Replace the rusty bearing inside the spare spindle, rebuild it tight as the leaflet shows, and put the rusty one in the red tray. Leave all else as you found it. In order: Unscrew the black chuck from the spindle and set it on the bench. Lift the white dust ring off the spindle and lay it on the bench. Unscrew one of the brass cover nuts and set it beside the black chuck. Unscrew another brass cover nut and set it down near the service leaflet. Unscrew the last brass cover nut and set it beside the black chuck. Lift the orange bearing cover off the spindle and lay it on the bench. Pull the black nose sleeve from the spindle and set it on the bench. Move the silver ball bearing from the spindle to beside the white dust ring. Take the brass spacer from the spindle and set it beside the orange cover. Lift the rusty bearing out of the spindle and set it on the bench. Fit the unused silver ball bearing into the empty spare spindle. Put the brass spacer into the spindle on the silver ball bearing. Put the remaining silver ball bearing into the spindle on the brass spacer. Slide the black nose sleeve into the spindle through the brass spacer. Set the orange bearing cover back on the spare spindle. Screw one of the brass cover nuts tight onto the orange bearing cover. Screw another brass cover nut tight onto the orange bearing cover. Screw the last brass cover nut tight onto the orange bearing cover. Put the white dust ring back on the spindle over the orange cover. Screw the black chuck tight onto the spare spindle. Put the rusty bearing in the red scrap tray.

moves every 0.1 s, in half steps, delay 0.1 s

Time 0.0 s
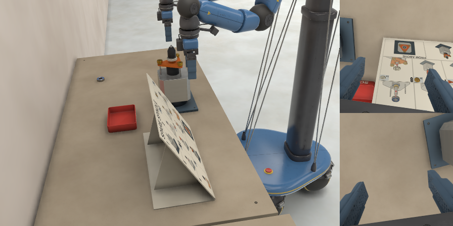C531 R489636656500600500503500400094e564589683 L510629537500600500503500400094e578594573

hold
B502502501
B507507504
B514513508
B519519511
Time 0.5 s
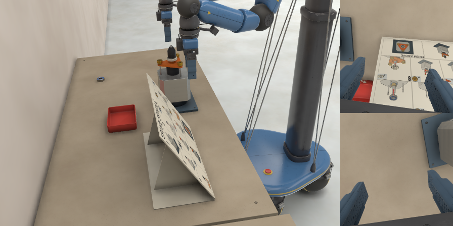C531 R487636652499600500505500400094e560589679 L509628533500600500505500400094e576594569

B524524514
R495502493 B527527516
B529528516
B528527516
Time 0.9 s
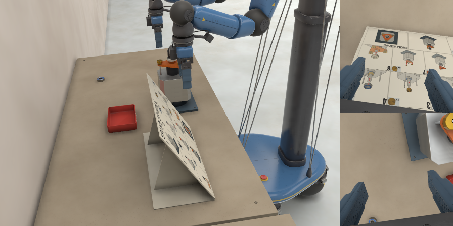C531 R474636632500600500509500400094e547589663 L502630514500600500509500400094e568594554

L503496503 B525525515
B521521513
B517516510
B511510507
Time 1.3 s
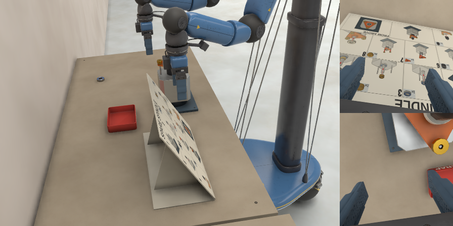C531 R466636615500600500513500401094e537589650 L498630499500600500513500401094e562594542

hold
hold
hold
hold
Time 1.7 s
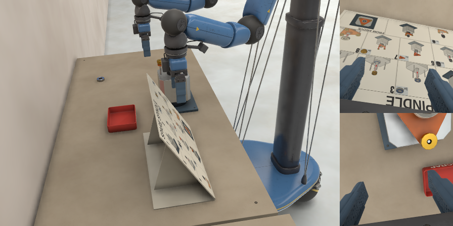C531 R465636614500600500514500401094e536589648 L499629498500600500514500401094e562594540

hold
hold
R520488487500500500460
R545472480500500500460
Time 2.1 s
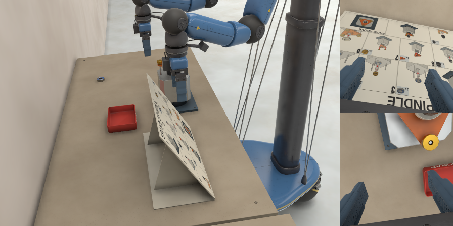C531 R467635613500600500514500401094e538590648 L498630498500600500514500401094e562594540

R563462477500500500460
R575456472499500502466
R577456466493500508500
R571458464487500515500
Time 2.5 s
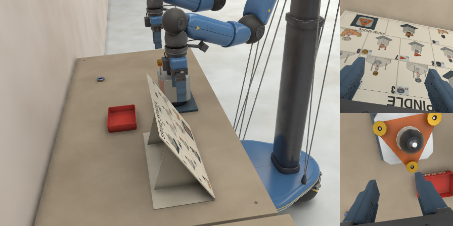C531 R482626607496600498514498401052e547595648 L499629498500600500514500401094e562594540

R556464471487500515500
R540474478491500510500
R522488490494500505500
R507496498
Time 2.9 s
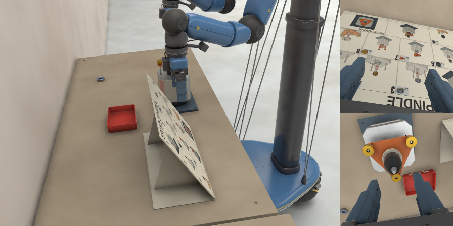C531 R492620602487599491514492401052e556598651 L499629498500600500514500401094e562594540

R500500500
hold
R500504500501502498500
R502520501504514493500
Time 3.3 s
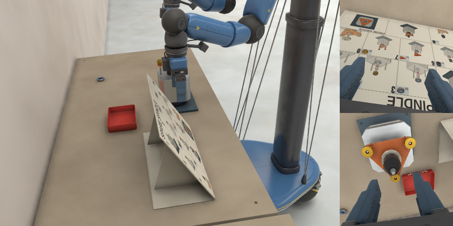C531 R491620602488599491514492401052e555598651 L498629498500600500514500401094e562594540

R502538501508526488500
R504546501509530484500
R503548503509532484500
R501546502505534489500
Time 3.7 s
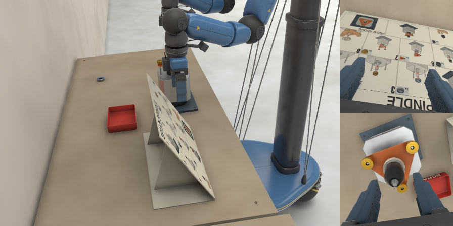C531 R492630602498600499491499400052e553597649 L498629498500600500514500401094e562594540

R502544501503536497500
R502536501502538501500
R502524501500534500500
R502512501498520499500
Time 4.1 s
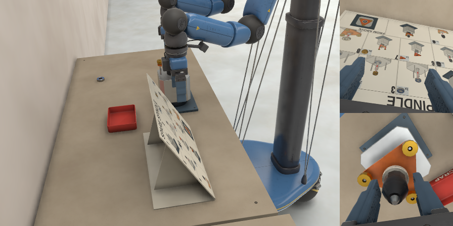C531 R492638602500600501464501407052e554597649 L498629498500600500514500401094e562594541

hold
hold
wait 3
R502498501
hold
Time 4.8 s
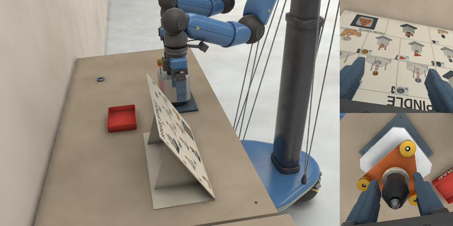C531 R492639602500600500461500408052e554597650 L498629498500600500514500401094e562594540

hold
hold
R500500500500500500460
R500500500500500500460
R500498500500500500460
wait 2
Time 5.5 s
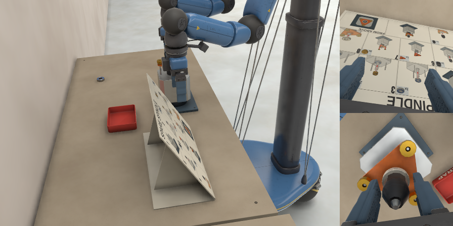C531 R492638602500600500461500408045e554597650 L498629498500600500514500401094e562594540

R500500500500500500463
hold
hold
R500500500500476500500
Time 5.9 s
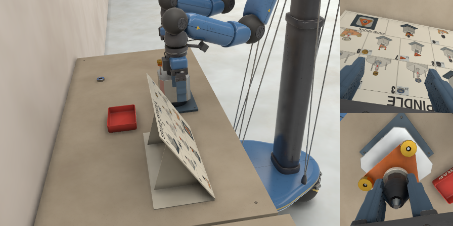C531 R493638602500600500461500408035e554597650 L498629498500600500514500401094e562594541

R500500500500434500500
R500500500500404500500
R500500500500396500500
R498500499500396500500
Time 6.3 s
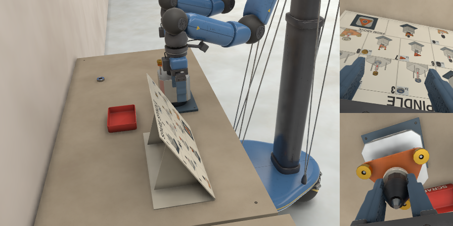C531 R493638602500600500523500403035e554597650 L499629498500600500514500401094e562594540

R498500499500398500500
R498500499500398500500
R500500500500396500500
R500500500500398500500
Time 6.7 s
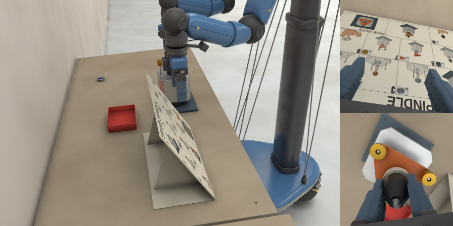C531 R492638602500600500586500449035e554597650 L499629498500600500514500401094e562594540

R500500500500398500500
R501500498500396500500
R501500498500396500500
R500500500501398498500
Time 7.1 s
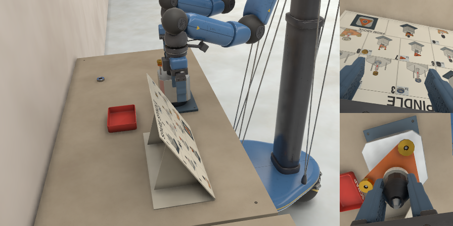C531 R492638602499600500597500526035e554597650 L498629498500600500514500401094e562594541

R500500500501398498500
R500500500501396498500
R500500500501396498500
R500500500501398498500
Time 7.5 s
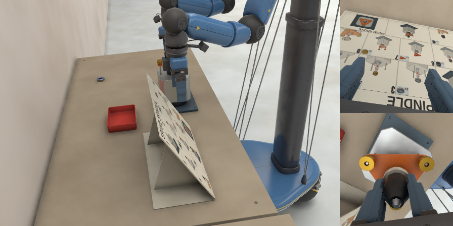C531 R492638602499600500549500587035e554597650 L499629498500600500514500401094e562594540

R500500500501398498500
R500500500500398500500
R500500500500398500500
R500500500500420500515
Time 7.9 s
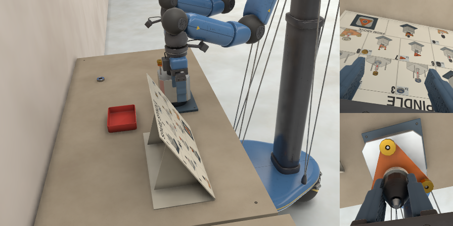C531 R492638602500600500472500596035e554597650 L498629498500600500514500401094e562594540

R500500500500462500511
hold
hold
hold
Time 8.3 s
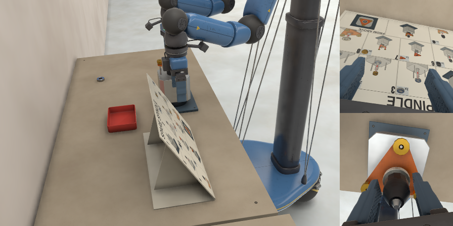C531 R492638602500600500457500590050e554597650 L498629498500600500514500401094e562594540

hold
R500500500500526500500
R500500500500568500500
R500498500500596500500
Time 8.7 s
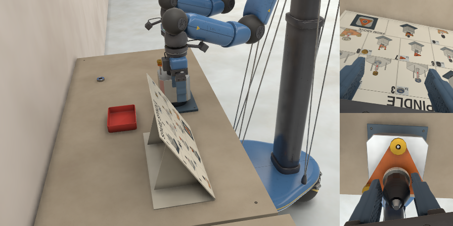C531 R492638602500600500480500598046e554597650 L498629498500600500514500401094e562594540

R500498500500604500500
R500500500500606500500
R500500500500606500500
R502500501500606500500
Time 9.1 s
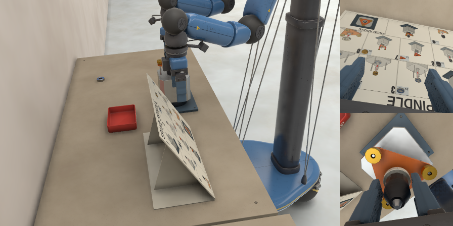C531 R492638602500600500558500581046e554597650 L498629498500600500514500401094e562594540

R502500501502606501500
R500500500500606500500
R500498500500606500500
R500498500500606500500
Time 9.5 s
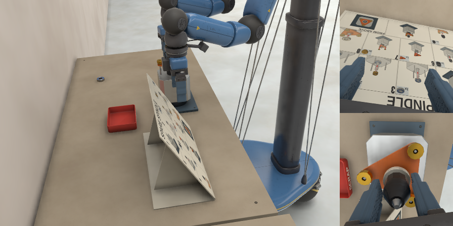C531 R492638602500600500599500513046e554597650 L498629498500600500514500401094e562594540

R500500500500606500500
R502500501500606500500
R502500501500606500500
R500500500500606500500
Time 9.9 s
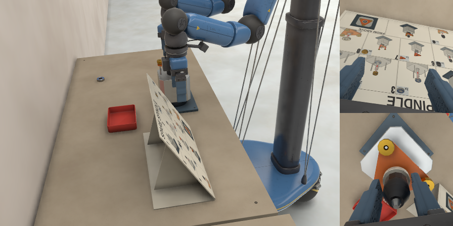C531 R492638602500600500577500436046e554597650 L498629498500600500514500401094e562594540

R500500500500606500500
R500498500500606500500
R500498500500606500500
R500498500500606500500
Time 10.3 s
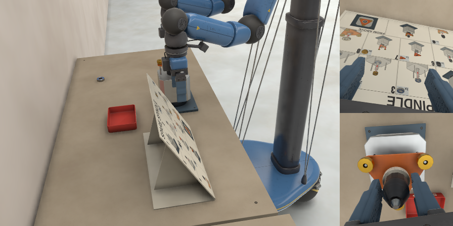C531 R492638602500600500506500400046e554597650 L498629498500600500514500401094e562594540

R500500500500606500500
R500500500500606500500
R500500500499606502500
R500500500499604502500
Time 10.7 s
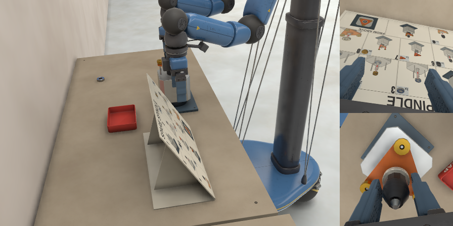C531 R492638602500600500430500428046e554597650 L498629498500600500514500401094e562594540

R502500501500606500500
R502498501500606500500
R500498500500606500500
R500500500500606500500
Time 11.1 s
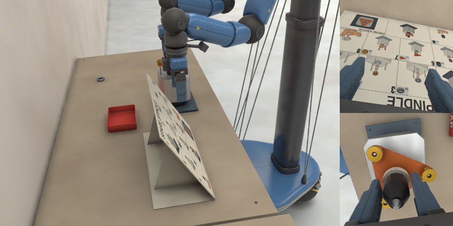C531 R492638602500600500400500502046e554597650 L498629498500600500514500401094e562594540

R500500500500606500500
R500500500500580500500
R500500500500538500500
hold
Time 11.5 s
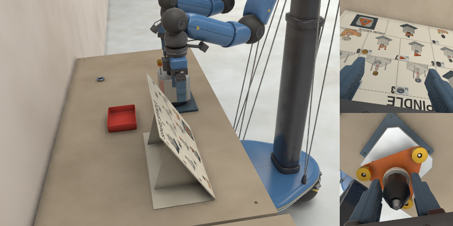C531 R492638602500600500417500556046e554597650 L498629498500600500514500401094e562594540

hold
R500498500500498500460
R500498500500498500460
R500500500499500502460
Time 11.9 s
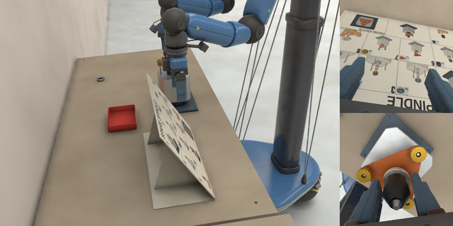C531 R492638602500600500417500556038e554597649 L498629498500600500514500401094e562594540

R502500501499500502462
R501500502500500500500
hold
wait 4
R502500501500454500500
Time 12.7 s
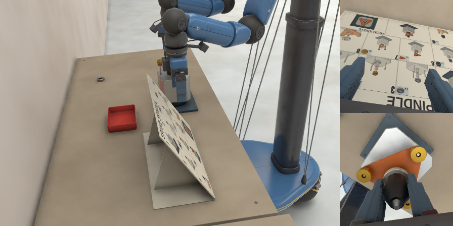C531 R492638602500600500417500556036e554597650 L498629498500600500514500401094e562594540

R502500501500408500500
R499500502500396500500
R499500502500396500500
R499500502500394500500
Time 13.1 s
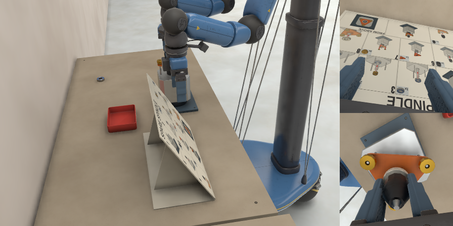C531 R492638602500600500400500495036e554597650 L499629498500600500514500401094e562594540

R499500502500394500500
R499500502500394500500
R498500501500392500500
R498500501500394500500
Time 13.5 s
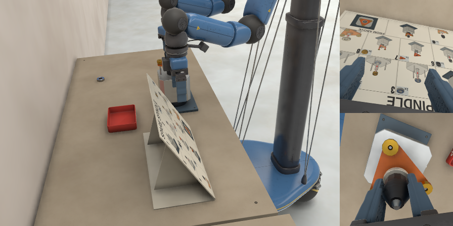C531 R493638602500600500436500423036e554597650 L499629498500600500514500401094e562594540

R498500501500394500500
R498500499500394500500
R498500499500394500500
R498500499500394500500
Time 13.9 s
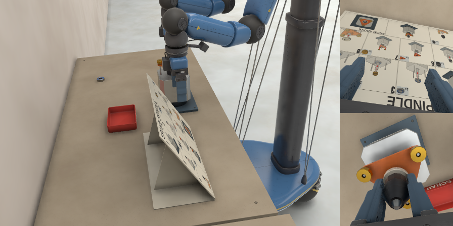C531 R493638602500600500513500401036e554597650 L499629498500600500514500401094e562594541

R498500499500394500500
R498500499500394500500
R498500499500394500500
R499500498500394500500
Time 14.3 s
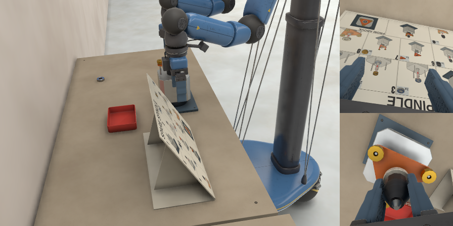C531 R493638602500600500581500442036e554597650 L499629498500600500514500401094e562594541

R499500498500394500500
R499500498500394500500
R499500498500394500500
R501500498500394500500
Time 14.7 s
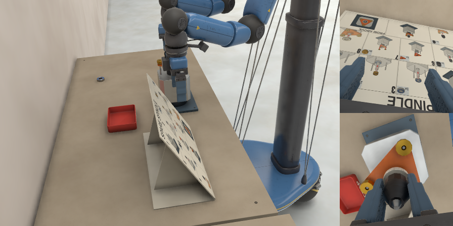C531 R492638602500600500598500520036e554597650 L498629498500600500514500401094e562594541

R501500498500394500500
R501500498500394500500
R501500498500394500500
R501500498500392500500
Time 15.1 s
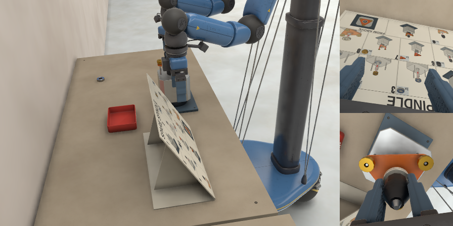C531 R492638602500600500552500585036e554597650 L498629498500600500514500401094e562594540

R502500499500392500500
R502500499500394500500
R502500499500402500514
R502500501500440500510
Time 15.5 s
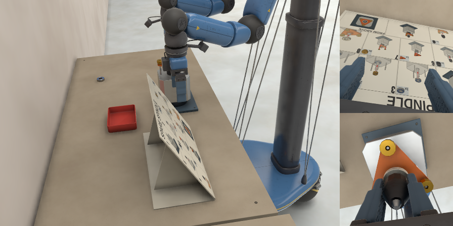C531 R492638602500600500473500596036e554597650 L498629498500600500514500401094e562594540

R502500501500480500500
hold
R500498500500508500500
R500498500500546500500
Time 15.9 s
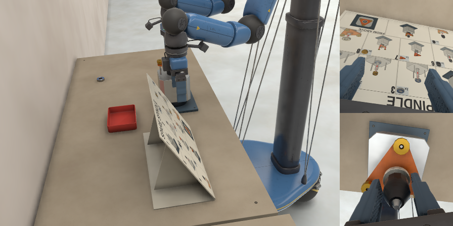C531 R493638602500600500457500590046e554597650 L499629498500600500514500401094e562594540

R500500500500586500500
R500500500500604500500
R500500500500606500500
R500500500502606501500
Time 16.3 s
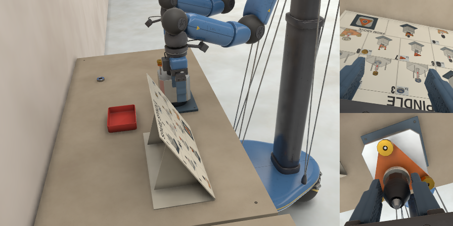C531 R492638602500600500521500598046e554597650 L498629498500600500514500401094e562594540

R500500500502606501500
R500498500500606500500
R500498500500606500500
R500500500500606500500
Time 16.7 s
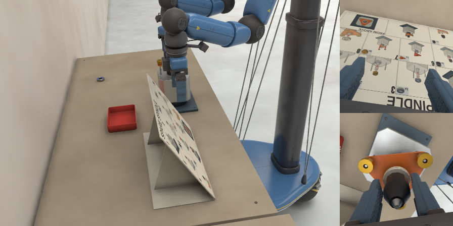C531 R492638602500600500586500551046e554597650 L498629498500600500514500401094e562594540

R500500500500606500500
R502500501500606500500
R502498501500606500500
R500498500500606500500
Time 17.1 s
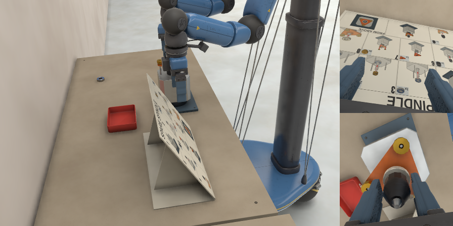C531 R492638602500600500596500472046e554597650 L498629498500600500514500401094e562594540

R500500500500606500500
R500500500500606500500
R500500500500606500500
R500500500500606500500
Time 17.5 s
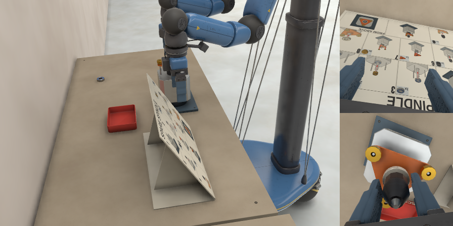C531 R492638602500600500545500411046e554597650 L498629498500600500514500401094e562594540

R500500500500606500500
R500498500500604500500
R500498500500606500500
R500500500500606500500
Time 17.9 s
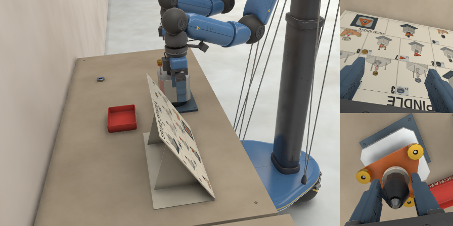C531 R492638602500600500465500406046e554597649 L498629498500600500514500401094e562594540

R502500501500604500500
R502500501500606500500
R500500500500608500500
R499500502502606501500
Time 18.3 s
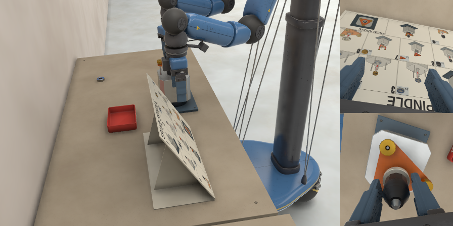C531 R492638602500600500408500462046e554597650 L498629498500600500514500401094e562594540

R499498502502604501500
R500498500499606502500
R501500498499600502500
R502500501500560500500
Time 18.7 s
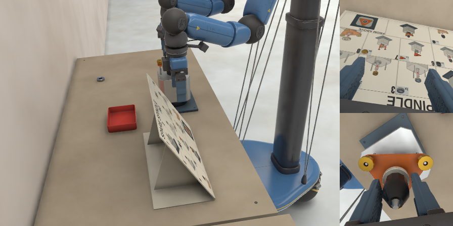C531 R492638602500600500409500541046e554597650 L498629498500600500514500401094e562594540

R500498500500520500500
R500500500
R500500500500500500460
R502500501500498500460
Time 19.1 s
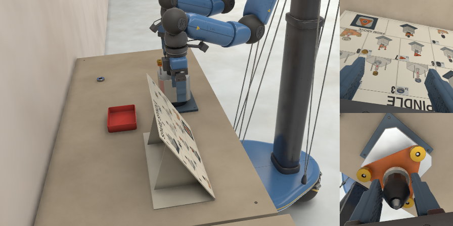C531 R492638602500600500418500557046e554597650 L498629498500600500514500401094e562594540

R500500500500498500460
R500500500500500500460
R500498500500500500490
R500498500500500500490
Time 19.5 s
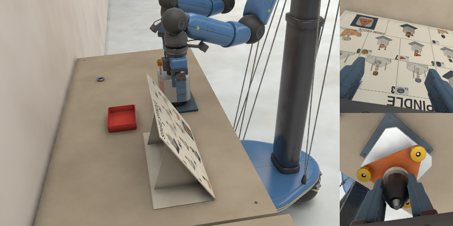C531 R492638602500600500417500556035e554597650 L498629498500600500514500401094e562594540

R500498500500500500490
hold
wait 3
R500498500500454500500
R500498500500408500500
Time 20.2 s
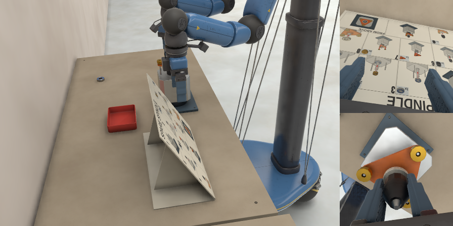C531 R492638602500600500410500543035e554597650 L498629498500600500514500401094e562594540

R500498500500396500500
R500498500500396500500
R500498500500394500500
R500498500500394500500
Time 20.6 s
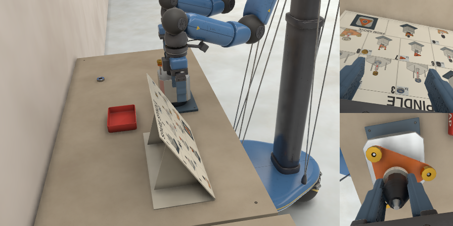C531 R492638602500600500407500464035e554597650 L498629498500600500514500401094e562594540

R500498500501394498500
R500498500501394498500
R500498500501394498500
R500498500501394498500
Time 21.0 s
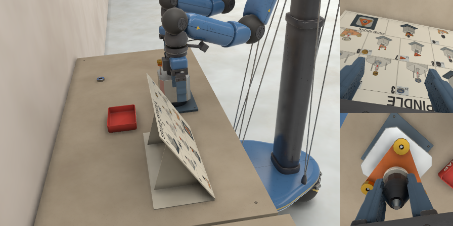C531 R493638602500600500462500407035e554597650 L499629498500600500514500401094e562594541

R498498499501394498500
R498498499500394500500
R498498499500394500500
R498498499500392500500
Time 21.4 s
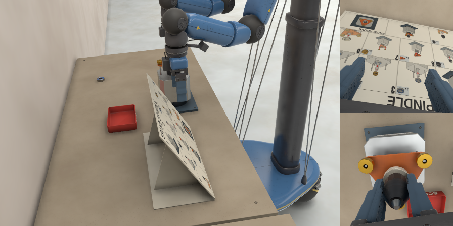C531 R493638602500600500542500409035e554597650 L499629498500600500514500401094e562594541

R498498499500394500500
R498498499500394500500
R498498499500394500500
R499498498500394500500
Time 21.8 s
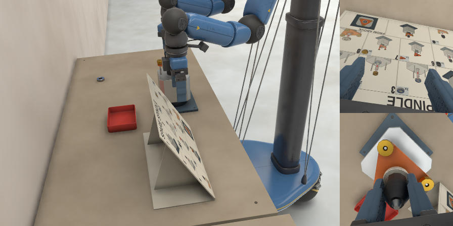C531 R493638602500600500595500470035e554597650 L499629498500600500514500401094e562594540

R499498498500394500500
R501498498500394500500
R501498498500394500500
R501498498500394500500
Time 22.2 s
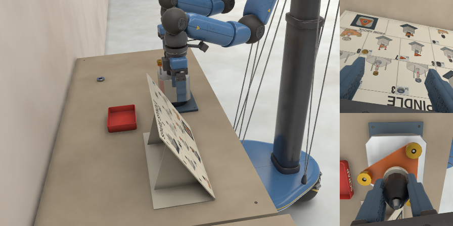C531 R492638602500600500587500549035e554597650 L498629498500600500514500401094e562594541

R501498498500394500500
R501498498500394500500
R501498498500394500500
R501498498500392500500
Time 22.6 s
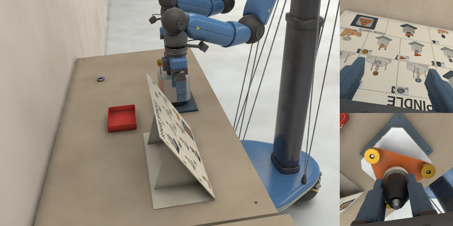C531 R492638602500600500524500597035e554597650 L498629498500600500514500401094e562594540

R500498500500392500500
R500498500500402500515
R500498500500440500511
hold
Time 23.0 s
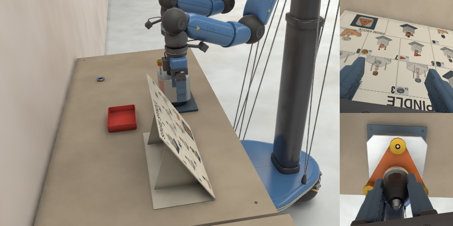C531 R492637602500600500458500591037e554597650 L498629498500600500514500401094e562594540

hold
R502500501500508500500
R502500501500546500500
R500500500500586500500
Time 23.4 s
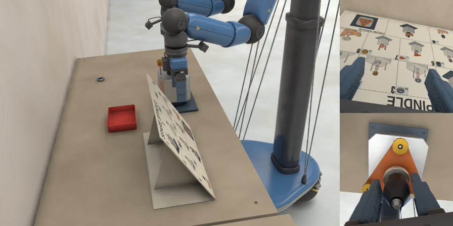C531 R492637602500600500471500596046e554597650 L498629498500600500514500401094e562594540

R500500500500602500500
R500500500500606500500
R500500500500606500500
R500500500500606500500
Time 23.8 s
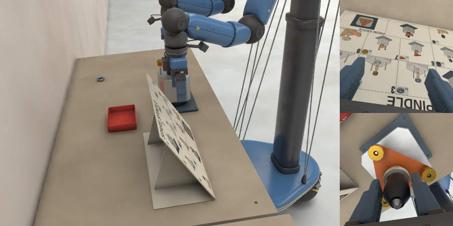C531 R492637602500600500549500587046e554597650 L498629498500600500514500401094e562594540

R502500501500606500500
R502498501500606500500
R500498500500606500500
R500500500500606500500
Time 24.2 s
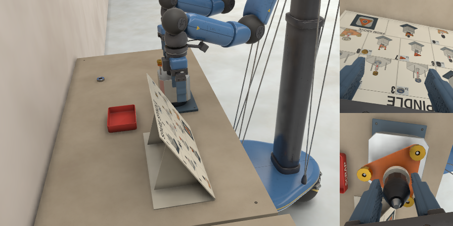C531 R492637602500600500597500523046e554597650 L498629498500600500514500401094e562594540

R500500500500606500500
R500500500500606500500
R500500500500606500500
R500498500500606500500
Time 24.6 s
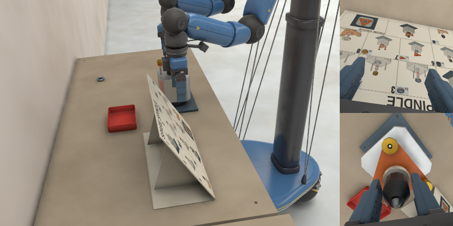C531 R492638602500600500583500444046e554597650 L498629498500600500514500401094e562594540

R500498500500606500500
R502500501500604500500
R502500501500606500500
R500500500500606500500
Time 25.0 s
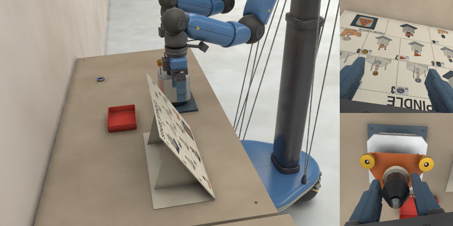C531 R492637602500600500515500401046e554597649 L498629498500600500514500401094e562594540

R500498500500606500500
R500498500500606500500
R500500500500606500500
R500500500500606500500
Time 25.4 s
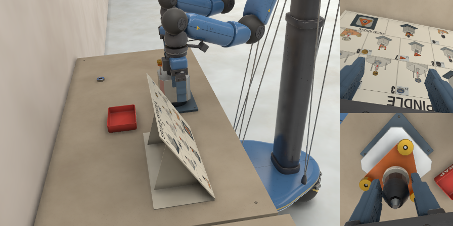C531 R492637602500600500438500421046e554597649 L498629498500600500514500401094e562594540

R500500500499606502500
R500500500499604502500
R502500501500604500500
R502498501500598500500
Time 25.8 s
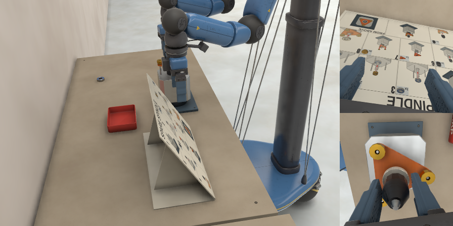C531 R492637602500600500400500491046e554597650 L498629498500600500514500401094e562594540

R500498500500562500500
hold
R500500500500502500500
R499500502500500500460
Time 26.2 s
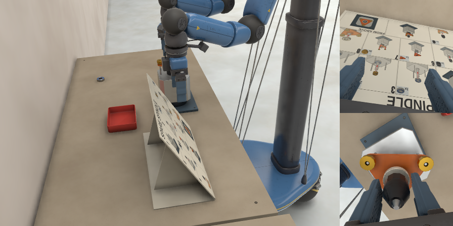C531 R492637602500600500402500519046e554597649 L498629498500600500514500401094e562594540

R499500502500500500460
R502500501500500500460
R502500501500500500460
R500500500
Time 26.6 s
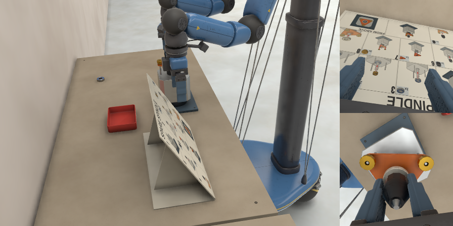C531 R492637602500600500402500519036e554597650 L498629498500600500514500401094e562594540

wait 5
R500500500500454500500
R500500500500408500500
R500498500500394500500
R500498500500394500500
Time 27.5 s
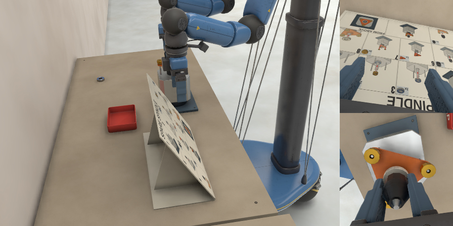C531 R493637602500600500403500474036e554597649 L499629498500600500514500401094e562594540

R500500500500394500500
R500500500500394500500
R500498500500394500500
R500498500500394500500
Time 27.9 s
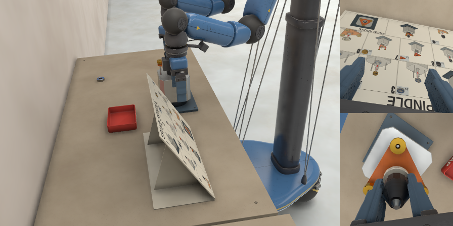C531 R493637602500600500453500412036e554597650 L499629498500600500514500401094e562594540

R500498500500394500500
R500498500500394500500
R498498499500394500500
R498498499501394498500
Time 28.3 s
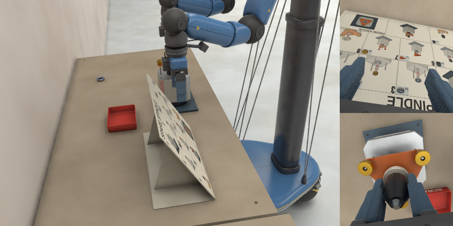C531 R493637602499600500533500406036e554597650 L498629498500600500514500401094e562594540

R500498500501394498500
R500498500501394498500
R500498500501394498500
R500498500501394498500
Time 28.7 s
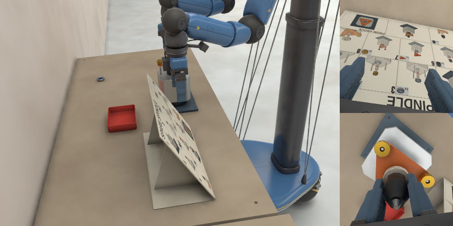C531 R492637602499600500592500460036e554597650 L498629498500600500514500401094e562594540

R500498500501394498500
R500500500501394498500
R501500498501394498500
R501500498500394500500
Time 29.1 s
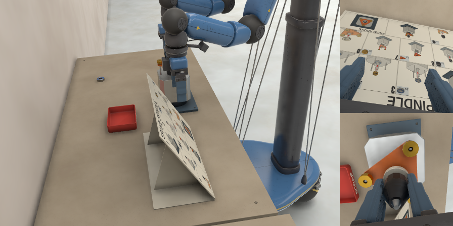C531 R492637602500600500592501540036e554597650 L499629498500600500514500401094e562594540

R500498500500394500500
R500498500500394500500
R500498500500394500500
R500498500500394500500
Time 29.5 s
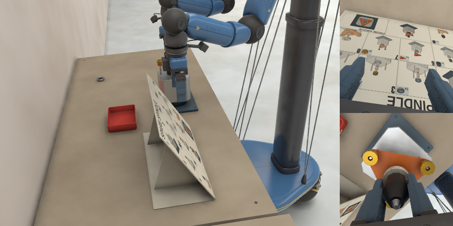C531 R492637602500600500533500594036e554597650 L498629498500600500514500401094e562594540

R500498500500394500500
R500498500500402500514
R500500500500440500510
R500500500500480500500
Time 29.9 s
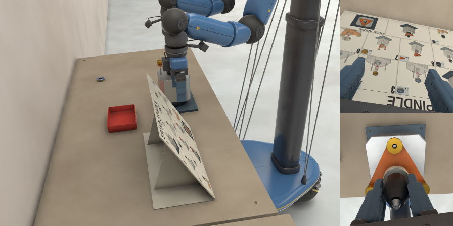C531 R492637602500600500461500592036e554597650 L498629498500600500514500401094e562594540

hold
hold
hold
R500498500502506501500
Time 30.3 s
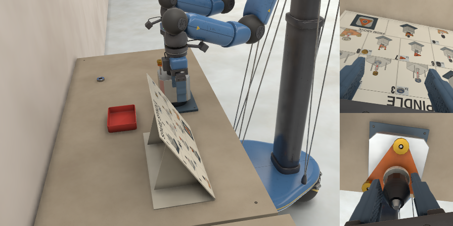C531 R492637602500600500457500590046e554597650 L498629498500600500514500401094e562594540

R500498500502544501500
R502500501500586500500
R502500501500604500500
R500500500500606500500
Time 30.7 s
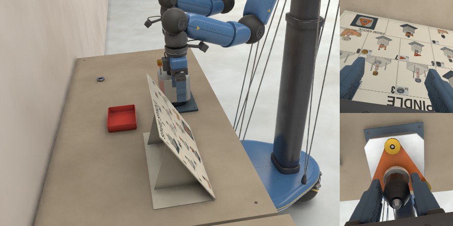C531 R492637602500600500500500600046e554597649 L498629498500600500514500401094e562594540

R500500500500606500500
R500500500500606500500
R500498500500606500500
R500498500500606500500
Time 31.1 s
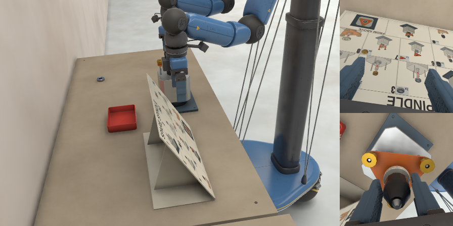C531 R492637602500600500573500568046e554597649 L498629498500600500514500401094e562594540

R500500500500606500500
R502500501500606500500
R502500501500606500500
R500500500500606500500
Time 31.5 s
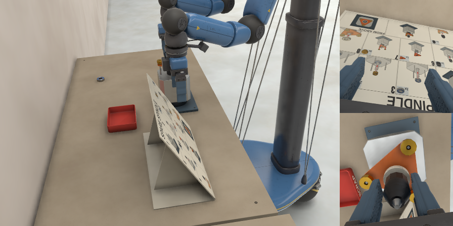C531 R492637602500600500600500492046e554597650 L498629498500600500514500401094e562594540

R500500500500606500500
R500498500500606500500
R500498500500606500500
R500500500500606500500
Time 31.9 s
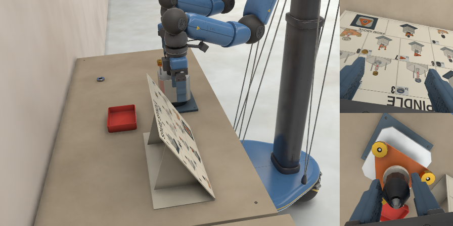C531 R492637602500600500562500422046e554597650 L498629498500600500514500401094e562594540

R500500500500606500500
R500498500500606500500
R502498501500604500500
R502500501500604500500
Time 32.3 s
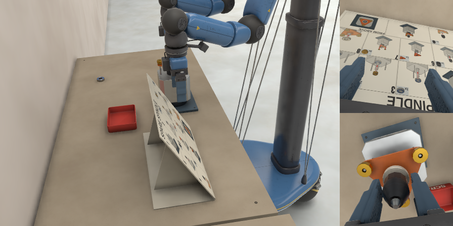C531 R492637602500600500485500401046e554597649 L498629498500600500514500401094e562594540

R500500500500606500500
R500500500500606500500
R500500500500606500500
R500500500500606500500
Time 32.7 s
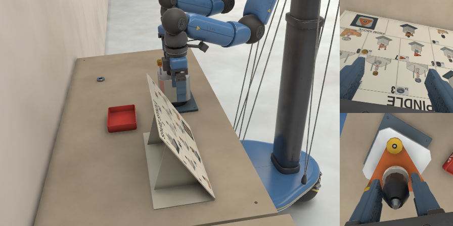C531 R492637602500600500418500443046e554597649 L498629498500600500514500401094e562594540

R500498500500606500500
R502498501500598500500
R500500500500560500500
R500500500500520500500
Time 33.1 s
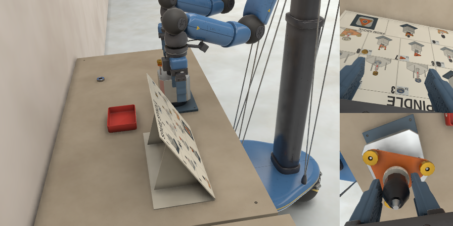C531 R492637602500600500401500515046e554597649 L498629498500600500514500401094e562594540

hold
R502500501500500500460
R502500501500500500460
R500500500500500500460
hold
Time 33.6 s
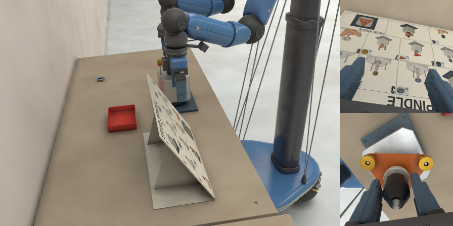C531 R492637602500600500402500519046e554597649 L498629498500600500514500401094e562594540

hold
R499498502500500500490
R499498502500500500490
R500498500500500500490
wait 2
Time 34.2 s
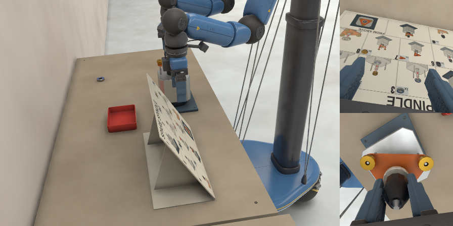C531 R492637602500600500402500519036e554597649 L498629498500600500514500401094e562594540

hold
hold
R499498502500454500500
R499498502500408500500
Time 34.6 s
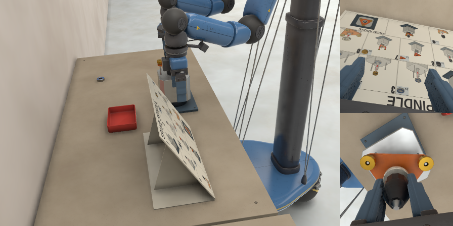C531 R492637602500600500400500504036e554597649 L498629498500600500514500401094e562594540

R499498502500394500500
R499498502500394500500
R500498500500394500500
R498498499500394500500
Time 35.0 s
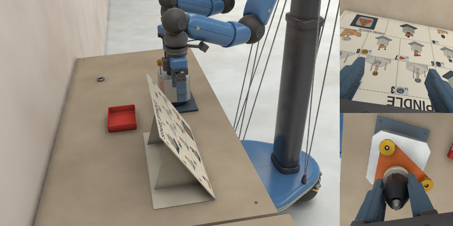C531 R493637602500600500429500430036e554597649 L499629498500600500514500401094e562594540

R498498499498394499500
R498498499498394499500
R498498499500394500500
R498498499500394500500
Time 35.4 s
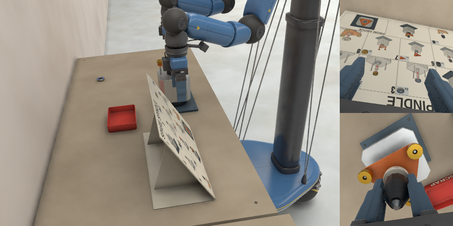C531 R493637602500600500503500400036e554597650 L499629498500600500514500401094e562594541

R498498499500394500500
R498498499500394500500
R498498499501394498500
R498498499501394498500
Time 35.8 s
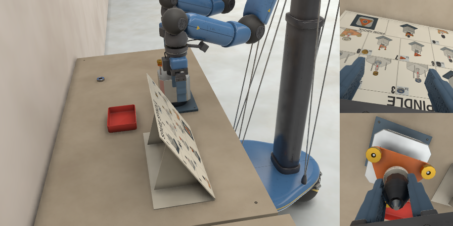C531 R493637602500600500575500434036e554597650 L499629498500600500514500401094e562594541

R499498498500394500500
R499498498500394500500
R499498498501394498500
R499498498501394498500
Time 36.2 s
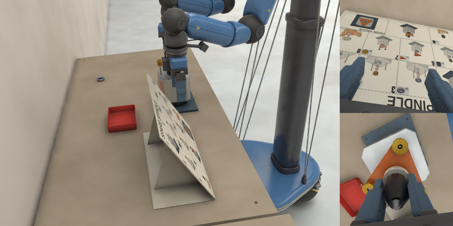C531 R492637602500600500600500510036e554597650 L498629498500600500514500401094e562594541

R501498498500392500500
R501498498500394500500
R501498498501394498500
R501498498501394498500
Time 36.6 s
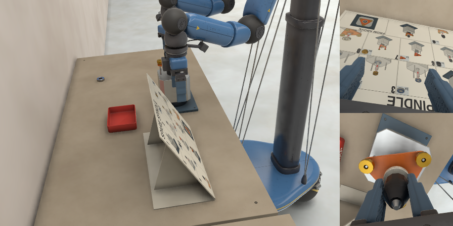C531 R492637602500600500560500580036e554597650 L498629498500600500514500401094e562594540

R501496498501394498500
R501496498500394500500
R500496500500394500500
R502494501500402500500
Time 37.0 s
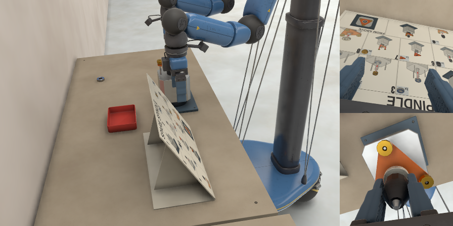C531 R492637602500600500482500598036e554597649 L498629498500600500514500401094e562594540

R502496501500440500500
R502498501500480500500
hold
hold
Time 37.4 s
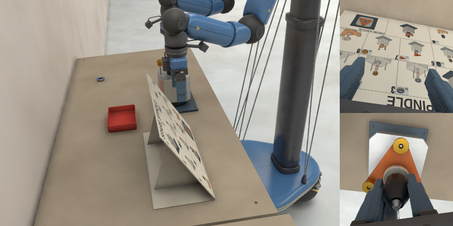C531 R492636602500600500457500590036e554597649 L498629498500600500514500401094e562594540

R500488500 L500504529500500500460
R501478502500502500500 L497508562
R504478509500510500500 L496510584
R510486524500520500500 L495512594
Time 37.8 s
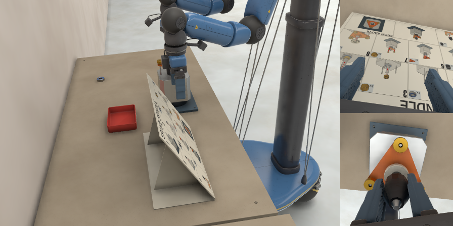C531 R493633603500600500460500592036e554597649 L498631509500600500514500401082e565597546

R520500547500528500500 L496514601
R529514571500534500500 L495512603
R536518585500536500500 L495508603
R536516590500536500500 L496506601
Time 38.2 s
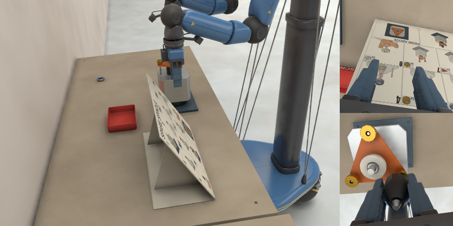C531 R498635617500600500484500599036e563601658 L496634532500600499514499401054e569599555

R536512590500536500500 L496504601
R536512585500536500500 L496504601
R530526575502536499500 L494502600
R526544568502536499500 L494500600
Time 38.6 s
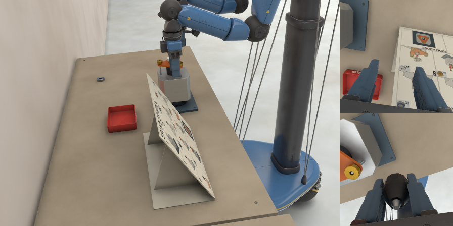C531 R506640636500600500512500599035e576603668 L495635555500600499514499401054e571600561

R525558564502536501500 L494498600
R525566564500536500500 L494496600
R527570564500536500500 L494494600502502501500
R527572564502536501500 L494492600
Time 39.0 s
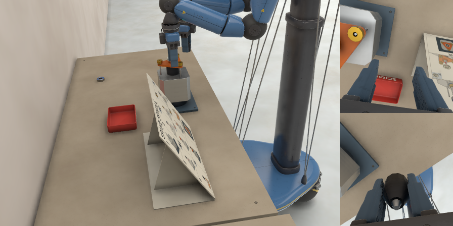C531 R512654651501600500539500592035e588603672 L494634577500600500513500401054e569600567

R525572564501536502500 L494490600
R524572561501536502500 L495490596
R522578554502536501500 L496490580
R518582545500536500500 L496492557
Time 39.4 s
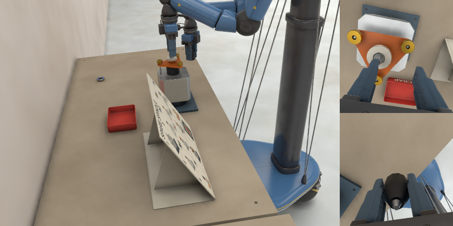C531 R517672664500600500564500577035e596602671 L493632598500600500513500401054e565598573

R512584531500530500500 L497496530
R508584517502522501500
R502568507502512501500
R500550500
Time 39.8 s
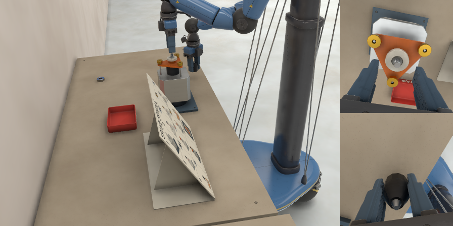C531 R519690669500600500576500565036e593602670 L492632602500600500513500401054e564597575

R501534498
R500520500
R500508500
hold
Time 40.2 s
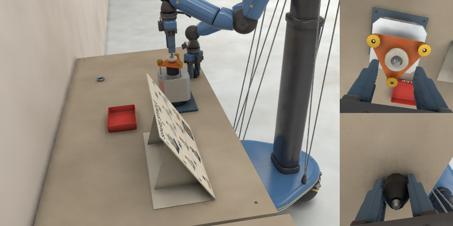C531 R519696669500600500576500565036e591603670 L492632602500600500513500401054e564597575

hold
L502526499
R500498500 L502550501
L502548501
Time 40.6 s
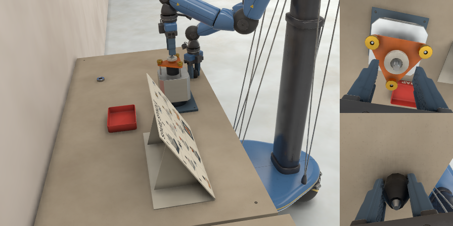C531 R519696669500600500576500565036e591603670 L492637602500600500513500401054e565598574

L502534501
L502518499
L500504500
hold
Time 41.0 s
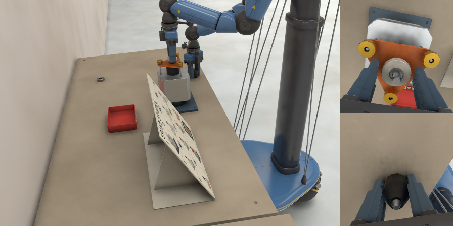C531 R519696669500600500576500565036e591603670 L493642602500600500513500401054e566598574

L500498500
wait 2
R500500500500500500516 L500500500500500500460
L500500500500500500460
L500498500500500500460
L500498500500500500460
L500500500500500500490
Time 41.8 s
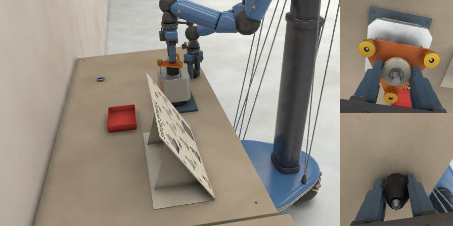C531 R519696669500600500576500565042e591603670 L493642602500600500513500401043e566598574

L500500500500500500490
R502486501 L502484501500500500490
R502464501 L502454501
R500446500 L502446492500504500500
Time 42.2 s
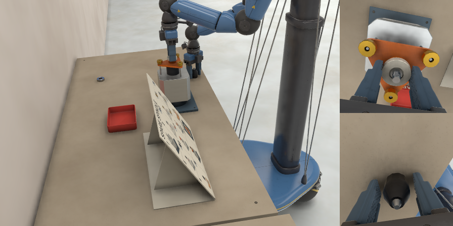C531 R519693669500600500576500565052e593602670 L493639602500600500513500401043e565598574

R500434500 L507464481500514500500
R498424493500506500486 L518488459500524500500
R492414485500516500500 L530508432498532499500
R484412470500524500500 L538516411498536499500
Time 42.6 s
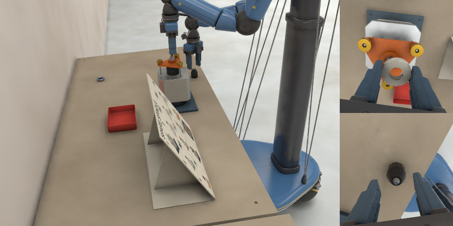C531 R518678668500600500579500562049e597602670 L495633596499600500500500400043e570599571

R472418452500530500500 L543516402500536500500
R465424442500536500500 L544514400500536500500
R464428437501538498500 L543512402498536499500
R464430437499538498500 L541514403498536499500
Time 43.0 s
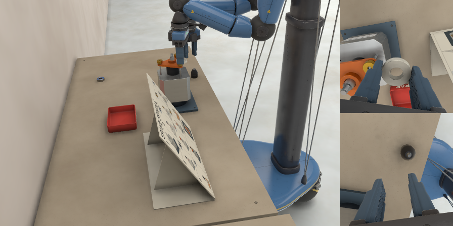C531 R512660657499600501591500541038e590603672 L505637574499600501471501404043e582602564

R462430437498536499500 L541520403498536499500
R462432437500536500500 L540530405498536499500
R463434435500536500500 L539538407498536499500
R459444432498536499500 L539544407498536499500
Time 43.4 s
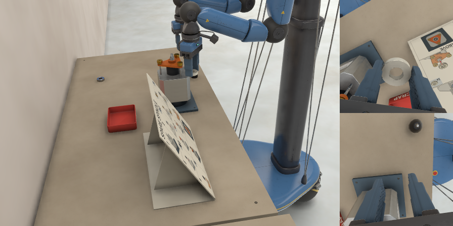C531 R504644643500600501599500514038e576603668 L514642553500600501446501416043e592603562

R457460427498538499500 L539546409498538499500
R456472423500538500500 L539546409498538499500
R453476420500536500500 L539546409498536499500
R449476417498536499500 L537544409498536501500
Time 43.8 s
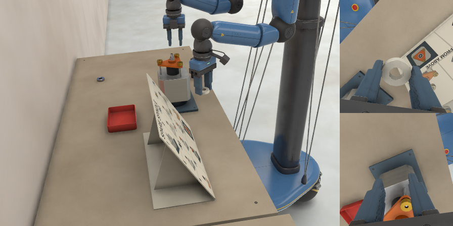C531 R494636626500600501599500485038e560601659 L523652532500600501424501435043e596603563

R452474415498536499500 L537544407498536501500
R455480418500536500500 L539546407498536499500
R456496423500536500500 L539546407498536499500
R463518439499534502500 L539544407498536499500
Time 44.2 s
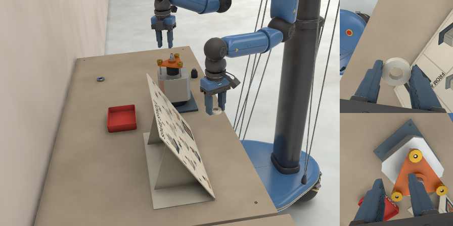C531 R484631608500600501591500458038e546594648 L532662512500600501409500459043e593603561

R478542462499528502500 L539544409498538499500
R490552485498518501500 L536548413498538499500
R497542497 L535556416498536499500
R500530500 L528570433498532501500
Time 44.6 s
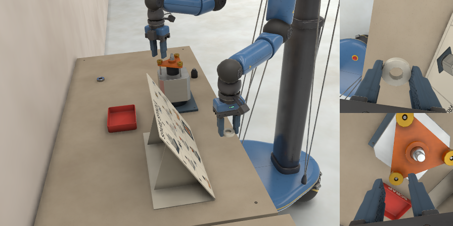C531 R479640600500600500581500442038e544592645 L540673492500600501401500486043e588603553

R500524500 L517584457498528501500
R502516501 L509580478498518499500
L503564490
R499500502 L499544498
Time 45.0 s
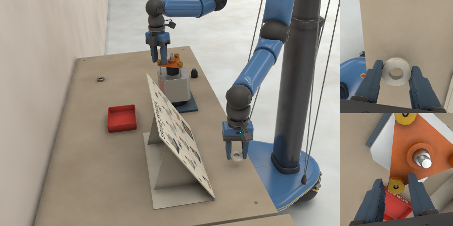C531 R479645600500600500582500442038e545593645 L544691484500600501400500504043e584601545

R499500502 L498528499
L499514502
L500504500
hold
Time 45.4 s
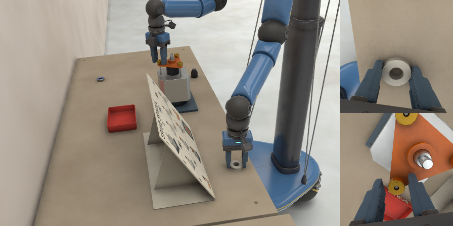C531 R479645600500600500582500442038e545593645 L544696484500600500400500504043e582600543

hold
R500500500500542500500 L500500500500502500514
R500500500500584500500 L500500500500502500511
R500498500500594500500
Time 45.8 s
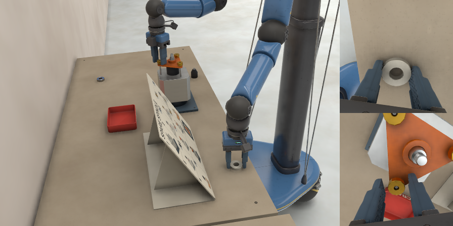C531 R479645600500600500559500419038e545593645 L544696484500600500400500505047e582600543

R500498500500588500500
R500500500500556500500
hold
R500498500500502500500
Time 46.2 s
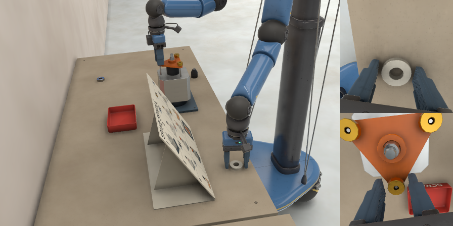C531 R479645600500600500520500402038e545593645 L544696484500600500400500505054e582600543

R500498500500500500462
hold
hold
hold
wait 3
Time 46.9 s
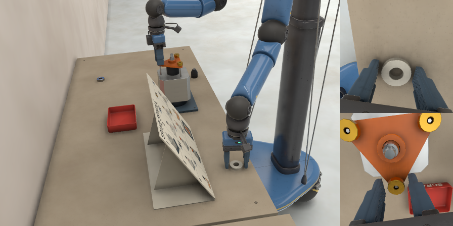C531 R479645600500600500520500402029e545593645 L544696484500600500400500504054e582600543

hold
R500500500500492500500
R500500500500454500500
R500500500500412500500 L500496500
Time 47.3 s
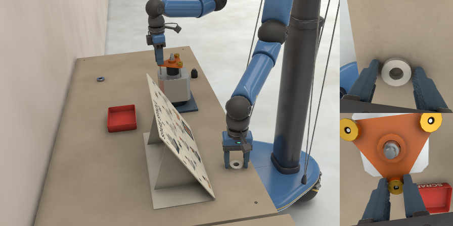C531 R479645600500600500528500404024e545593645 L544696484500600500400500504054e582600543

R500500500500396500500 L500476500
R500500500500394500500 L499452502
R500500500500394500500 L500438500
R500500500501392498500 L502432501
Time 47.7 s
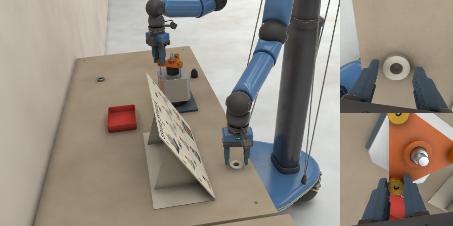C531 R479645600500600500588500452024e545593645 L544689484500600500400500504054e585601547

R500500500501392498500 L500438500
R500500500500392500500 L500454500
R500500500500392500500 L500474500
R500500500500394500500
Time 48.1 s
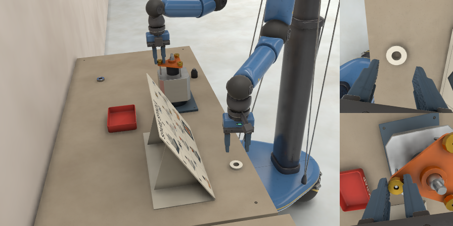C531 R479645600500600500594500533024e545593645 L544677484500600500400500505054e587602550

R500500500501394498500
R500500500501392498500
R498500499500392500500
R498500499500392500500
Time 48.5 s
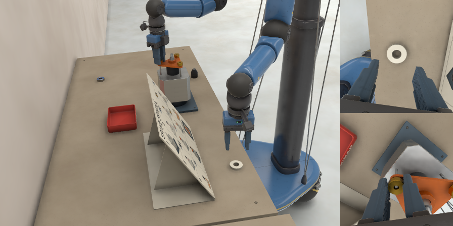C531 R479645600500600500539500592024e545593645 L544677484500600500400500505054e586602550

R498500499500392500500
R498500499500402500514
R498500499500440500510 L498500499
R498500499500480500500
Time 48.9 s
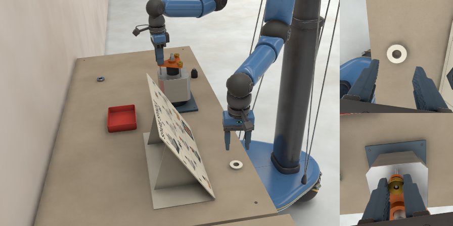C531 R479644600500600500466500594024e545593646 L544677484500600500400500505054e586602550

hold
hold
hold
R502498501500508500500
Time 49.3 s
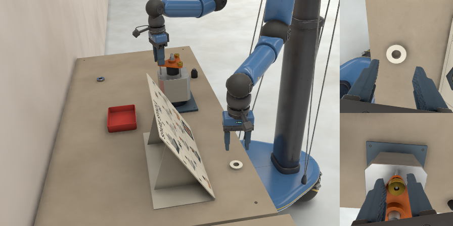C531 R479645600500600500462500592034e545593645 L544677484500600500400500504054e586602550

R502498501500546500500
R500500500500586500500
R500500500500604500500
R500500500500608500500
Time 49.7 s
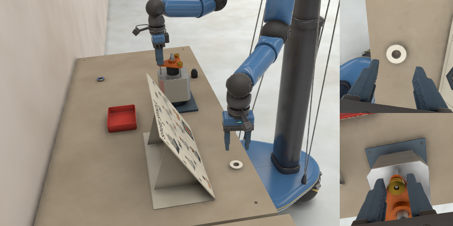C531 R479645600500600500506500600034e545593645 L544677484500600500400500504054e586602550

R500500500500608500500
R500500500500608500500
R500498500500608500500
R500498500500606500500
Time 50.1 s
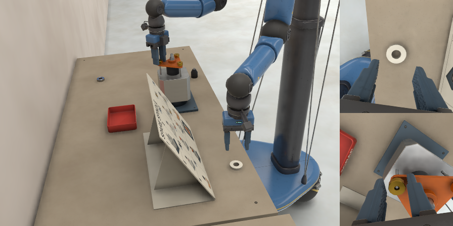C531 R479645600500600500579500562034e545593645 L544677484500600500400500505054e586602550

R500500500500606500500
R500500500500608500500
R502498501500608500500
R502498501500606500500
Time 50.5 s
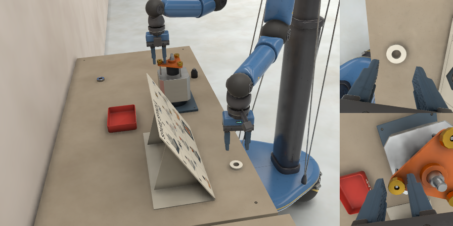C531 R479644600500600500599500484034e545593645 L544677484500600500400500505054e586602550

R500500500500608500500
R500500500500608500500
R500500500500608500500
R500500500500608500500
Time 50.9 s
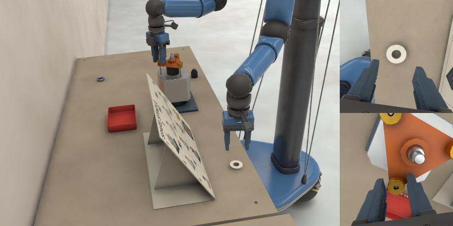C531 R479644600500600500554500416034e545593645 L544677484500600500400500504054e586602550

R500500500500606500500
R500498500500606500500
R500498500500608500500
R500500500500608500500
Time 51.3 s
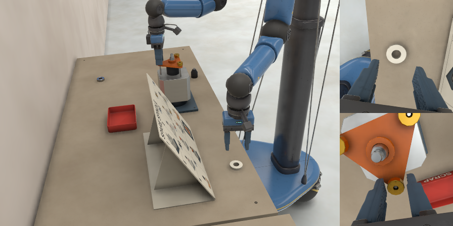C531 R479644600500600500474500403034e545593645 L544677484500600500400500504054e586602550

R502500501500608500500
R502500501500608500500
R500500500500606500500
R500500500500608500500
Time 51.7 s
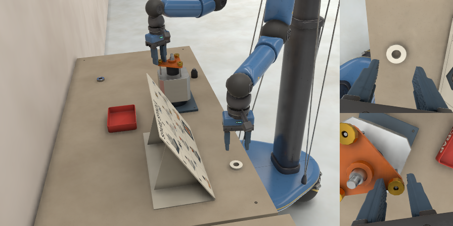C531 R479645600500600500411500454034e545593645 L544677484500600500400500504054e586602550

R500498500499608502500
R500498500502606501500
R500500500500606500500
R500500500500600500500
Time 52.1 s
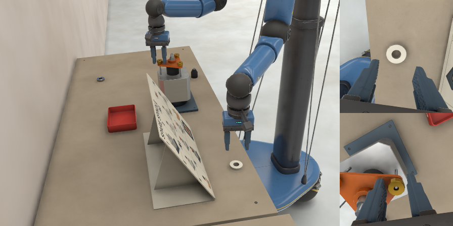C531 R479644600500600500406500535034e545593645 L544677484500600500400500504054e586602550

R501500502500562500500
R500498500500520500500
hold
R500500500500500500466
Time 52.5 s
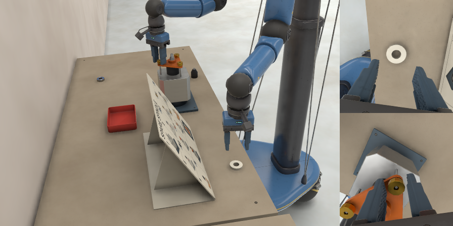C531 R479644600500600500426500567034e545593645 L544677484500600500400500504054e586602550

hold
hold
hold
hold
hold
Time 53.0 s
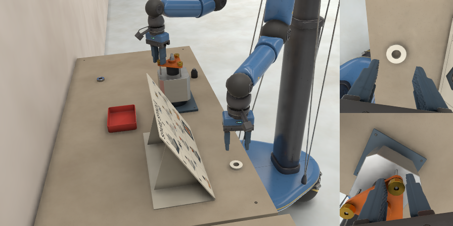C531 R479645600500600500426500567024e545593645 L544677484500600500400500504054e586602550

hold
hold
R500498500500454500500
R500498500500408500500
R500498500500394500500
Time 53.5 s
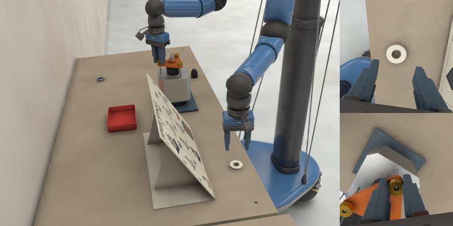C531 R479645600500600500412500547023e545593645 L544677484500600500400500504054e586602550

R500498500500392500500
R500498500500392500500
R500498500500392500500
R500498500500392500500
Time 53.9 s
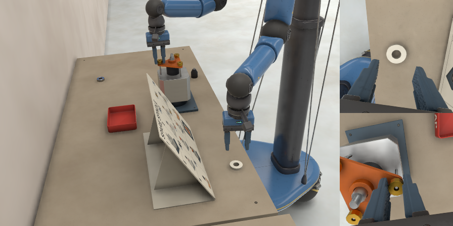C531 R479645600500600500406500467023e545593645 L544677484500600500400500505054e586602550

R500498500500392500500
R498498499500392500500
R498498499500392500500
R498498499500394500500
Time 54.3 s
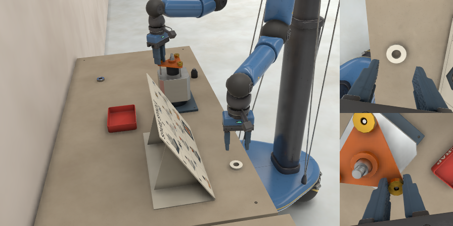C531 R479644600499600500462500407023e545593645 L544677484500600500400500505054e586602550

R500498500501394498500
R498498499501392498500
R498498499500392500500
R498498499498392499500
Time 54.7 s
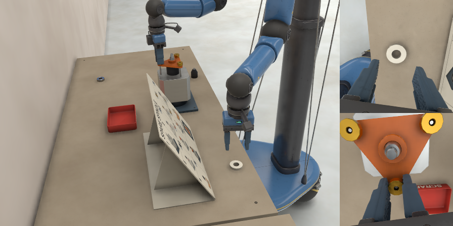C531 R479644600500600501543501410022e545593645 L544677484500600500400500505054e586602550

R498498499498392499500
R498498499500392500500
R501498498500392500500
R501498498500392500500
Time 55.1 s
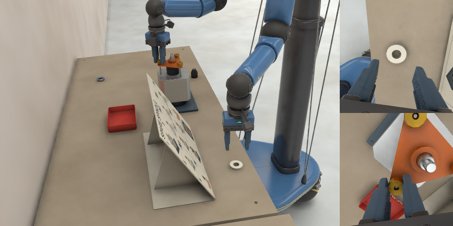C531 R479644600500600500596500471022e545593645 L544677484500600500400500504054e586602550

R501498498500392500500
R501498498500392500500
R501498498500392500500
R500498500500392500500
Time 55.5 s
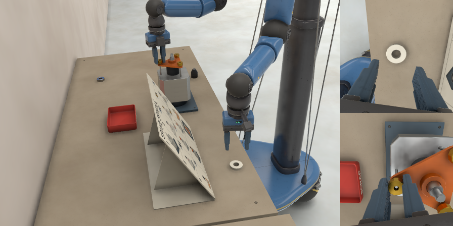C531 R479644600500600500586500551022e545593645 L544677484500600500400500505054e586602550

R500498500501392498500
R501498498501392498500
R501498498500394500500
R501498498500394500500
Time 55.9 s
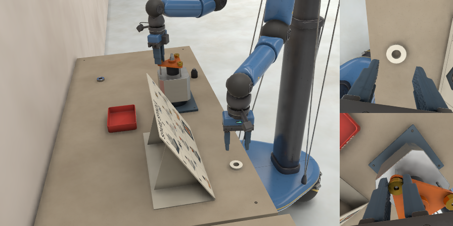C531 R479644600500600500520500598022e545593645 L544677484500600500400500505054e586602550

R500498500500400500515
R500500500500438500512
R500500500500478500500
hold
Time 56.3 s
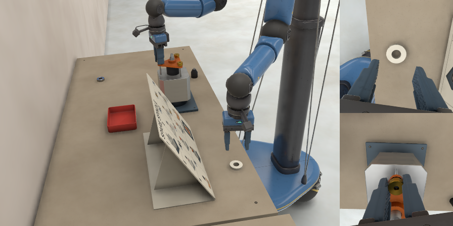C531 R479644600500600500462500593022e545593645 L544677484500600500400500504054e586602550

hold
hold
R500498500500508500500
R502498501500548500500
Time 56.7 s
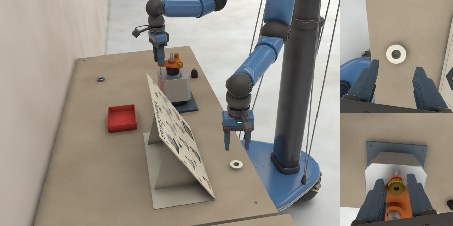C531 R479644600500600500462500593034e545593645 L544677484500600500400500504054e586602550

R502500501500588500500
R500500500500604500500
R500500500500606500500
R500500500500608500500
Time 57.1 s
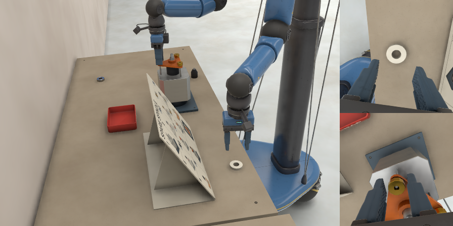C531 R479644600500600500527500596034e545593645 L544677484500600500400500504054e586602550

R500500500500608500500
R500498500500608500500
R500498500500608500500
R500500500500606500500
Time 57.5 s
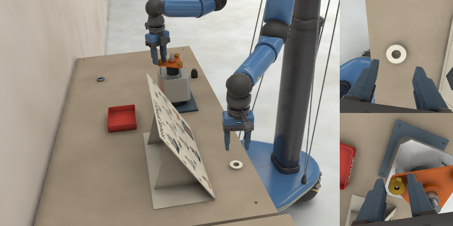C531 R479644600500600500590500545034e545593645 L544677484500600500400500505054e586602550

R500500500500608500500
R502500501500608500500
R502498501500608500500
R500498500500606500500
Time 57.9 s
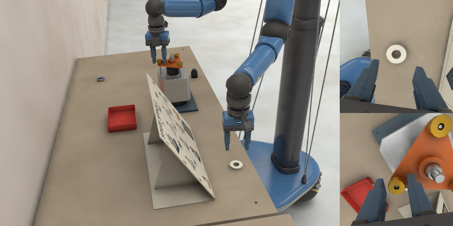C531 R479644600500600500593500464034e545593645 L544677484500600500400500505054e586602550

R500500500500606500500
R500500500500608500500
R500500500500608500500
R500500500500608500500
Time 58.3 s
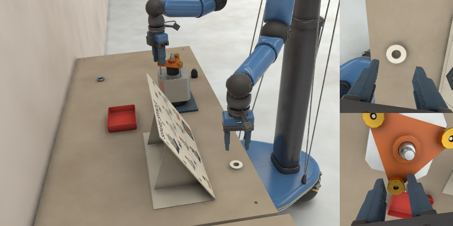C531 R479644600500600500536500407034e545593645 L544677484500600500400500504054e586602550

R500500500500608500500
R500498500500608500500
R502498501500606500500
R502500501500606500500
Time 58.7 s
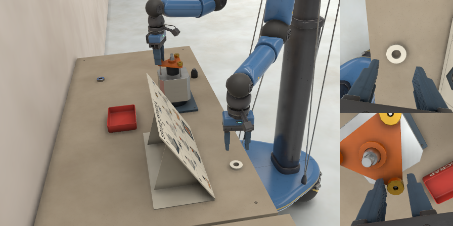C531 R479644600500600500455500411034e545593645 L544677484500600500400500505054e586602550

R500500500500608500500
R500500500500608500500
R500500500500608500500
R500500500500608500500
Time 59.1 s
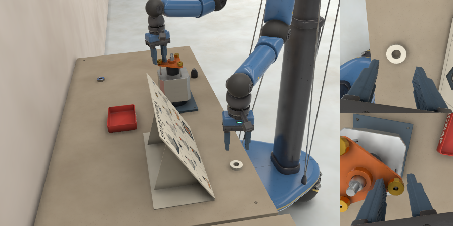C531 R479644600500600500404500474034e545593645 L544677484500600500400500505054e586602550

R500498500500608500500
R499498502502606501500
R499498502502600501500
R500500500499562502500
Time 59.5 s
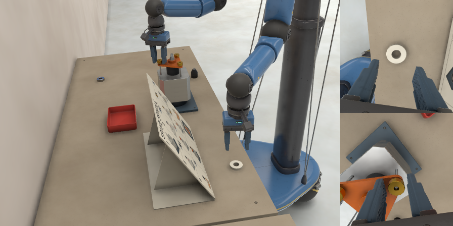C531 R479644600500600501415500553034e544592645 L544677484500600500400500504054e586602550

hold
R502500501500502500500
R502498501500500500466
hold
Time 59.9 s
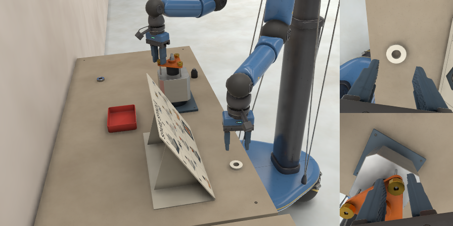C531 R479644600500600500426500567034e545593645 L544677484500600500400500504054e586602550

R500500500
hold
hold
hold
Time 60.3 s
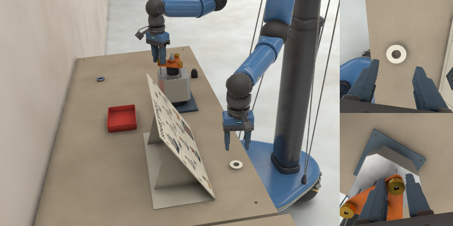C531 R479644600500600500426500567024e545593645 L544677484500600500400500504054e586602550

hold
hold
R500500500500454500500
R500500500500408500500
R500500500500394500500
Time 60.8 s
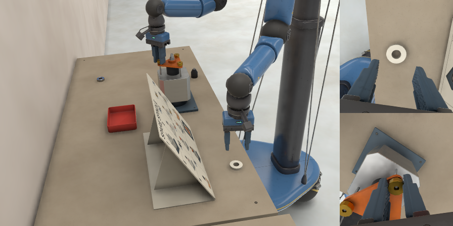C531 R479644600500600500412500547024e545593645 L544677484500600500400500505054e586602550

R500500500500392500500
R500500500500392500500
R500500500501392498500
R500500500501392498500
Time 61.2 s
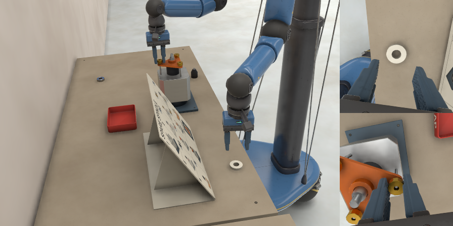C531 R479644600500600500406500466024e545593645 L544677484500600500400500505054e586602550

R500500500500392500500
R500500500500394500500
R500500500500392500500
R498500499500392500500
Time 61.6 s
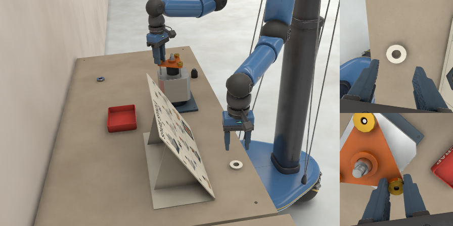C531 R479644600500600500462500408024e545593645 L544677484500600500400500505054e586602550

R498500499500392500500
R498500499500392500500
R498500499500394500500
R498500499500392500500
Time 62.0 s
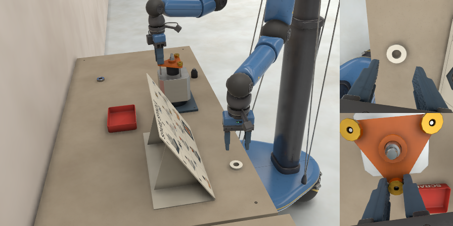C531 R479644600500600500543500410024e545593645 L544677484500600500400500505054e586602550

R498500499500392500500
R498500499500392500500
R499500498500392500500
R501500498500392500500
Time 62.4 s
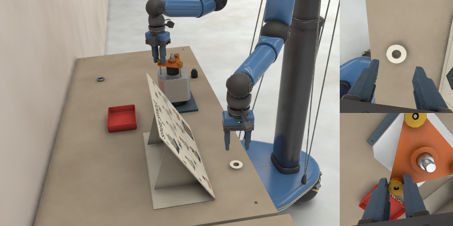C531 R479644601500600500596500471024e545593645 L544677484500600500400500505054e586602550

R501500498500392500500
R501500498500392500500
R501500498500392500500
R501500498500394500500
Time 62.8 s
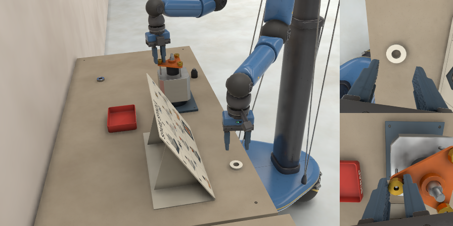C531 R479644601500600500586500552024e545593646 L544677484500600500400500505054e586602550

R501500498500394500500
R501500498500392500500
R501500498500392500500
R501500498500392500500
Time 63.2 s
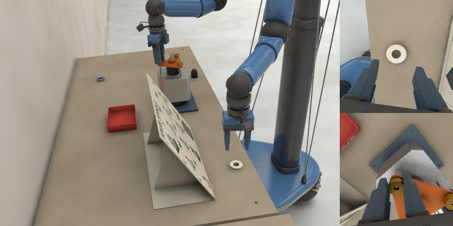C531 R479644600500600500520500598024e545593645 L544677484500600500400500505054e586602550

R500500500500398500515
R500500500500438500510
R500500500500480500500
hold
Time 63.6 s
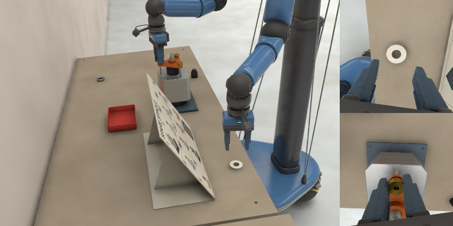C531 R479644600500600500462500592024e545593645 L544677484500600500400500504054e586602550

hold
hold
R500498500500508500500
R500498500502546501500
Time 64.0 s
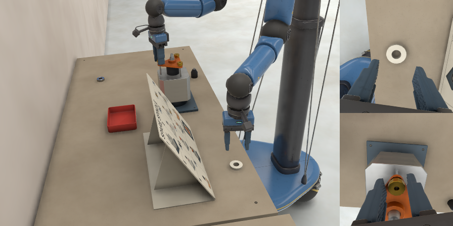C531 R479644600500600500463500593034e545593645 L544677484500600500400500504054e586602550

R500500500502588501500
R502500501500604500500
R500498500500608500500
R500500500500608500500
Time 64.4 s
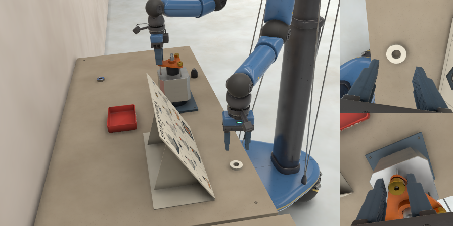C531 R479644600500600500527500596034e545593645 L544677484500600500400500505054e586602550

R500500500500608500500
R500500500500606500500
R500498500500606500500
R500498500500608500500
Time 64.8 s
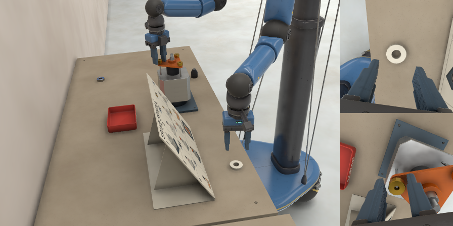C531 R479644600500600500589500545034e545593645 L544677484500600500400500505054e586602550

R502500501502608501500
R502500501502608501500
R500500500500608500500
R500500500500606500500
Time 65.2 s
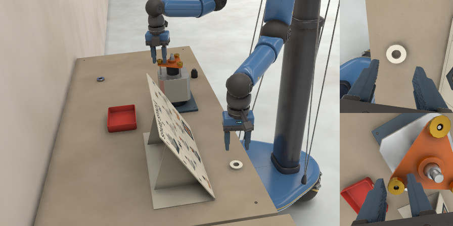C531 R479644600500600501593500464034e545593645 L544677484500600500400500504054e586602550

R500500500500606500500
R500498500499608502500
R500498500499608502500
R502500501500608500500
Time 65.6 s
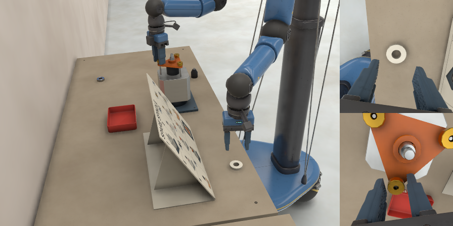C531 R479644600500600500536500407034e545593645 L544677484500600500400500505054e586602550

R502500501500608500500
R500500500500608500500
R500500500500608500500
R500500500500608500500
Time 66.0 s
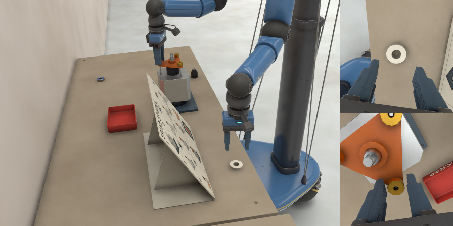C531 R479644600500600500455500411034e545593645 L544677484500600500400500504054e586602550

R500498500500608500500
R500498500500608500500
R500500500499606502500
R500500500499608502500
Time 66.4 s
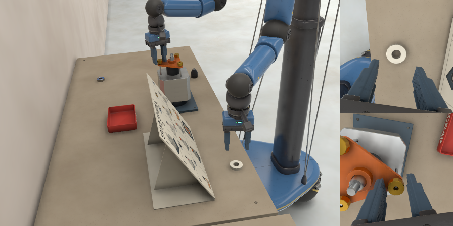C531 R479644600500600500404500474034e545593645 L544677484500600500400500504054e586602550

R500500500500608500500
R500500500500606500500
R500498500500600500500
R502498501500562500500
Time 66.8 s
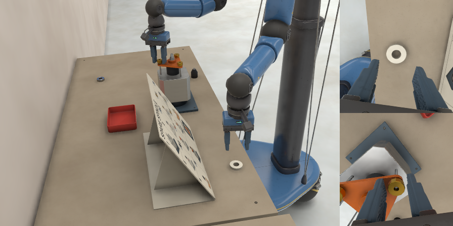C531 R479644600500600500415500553034e545593645 L544677484500600500400500504054e586602550

hold
R500500500500502500500
R500500500500500500466
hold
hold
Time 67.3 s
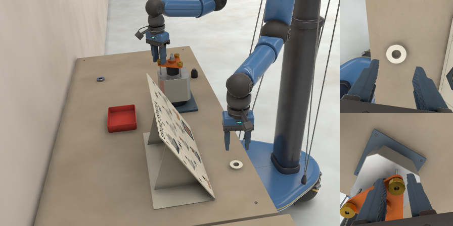C531 R479644600500600500426500567034e545593645 L544677484500600500400500504054e586602550

hold
hold
hold
hold
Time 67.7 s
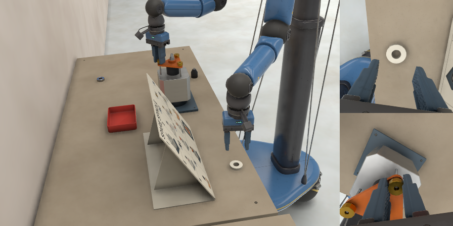C531 R479644600500600500426500567023e545593645 L544677484500600500400500505054e586602550

hold
R500500500500454500500
R500500500500406500500
R500500500500394500500
R500500500500394500500
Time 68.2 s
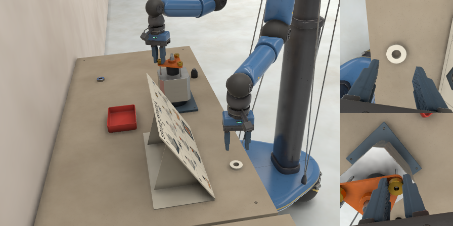C531 R479644600500600500402500518023e545593645 L544677484500600500400500504054e586602550

R500500500500392500500
R500500500500392500500
R500500500500392500500
R500500500500392500500
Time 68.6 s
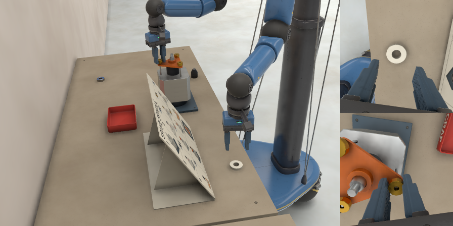C531 R479644600500600500421500439023e545593645 L544677484500600500400500505054e586602550

R498500499500392500500
R498500499500392500500
R498500499501394498500
R500500500501394498500
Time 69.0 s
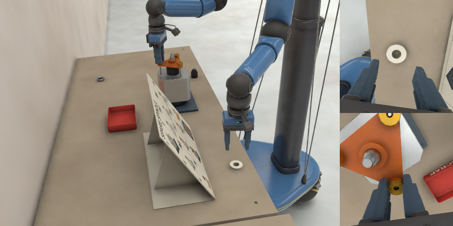C531 R479644600500600500492500400022e545593645 L544677484500600500400500505054e586602550

R498500499500392500500
R498500499500392500500
R498500499498392499500
R498500499498392499500
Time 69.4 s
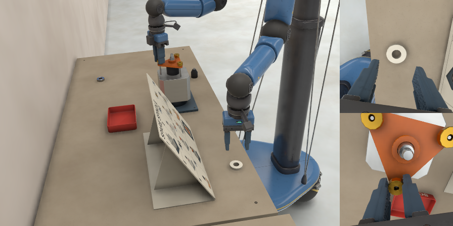C531 R479644600500600500568500427022e545593645 L544677484500600500400500505054e586602550

R500500500500392500500
R501500498500392500500
R501500498500392500500
R501500498500392500500
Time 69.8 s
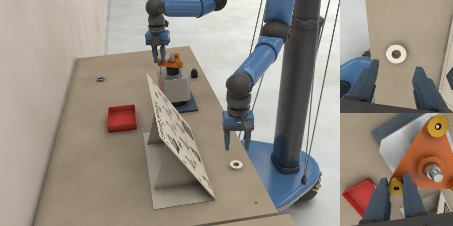C531 R479644600500600500600500502022e545593645 L544677484500600500400500505054e586602550

R500500500500392500500
R500500500500392500500
R500500500500392500500
R501500498500392500500
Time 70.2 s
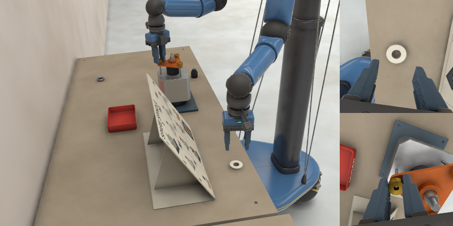C531 R479644600500600500566500575022e545593645 L544677484500600500400500504054e586602550

R501500498500392500500
R501500498501392498500
R500500500501392498500
R500500500500400500514
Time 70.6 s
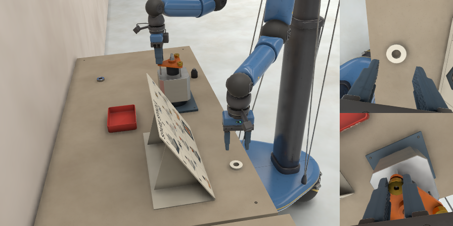C531 R479644600500600500488500599022e545593645 L544677484500600500400500505054e586602550

R500500500500440500512
R500500500500480500500
hold
hold
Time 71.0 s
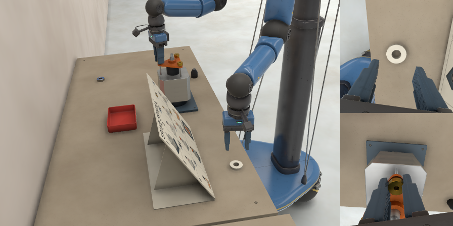C531 R479644600500600500462500592035e545593645 L544677484500600500400500504054e586602550

hold
R500498500500508500500
R500498500500546500500
R500500500500588500500
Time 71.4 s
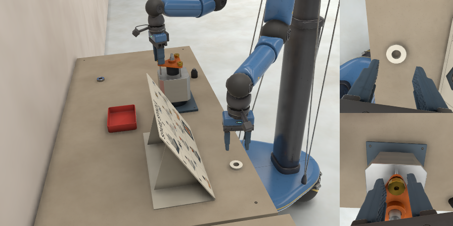C531 R479644600500600500477500597034e545593645 L544677484500600500400500504054e586602550

R500500500500604500500
R500498500500606500500
R500498500500608500500
R500500500500608500500
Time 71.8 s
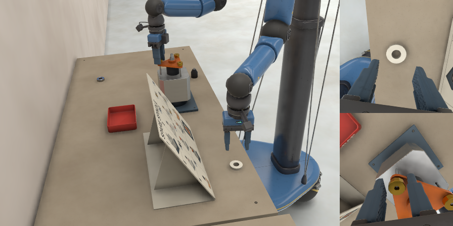C531 R479644600500600500555500583034e545593645 L544677484500600500400500505054e586602550

R500500500502608501500
R502500501502608501500
R502500501500606500500
R500500500500608500500
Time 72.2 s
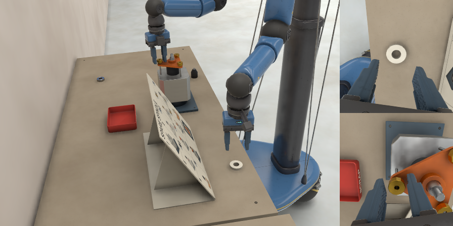C531 R479644600500600500599500515034e545593645 L544677484500600500400500505054e586602550

R500500500500608500500
R500498500500608500500
R500498500500608500500
R500500500500608500500
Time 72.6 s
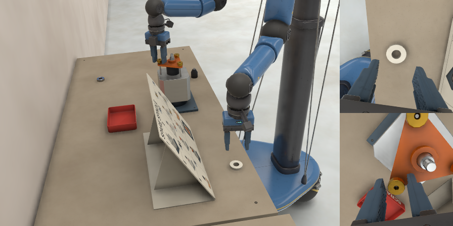C531 R479644600500600500577500437034e545593645 L544677484500600500400500504054e586602550

R500500500500606500500
R500500500502606501500
R500500500502608501500
R502498501499608502500
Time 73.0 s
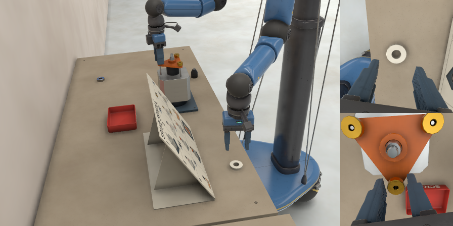C531 R479644600500600501505501400034e544592645 L544677484500600500400500504054e586602550

R502498501499608502500
R500500500500606500500
R500500500500606500500
R500500500500608500500
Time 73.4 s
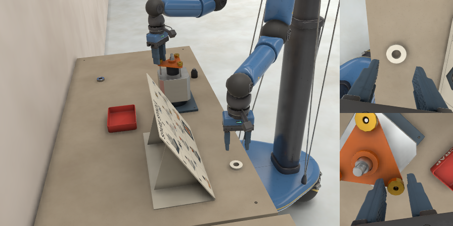C531 R479644600500600501430500429034e545593645 L544677484500600500400500504054e586602550

R500500500500608500500
R500498500499608502500
R500498500499608502500
R502500501500606500500
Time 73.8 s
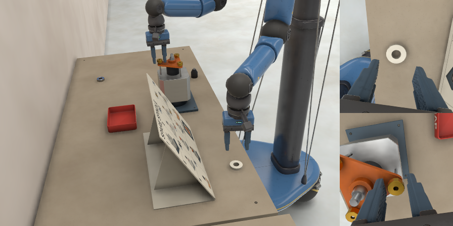C531 R479644600500600500400500505034e545593645 L544677484500600500400500505054e586602550

R500500500500606500500
R500500500500600500500
R500500500500562500500
R500500500500520500500
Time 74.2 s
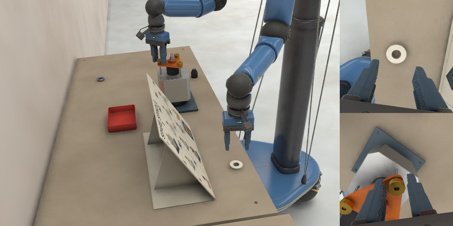C531 R479644600500600500425500566034e545593645 L544677484500600500400500504054e586602550

hold
R500498500500500500466
hold
hold
hold
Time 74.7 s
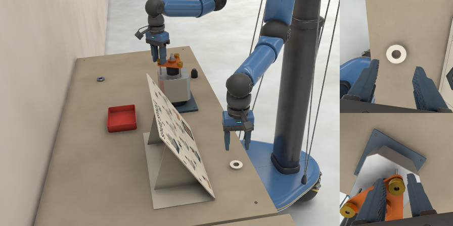C531 R479644600500600500426500567024e544592645 L544677484500600500400500505054e586602550

hold
hold
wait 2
R502500501500454500500
R502500501500406500500
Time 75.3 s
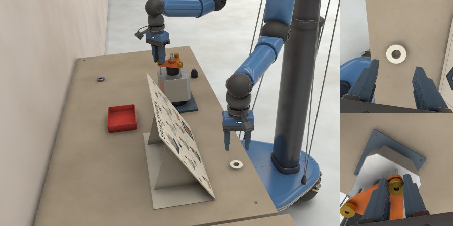C531 R479644600500600500417500556024e545593645 L544677484500600500400500504054e586602550

R502500501500392500500
R499500502500394500500
R499500502500394500500
R499500502500392500500
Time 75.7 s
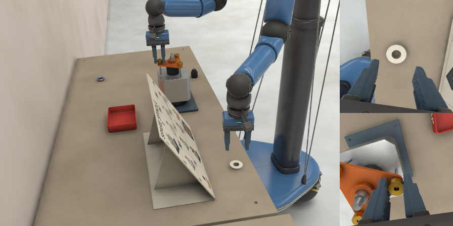C531 R479644600500600500403500477024e545593645 L544677484500600500400500504054e586602550

R499500502500392500500
R499500502500392500500
R498500501500392500500
R498500499501392498500
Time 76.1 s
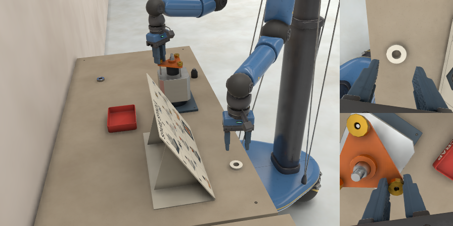C531 R479644600500600500453500412024e545593645 L544677484500600500400500504054e586602550

R498500499501392498500
R498500499500392500500
R498500499500394500500
R498500499500394500500
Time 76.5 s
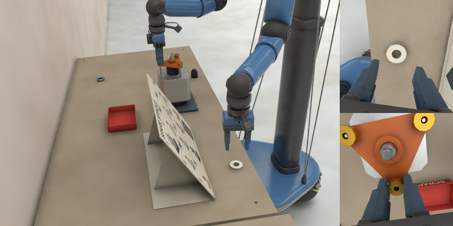C531 R479644601500600500533500406024e545593645 L544677484500600500400500505054e586602550

R498500499500392500500
R498500499500392500500
R499500498500392500500
R499500498500392500500
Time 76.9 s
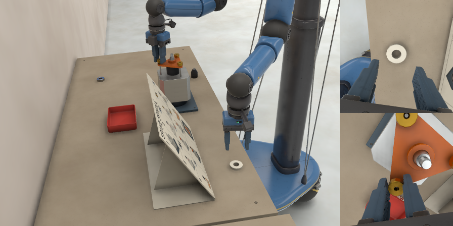C531 R479644601500600500592500461024e545593645 L544677484500600500400500505054e586602550

R499500498500392500500
R499500498500392500500
R499500498501392498500
R501500498501394498500
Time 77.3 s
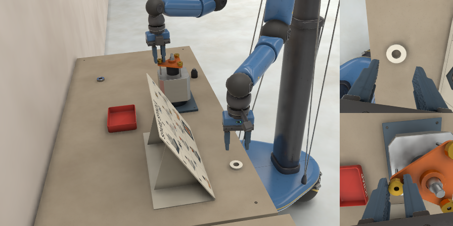C531 R479644601500600500591500542024e545593645 L544677484500600500400500504054e586602550

R501500498500394500500
R501498498498392499500
R501498498498392499500
R501496498500392500500
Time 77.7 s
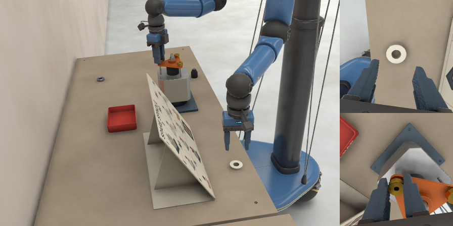C531 R479644600500600500530500595024e545593645 L544677484500600500400500504054e586602550

R502496499500392500500
R502496499498400499500
R502498501498438499500
R500498500500480500500
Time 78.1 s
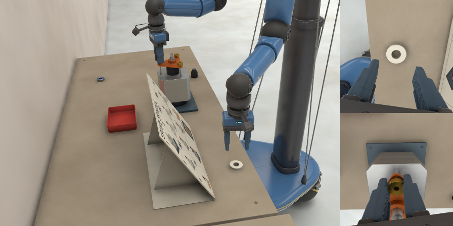C531 R479643600500600500463500593024e545593645 L544677484500600500400500504054e586602550

hold
hold
R500488500 L490486526500508500484
R502472501500502500500 L478472554500520500500
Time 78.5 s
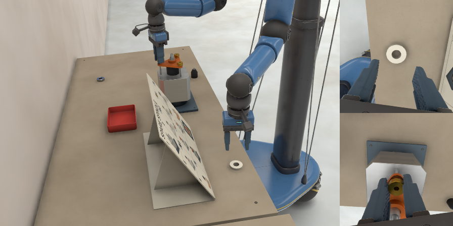C531 R479642600500600500462500592024e545593645 L543675486500600500400500507054e587602551

R503454505500510500500 L472464575500528500500
R505446512500518500500 L467458586500534500500
R515454534500528500500 L466456590500536500500
R526474555500534500500 L466456590502536501500
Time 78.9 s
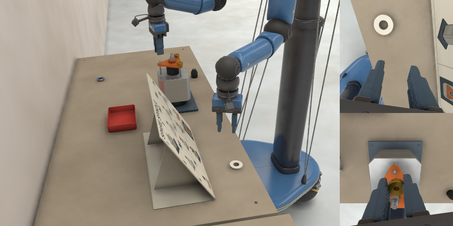C531 R481632604499600500475500597024e545593647 L536667504500600499405501531038e593603561

R535498575501536498500 L465456592502538501500
R539516586501538498500 L466456590502538501500
R541522589500538500500 L464456589502536501500
R539524586502536501500 L464456589502536501500
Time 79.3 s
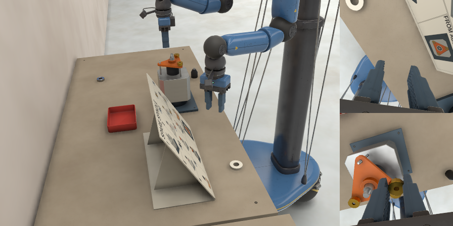C531 R489634622500600499504501600024e557599657 L528657524500600499418500557038e597603564

R537532580502536499500 L464458589502538501500
R533542572501536498500 L464458589502538499500
R527556564500536500500 L464456589502536499500
R525570557502536501500 L464456589502536501500
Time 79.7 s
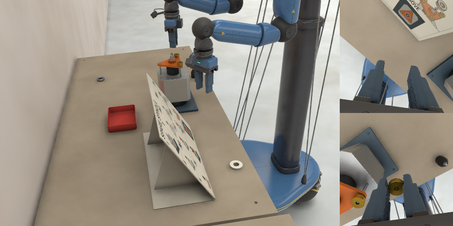C531 R496643638500600500532500595024e569603666 L520647545500600499437501578038e596603563

R524578553502536501500 L464456589502536501500
R523582550500536500500 L461458591502538501500
R521584548499536502500 L461468591502538501500
R522584546501536502500 L463480593502536501500
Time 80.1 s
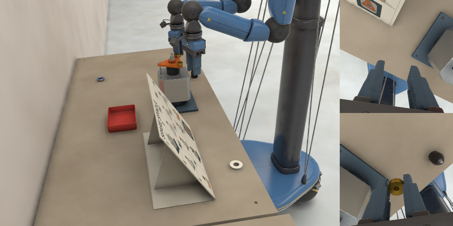C531 R501662650500600500557500582024e579603669 L512638565500600499462500592038e588603563

R519586541502536501500 L459488597502536501500
R515588534500536500500 L459492597501536498500
R510588524500530500500 L462490587501538498500
R507584512502522501500 L468492574502536501500
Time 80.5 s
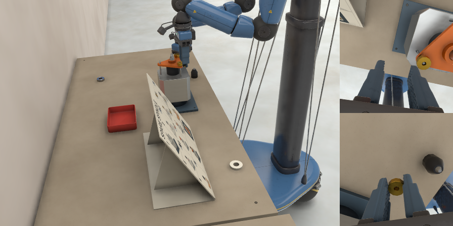C531 R505682658501600500577500564024e581603670 L504636585501600499490501599038e577601567

R503568505501512502500 L480510546502530501500
R500552500499504502500 L492526519502524501500
R501534498 L499532504
R501520498 L500532500
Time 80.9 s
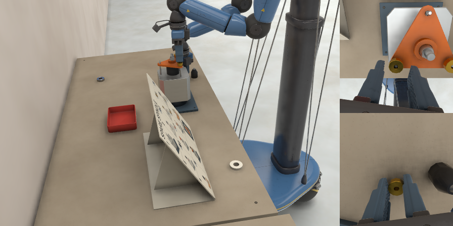C531 R505695658500600500580500560024e577603669 L501640592500600500507500600038e575601569

L501526498500502500500
L500520500
hold
L500502500
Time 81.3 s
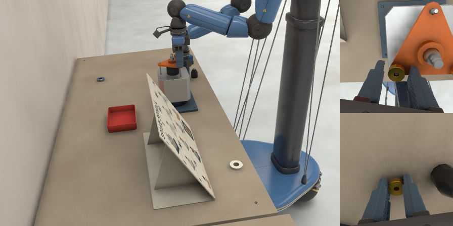C531 R505696658500600500580500560024e577603669 L501645592500600500508500600038e576601569

R502500501
hold
R502500501500500500515 L500498500500498500462
hold
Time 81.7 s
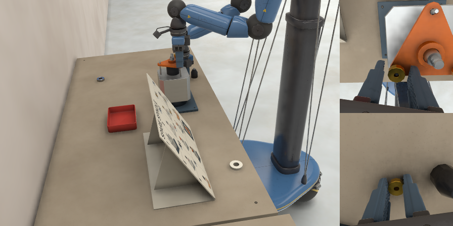C531 R505696658500600500580500560024e577603669 L501645591500600500507500600038e576601569

hold
hold
L500500500
R498500499
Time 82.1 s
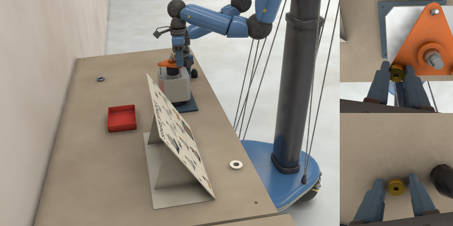C531 R505696658500600500580500560039e577603669 L501645591500600500507500600023e576601569

R498496499 L500500500500494500500
R500476500 L500500500500454500500
R500452500 L500500500500412500500
R500436500 L500500500500396500500
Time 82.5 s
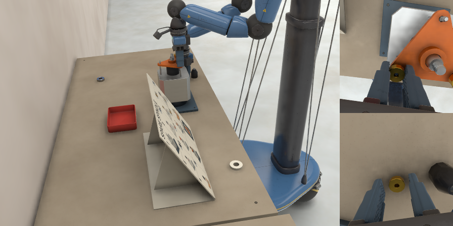C531 R505690658500600500580500560039e579603669 L501645591500600500472500596023e576601569

R500432500 L500500500500392500500
R500440500 L500500500500392500500
R500452500501506498500 L500500500500392500500
R500474500501544498500 L500500500500394500500
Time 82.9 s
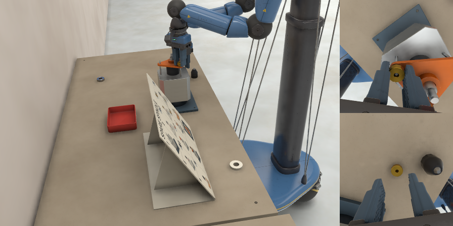C531 R505677658500600500581500558039e583603670 L501645592500600500410500544023e576601569

R500492500500586500500 L500500500500392500500
R500500500500602500500 L500500500500392500500
R500500500500604500500 L500500500500392500500
R500500500500604500500 L500500500498392499500
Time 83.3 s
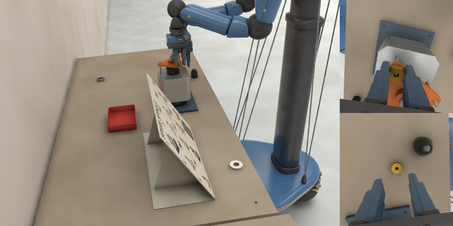C531 R505676658500600500599500490039e583603670 L501645592500600500407500463023e576601568

R500500500500604500500 L500500500498392499500
R500500500500604500500 L500500500500392500500
R500500500500604500500 L500500500500394500500
R500500500500604500500 L500500500500392500500
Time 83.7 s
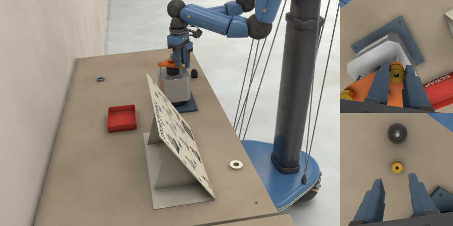C531 R505676658500600500561500421039e583603670 L501645591500600500465500406023e576601569

R500498500500604500500 L500500500500392500500
R500498500500604500500 L500500500500392500500
R500500500500604500500 L500500500500392500500
R500500500500604500500 L500500500500394500500
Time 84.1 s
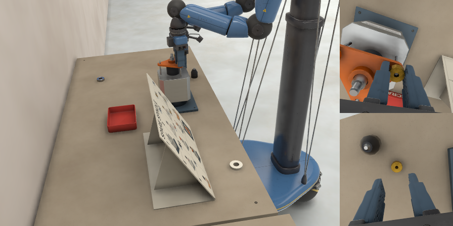C531 R505676658500600500485500401039e583603670 L501645591500600500546500411023e576601568

R500500500500604500500 L500500500498394499500
R500500500500604500500 L500500500498392499500
R500500500500604500500 L500500500500392500500
R500500500500604500500 L500500500500392500500
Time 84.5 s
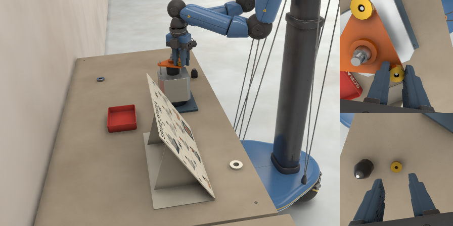C531 R505676658500600500418500442039e583603670 L501645591500600500596500474023e576601569

R500500500500604500500 L500500500500392500500
R500498500500604500500 L500500500500392500500
R500498500500606500500 L500500500500392500500
R500500500500604500500 L500500500500392500500
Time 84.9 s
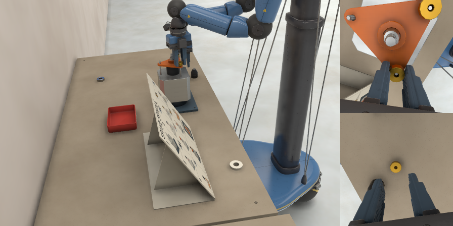C531 R505676658500600500402500519039e583603670 L501645591500600500584500554023e576601568

R500500500500596500500 L500500500500400500515
R500500500502560501500 L500500500500440500511
L500500500500480500500
R500500500500502500500
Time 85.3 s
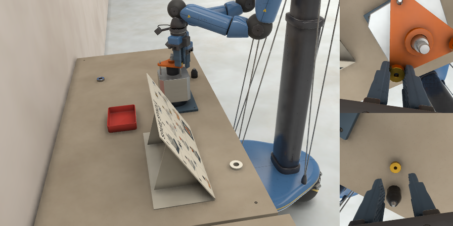C531 R505676658500600501421500562039e583603670 L501645591500600500549500587035e576601568

hold
hold
R500500500500508500500 L500500500500508500500
R500500500500544500500 L500500500500546500500
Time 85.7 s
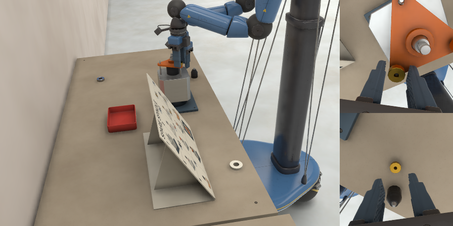C531 R505676658500600500423500564039e583603670 L501645591500600500551500586034e576601568

R500498500500576500500 L500498500500588500500
R500498500500556500500 L500498500500604500500
R500500500500520500500 L500500500500606500500
L500500500500608500500
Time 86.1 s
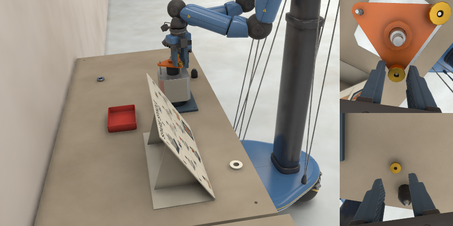C531 R505676658500600500452500588039e583603670 L501645591500600500596500528034e576601569

L500500500500608500500
L500500500500608500500
L502500501500608500500
L502500501500608500500
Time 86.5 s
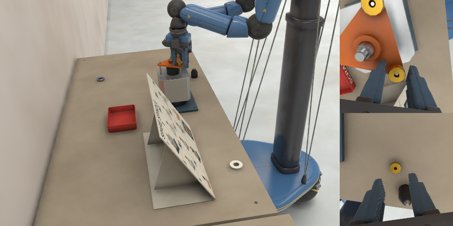C531 R505676658500600500452500588039e583603670 L501645591500600500585500448034e576601568

L500498500500608500500
L500498500500606500500
L500500500500606500500
L500500500500608500500
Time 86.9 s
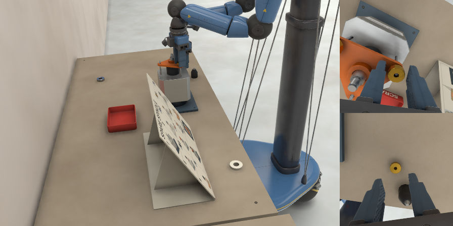C531 R505676658500600500452500588039e583603670 L501645592500600500519500402034e576601568

L500500500500608500500
L500498500500608500500
L500498500500606500500
L500500500500608500500
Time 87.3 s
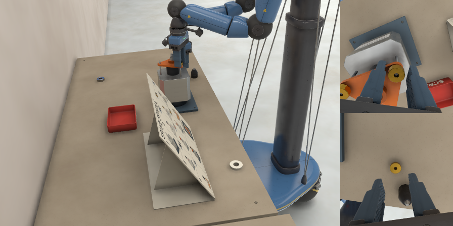C531 R505676658500600500452500588039e583603670 L501645591500600500440500420034e576601568

L500500500498608499500
L500500500498608499500
L500500500500608500500
L500500500500608500500
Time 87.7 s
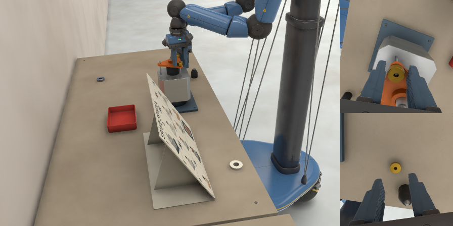C531 R505676658500600500452500588039e583603670 L501645592500600500400500491034e576601569

L502500501500608500500
L502500501500606500500
L500498500500606500500
L500498500500608500500
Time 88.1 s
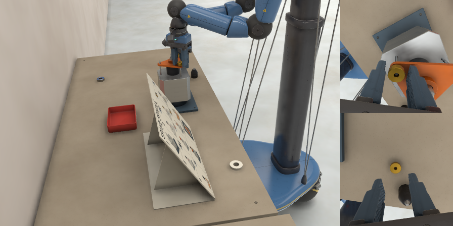C531 R505676658500600500452500588039e583603670 L501645592500600500426500567034e576601569

L500500500500600500500
L500500500500562500500
hold
hold
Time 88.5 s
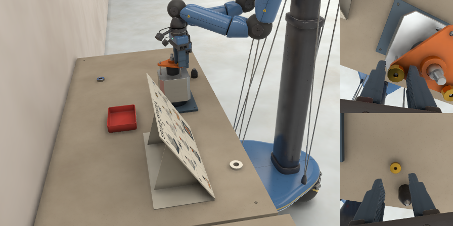C531 R505676658500600500452500588039e583603670 L501645592500600500466500594034e576601569

L500500500500500500466
hold
hold
hold
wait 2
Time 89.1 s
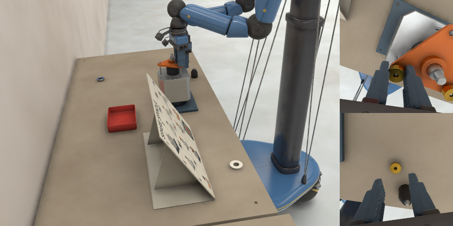C531 R505676658500600500452500588039e583603670 L501645591500600500466500594024e576601569

hold
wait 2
L500498500502454501500
L500498500500408500500
L500498500500392500500
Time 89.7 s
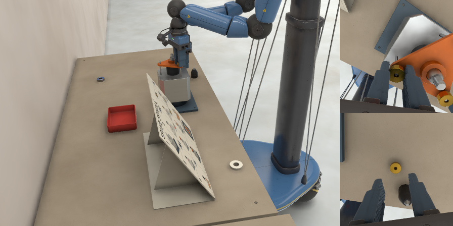C531 R505676658500600500452500588039e583603670 L501645591500600500436500577024e576601569

L500498500500392500500
L500498500500392500500
L500498500500392500500
L500498500500392500500
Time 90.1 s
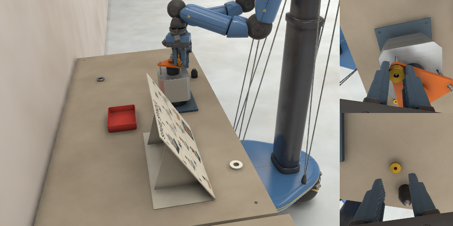C531 R505676658500600500452500588039e583603670 L501645591500600500400500504024e576601569

L500498500500392500500
L500498500500394500500
L500498500500394500500
L500498500500392500500
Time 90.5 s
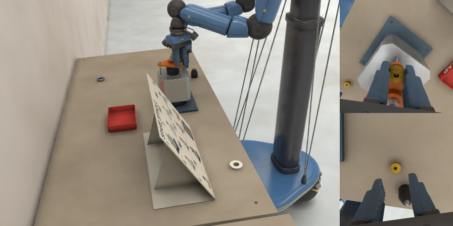C531 R505676658500600500452500588039e583603670 L501645591500600500430500429024e576601568

L500498500500392500500
L500498500500392500500
L500498500498392499500
L500498500498394499500
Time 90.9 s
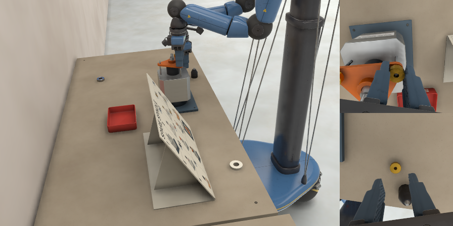C531 R505676658500600500452500588039e583603670 L501645591500600500506500400024e576601568

L500498500500394500500
L500498500500392500500
L500498500500392500500
L500498500500392500500
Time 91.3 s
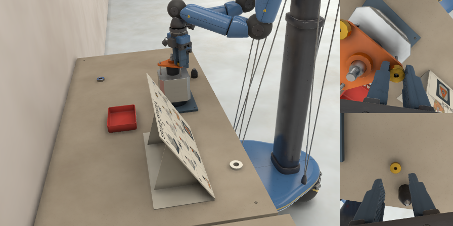C531 R505676658500600500452500588039e583603670 L501645591500600500578500437024e576601568

L500498500500392500500
L500498500500392500500
L500498500500394500500
L500498500500394500500
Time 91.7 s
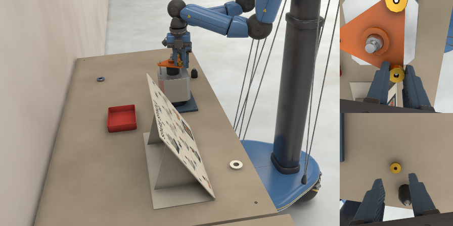C531 R505676658500600500452500588039e583603670 L501645592500600500599500515024e576601568

L500498500500392500500
L500498500500392500500
L500498500500400500514
L500498500500438500510
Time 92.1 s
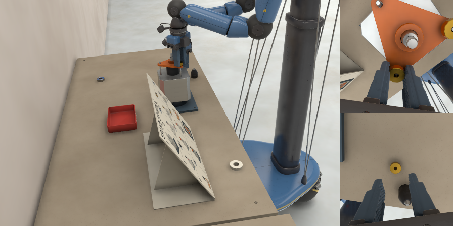C531 R505676658500600500452500588039e583603670 L501645591500600500557500582024e576601568

hold
hold
L500500500500508500500
L500500500500546500500
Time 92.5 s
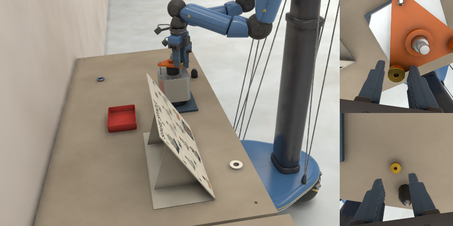C531 R505676658500600500452500588039e583603670 L501644592500600500552500586034e576601569

L502500501500586500500
L502500501500604500500
L500500500500608500500
L500500500500608500500
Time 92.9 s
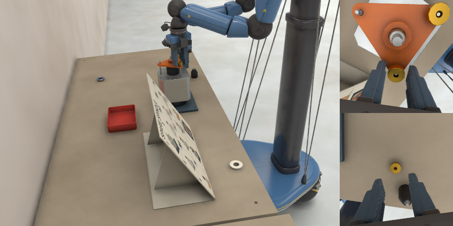C531 R505676658500600500452500588039e583603670 L501645592500600500596500528034e576601568

L500500500500608500500
L500500500500608500500
L501500498500608500500
L501498498500606500500
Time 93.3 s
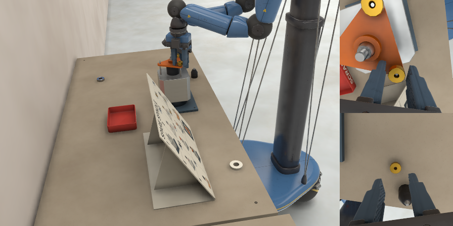C531 R505676658500600500452500588039e583603670 L501645591500600500585500448034e576601568

L502498501500606500500
L499500502500608500500
L500500500498608499500
L500500500498608499500
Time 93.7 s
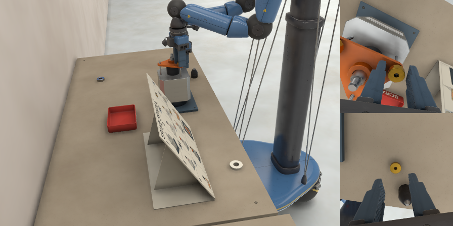C531 R505676658500600500452500588039e583603670 L501645591500600500519500402034e576601569

L500500500500608500500
L500500500500606500500
L500498500500606500500
L500498500500608500500
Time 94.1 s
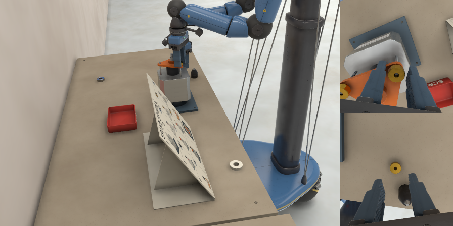C531 R505676658500600500452500588039e583603670 L501645592500600500440500420034e576601569

L500500500500608500500
L502500501500608500500
L502500501500608500500
L500500500500606500500
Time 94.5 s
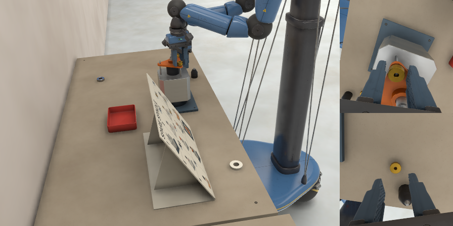C531 R505676658500600500452500588039e583603670 L501645592500600500400500491034e576601569

L500500500500606500500
L500498500500608500500
L500498500500608500500
L500500500500608500500
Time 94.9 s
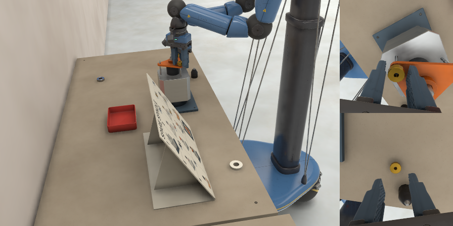C531 R505676658500600500452500588039e583603670 L501644592500600500426500567034e576601569

L500500500500600500500
L500500500500560500500
L500500500500520500500
hold
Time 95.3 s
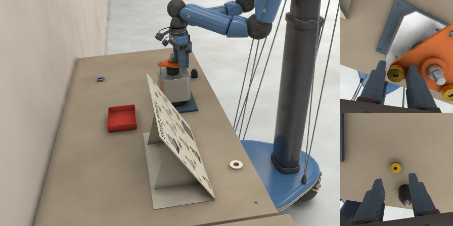C531 R505676658500600500452500588039e583603670 L501645592500600500466500594034e576601569

L501498498500500500466
hold
L500500500
hold
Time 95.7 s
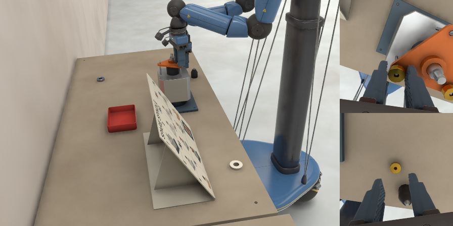C531 R505676658500600500452500588039e583603670 L501644591500600500466500594024e576601569

hold
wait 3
L502500501500454500500
L502500501500406500500
L502500501500394500500
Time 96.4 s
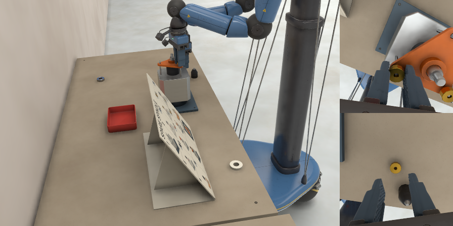C531 R505676658500600500452500588039e583603670 L501644591500600500444500583024e576601569

L500500500500394500500
L500500500500392500500
L500500500500392500500
L500500500500392500500
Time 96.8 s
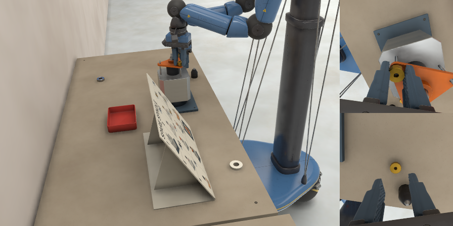C531 R505676658500600500452500588039e583603670 L501644591500600500401500514024e576601568

L500500500500392500500
L500500500500392500500
L500500500500392500500
L500500500500392500500
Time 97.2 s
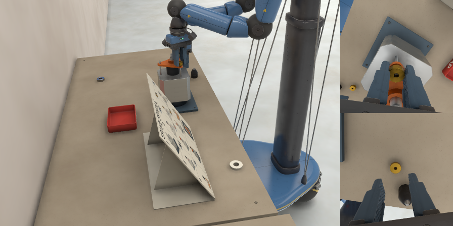C531 R505676658500600500452500588039e583603670 L501644591500600500423500436024e576601568

L500500500500394500500
L500500500500394500500
L500500500500392500500
L500500500500392500500
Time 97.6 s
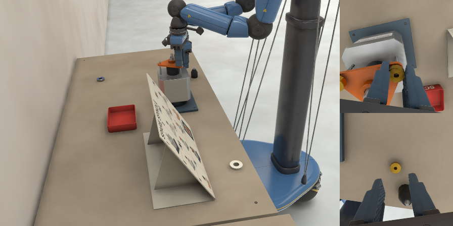C531 R505676658500600500452500588039e583603670 L501644591500600500495500400024e576601568

L500500500500392500500
L500500500500392500500
L500500500500392500500
L500500500500392500500
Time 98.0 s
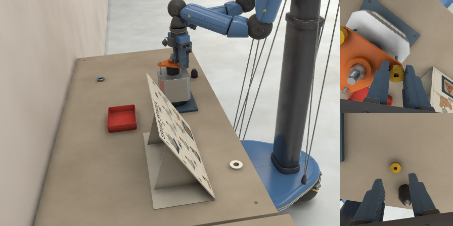C531 R505676658500600500452500588039e583603670 L501644592500600500571500429024e576601569

L500500500500392500500
L500500500500392500500
L500500500500392500500
L500500500500392500500
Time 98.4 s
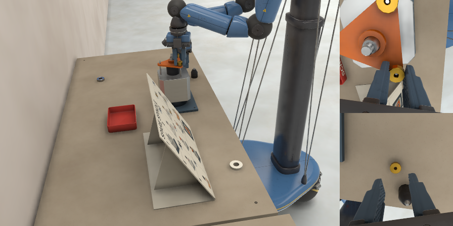C531 R505676658500600500452500588039e583603670 L501644592500600500600500505024e576601569

L500500500500394500500
L500500500500392500500
L500500500500400500515
L500500500500440500510
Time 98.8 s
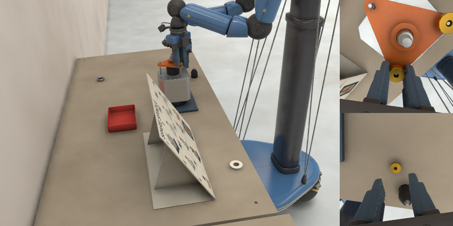C531 R505676658500600500452500588039e583603670 L501644592500600500564500577024e576601569

L500500500500480500500
hold
L500500500500500500500
hold
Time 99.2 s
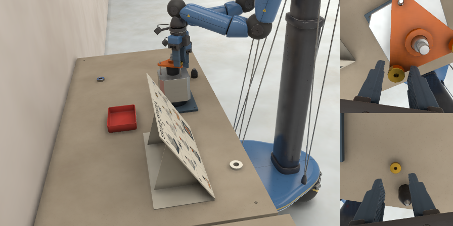C531 R505676658500600500452500588039e583603670 L501644592500600500550500587034e576601569

L500500500500508500500
L502500501500546500500
L502498501500586500500
L500498500500604500500
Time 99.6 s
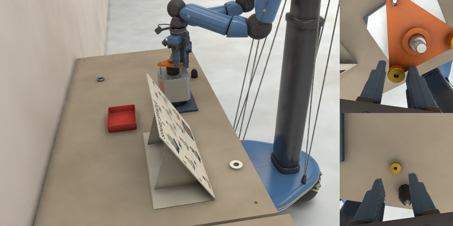C531 R505676658500600500452500588039e583603670 L501644592500600500569500572034e576601569

L500500500500608500500
L500500500500608500500
L500500500500608500500
L500500500500608500500
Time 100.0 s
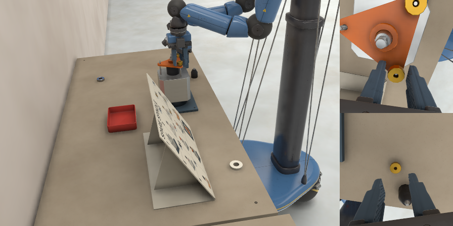C531 R505676658500600500452500588039e583603670 L501644592500600500600500497034e576601569

L501500498501608498500
L501498498501606498500
L500498500500608500500
L500500500500608500500
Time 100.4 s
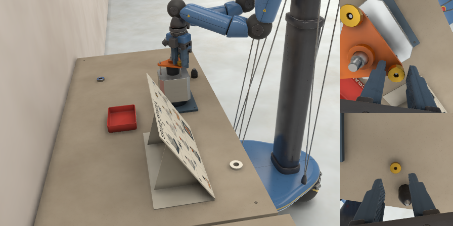C531 R505676658500600500452500588039e583603670 L501644591500600500565500424034e576601569

L500500500500606500500
L500500500500606500500
L500500500500608500500
L500500500500608500500
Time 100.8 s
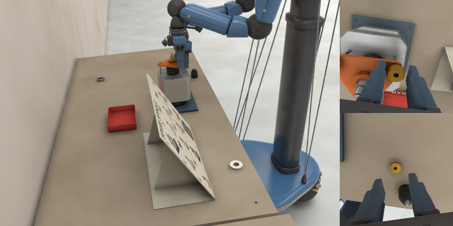C531 R505676658500600500452500588039e583603670 L501644591500600500488500401034e576601569

L500500500500608500500
L502498501500608500500
L502498501500608500500
L500500500500608500500
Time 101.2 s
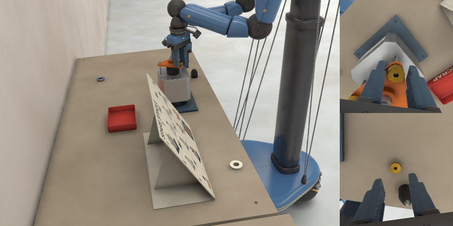C531 R505676658500600500452500588039e583603670 L501644591500600500418500442034e576601568

L500500500500608500500
L500500500500606500500
L500500500500606500500
L500498500500608500500
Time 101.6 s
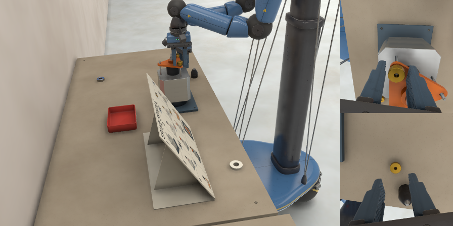C531 R505676658500600500452500588039e583603670 L501644591500600500402500522034e576601568

L500498500500600500500
L500500500500560500500
L500500500500520500500
hold
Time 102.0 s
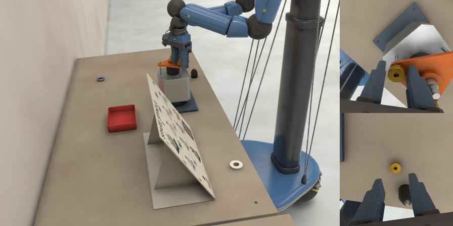C531 R505676658500600500452500588039e583603670 L501644591500600500431500572034e576601569

L500500500500500500466
hold
hold
hold
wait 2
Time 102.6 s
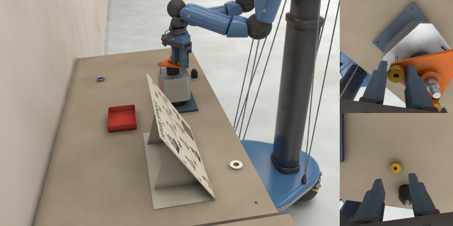C531 R505676658500600500452500588039e583603670 L501644591500600500431500572023e576601569

L500498500500492500500
L500498500500454500500
L500498500500412500500
L500498500500396500500
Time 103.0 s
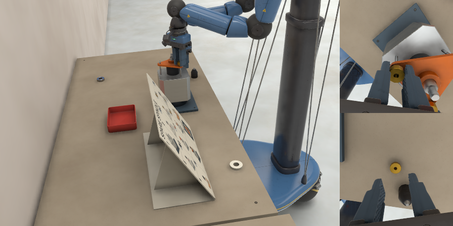C531 R505676658500600500452500588039e583603670 L501644591500600500415500553022e576601569

L500498500500394500500
L500498500500392500500
L500498500500392500500
L500498500498392499500
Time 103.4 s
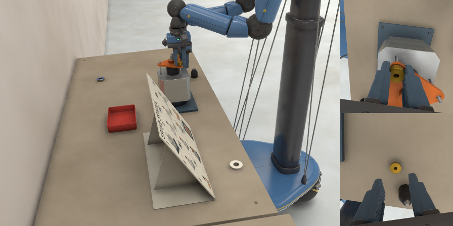C531 R505676658500600500452500588039e583603670 L501644591500600500404500473022e576601568

L500498500498392499500
L500498500500392500500
L500498500500392500500
L500498500500394500500
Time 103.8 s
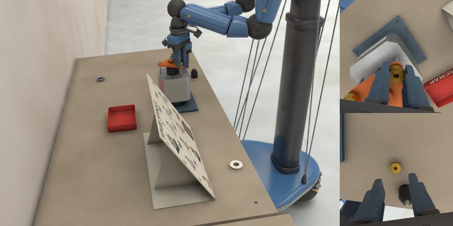C531 R505676658500600500452500588039e583603670 L501644591500600500456500410022e576601568

L500498500500394500500
L500498500500392500500
L500498500500392500500
L500498500500392500500
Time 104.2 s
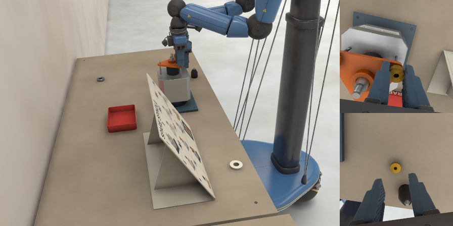C531 R505676658500600500452500588039e583603670 L501644592500600500536500407022e576601568

L500498500500392500500
L500498500500392500500
L500498500500392500500
L500498500500392500500
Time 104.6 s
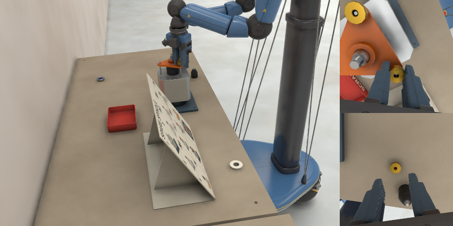C531 R505676658500600500452500588039e583603670 L501644592500600500593500464022e576601569

L500498500500392500500
L500498500500394500500
L500498500500394500500
L500498500500392500500
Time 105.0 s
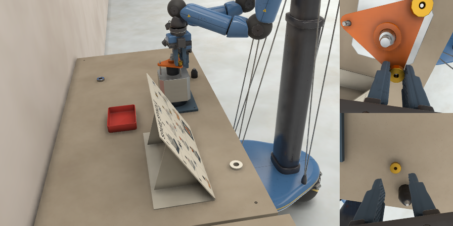C531 R505676658500600500452500588039e583603670 L501644592500600500589500545022e576601568

L500498500500400500515
L500498500500438500512
hold
hold
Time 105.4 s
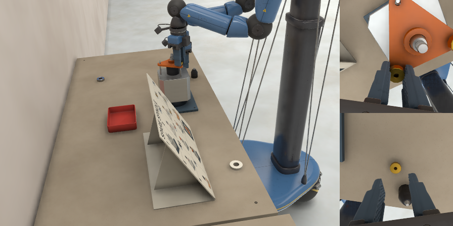C531 R505676658500600500452500588039e583603670 L501644592500600500550500587022e576601569

L502500501500500500500
hold
L501500498
hold
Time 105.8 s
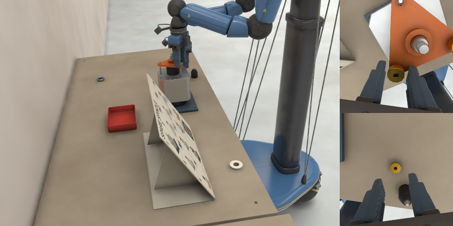C531 R505676658500600500452500588039e583603670 L501644592500600500549500587034e576601569

hold
hold
L500500500500546500500
L500500500500592500500
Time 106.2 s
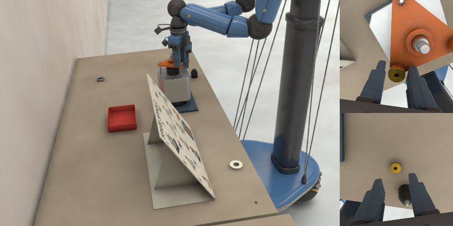C531 R505676658500600500452500588039e583603670 L501644591500600500562500579034e576601568

L500498500500606500500
L500498500500608500500
L502500501500608500500
L502500501500608500500
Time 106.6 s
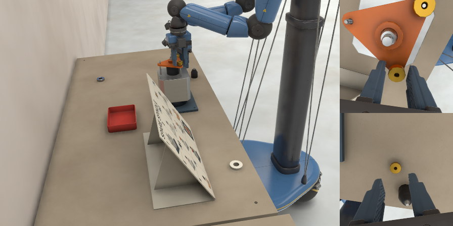C531 R505676658500600500452500588039e583603670 L501644591500600500600500508034e576601568

L500500500500606500500
L500500500500606500500
L500500500500608500500
L500498500500608500500
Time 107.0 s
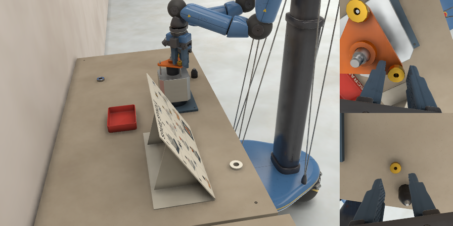C531 R505676658500600500452500588039e583603670 L501644591500600500573500431034e576601568

L500498500500606500500
L500500500500608500500
L500500500498608499500
L500500500500608500500
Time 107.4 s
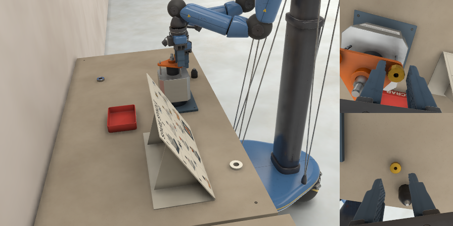C531 R505676658500600500452500588039e583603670 L501644591500600500498500400034e576601569

L500500500500608500500
L500500500500606500500
L502498501500608500500
L500498500500608500500
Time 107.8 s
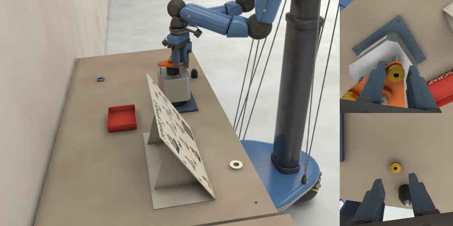C531 R505676658500600500452500588039e583603670 L501644591500600500424500435034e576601569

L500500500500606500500
L500500500500608500500
L500500500500608500500
L500500500500608500500
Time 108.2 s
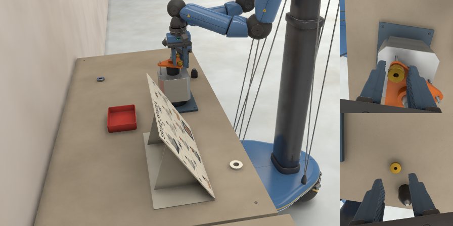C531 R505676658500600500452500588039e583603670 L501644591500600500401500512034e576601569

L502500501500606500500
L502500501500600500500
L500498500500562500500
L500498500500520500500
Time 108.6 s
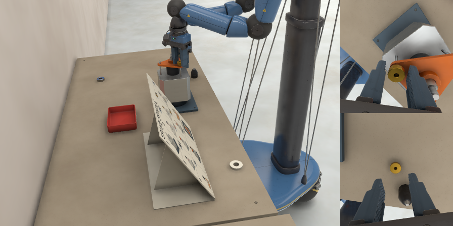C531 R505676658500600500452500588039e583603670 L501644592501600500430500571034e575601569

hold
L500500500500500500466
hold
hold
hold
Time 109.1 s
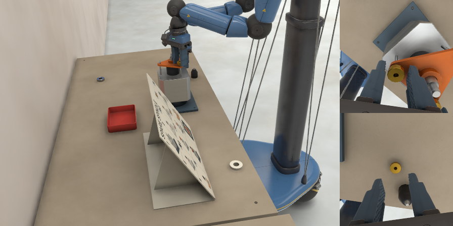C531 R505676658500600500452500588039e583603670 L501644591501600500431501573025e575601569

hold
L500500500
L500500500499492502500
L500500500499452502500
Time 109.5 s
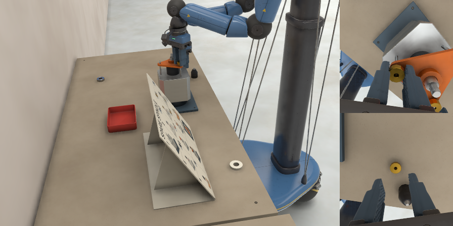C531 R505676658500600500452500588039e583603670 L501644591500600500429500571024e576601569

L500500500500412500500
L500500500500396500500
L500500500500394500500
L500500500500392500500
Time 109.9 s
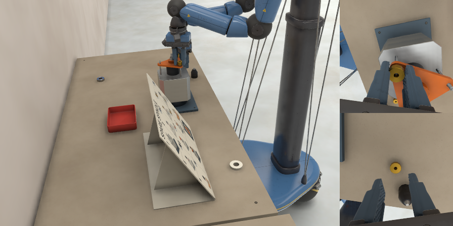C531 R505676658500600500452500588039e583603670 L501644591500600500400500504024e575601569

L500500500500392500500
L500500500500392500500
L500500500499394502500
L500500500499392502500
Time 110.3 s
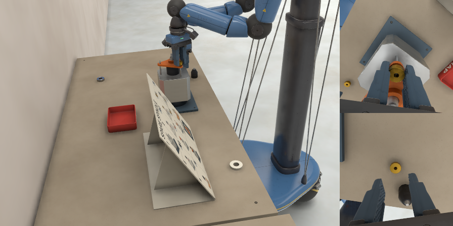C531 R505676658500600500452500588039e583603670 L501644591500600500430500429024e576601569

L500500500500392500500
L500500500500392500500
L500500500500392500500
L500500500500394500500
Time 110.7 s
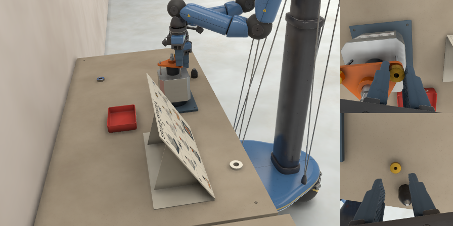C531 R505676658500600500452500588039e583603670 L501644591500600500506500400024e576601569

L500500500500394500500
L500500500500392500500
L500500500500392500500
L500500500500392500500
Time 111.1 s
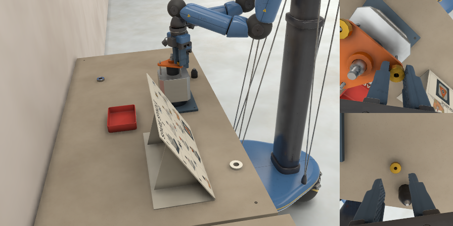C531 R505676658500600500452500588039e583603670 L501644591500600500578500437024e576601569

L500500500500392500500
L500500500500392500500
L500498500500394500500
L500498500500394500500
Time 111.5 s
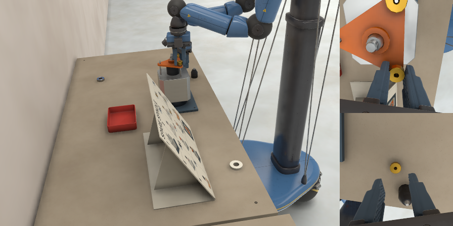C531 R505676658500600500452500588039e583603670 L501644591500600500599500515024e576601569

L500496500500392500500
L500496500500392500500
L500496500500400500500
L500498500500438500500
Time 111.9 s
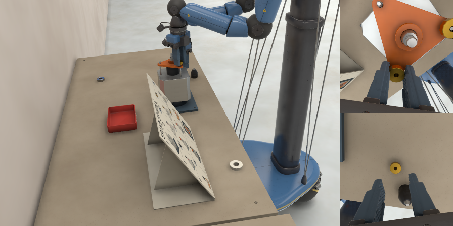C531 R505676658500600500452500588039e583603670 L501643591500600500557500582024e576601569

hold
hold
L502500501500500500500
hold
R501496496 L500496500
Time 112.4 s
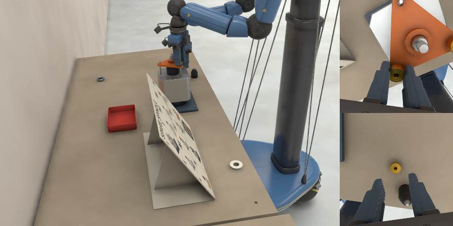C531 R505676658500600500452500588039e583603670 L501643592500600500549500587024e576601569

R498476485500498500500 L500486500
R496452472500494500500 L500474500
R493432460500492500500 L500464500
R491420452500490500500 L504462495
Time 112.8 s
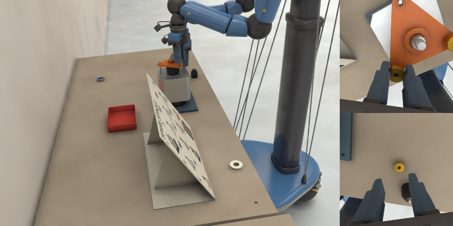C531 R504669654500600500449500586039e582603670 L501639592500600500549500587024e575601569

R492418450500490500500 L514480479
R492418450500490500500 L527500458
R492416450501490498500 L541510437
R492418450499488498500 L551510425
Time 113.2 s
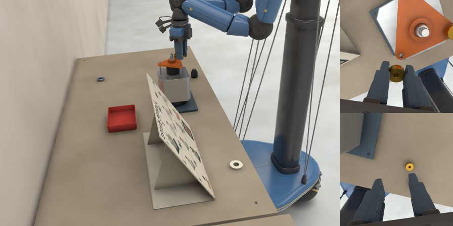C531 R502650643499600501443499582039e576603668 L505636585500600501550500587024e581602566

R491434452498488499500 L550512429
R491454452500490500500 L541518437
R489474438500490500500 L538538442
R487488423501490498500 L537556444498500499500
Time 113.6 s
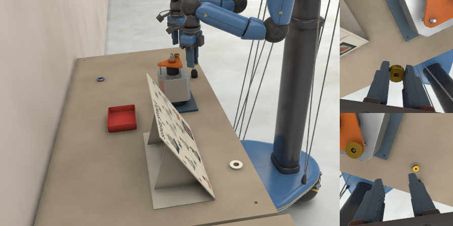C531 R500637631499600500436499577039e568602663 L515640570500600501549499587024e594603563

R487492423501490498500 L538564442
R488492432498490499500 L539566438
R493508458498492501500 L541568439
R498526485500494500500 L542566441
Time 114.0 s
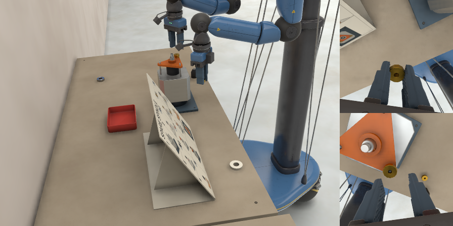C531 R498636615500600500430500572039e562601657 L524655556500600501550499587023e604603564

R501532498500496500500 L542566441
R499530502 L540568443
R499526502 L534574447
R500520500 L527580456
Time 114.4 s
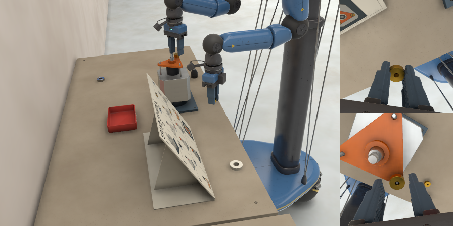C531 R498643615500600501428500570039e562601658 L533671543500600501549499587023e608602567

R500510500 L520584468
L509582482
L504568493
L501552498
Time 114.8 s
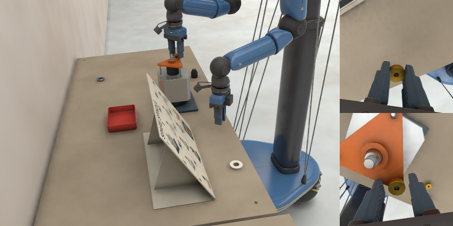C531 R498645614500600501428500570039e563601658 L537689537500600500549499587023e605603567

L500534500
L499520502
L500510500
hold
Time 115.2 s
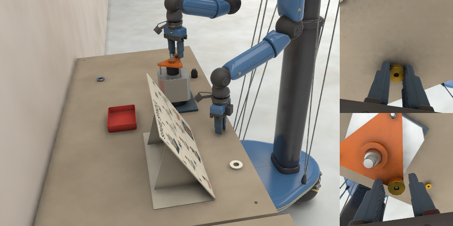C531 R498645615500600500428500570039e563601658 L537696537500600500550500587023e603603566

L500502500
hold
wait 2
R500500500500500500461 L500502500500500500516
hold
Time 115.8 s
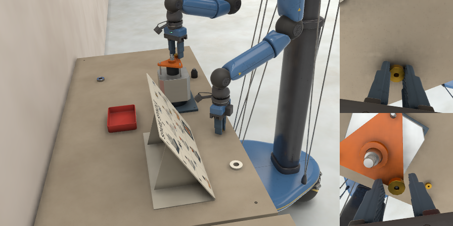C531 R498645615500600500428500570039e563601658 L537696537500600500550500587022e603603566

hold
hold
hold
hold
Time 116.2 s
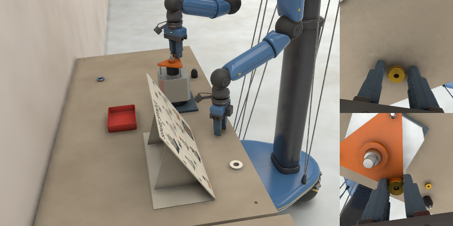C531 R498645615500600501429499570024e563601658 L537696537500600500550500587038e603603566

hold
hold
R500500500498476499500 L500486500
R500500500498430499500 L500464500
R500500500500402500500 L500444500
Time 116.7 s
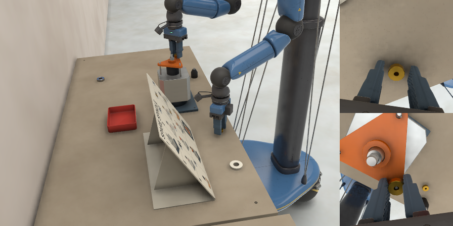C531 R498645615500600500413500550024e563601658 L537692537500600500550500587038e604603567

R500500500500394500500 L502432501
R498500499500392500500 L500434500
R498500499501392498500 L500446500
R498500499501394498500 L500464500
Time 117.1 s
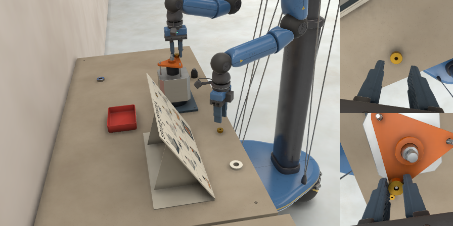C531 R498645615500600500405500470024e563601658 L537678537500600500550500587038e609602569

R498500499500392500500
R498500499500392500500 L498498499
R498500499501392498500
R498500499501392498500
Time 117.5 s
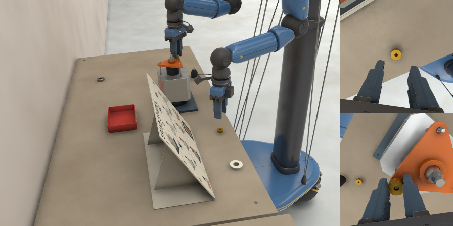C531 R498645615500600500458500409024e563601658 L537676537500600500550500587038e609602569

R498500499500392500500
R498500499500392500500
R498500499500392500500
R498500499500392500500
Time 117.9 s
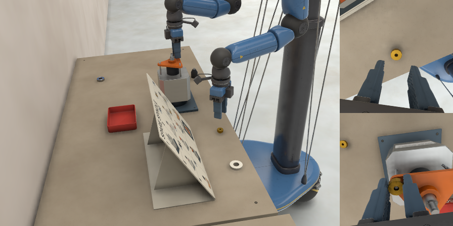C531 R498645615500600500539500408024e563601658 L537677537500600500550500587038e609602569

R499500498500392500500
R499500498500392500500
R499500498500392500500
R499500498500392500500
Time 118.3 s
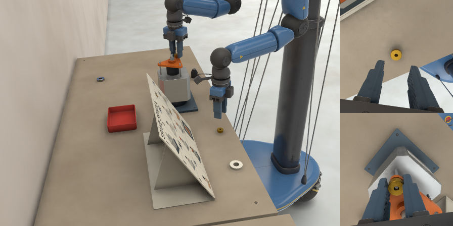C531 R498645615500600500595500468024e563601658 L537676538500600500550500587038e609602569

R499500498500394500500
R499500498500392500500
R499500498501392498500
R499500498501392498500
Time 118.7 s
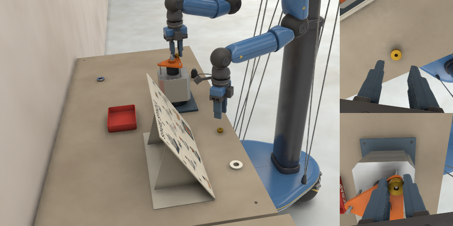C531 R498645615500600500588500548024e563601658 L537676537500600500550500587038e609602569

R499500498500392500500
R499500498500392500500
R501500498500392500500
R501500498501394498500
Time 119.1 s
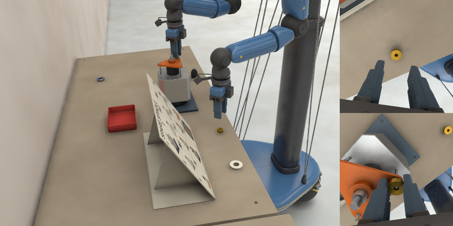C531 R497644615499600500523500597023e563601658 L537677537500600500550500587038e609602569

R501500498501392498500
R501500498500416500514
R501500498500462500510
hold
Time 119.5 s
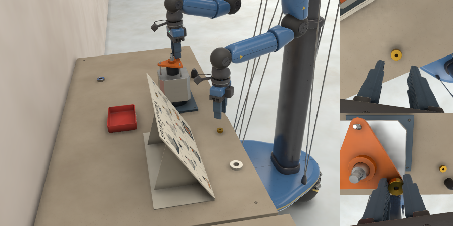C531 R497644615500600500466500594023e563601658 L537677537500600500550500587038e609602569

R500500500500500500500
hold
hold
R500498500500524500500
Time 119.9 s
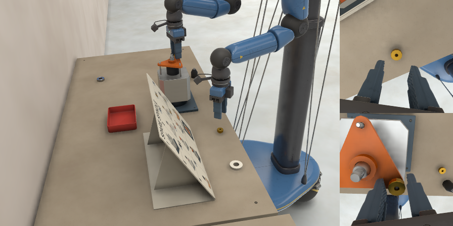C531 R497645614500600500465499594033e563601658 L537677537500600500550500587038e609602569

R500498500500570500500
R500500500500598500500
R500500500500606500500
R500500500500608500500
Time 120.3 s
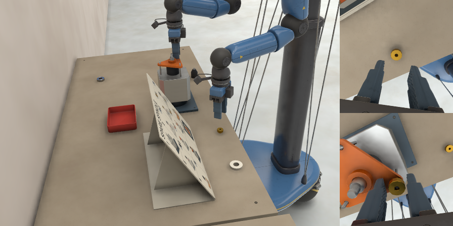C531 R497644615500600500530500595033e563601658 L537677537500600500550500587038e609602569

R500500500500608500500
R500500500500608500500
R500500500500608500500
R500500500500608500500
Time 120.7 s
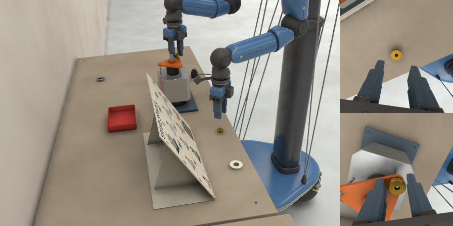C531 R497645614500600500591500541033e563601658 L537677537500600500550500587038e609602569

R502498501502606501500
R502498501502606501500
R500500500500608500500
R500500500500608500500
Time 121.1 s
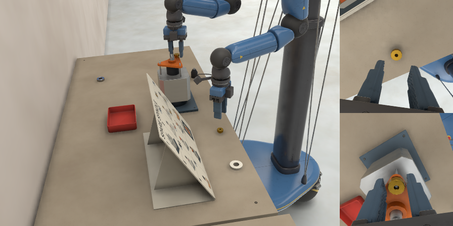C531 R497644615500600500592500460033e563601658 L537677537500600500550500587038e609602569

R500500500500606500500
R500500500500608500500
R500500500500608500500
R500498500500608500500
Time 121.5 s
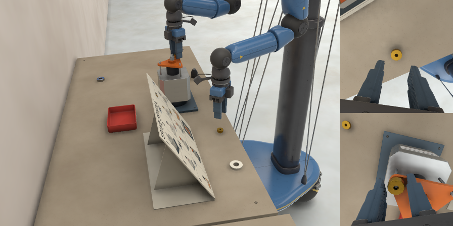C531 R497645615500600500532500405033e563601658 L537677537500600500550500587038e609602569

R500498500500608500500
R500500500500606500500
R500500500500606500500
R500500500500608500500
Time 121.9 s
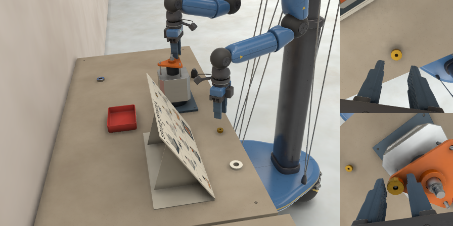C531 R497644614500600500452500412033e563601658 L537677537500600500550500587038e609602569

R500500500500608500500
R500500500502608501500
R500500500502608501500
R500498500499608502500
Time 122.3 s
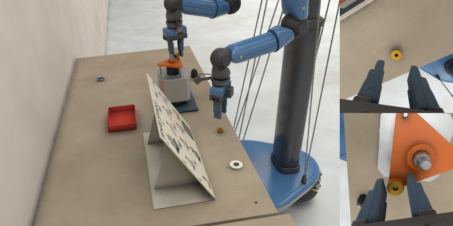C531 R497645614500600501403500477033e562601658 L537677537500600500550500587038e609602569

R500498500499606502500
R502500501500582500500
R502500501500540500500
hold
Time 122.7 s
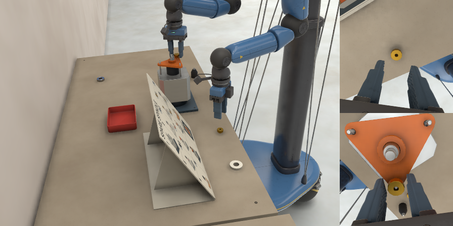C531 R497644615500600500406500535033e563601658 L537677537500600500550500587038e609602569

hold
R500500500500498500466
hold
hold
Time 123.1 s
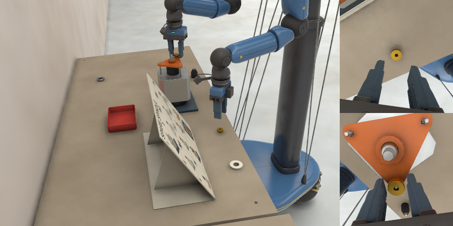C531 R497644615500600500406500535033e563601658 L537677537500600500550500587038e609602569

hold
hold
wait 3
R500498500500454500500
R500498500500408500500
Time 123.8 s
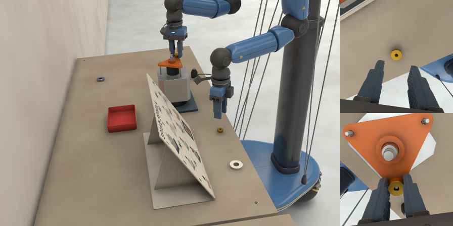C531 R498644614500600500405500530024e563601658 L537677537500600500550500587038e609602569

R500498500500394500500
R498498499500394500500
R498498499500392500500
R498498499500392500500
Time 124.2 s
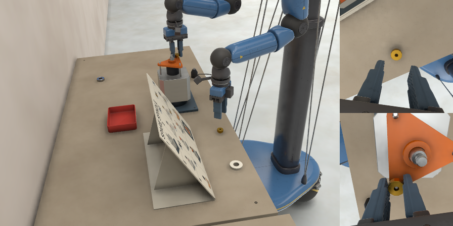C531 R498644615500600500413500451024e563601658 L537677537500600500550500587038e609602569

R498498499500392500500
R498498499500392500500
R498498499500394500500
R498498499500392500500
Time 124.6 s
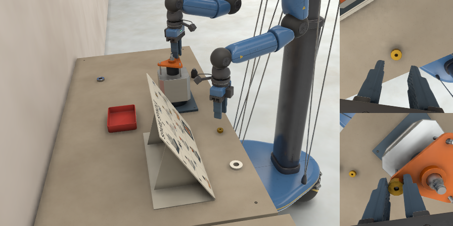C531 R498644615500600500478500402024e563601658 L537677537500600500550500587038e609602569

R496498499500392500500
R496498499500392500500
R496498499500392500500
R497498497500392500500
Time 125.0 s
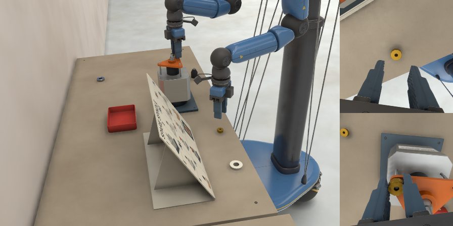C531 R498644615500600500558500418024e563601658 L537676537500600500550500587038e609602569

R497498497500394500500
R499498498500392500500
R499498498500392500500
R499498498500392500500
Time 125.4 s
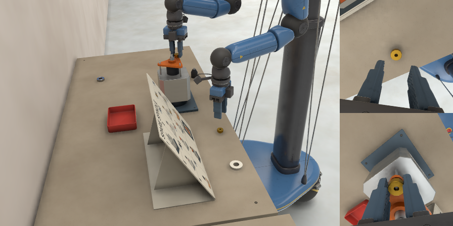C531 R498644615500600500599500488024e563601658 L537676538500600500550500587038e609602569

R499498498500392500500
R499498498500392500500
R499498498500392500500
R499498498501394498500
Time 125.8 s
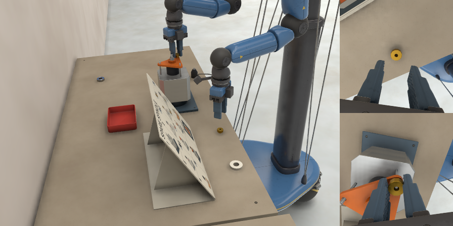C531 R497644615500600500576500565024e563601658 L537677537500600500550500587038e609602569

R501498498501392498500
R501498498500392500500
R501498498500392500500
R501498498500400500514
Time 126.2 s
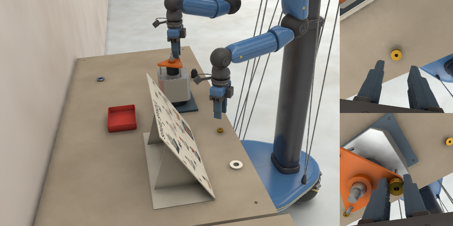C531 R497644615500600500503500600024e563601658 L537677537500600500550500587038e609602569

R501498498500438500510
hold
hold
R500500500500508500500
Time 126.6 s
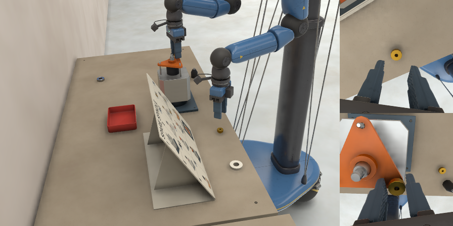C531 R497644614500600500465500594034e563601658 L537677537500600500550500587038e609602569

R500500500500546500500
R499500502500588500500
R501500502500604500500
R502500501500606500500
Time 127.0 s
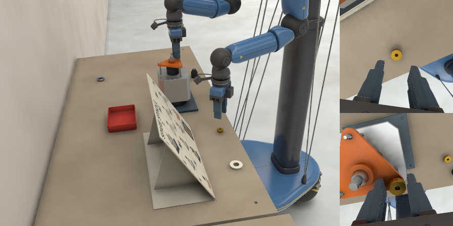C531 R497644614500600500510500599034e563601658 L537677537500600500550500587038e609602569

R500500500500608500500
R500500500500608500500
R500500500500608500500
R500500500500608500500
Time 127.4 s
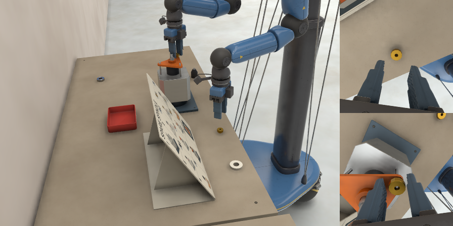C531 R497644615500600500581500559034e563601658 L537677537500600500550500587038e609602569

R500500500500606500500
R500498500500606500500
R500498500500608500500
R500500500500608500500
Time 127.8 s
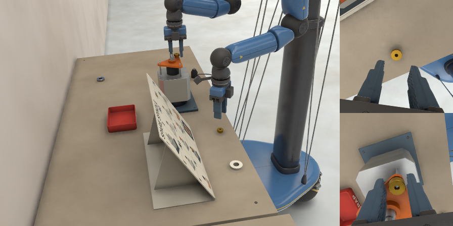C531 R497644615500600500598500480034e563601658 L537677537500600500550500587038e609602569

R500500500500608500500
R502500501500608500500
R502500501500606500500
R500500500500608500500
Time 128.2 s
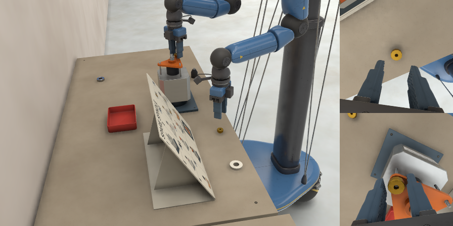C531 R497644615500600500551500414034e563601658 L537677537500600500550500587038e609602569

R500498500500608500500
R500498500500606500500
R500500500500606500500
R500500500500608500500
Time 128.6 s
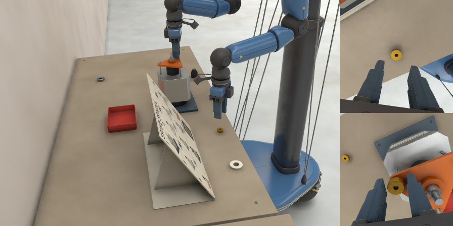C531 R497644615500600500471500404034e563601658 L537677537500600500550500587038e609602569

R500500500500608500500
R500500500500608500500
R500500500500608500500
R500498500499608502500
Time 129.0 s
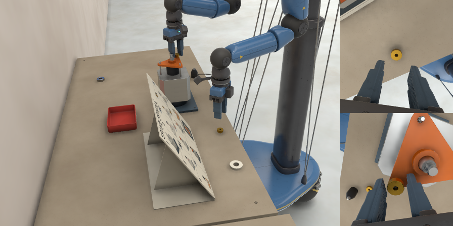C531 R497644614500600500410500457034e563601658 L537677537500600500550500587038e609602569

R500498500499608502500
R502500501500600500500
R500500500500560500500
R500500500500520500500
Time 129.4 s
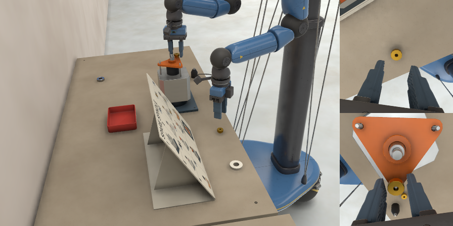C531 R498644615500600500405500531034e563601658 L537677537500600500550500587038e609602569

hold
R500500500500500500466
hold
hold
hold
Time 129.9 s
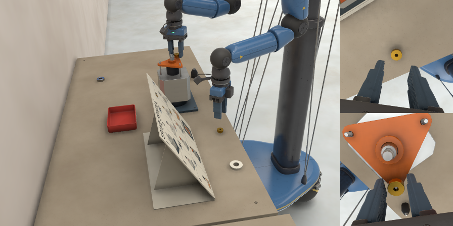C531 R497644614500600500406500535034e563601658 L537677537500600500550500587038e609602569

hold
hold
hold
hold
R500498500500452500500
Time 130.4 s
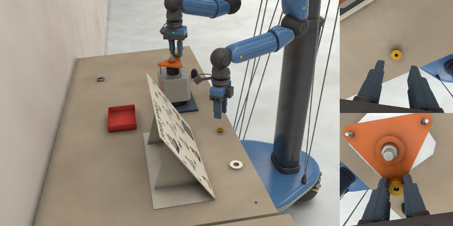C531 R498644614500600500406500535024e563601658 L537677537500600500550500587038e609602569

R500498500500406500500
R499498502500394500500
R499498502500394500500
R498498501500394500500
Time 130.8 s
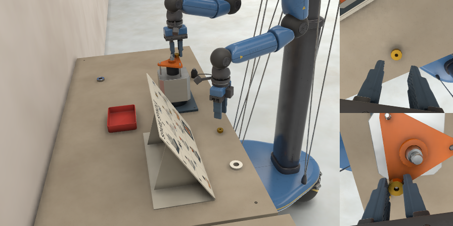C531 R498644614500600500408500460024e563601658 L537677537500600500550500587038e609602569

R498498501500392500500
R498498501500392500500
R498498499500392500500
R496498499500392500500
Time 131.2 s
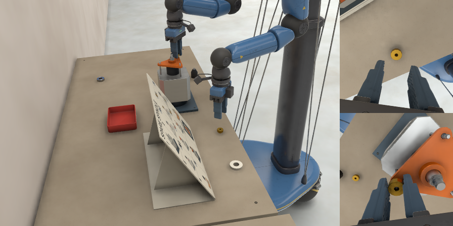C531 R498644615500600500468500405024e563601658 L537677537500600500550500587038e609602569

R496498499500392500500
R496498499500392500500
R496498499500392500500
R496498499500394500500
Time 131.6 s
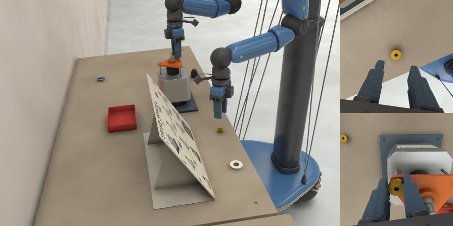C531 R498644615500600500549500413024e563601658 L537676537500600500550500587038e609602569

R497498497500394500500
R497498497500392500500
R497498497500392500500
R497498497500392500500
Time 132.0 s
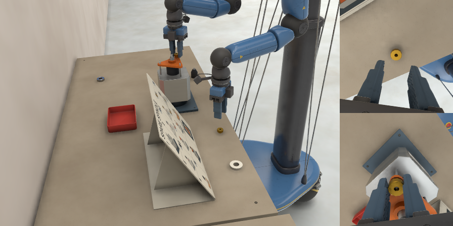C531 R498644615500600501597500477024e563601658 L537676538500600500550500587038e609602569

R499498498498392499500
R499498496498392499500
R499498496500392500500
R499498496500392500500
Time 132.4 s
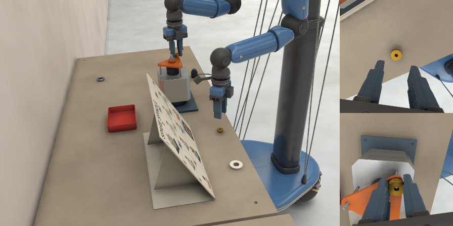C531 R497644615500600500582500557024e563601658 L537677538500600500550500587038e609602569

R501498496501392498500
R501498498501392498500
R501498498501392498500
R501498498500392500500
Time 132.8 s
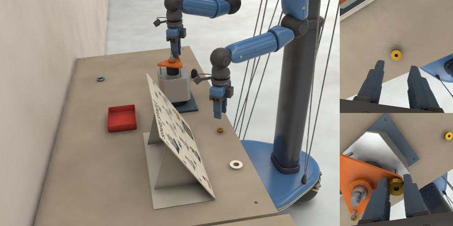C531 R497644615500600500513500599024e563601658 L537677537500600500550500587038e609602569

R501498498500400500515
R501498498500438500510
hold
hold
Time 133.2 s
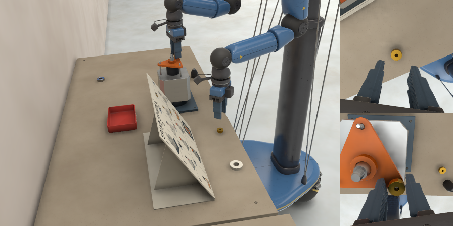C531 R497644614500600500465500594039e563601658 L537677537500600500550500587038e609602569

hold
hold
R502500501500508500500
R502500501500546500500
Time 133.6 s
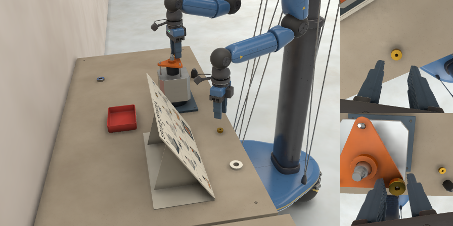C531 R497644614500600500468500595034e563601658 L537677537500600500550500587038e609602569

R500500500500586500500
R500500500500604500500
R500500500500608500500
R500500500500608500500
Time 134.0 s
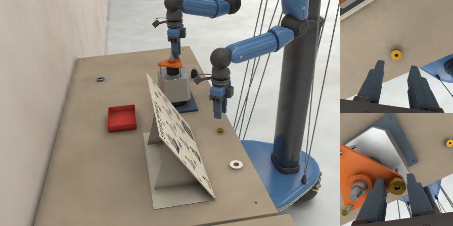C531 R497644614500600500540500591034e563601658 L537677537500600500550500587038e609602569

R499500502500608500500
R499500502500608500500
R500500500500606500500
R500498500500606500500
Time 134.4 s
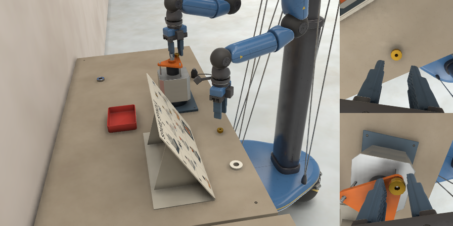C531 R497644615500600500595500532034e563601658 L537677537500600500550500587038e609602569

R500498500500608500500
R500500500500608500500
R500500500500608500500
R502500501500608500500
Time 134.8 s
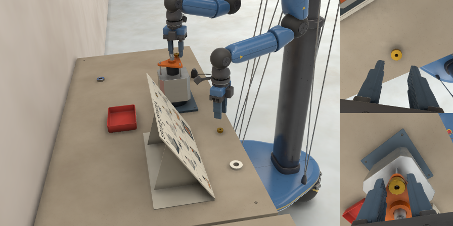C531 R497644615500600500587500451034e563601658 L537677537500600500550500587038e609602569

R502500501500606500500
R500500500500606500500
R500498500500608500500
R500498500500608500500
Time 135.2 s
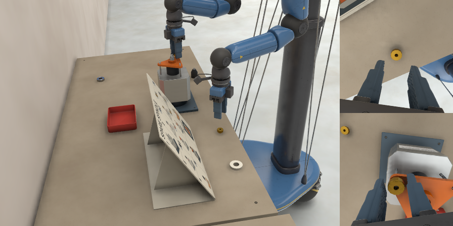C531 R497644615500600500522500403034e563601658 L537677537500600500550500587038e609602569

R500500500500608500500
R500500500500608500500
R500500500500606500500
R500500500500606500500
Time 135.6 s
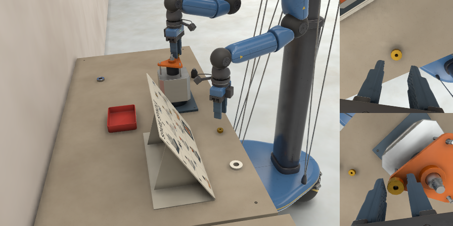C531 R497644615500600500443500418034e563601658 L537677537500600500550500587038e609602569

R500500500500608500500
R500498500500608500500
R500498500500600500500
R500500500500562500500
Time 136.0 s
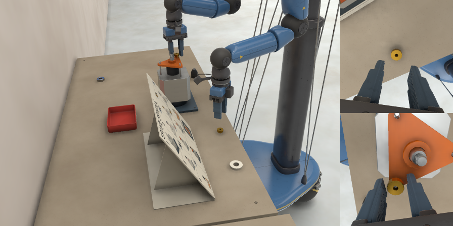C531 R497644615500600500401500485034e563601658 L537677537500600500550500587038e609602569

hold
R500500500500502500500
R500500500500500500466
hold
hold
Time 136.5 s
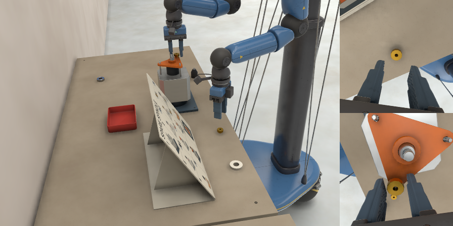C531 R497644615500600500400500494034e562601658 L537677537500600500550500587038e609602569

hold
R498498499
hold
R498498499499492502500
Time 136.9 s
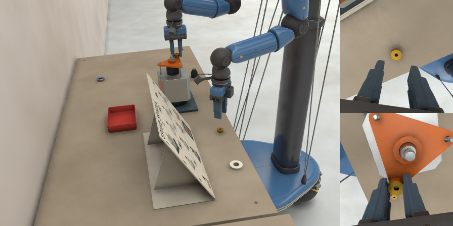C531 R498644615501600500400501494023e563601658 L537677537500600500550500587038e609602569

R498498499499454502500
R498498499500412500500
R498498499500396500500
R498498499499392502500
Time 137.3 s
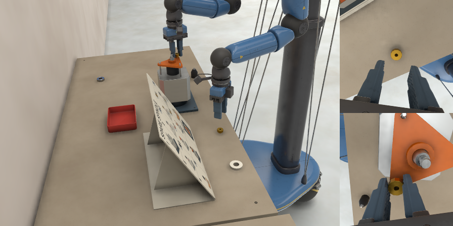C531 R498644615500600500418500443023e563601658 L537677537500600500550500587038e609602569

R498498499500390500500
R498498499500390500500
R498498499498392499500
R498498499500392500500
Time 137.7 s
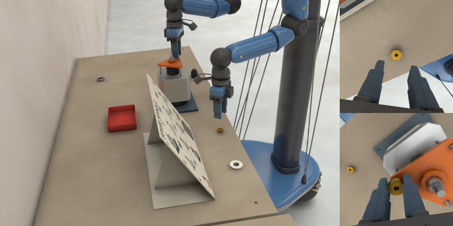C531 R498644615500600500488500401023e563601658 L537677537500600500550500587038e609602569

R498498499500392500500
R498498499500392500500
R500498500500392500500
R500498500500392500500
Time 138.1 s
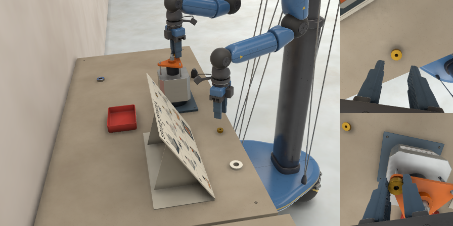C531 R498644615500600500566500425022e563601658 L537677537500600500550500587038e609602569

R500498500500392500500
R498498499498394499500
R498498499498392499500
R498498499500392500500
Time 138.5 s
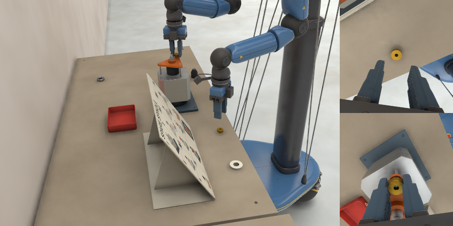C531 R498644615500600500600500498022e563601658 L537677537500600500550500587038e609602569

R498498499500392500500
R498498499500392500500
R498498499500394500500
R498498499500394500500
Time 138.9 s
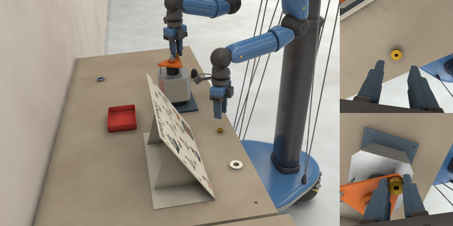C531 R498644615500600500569500573022e563601658 L537677537500600500550500587038e609602569

R498498499500392500500
R498498499500392500500
R498498499500392500500
R498498499500400500515
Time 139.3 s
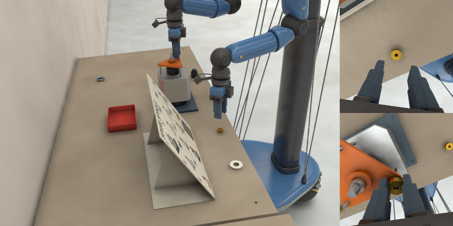C531 R498644615500600500492500600022e563601658 L537677537500600500550500587038e609602569

R498498499500438500512
hold
hold
R500500500500500500500
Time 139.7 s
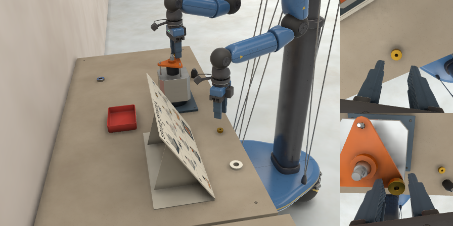C531 R497644615500600500466500594034e563601658 L537677537500600500550500587038e609602569

hold
hold
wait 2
R500500500500546500500
R500500500500592500500
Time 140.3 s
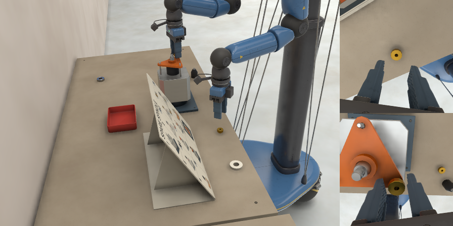C531 R497644615500600500470500595034e563601658 L537677537500600500550500587038e609602569

R500500500500606500500
R500500500500608500500
R500500500500608500500
R500500500500608500500
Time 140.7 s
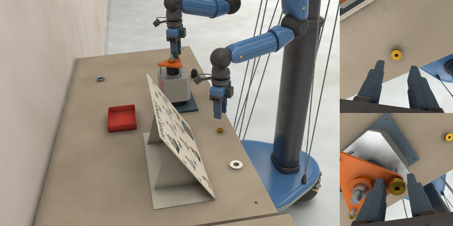C531 R497644615500600500550500587034e563601658 L537677537500600500550500587038e609602569

R502500501500606500500
R502500501502606501500
R500498500502608501500
R500498500500608500500
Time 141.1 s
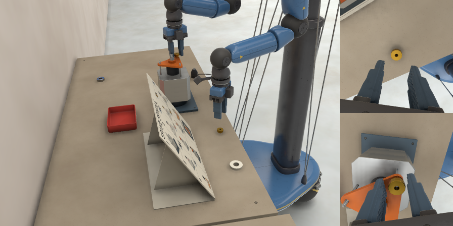C531 R497644615500600500598500522034e563601658 L537677537500600500550500587038e609602569

R500500500500608500500
R500500500500608500500
R500500500500608500500
R500500500500606500500
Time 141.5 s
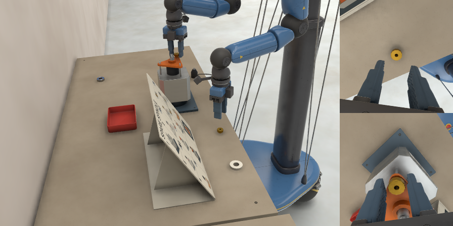C531 R497644615500600500581500442034e563601658 L537677537500600500550500587038e609602569

R500500500500606500500
R500498500500608500500
R500498500500608500500
R500500500500608500500
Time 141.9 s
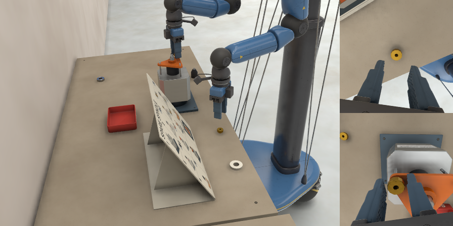C531 R497644615500600500512500401034e563601658 L537677537500600500550500587038e609602569

R500500500500608500500
R502500501500606500500
R502500501502606501500
R500500500502608501500
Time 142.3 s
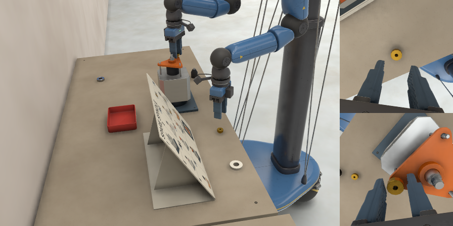C531 R497644615500600500435500424034e563601658 L537677537500600500550500587038e609602569

R500498500499608502500
R500498500499600502500
R500500500500562500500
hold
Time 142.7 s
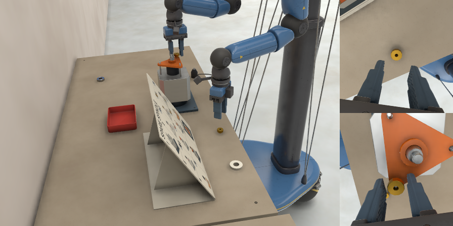C531 R497644615500600500400500490034e563601658 L537677537500600500550500587038e609602569

hold
R500500500500500500466
hold
hold
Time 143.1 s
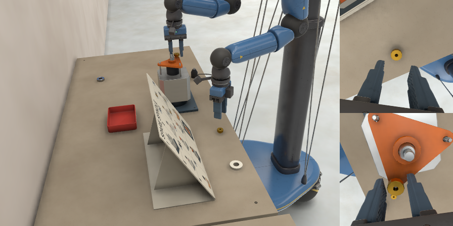C531 R497644615500600500400500494029e563601658 L537677537500600500550500587038e609602569

hold
hold
hold
R498498499500492500500
R498498499500454500500
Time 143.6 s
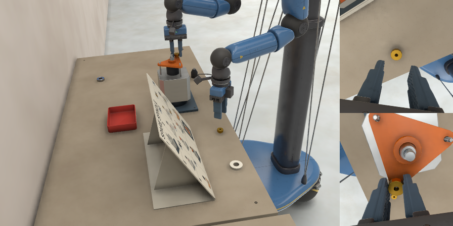C531 R498644615500600500400500493023e563601658 L537677537500600500550500587038e609602569

R498498499500412500500
R498498499500394500500
R498498499498392499500
R498498499498392499500
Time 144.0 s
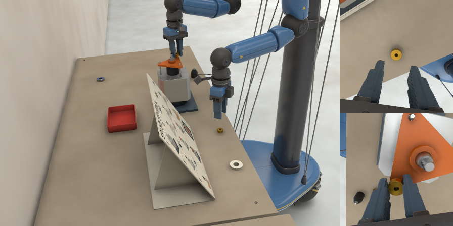C531 R498644615500600500425500434023e563601658 L537677537500600500550500587038e609602569

R498498499500392500500
R498498499500390500500
R498498499500390500500
R498498499500392500500
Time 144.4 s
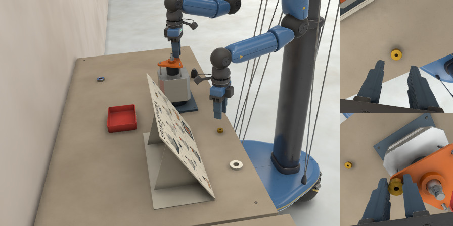C531 R498644615500600500498500400023e563601658 L537677537500600500550500587038e609602569

R498498499500392500500
R498498499500390500500
R499498498500390500500
R499498498500392500500
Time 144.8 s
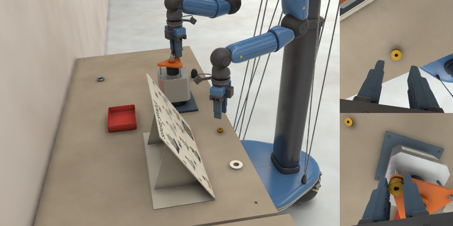C531 R498644615500600500573500432023e563601658 L537677537500600500550500587038e609602569

R499498498498392499500
R499498498498390499500
R499498498500390500500
R499498498500392500500
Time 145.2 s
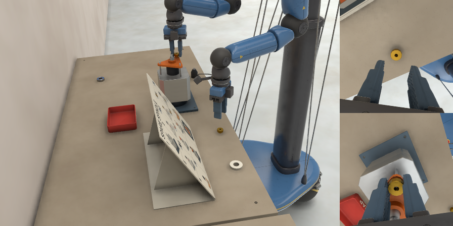C531 R498644615500600500600500508023e563601658 L537677537500600500550500587038e609602569

R499498498498392499500
R501498498498390499500
R501498498500392500500
R501498498500394500500
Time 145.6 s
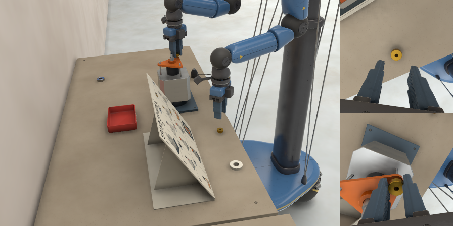C531 R497644615500600500561500580023e563601658 L537677537500600500550500587038e609602569

R501496498500392500500
R500496500500392500500
R500496500498400499500
R500498500498438499500
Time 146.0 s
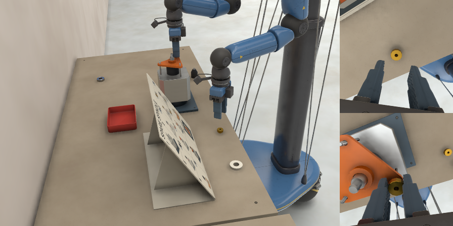C531 R497643615500600500483500599023e563601658 L537677537500600500550500587038e609602569

R500500500500480500500
hold
R500498500
R500496500
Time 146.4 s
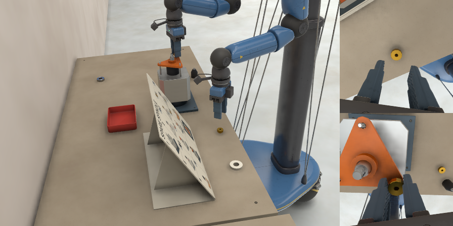C531 R497643615500600500466500594023e563601658 L537677537500600500550500587038e609602569

R500486500
R500474500
R502466501500502500500
R503464503500506500500
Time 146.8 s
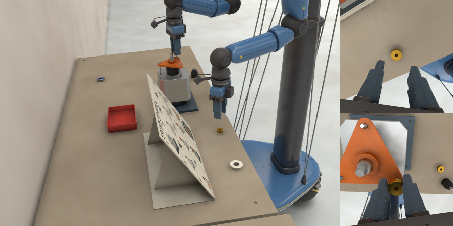C531 R497639615500600500466500594023e562601657 L537677537500600500550500587038e609602569

R513480520500510500500
R526502541500512500500
R539512559500512500500
R546512572500512500500
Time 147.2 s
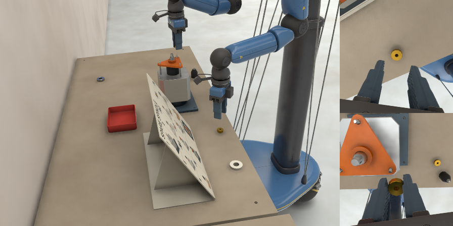C531 R501636621500600500473500596023e568602662 L537677537500600500550500587038e609602569

R542516564501514498500
R532524547502514499500
R526548539502512501500
R526570539500512500500
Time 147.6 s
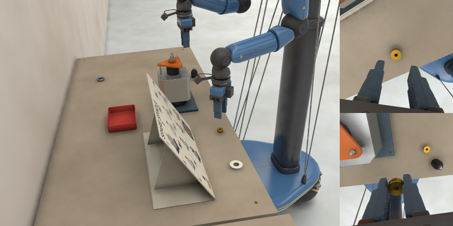C531 R510641634500600500483500599023e580603670 L537676538500600500550500587038e609602569

R528580541500512500500
R527582543500512500500
R527582543499512502500
R528582541501512502500
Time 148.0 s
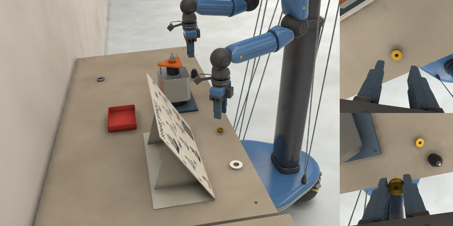C531 R516660643501600500493500600023e591603674 L537677537500600500550500587038e609602569

R523586536502512501500
R519588528500512500500
R513588518500510500500
R507584510499508502500
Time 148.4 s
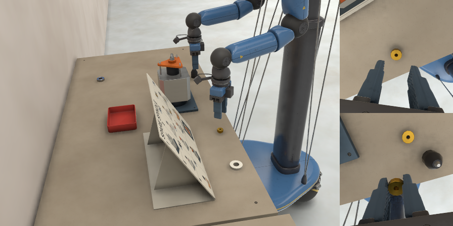C531 R521680650501600500502500600023e594602674 L537677537500600500550500587038e609602569

R501568504
R501550502500502500500
R500534500
R500520500
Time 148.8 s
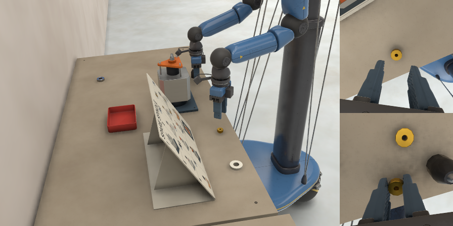C531 R521694651500600500505500600023e590603673 L537677537500600500550500587038e609602569

R500508500
R500502500
hold
hold
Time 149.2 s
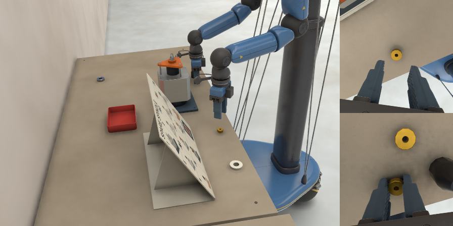C531 R521696651500600500505500600023e590603673 L537677537500600500550500587038e609602569

R502500501500500500515
hold
hold
hold
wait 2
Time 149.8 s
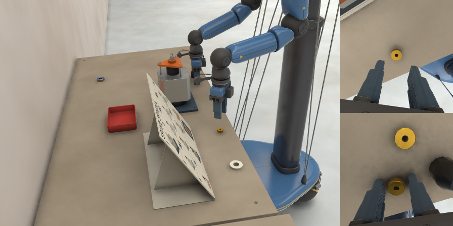C531 R521696651500600500505500600038e590603673 L537677537500600500550500587038e609602569

R500490500
R498470499
R499444498500498500512
R498418493
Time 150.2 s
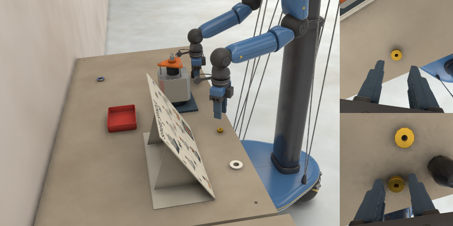C531 R521691651500600500505500600038e593602673 L537677537500600500550500587038e609602569

R493404488500496500500
R487402480500494500500
R482402470500494500500
R476406460501496498500
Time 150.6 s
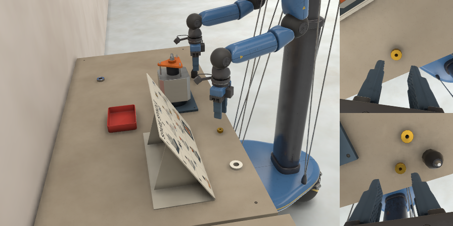C531 R519670648499600500501500600050e594602675 L537677537500600500550500587038e609602569

R472408454501496498500
R472410454501494498500
R471412450500494500500
R468418445500494500500
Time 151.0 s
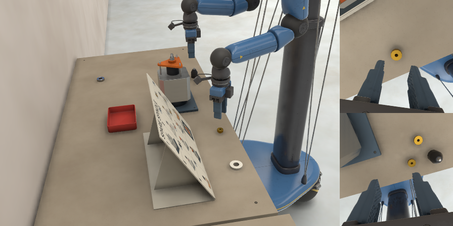C531 R513650638500600500498500600050e583603671 L537677537500600500550500587038e609602569

R467436442501494498500
R464460437501494498500
R458478429498494499500
R451482419498494499500
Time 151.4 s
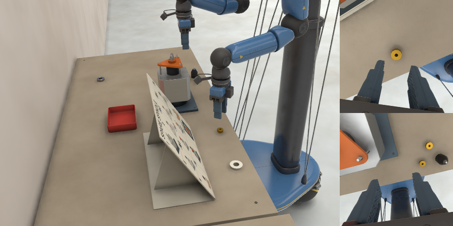C531 R506637624500600501493499600050e569602662 L537677537500600500550500587038e609602569

R451480417500494500500
R453476418500494500500
R461482433
R475498457498496501500
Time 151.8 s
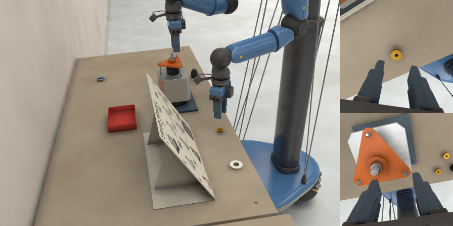C531 R495633606500600501488499599050e555598650 L537677537500600500550500587038e609602569

R489524480
R495548494
R499554502500500500500
R501542502
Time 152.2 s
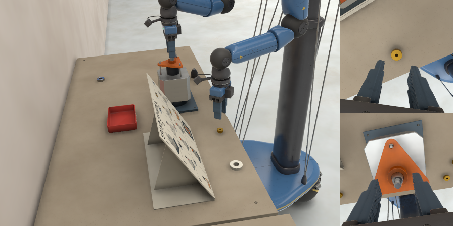C531 R492640602500600500487500599050e554597650 L537677537500600500550500587038e609602569

R500524500
R500510500
hold
hold
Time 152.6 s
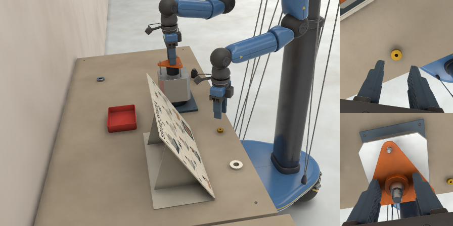C531 R492645602500600500487500599050e555598650 L537677537500600500550500587038e609602569

R500500500500500500460
R500500500500500500460
R500498500500500500460
hold
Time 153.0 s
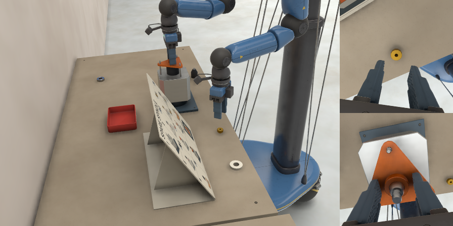C531 R492645602500600500487500599040e555598650 L537677537500600500550500587038e609602569

R500500500500500500460
hold
R500496500
R500478500
R500456500
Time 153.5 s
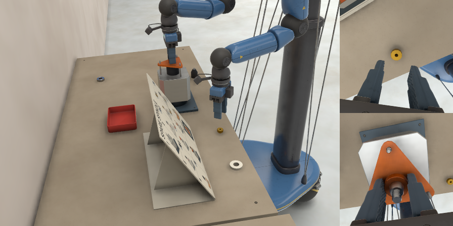C531 R492644602500600500487500599035e555598650 L537677537500600500550500587038e609602569

R500442500
R501436502499500502500
R499442516494504507500
R498454535490510512500
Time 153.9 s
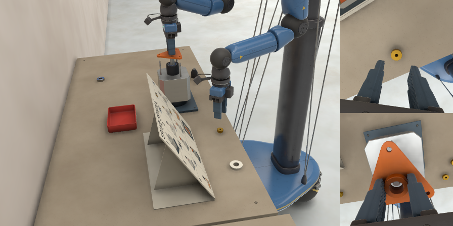C531 R492631603498600499487501599035e554597650 L537677537500600500550500587038e609602569

R498464564490514514500
R497474589492516514500
R498480599495518511500
R499486604498518508500
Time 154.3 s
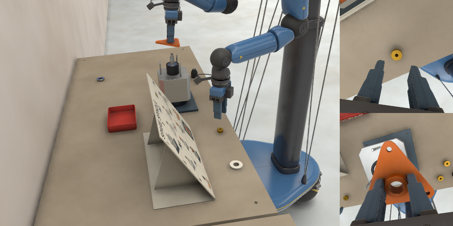C531 R492624619488599492498508600035e562601660 L537677537500600500550500587038e609602569

R501502602501518502500
R502518601505518497500
R503536597507518490500
R505552591507518483500
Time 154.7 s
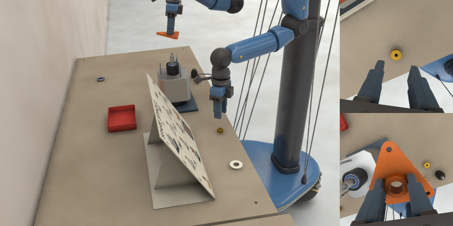C531 R492626641486599495512507599035e569603666 L537677537500600500550500587038e609602569

R506566581508518481500
R505572574505518483500
R504576572503518488500
R502576571501518496500
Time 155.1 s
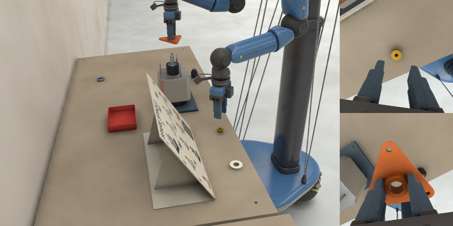C531 R493641659499600499526501596035e571603669 L537677537500600500550500587038e609602569

R503576570502516501500
R503576570502516501500
R501576569502518501500
R501578567500518500500
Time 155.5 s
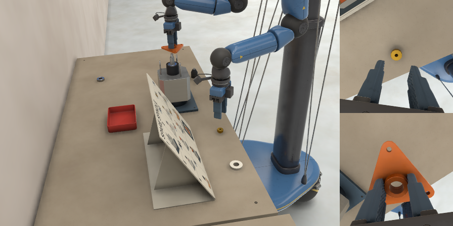C531 R493658675500600500539500592035e573603670 L537677537500600500550500587038e609602569

R499582560500518500500
R499588552502518501500
R500590535502514501500
R501588519501510502500
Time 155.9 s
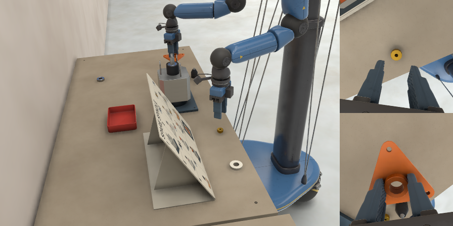C531 R494677688501600500551500586035e569603672 L537677537500600500550500587038e609602569

R500572508501506502500
R500552500
R501534498
R500522500
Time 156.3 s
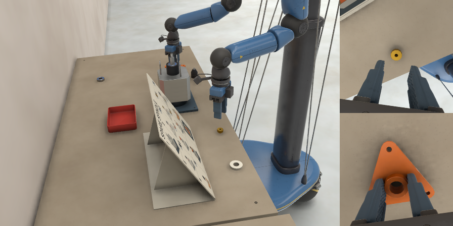C531 R493692689500600500554500584035e565602673 L537677537500600500550500587038e609602569

R500510500
hold
hold
R500502500500500500515
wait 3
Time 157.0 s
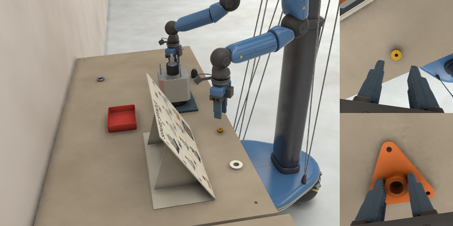C531 R493694689500600500554500584035e564602673 L537677537500600500550500587038e609602569

hold
R500500500
R500488500
R502472499
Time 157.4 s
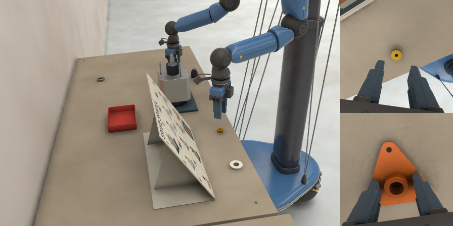C531 R493694689500600500554500584050e565602673 L537677537500600500550500587038e609602569

R502448494500498500521
R500420487500492500500
R498404472500486500500
R499406452499484498500
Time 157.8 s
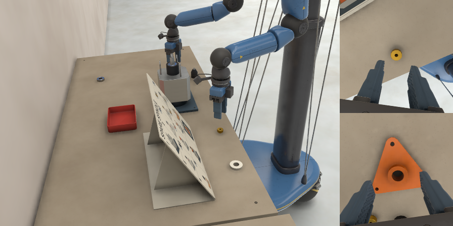C531 R493680687499600500551500586071e571603671 L537677537500600500550500587038e609602569

R501416434499482498500
R500426421500480500500
R498430414500480500500
R498432412499480498500
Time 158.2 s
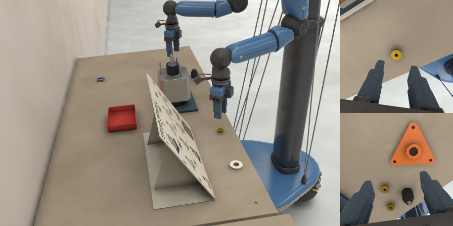C531 R493661672499600501538500592071e574603669 L537677537500600500550500587038e609602569

R498434412498480499500
R498434412498480499500
R498434412499480498500
R499436410499480498500
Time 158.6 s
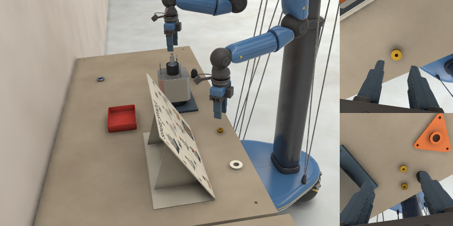C531 R493646652500600500523500597071e569603667 L537677537500600500550500587038e609602569

R499446404500480500500
R498462399500480500500
R499476396498480499500
R498482391498480499500
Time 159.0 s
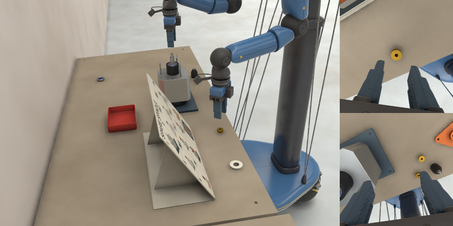C531 R493636631499600501508499600071e562601661 L537677537500600500550500587038e609602569

R498484391498480499500
R497482395498480499500
R498490414498482499500
R500502444500486500500
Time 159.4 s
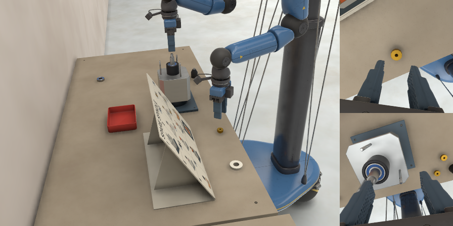C531 R492632608500600500493500600071e554598651 L537677537500600500550500587038e609602569

R500526471500490500500
R499552489
R500566500
R501568502
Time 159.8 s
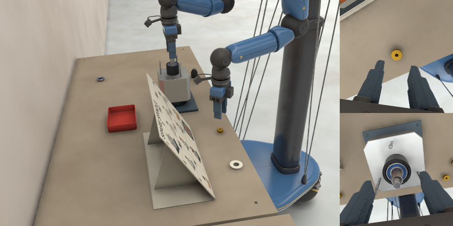C531 R492641602500600501487499599071e555597650 L537677537500600500550500587038e609602569

R502560501
R500542500
R500522500
R500508500
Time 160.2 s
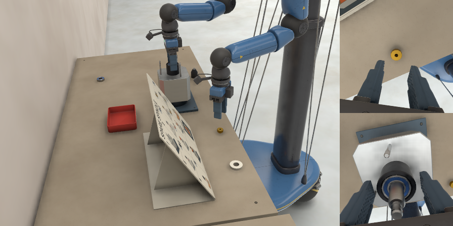C531 R492652602500600500487500599071e556598651 L537677537500600500550500587038e609602569

hold
hold
R500500500500500500460
R500500500500500500460
R500498500500500500460
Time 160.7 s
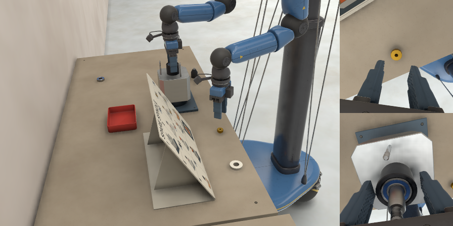C531 R492653602500600500487500599071e556598651 L537677537500600500550500587038e609602569

hold
R500500500500500500460
R500500500500500500490
R500496500500500500490
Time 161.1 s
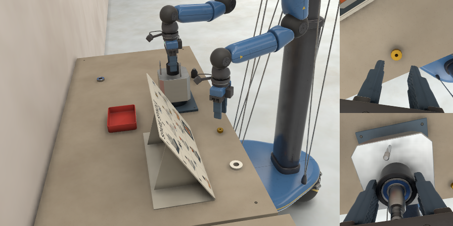C531 R492653602500600500487500599056e556598651 L537677537500600500550500587038e609602569

R500472500500500500490
R500444500
R501428498
R501422498
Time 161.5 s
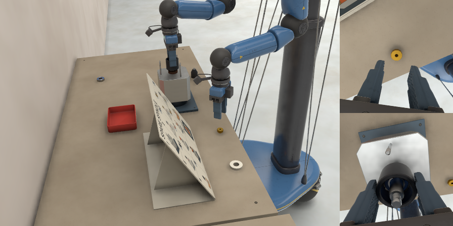C531 R492643602500600500487500599055e555598650 L537677537500600500550500587038e609602569

R500420500497500503500
R498426501494500507500 L499496504500500500518
R490442512493502508500 L488478519500502500500
R482460526493506510500 L474456538500506500500
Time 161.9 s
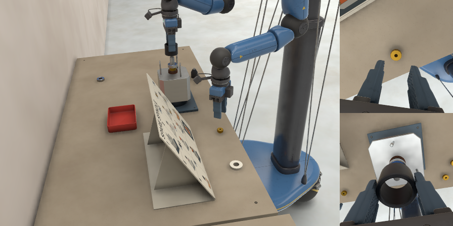C531 R491627603495600496488503599055e554597650 L536675539500600500550500587038e609602568

R470482552496508507500 L463440554500510500500
R462500574500510500500 L457432562500512500500
R459514584504510495500 L456428564500512500500
R458524586507510492500 L456428566500512500500
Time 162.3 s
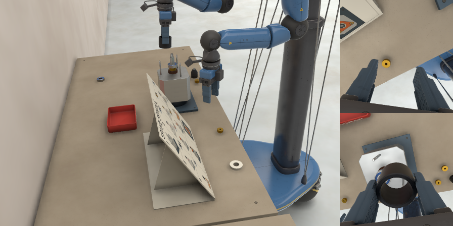C531 R484627618494600496495504600055e553598655 L527660552500600499557501582056e606603564

R460536580507510492500 L454426566502512501500
R464550573505510491500 L454426564502512499500
R469562564504512495500 L456430566502512499500
R471570556502512499500 L453436570500512500500
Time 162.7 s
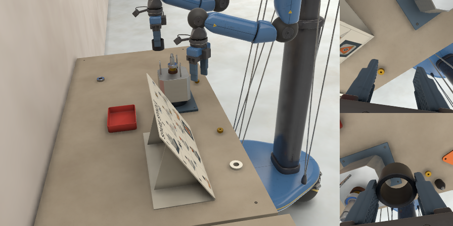C531 R475638634500600500503500600055e549597659 L517644567500600500565500576056e594603563

R475578551502510501500 L450454573500514500500
R476580547499510502500 L449474577502514499500
R477582543499510502500 L446482580502512499500
R478582541499510502500 L442482583500512500500
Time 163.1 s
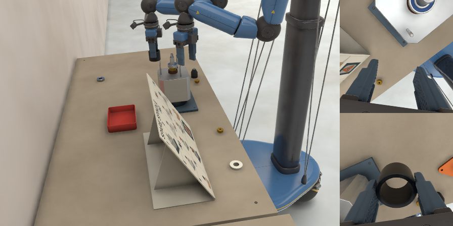C531 R470657645501600500511500599055e547597662 L505636584500600500572500569056e579602567

R479584538501510502500 L444480584500512500500
R483588530502510501500 L449480577502512501500
R490588520500508500500 L463492556502510501500
R495582509499506502500 L478510531502508501500
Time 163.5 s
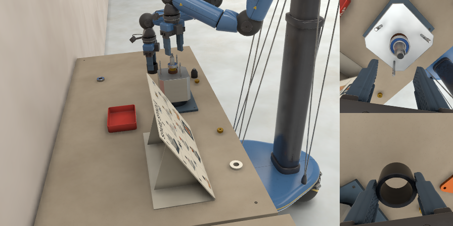C531 R466677653501600500518500598055e541594664 L494633600501600499578500563056e565598574

R498566501 L492534512
R501548498499502502500 L499552502
R501532496 L502558499
R501520498 L502554499
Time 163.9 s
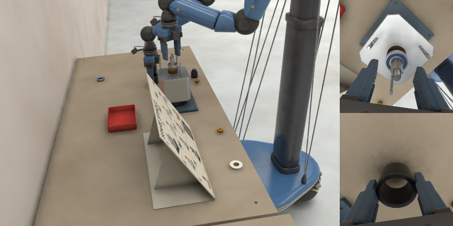C531 R466690653500600500521500598055e534591663 L492644602501600500579499561056e566598574

L500540500
R502500501 L500526500
L502512501499500502500
hold
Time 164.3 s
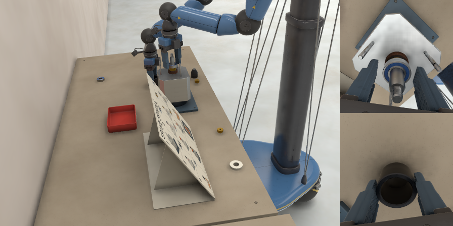C531 R465691653500600500520500598055e533590663 L493650602500600500579500561056e567598574

hold
hold
R502502499500500500515 L500498500500500500460
L500500500500500500460
L500500500500500500460
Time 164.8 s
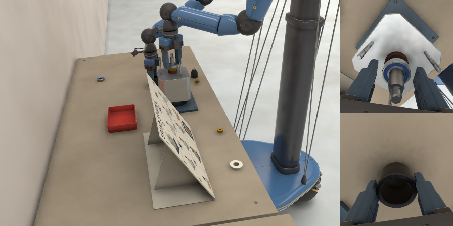C531 R466691653500600500520500598064e533590663 L493650602500600500579500561051e567598574

R500500500 L500498500500500500460
L500498500500500500490
L500498500500500500490
L500494500500500500490
L500470500
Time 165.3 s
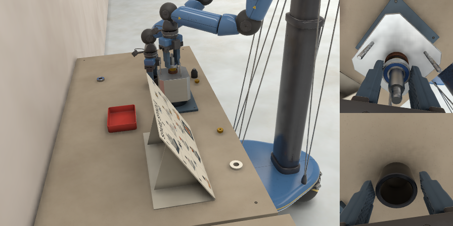C531 R466691653500600500520500598070e533590663 L493650602500600500579500561041e567598574

L500444500
L500430500
R500494500 L502430499
R498472499 L505450489
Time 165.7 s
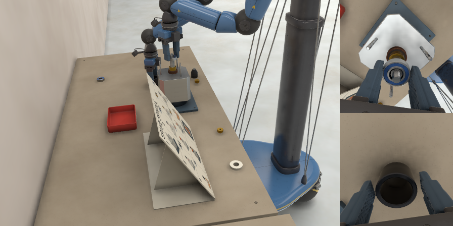C531 R466691653500600500520500598070e534590663 L492638602500600500579500561041e565598574

R501444498500500500475 L514476475
R504420493500496500500 L528500448
R511404484500494500500 L539514424
R518400468501492498500 L545516411
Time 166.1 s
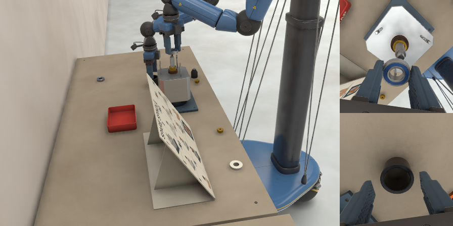C531 R466677652499600500518501598065e543595664 L497634594500600500579500561041e571600570

R524406455501488498500 L546514407
R525408451501488498500 L546512405
R527410450501488498500 L546512407
R528412448500488500500 L545522411
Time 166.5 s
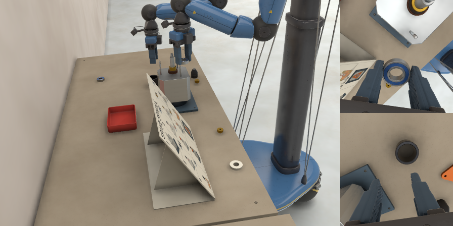C531 R471656642499600500511500599045e549598661 L507637573500600501579500561041e584603564

R531416444501488498500 L544532413
R535424437501488498500 L541542416
R538432428499488498500 L541548416
R543450417499488498500 L541552416
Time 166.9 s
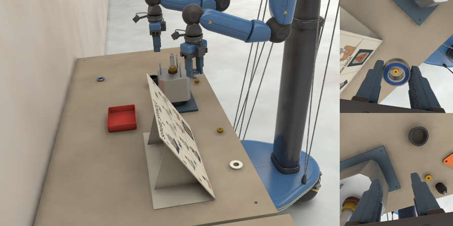C531 R478638629499600500501500600045e551598657 L517645553500600501579500561041e595603563

R547468410500488500500 L539552416
R549482410500488500500 L539550417
R545494415501488498500 L541550416
R533506437499490498500 L541552416
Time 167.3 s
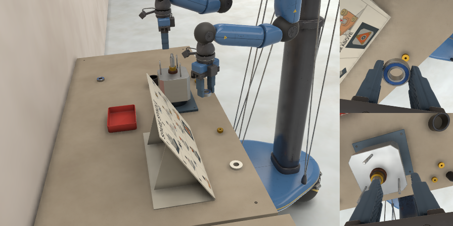C531 R489632610499600500492499600045e553597650 L526656535500600501579500561041e600603565

R519520462498492499500 L539552417
R509544482 L539550417
R503566497 L539552417
R499572502 L537560423
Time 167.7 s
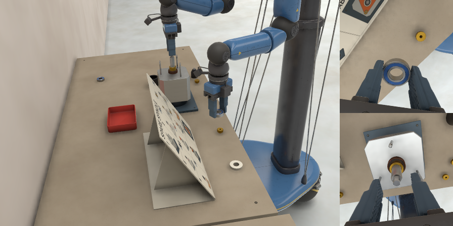C531 R492639602500600500487500599045e555597650 L535668516500600501579500561041e597603565

R500568500 L532570432
R502554501 L523580450
R500534500 L511584470
R500516500 L504572487
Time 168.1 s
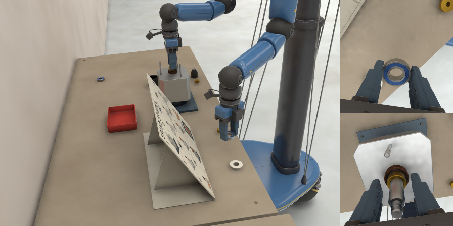C531 R492653602500600500487500599045e556598651 L541685504500600501579500561041e592603559

L501554498
L500536500
L500522500
hold
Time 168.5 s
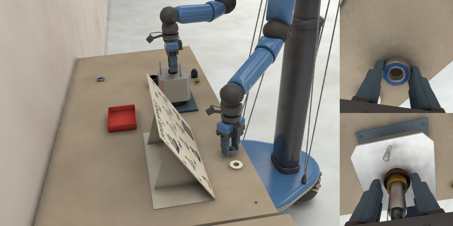C531 R492654602500600500487500599045e556598651 L542696503500600500579500561041e589603557

hold
L499500502
hold
L500500500
hold
R500500500500500500460 L500500500500500500515
R500500500500500500460
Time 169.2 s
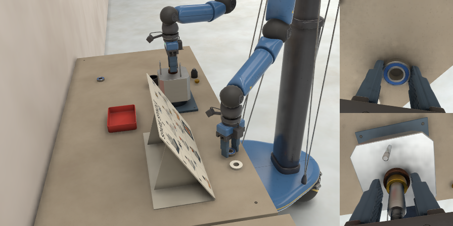C531 R492654602500600500487500599045e556598651 L541696503500600500579500561041e589603557

R500498500500500500460
hold
R500500500500500500464
L500500500
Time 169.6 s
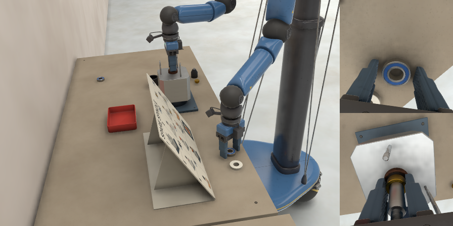C531 R492654602500600500487500599029e556598651 L541696503500600500579500561056e589603557

R500488500 L500492500
R500466500 L500474500
R500448500 L499448504
R500440500 L495420511
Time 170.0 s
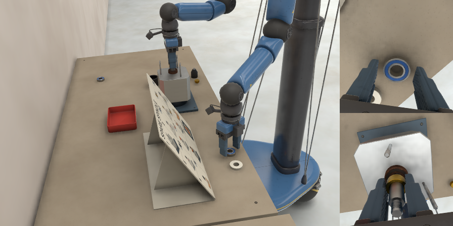C531 R492647602500600500487500599029e556598651 L541690503500600500579500561056e591603559

R500436500 L488408526
R500436500 L481410544
R500448506 L470420560
R499468518501504498500 L464434575
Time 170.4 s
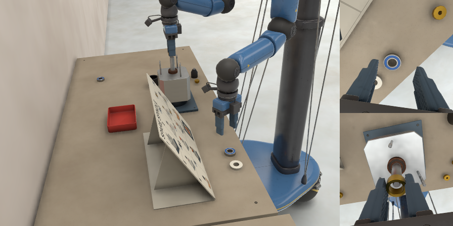C531 R493634603500600500487500599029e554597649 L537671512500600499579501561056e597603564

R497488541501508498500 L461444583
R495506567500510500500 L459448584
R495512588500512500500 L458450586
R494512600500512500500 L458450588
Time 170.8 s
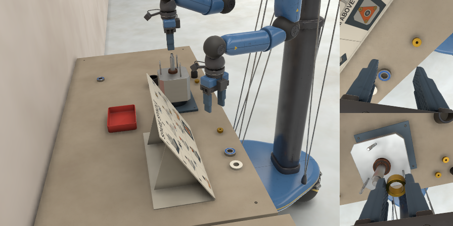C531 R491634616500600499495501600029e557599656 L528659530500600499579500561056e600603565

R493518596502512501500 L458448588
R494528584502512501500 L458448586
R495544574502510501500 L456450585
R495564567502510501500 L456450585
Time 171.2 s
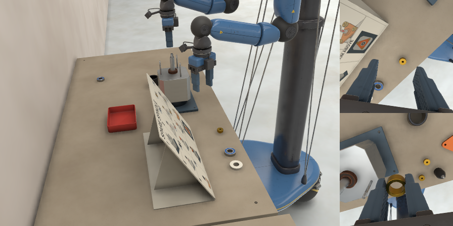C531 R490640636500600500504500600029e563601663 L518647549500600499579501561056e596603563

R494576563500512500500 L458452586
R498582558500512500500 L455456589
R497586553501512502500 L454466593
R497588553501512502500 L454480595
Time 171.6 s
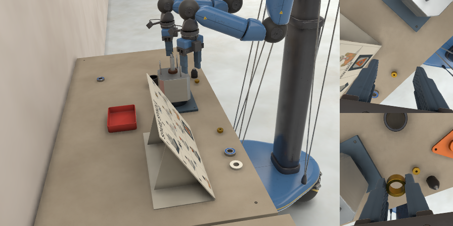C531 R489659649501600500513500599029e567602667 L509638569500600499579500561056e585603563

R497588547499512502500 L454486595
R497590541500512500500 L453486597
R497592530502510501500 L453484597
R497590518501508502500 L455482591
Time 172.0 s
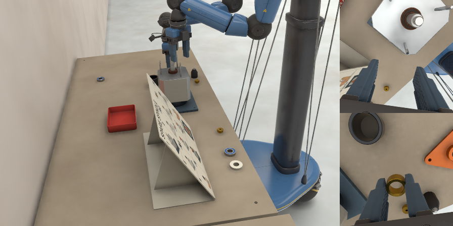C531 R489679659501600500522500598028e565602668 L499635590500600499579500561056e572600569

R500580508499506502500 L462488574
R499562502 L475500549
R501542498 L488526526
R501526498 L498558508
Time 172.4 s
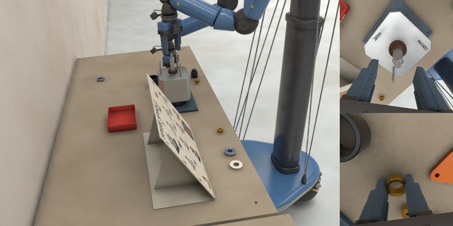C531 R488694660500600500524500597028e560601667 L492636602500600499579500561056e564597574

R501514498 L500576500
L501580498
L500570500
L500552500
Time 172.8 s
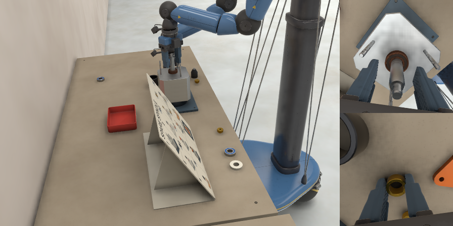C531 R488695660500600500524500597028e560601667 L493653602501600500579500561056e567598574

L500530500
hold
hold
hold
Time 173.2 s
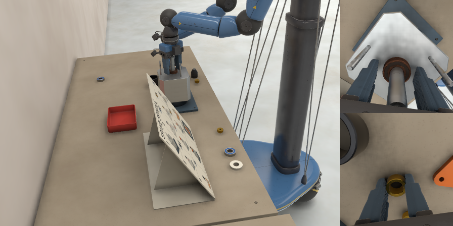C531 R488695660500600500524500597028e560601667 L493656602500600500579500561056e567598573

hold
R502502501500500500517 L500500500500500500460
L500500500500500500460
L500500500500500500460
hold
R500502500 L499500502500500500460
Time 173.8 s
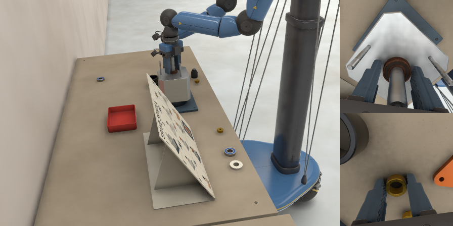C531 R489696660500600500524500597046e560601667 L493657602500600500579500561041e567598573

L500500500500500500490
R500488500 L500484500500500500490
R500470500 L500460500500500500490
R499444504500502500510 L500440500
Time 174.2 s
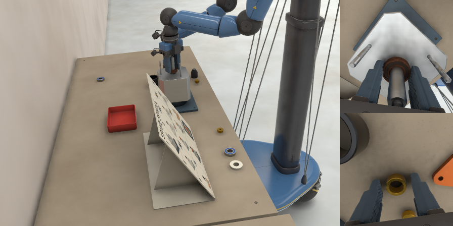C531 R488693660500600500524500597045e561601667 L493652602500600500579500561041e567598573

R498416514500508500500 L500428500
R494410536500514500500 L500426500
R487420559500518500500 L500428500
R482436578501520498500 L502444494
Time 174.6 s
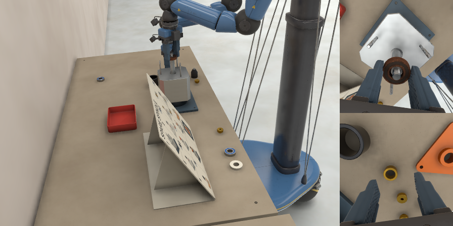C531 R487674667499600500533501594055e566602669 L493636602500600500579500561041e565598574

R477450593501520498500 L508470486
R475462599500520500500 L521496464
R477464602500520500500 L535512437
R477464600502520499500 L546516420
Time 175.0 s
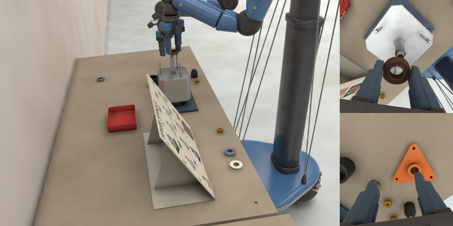C531 R482665689500600499547501588055e560601673 L497634594500600500579500561041e570599571

R477464600502520499500 L552516413
R477464600502520501500 L553514411
R477464602500520500500 L550512413
R477466602500520500500 L547516418
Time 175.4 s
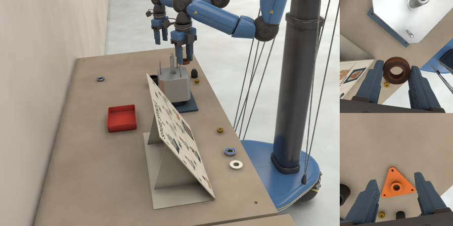C531 R477657711500600499560501580055e551598681 L509637574500600501579500561041e584603564

R477466602502520501500 L543528423
R477464600502520499500 L542542427
R478464598501520498500 L542554427
R479468594500520500500 L542558427
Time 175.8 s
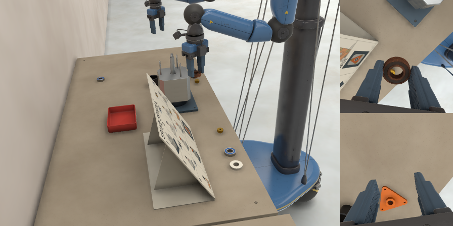C531 R472649734500600499572500569055e540591693 L518646557500600501579500561041e596603563

R481478586502520501500 L542558427
R485498566502518501500 L542560427
R491524539502516501500 L542560427
R497530516502510501500 L542560427
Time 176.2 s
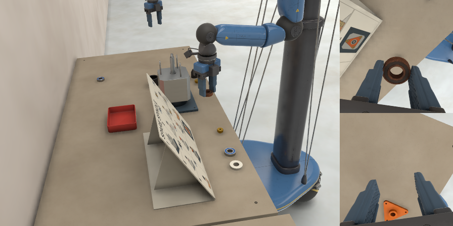C531 R468649748500600500581500558055e533583703 L528659541500600501579499561041e604603566

R499516504 L540560426
L540564428
L535572435
L527580451
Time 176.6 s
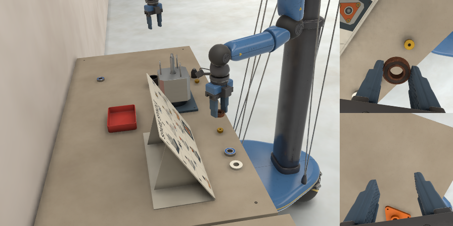C531 R468651749500600500582500557055e533583703 L537674526500600501579500561041e603603568

L515586469
L507580483
L502564494
L501544498
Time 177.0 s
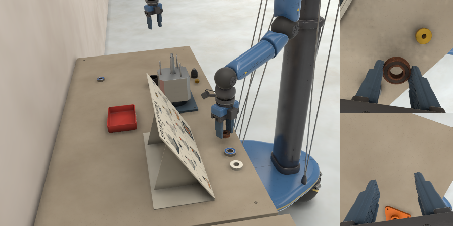C531 R468651749500600500582500557055e533583703 L539691521500600500579500561041e598603565

L500528500
L500514500
L500504500
hold
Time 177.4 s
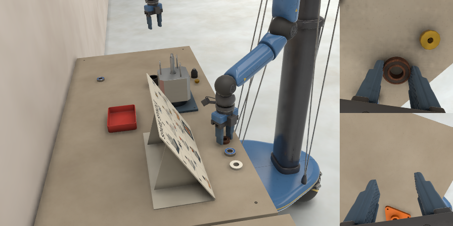C531 R468651749500600500582500557055e533583703 L539695521500600500579500561041e597603565

hold
L500502500500500500515
hold
hold
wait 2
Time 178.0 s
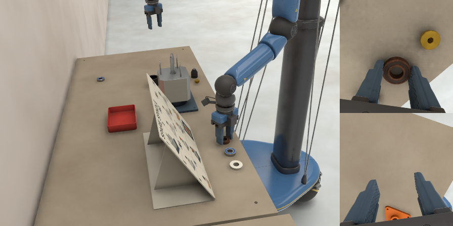C531 R468651749500600500582500557055e533583703 L539696521500600500579500561055e597603565

hold
L500490500
L500478500
L500458500
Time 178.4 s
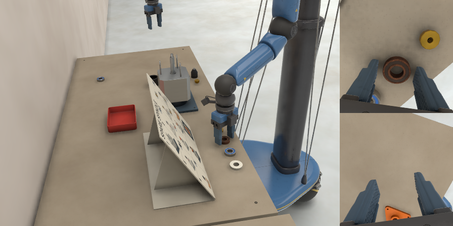C531 R468651749500600500582500557055e533583703 L539694521500600500579500561056e598603565

L500430500
L498414499
L494408498
L492406500
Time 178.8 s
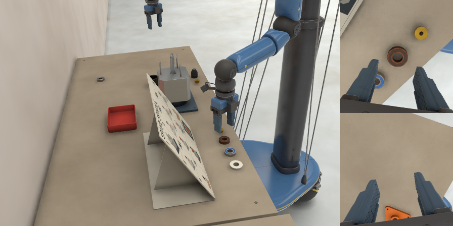C531 R468651749500600500582500557055e533583703 L538676521500600500579501561056e602603568

L488406497
L485408496
L483408495
L487418496
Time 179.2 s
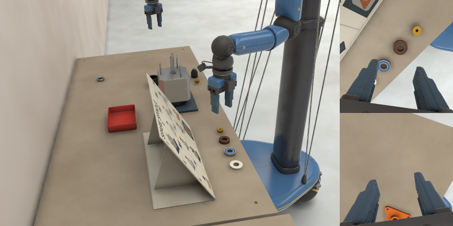C531 R468651749500600500582500557055e533583703 L535655520500600499579501561056e600603567

L488436497
L492458498
L498482499
hold
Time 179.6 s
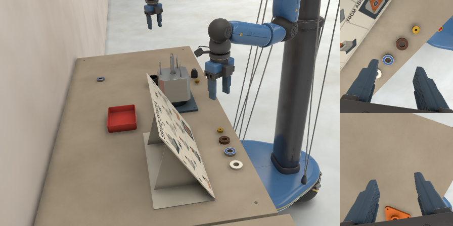C531 R468651749500600500582500557055e533583703 L533645520500600500579500561056e598603565

L500500500
hold
B500498503
B500494511
B500488523
B500482535
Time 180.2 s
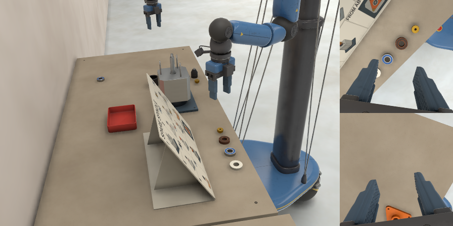C531 R465651747500600501581500559055e529583703 L536645520500600500578500563056e599603567

B500476545
B501471555
B501467563
B501465569
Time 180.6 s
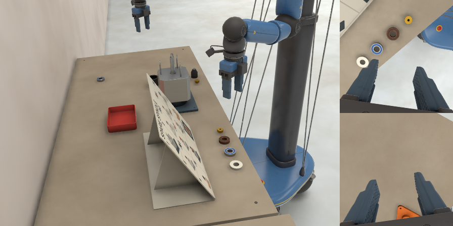C531 R445651735500600500571500571055e514583701 L550645521500600500567500574056e605603579

B502463572
B503462574
B502462575
B502463573
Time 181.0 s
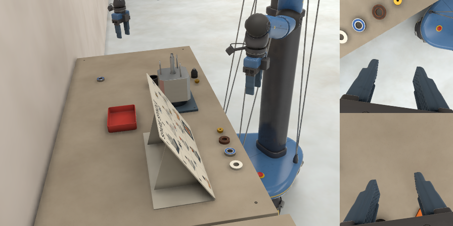C531 R419651712500600500553500585055e494583694 L569645527500600500549500587056e611603596

B502465568
B501468562
B500473554
B500477544
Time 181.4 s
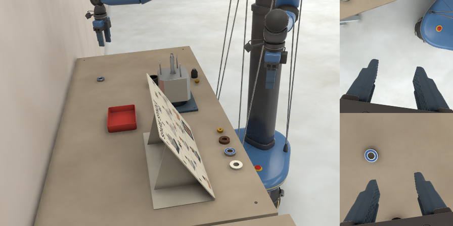C531 R400652686500600500534500594055e479583685 L585645536500600500530500595056e612603611

B501483534
B500489522
B500495510
hold
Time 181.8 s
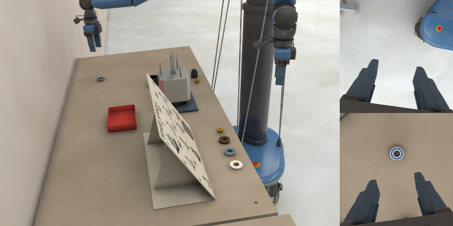C531 R394652674500600500526500597055e473583680 L592645541500600500521500598056e612603617

hold
hold
hold
hold
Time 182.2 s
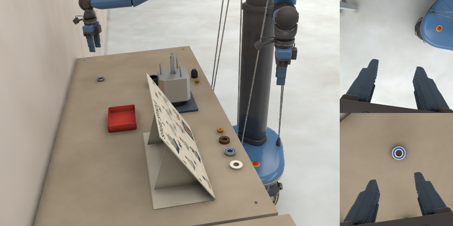C531 R394651673500600500526500597055e473583680 L592645541500600500521500598056e612603617

hold
R500506500 L500506500
R500516500e500518500 L500518500e500518500
R500528500e500536500 L500530500e500536500
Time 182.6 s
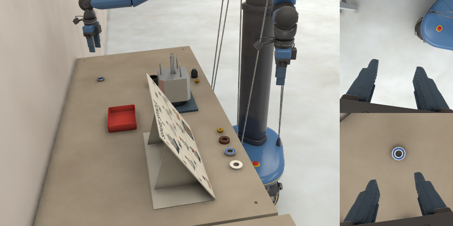C531 R394653674500600500526500597055e473584680 L592646541500600500521500598056e612605617

R502542499e500544500 L500540500e500542500
R500552500e500540500 L500550500e501540502
R500550500e498538501 L500550500e501540502
R500540500e500538500 L500542500e500540500
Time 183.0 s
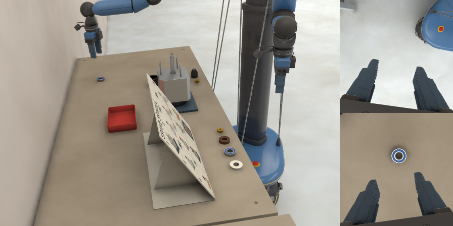C531 R394663674500600500526500597055e473593680 L592656541500600500521500598056e612614617

R500536500e500540500 L502538499e500540500
R500538500e500540500 L503536501e500540500
R500540500e500540500 L500538500e500540500
R500540500e500540500 L500540500e500540500
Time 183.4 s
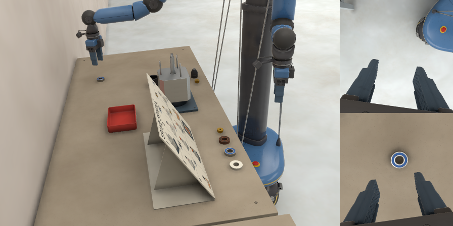C531 R394672674500600500526500597055e473602680 L592665541500600500521500598056e612623617

R500538500e500542500 L500538500e500540500
R500536500e500542500 L500538500e500540500
R501534502e500542500 L500536500e500540500
R501526502e503542501 L500526500e499540498
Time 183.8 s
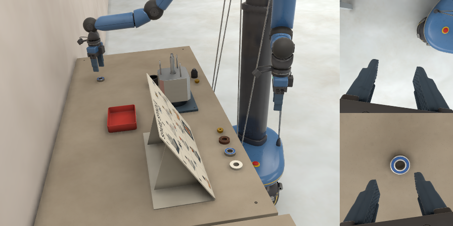C531 R394681674500600500526500597055e473611680 L592674541500600500521500598056e612632617

R500514500e502524499 L500512500e499524498
hold
hold
hold
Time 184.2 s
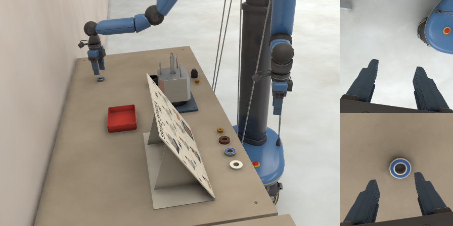C531 R394683674500600500526500597055e473615680 L592677541500600500521500598056e612635617

hold
R495508511
R491520518
R494536513
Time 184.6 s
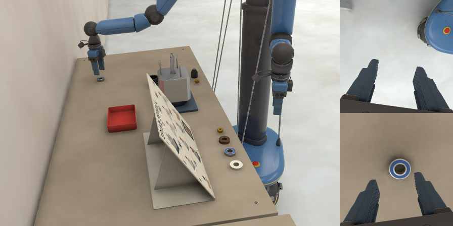C531 R393685675500600500526500597055e472613681 L592677541500600500521500598056e612635617

R499548506
R499542503
R500530500
R500516500
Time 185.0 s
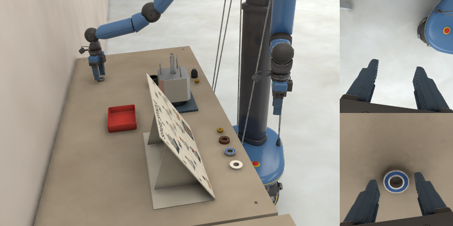C531 R393694676500600500526500597055e468610681 L592677541500600500521500598056e612635617

hold
hold
hold
hold
hold
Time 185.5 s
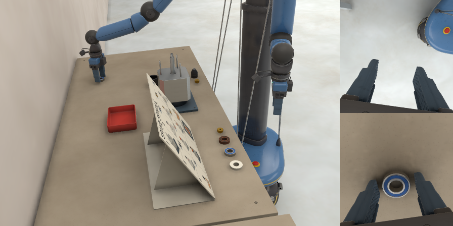C531 R393695676500600500526500597055e468610681 L592677541500600500521500598056e612635617

R501500497
hold
hold
R500500500
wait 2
R500500500500500500460
R500500500500500500460
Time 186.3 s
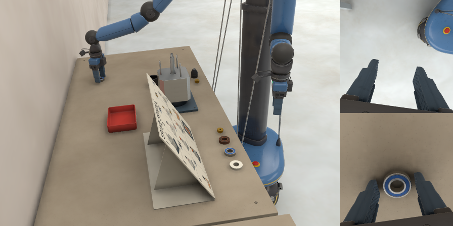C531 R393695676500600500526500597055e468610681 L592677541500600500521500598056e612635617

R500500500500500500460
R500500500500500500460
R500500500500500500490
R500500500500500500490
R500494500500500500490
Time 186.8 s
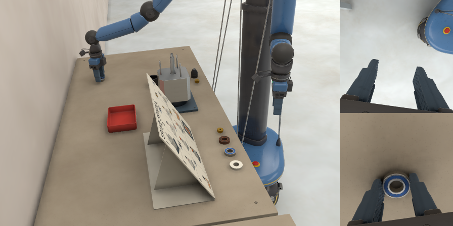C531 R393695676500600500526500597041e468610681 L592677541500600500521500598056e612635617

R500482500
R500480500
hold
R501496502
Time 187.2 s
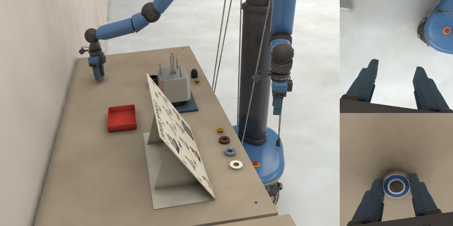C531 R393692676500600500526500597042e469611681 L592677541500600500521500598056e612635617

hold
R500500500
R502500499500500500462
hold
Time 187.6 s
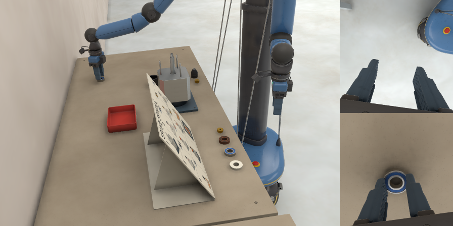C531 R393692676500600500526500597031e470611681 L592677541500600500521500598056e612635617

R500500500
hold
hold
R500500500500500500540
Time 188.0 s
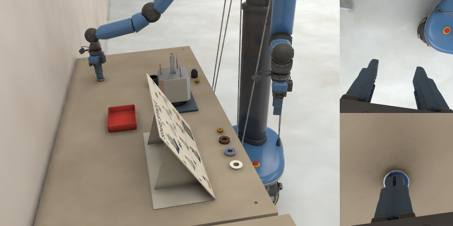C531 R393692676500600500526500597000e470611681 L592677541500600500521500598056e612635617

R500500500500500500540
R500498500500500500540
R500498500500500500540
R500500500500500500540
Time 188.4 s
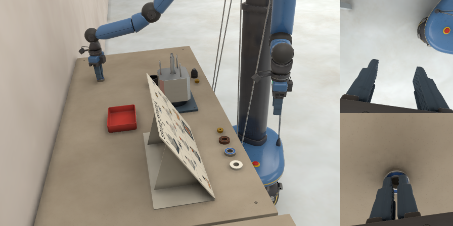C531 R393692676500600500526500597025e469611681 L592677541500600500521500598056e612635617

R500500500500500500531
hold
hold
hold
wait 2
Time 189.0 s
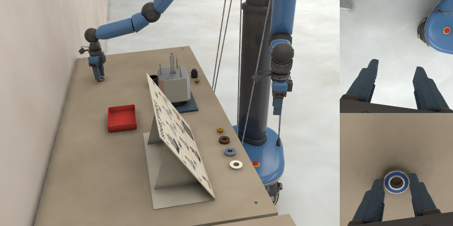C531 R393692676500600500526500597040e469611681 L592677541500600500521500598056e612635617

hold
hold
R500508500
R500520500
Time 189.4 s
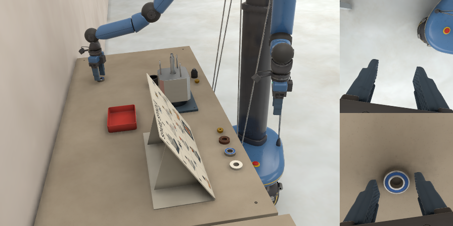C531 R393693676500600500526500597056e469611681 L592677541500600500521500598056e612635617

R500516500
hold
hold
R503500501
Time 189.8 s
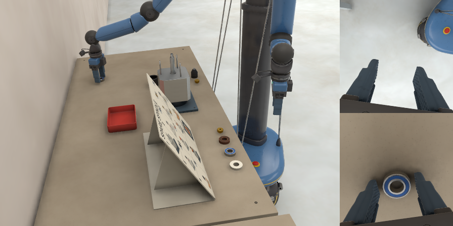C531 R393695676500600500526500597056e468610681 L592677541500600500521500598056e612635617

hold
R500500500500500500460
R500500500500500500460
R500500500500500500460
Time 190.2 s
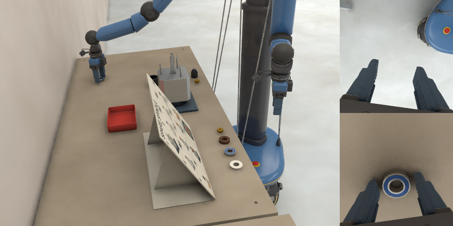C531 R393695676500600500526500597056e468610681 L592677541500600500521500598056e612635617

hold
R500498500500500500460
R500498500500500500490
R500498500500500500490
R500488500500500500490
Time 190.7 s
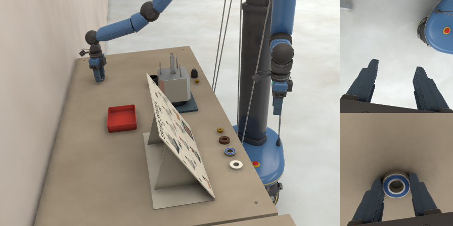C531 R393695676500600500526500597041e468610681 L592677541500600500521500598056e612635617

R500476500
R501480502
hold
R500498500
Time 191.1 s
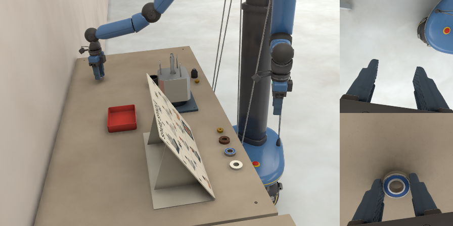C531 R393692676500600501526500597041e470612681 L592677541500600500521500598056e612635617

hold
hold
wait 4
R501498502
hold
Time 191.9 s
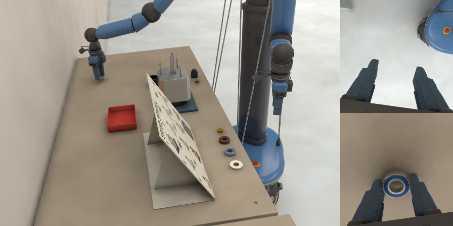C531 R393692676500600501526500597041e470612681 L592677541500600500521500598056e612635617

hold
hold
R500494500 L500494500
R500482500e498482501 L500482500e500482500
R500468500e498464501 L500468500e500464500
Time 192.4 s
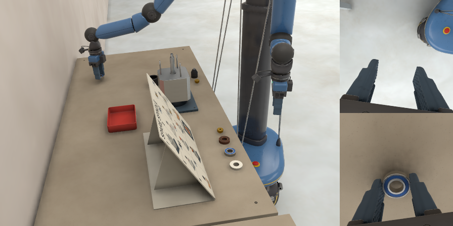C531 R393691676500600501526500597041e470610681 L592676541500600500521500598056e612634616

R500456500e500458500 L500458500e500458500
R501448502e504464502 L501448502e499460498
R501452502e503464501 L502452499e499460498
R502460499e500460500 L502460499e500460500
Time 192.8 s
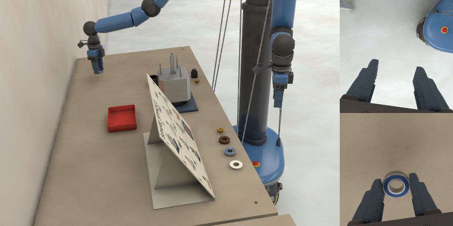C531 R393680676500600500526500597041e470602681 L592665541500600500521500598056e612625616

R500458500e500460500 L500460500e500460500
R500458500e500460500 L500460500e500460500
R500462500e500460500 L500462500e500460500
R500460500e500460500 L501460502e500460500
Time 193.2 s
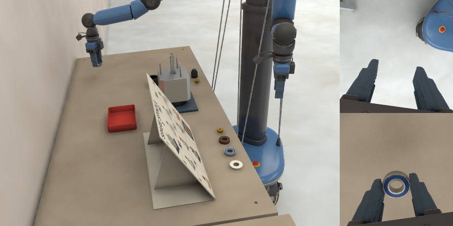C531 R393672676500600501526499597041e470592681 L592657541500600500521500598056e612616616

R500460500e500460500 L501460502e500460500
R502460499e501460502 L500462500e500460500
R500462500e500460500 L500464500e500460500
R500470500e496458501 L500470500e501460502
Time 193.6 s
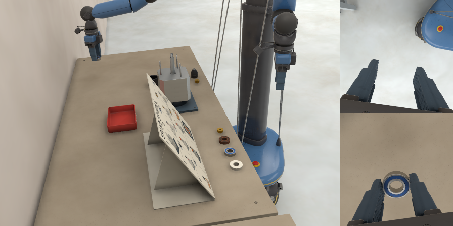C531 R393663676500600500526500597041e470583681 L592648541500600500521500598056e612607616

R500484500e496470501 L500484500e501474502
L500496500
hold
R500498500
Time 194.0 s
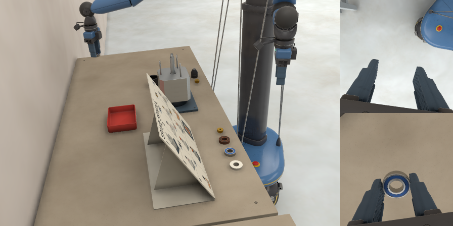C531 R393660676500600500526500597041e470580681 L592645541500600500521500598056e612603617

hold
hold
B500502497
B500506488
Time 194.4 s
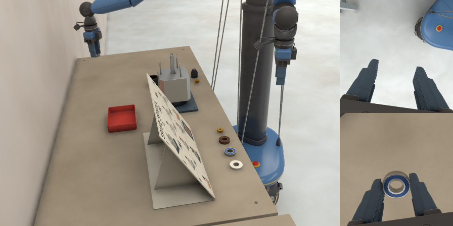C531 R393660677500600501526499597041e470580681 L591645541500600500521500598056e612603616

B501512475
R502496499498500501500 B501519464
B501525454
B502529444
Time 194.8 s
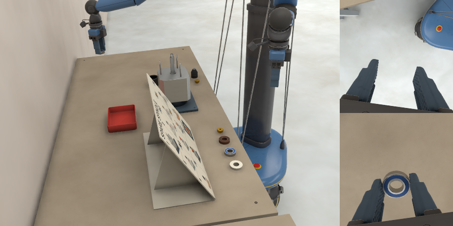C531 R401660692500600500536500593041e478580688 L583645535500600500532500595056e612603608

B503532436
B503535431
B503537428
B503538425
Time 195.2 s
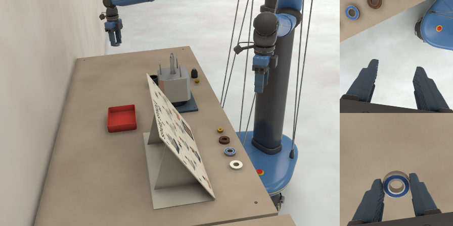C531 R421660718500600500555500584041e496580698 L567645526500600500551500586056e610603592

B503537426
B503536429
B503534433
B503531439
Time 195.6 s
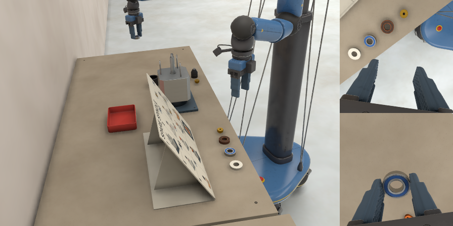C531 R448660740499600500572500569041e516580704 L548645521500600500569500573056e604603575

B502527448
B501521458
B501515468
B501510480
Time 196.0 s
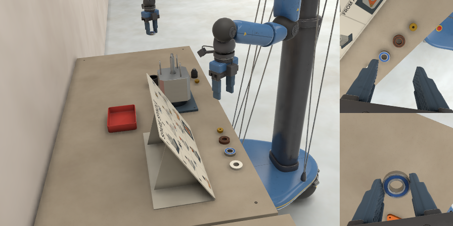C531 R466660750499600500581500559041e529580706 L535645520500600500578500563056e598603566

hold
hold
hold
hold
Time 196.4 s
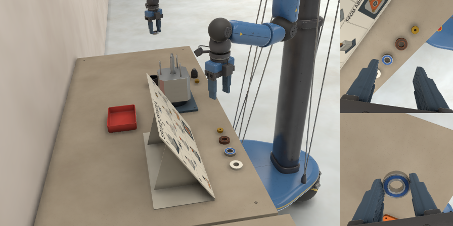C531 R468660752500600500582500558041e530580706 L534645520500600500579500562056e598603565

hold
hold
R505490468500494500500
R511484436500488500500
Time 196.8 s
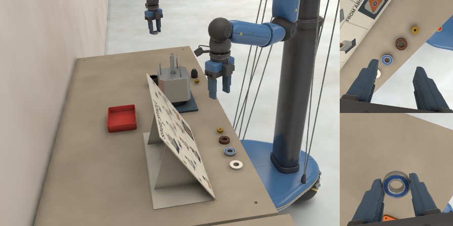C531 R468659749500600500580500559041e532582704 L534645520500600500579500562056e598603565

R515480415500484500500
R518474403500480500500
R518474397500478500500
R519476395499480498500
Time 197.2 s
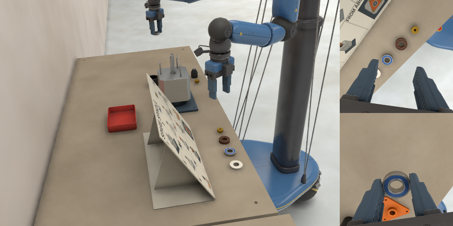C531 R471654729499600501571500570041e542593690 L534645520500600500579500562056e598603565

R518476397499480498500
R518474397498478499500
R518474397498478499500
R518476397498478499500
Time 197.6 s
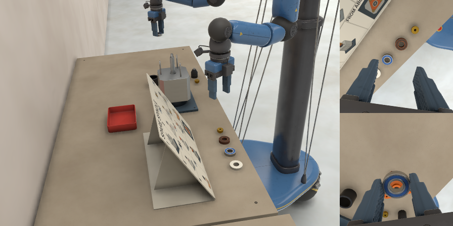C531 R475648706499600501559500581041e551598680 L534645520500600500579500562056e598603565

R518474397498478499500
R518474397498480499500
R519474395499480498500
R516474396499478498500
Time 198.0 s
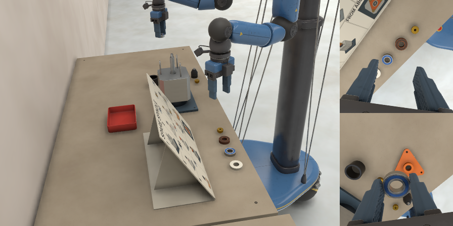C531 R479643683500600500545500589041e557601673 L534645520500600500579500562056e598603565

R516474396500478500500
R518474397500478500500
R518476397498478499500
R518478397498480499500
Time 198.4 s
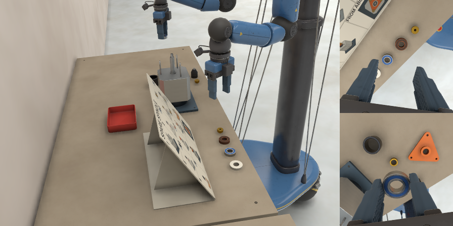C531 R483637660499600501529500596041e559601668 L534645520500600500579500562056e598603565

R519484395498480499500
R517492392498478499500
R517496394498478499500
R517494394498480499500
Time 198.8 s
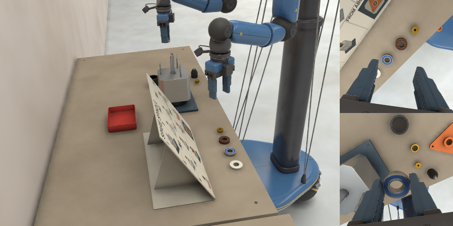C531 R487635637499600500513500599041e559601663 L534645520500600500579500562056e598603565

R517490393500478500500
R519490393500478500500
R519486395498480499500
R516486403498480499500
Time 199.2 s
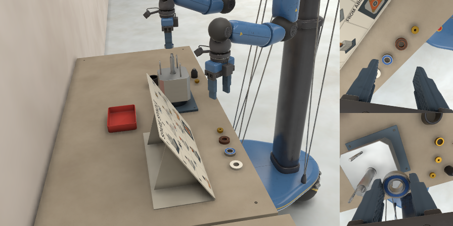C531 R491633613499600500497500600041e555599654 L534645520500600500579500562056e598603565

R511494428498482499500
R507504456498486499500
R504516480
R502522494500498500500
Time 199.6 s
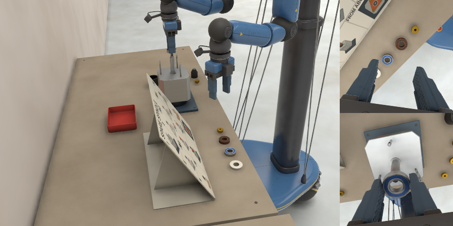C531 R493634602500600500487500599041e553597650 L534645520500600500579500562056e598603565

R500516500
hold
hold
hold
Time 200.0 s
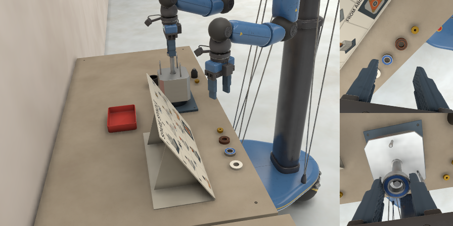C531 R492636602500600500487500599041e553597650 L534645520500600500579500562056e598603565

R500508500
R499516502
R499522502
R500528500
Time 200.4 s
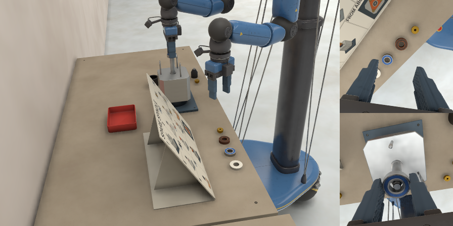C531 R492639602500600500487500599041e554597650 L534645520500600500579500562056e598603565

R501540498
R500552500
R500554500
R500552500
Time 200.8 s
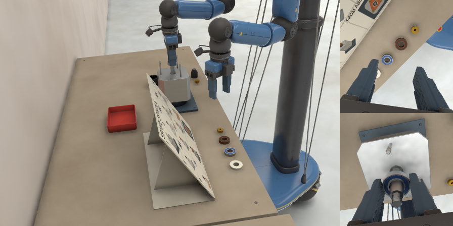C531 R492650602500600500487500599041e555598651 L534645520500600500579500562056e598603565

R500540500
R500526500
R500512500
hold
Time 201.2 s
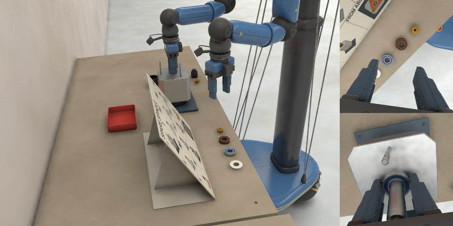C531 R492656602500600500487500599041e555598651 L534645520500600500579500562056e598603565

hold
R500500500500500500515
hold
hold
hold
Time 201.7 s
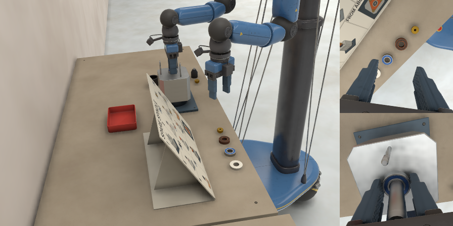C531 R492657602500600500487500599055e555598651 L534645520500600500579500562056e598603565

hold
hold
R500486500
R500460500
R501442498
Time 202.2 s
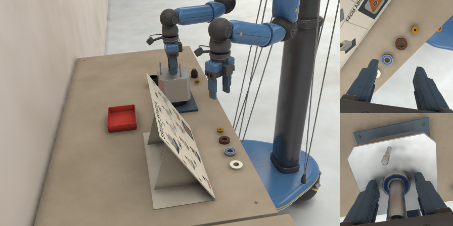C531 R492654602500600500487500599056e555598651 L534645520500600500579500562056e598603565

R501434498
R502432501
R502430501
R500442506500502500490
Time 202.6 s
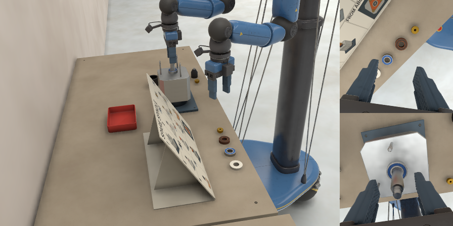C531 R493639602499600500487500599056e554597650 L534645520500600500579500562056e598603565

R497462518500504500500
R496484541501506498500
R496504568501510498500
R495514586500512500500
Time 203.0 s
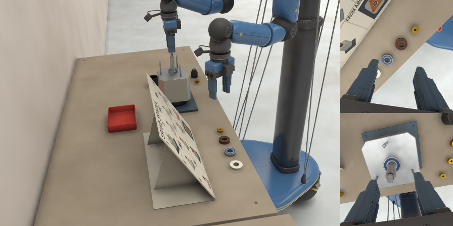C531 R492632608500600500491500600046e555599654 L534645520500600500579500562056e598603565

R494514596500512500500
R493518594500512500500
R493530586502510501500
R496546576502510501500
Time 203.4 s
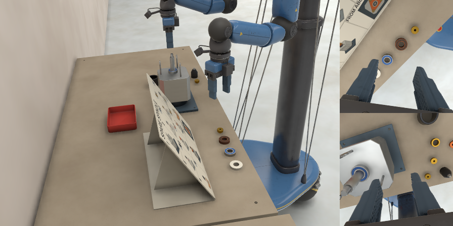C531 R490636629500600499500501600046e561601662 L534645520500600500579500562056e598603565

R496562568502512501500
R496574563502512501500
R496582557500512500500
R497584553500512500500
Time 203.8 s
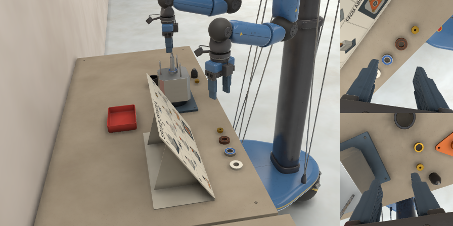C531 R489651644500600500509500600046e566602667 L534645520500600500579500562056e598603565

R497584553502512501500
R496586549501510502500
R497588545499510502500
R499580533500510500500
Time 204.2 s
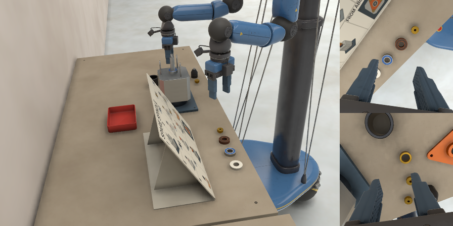C531 R489671656500600500517500598046e567603668 L534645520500600500579500562056e598603565

R499564518502508501500
R498542508501506502500
hold
R501502498
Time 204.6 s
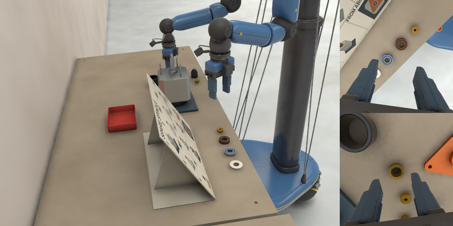C531 R488683660500600500523500597046e565602669 L534645520500600500579500562056e598603565

hold
hold
R500532500
R500560500
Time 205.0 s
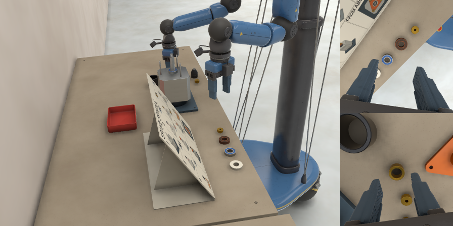C531 R488684659499600500523500597046e564602668 L534645520500600500579500562056e598603565

R500556500
R498540499
R500520500
R500504500
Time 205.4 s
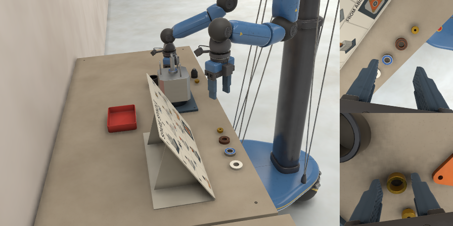C531 R488696659500600500523500597046e560601668 L534645520500600500579500562056e598603565

hold
hold
R500500500500500500460
R500500500500500500460
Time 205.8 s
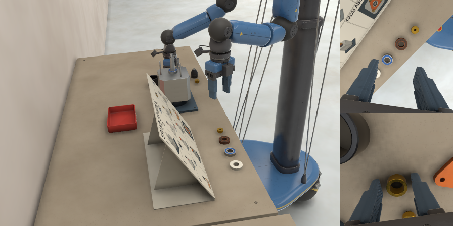C531 R488696659500600500523500597046e560601668 L534645520500600500579500562056e598603565

R500498500500500500460
hold
R500500500
R500500500500500500468
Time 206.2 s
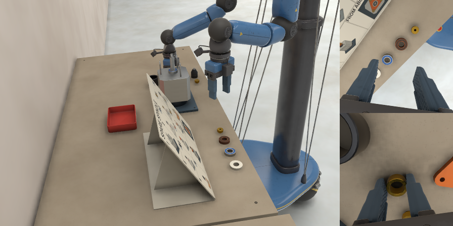C531 R488696659500600500523500597029e560601668 L534645520500600500579500562056e598603565

R500498500 L501504498
R500482500 L506522487500494500500
R500462500 L512544474500488500500
R499434496500498500500 L517562463500484500500
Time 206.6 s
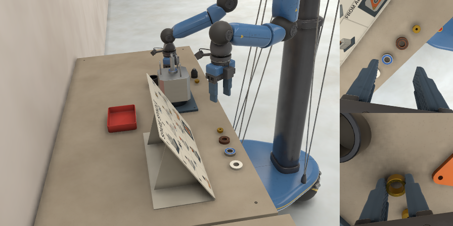C531 R488691659499600500523500597029e562602668 L535650517500600500576500565056e598603566

R501410490500494500500 L519572458500482500500
R501400482501490498500 L520576454500480500500
R504402472501490498500 L520580454499480502500
R503404461501490498500 L516582459498480501500
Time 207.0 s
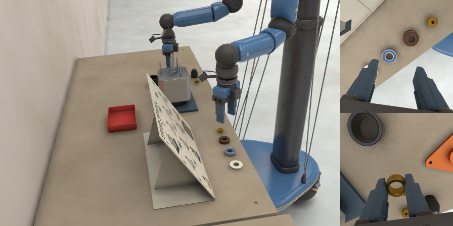C531 R489670655499600500517500599029e568603668 L540668507500600501565499576056e595603564

R504408453501488498500 L514580467498480499500
R503410449498488499500 L508566479498482499500
R504412445498488499500 L505550491498486501500
R504416439501488498500 L503526497
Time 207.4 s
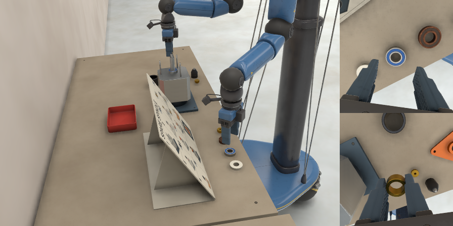C531 R490650644499600500508500600028e566602666 L541683502500600500554500584056e592603561

R505420435501488498500 L502506501500498500500
R506438431501488498500
R504456424498488499500
R503472411498490499500
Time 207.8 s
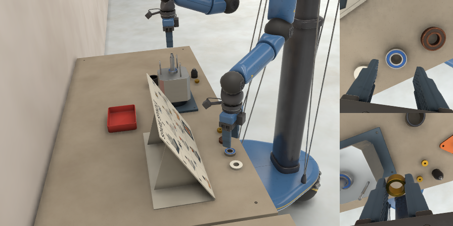C531 R491636629500600500499500600028e560601661 L542684503500600500554500584056e592603561

R506482402500490500500 L500500500
R507484400500488500500
R507484408498488499500
R505494433498490499500 L500500500
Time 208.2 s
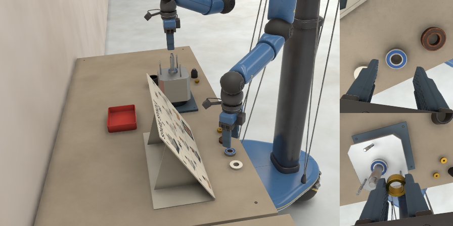C531 R492632607500600500490500600028e554598652 L542684502500600500554500584056e592603561

R504506459498494499500
R501518484500496500500
R501524498
R501518502
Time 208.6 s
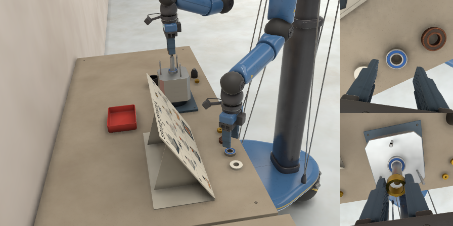C531 R492636602500600501487499599028e553597650 L542684502500600500554500584056e592603560

hold
hold
hold
R500508500 L500532500
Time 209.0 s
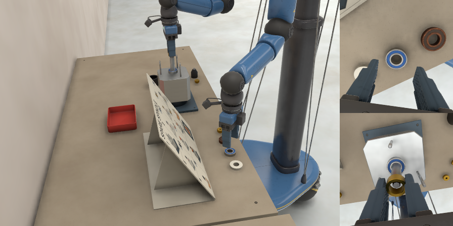C531 R492637602500600500487500599028e554597650 L542684502500600500554500584056e592603560

R502518501 L500560500
R502530501 L498556499
R500540500 L498540499
R500550500 L500522500
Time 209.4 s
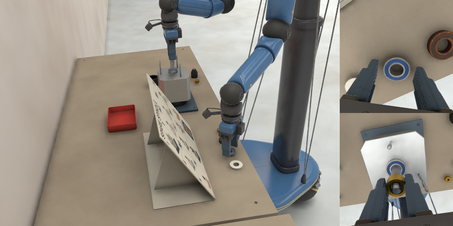C531 R493643602500600501487499599028e555598651 L541696502500600500554500584056e589603557

R500554500
R500546500
R502532501
R500514500
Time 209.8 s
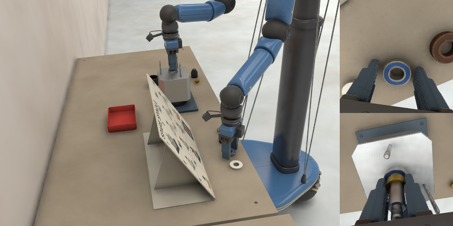C531 R493654602500600501487499599028e555598651 L541696502500600500554500584056e589603557

hold
R500502500
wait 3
R500502500500500500518 L500500500500500500460
L500500500500500500460
L500500500500500500460
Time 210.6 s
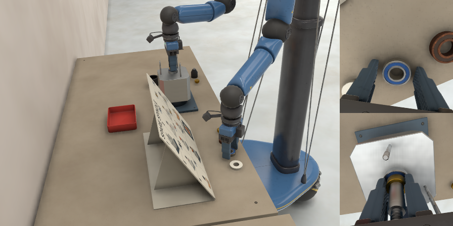C531 R493654602500600500487500599028e555598651 L542696502500600500554500584056e589603557

hold
L500498500500500500460
L500498500500500500490
R500486500 L500490500500500500490
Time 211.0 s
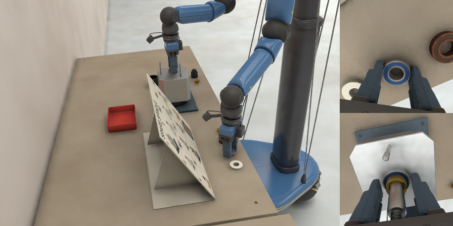C531 R493654602500600500487500599046e555598651 L542696502500600500554500584041e589603557

R500466500 L500474500500500500490
R500450500 L499448504500502500500
R500440500 L495418511500504500500
R502438501 L488406526500504500500
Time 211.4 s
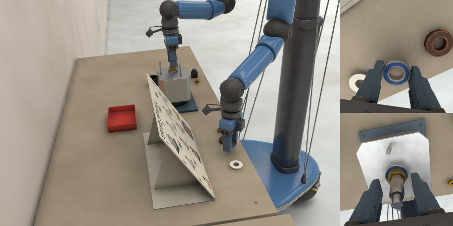C531 R492644602500600500487500599046e555598651 L541685503500600500555500584041e592603561

R502438501 L479410544500506500500
R496446507500502500525 L471420562500508500500
R488462519500504500500 L463434575502508499500
R477480543500508500500 L459444582502508499500
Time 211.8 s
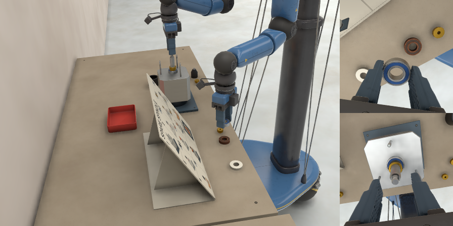C531 R492632604499600500488500599046e553597650 L535667516500600499559501581041e598603566

R462494570500510500500 L458448584502508501500
R453508588501512498500 L460450586502508501500
R452520592501512498500 L459450588502508501500
R453536588500512500500 L457448587502508501500
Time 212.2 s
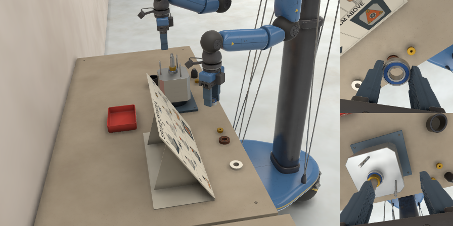C531 R482634622500600500497500600071e550598656 L526655535500600499564500577041e600603565

R457554581499512502500 L456448585502508501500
R462568572501512502500 L458450586500508500500
R467580563502512501500 L458450586500508500500
R471588556502512501500 L458452586502508499500
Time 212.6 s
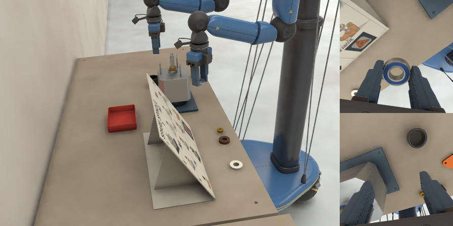C531 R473648638500600500506500600071e549598661 L516644554500600499569501573041e594603563

R471590554499510502500 L455456587502508499500
R472592550499510502500 L454468591502508501500
R474594546501512502500 L453482595502508501500
R481586536501512502500 L452488596502508501500
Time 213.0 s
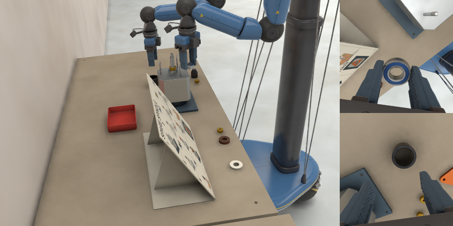C531 R467669650500600500515500599071e544596664 L507637574500600500573500568041e582603565

R490572520499510502500 L452486598502508501500
R496550507 L452484596500508500500
R499520502 L456480593500508500500
R500502500502500501500 L465484577502508501500
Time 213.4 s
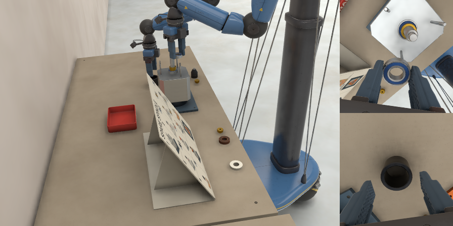C531 R465680653500600500519500598071e540594664 L496634595500600499577500564041e569599572

L476496551502506501500
L486512525502504501500
L495524509
L500522500
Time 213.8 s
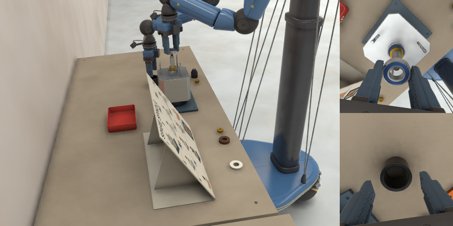C531 R465680653500600500519500598071e540594664 L493636602500600500579500561041e565598575

hold
hold
R502500501
hold
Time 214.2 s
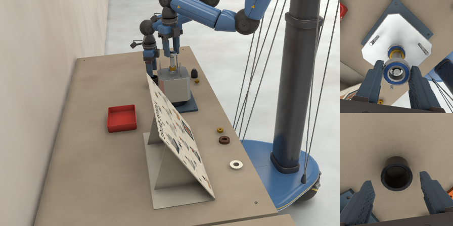C531 R465680653500600500519500598071e540594664 L493637602500600500579500561041e565598575

hold
L500508500
L500516500
L502522501
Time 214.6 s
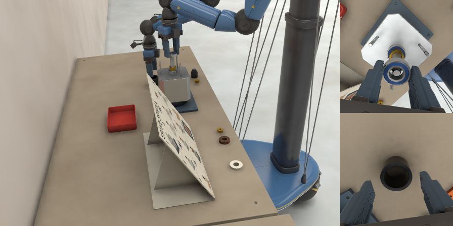C531 R465680653500600500519500598071e540594664 L493639602500600500579500561041e566598574

L502526501
L500538500
L500544500
L500536500
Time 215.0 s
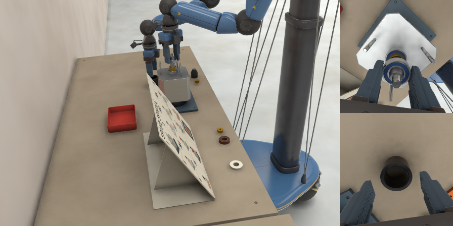C531 R465680653500600500519500598071e540594664 L493647602500600500579500561041e567598574

L500524500
L500512500
hold
hold
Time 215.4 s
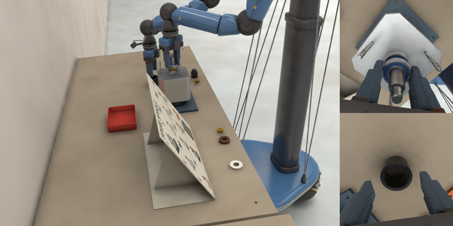C531 R466680653500600500519500598071e540594664 L493650602500600500579500561041e567598574

hold
R500526500
R500550500
R500548500
R500534500
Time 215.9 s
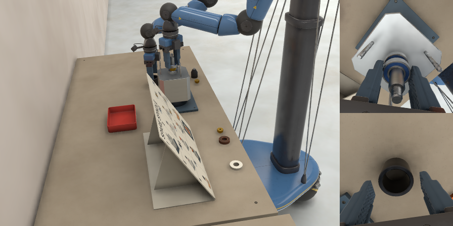C531 R466687653500600500519500598071e535592663 L493650602500600500579500561041e567598574

R500518500
hold
hold
R500500500500500500460 L500502500500500500515
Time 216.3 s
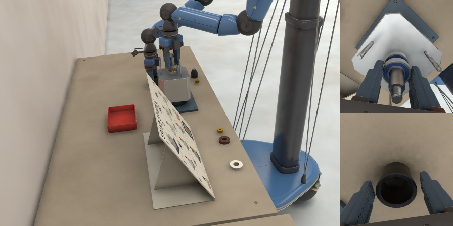C531 R466691653500600500519500598071e533591663 L493650602500600500579500561041e567598574

R500500500500500500460
R500500500500500500460
R500500500500500500460
R500500500500500500460
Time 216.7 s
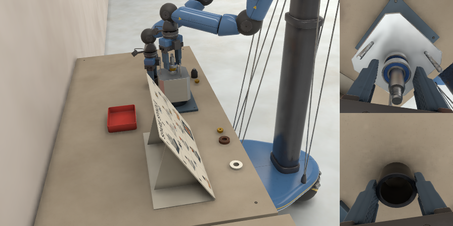C531 R466691653500600500519500598056e533591663 L493651602500600500579500561056e567598574

R500500500500500500490
R500500500500500500490 L502494501
R500500500500500500490 L500470500
R500496500 L500446500
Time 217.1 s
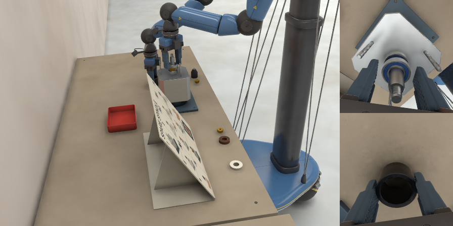C531 R466691653500600500519500598055e533591663 L493648602500600500579500561056e567598574

R500482500 L500432500
R501460498 L501428498
R501432496500498500500 L504446487
R505408491500494500500 L509474469
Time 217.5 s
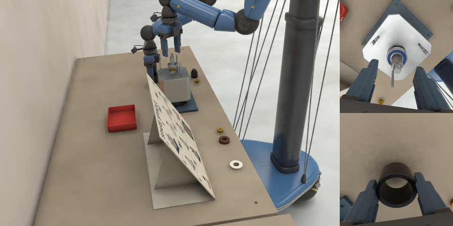C531 R466682653500600500519500598055e539594664 L493634601500600500579500561056e565598574

R509398484500492500500 L516496438
R514400475500490500500 L521508410
R517404465500490500500 L522514398
R521408458500490500500 L521512394
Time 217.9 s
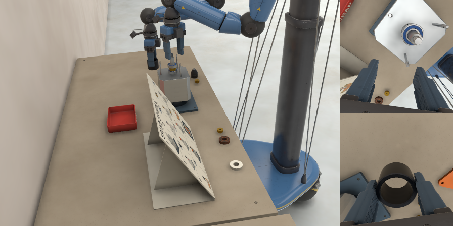C531 R468660647499600500512500599055e547597663 L497635583500600501579500561056e572600568

R524412455501490498500 L523508394
R524412453499490498500 L523508394
R526414449498490499500 L523510394
R529418444500490500500 L523510394
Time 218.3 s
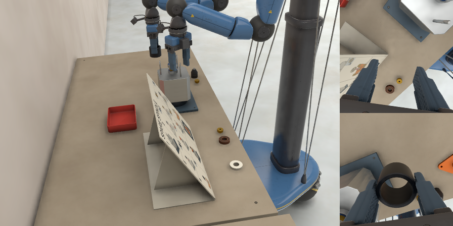C531 R474641637499600500504500600055e549598661 L502637559500600501579500561056e578602563

R531428436499488504500 L523516394
R534438427495488509500 L521524394
R539452418493490510500 L523526394
R542464414493490508500 L522524398
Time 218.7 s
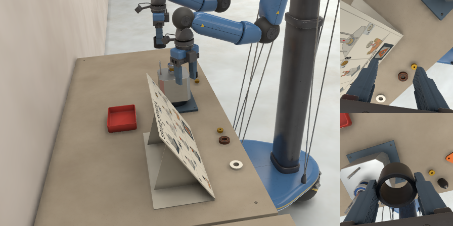C531 R482628621494600497496503600055e552598656 L507641536500600501579499561056e581602559

R545476413496490505500 L519522416
R544490417498490501500 L513516437
R533508439501490496500 L506508464
R522524463505494491500
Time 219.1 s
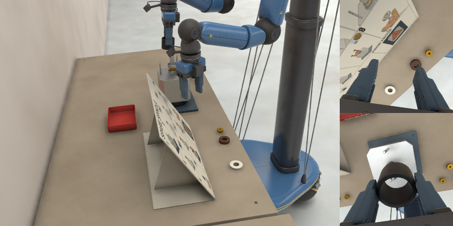C531 R491626604493600496488503599055e554598651 L510645521500600501579499561056e580602556

R511540484505498489500
R504550499507498490500
R501548502
R502540501
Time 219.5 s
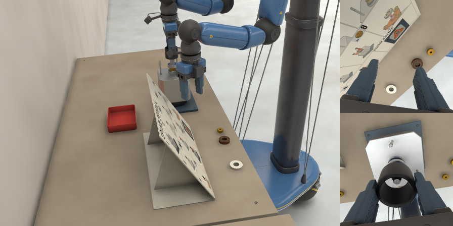C531 R492637602500600500487500599055e553597650 L510645521500600500579500561056e580602556

R502522501
hold
hold
hold
hold
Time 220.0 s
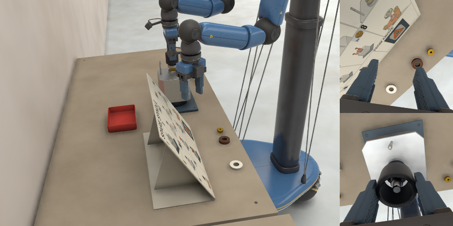C531 R492640602500600500487500599055e554598650 L510645521500600500579500561056e580602556

hold
R500506500
R500514500
R500520500
R502526501
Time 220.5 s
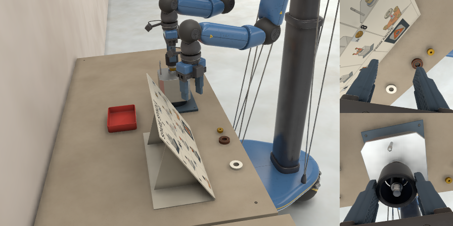C531 R492643602500600500487500599055e554598651 L510645521500600500579500561056e580602556

R502536501
R500542500
R500534500
R502520501
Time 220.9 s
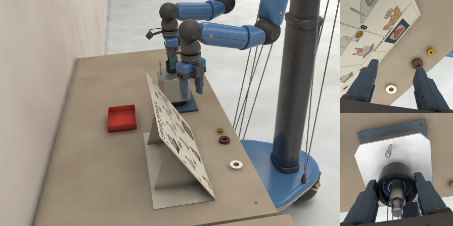C531 R492652602500600500487500599055e555598651 L510645521500600500579500561056e580602556

R502508501
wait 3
R500502500500500500515
hold
hold
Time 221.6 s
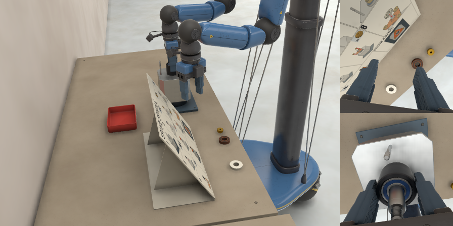C531 R492653602500600500487500599055e555598651 L510645521500600500579500561056e580602556

hold
hold
hold
R500488500
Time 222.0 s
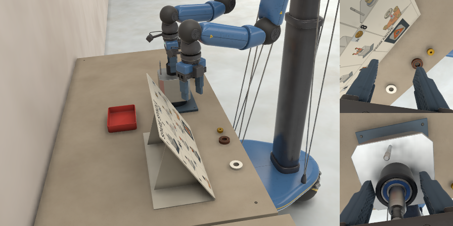C531 R492653602500600500487500599070e555598651 L510645521500600500579500561056e580602556

R502468501
R500452500
R500446500
R500444500
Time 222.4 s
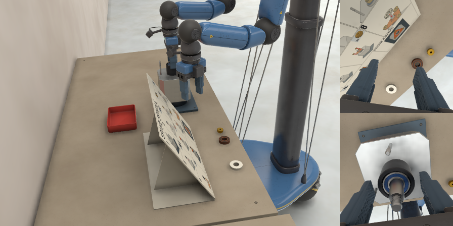C531 R492645602499600500487500599070e555598651 L510645521500600500579500561056e580602556

R500442500
R500450506501506498479
R501464519501514498500
R501484538500522500500
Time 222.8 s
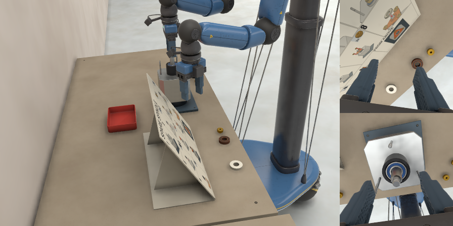C531 R492634603500600500490500599070e553597650 L510645521500600500579500561056e580602556

R502502557500528500500
R500512569500532500500
R502512571500534500500
R502510571500534500500
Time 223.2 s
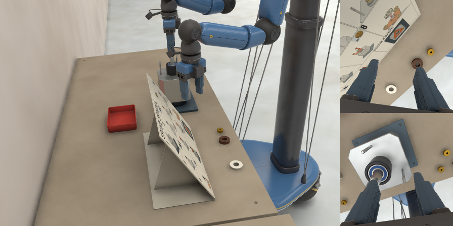C531 R492634616500600500513500599049e558600657 L510645521500600500579500561056e580602556

R502510571502534501500
R502510571502534501500
R500510571500534500500
R500518569500534500500
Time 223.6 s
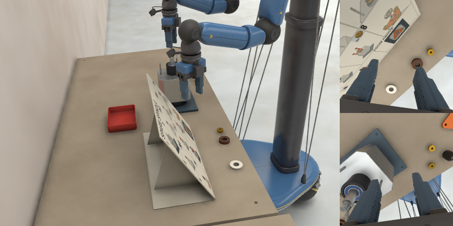C531 R493636632500600500538501592049e563602664 L510645521500600500579500561056e580602556

R501528565502534501500
R502536563502534501500
R501542559501534498500
R502542557500532500500
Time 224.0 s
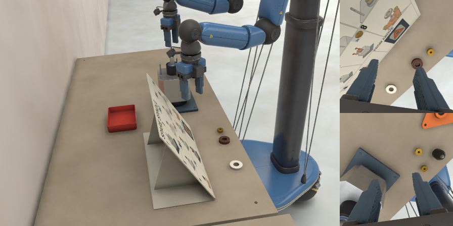C531 R493643647500600500562500579049e569603668 L510645521500600500579500561056e580602556

R502542557502532501500
R502544557502534501500
R501544559500534500500
R499544558500534500500
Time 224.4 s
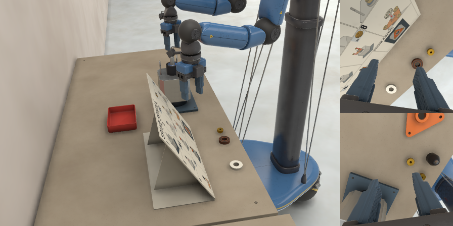C531 R493653660500600500580500560049e572603670 L510645521500600500579500561056e580602556

R500544556502534501500
R502544557502534501500
R502542557502534501500
R502542557502534501500
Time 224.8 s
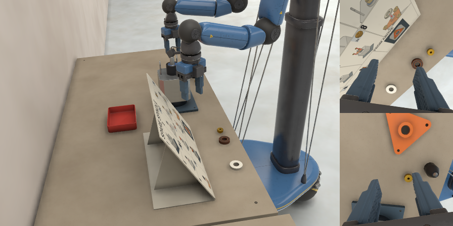C531 R493663673500600500593500537049e573603671 L510645521500600500579500561056e580602556

R500544556500534500500
R501546552500532500500
R500550548502532501500
R499552537501530502500
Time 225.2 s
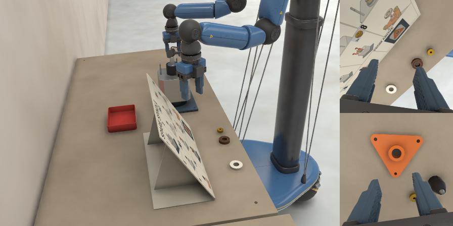C531 R494674685501600499599499512049e571603672 L510645521500600500579500561056e580602556

R500552521501526502500
R502538509502516501500
R501516502500506500500
R500502500500502500500
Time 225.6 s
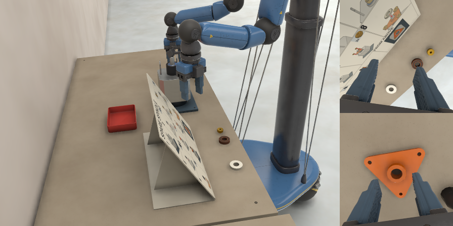C531 R494684689500600500600500495049e569603673 L510645521500600500579500561056e580602556

hold
hold
R500526500
R501552498
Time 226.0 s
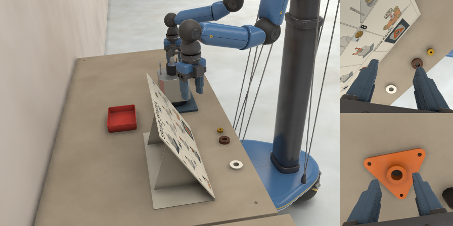C531 R493684689500600500600500495049e568603673 L510645521500600500579500561056e580602556

R501548498
R500532500
R500516500
hold
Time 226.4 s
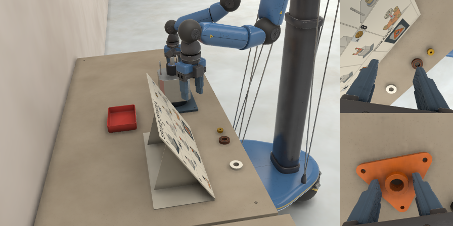C531 R493694689500600500600500495049e565602673 L510645521500600500579500561056e580602556

hold
R500500500500500500460
R500500500500500500460
R500500500500500500460
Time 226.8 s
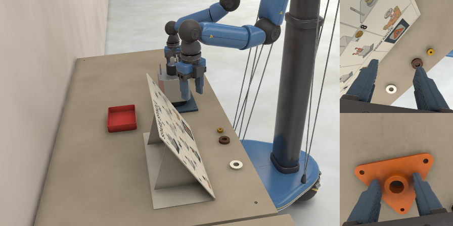C531 R493694689500600500600500495049e564602673 L510645521500600500579500561056e580602556

hold
hold
R500498500500500500464
R500496500
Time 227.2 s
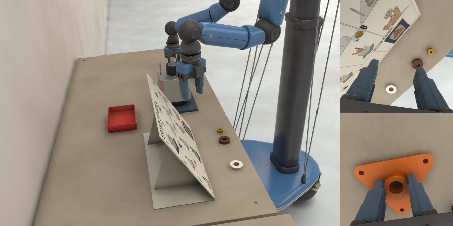C531 R494694689500600500600500495035e564602673 L510645521500600500579500561056e580602556

R500482500
R500462500
R502432494500496500500
R500406487500490500500
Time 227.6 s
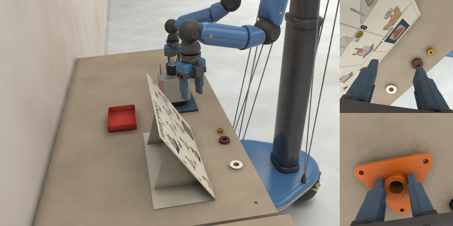C531 R493688689500600500600500495035e568603673 L510645521500600500579500561056e580602556

R499400475500486500500
R499402460500482500500
R501410448500482500500
R500416437499482498500
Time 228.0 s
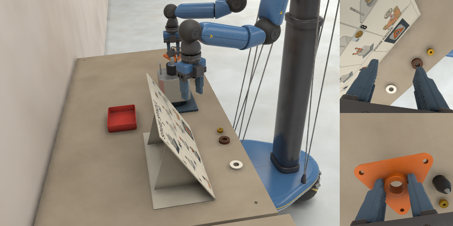C531 R493666682499600501600501507035e573603671 L510645521500600500579500561056e580602556

R500420431499482498500
R498420429500482500500
R499420427498482499500
R499422427498482499500
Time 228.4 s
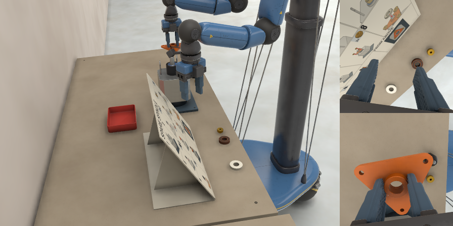C531 R493648667499600501598500520035e572603670 L510645521500600500579500561056e580602556

R495422425498482508500
R493424425496482513500
R495430419495482517500
R493438410494482519500
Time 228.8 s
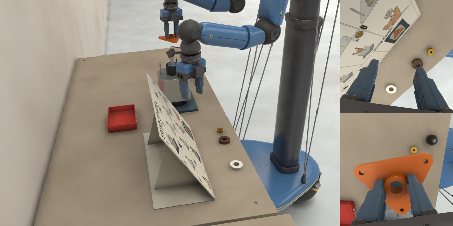C531 R492632650492600499594508533035e569603668 L510645521500600500579500561056e580602556

R496454403494482515500
R497472397494482507500
R498492395496482499500
R498506395500480494500
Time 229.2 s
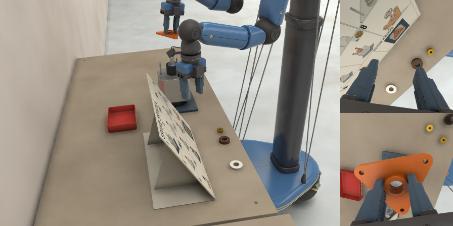C531 R492623628484599493588517545035e564602662 L510645521500600500579500561056e580602556

R500516396505480489500
R503522401506482487500
R504530424508486486500
R504536451511490484500
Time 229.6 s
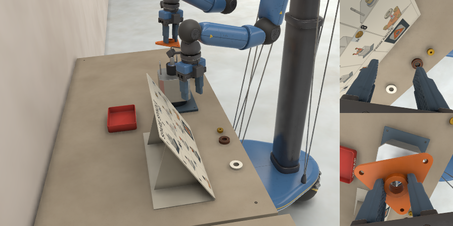C531 R492627607494600496581507558035e555598652 L510645521500600500579500561056e580602556

R503536476507494490500
R502530494
R501516502
R501504502
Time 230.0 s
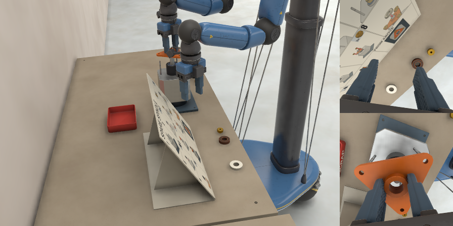C531 R492635602500600501579499561035e553597650 L510645521500600500579500561056e580602556

hold
hold
R499506498
R499516498
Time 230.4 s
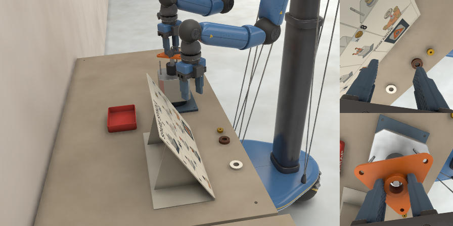C531 R492635602500600500579500561035e553597650 L510645521500600500579500561056e580602556

R500520500
R501522502
R500524500
R500524500
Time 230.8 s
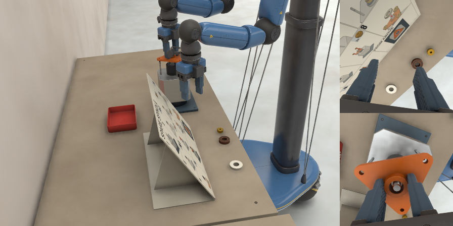C531 R492640602500600500579500561035e554598650 L510645521500600500579500561056e580602556

R500522500
R500518500
R500510500
R500510500
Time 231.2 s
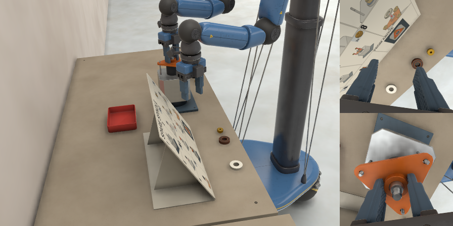C531 R492644602500600500579500561035e554598650 L510645521500600500579500561056e580602556

hold
hold
R498506499
R494504498
R495502496
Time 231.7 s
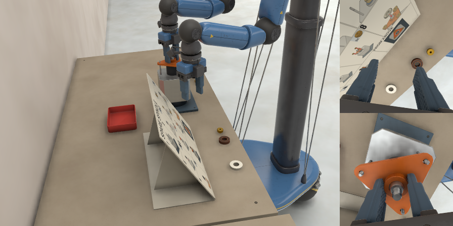C531 R492644602500600500579500561035e554598650 L510645522500600500579500561056e580602556

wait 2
R497502497500502500500
hold
R499502498500500500500
R498502499
hold
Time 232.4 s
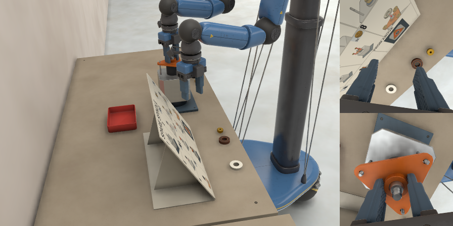C531 R492644602500600500579500561035e554598650 L510645521500600500579500561056e580602556

R496502499
R494502498500502500500
R494506498
R497508497500500500500
R497510497
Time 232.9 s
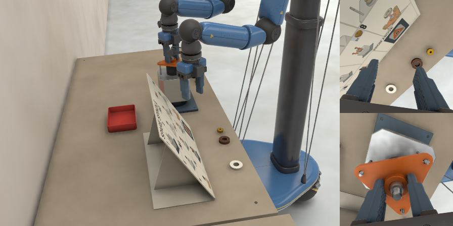C531 R492644602500600500579500561035e554597650 L510645522500600500579500561056e580602556

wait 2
R494506498
R494504498500498500500
R495502496
R495502494
R497502495500502500500
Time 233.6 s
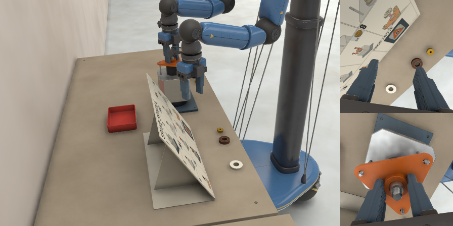C531 R492644602500600500579500561035e554598650 L510645522500600500579500561056e580602556

hold
R499502496
R499502498498498499500
R498502499
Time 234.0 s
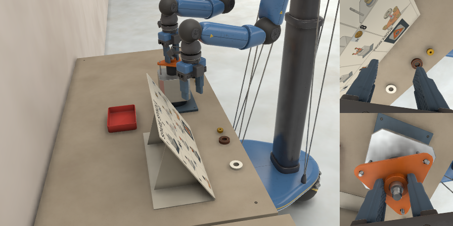C531 R492644602500600500579500561035e554598650 L510645522500600500579500561056e580602556

hold
R496502501499502502500
R494504500499504502500
R496506499
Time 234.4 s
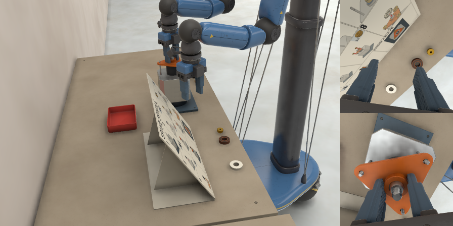C531 R492644602500600500579500561035e554598651 L510645521500600500579500561056e580602556

R497508497500500500500
R497510497
hold
hold
R498490499
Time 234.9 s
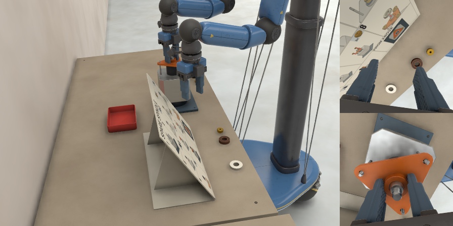C531 R492644602500600500580500561035e554598650 L510645522500600500579500561056e580602556

R498468499
R500454500
R500454500
R500470500499500502500
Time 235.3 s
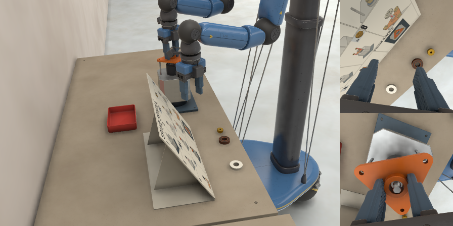C531 R492638602501600500579499561035e553597650 L510645521500600500579500561056e580602556

hold
hold
hold
R500506500
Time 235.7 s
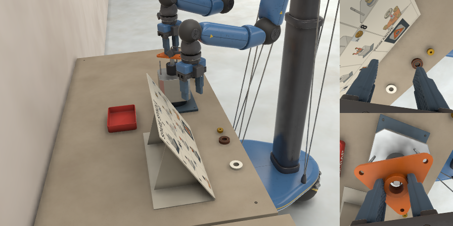C531 R492635602500600500579500561035e553597650 L510645521500600500579500561056e580602556

R502516501
R502520501
R502520501
R500524500
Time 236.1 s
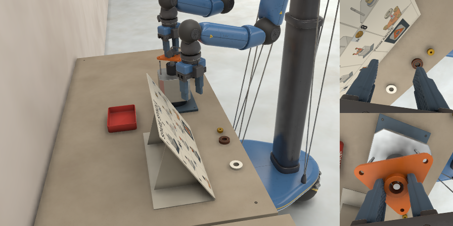C531 R492639602500600500579500561035e554598650 L510645521500600500579500561056e580602556

R500524500
R500522500
R500520500
hold
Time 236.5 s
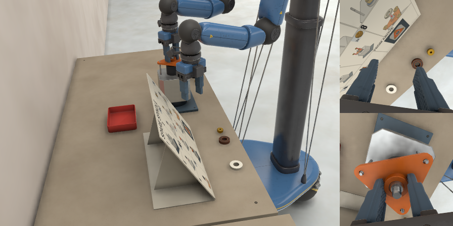C531 R492644602500600500579500561035e554598651 L510645521500600500579500561056e580602556

R502510501
hold
hold
R498506499
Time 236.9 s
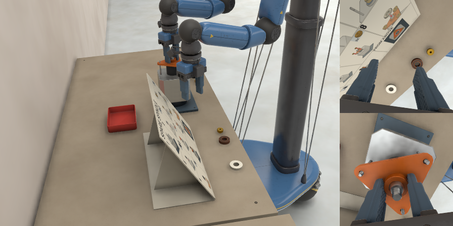C531 R492644602500600500580500561035e554598651 L510645522500600500579500561056e580602556

R496502499
R495502496500498500500
hold
R497502497500500500500
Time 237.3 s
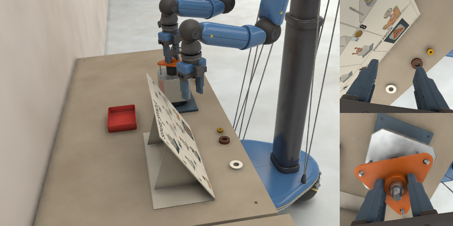C531 R492644602500600500579500561035e554598650 L510645522500600500579500561056e580602556

R499502498500502500500
R499502498500500500500
hold
R498502499500498500500
hold
R496502499500500500500
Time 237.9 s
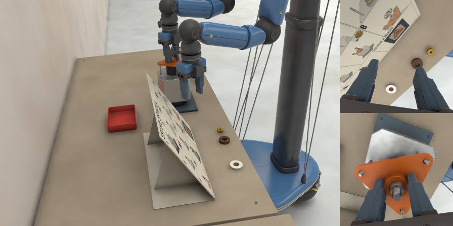C531 R492644602500600500579500561035e554598651 L510645521500600500579500561056e580602556

R496502499500502500500
R496506499
R497508497500500500500
hold
hold
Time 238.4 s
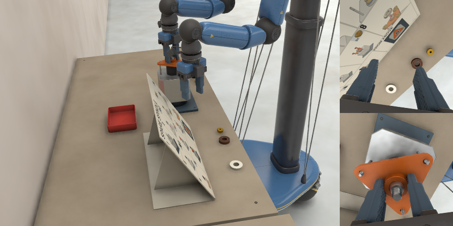C531 R492644602500600500580500561035e554598650 L510645522500600500579500561056e580602556

R494506498500498500500
R494504498
R495502496
hold
R497502495500502500500
R497502495500504500500
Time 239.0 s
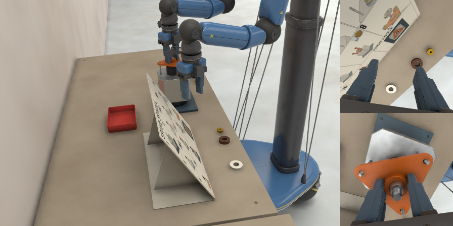C531 R492644602500600500579500561035e554598650 L510645522500600500579500561056e580602556

R499502496500502500500
R499502498500498500500
R498502499
hold
R496502501500502500500
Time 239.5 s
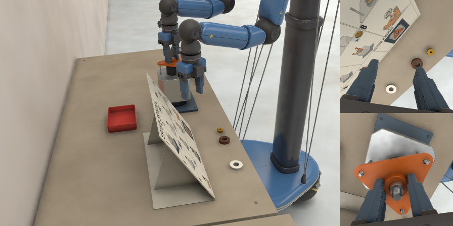C531 R492644602500600500579500561035e554598651 L510645521500600500579500561056e580602556

R496502501500504500500
R496506499500502500500
R497508497500500500500
hold
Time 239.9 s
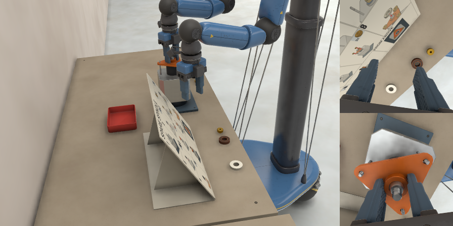C531 R492644602500600500580500560035e554598650 L510645521500600500579500561056e580602556

hold
hold
R498488499
R498468499
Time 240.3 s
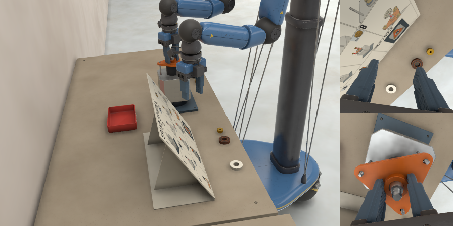C531 R492643602500600500580500560035e554598650 L510645522500600500579500561056e580602556

R500456500
R500454500
R500470500
R502488501
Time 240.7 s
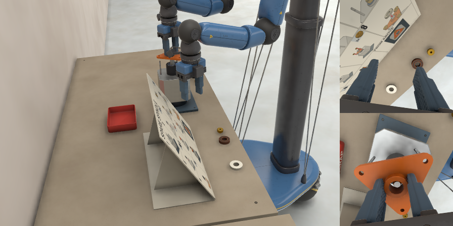C531 R492635602500600500580500560035e553597650 L510645521500600500579500561056e580602556

hold
hold
R500508500
R500514500
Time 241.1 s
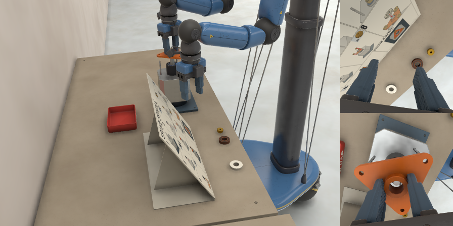C531 R492636602500600500580500560035e553597650 L510645521500600500579500561056e580602556

R502516501
R502516501
R500516500
R500516500
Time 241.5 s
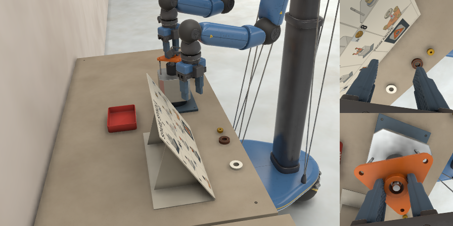C531 R492640602500600500580500560035e554597650 L510645521500600500579500561056e580602556

R500516500
R500514500
R502508501
hold
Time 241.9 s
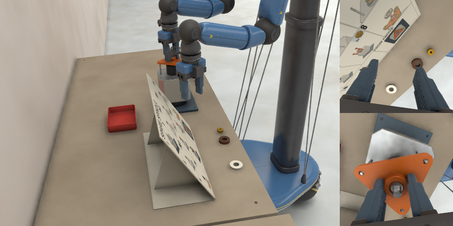C531 R492643602500600500580500560035e554598651 L510645521500600500579500561056e580602556

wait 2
R500500500
hold
R500504500
R502508501
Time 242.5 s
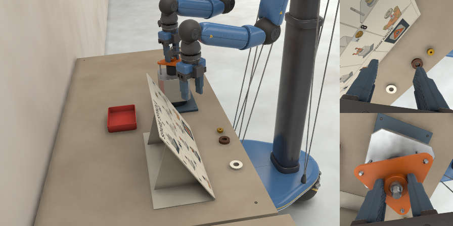C531 R492643602500600500580500560035e554598651 L510645521500600500579500561056e580602556

R502510501
R502510501
hold
hold
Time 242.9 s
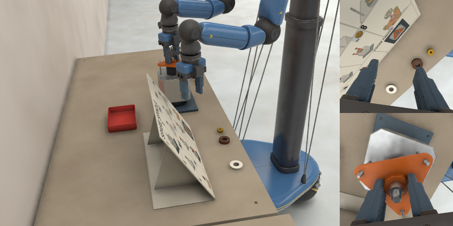C531 R493645602500600500580500560035e555598651 L510645521500600500579500561056e580602556

hold
R500504500498498499515
hold
R500504500500500500500
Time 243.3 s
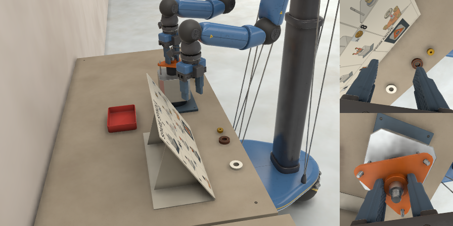C531 R493645602500600500579500561035e555598651 L510645521500600500579500561056e580602556

hold
R500502500
hold
R500498500
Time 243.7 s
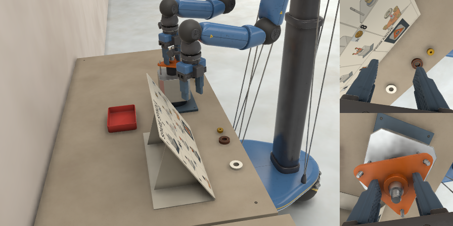C531 R493645602500600500580500561050e555598651 L510645521500600500579500561056e580602556

R500482500
R500462500
R500450500
R501448502500498500488
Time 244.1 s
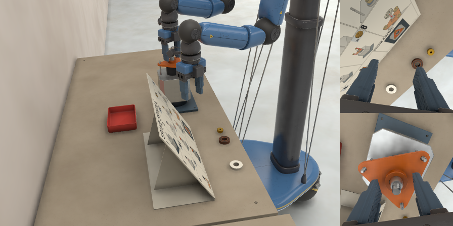C531 R493638602500600500579500561050e554598650 L510645521500600500579500561056e580602556

R505460510500492500500
R512478522501486498500
R526500545501480498500
R539516566500476500500
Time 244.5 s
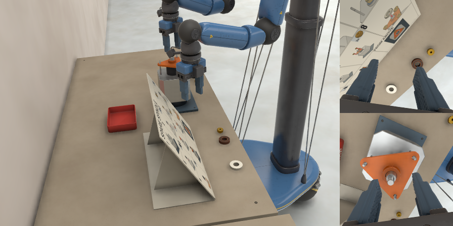C531 R496633608500600500573500569038e557599653 L510645521500600500579500561056e580602556

R547520581500474500500
R550520586500472500500
R546518578500472500500
R540522568502472501500
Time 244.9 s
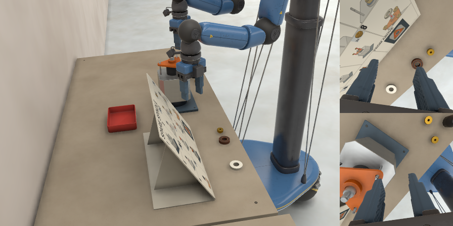C531 R506638626500600499557501582038e571603665 L510645522500600500579500561056e580602556

R534542560502472501500
R532564555500474500500
R531578551500474500500
R528584546500472500500
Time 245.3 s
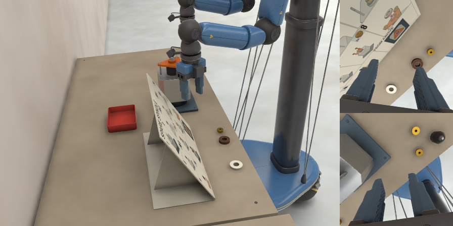C531 R513651638500600499538501593038e585603673 L510645521500600500579500561056e580602556

R526586545500472500500
R526586545502474501500
R525588541502474501500
R521588535500474500500
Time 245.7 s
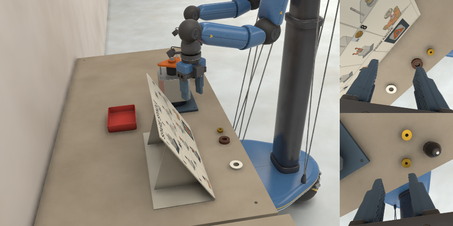C531 R519671648500600500517500598038e593602675 L510645521500600500579500561056e580602556

R514576523499476502500
R505554510499482502500
R503528505
R500508500
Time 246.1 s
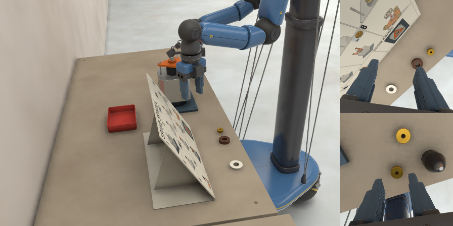C531 R521683651500600500504500600038e594602675 L510645521500600500579500561056e580602556

hold
hold
R500530500
R502560501
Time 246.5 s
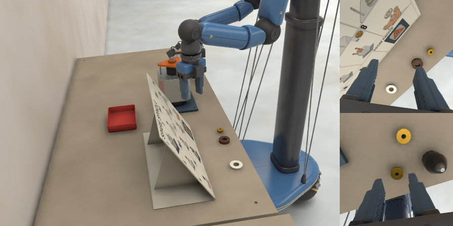C531 R521686651500600500504500600038e593602675 L510645521500600500579500561056e580602556

R500558500
R500540500
R500520500
hold
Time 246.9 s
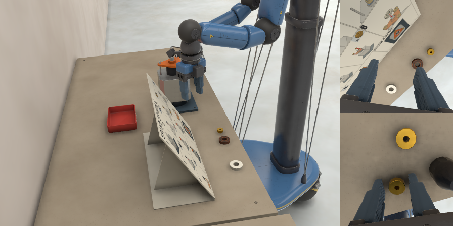C531 R521696651500600500504500600038e590603674 L510645521500600500579500561056e580602556

hold
hold
R500500500500498500462
R500500500
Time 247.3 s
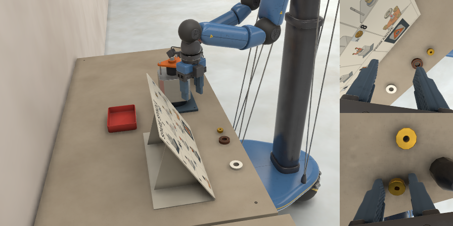C531 R521696651500600500504500600038e590603674 L510645521500600500579500561056e580602556

hold
hold
hold
hold
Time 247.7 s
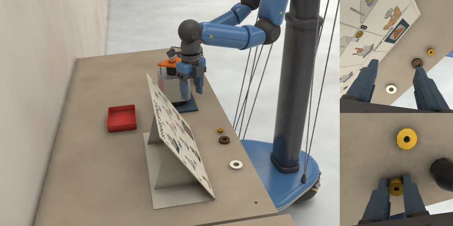C531 R521696651500600500503500600023e590603674 L510645521500600500579500561056e580602556

R500496500 L504504501500500500482
R500482500 L519522512500494500500
R500462500 L539542522500488500500
R499434498500498500500 L555560531500484500500
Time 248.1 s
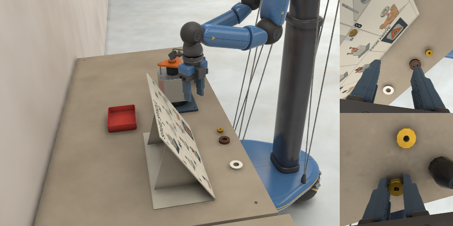C531 R521692651500600500503500600023e592602674 L514650524500600500576500565038e585603559

R496414493500494500500 L564570538500480500500
R492406485500490500500 L566574538500480500500
R485406479501488498500 L566576538500480500500
R481408471501486498500 L560578537500478500500
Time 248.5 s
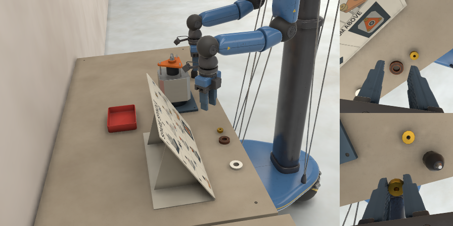C531 R519672648500600500497500600023e594602675 L529667532500600500565500576038e600603566

R475410463500486500500 L553580532500480500500
R473414458500486500500 L535572521500484500500
R471416456501486498500 L518558510499486502500
R471418456501486498500 L506532502
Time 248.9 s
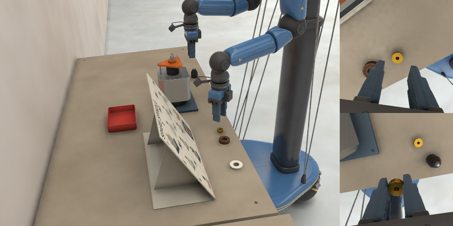C531 R514652640500600500486500599023e586603673 L537683537500600500555500584038e607602569

R471422456500486500500 L502510501500498500500
R475440459500488500500
R474460461501488498500
R465476448498486499500
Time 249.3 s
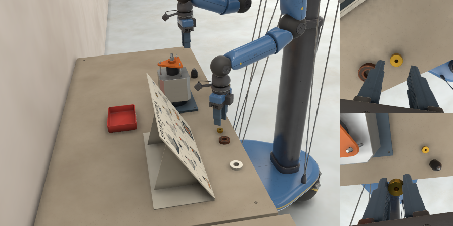C531 R508638630500600501476499597023e574603667 L537684537500600500554500584038e607602569

R455486432498486499500
R457488433500486500500
R465490444500488500500
R479508467500490500500
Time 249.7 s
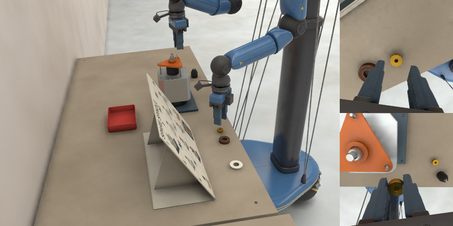C531 R499636616500600501466500594023e562601659 L537684537500600500554500584038e607602569

R491522487498492501500
R499520498498496501500
R501512502
R501506502
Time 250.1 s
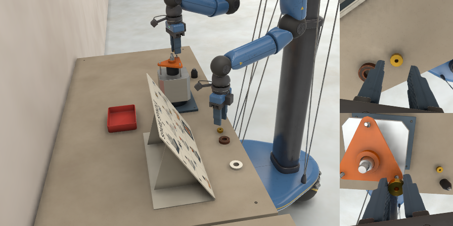C531 R498640615500600500462500593023e562601658 L537684537500600500554500584038e607602569

R500502500
hold
hold
R500506500
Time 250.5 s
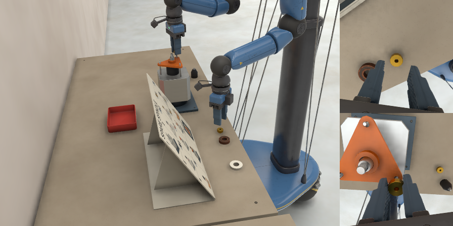C531 R497640614500600500462500593023e562601658 L537684537500600500554500584038e607602569

R500514500
R499518502
R500518500
R500510500
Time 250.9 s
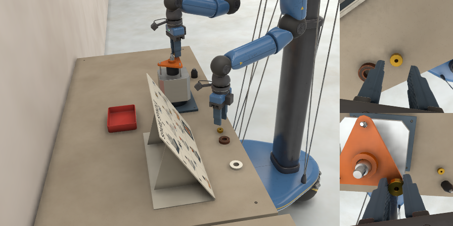C531 R497644615500600500462500593023e562601659 L537684537500600500554500584038e607602569

hold
hold
R500502500500546500500 L500500500500464500500
R500502500500592500500 L500498500500428500500
R502502501500606500500 L500498500500418500500
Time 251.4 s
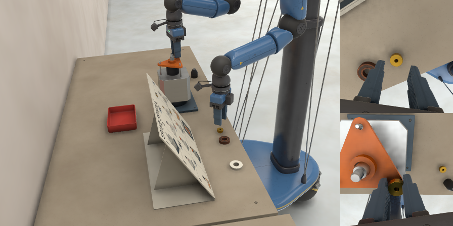C531 R497644615500600500486500599022e562601659 L537684537500600500537500593038e607602569

R502502501500608500500 L500500500500424500500
R502502501500608500500 L500500500500454500500
R502502501500608500500
R502502501500608500500 L500500500500498500500
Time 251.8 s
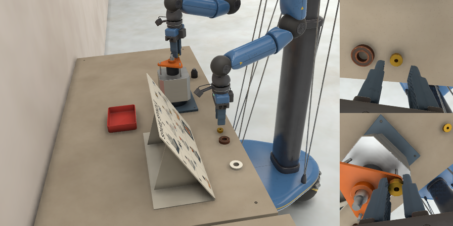C531 R497644615500600500564500577022e563601659 L537684537500600500493500600038e607602569

R502502501500608500500
R502500499501610498500
R502500499501608498500
R501500498500608500500
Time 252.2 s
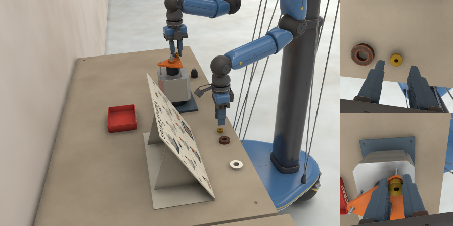C531 R498644615500600500600500504022e563601659 L537684537500600500493500600038e607602569

R501500498500608500500
R501500498500608500500
R501500498500608500500
R501500498500608500500
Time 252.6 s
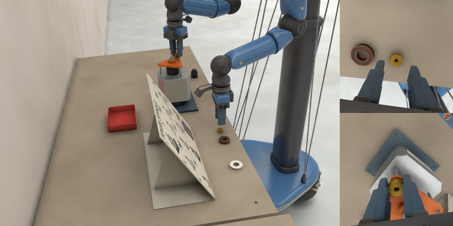C531 R498644615500600500570500429022e563601659 L537684537500600500493500600038e607602569

R501500498500608500500
R501500498500608500500
R501500498500608500500
R499500498500606500500
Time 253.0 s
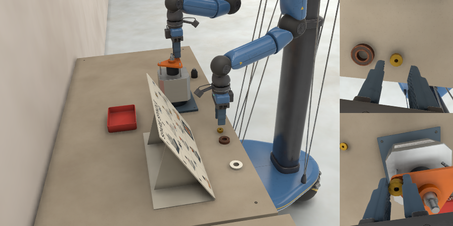C531 R498644615500600500494500400022e563601659 L537684537500600500493500600038e607602569

R499500498500606500500
R498500499500608500500
R498500499500608500500
R498500499500608500500
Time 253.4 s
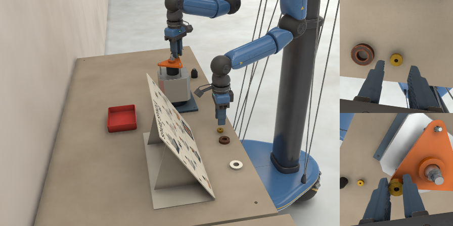C531 R498644614500600500422500437022e562601659 L537684537500600500493500600038e607602569

R498500499500608500500
R498500499500608500500
R500500500500608500500
R500500500500608500500
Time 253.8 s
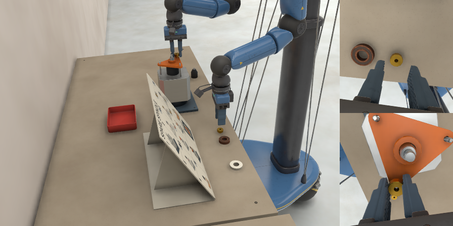C531 R498644614500600500401500515022e562601659 L537684537500600500493500600038e607602569

R500500500500600500515
R500500500500560500512
R500500500500520500500
hold
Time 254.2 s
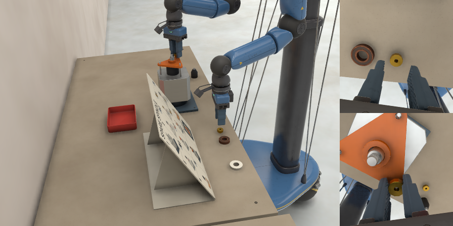C531 R497644614500600500426500567022e562601659 L537684537500600500493500600038e607602569

hold
hold
R500498500500492500500
R500498500500454500500
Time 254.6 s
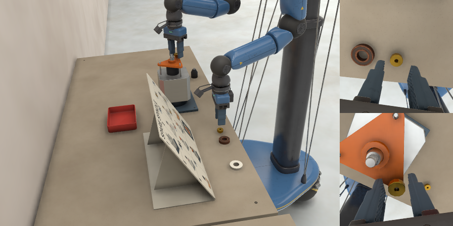C531 R497644614500600500426500567037e562601659 L537684537500600500493500600038e607602569

R500500500500414500500
R502500501500396500500
R502500501500394500500
R500500500500394500500
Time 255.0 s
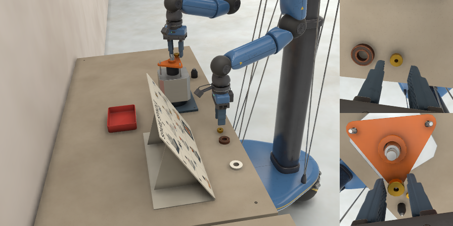C531 R498644614500600500400500508034e562601659 L537684537500600500493500600038e607602569

R500500500500394500500
R500498500500394500500
R500498500500394500500
R500500500500394500500
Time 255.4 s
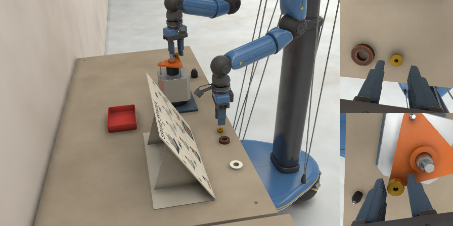C531 R497644614500600500426500432034e562601659 L537684537500600500493500600038e607602569

R500500500500394500500
R500500500501394498500
R500500500501392498500
R500500500500394500500
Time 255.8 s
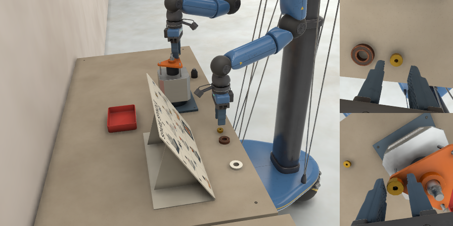C531 R497644614500600500500500400034e562601658 L537684537500600500493500600038e607602569

R500500500500394500500
R502498501500394500500
R502498501500394500500
R500500500500392500500
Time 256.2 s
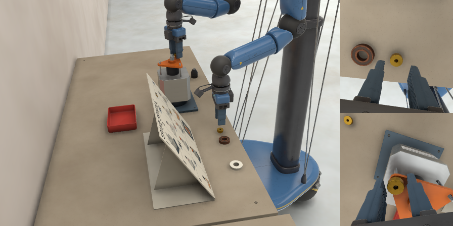C531 R498644614500600500573500432034e562601659 L537684537500600500493500600038e607602569

R500500500500392500500
R500500500500394500500
R500500500500394500500
R499500502500394500500
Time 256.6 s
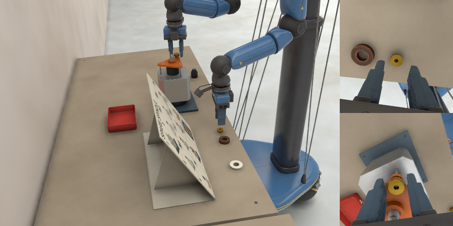C531 R497644614500600500600500508034e562601659 L537684537500600500493500600038e607602569

R499500502500394500500
R500500500500394500500
R500498500500402500500
R500498500500438500500
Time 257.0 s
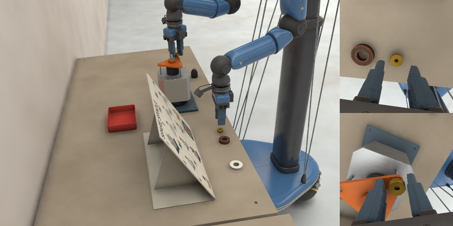C531 R497644615500600500563500578034e562601659 L537684537500600500493500600038e607602569

hold
hold
R500500500500500500466
hold
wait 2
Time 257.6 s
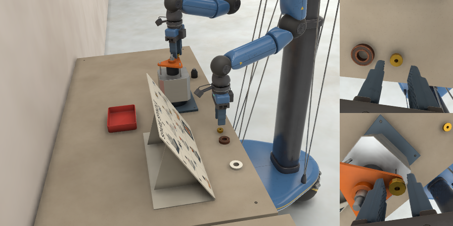C531 R497644615500600500547500588034e562601659 L537684537500600500493500600038e607602569

hold
hold
R501500498500508500500
R501500498500546500500
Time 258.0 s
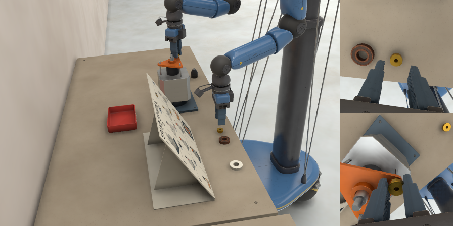C531 R497644615500600500548500588023e562601659 L537684538500600500493500600038e607602569

R501500498500586500500
R501500498500604500500
R501500498500608500500
R501500498500608500500
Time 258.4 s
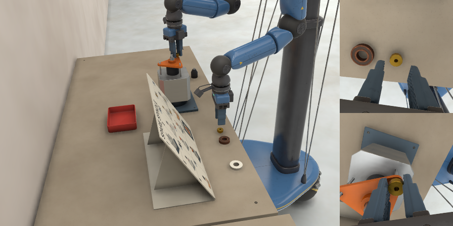C531 R498644615500600500591500541023e562601659 L537684538500600500493500600038e607602569

R501500498500608500500
R501500498500608500500
R501500498500608500500
R501500498500608500500
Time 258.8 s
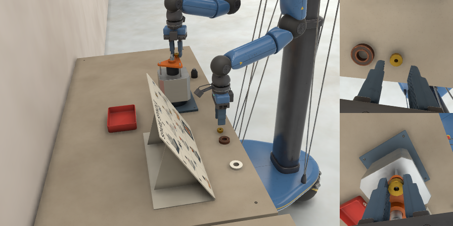C531 R498644615500600500592500461023e563601659 L537684537500600500493500600038e607602569

R501500498500608500500
R499500498500606500500
R499500498500606500500
R498500499500608500500
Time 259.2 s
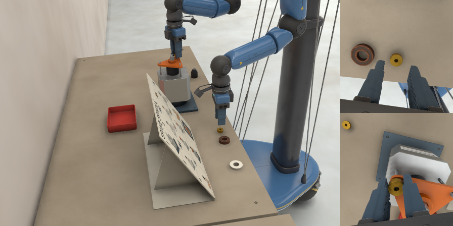C531 R498644615500600500533500406023e563601659 L537684537500600500493500600038e607602569

R498500499500608500500
R498500499502608501500
R498500499502606501500
R500500500500606500500
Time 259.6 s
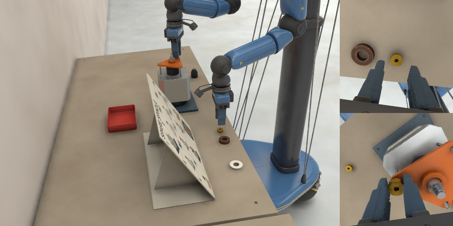C531 R498644615500600500453500412023e563601659 L537684537500600500493500600038e607602569

R500500500500606500500
R500500500502608501500
R500500500500606500500
R500500500500606500500
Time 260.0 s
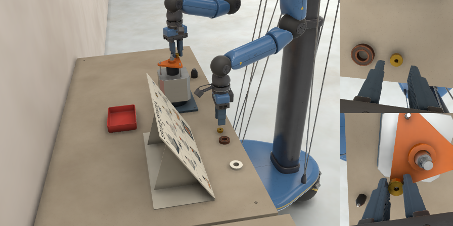C531 R498644615500600500403500475023e563601659 L537684537500600500493500600038e607602569

R500500500500606500500
R500500500500606500500
R500500500500600500500
R500500500500562500500
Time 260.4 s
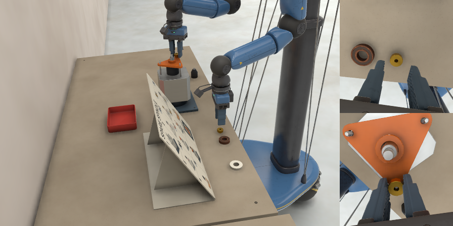C531 R498644615500600500415500553023e563601659 L537684537500600500493500600038e607602569

R502500501500520500500
hold
hold
R502500501500500500515
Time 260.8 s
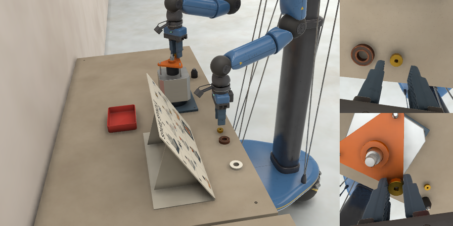C531 R498644615500600500426500567023e563601659 L537684537500600500493500600038e607602569

R502500501500500500511
hold
hold
hold
hold
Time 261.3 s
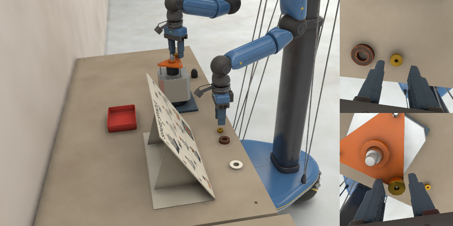C531 R498644615500600500426500567034e563601659 L537684537500600500493500600038e607602569

R498498499500476500500
R498498499500432500500
R500500500500402500500
R502500501500394500500
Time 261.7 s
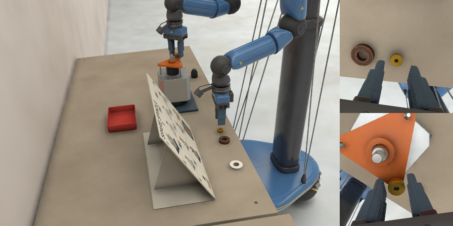C531 R498644615500600500408500538034e563601659 L537684537500600500493500600038e607602569

R502500501500394500500
R500500500500394500500
R500500500500394500500
R500498500500394500500
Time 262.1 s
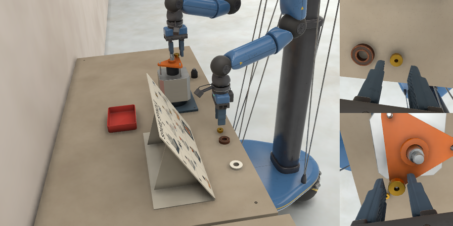C531 R498644615500600500409500458034e563601659 L537684537500600500493500600038e607602569

R500498500500394500500
R500500500500394500500
R500500500500394500500
R500500500500394500500
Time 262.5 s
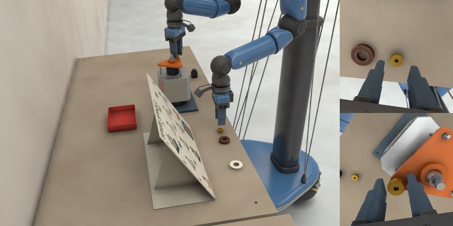C531 R498644615500600500469500405034e563601659 L537684537500600500493500600038e607602569

R500500500500392500500
R500500500500392500500
R500498500500394500500
R500498500500394500500
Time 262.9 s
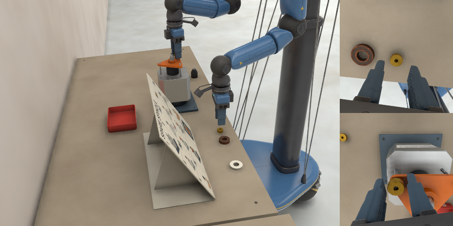C531 R498644615500600500549500413034e563601659 L537684537500600500493500600038e607602569

R500500500500394500500
R500500500500394500500
R500500500500394500500
R500500500500394500500
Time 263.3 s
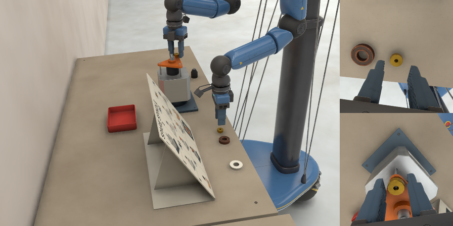C531 R498644614500600500597500477034e562601659 L537684537500600500493500600038e607602569

R500500500500394500500
R502500501500394500500
R502498501500394500500
R500498500500392500500
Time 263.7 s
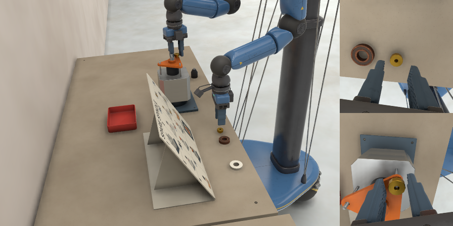C531 R498644615501600500583500556034e562601659 L537684537500600500493500600038e607602569

R500500500499418502500
R500500500499462502500
hold
hold
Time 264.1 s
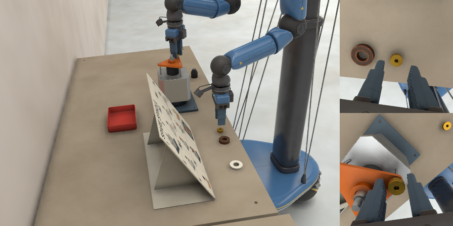C531 R498644614500600500547500588034e563601659 L537684537500600500493500600038e607602569

R500500500500502500466
hold
hold
hold
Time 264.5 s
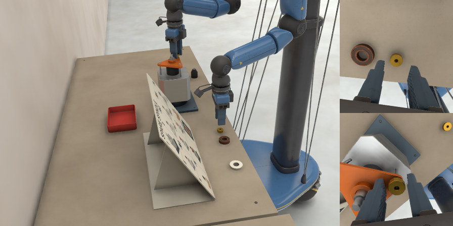C531 R498644614500600500548500588034e563601659 L537684537500600500493500600038e607602569

hold
hold
hold
hold
R500500500500524500500
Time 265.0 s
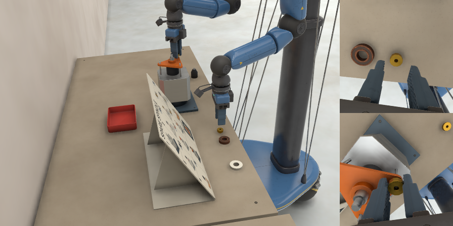C531 R498644615500600500548500588024e563601659 L537684537500600500493500600038e607602569

R500500500500568500500
R500500500500596500500
R500500500500606500500
R500500500500606500500
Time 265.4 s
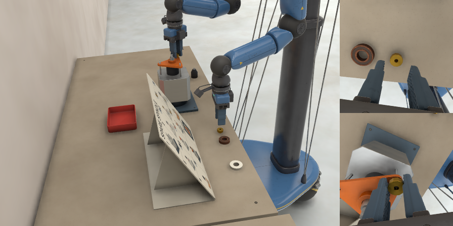C531 R498644615500600500587500550024e563601659 L537684537500600500493500600038e607602569

R500500500500606500500
R500500500500608500500
R500500500500606500500
R500500500500606500500
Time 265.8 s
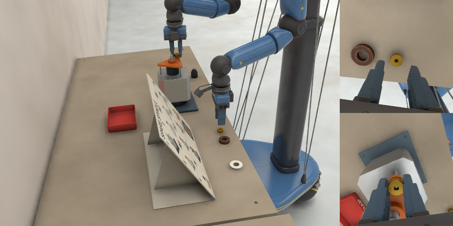C531 R498644615500600500595500470024e562601659 L537684537500600500493500600038e607602569

R500500500500606500500
R500500500500606500500
R500500500500606500500
R500500500500608500500
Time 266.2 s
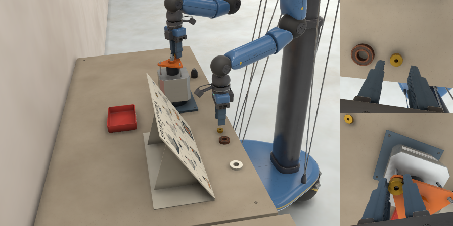C531 R498644615500600500543500410024e563601659 L537684537500600500493500600038e607602569

R500500500500608500500
R500500500500606500500
R500500500500606500500
R500500500500606500500
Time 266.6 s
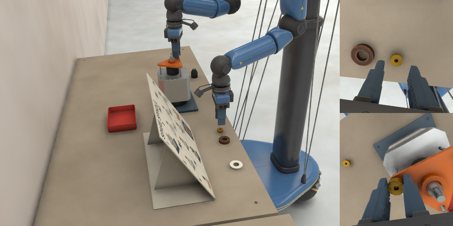C531 R498644615500600500462500407024e563601659 L537684537500600500493500600038e607602569

R501500498500606500500
R501500498500606500500
R501500498501606498500
R501500498501608498500
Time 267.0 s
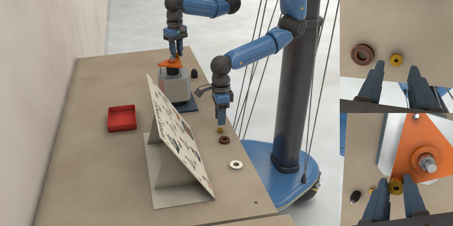C531 R498644615500600500406500465024e563601659 L537684538500600500493500600038e607602569

R500500500500606500500
R500500500500606500500
R501500498500608500500
R501500498500582500514
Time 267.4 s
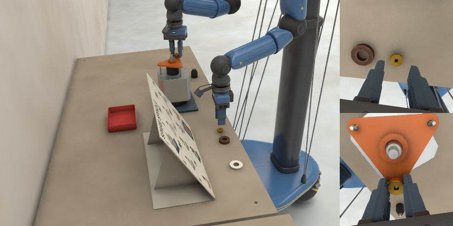C531 R498645615500600500411500545024e563601659 L537684537500600500493500600038e607602569

R501500498500538500510
hold
hold
hold
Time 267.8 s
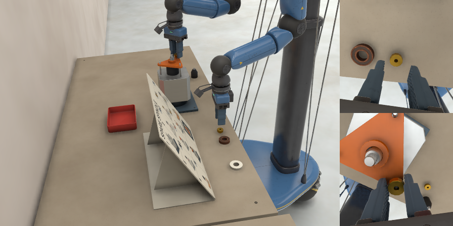C531 R498645615500600500426500568034e563601659 L537684537500600500493500600038e607602569

hold
R499498502500474500500
R499498502500432500500
R500500500500404500500
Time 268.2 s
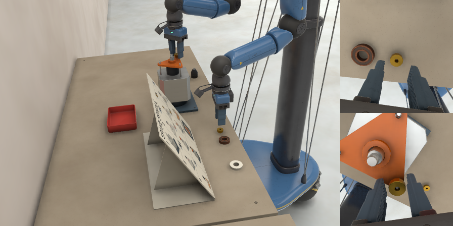C531 R498644615500600500417500555034e563601659 L537684537500600500493500600038e607602569

R500500500500394500500
R500500500500392500500
R500500500500394500500
R502500501500394500500
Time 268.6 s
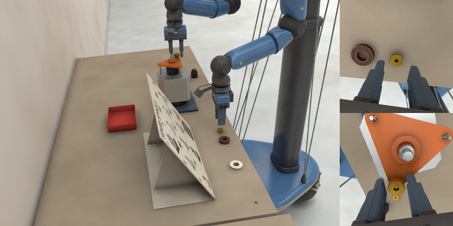C531 R498645615500600500403500477034e563601659 L537684537500600500493500600038e607602569

R502500501500394500500
R500498500500392500500
R500498500500394500500
R500500500500394500500
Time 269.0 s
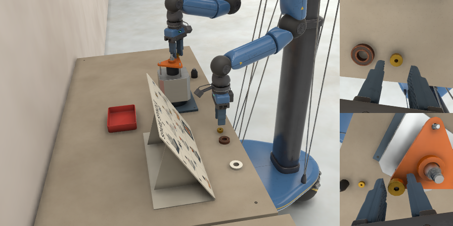C531 R498644615500600500451500413034e563601659 L537684537500600500493500600038e607602569

R500500500501394498500
R500500500501394498500
R500500500500394500500
R500500500500394500500
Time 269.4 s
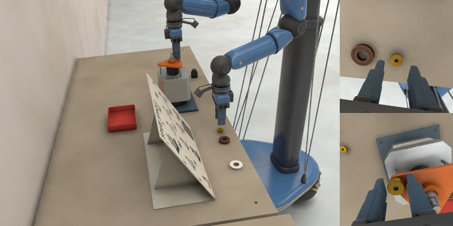C531 R498645615500600500530500405034e562601659 L537684537500600500493500600038e607602569

R500500500500394500500
R500498500500394500500
R500500500500392500500
R500500500500392500500
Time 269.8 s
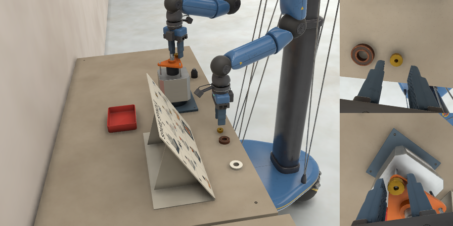C531 R498644615500600500591500458034e562601659 L537684537500600500493500600038e607602569

R500500500500394500500
R502498501500394500500
R502500501500394500500
R500500500498394499500
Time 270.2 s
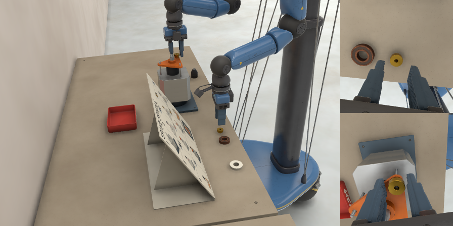C531 R498644615500600500593500538034e563601659 L537684537500600500493500600038e607602569

R500500500498394499500
R500498500500418500500
R500500500500462500500
R500500500
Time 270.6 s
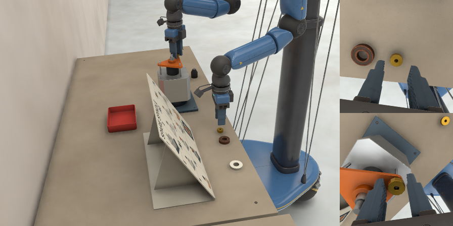C531 R498644614500600500549500587034e562601659 L537684537500600500493500600038e607602569

hold
R499498502500500500466
hold
R500500500
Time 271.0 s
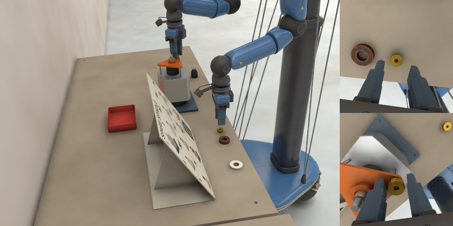C531 R498644615500600500547500588027e562601659 L537684537500600500493500600038e607602569

hold
hold
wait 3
R500500500502546501500 L500530500
R500500500502592501500 L500560500
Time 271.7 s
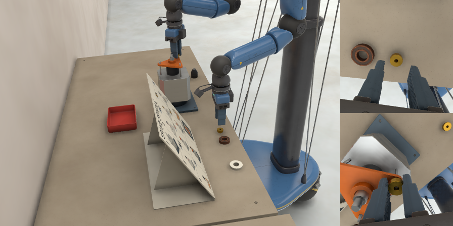C531 R498644615500600500552500585022e562601659 L537685537500600500493500600038e606603569

R501500498500606500500 L501558498
R501500498500606500500 L499540498
R500500500500606500500 L500520500
R500500500500606500500
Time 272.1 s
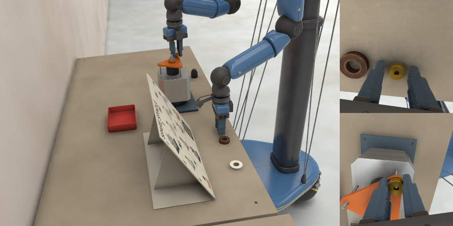C531 R498644615500600500598500521022e563601659 L537696537500600500493500600038e603603567

R500500500502608501500
R501500498502608501500
R501500498500606500500
R501500498500606500500
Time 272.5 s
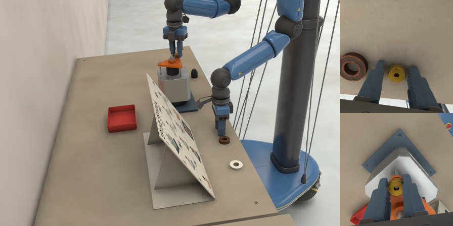C531 R498644615500600500581500442022e563601659 L537696537500600500493500600038e603603567

R500500500500606500500
R500500500500606500500
R500500500500608500500
R500500500500606500500
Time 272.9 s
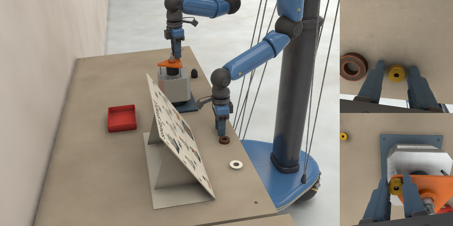C531 R498645615500600500513500401022e563601659 L537696537500600500493500600038e603603567

R500500500500606500500
R500500500500606500500
R500500500500606500500
R500500500500608500500
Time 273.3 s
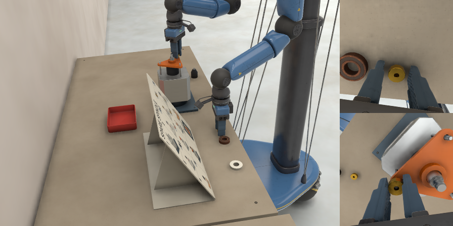C531 R498645615500600500436500423022e563601659 L537696537500600500493500600038e603603567

R500500500500606500500
R500500500500606500500
R500500500500608500500
R500500500500606500500
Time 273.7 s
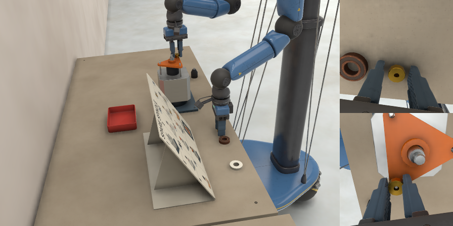C531 R498645615500600500400500495022e563601659 L537696537500600500493500600038e603603567

R500500500500606500500
R500500500501600498515
R500500500501560498512
R500500500500520500500
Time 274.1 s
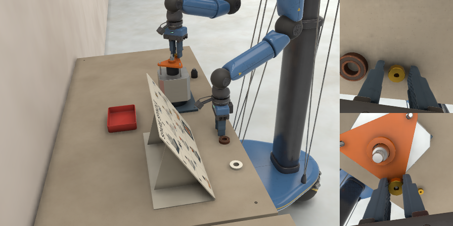C531 R498645615500600500424500565023e562601659 L537696537500600500493500600038e603603567

hold
R502500501500492500500 L500500500
R502500501500454500500
R500500500500414500500
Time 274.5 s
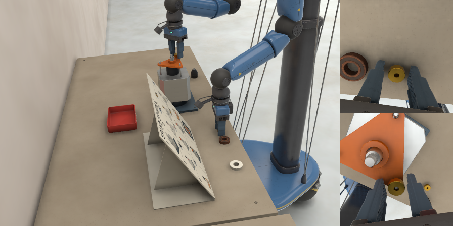C531 R498645615500600500421500562034e563601659 L537696537500600500493500600038e603603567

R500498500500396500500
R500498500500392500500
R500500500500394500500
R500500500500394500500
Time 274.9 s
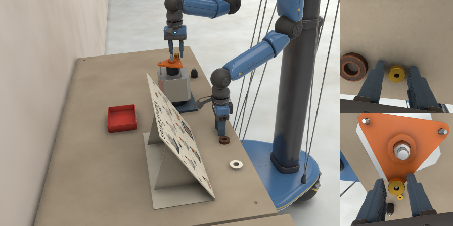C531 R498645615500600500401500487034e563601659 L537696537500600500493500600038e603603567

R500500500500394500500
R500500500500394500500
R500500500500394500500
R500500500500394500500
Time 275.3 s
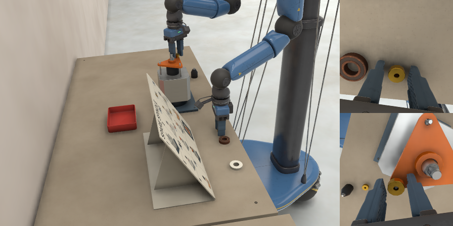C531 R498645615500600500442500419034e563601659 L537696537500600500493500600038e603603567

R500500500501394498500
R502498501501394498500
R500498500500394500500
R500500500500392500500
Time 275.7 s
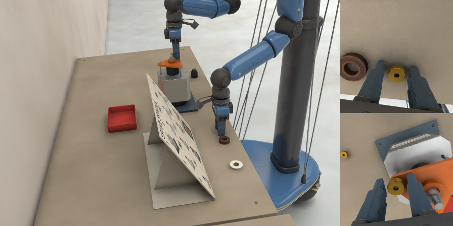C531 R498645615500600500520500402034e562601659 L537696537500600500493500600038e603603567

R500500500500392500500
R500500500500394500500
R500500500500394500500
R502500501500394500500
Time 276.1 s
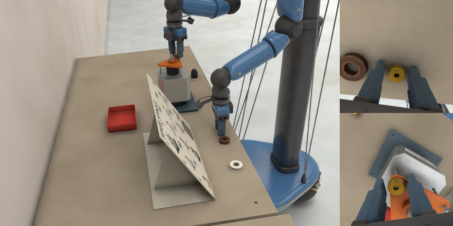C531 R498645615500600500586500449034e562601659 L537696537500600500493500600038e603603567

R502500501500394500500
R500500500500394500500
R500498500500394500500
R500498500500394500500
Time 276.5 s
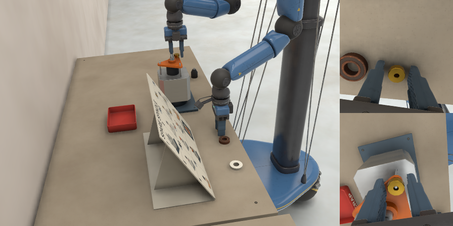C531 R498645615500600500596500528034e563601659 L537696537500600500493500600038e603603567

R500500500500394500500
R500500500500402500500
R500500500500440500500
R500500500500480500500
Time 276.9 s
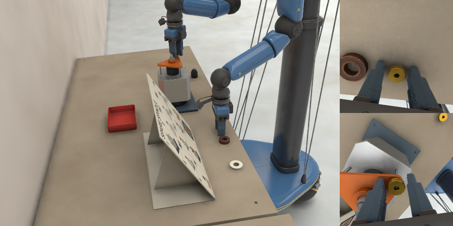C531 R498645615500600500551500586034e563601659 L537696537500600500493500600038e603603567

hold
R500498500500500500466
hold
hold
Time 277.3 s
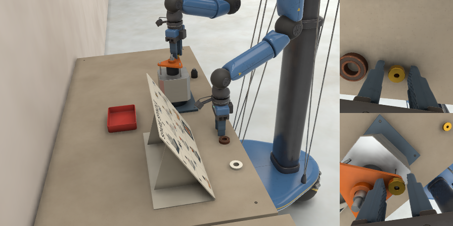C531 R498645615500600500548500588029e563601659 L537696537500600500493500600038e603603567

hold
R500500500
hold
R500500500500508500500
R500500500500546500500
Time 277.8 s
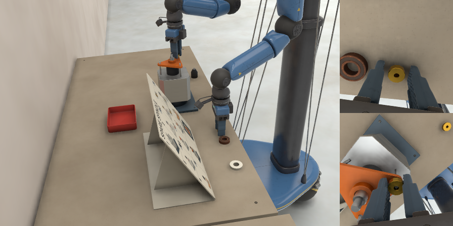C531 R498645615500600500549500587023e563601659 L537696537500600500493500600038e603603567

R500500500500586500500
R500500500500602500500
R500500500500606500500
R500500500500608500500
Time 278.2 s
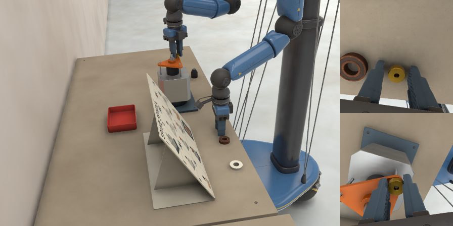C531 R498645615500600500591500541023e562601659 L537696537500600500493500600038e603603567

R500500500500606500500
R500500500500606500500
R500500500500608500500
R500500500500606500500
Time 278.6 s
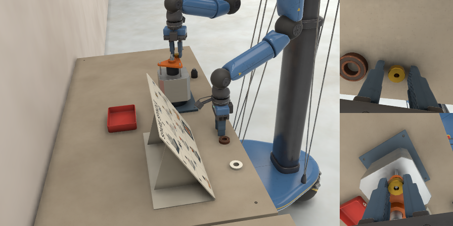C531 R498645615500600500592500460023e562601659 L537696537500600500493500600038e603603567

R500500500500606500500
R500500500502606501500
R500500500502606501500
R500500500500606500500
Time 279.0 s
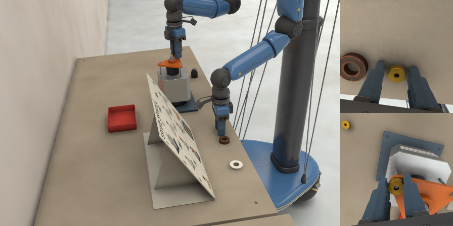C531 R498645615500600500533500406023e562601659 L537696537500600500493500600038e603603567

R500500500500606500500
R500500500500608500500
R500500500500608500500
R500500500500606500500
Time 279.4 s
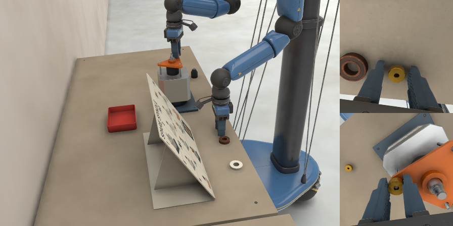C531 R498645615500600500453500412023e563601659 L537696537500600500493500600038e603603567

R500500500502606501500
R500500500502608501500
R501500498500606500500
R501500498500606500500
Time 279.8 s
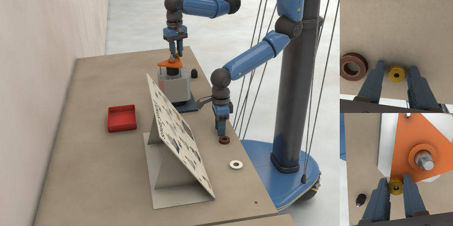C531 R498645615500600500403500475023e563601659 L537696537500600500493500600038e603603567

R501500498500606500500
R500500500500606500500
R500500500500600500500
R500500500500562500500
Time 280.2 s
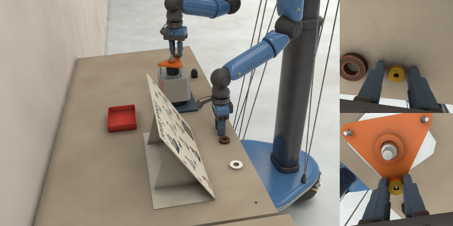C531 R498645615500600500415500553023e563601659 L537696537500600500493500600038e603603567

hold
hold
hold
R501500498500500500515 L500500500500500500462
R501500498500500500511
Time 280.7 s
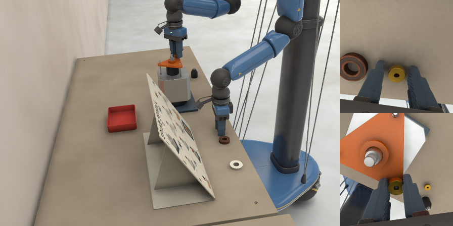C531 R498645615500600500426500567023e563601659 L537696537500600500493500600038e603603567

hold
R500500500
hold
hold
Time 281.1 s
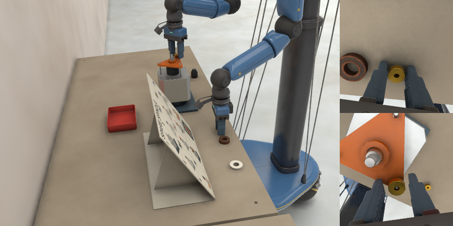C531 R498645614500600500426500567035e563601659 L537696537500600500493500600024e603603567

hold
hold
R500490500 L500490500
R500474500 L500472500
R500460500500494500504 L499448502500502500500
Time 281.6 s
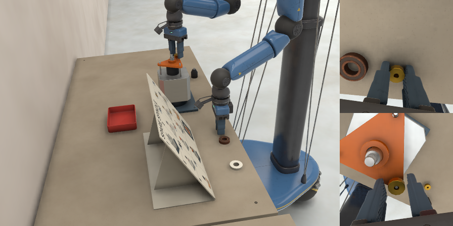C531 R498643615500600500426500567034e562601659 L537695537500600500493500600024e604603568

R501454504500486500500 L496424507500508500500
R504466522500476500500 L490410518500512500500
R510492551500468500500 L483408528501516498500
R513508575500466500500 L476414539501518498500
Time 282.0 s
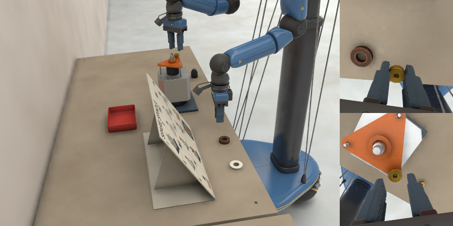C531 R498635618500600500417500556038e564601660 L535677540499600500499500600024e609602569

R514510586500464500500 L466420550500518500500
R515522577500464500500 L462426558500518500500
R510548564500464500500 L459430561502518499500
R509570555502462501500 L459432561502518499500
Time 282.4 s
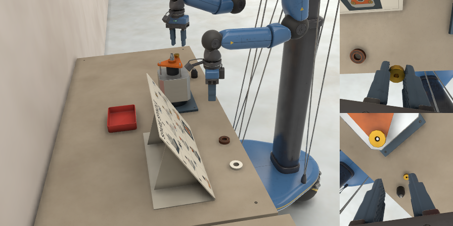C531 R501640636500600499405500532038e573603668 L528660551500600499513501599024e606603565

R509584553502462501500 L457432560502518501500
R509590555500464500500 L456434562500518500500
R511592555500464500500 L458434563501518498500
R511592553502464501500 L461444561502518499500
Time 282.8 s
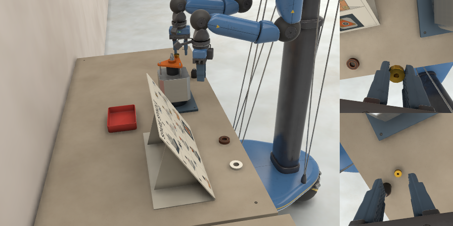C531 R503659648501600499400501503038e581603670 L519645565500600499527501596024e595603563

R508592550501464502500 L463464556502518501500
R507586540499466502500 L459478559500518500500
R504572520500472500500 L452486571500518500500
R500546506502482501500 L451490575500518500500
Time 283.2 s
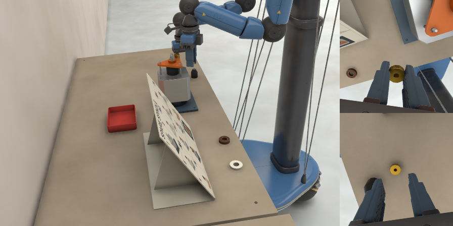C531 R505679658501600500403500477038e581603671 L510637578500600499540501592024e583603566

R499520502 L455490568502518501500
L469498547502516501500
L487516523502514501500
L496524507502510501500
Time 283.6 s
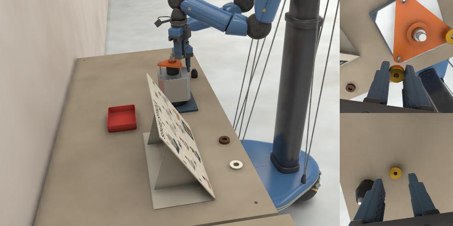C531 R505684658500600500404500471038e581603670 L501637591500600500552500586024e575601570

L500518500
L501508498
hold
hold
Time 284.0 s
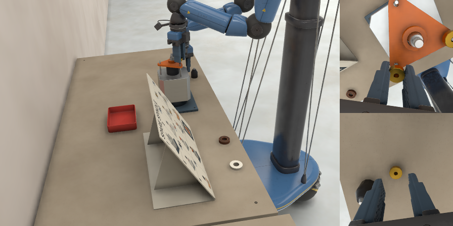C531 R505683658500600501404500471038e581603670 L501640591500600500554500584024e575601569

hold
L502500501
hold
L502500501
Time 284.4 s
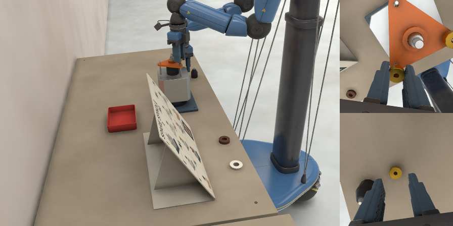C531 R505683658500600500404500471038e581603670 L501640592500600500554500584024e575601569

hold
hold
L500506500
L500514500
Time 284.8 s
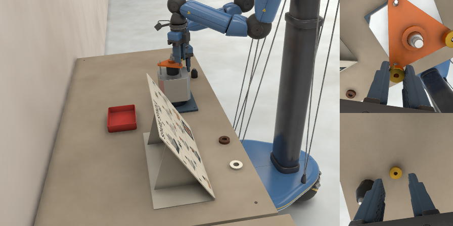C531 R505683658500600500404500471038e581603670 L501641592500600500554500584024e575601569

L500518500
L500516500
L500510500
hold
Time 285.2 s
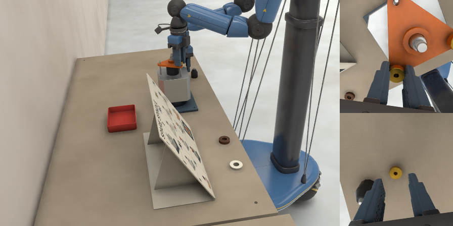C531 R505683658500600501404500471038e581603670 L501644591500600500554500584024e576601569

hold
R500500500498458499500 L502502501500546500500
R500500500498414499500 L502502501500592500500
R499500502500402500500 L502502501500606500500
R500498500500400500500 L502502501500608500500
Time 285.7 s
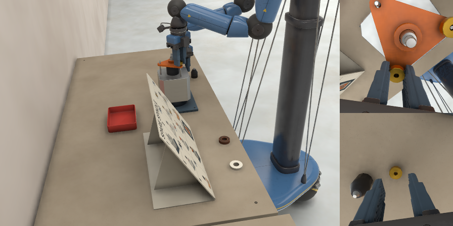C531 R505684658500600500424500435038e581603670 L501644591500600500585500553024e576601569

R500498500500400500500 L502502501500608500500
R500500500500402500500 L502502501500608500500
R500500500500402500500 L502502501500608500500
R500498500500400500500 L502502501500608500500
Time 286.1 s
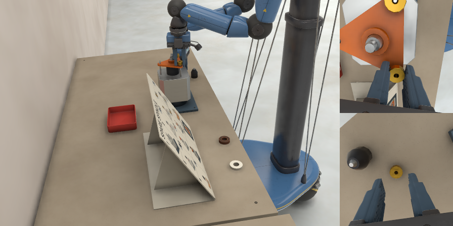C531 R505684658500600500491500400038e581603670 L501644591500600500596500473024e576601569

R500498500500400500500 L502502501500608500500
R502500501500402500500 L502500501500608500500
R502500501500402500500 L502500501500608500500
R500500500500400500500 L502500501500608500500
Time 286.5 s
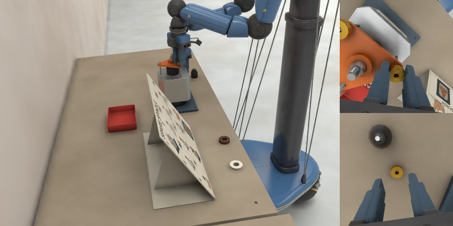C531 R505683658500600500563500422038e581603671 L501644591500600500545500411024e576601569

R500500500500400500500 L502500501500608500500
R500498500500402500500 L502500501500608500500
R502498501500402500500 L502500501500606500500
R502500501500400500500 L502500501500606500500
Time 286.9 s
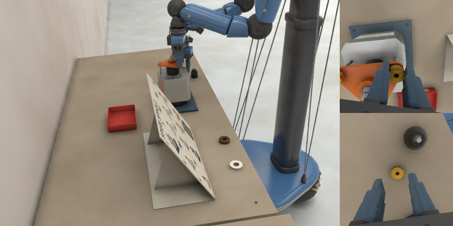C531 R505683658500600500599500488038e581603671 L501644591500600500465500406024e576601569

R500500500500400500500 L502500501500608500500
R500500500500402500500 L502500501500608500500
R500500500500402500500 L500500500500606500500
R500498500500400500500 L500500500500606500500
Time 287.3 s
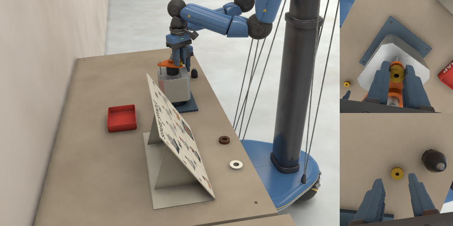C531 R505684658500600500580500560038e581603670 L501644591500600500407500463024e576601569

R500498500500400500500 L500500500500606500500
R500500500500408500500 L502500501500608500500
R500500500500444500500 L502500501500608500500
L502500501500606500500
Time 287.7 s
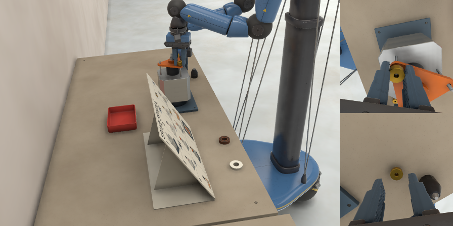C531 R505683658500600500522500598038e581603670 L501644591500600500410500544024e576601569

R502500501500498500500 L502500501500606500500
L502500501500606500500
L502500501500606500500
L502500501500600500515
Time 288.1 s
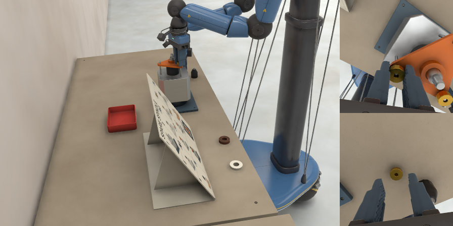C531 R505684658500600500518500598038e581603671 L501644591500600500470500596024e576601569

L502500501500562500511
hold
R500498500
L500498500500500500500
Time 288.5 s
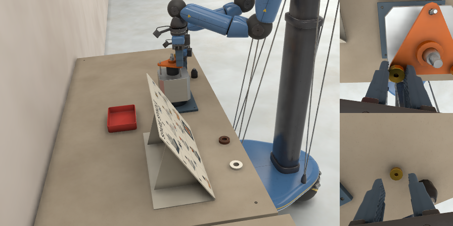C531 R505684658500600500519500598038e581603671 L501645592500600500508500600035e576601569

hold
L498500499500492500500
L500500500500454500500
L500498500500414500500
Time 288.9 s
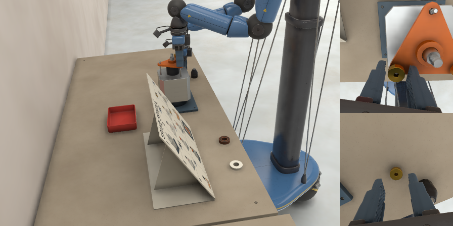C531 R505683658500600500519500598038e581603671 L501644591500600500501500600035e576601569

L500498500500398500500
L500500500500396500500
L500500500500394500500
L500500500500394500500
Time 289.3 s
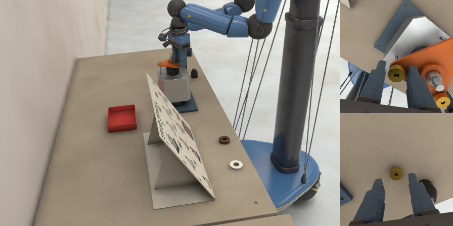C531 R505683658500600500519500598038e581603670 L501644591500600500430500572035e576601569

L500500500500394500500
L500500500500394500500
L502500501500394500500
L502500501500396500500
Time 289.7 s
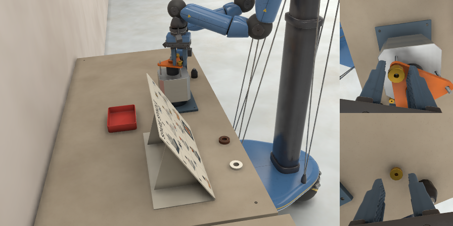C531 R505683658500600500519500598038e581603670 L501644591500600500400500497035e576601569

L500498500500396500500
L500498500500394500500
L500500500500394500500
L500500500500394500500
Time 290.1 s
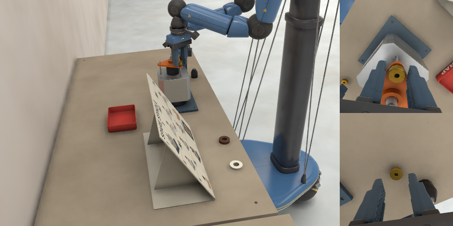C531 R505683658500600500519500598038e581603670 L501644592500600500433500425035e576601569

L500500500500394500500
L500500500500396500500
L500500500500396500500
L500498500500394500500
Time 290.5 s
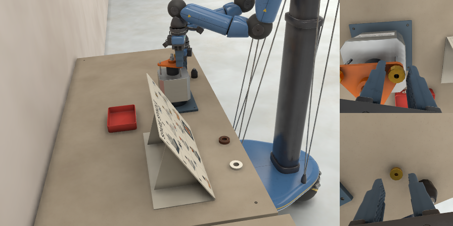C531 R505683658500600500519500598038e581603670 L501645592500600500508500400035e576601569

L500498500502394501500
L500500500502394501500
L500500500500394500500
L500500500500396500500
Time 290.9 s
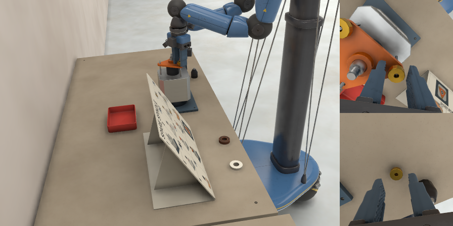C531 R505683658500600500519500598038e581603670 L501644592500600500579500439035e576601569

L500500500500396500500
L502500501500394500500
L500498500500394500500
L500498500500402500500
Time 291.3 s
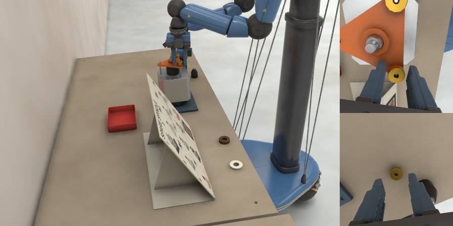C531 R505683658500600500519500598038e581603670 L501644592500600500599500515035e576601569

L500500500500440500500
L500500500500480500500
hold
L500500500500500500466
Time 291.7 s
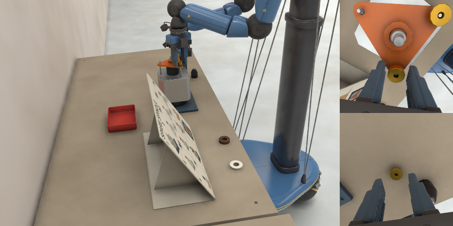C531 R505683658500600500519500598038e581603670 L501644592500600500586500550035e576601569

hold
hold
hold
hold
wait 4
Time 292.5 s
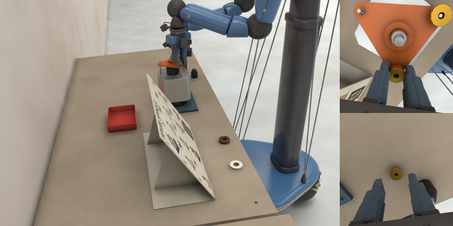C531 R505683658500600500519500598038e581603670 L501644592500600500586500550024e576601569

hold
L502498501500546500500
L502498501500592500500
L502498501500604500500
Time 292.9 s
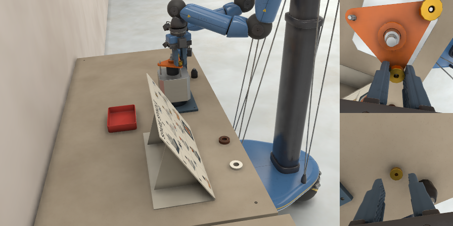C531 R505683658500600500519500598038e581603670 L501644592500600500598500518024e576601569

L502498501500606500500
L500498500500606500500
L500498500500604500500
L500498500500604500500
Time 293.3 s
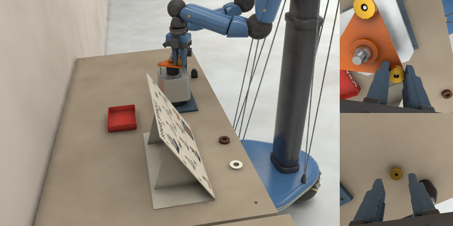C531 R505683658500600500519500598038e581603670 L501645592500600500581500441024e576601569

L500498500500606500500
L500498500500606500500
L500498500500606500500
L500498500500606500500
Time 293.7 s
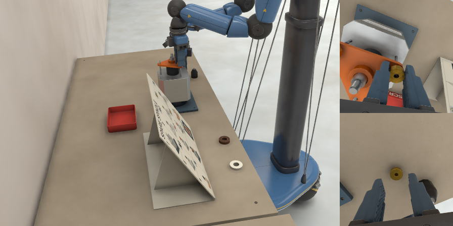C531 R505683658500600500519500598038e581603671 L501645591500600500511500401024e576601569

L500498500500606500500
L500498500500604500500
L500498500500606500500
L500498500500606500500
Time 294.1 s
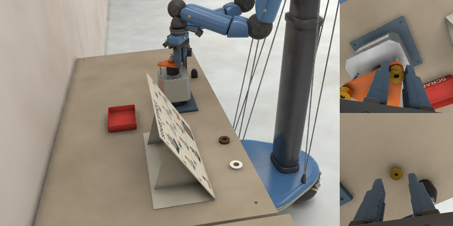C531 R505683658500600500519500598038e581603671 L501645591500600500435500424024e576601569

L502498501500606500500
L502498501500606500500
L502498501500606500500
L502498501500606500500
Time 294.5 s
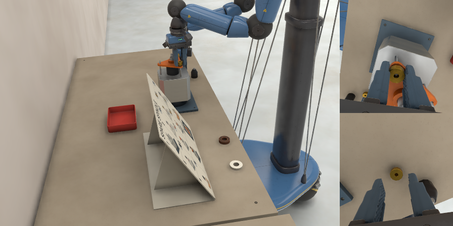C531 R505683658500600500519500598038e581603670 L501645591500600500400500495024e576601569

L502498501500604500500
L502498501500604500500
L502498501500606500500
L502498501500606500500
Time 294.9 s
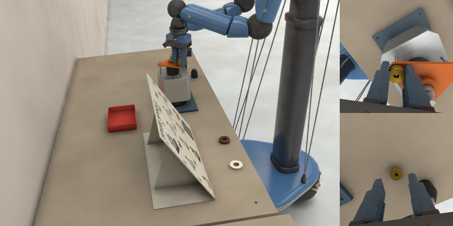C531 R505683658500600500519500598038e581603670 L501645591500600500428500569024e576601569

L502498501500606500500
L502498501500606500500
L502498501500598500514
L502498501500560500510
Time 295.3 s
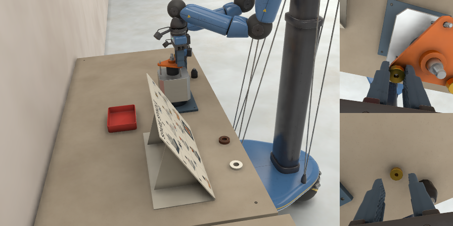C531 R505683658500600500519500598038e581603670 L501645591500600500499500600024e576601569

L502498501500520500500
hold
L500500500500492500500
L500500500500454500500
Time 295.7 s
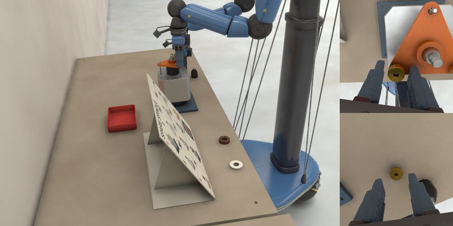C531 R505683658500600500519500598038e581603671 L501645592500600500506500600034e576601569

L500500500500414500500
L500500500500398500500
L500500500500396500500
L500498500500394500500
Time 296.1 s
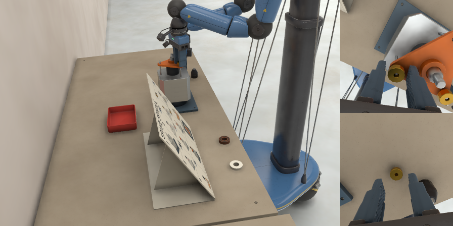C531 R505683658500600500519500598038e581603670 L501645592500600500438500578034e576601569

L500498500498394499500
L500500500498394499500
L500500500500394500500
L500500500500394500500
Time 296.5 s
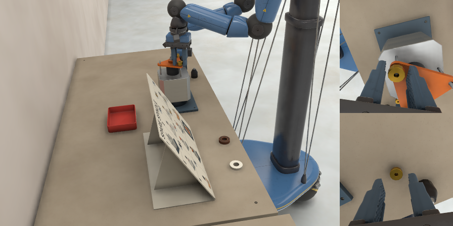C531 R505683658500600500519500598038e581603670 L501645592500600500400500508034e576601569

L500500500500396500500
L500500500500396500500
L500500500500394500500
L500498500500394500500
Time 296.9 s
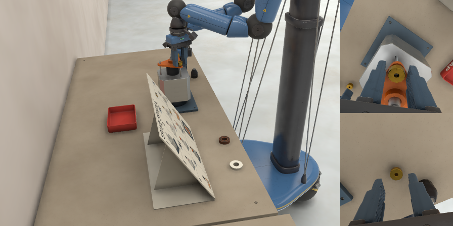C531 R505683658500600500519500598038e581603670 L501645592500600500426500433034e576601569

L500498500500396500500
L500500500500396500500
L502500501500394500500
L502500501500394500500
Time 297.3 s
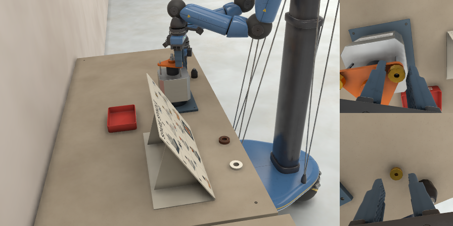C531 R505683658500600500519500598038e581603670 L501645592500600500499500400034e576601569

L500500500500394500500
L500498500500394500500
L500498500500394500500
L500500500499396502500
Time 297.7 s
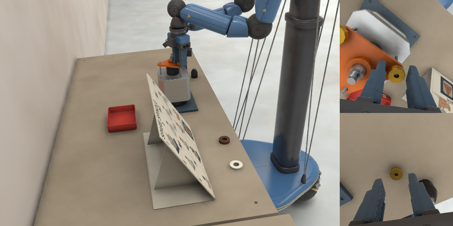C531 R505683658500600500519500598038e581603670 L501644592500600500572500431034e576601569

L500500500499396502500
L500500500500394500500
L500500500500402500500
L501498498500440500500
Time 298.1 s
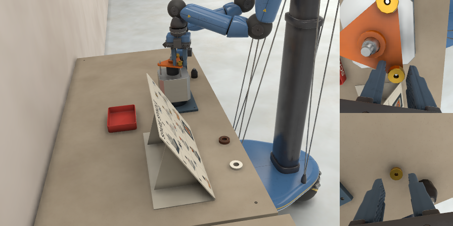C531 R505683658500600500519500598038e581603670 L501645592500600500600500503034e576601569

L500498500500480500500
L500500500
L502500501500500500466
hold
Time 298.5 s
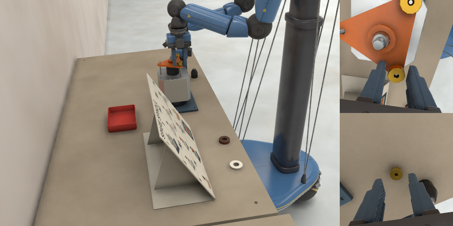C531 R505683658500600500519500598038e581603670 L501645592500600500599500512034e576601569

hold
hold
hold
hold
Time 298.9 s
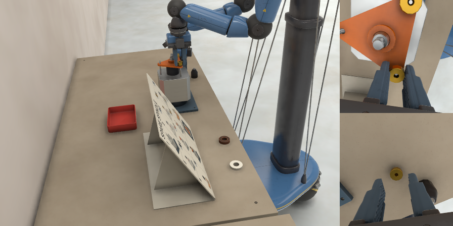C531 R505683658500600500519500598038e581603670 L501645592500600500599500512024e576601569

L502500501500508500500
L502500501500546500500
L500500500500586500500
L500500500500604500500
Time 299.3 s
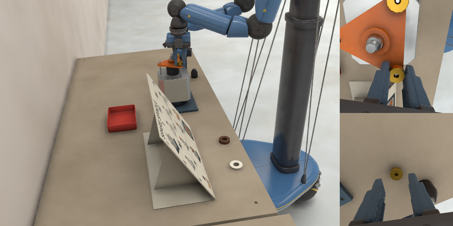C531 R505683658500600500519500598038e581603670 L501645592500600500597500477024e576601569

L500500500500606500500
L500500500500604500500
L500500500500606500500
L500500500500606500500
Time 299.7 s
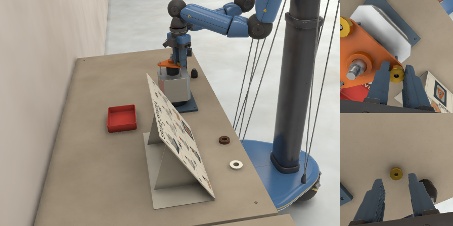C531 R505683658500600500519500598038e581603671 L501645592500600500550500413024e576601569

L500500500500606500500
L500500500500604500500
L500500500500606500500
L500500500500606500500
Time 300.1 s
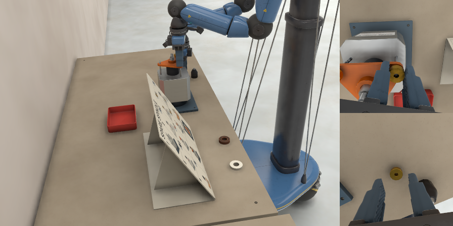C531 R505683658500600500519500598038e581603671 L501645591500600500471500404024e576601569

L500500500500606500500
L500500500500604500500
L500500500498604499500
L501500502498606499500
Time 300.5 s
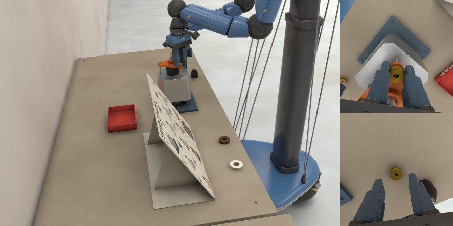C531 R505683658500600500519500598038e581603670 L501645591500600500410500455024e576601569

L501500502500606500500
L501500502500606500500
L502500501500606500500
L502500501500606500500
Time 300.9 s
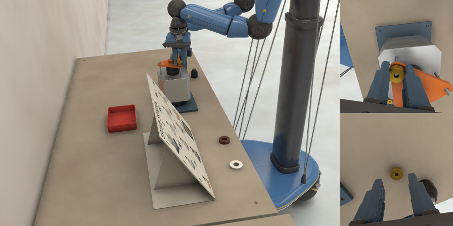C531 R505683658500600500519500598038e581603670 L501645591500600500406500535024e576601569

L502500501500606500500
L502500501500606500500
L502500501500604500500
L502500501500604500500
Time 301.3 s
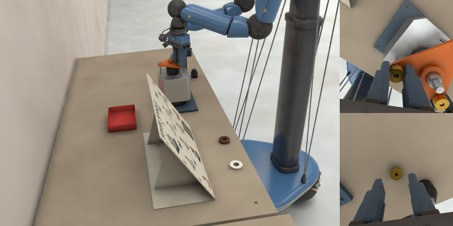C531 R505683658500600500519500598038e581603670 L501645591499600500461500592024e576601569

L502500501500598500514
L502500501500560500511
L502500501498520499500
hold
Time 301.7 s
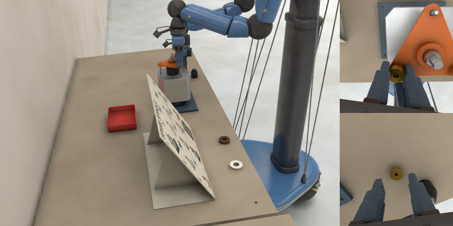C531 R505683658500600500519500598038e581603671 L501645591500600500508500600024e576601569

L502500501500500500500
hold
hold
hold
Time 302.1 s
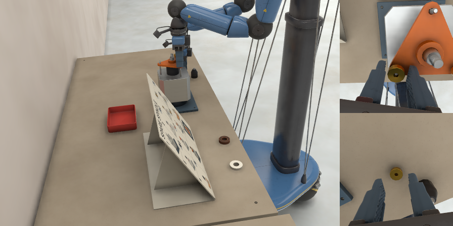C531 R505683658500600500519500598038e581603671 L501645592500600500508500600035e576601569

hold
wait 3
L498498499
hold
hold
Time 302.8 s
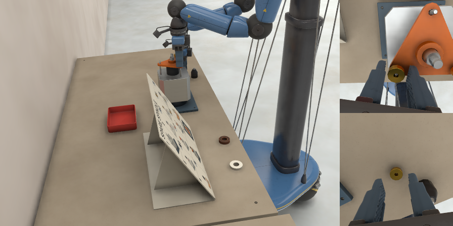C531 R505683658500600500519500598038e581603671 L501645591500600500508500600035e576601569

hold
L500500500500454500500
L500500500500410500500
L500500500500396500500
L500498500500394500500
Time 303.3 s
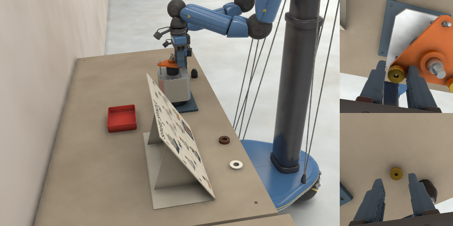C531 R505683658500600500519500598038e581603670 L501645591500600500464500593035e576601569

L500498500500394500500
L500500500500396500500
L502500501500396500500
L502500501500394500500
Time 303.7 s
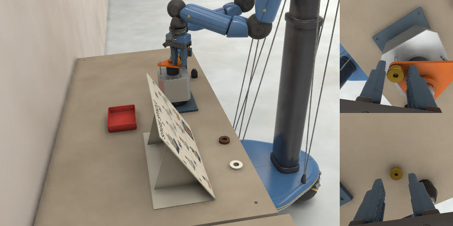C531 R505683658500600500519500598038e581603670 L501645591500600500407500538035e576601569

L500500500500394500500
L500500500500394500500
L500498500500394500500
L500500500500394500500
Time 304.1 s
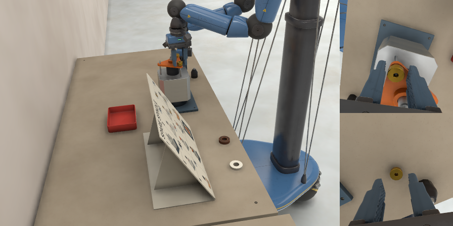C531 R505683658500600500519500598038e581603670 L501645591500600500409500458035e576601569

L500500500500396500500
L500500500500396500500
L500498500500394500500
L500498500500394500500
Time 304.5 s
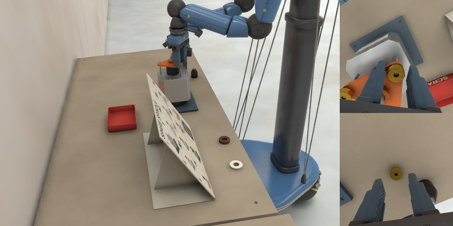C531 R505683658500600500519500598038e581603670 L501645591500600500468500405035e576601569

L500500500500394500500
L500500500500394500500
L500500500500396500500
L502500501500396500500
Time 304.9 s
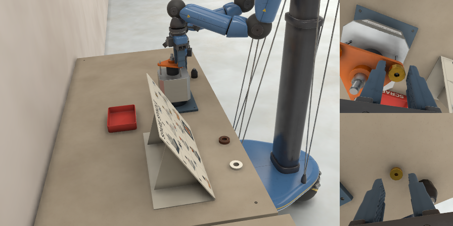C531 R505683658500600500519500598038e581603670 L501645591500600500548500412035e576601569

L502500501499394502500
L500500500499394502500
L500498500500396500500
L500498500502402501500
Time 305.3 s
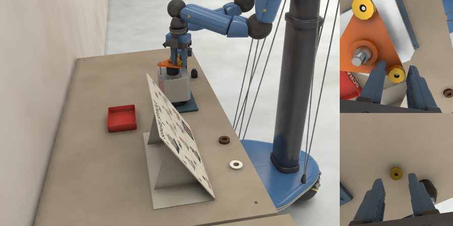C531 R505683658500600500519500598038e581603670 L501645592500600500597500475035e576601569

L500500500502440501500
L501500498500480500500
hold
L500500500500500500466
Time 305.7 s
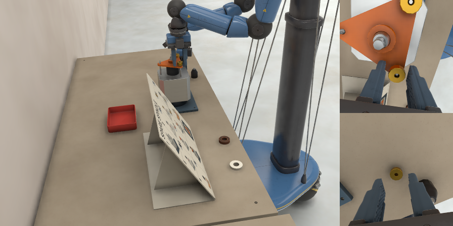C531 R505683658500600500519500598038e581603670 L501645591500600500599500512035e576601569

hold
hold
hold
hold
hold
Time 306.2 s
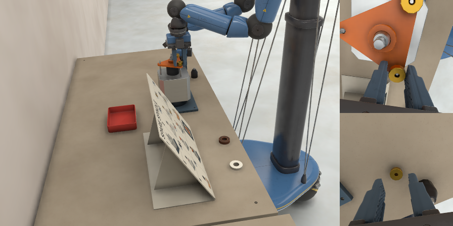C531 R505683658500600500519500598038e581603671 L501645591500600500599500512023e576601569

L500498500500508500500
L500498500500546500500
L500498500500586500500
L500498500500602500500
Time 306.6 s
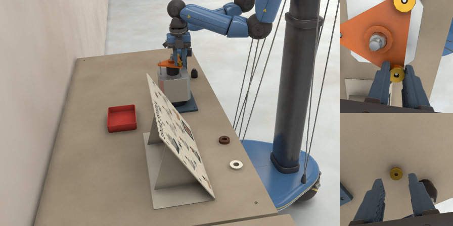C531 R505683658500600500519500598038e581603671 L501645591500600500599500487022e576601569

L500498500500606500500
L500498500500606500500
L500498500500604500500
L500498500500606500500
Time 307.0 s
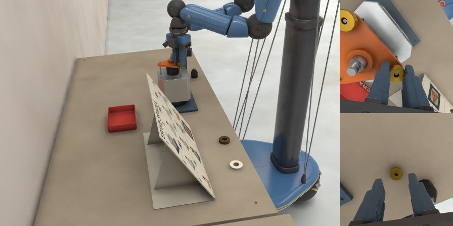C531 R505683658500600500519500598038e581603670 L501645591500600500559500419022e576601569

L500498500500606500500
L500498500500604500500
L500498500500606500500
L500498500500606500500
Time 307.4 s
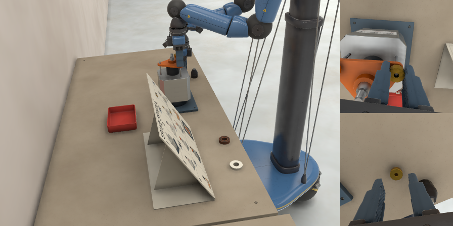C531 R505683658500600500519500598038e581603670 L501645591500600500481500402022e576601569

L500498500500606500500
L500498500500606500500
L500498500500604500500
L500498500500606500500
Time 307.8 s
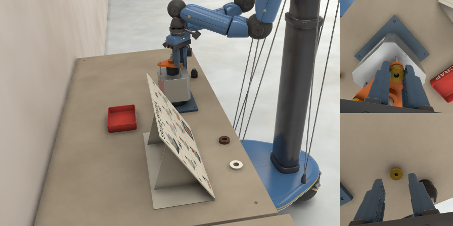C531 R505683658500600500519500598038e581603670 L501645592500600500415500447022e576601569

L500498500500606500500
L500498500500606500500
L498498499500606500500
L498498499500604500500
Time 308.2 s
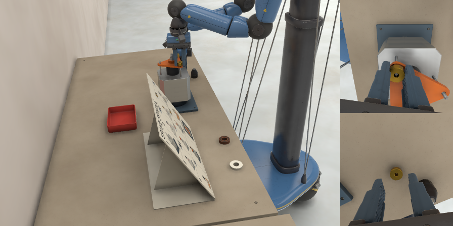C531 R505683658500600500519500598038e581603670 L501645592500600500403500526022e576601569

L498498499500604500500
L498498499500606500500
L498498499500606500500
L498498499500606500500
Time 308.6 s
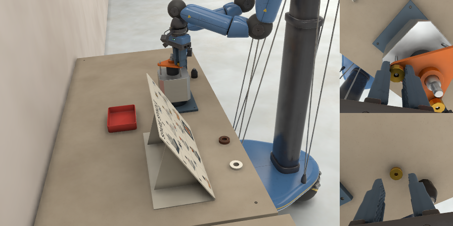C531 R505683658500600500519500598038e581603671 L501645592500600500453500588022e576601569

L498498499500598500514
L498498499500560500512
L498498499500520500500
hold
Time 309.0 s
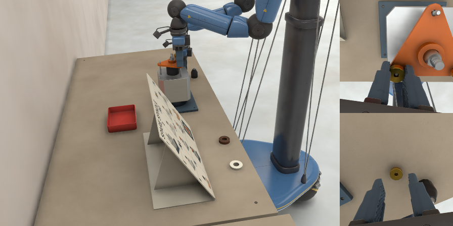C531 R505683658500600500519500598038e581603671 L501645591500600500508500600022e576601569

hold
hold
L502500501500492500500
L502500501500454500500
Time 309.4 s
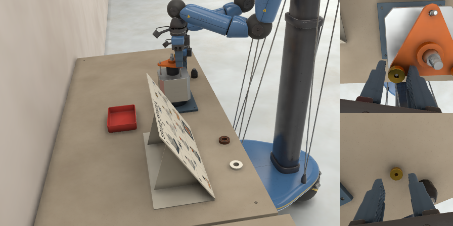C531 R505683658500600500519500598038e581603670 L500645591500600500507500600034e576601569

L502500501500414500500
L500500500500398500500
L500500500500394500500
L500500500500394500500
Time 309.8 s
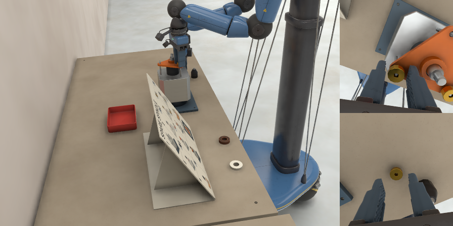C531 R505683658500600500519500598038e581603670 L501645591500600500446500584034e576601569

L500500500500396500500
L500500500500394500500
L500498500500394500500
L500498500500394500500
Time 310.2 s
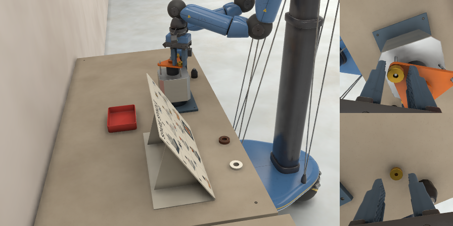C531 R505683658500600500519500598038e581603670 L501645591499600500402499518034e576601569

L500500500500394500500
L502500501501396498500
L502500501501396498500
L500500500500394500500
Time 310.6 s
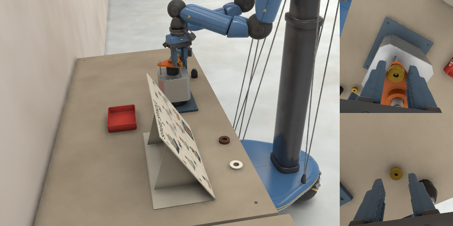C531 R505683658500600500519500598038e581603670 L501645592500600500419500441034e576601569

L500500500500394500500
L500498500500396500500
L500498500500394500500
L500500500500394500500
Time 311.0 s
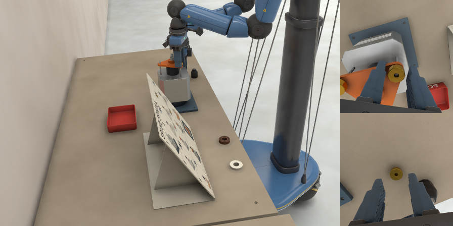C531 R505683658500600500519500598038e581603670 L501645591500600500488500401034e576601569

L500500500500396500500
L500500500500394500500
L500500500500394500500
L500500500500396500500
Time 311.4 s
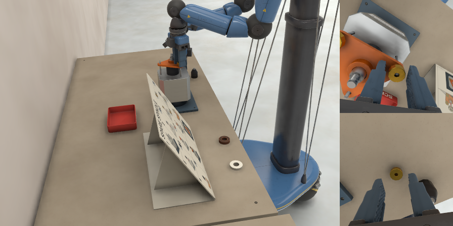C531 R505683658500600500519500598038e581603670 L501645592500600500565500424034e576601569

L500498500500396500500
L500498500500394500500
L500500500499402502500
L502500501499440502500
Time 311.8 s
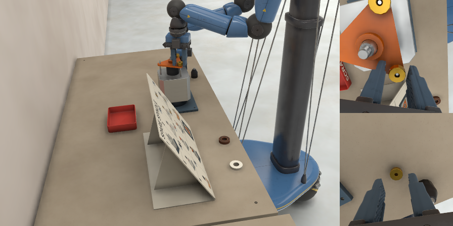C531 R505683658500600500519500598038e581603670 L501645591500600500600500494034e576601569

L502500501500480500500
hold
L500498500500500500466
hold
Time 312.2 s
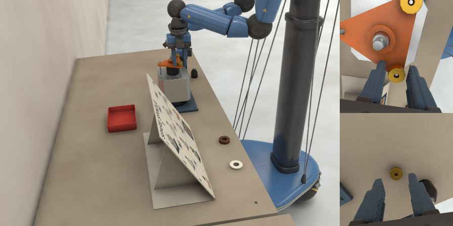C531 R505683658500600500519500598038e581603670 L501645592500600500599500512034e576601569

L500500500
hold
hold
hold
hold
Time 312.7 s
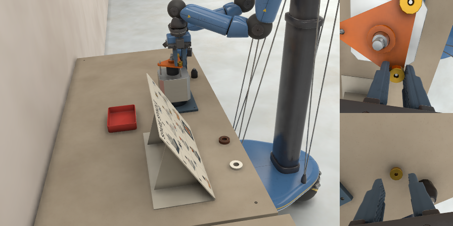C531 R505683658500600500519500598038e581603671 L501645592500600500599500512024e576601569

hold
R502532499 L498500499500546500500
R502562499 L498500499500590500500
R502558501 L498500499500604500500
R500540500 L498500499500606500500
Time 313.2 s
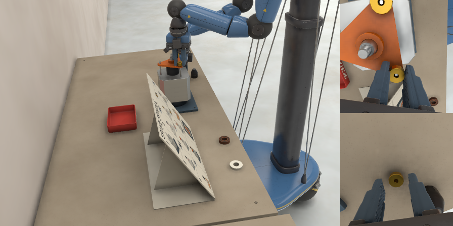C531 R506693658500600500519500598038e578603670 L501645592500600500591500458024e576601569

R500520500 L498500499500606500500
L498500499500606500500
L498500499500606500500
R500500500 L498500499500606500500
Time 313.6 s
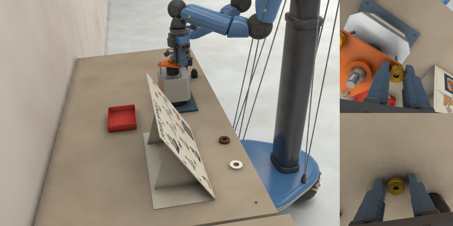C531 R506696658500600500519500598038e577603670 L501645592500600500531500405024e576601569

L498500499500606500500
L498500499500606500500
L498500499500606500500
L498500499500606500500
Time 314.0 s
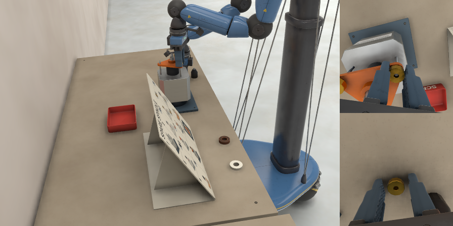C531 R506696658500600500519500598038e577603670 L501645591500600500452500412024e576601569

L498500501500606500500
L498500501500606500500
L498500501500606500500
L498500501500606500500
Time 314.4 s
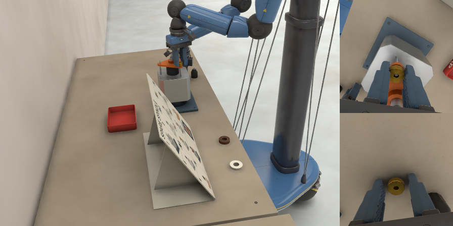C531 R506696658500600500519500598038e577603670 L501645591500600500403500474024e576601569

L498500501500606500500
L499500502500606500500
L499500502500606500500
L499500502500606500500
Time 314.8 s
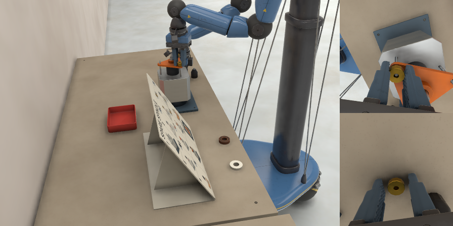C531 R505696658500600500519500598038e577603670 L501645591500600500415500553024e576601569

L500500500500606500500
L500500500500606500500
L500500500500606500500
L500500500500598500500
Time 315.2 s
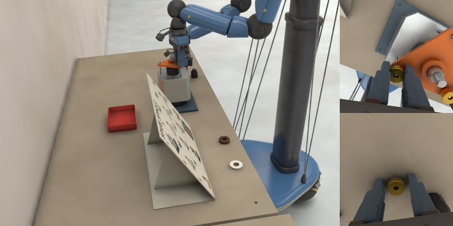C531 R505696658500600500519500598038e577603670 L501645591500600500481500598022e576601569

L500500500500560500500
L500500500500522500500
hold
hold
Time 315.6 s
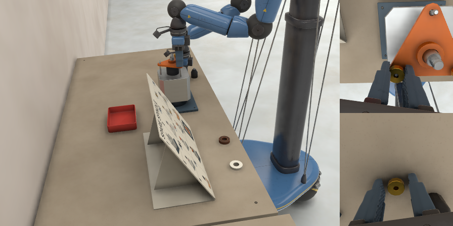C531 R505696658500600500519500598038e577603670 L501645591500600500508500600022e576601569

R500500500500500500462 L500500500500500500514
L500500500500500500512
hold
hold
hold
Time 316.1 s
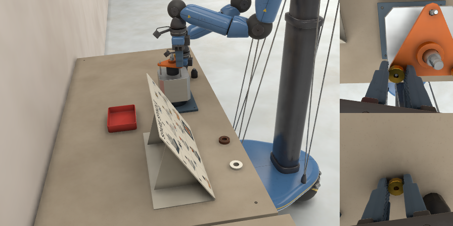C531 R505696658500600500519500598024e577603670 L501645591500600500508500600036e576601569

hold
R500496500 L500496500
R500482500 L500480500
R501462498 L500464500500498500520
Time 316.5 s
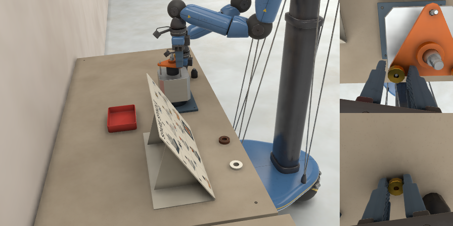C531 R505695658500600500519500598024e578603670 L501644591500600500508500600034e576601569

R499436496500496500500 L502458499500492500500
R496414493500490500500 L504460493500486500500
R492404483499486498500 L514478469500478500500
R490404476499486498500 L523498442501472498500
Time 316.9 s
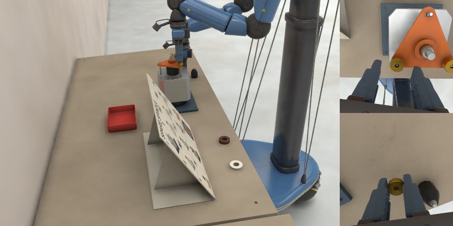C531 R505679657499600500514500599024e582603671 L501636590499600500500500600054e576601569

R485408466500484500500 L532508422501470498500
R482412457500484500500 L536510408500470500500
R478414454501484498500 L539508405500470500500
R477416451501482498500 L538510409498470499500
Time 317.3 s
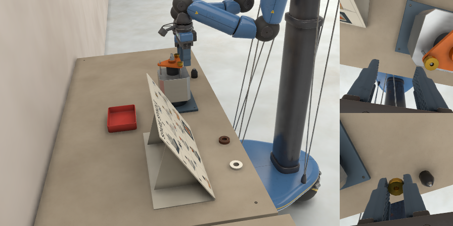C531 R501659649499600500502500600024e577603670 L509637572500600501476499597054e586603564

R476418449500482500500 L535524410498470499500
R476422447498484499500 L535536412498470499500
R473434442499484498500 L535540412498470499500
R469448435501484498500 L535542412498470499500
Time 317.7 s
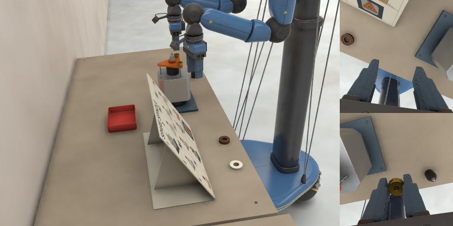C531 R496641637500600500489500599024e566602665 L517643552500600501454500589054e594603563

R464462425500484500500 L535544412498472501500
R462474416500484500500 L535544412498472501500
R461476413500484500500 L535542412498470499500
R461474413498484501500 L535542410498470499500
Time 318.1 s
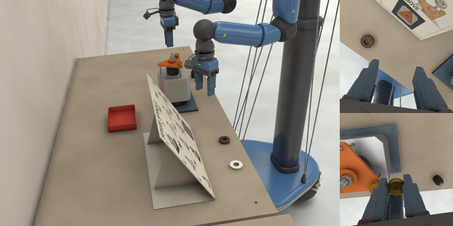C531 R488633619500600501476499597024e553598655 L525653532500600500435500576054e597603564

R464488418498484501500 L535542410498470499500
R467508430500484500500 L535542412498470499500
R477534451500486500500 L535542412498470499500
R487550473498490501500 L535542412498470499500
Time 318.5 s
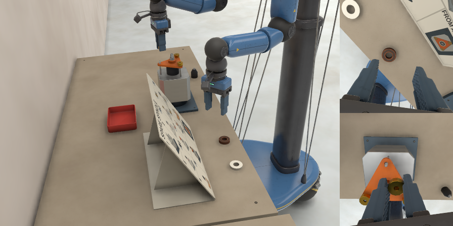C531 R480633602500600501464499593024e544592646 L533662513500600501419500559054e594603562

R495538490 L535542412498470501500
R500518500 L535542412498472501500
R501506502 L533546416498472499500
L529552425498470499500
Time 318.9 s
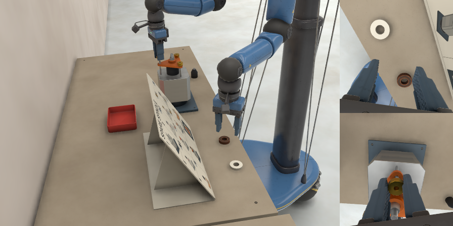C531 R479640600500600500461500592023e544593646 L540672493500600501408499539054e588603555

L517554449498474499500
L507550475498482499500
L502530492498490499500
hold
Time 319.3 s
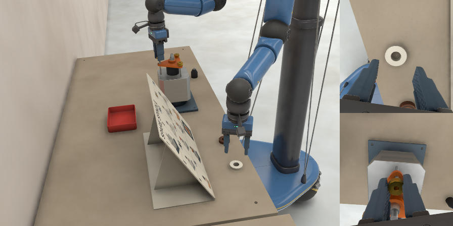C531 R479640600500600500461500592023e544593646 L544683484500600500403500522054e585602548

hold
hold
R501508498
R501516498
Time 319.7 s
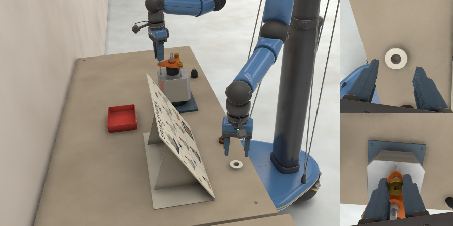C531 R479640600500600500461500592023e544593646 L544683484500600500402500522054e585602549

R500518500
R502516501
R502510501
hold
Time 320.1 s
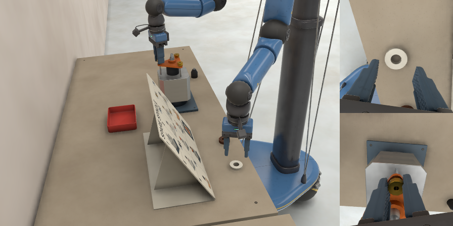C531 R479644600500600500461500592023e545593646 L544683484500600500402500522054e585602549

hold
hold
R500504500500546500500
R500504500500592500500
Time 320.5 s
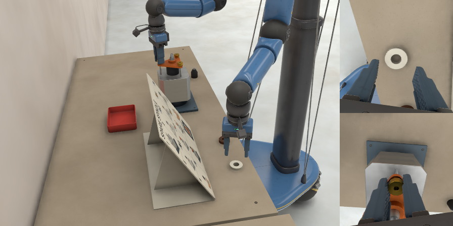C531 R479644600500600500475500597023e545593646 L544683484500600500402500522054e585602549

R500504500500606500500
R501502498500608500500
R501502498500608500500
R501502498500610500500
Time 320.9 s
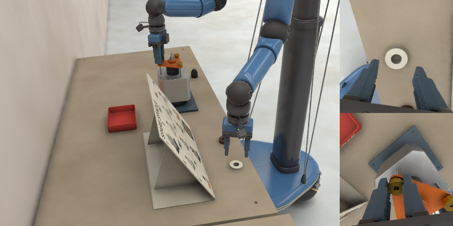C531 R479644600500600500554500584023e545593646 L544683484500600500402500522054e585602549

R501502498500610500500
R501502498500608500500
R501502498500608500500
R500502500500608500500
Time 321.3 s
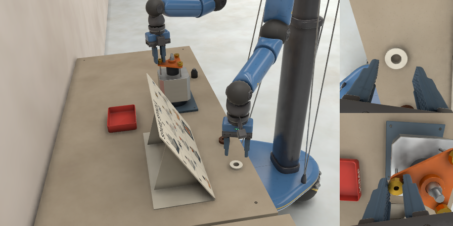C531 R479644600500600500599500516022e544593646 L544683484500600500402500522054e585602549

R500502500500608500500
R500500500500610500500
R500500500500610500500
R500500500500608500500
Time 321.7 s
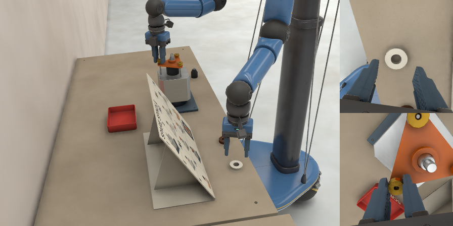C531 R479644600500600500578500438022e544593646 L544683484500600500402500522054e585602549

R500500500500608500500
R500500500500608500500
R500500500500606500500
R500500500500608500500
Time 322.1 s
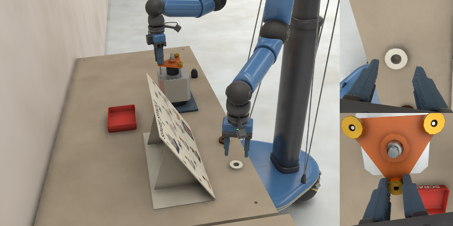C531 R479644600500600500506500400022e544593646 L544683484500600500402500522054e585602549

R501500498500608500500
R501500498500608500500
R501500498500608500500
R501500498500608500500
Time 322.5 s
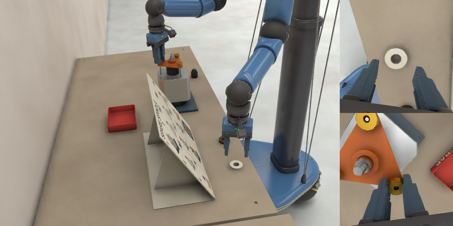C531 R479644600500600500430500429022e544593646 L544683484500600500402500522054e585602549

R501500498500608500500
R501500498500606500500
R501500498500606500500
R501500498500608500500
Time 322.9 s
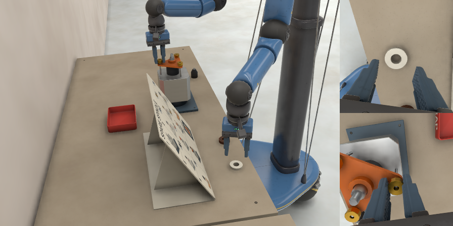C531 R479644601500600500400500503022e545593646 L544683484500600500402500522054e585602549

R501500498500608500500
R501500498500600500515
R501500498500560500512
R501500498500520500500
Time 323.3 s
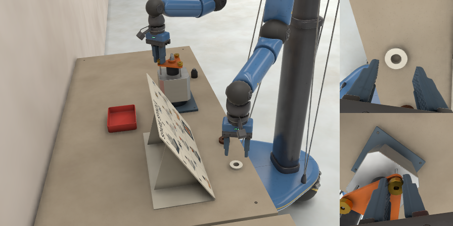C531 R479644600500600500424500565028e545593646 L544683484500600500402500522054e585602549

hold
R500500500500492500500
R499500502500454500500
R501498502500412500500
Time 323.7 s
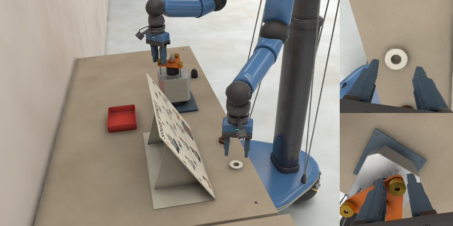C531 R479644600500600500416500554034e545593646 L544684484500600500402500522054e585602549

R502498501500396500500
R500500500500394500500
R500500500500392500500
R500500500500392500500
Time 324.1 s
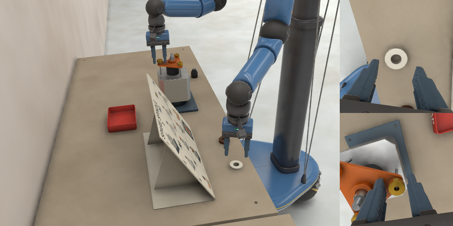C531 R479644600500600500403500476034e545593646 L544684484500600500402500522054e585602549

R500500500500392500500
R500500500500392500500
R500498500500394500500
R500498500500394500500
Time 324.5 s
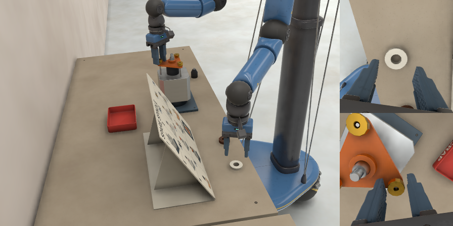C531 R479644600500600500453500412034e545593646 L544684484500600500402500522054e585602549

R500500500500392500500
R502500501500392500500
R502500501500394500500
R500500500500394500500
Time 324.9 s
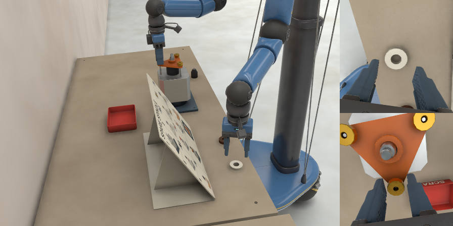C531 R479644600500600500533500406034e545593646 L544684484500600500402500522054e585602549

R500500500500392500500
R500498500500392500500
R500498500500392500500
R500500500500392500500
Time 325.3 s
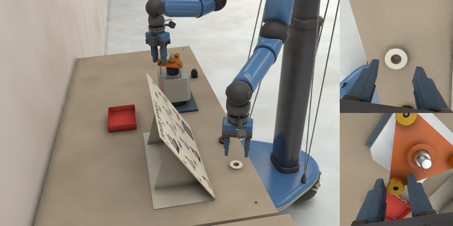C531 R479644600500600500592500461034e545593646 L544684484500600500402500522054e585602549

R499500502500392500500
R499500502500392500500
R500500500500392500500
R502500501500394500500
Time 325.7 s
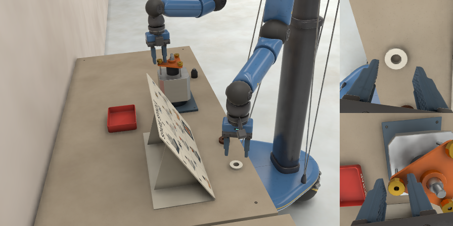C531 R479644600500600500590500543034e544593646 L544684484500600500402500522054e585602549

R502498501500394500500
R500498500500392500500
R500500500500392500500
R500500500500400500500
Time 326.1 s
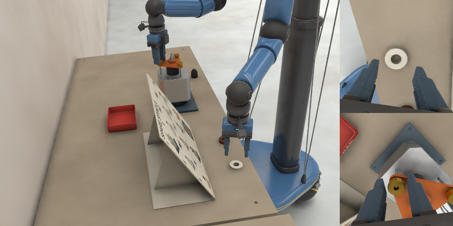C531 R479644600500600500530500596034e544593646 L544684484500600500402500522054e585602549

R500500500500440500500
R500498500500480500500
hold
R500500500498500499466
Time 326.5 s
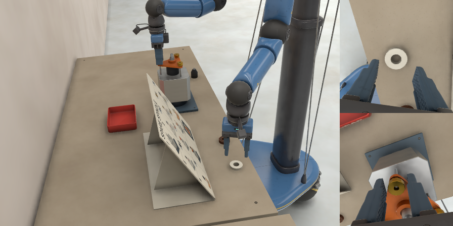C531 R479644600500600501502499600034e544593646 L544684484500600500402500522054e585602549

R500500500
hold
hold
hold
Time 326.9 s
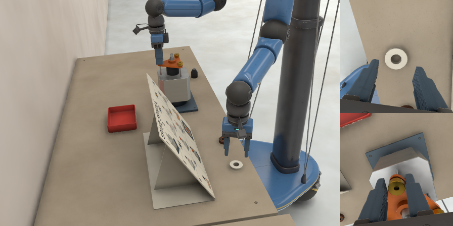C531 R479644600500600500502500600023e544593646 L544684484500600500402500522054e585602549

hold
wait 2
R500500500502546501500
R500500500502594501500
R500500500500606500500
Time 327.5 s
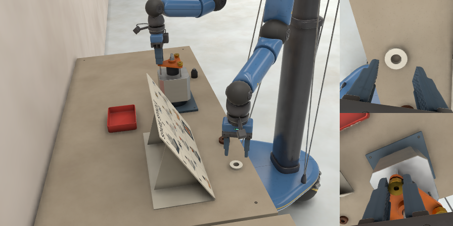C531 R479644600500600500527500596023e544593646 L544683484500600500402500522054e585602549

R500500500500606500500
R500500500500608500500
R500500500500608500500
R500500500502608501500
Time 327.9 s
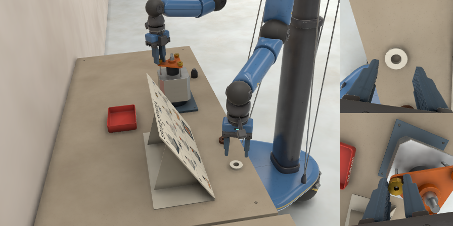C531 R479644600500600500589500545023e544593646 L544684484500600500402500522054e585602549

R500500500502606501500
R501500498500606500500
R501500498500608500500
R500500500500608500500
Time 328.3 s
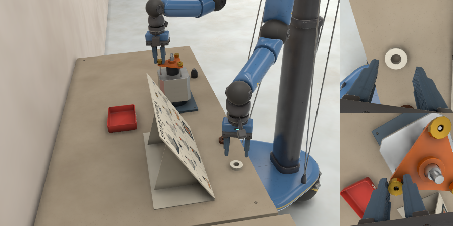C531 R479644600500600500593500464023e544593646 L544683484500600500402500522054e585602549

R500500500500608500500
R500500500500608500500
R500500500500606500500
R500500500500606500500
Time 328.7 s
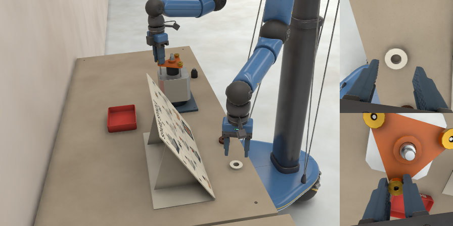C531 R479644600500600500536500407023e544593646 L544684484500600500402500522054e585602549

R500500500502608501500
R500500500502608501500
R501500498500608500500
R501500498500608500500
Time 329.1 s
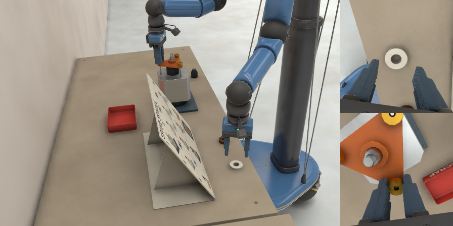C531 R479644600500600500456500410023e544593646 L544683484500600500402500522054e585602549

R500500500500608500500
R500500500500608500500
R500500500500606500500
R500500500500606500500
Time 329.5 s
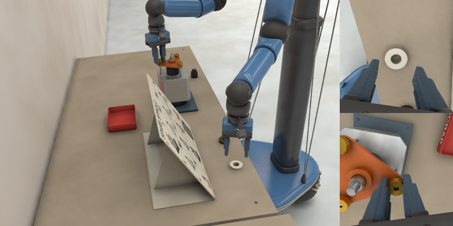C531 R479644600500600500404500473022e544593646 L544684484500600500402500522054e585602549

R500500500500608500500
R500500500502608501500
R500500500502600501514
R500500500500562500512
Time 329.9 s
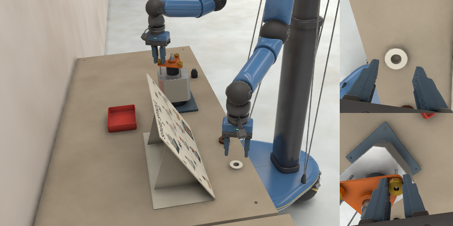C531 R479644600500600500415500552022e544593646 L544683484500600500402500522054e585602549

R502500501500520500500
hold
R500498500500492500500
R500498500500454500500
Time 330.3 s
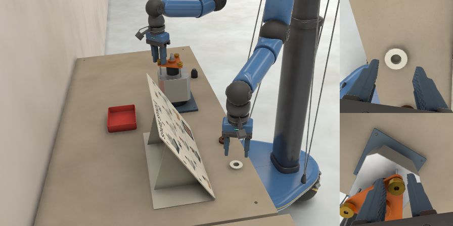C531 R479644600500600500425500566034e544593646 L544684484500600500402500522054e585602549

R500500500500412500500
R500500500500396500500
R500500500500394500500
R500500500500392500500
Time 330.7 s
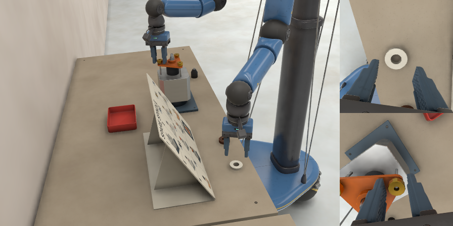C531 R479644600500600500400500507034e544593646 L544684484500600500402500522054e585602549

R500500500500392500500
R500498500500392500500
R502498501498392499500
R502500501498394499500
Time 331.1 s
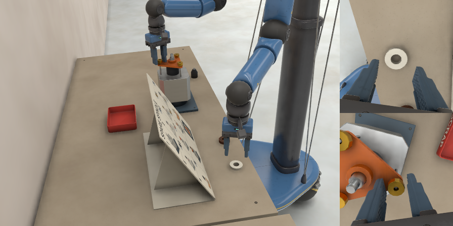C531 R479644600500600500428500430034e545593646 L544684484500600500402500522054e585602549

R500500500500394500500
R500500500500392500500
R500500500500392500500
R500500500500394500500
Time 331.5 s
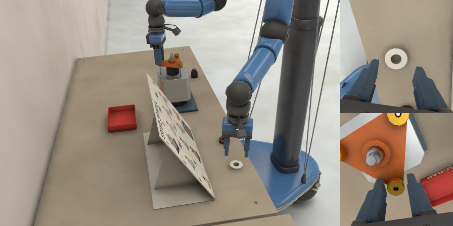C531 R479644600500600500503500400034e545593646 L544684484500600500402500522054e585602549

R500500500500392500500
R500498500500392500500
R500498500500392500500
R500500500500394500500
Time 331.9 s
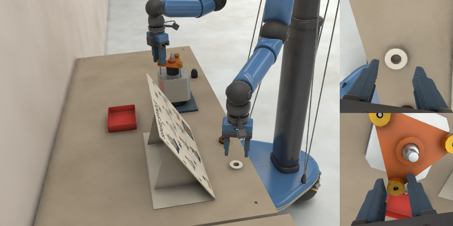C531 R479644600500600500576500435034e544593646 L544684484500600500402500522054e585602549

R502500501500394500500
R500498500500392500500
R500498500500392500500
R500500500500392500500
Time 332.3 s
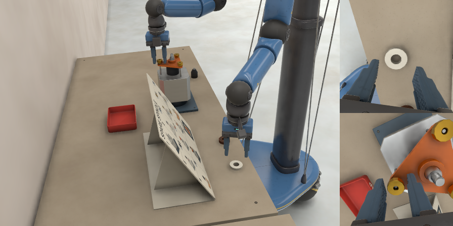C531 R479644600500600500599500513034e544593646 L544684484500600500402500522054e585602549

R500500500500392500500
R500500500500394500500
R502500501498394499500
R502498501498392499500
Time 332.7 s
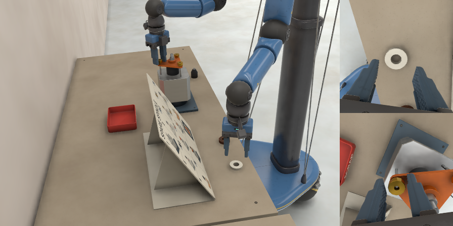C531 R479644600500600500558499581034e544593646 L544684484500600500402500522054e585602549

R499498502499400502500
R500500500499440502500
R500500500500480500500
hold
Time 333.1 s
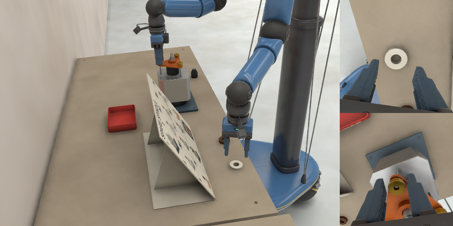C531 R479644600500600500503500600034e545593646 L544684484500600500402500522054e585602549

R500500500500500500466
hold
hold
hold
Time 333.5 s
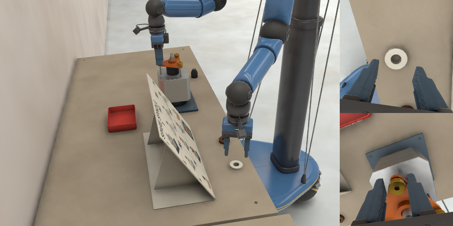C531 R479644600500600500503500600026e545593646 L544684484500600500402500522054e585602549

hold
hold
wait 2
R500500500500546500500
R500500500500592500500
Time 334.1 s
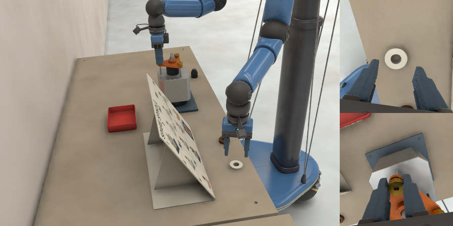C531 R479644600500600500508500600023e545593646 L544683484500600500402500522054e585602549

R500500500500606500500
R500500500500608500500
R500500500500606500500
R500500500500606500500
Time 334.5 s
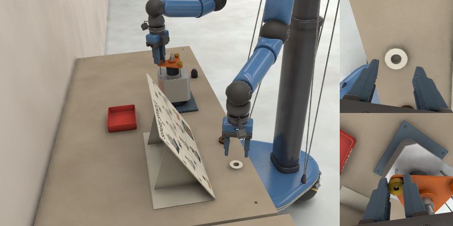C531 R479644600500600500578500562023e545593646 L544684484500600500402500522054e585602549

R500500500500608500500
R500500500500608500500
R500500500500608500500
R500500500500608500500
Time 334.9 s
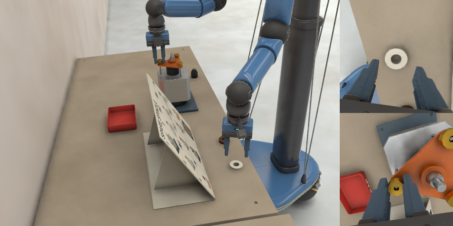C531 R479644600500600500599500484023e545593646 L544684484500600500402500522054e585602549

R500500500500608500500
R500500500500606500500
R500500500500606500500
R500500500500608500500
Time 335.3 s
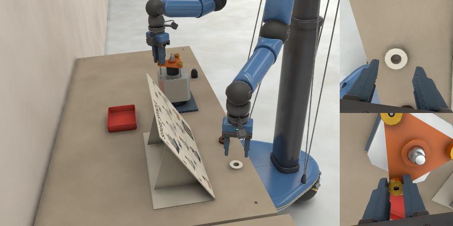C531 R479645600500600500555500416023e545593646 L544683484500600500402500522054e585602549

R500500500500608500500
R500500500500608500500
R501500498500608500500
R501500498500608500500
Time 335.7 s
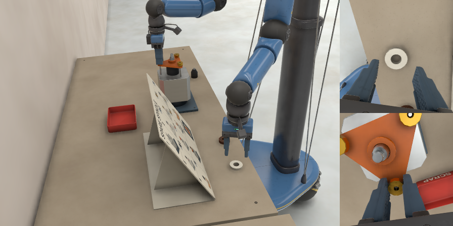C531 R479645600500600500475500403023e545593646 L544683484500600500402500522054e585602549

R500500500500608500500
R500500500500608500500
R500500500500606500500
R501500498500606500500
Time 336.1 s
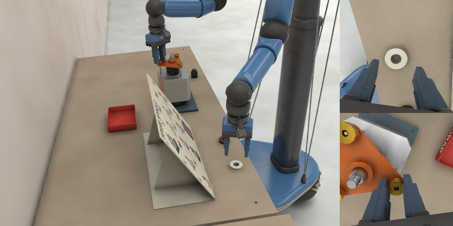C531 R479645600499600500411500454023e545593646 L544683484500600500402500522054e585602549

R501500498500608500500
R501500498500608500500
R500500500500608500500
R500500500500600500515
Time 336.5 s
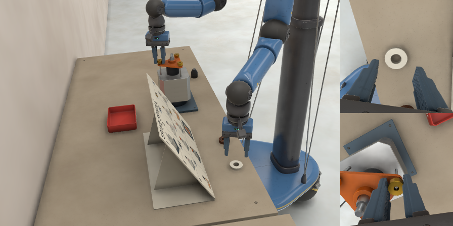C531 R479645600500600500406500534023e545593646 L544683484500600500402500522054e585602549

R501500498500560500511
R501500498500520500500
hold
R500498500
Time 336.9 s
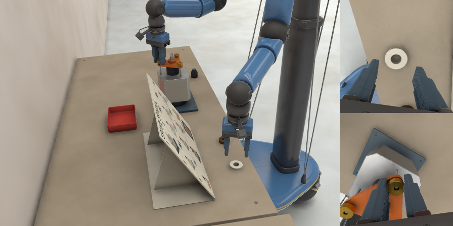C531 R479645600500600500426500567038e545593646 L544683484500600500402500522054e585602549

hold
R500500500500492500500
R502500501500454500500
R502500501498412499500
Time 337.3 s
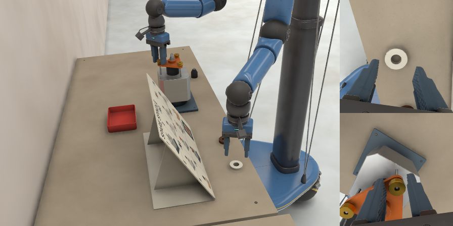C531 R479645600500600500421500561034e545593646 L544684484500600500402500522054e585602549

R499500502500396500500
R499500502500394500500
R500498500500392500500
R500498500500392500500
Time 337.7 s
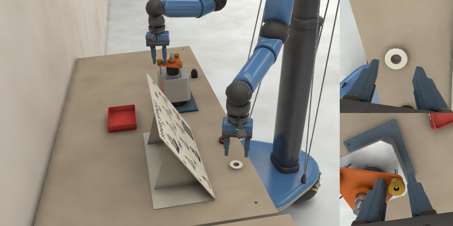C531 R479645600500600500401500486034e545593646 L544684484500600500402500522054e585602549

R500500500500394500500
R500500500500394500500
R502500501500392500500
R502500501501392498500
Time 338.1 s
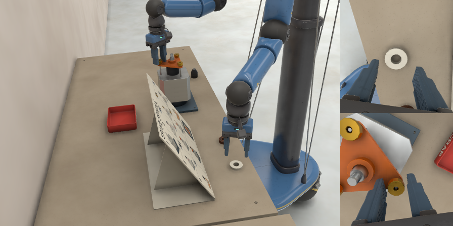C531 R479645600499600500444500417034e545593646 L544684484500600500402500522054e585602549

R500500500501392498500
R500498500500392500500
R500498500500394500500
R500500500500394500500
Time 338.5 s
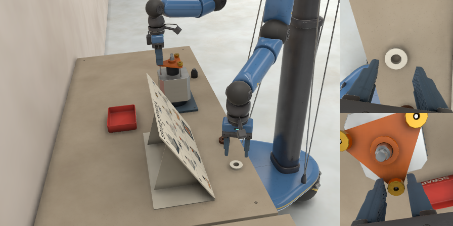C531 R479645600500600500524500403034e544593646 L544684484500600500402500522054e585602549

R500500500500392500500
R500500500500392500500
R500500500500392500500
R500498500500392500500
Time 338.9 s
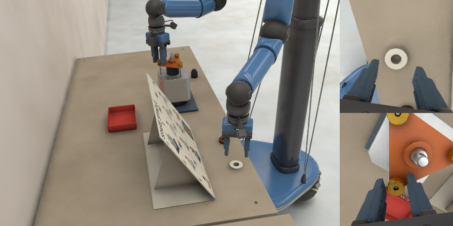C531 R479645600500600500588500452034e544593646 L544684484500600500402500522054e585602549

R500498500500394500500
R502500501500394500500
R502500501500392500500
R500500500500392500500
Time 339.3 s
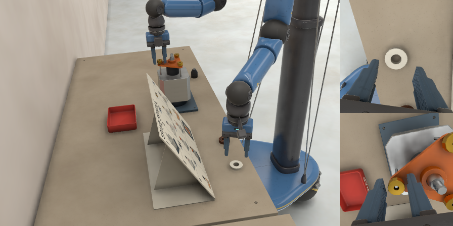C531 R479645600500600500594500533034e545593646 L544684484500600500402500522054e585602549

R500500500500394500500
R500498500500394500500
R500498500500394500500
R500500500500400500500
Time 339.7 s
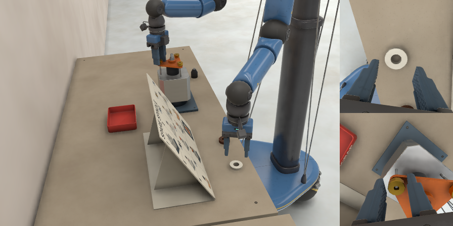C531 R479645600500600500540500592034e545593646 L544684484500600500402500522054e585602549

R500500500500438500500
R500500500500480500500
hold
R500498500500500500466
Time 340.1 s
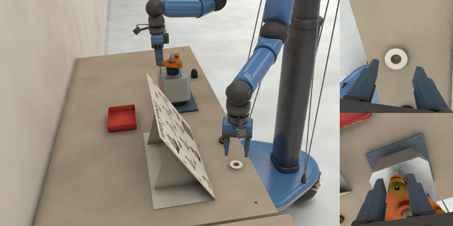C531 R479645600500600500503500600034e545593646 L544684484500600500402500522054e585602549

hold
hold
hold
hold
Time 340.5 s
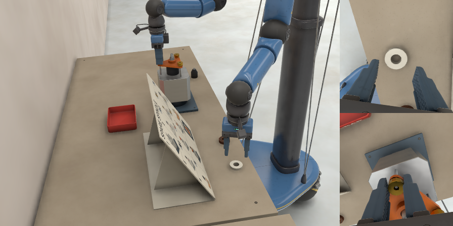C531 R479644600500600501503500600024e544593646 L544683484500600500402500522054e585602549

hold
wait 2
R500500500498546499500
R500500500498592499500
R501500498500606500500
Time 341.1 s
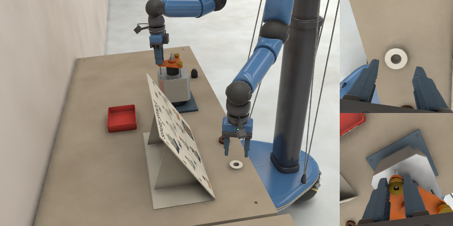C531 R479645600500600500537500593023e544593646 L544683484500600500402500522054e585602549

R501500498500608500500
R501500498500608500500
R501500498500606500500
R500500500500606500500
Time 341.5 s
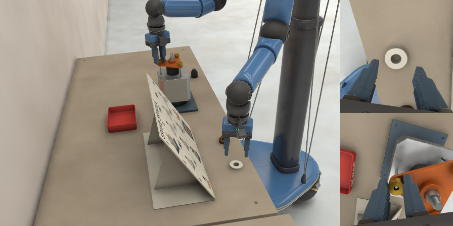C531 R479645600500600500594500535023e544593646 L544683484500600500402500522054e585602549

R500500500500608500500
R500500500500608500500
R501500498500608500500
R501500498502608501500
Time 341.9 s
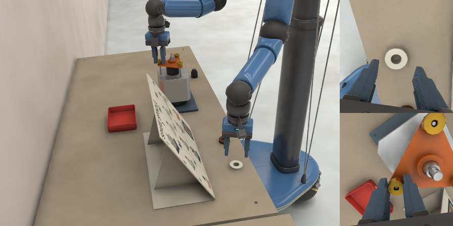C531 R479645600500600500589500454023e545593646 L544683484500600500402500522054e585602549

R501500498502608501500
R500500500500608500500
R500500500500608500500
R500500500500606500500
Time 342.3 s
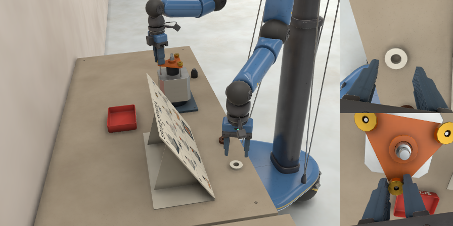C531 R479645600500600500526500403023e544593646 L544684484500600500402500522054e585602549

R501500498500606500500
R501500498500608500500
R500500500500608500500
R500500500500608500500
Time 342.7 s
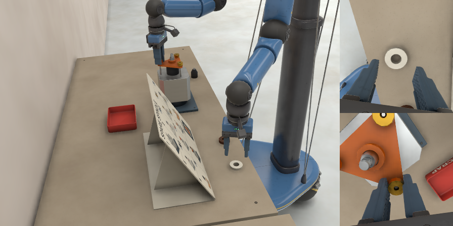C531 R479645600500600500446500416023e545593646 L544683484500600500402500522054e585602549

R500500500502608501500
R500500500500608500500
R500500500500606500500
R500500500500606500500
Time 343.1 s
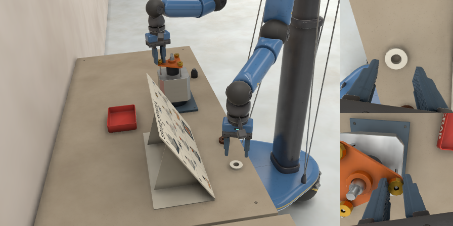C531 R479645600500600500401500483023e545593646 L544683484500600500402500522054e585602549

R501500498500608500500
R501500498500608500500
R500500500500600500515
R500500500500562500511
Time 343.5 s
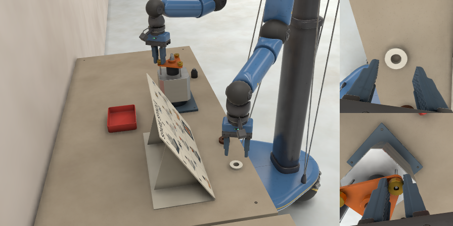C531 R479645600500600500420500559023e545593646 L544683484500600500402500522054e585602549

hold
hold
R500500500500492500500
R502500501500454500500
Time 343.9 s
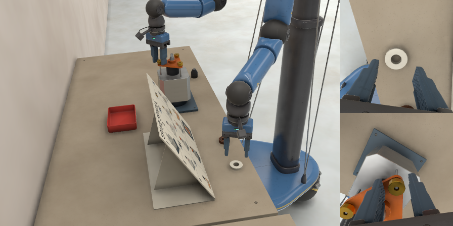C531 R479645600500600500424500565038e545593646 L544684484500600500402500522054e585602549

R502500501500414500500
R500500500500396500500
R500498500500392500500
R500498500500392500500
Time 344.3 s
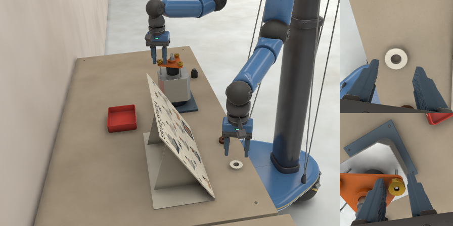C531 R479645600500600500400500496034e545593646 L544684484500600500402500522054e585602549

R500500500500394500500
R500500500501394498500
R500500500501392498500
R500500500500392500500
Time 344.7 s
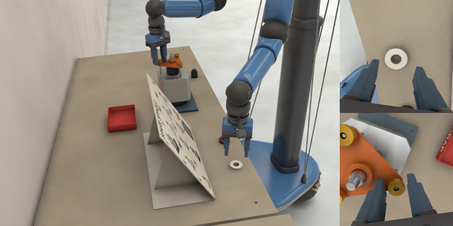C531 R479645600500600500436500423034e544593646 L544684484500600500402500522054e585602549

R502500501500392500500
R502498501500392500500
R500498500498392499500
R500500500500394500500
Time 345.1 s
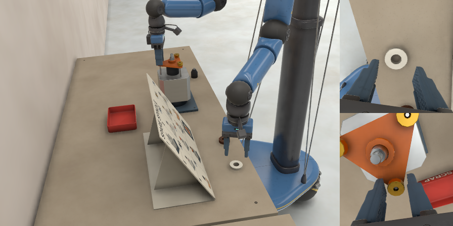C531 R479645600500600500514500401034e545593646 L544684484500600500402500522054e585602549

R500500500500394500500
R500500500500392500500
R500500500500392500500
R500500500500392500500
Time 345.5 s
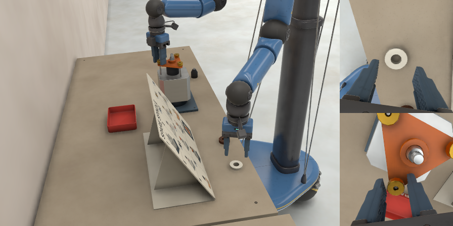C531 R479645600500600500582500443034e545593646 L544684484500600500402500522054e585602549

R500498500500392500500
R500498500500392500500
R500500500500392500500
R502500501500394500500
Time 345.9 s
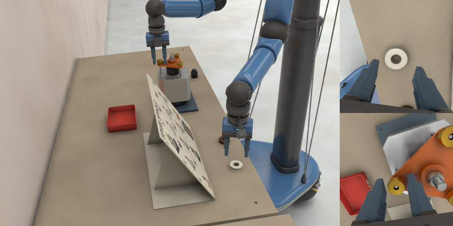C531 R479645600500600500597500523034e544593646 L544684484500600500402500522054e585602549

R500498500500394500500
R500500500500392500500
R499500502500392500500
R501500502500392500500
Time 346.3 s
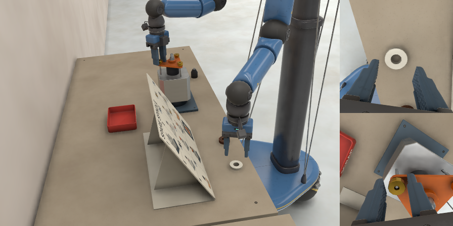C531 R479645600500600500549500587034e544593646 L544684484500600500402500522054e585602549

R500498500500400500500
R500498500500440500500
R500500500500480500500
hold
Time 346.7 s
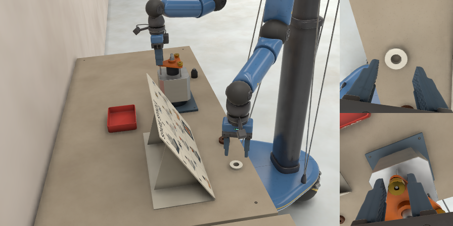C531 R479645600500600500502500600034e544593646 L544684484500600500402500522054e585602549

R500500500500500500466
hold
hold
hold
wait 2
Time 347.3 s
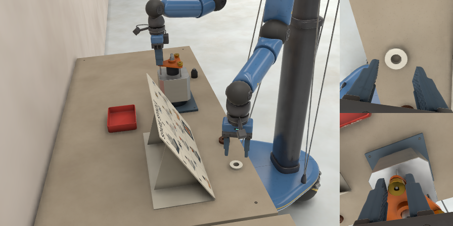C531 R479645600500600501502499600024e544593646 L544684484500600500402500522054e585602549

hold
hold
R501498498500548500500
R501498498500594500500
R501498498499606502500
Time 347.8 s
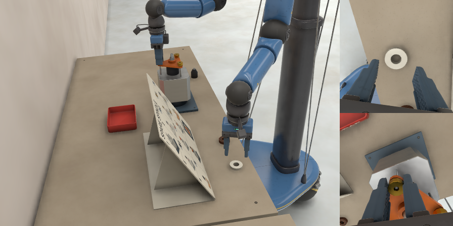C531 R479645600500600500528500596024e544593646 L544683484500600500402500522054e585602549

R500498500499606502500
R501498498500606500500
R501498498500608500500
R501498498500608500500
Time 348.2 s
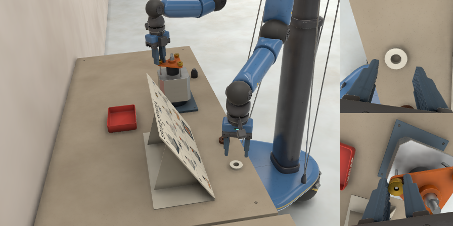C531 R479645600500600500589500545024e544593646 L544683484500600500402500522054e585602549

R501498498500608500500
R501498498500608500500
R501498498500608500500
R501498498500606500500
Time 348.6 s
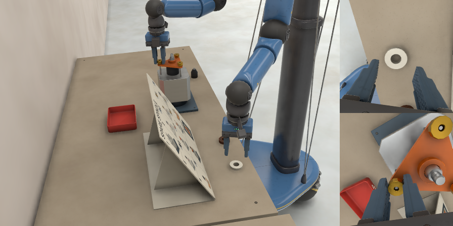C531 R479645600500600500593500464024e544593646 L544683484500600500402500522054e585602549

R501498498502606501500
R500498500502608501500
R500498500500608500500
R501498498500608500500
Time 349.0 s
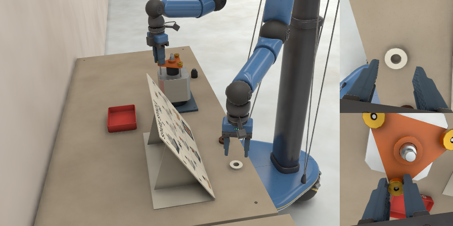C531 R479645600500600500536500407024e544593646 L544683484500600500402500522054e585602549

R501498498502608501500
R500498500502608501500
R500498500500608500500
R500498500500610500500
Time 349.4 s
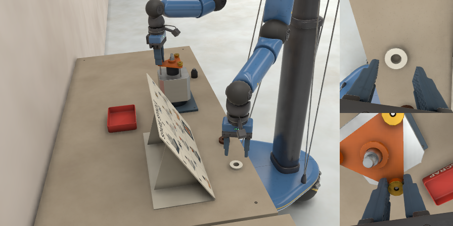C531 R479645600500600500456500410024e544593646 L544683484500600500402500522054e585602549

R501498498500610500500
R501500498502608501500
R500500500500608500500
R500500500500610500500
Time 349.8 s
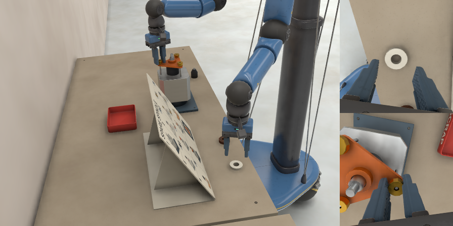C531 R479645600500600500404500471023e544593646 L544683484500600500402500522054e585602549

R500500500500612500500
R500500500502610501500
R501500502502602501500
R502498501500564500500
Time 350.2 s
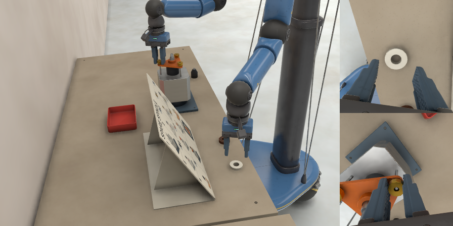C531 R479645600500600500414500551024e544593646 L544684484500600500402500522054e585602549

hold
R502500501500506500500
hold
R502500501500502500514
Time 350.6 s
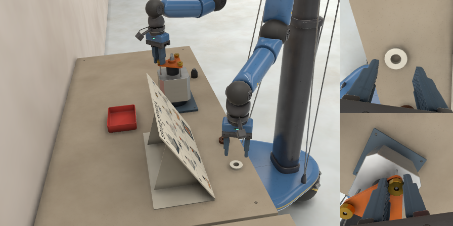C531 R479645600500600500425500566024e544593646 L544684484500600500402500522054e585602549

R502500501500502500510
hold
hold
R500498500
hold
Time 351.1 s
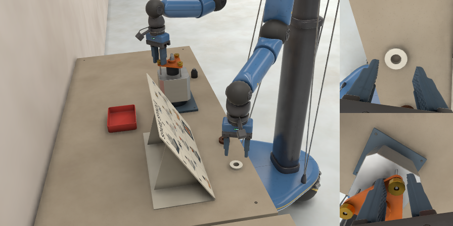C531 R479645600500600500425500566034e545593646 L544684484500600500402500522054e585602549

R500496500
R500482500
R502464499500498500504
R507446496500490500500
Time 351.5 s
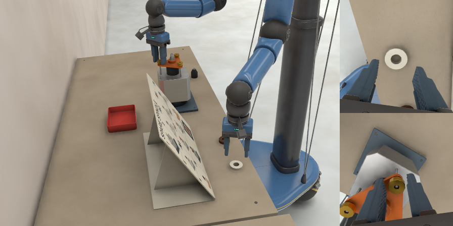C531 R479642600500600500425500566034e544593646 L544684484500600500402500522054e585602549

R517438492500480500500
R541454483500472500500
R566478474500466500500
R578500469500464500500
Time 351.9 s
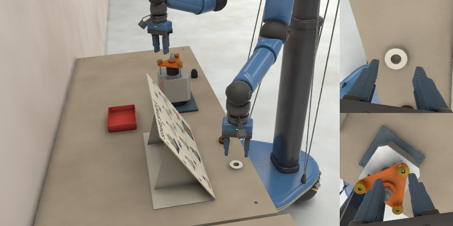C531 R486631597500600500415500553038e548594645 L544684484500600500402500522054e585602549

R576514470501464498500
R556534479501470498500
R531548488500478500500
R512546495500488500500
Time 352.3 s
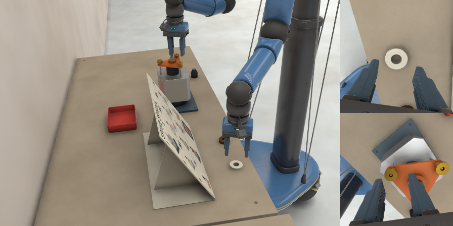C531 R500636592500600500405500530038e556597647 L544683484500600500402500522054e585602549

R502536501
R498526499
R500518500
R500510500
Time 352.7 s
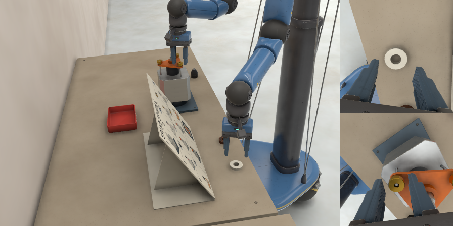C531 R501644591500600500404500527038e557598647 L544684484500600500402500522054e585602549

hold
hold
R500500500500462500500
R500500500500424500500
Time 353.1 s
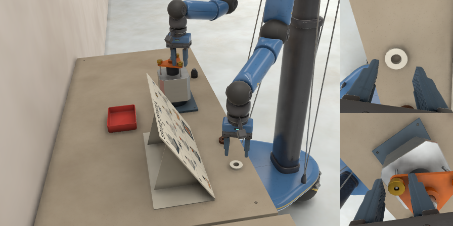C531 R501645591500600500403500523038e557598647 L544684484500600500402500522054e585602549

R500500500500414500500
R502498501500414500500
R502498501500412500500
R500500500501412498500
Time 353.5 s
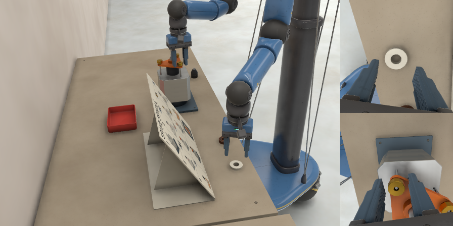C531 R501645591499600500409500458038e557598648 L544684484500600500402500522054e585602549

R500500500501414498500
R500500500498420499500
R500500500498450499500
R499498502500484500500
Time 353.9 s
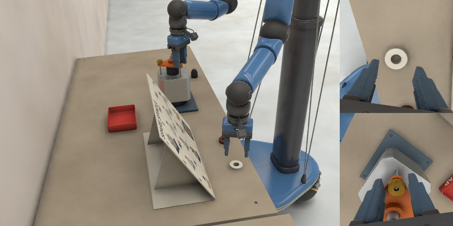C531 R501645591500600500450500413038e557598648 L544684484500600500402500522054e585602549

hold
R500500500500500500462
hold
hold
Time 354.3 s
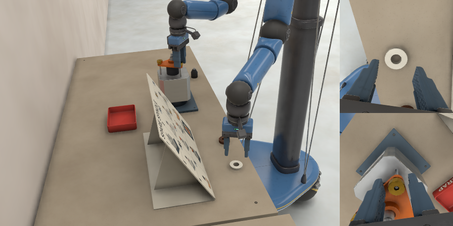C531 R501645591500600500453500412035e557598648 L544684484500600500402500522054e585602549

hold
hold
hold
R500500500500508500500
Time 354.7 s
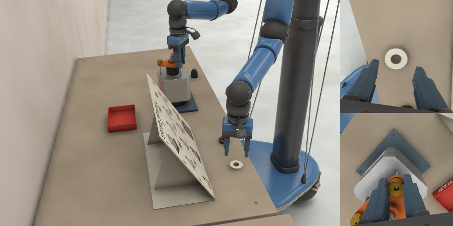C531 R501645591500600500453500412024e557598648 L544684484500600500402500522054e585602549

R500500500500546500500
R500498500500588500500
R500498500500606500500
R500500500500608500500
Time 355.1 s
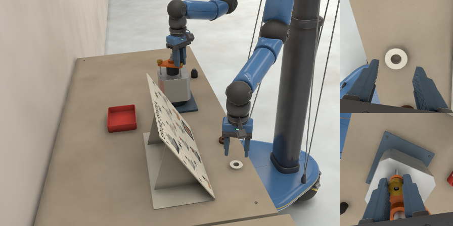C531 R501645591500600500414500449022e557598648 L544684484500600500402500522054e585602549

R500500500502608501500
R500500500502608501500
R500500500500610500500
R500500500500602500500
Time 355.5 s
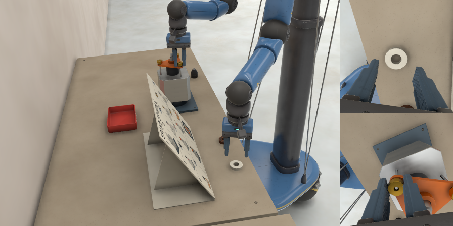C531 R501645591500600500404500529024e557597647 L544684484500600500402500522054e585602549

R502498501500564500500
hold
hold
R502498501500504500500
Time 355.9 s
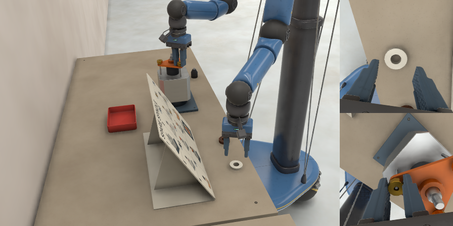C531 R501645591500600500415500553023e557598647 L544684484500600500402500522054e585602549

R502498501500504500515
R502498501500504500511
hold
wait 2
R500500500
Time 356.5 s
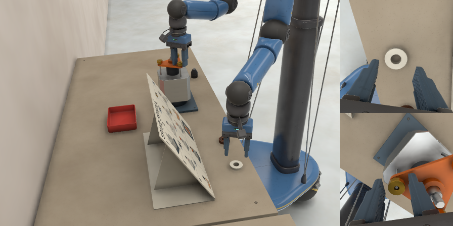C531 R501645591500600500416500554034e557598648 L544683484500600500402500522054e585602549

R500498500
R498482499
R499464502500498500504
R499446510500490500500
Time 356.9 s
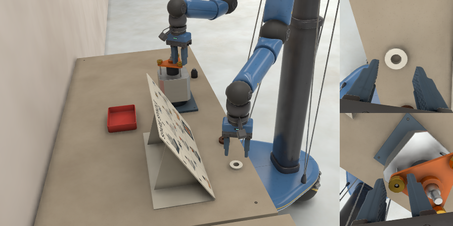C531 R501641592500600500416500554034e556597647 L544684484500600500402500522054e585602549

R498438520500480500500
R494464542500472500500
R491496564500466500500
R490512583500464500500
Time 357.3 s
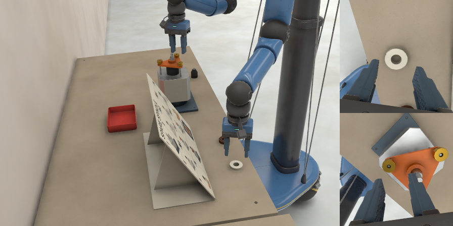C531 R500633601500600500407500536038e557599651 L544684484500600500402500522054e585602549

R489516586500464500500
R492524562502470501500
R497532532502478501500
R498536512502488499500
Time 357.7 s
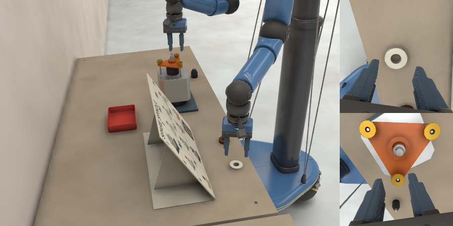C531 R498638615500600500401500513038e562601658 L544683484500600500402500522054e585602549

R499532502500496500500
R501526498
R500520500
R499510502
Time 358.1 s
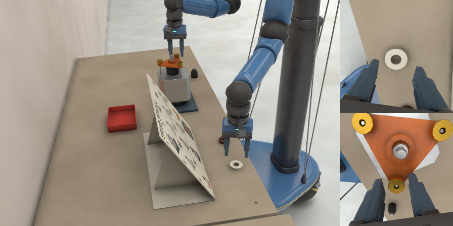C531 R498645614500600500401500511038e563601659 L544684484500600500402500522054e585602549

hold
R502500501
hold
R501500498500494500500 L500506500
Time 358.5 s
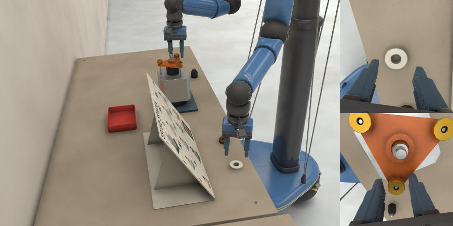C531 R498645615500600500401500512038e563601659 L544684484500600500402500522054e585602549

R500500500500462500500 L500532500
R500498500500430500500 L501556498
R500498500500416500500 L500556500
R500500500500414500500 L500540500
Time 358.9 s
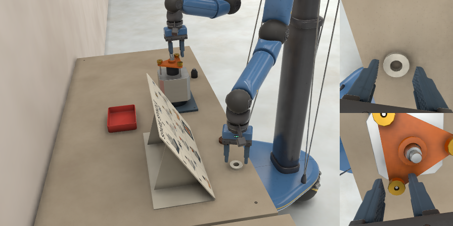C531 R498645615500600500406500467038e563601659 L544693484500600500402500522054e583601545

R500500500500414500500 L500520500
R500500500500418500500
R500500500500450500500
R501500502500484500500
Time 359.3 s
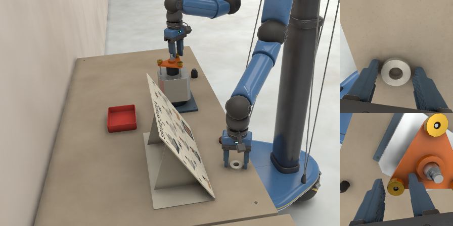C531 R498645615500600500437500423038e563601659 L544696484500600500402500522054e582600544

hold
R500498500500500500462
hold
hold
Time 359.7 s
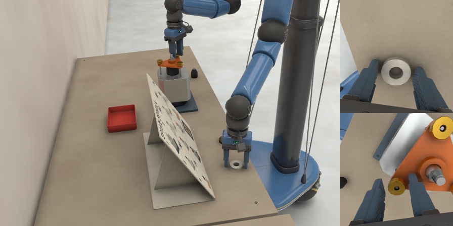C531 R498645615500600500438500422038e563601659 L544696484500600500402500522054e582600544

R500500500
hold
hold
R500500500500508500500
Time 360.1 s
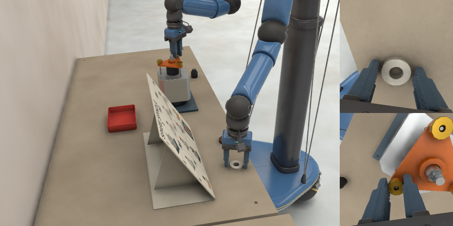C531 R498645615500600500438500422023e563601659 L544696484500600500402500522054e582600544

R500500500500546500500
R500500500500588500500
R500500500500604500500
R500500500500608500500
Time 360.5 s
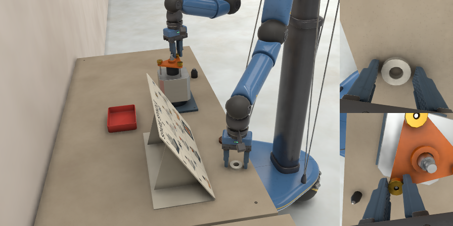C531 R498645615500600500406500465022e563601659 L544696484500600500402500522054e582600544

R500500500500610500500
R500500500500612500500
R500500500500612500500
R500500500500602500500
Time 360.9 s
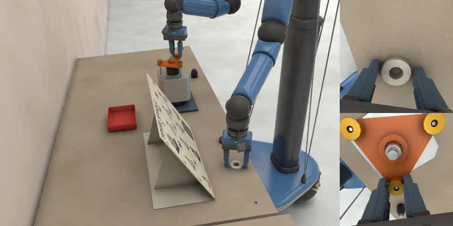C531 R498645615500600500411500546023e563601659 L544696484500600500402500522054e582600544

R500500500500562500500
R502500501500522500500
hold
hold
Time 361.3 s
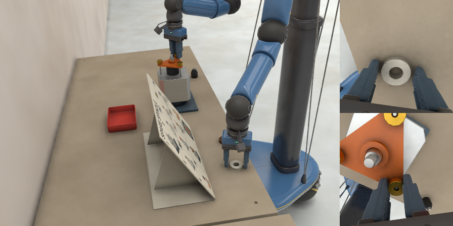C531 R497645615500600500427500568023e563601659 L544696484500600500402500522054e582600544

R502500501500502500514 L500500500500500500460
R502500501500502500511 L502500501500500500460
L502500501500500500460
hold
L500498500500500500460
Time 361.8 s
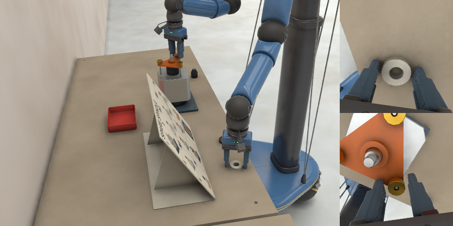C531 R498645615500600500427500569037e563601659 L544696484500600500402500522043e582600544

L498498499500500500490
R498496499 L500496500500500500490
R500482500 L500482500500500500490
R500466500500500500518 L499462502
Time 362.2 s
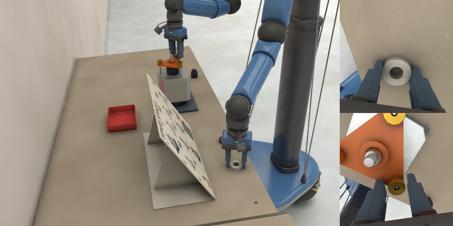C531 R498644615500600500427500569034e563601659 L544695484500600500402500522042e583601545

R501456502500492500500 L496432507
R504458507500480500500 L492410519500502500500
R510480528500472500500 L484408539502504501500
R519502554501466498500 L475416562502504501500
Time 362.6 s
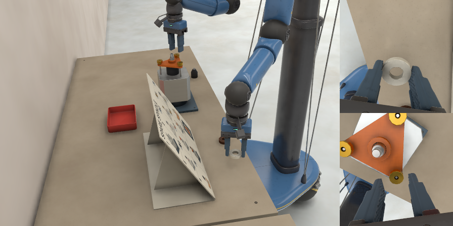C531 R498636616500600499421500561052e563601659 L542679487500600499403500523042e587602553

R530510574501464498500 L468432578
R533510585500464500500 L464446587501504498500
R531516578502464501500 L461452590
R526524566502464501500 L460456592502504501500
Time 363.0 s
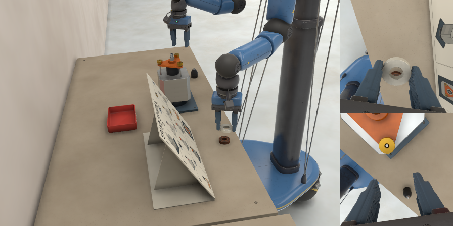C531 R505638633500600499407500537052e574603668 L535665505500600499403501526042e593603561

R525542562500462500500 L460458592
R527560564500462500500 L458456592502504501500
R526568566500464500500 L460456592
R526570568502464501500 L460456592502504501500
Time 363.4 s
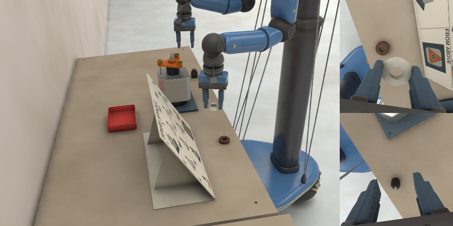C531 R510649647500600499400500509052e587603672 L526655525500600499404500528042e596603564

R526568568502464501500 L460456592
R526568566500464500500 L458456592502502501500
R525572562499464502500 L458456592502504501500
R521574554502464501500 L457458594
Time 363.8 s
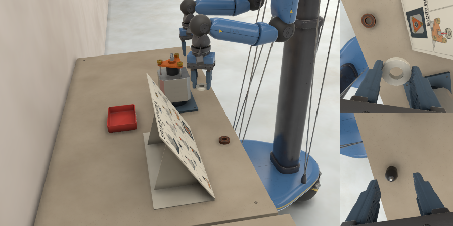C531 R516665662500600499402500481052e596602672 L517645545500600499405500531042e593603563

R514566536502470501500 L457464596502504499500
R506552516500476500500 L457472596502504499500
R501528504500486500500 L456482599502504501500
R500508500 L455488601
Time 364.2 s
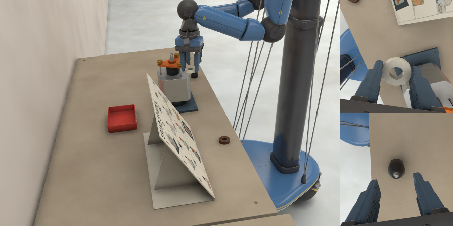C531 R519678669501600500408501460052e597602671 L508637566500600499406500533042e583603564

R500500500 L455490601502502501500
L455486601502504501500
L458482600500504500500
L460482592500504500500
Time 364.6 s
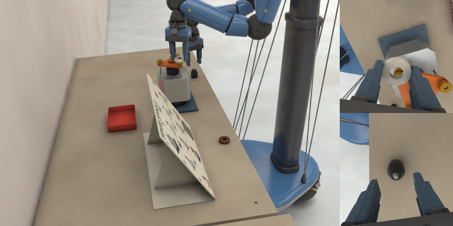C531 R519678669500600500408500460052e597602671 L498635589500600500407500536042e570600571

L469492568
L481502542502502501500
L492516521
L498524506
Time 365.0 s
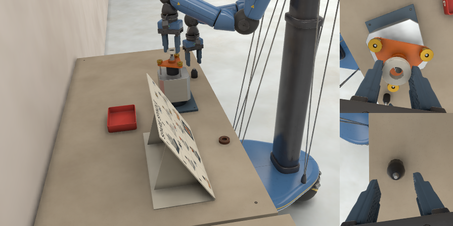C531 R519678669500600500408500460052e597602671 L493634602500600500407500538042e565597575

L501516498
hold
L500500500
hold
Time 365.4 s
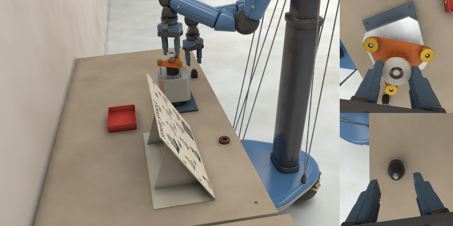C531 R519678669500600500408500460052e597602671 L493637602500600500407500538042e565598575

R500504500
R502526499 L500506500
R502550499 L500514500
R500558500 L502516501
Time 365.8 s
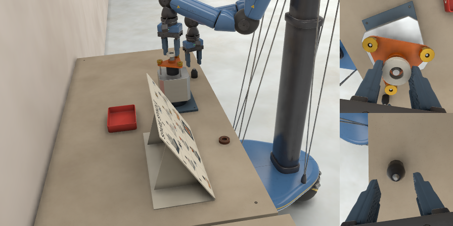C531 R519683669500600500408500460052e595602671 L493638602500600500407500538042e565598575

R500556500 L499516502
R500548500 L499516502
R500536500 L500514500
R500518500
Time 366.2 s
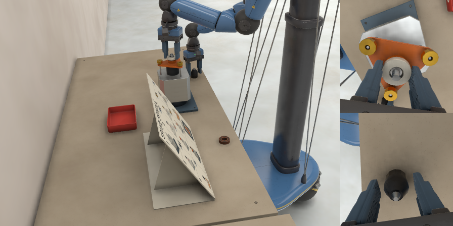C531 R519694669501600500408500460052e591603670 L493642602500600500407500538042e566598575

hold
hold
R500500500500500500460 L500502500500500500515
R500500500500500500460 L500502500500500500512
R500498500500500500460
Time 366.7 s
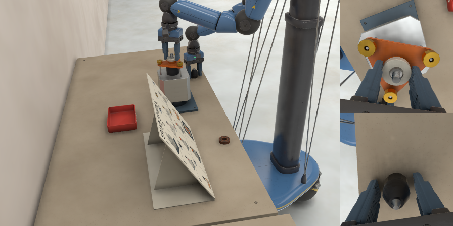C531 R519696669500600500408500460052e591603670 L493642602500600500407500538042e566598575

hold
hold
R500500500500500500460
R500500500500500500490
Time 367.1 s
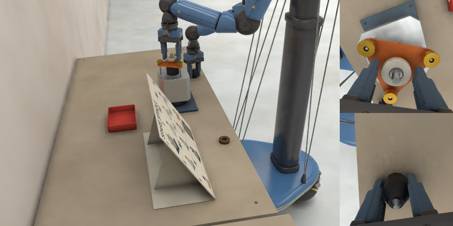C531 R519696669500600500408500460035e591603670 L493642602500600500407500538054e566598574

R500500500500500500490
R500498500500500500490 L500494500
R500484500 L500470500
R500462500 L501446498500498500503
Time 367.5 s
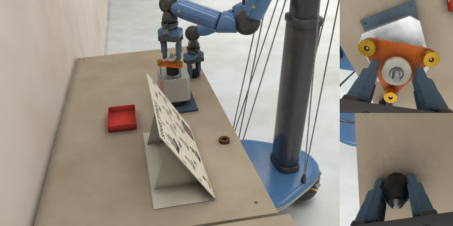C531 R519694669500600500408500460035e592603670 L493640602500600500407500538054e566598575

R497432495500490500500 L507452490500490500500
R497408489500480500500 L515476477500482500500
R492402477500472500500 L529498452500472500500
R486404462500466500500 L540514428500466500503
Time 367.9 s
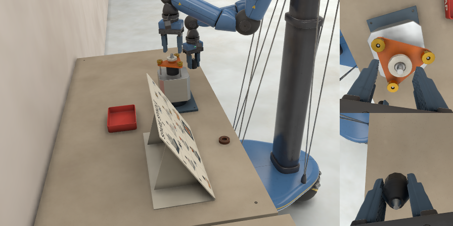C531 R518676666500600500415500448035e596602671 L496633597500600500403500525057e568599572

R481412451500464500500 L548518416501464498500
R477418443500462500500 L549516412500464500500
R475422438501462498500 L549514412500464500500
R472422433500462500500 L550514415498464499500
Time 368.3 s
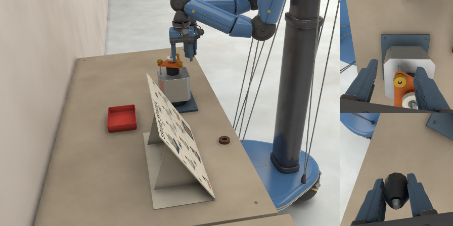C531 R513658654500600501433500426035e591603673 L507637577500600501400500497057e582602565

R472424431498462499500 L547526418498464499500
R472426433499464498500 L544542421498462499500
R472432433500464500500 L543552425498462499500
R471444429500462500500 L543556425500464500500
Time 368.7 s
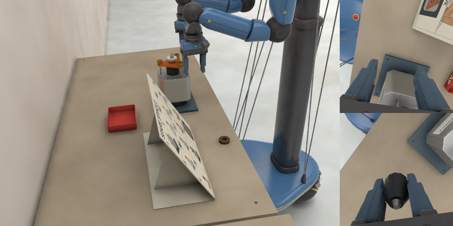C531 R507642639500600500456500410035e578603670 L517645560500600500405500468057e595603564

R471464422498462499500 L543558427500464500500
R466480417498464499500 L543560427498464499500
R464484412500464500500 L543560427498464499500
R463482408500464500500 L541558427498464499500
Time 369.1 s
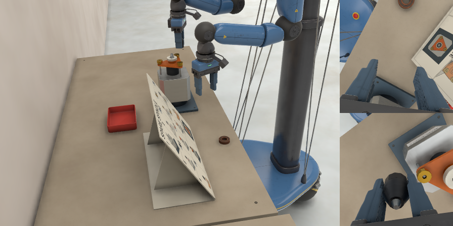C531 R500636621500600501484501401035e564602661 L527659543500600501418500443057e603603566

R464478410498464499500 L541558427498464499500
R468478419498464499500 L541560427498464499500
R479488444499470502500 L540564430498464499500
R488500469499476502500 L535566437498464501500
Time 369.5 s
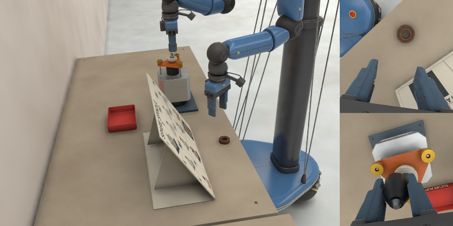C531 R493633604500600501510501400035e554597650 L536673527501600501437501422057e603603568

R495504490 L523562459498470501500
L510552482498478499500
R501500502 L502528494498488499500
L501508498
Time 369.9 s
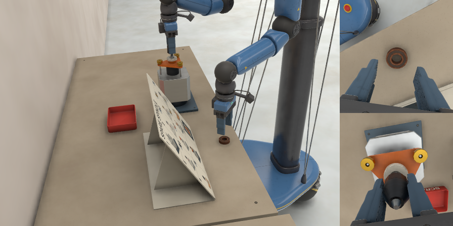C531 R492634602500600500515500401035e553597650 L539684521500600500452500412057e600603568

hold
hold
R501504498500498500500
R500512500
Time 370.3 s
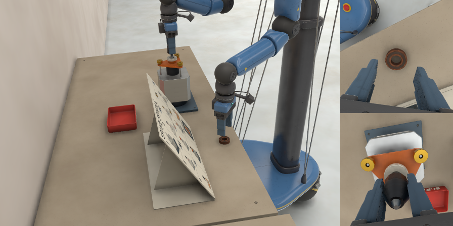C531 R492634602500600500516500401035e553597650 L539684521500600500452500412057e600603568

R500516500
R500516500
hold
hold
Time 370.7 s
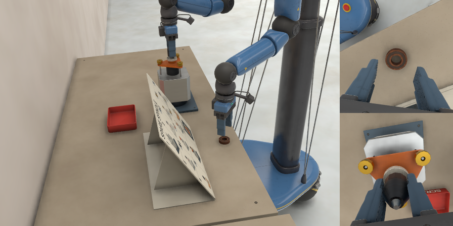C531 R492637602500600500516500401035e553597650 L539684521500600500452500412057e600603568

hold
R500504500500546500500
R500504500500590500500
R500504500500604500500
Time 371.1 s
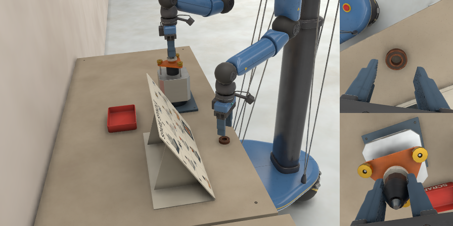C531 R492637602500600500482500402035e553597650 L539684521500600500452500412057e600603568

R500504500500606500500
R500502500500606500500
R500502500500604500500
R500502500500606500500
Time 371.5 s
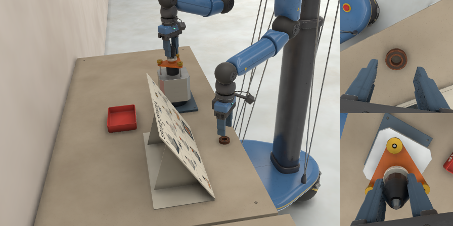C531 R492637602500600500417500445035e554597650 L539684521500600500452500412057e600603568

R500502500500606500500
R502502501500606500500
R502502501502606501500
R502502501502604501500
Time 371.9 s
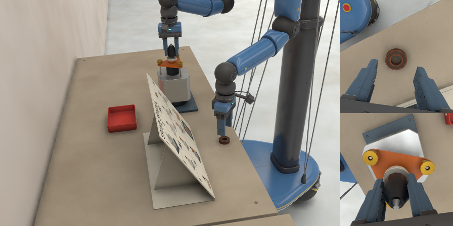C531 R492637602500600500403500523035e554597650 L539684521500600500452500412057e600603568

R502502501502596501515
R502502501502560501511
hold
hold
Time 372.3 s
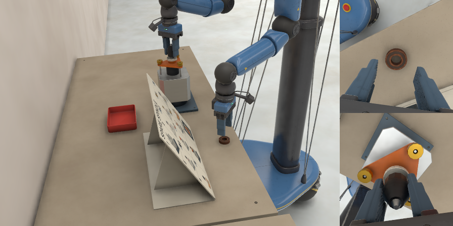C531 R493637602500600500423500564050e554597650 L539684521500600500452500412057e600603568

R500500500500492500500
R500500500500454500500
R500500500500414500500
R500500500500396500500
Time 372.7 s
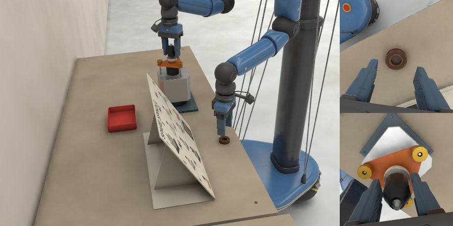C531 R493638602500600500406500534046e554597650 L539684521500600500452500412057e600603568

R500498500500394500500
R500498500500394500500
R500500500500392500500
R500500500500392500500
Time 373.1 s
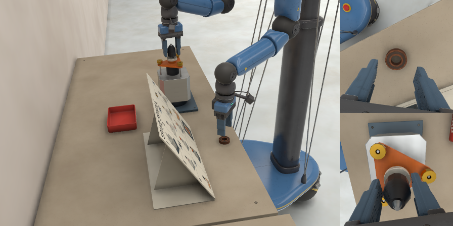C531 R493637602500600500411500454046e554597650 L539684521500600500452500412057e600603568

R502500501500394500500
R502500501500394500500
R500500500501394498500
R500498500501394498500
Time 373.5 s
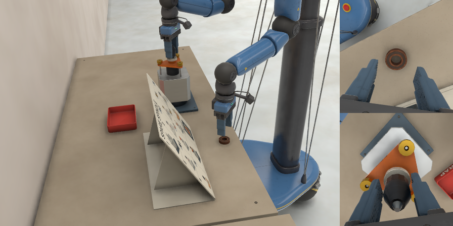C531 R493638602500600500474500403046e554597650 L539684521500600500452500412057e600603568

R500498500500394500500
R500500500500392500500
R500500500500392500500
R500500500500394500500
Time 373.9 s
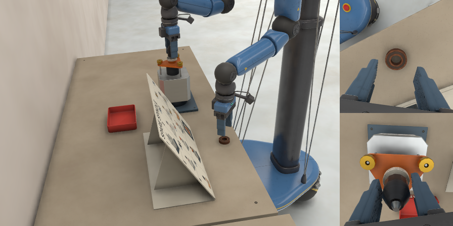C531 R493637602500600500554500416046e554597650 L539684521500600500452500412057e600603568

R499500502500394500500
R500500500500394500500
R500498500500394500500
R500498500500392500500
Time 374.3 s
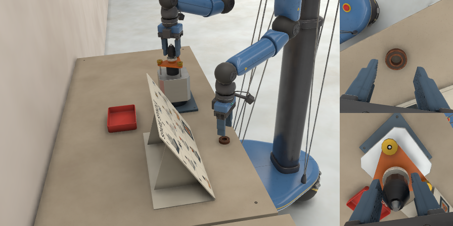C531 R493637602500600500598500483046e554597650 L539684521500600500452500412057e600603568

R500500500500394500500
R500500500500394500500
R502500501500394500500
R502500501500392500500
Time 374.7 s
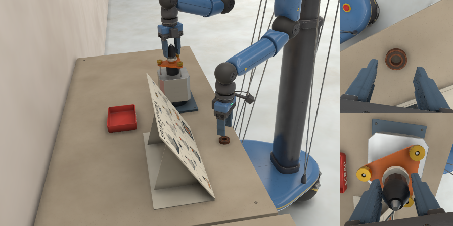C531 R493637602500600500580500560046e554598650 L539684521500600500452500412057e600603568

R500500500500400500500
R500498500500440500500
R500498500500480500500
hold
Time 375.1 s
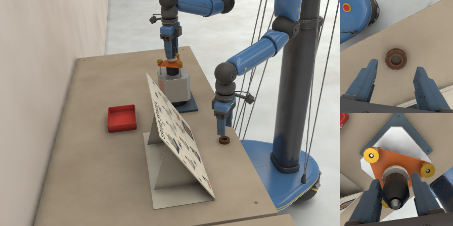C531 R493637602500600500542500591046e554597650 L539684521500600500452500412057e600603568

R500500500500500500460
R500500500500500500460
R500500500500500500460
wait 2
R501500502500500500490
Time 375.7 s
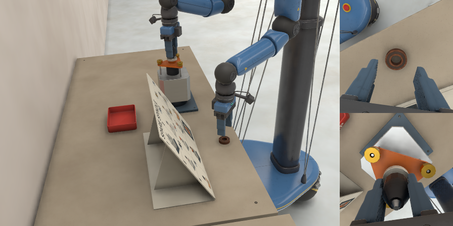C531 R493637602500600500542500591036e554597650 L539684521500600500452500412057e600603568

R499500502500508500490
R500498500500546500490
R500498500500588500500
R500498500500604500500
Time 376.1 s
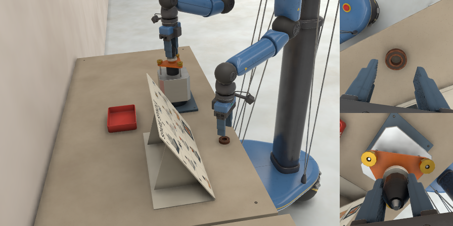C531 R493638602500600500571500571036e554597650 L539684521500600500452500412057e600603568

R500498500500606500500
R500498500500608500500
R500498500500608500500
R500498500500606500500
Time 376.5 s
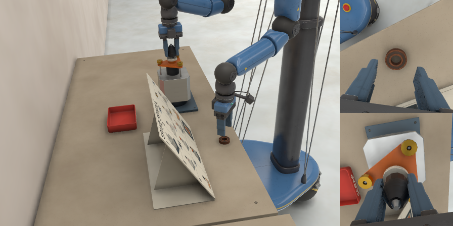C531 R492638602500600500600500495036e554597650 L539684521500600500452500412057e600603568

R502498501500606500500
R502498501500606500500
R502498501500606500500
R502498501500608500500
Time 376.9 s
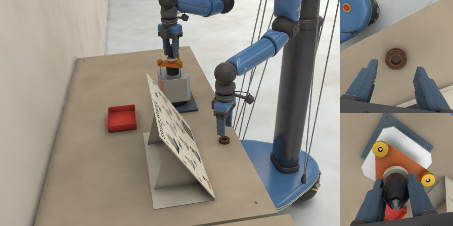C531 R492638602500600500565500424036e554597650 L539684521500600500452500412057e600603568

R502498501500608500500
R502498501500606500500
R502498501500606500500
R502498499500608500500
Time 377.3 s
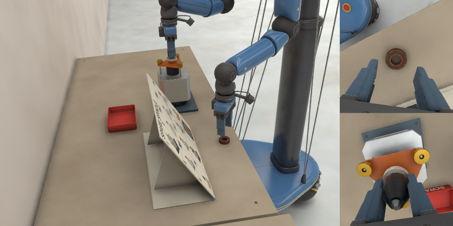C531 R492638602500600500487500401036e554597650 L539684521500600500452500412057e600603568

R502498499500608500500
R502498499500606500500
R502498499500606500500
R502498499500606500500
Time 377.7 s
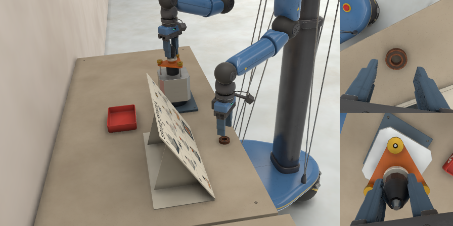C531 R492638602500600500418500442036e554597650 L539684521500600500452500412057e600603568

R502498499500608500500
R502498499500606500500
R501498498500606500500
R501498498500608500500
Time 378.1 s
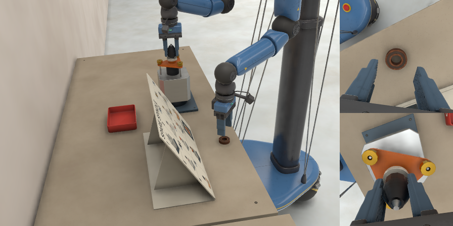C531 R493638602500600500402500521036e554598650 L539684521500600500452500412057e600603568

R501498498500600500515
R501498498500562500510
hold
hold
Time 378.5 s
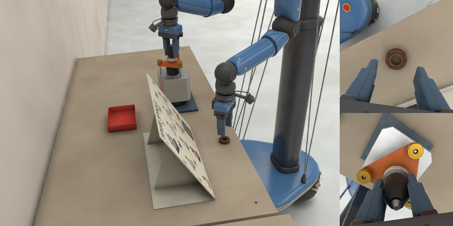C531 R493638602500600500423500564037e554598650 L539684521500600500452500412057e600603568

hold
hold
hold
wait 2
R500500500500454500500
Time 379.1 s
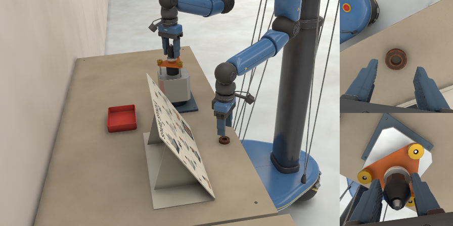C531 R493638602500600500423500564046e554597650 L539684521500600500452500412057e600603568

R500500500500408500500
R500500500500396500500
R500498500500394500500
R500498500500394500500
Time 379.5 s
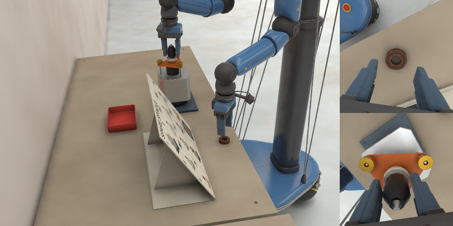C531 R493638602500600500400500504046e554597650 L539684521500600500452500412057e600603568

R500500500500392500500
R500500500500392500500
R502500501501394498500
R502500501501394498500
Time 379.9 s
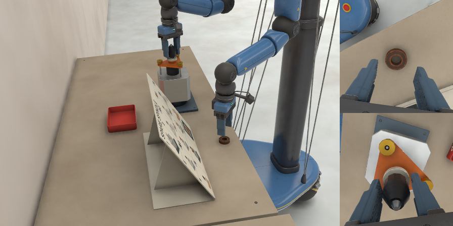C531 R493638602500600500430500429046e554597650 L539684521500600500452500412057e600603568

R500500500500392500500
R500498500500394500500
R500498500500394500500
R500500500500394500500
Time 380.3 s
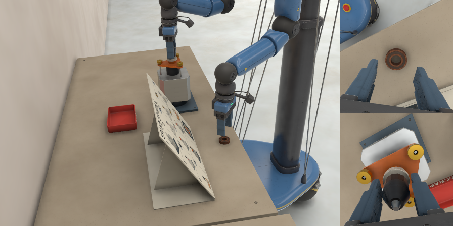C531 R493638602500600500505500400046e554597650 L539684521500600500452500412057e600603568

R500500500500394500500
R500500500500392500500
R500500500500392500500
R500500500500394500500
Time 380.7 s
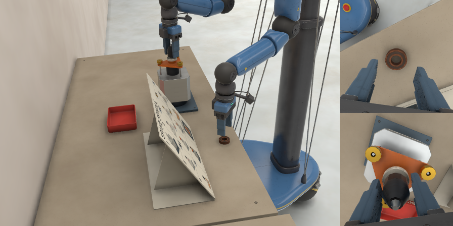C531 R493638602500600500577500436046e554597650 L539684521500600500452500412057e600603568

R500498500500394500500
R502498501500392500500
R500500500500392500500
R500500500500394500500
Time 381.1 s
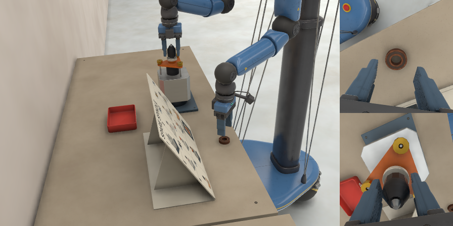C531 R493638602500600500599500514046e554597650 L539684521500600500452500412057e600603568

R500500500500394500500
R500500500500394500500
R500500500500402500500
R500498500500440500500
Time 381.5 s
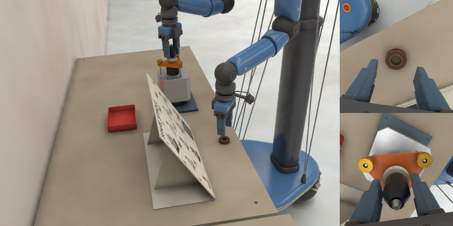C531 R493638602500600500558500582046e554597650 L539684521500600500452500412057e600603568

R500498500500480500500
hold
R502500501500500500460
R502500501500500500460
R500500500500500500460
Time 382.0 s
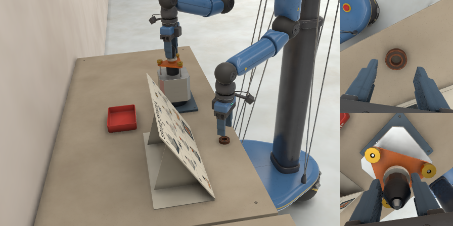C531 R493638602500600500542500591046e554597650 L539684521500600500452500412057e600603568

hold
R500500500500500500464
hold
R500500500500508500500
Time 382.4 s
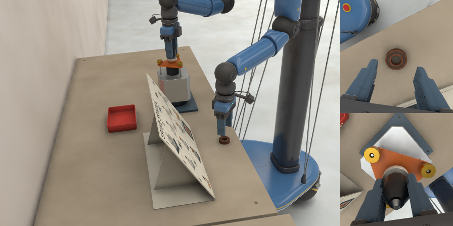C531 R493638602500600500542500591035e554597650 L539684521500600500452500412057e600603568

R500500500500546500500
R500500500500586500500
R500500500500604500500
R500500500500608500500
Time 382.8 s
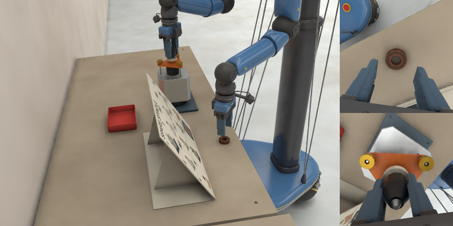C531 R493638602500600500577500563035e554597650 L539684521500600500452500412057e600603568

R500500500500608500500
R500500500500606500500
R500500500500606500500
R502500501502608501500
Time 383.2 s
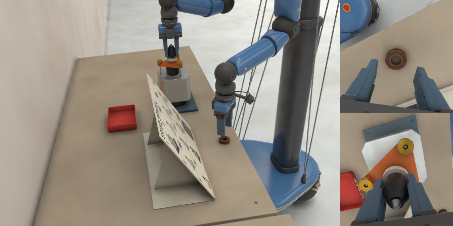C531 R492638602500600500599500486035e554597650 L539684521500600500452500412057e600603568

R502500501502608501500
R502500501500606500500
R502500501500606500500
R502500501500606500500
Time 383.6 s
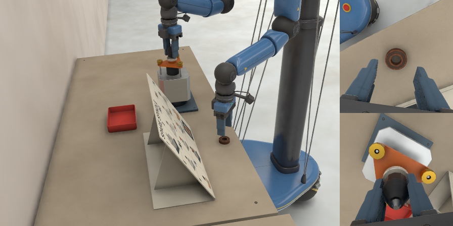C531 R492638602500600500556500417035e554597650 L539684521500600500452500412057e600603568

R502500501500608500500
R502500501500608500500
R502500499500606500500
R502500499500606500500
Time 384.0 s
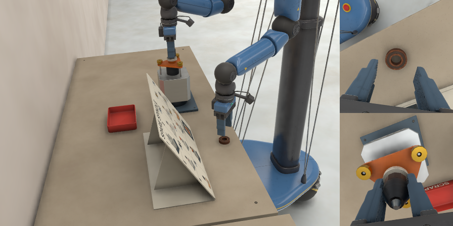C531 R492638602500600500477500403035e554597650 L539684521500600500452500412057e600603568

R502500499500606500500
R502500499500606500500
R502500499500608500500
R502500499500608500500
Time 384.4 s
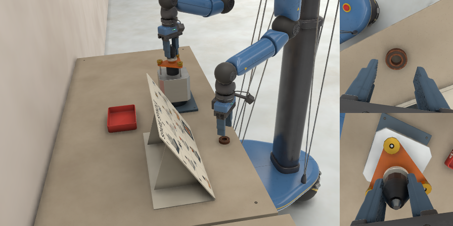C531 R492638602500600500413500451035e554598650 L539684521500600500452500412057e600603568

R502500499500606500500
R501500498500606500500
R501500498500608500500
R501500498500600500515
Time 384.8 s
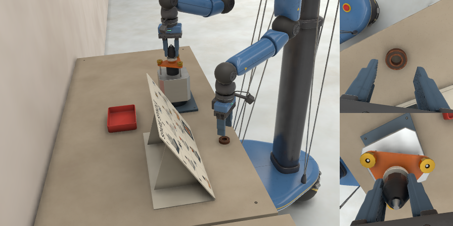C531 R493638602500600500405500531035e554598650 L539684521500600500452500412057e600603568

R501500498500560500511
R501500498500520500500
hold
hold
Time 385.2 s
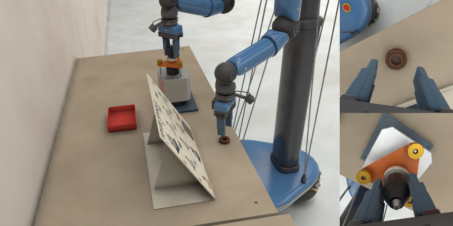C531 R493638602500600500423500564046e554598650 L539684521500600500452500412057e600603568

R500498500
R500498500500492500500
R500500500500454500500
R500500500500414500500
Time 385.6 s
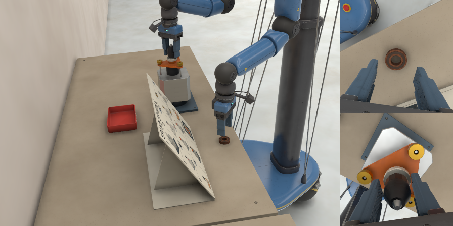C531 R493638602500600500419500558046e554597650 L539684521500600500452500412057e600603568

R500500500500396500500
R500498500500394500500
R500500500501394498500
R500500500501392498500
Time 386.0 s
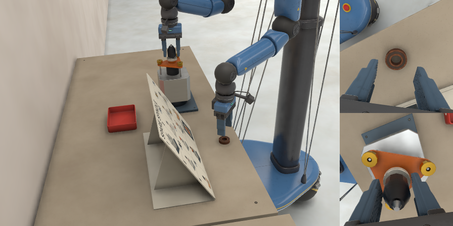C531 R493638602500600500401500483046e554597650 L539684521500600500452500412057e600603568

R500498500500392500500
R500498500500394500500
R502500501500394500500
R500500500498394499500
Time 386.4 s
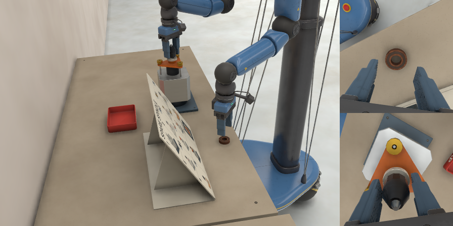C531 R493638602500600500446500416046e554597650 L539684521500600500452500412057e600603568

R500500500498394499500
R500500500500392500500
R500500500500392500500
R500498500500394500500
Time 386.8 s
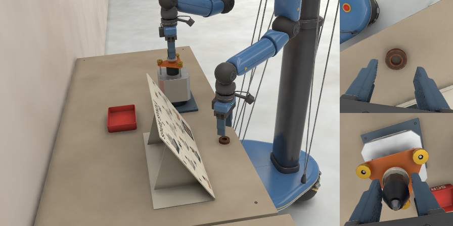C531 R493638602500600500526500403046e554597650 L539684521500600500452500412057e600603568

R499498502500394500500
R500500500500392500500
R502500501500394500500
R502500501500394500500
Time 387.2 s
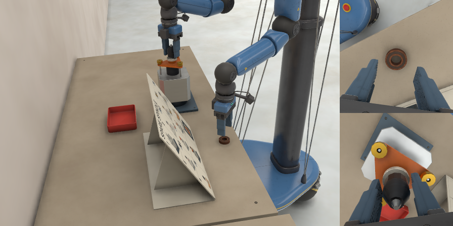C531 R493638602500600500588500453046e554597650 L539684521500600500452500412057e600603568

R500500500500392500500
R500500500500392500500
R500498500500394500500
R500498500500394500500
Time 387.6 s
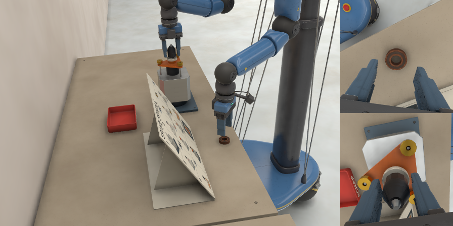C531 R493638602500600500594500534046e554597650 L539684521500600500452500412057e600603568

R500500500500394500500
R500500500500400500500
R500500500500440500500
R500500500500480500500
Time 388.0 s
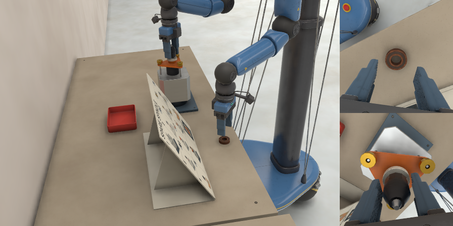C531 R493638602500600501546499589046e554597650 L539684521500600500452500412057e600603568

hold
R500498500498500499460
R500498500498502499460
R502500501500502500460
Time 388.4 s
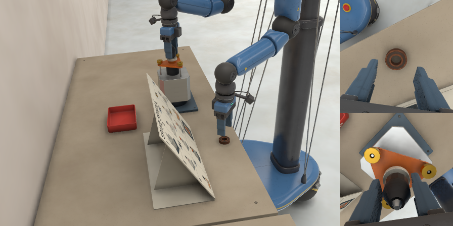C531 R492638602500600500542500591046e554597650 L539684521500600500452500412057e600603568

hold
R500500500
R500500500500500500465
hold
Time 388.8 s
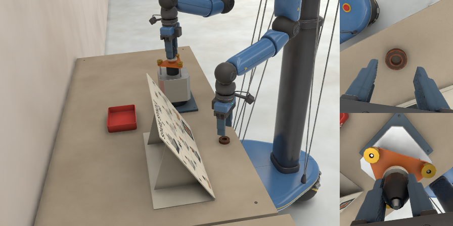C531 R493638602500600500543500590035e554597650 L539684521500600500452500412057e600603568

hold
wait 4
R500500500500544500500
R500500500500590500500
R500500500500606500500
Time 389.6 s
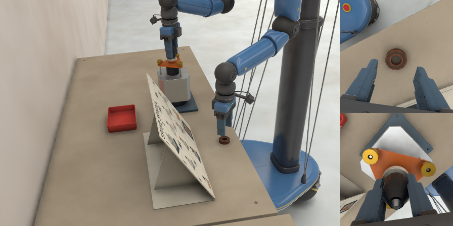C531 R493638602500600500563500577035e554597650 L539684521500600500452500412057e600603568

R500500500502608501500
R500500500502606501500
R500500500502606501500
R499500502502606501500
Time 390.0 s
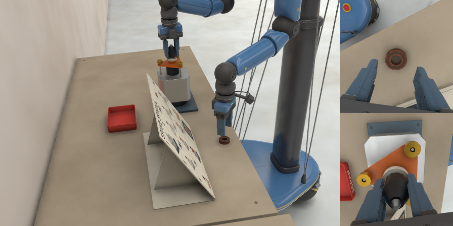C531 R493638602500600500600500506035e554597650 L539684521500600500452500412057e600603568

R502500501500606500500
R502500501502608501500
R502500501502608501500
R502500501500606500500
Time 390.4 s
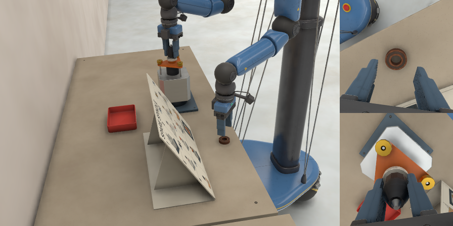C531 R492638602500600500572500430035e554597650 L539684521500600500452500412057e600603568

R502500501500606500500
R502500501502608501500
R502500501502608501500
R502500499500606500500
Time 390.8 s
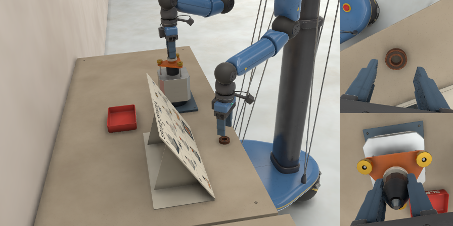C531 R492638602500600500497500400035e554597650 L539684521500600500452500412057e600603568

R502500499500606500500
R502500499500606500500
R502500499501606498500
R502500499501606498500
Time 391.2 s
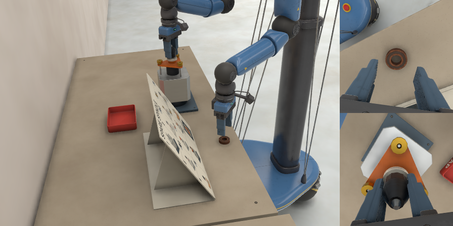C531 R492638602500600500425500434035e554598650 L539684521500600500452500412057e600603568

R502500499500608500500
R502500499500608500500
R501500498501606498500
R501500498501606498500
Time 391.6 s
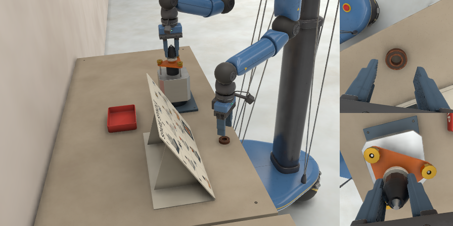C531 R492638602500600500401500511035e554598650 L539684521500600500452500412057e600603568

R501500498500600500515
R501500498500562500511
hold
hold
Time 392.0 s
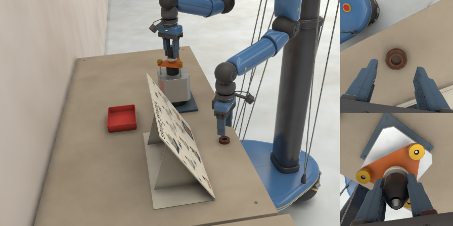C531 R493638602500600500423500564035e554598650 L539684521500600500452500412057e600603568

hold
hold
R500498500500492500500
R500498500500454500500
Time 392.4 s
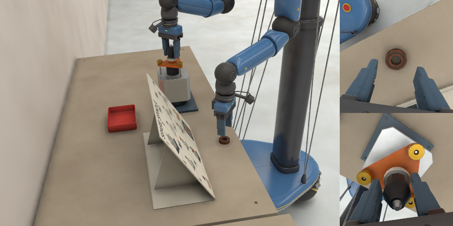C531 R493638602500600500423500563046e554598650 L539684521500600500452500412057e600603568

R500500500500414500500
R500500500500396500500
R500500500500394500500
R500500500500394500500
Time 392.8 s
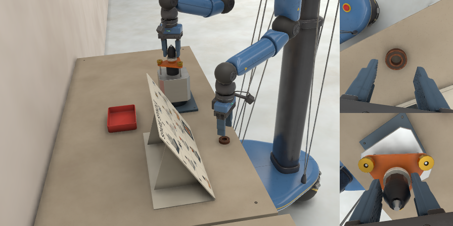C531 R493638602500600500400500503046e554597650 L539684521500600500452500412057e600603568

R502500501500394500500
R502498501501392498500
R500498500501392498500
R500500500500394500500
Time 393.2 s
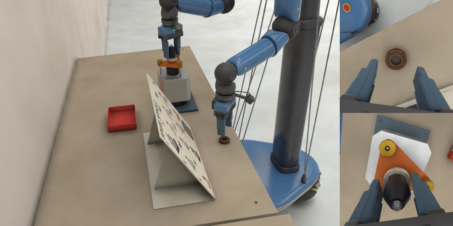C531 R493638602500600500430500429046e554597650 L539684521500600500452500412057e600603568

R500500500500394500500
R500500500500394500500
R500500500498394499500
R500500500500394500500
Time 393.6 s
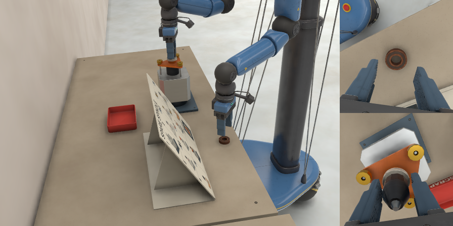C531 R493638602500600500505500400046e554598650 L539684521500600500452500412057e600603568

R499498502500392500500
R500498500500392500500
R500500500500394500500
R500500500500394500500
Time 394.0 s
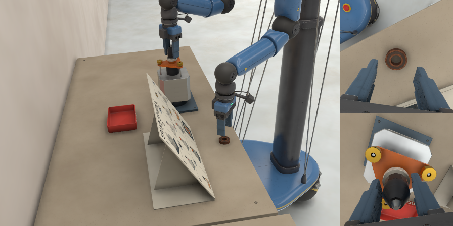C531 R493638602500600500577500436046e554598650 L539684521500600500452500412057e600603568

R500500500500394500500
R500500500500392500500
R500500500500394500500
R500498500500394500500
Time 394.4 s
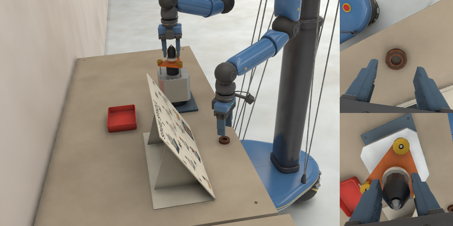C531 R492638602500600500599500514046e554597650 L539684521500600500452500412057e600603568

R502498501500400500500
R502500501500440500500
R500500500500480500500
hold
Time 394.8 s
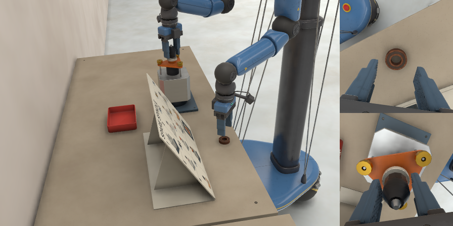C531 R493638602500600500575500566046e554597650 L539684521500600500452500412057e600603568

R500500500500500500460
R500500500500500500460
R500500500500500500460
hold
R500498500500502500460
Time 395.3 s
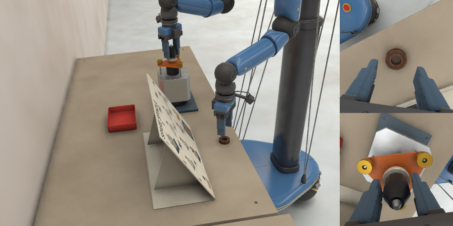C531 R493638602500600500575500566036e554597650 L539684521500600500452500412057e600603568

R500498500
R500498500500508500500
R500498500500546500500
R500498500499586502500
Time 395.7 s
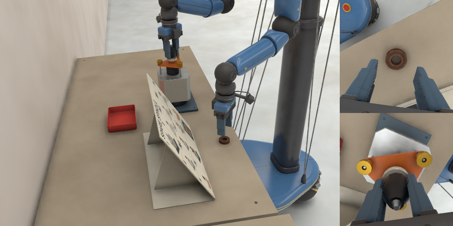C531 R493638602500600500580500560035e554597650 L539684521500600500452500412057e600603568

R500498500500604500500
R500498500500606500500
R500498500502606501500
R500498500502606501500
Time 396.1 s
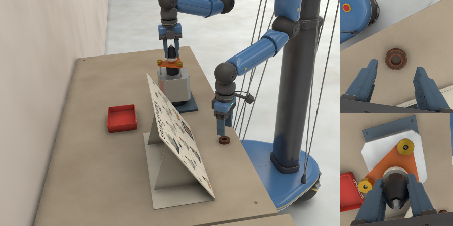C531 R492639602500600500599500485035e554597650 L539684521500600500452500412057e600603568

R502498501500608500500
R502498501500608500500
R502498501502606501500
R502498501502606501500
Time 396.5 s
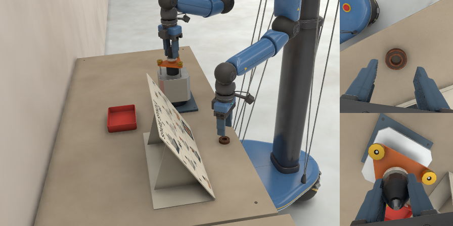C531 R492639602500600500556500417035e554597650 L539684521500600500452500412057e600603568

R502498501502608501500
R502498501502608501500
R502498501502606501500
R502498501502606501500
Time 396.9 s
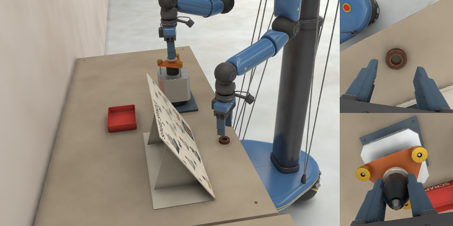C531 R492639602500600499477499403035e554598650 L539684521500600500452500412057e600603568

R502498499502608501500
R502498499502608499500
R502498499501606498500
R502498499501606498500
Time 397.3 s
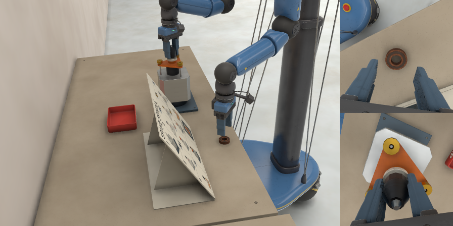C531 R492639602499600500413499451035e554598650 L539684521500600500452500412057e600603568

R502498499501606498500
R502498499501606498500
R501498498501608498500
R501498498501600498515
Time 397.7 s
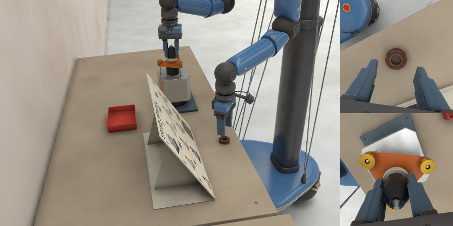C531 R492639602499600500405499531035e554598650 L539684521500600500452500412057e600603568

R501498498501562498511
hold
hold
hold
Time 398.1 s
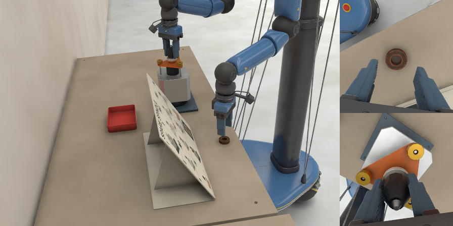C531 R493639602500600500423500564046e554597650 L539684521500600500452500412057e600603568

R500500500500500500500
hold
hold
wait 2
R502500501500454500500 L500530500
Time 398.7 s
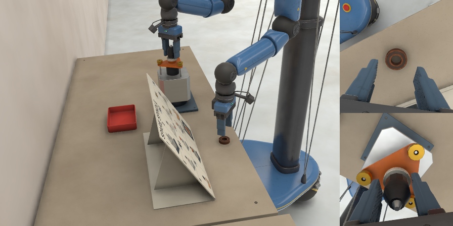C531 R492639602500600500423500564046e554597650 L539684521500600500452500412057e600603568

R502500501500408500500 L499558502
R500500500500394500500 L498554501
R498498499498394499500 L500536500
R500498500498394499500 L500518500
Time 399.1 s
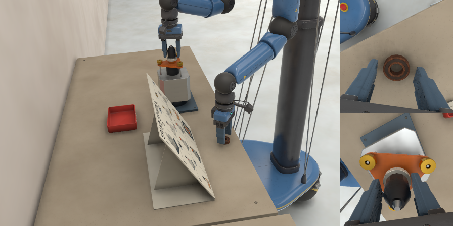C531 R493639602500600500400500493046e554597650 L539695521500600500452500412057e597603565

R502500501500394500500
R502500501500392500500 L500500500
R500500500500392500500
R499500502500394500500
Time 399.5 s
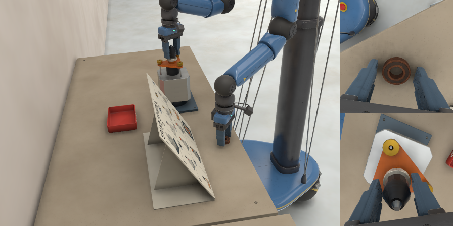C531 R493639602500600500438500422046e554598650 L539696522500600500452500412057e597603565

R500500500500394500500
R500500500500392500500
R500498500500392500500
R500498500500394500500
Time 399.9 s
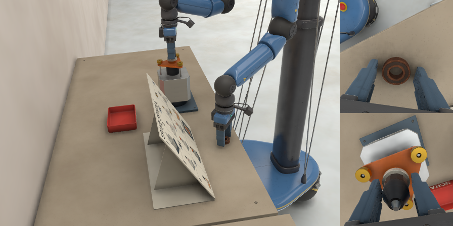C531 R493639602500600500516500401046e554598650 L539696521500600500452500412057e597603565

R500500500500394500500
R500500500500394500500
R500500500500394500500
R500498500500394500500
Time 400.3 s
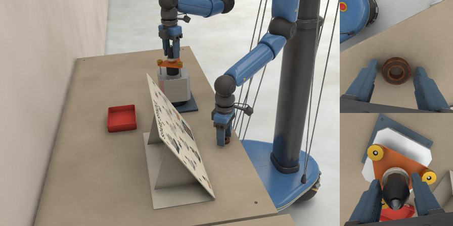C531 R493639602500600500583500444046e554597650 L539696521500600500452500412057e597603565

R500498500500394500500
R500500500500392500500
R502500501500392500500
R502500501500394500500
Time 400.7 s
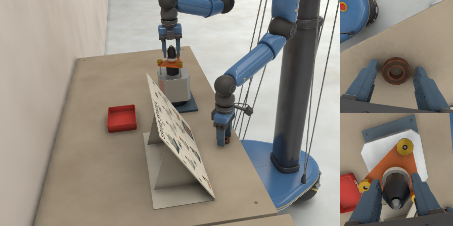C531 R493639602500600500597500524046e554597650 L539696521500600500452500412057e597603565

R500500500500402500500
R500500500500440500500
R500498500500480500500
hold
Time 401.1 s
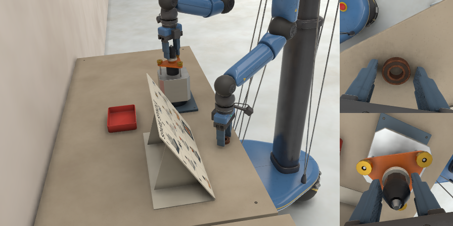C531 R493639602500600500575500566046e554597650 L539696521500600500452500412057e597603565

R500500500499500502460
R500500500500500500460
R500500500500500500460
R500498500500500500460
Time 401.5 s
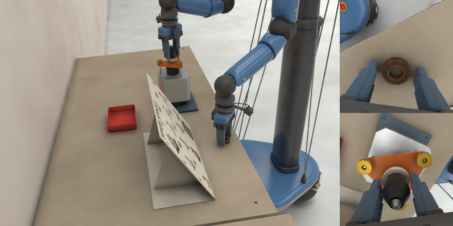C531 R493639602500600500575500566035e554597650 L539696521500600500452500412057e597603565

R500500500500500500490
R500500500500500500490
R500500500500508500490
R500500500500546500500
R500500500500586500500
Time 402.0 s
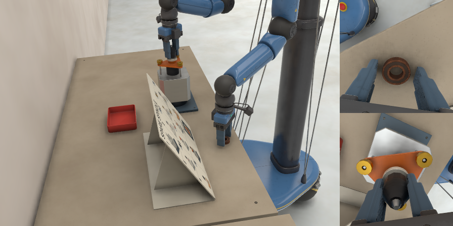C531 R493639602500600500580500560035e554597650 L539696521500600500452500412057e597603565

R500500500500604500500
R500500500500606500500
R500500500500606500500
R502500501500608500500
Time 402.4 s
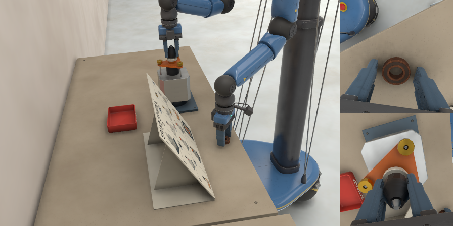C531 R492639602500600500599500486035e554597650 L539696521500600500452500412057e597603565

R502500501500608500500
R502500501502608501500
R502500501502606501500
R502500501500606500500
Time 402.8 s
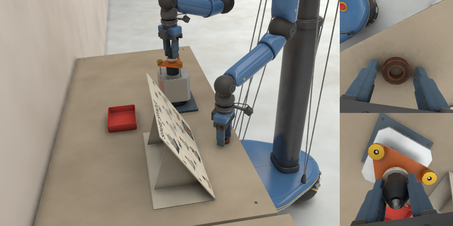C531 R492639602500600500556500417035e554597650 L539696521500600500452500412057e597603565

R502500501500608500500
R502500501502608501500
R502500501502606501500
R502500499502606501500
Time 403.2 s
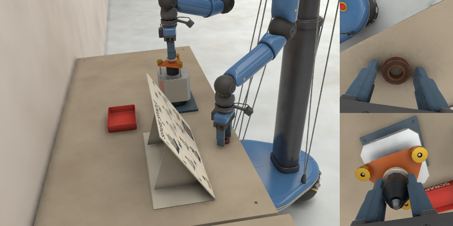C531 R492639602500600500477500403035e554598650 L539696522500600500452500412057e597603565

R502500499502608501500
R502500499502606501500
R502500499501606498500
R502500499500610500500
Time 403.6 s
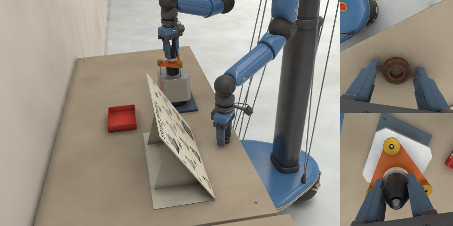C531 R492639602500600500413500450035e554597650 L539696522500600500452500412057e597603565

R502498499500612500500
R500498500500612500500
R501498502500612500500
R502500501501602502500
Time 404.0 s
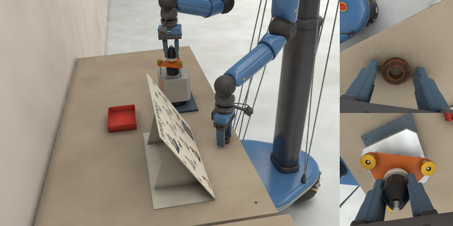C531 R492639602500600500405501530035e554598650 L539696521500600500452500412057e597603565

R502500501500566500500
R502500501500526500500
hold
hold
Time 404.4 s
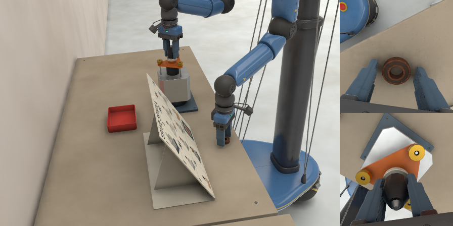C531 R492639602500600500422500562035e554598650 L539696521500600500452500412057e597603565

R501498498500506500514 L502498501500500500460
R501498498500506500511 L502498501500500500460
L500500500500500500460
L500500500500500500460
L500500500500500500460
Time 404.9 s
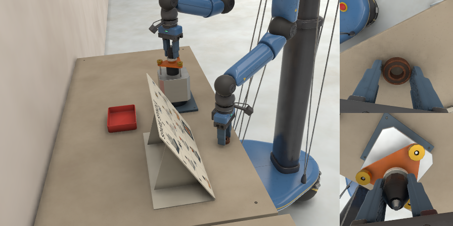C531 R492639602500600500422500563039e554598650 L539695522500600500452500412041e597603565

R500500500
R499496502 L501498498
R499476502 L500482500
R500452500 L500464500500498500500
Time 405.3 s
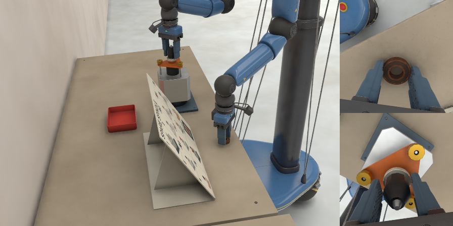C531 R493638602500600500423500564046e554597650 L539695521500600500452500412041e598603565

R499438498493500508500 L499450502500490500500
R496436499489500516500 L498440506500482500500
R495448511489500516500 L496438513500474500500
R490462528490500512500 L490440518500468500500
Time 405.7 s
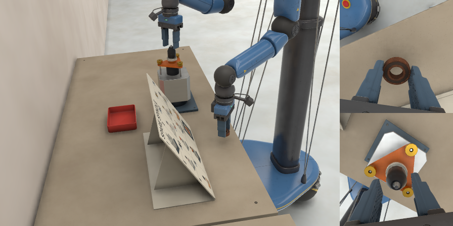C531 R492625602492599494423498564046e555598651 L538683522500600499461499408041e601603568

R483484556496500507500 L486444525502466501500
R477500579501500504500 L483448530502466501500
R475508591503500503500 L481452536500466500500
R475510593504500501500 L479456542500466500500
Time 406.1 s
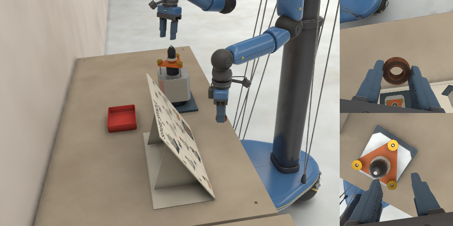C531 R488622616487599492424495564046e558600658 L535671528500600500487500401041e604603569

R476514593506500500500 L476462545502464501500
R478516594507500498500 L476464545502464501500
R479520592506500493500 L476464547500466500500
R477524591507500492500 L475466549500466500500
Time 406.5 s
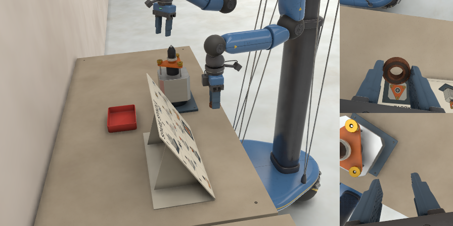C531 R483625637488599495423494564046e558601664 L530662538500600499514499401041e605603567

R477526591507500492500 L474466546502466501500
R479528590505502489500 L472466546502466501500
R480530588503502489500 L470466545502464499500
R481528586503500490500 L467466542502464501500
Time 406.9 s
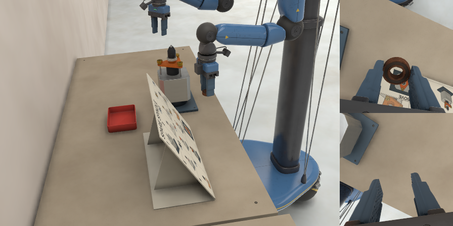C531 R478631657496600499423498564046e554600668 L524654549500600499540500408041e601603565

R483524570504500495500 L461468539500466500500
R487518550502500499500 L458472537500466500500
R493508525 L452472534502466501500
R498500506 L450474529502466501500
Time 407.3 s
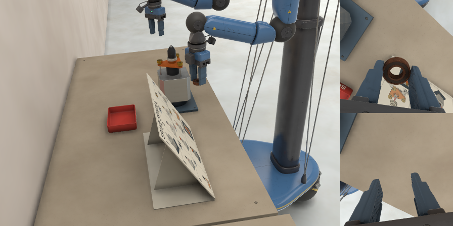C531 R474636671500600500423500564046e551599671 L515648558500600499563500422041e592603563

L447476524500464500500
L444478519500464500500
L442482514502466501500
L438484511500466500500
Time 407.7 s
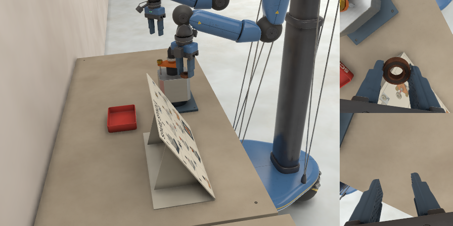C531 R474636671500600500423500564046e551599670 L503643563500600500582500443041e578602563

L438486506500466500500
L438488505499466502500
L437488502499466502500
L437488500499466502500
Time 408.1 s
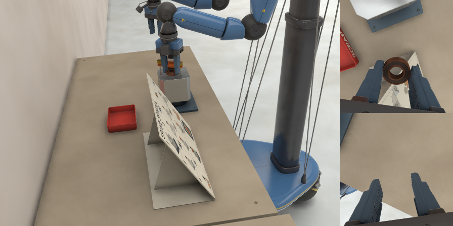C531 R474636671500600500423500564046e551599670 L488640564500600500594499467041e564598564

L437490500500466500500
L437490500500466500500
L437488500501466502500
L439490501501466502500
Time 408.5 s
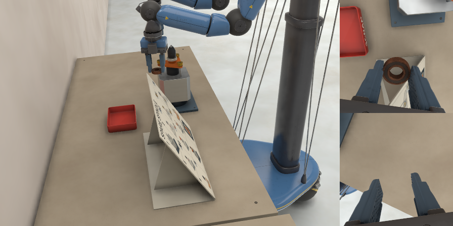C531 R474636671500600500423500564046e551599670 L474638564501600500600499493041e551592564

L443490502500472500500
L451490502500478500500
L470494502499488502500
hold
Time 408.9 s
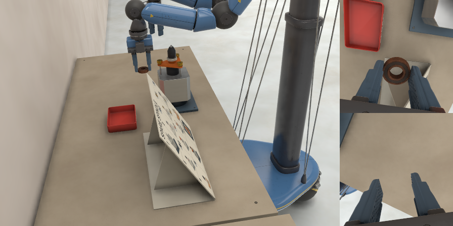C531 R474636671500600500423500564046e551599670 L462636564501600500599499513041e541586564

hold
hold
hold
L500498500
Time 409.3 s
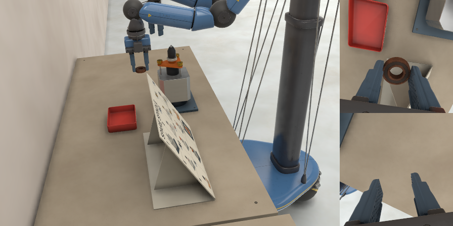C531 R474636671500600500423500564046e551599670 L462636565500600500599500513041e542586564

B504499500
B510496500
B516494499
R495504503 B521493499
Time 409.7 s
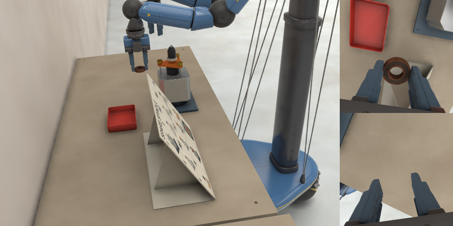C531 R472636672499600500423499564046e547599671 L460636565500600500599500513041e537586565

B526491500
B528490500
B528490500
B527491500
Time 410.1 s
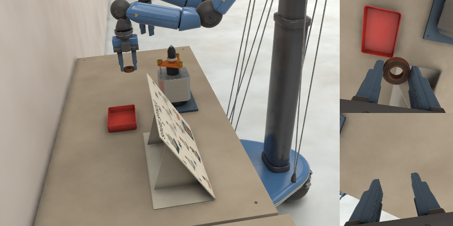C531 R459637675500600500423500564046e535599674 L447636568500600500599500513041e525586567

B525491500
B520493500
B514495500
B508497499
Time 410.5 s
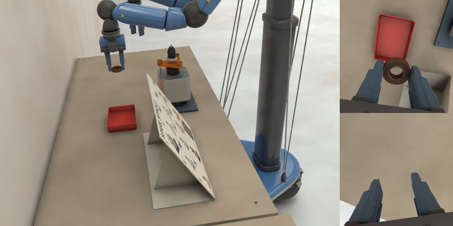C531 R448637677500600500423500564046e525599676 L436636570500600500599500513041e515586569

R504496499500500500500
hold
hold
hold
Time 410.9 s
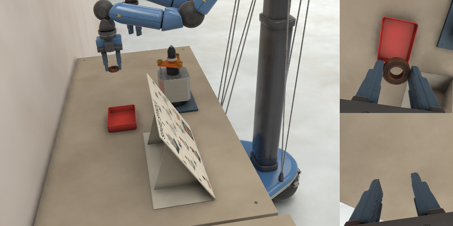C531 R447636677500600500424500564046e524599676 L435636570500600500599500513041e514586570

R500500500
hold
hold
hold
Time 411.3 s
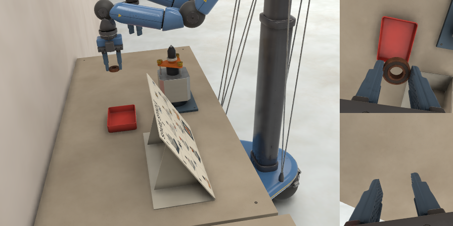C531 R447636677500600500424500564046e525599676 L435636570500600500599500513041e514586570

hold
hold
R500506500e500508500 L500506500e500508500
R500522500e500522500 L500522500e500522500
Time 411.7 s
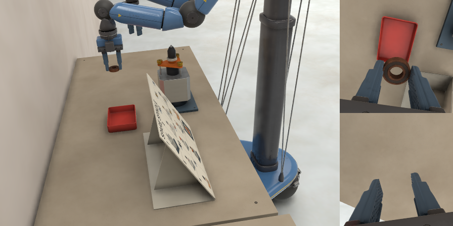C531 R448636677500600500424500564046e525600676 L435636570500600500599500513041e514587570

R500536500e500536500 L500536500e500536500
R500546500e502542501 L500546500e500542500
R500552500e502542501 L500550500e500542500
R500544500e502540501 L500542500e500540500
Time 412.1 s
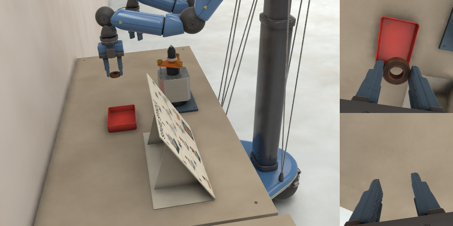C531 R448646677500600500424500564046e525608676 L435645570500600500599500513041e514595570

R500538500e500540500 L500538500e500540500
R500538500e500540500 L502540501e500540500
R500538500e500540500 L502538501e500540500
R502536501e500540500 L500536500e500540500
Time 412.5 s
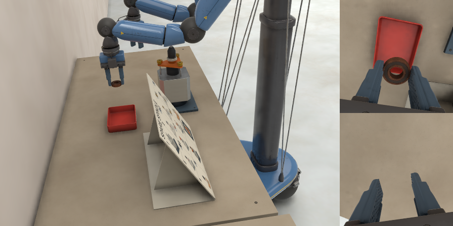C531 R447655677500600500424500564046e525617676 L435655570500600500599500513041e515604570

R502528501e498540499 L500528500e498540499
R500514500e498524499 L500512500e498524499
hold
hold
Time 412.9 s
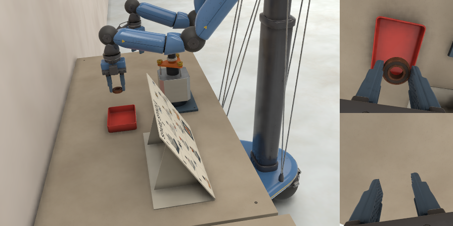C531 R447660677500600500424500564046e524623676 L435660570500600500599500513041e514610570

hold
R502500501
L500502500
L502522501
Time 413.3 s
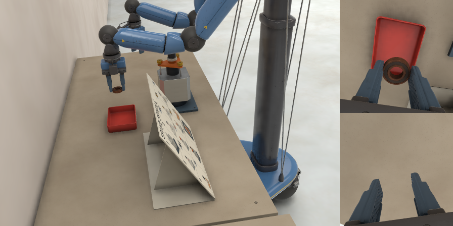C531 R448660677500600500424500564046e525623676 L435660570500600500599500513041e514610570

L502550499
L503570497
L503578497
L502580499
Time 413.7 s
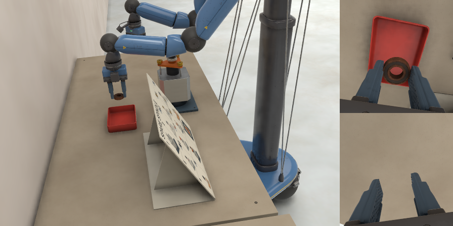C531 R448660677500600500424500564046e525623676 L435672570500600500599500513041e515610569

L502580499
L502572501
L500562500
L500544500
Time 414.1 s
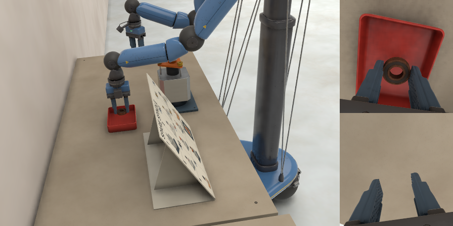C531 R448660677500600500424500564046e525623676 L436689570500600500599500513041e512608569

L500526500
L502512501
L500502500
hold
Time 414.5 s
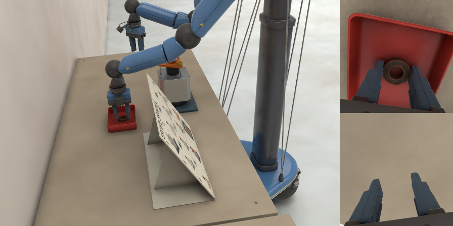C531 R448660677500600500424500564046e525623676 L436694570500600500599500513041e510606569

hold
L500502500500500500514
hold
hold
hold
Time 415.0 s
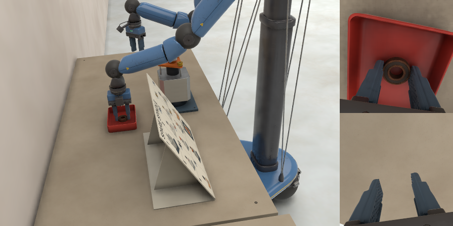C531 R448660677500600500424500564046e525623676 L436695570500600500599500513052e510606569

L500500500
hold
L502496501
L500476500
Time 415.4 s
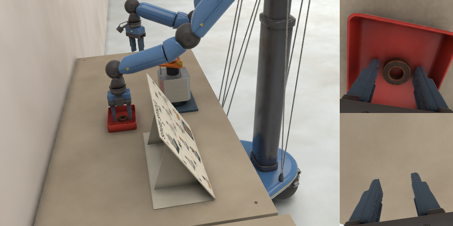C531 R448660677500600500424500564046e525623676 L436695570500600500599500513055e510607569

L500450500
L504428499
L510414501
L525408501
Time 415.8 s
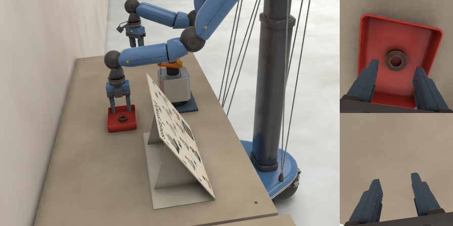C531 R448660677500600500424500564046e525623676 L436680570499600500599501513055e516611569

L540410499
L542426500
L535446500
L523470500
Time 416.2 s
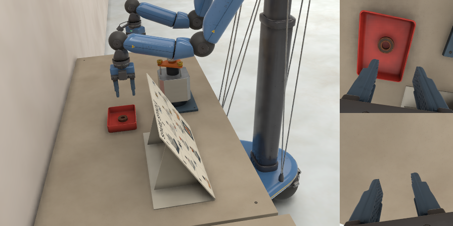C531 R448660677500600500424500564046e525623676 L445663570499600500599501513055e524616569

L509490498
hold
hold
hold
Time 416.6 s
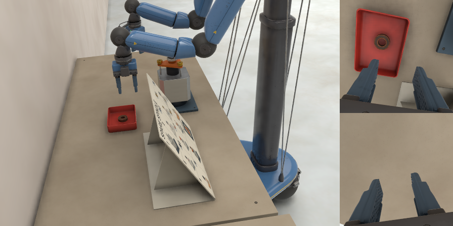C531 R447660677500600500424500564046e525623676 L446662570500600500599500513055e525616569

hold
hold
hold
hold
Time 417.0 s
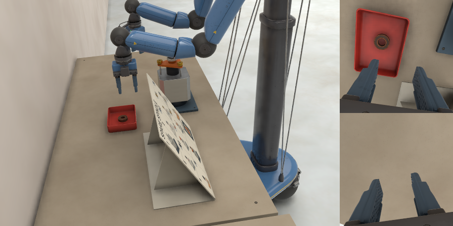C531 R448660677500600500424500564046e525623676 L446662570500600500599500513055e525616569

hold
hold
hold
hold
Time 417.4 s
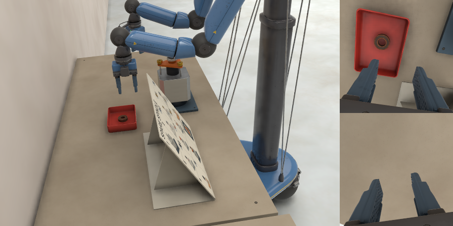C531 R448660677500600500424500564046e525623676 L446662570500600500599500513055e525616569

done
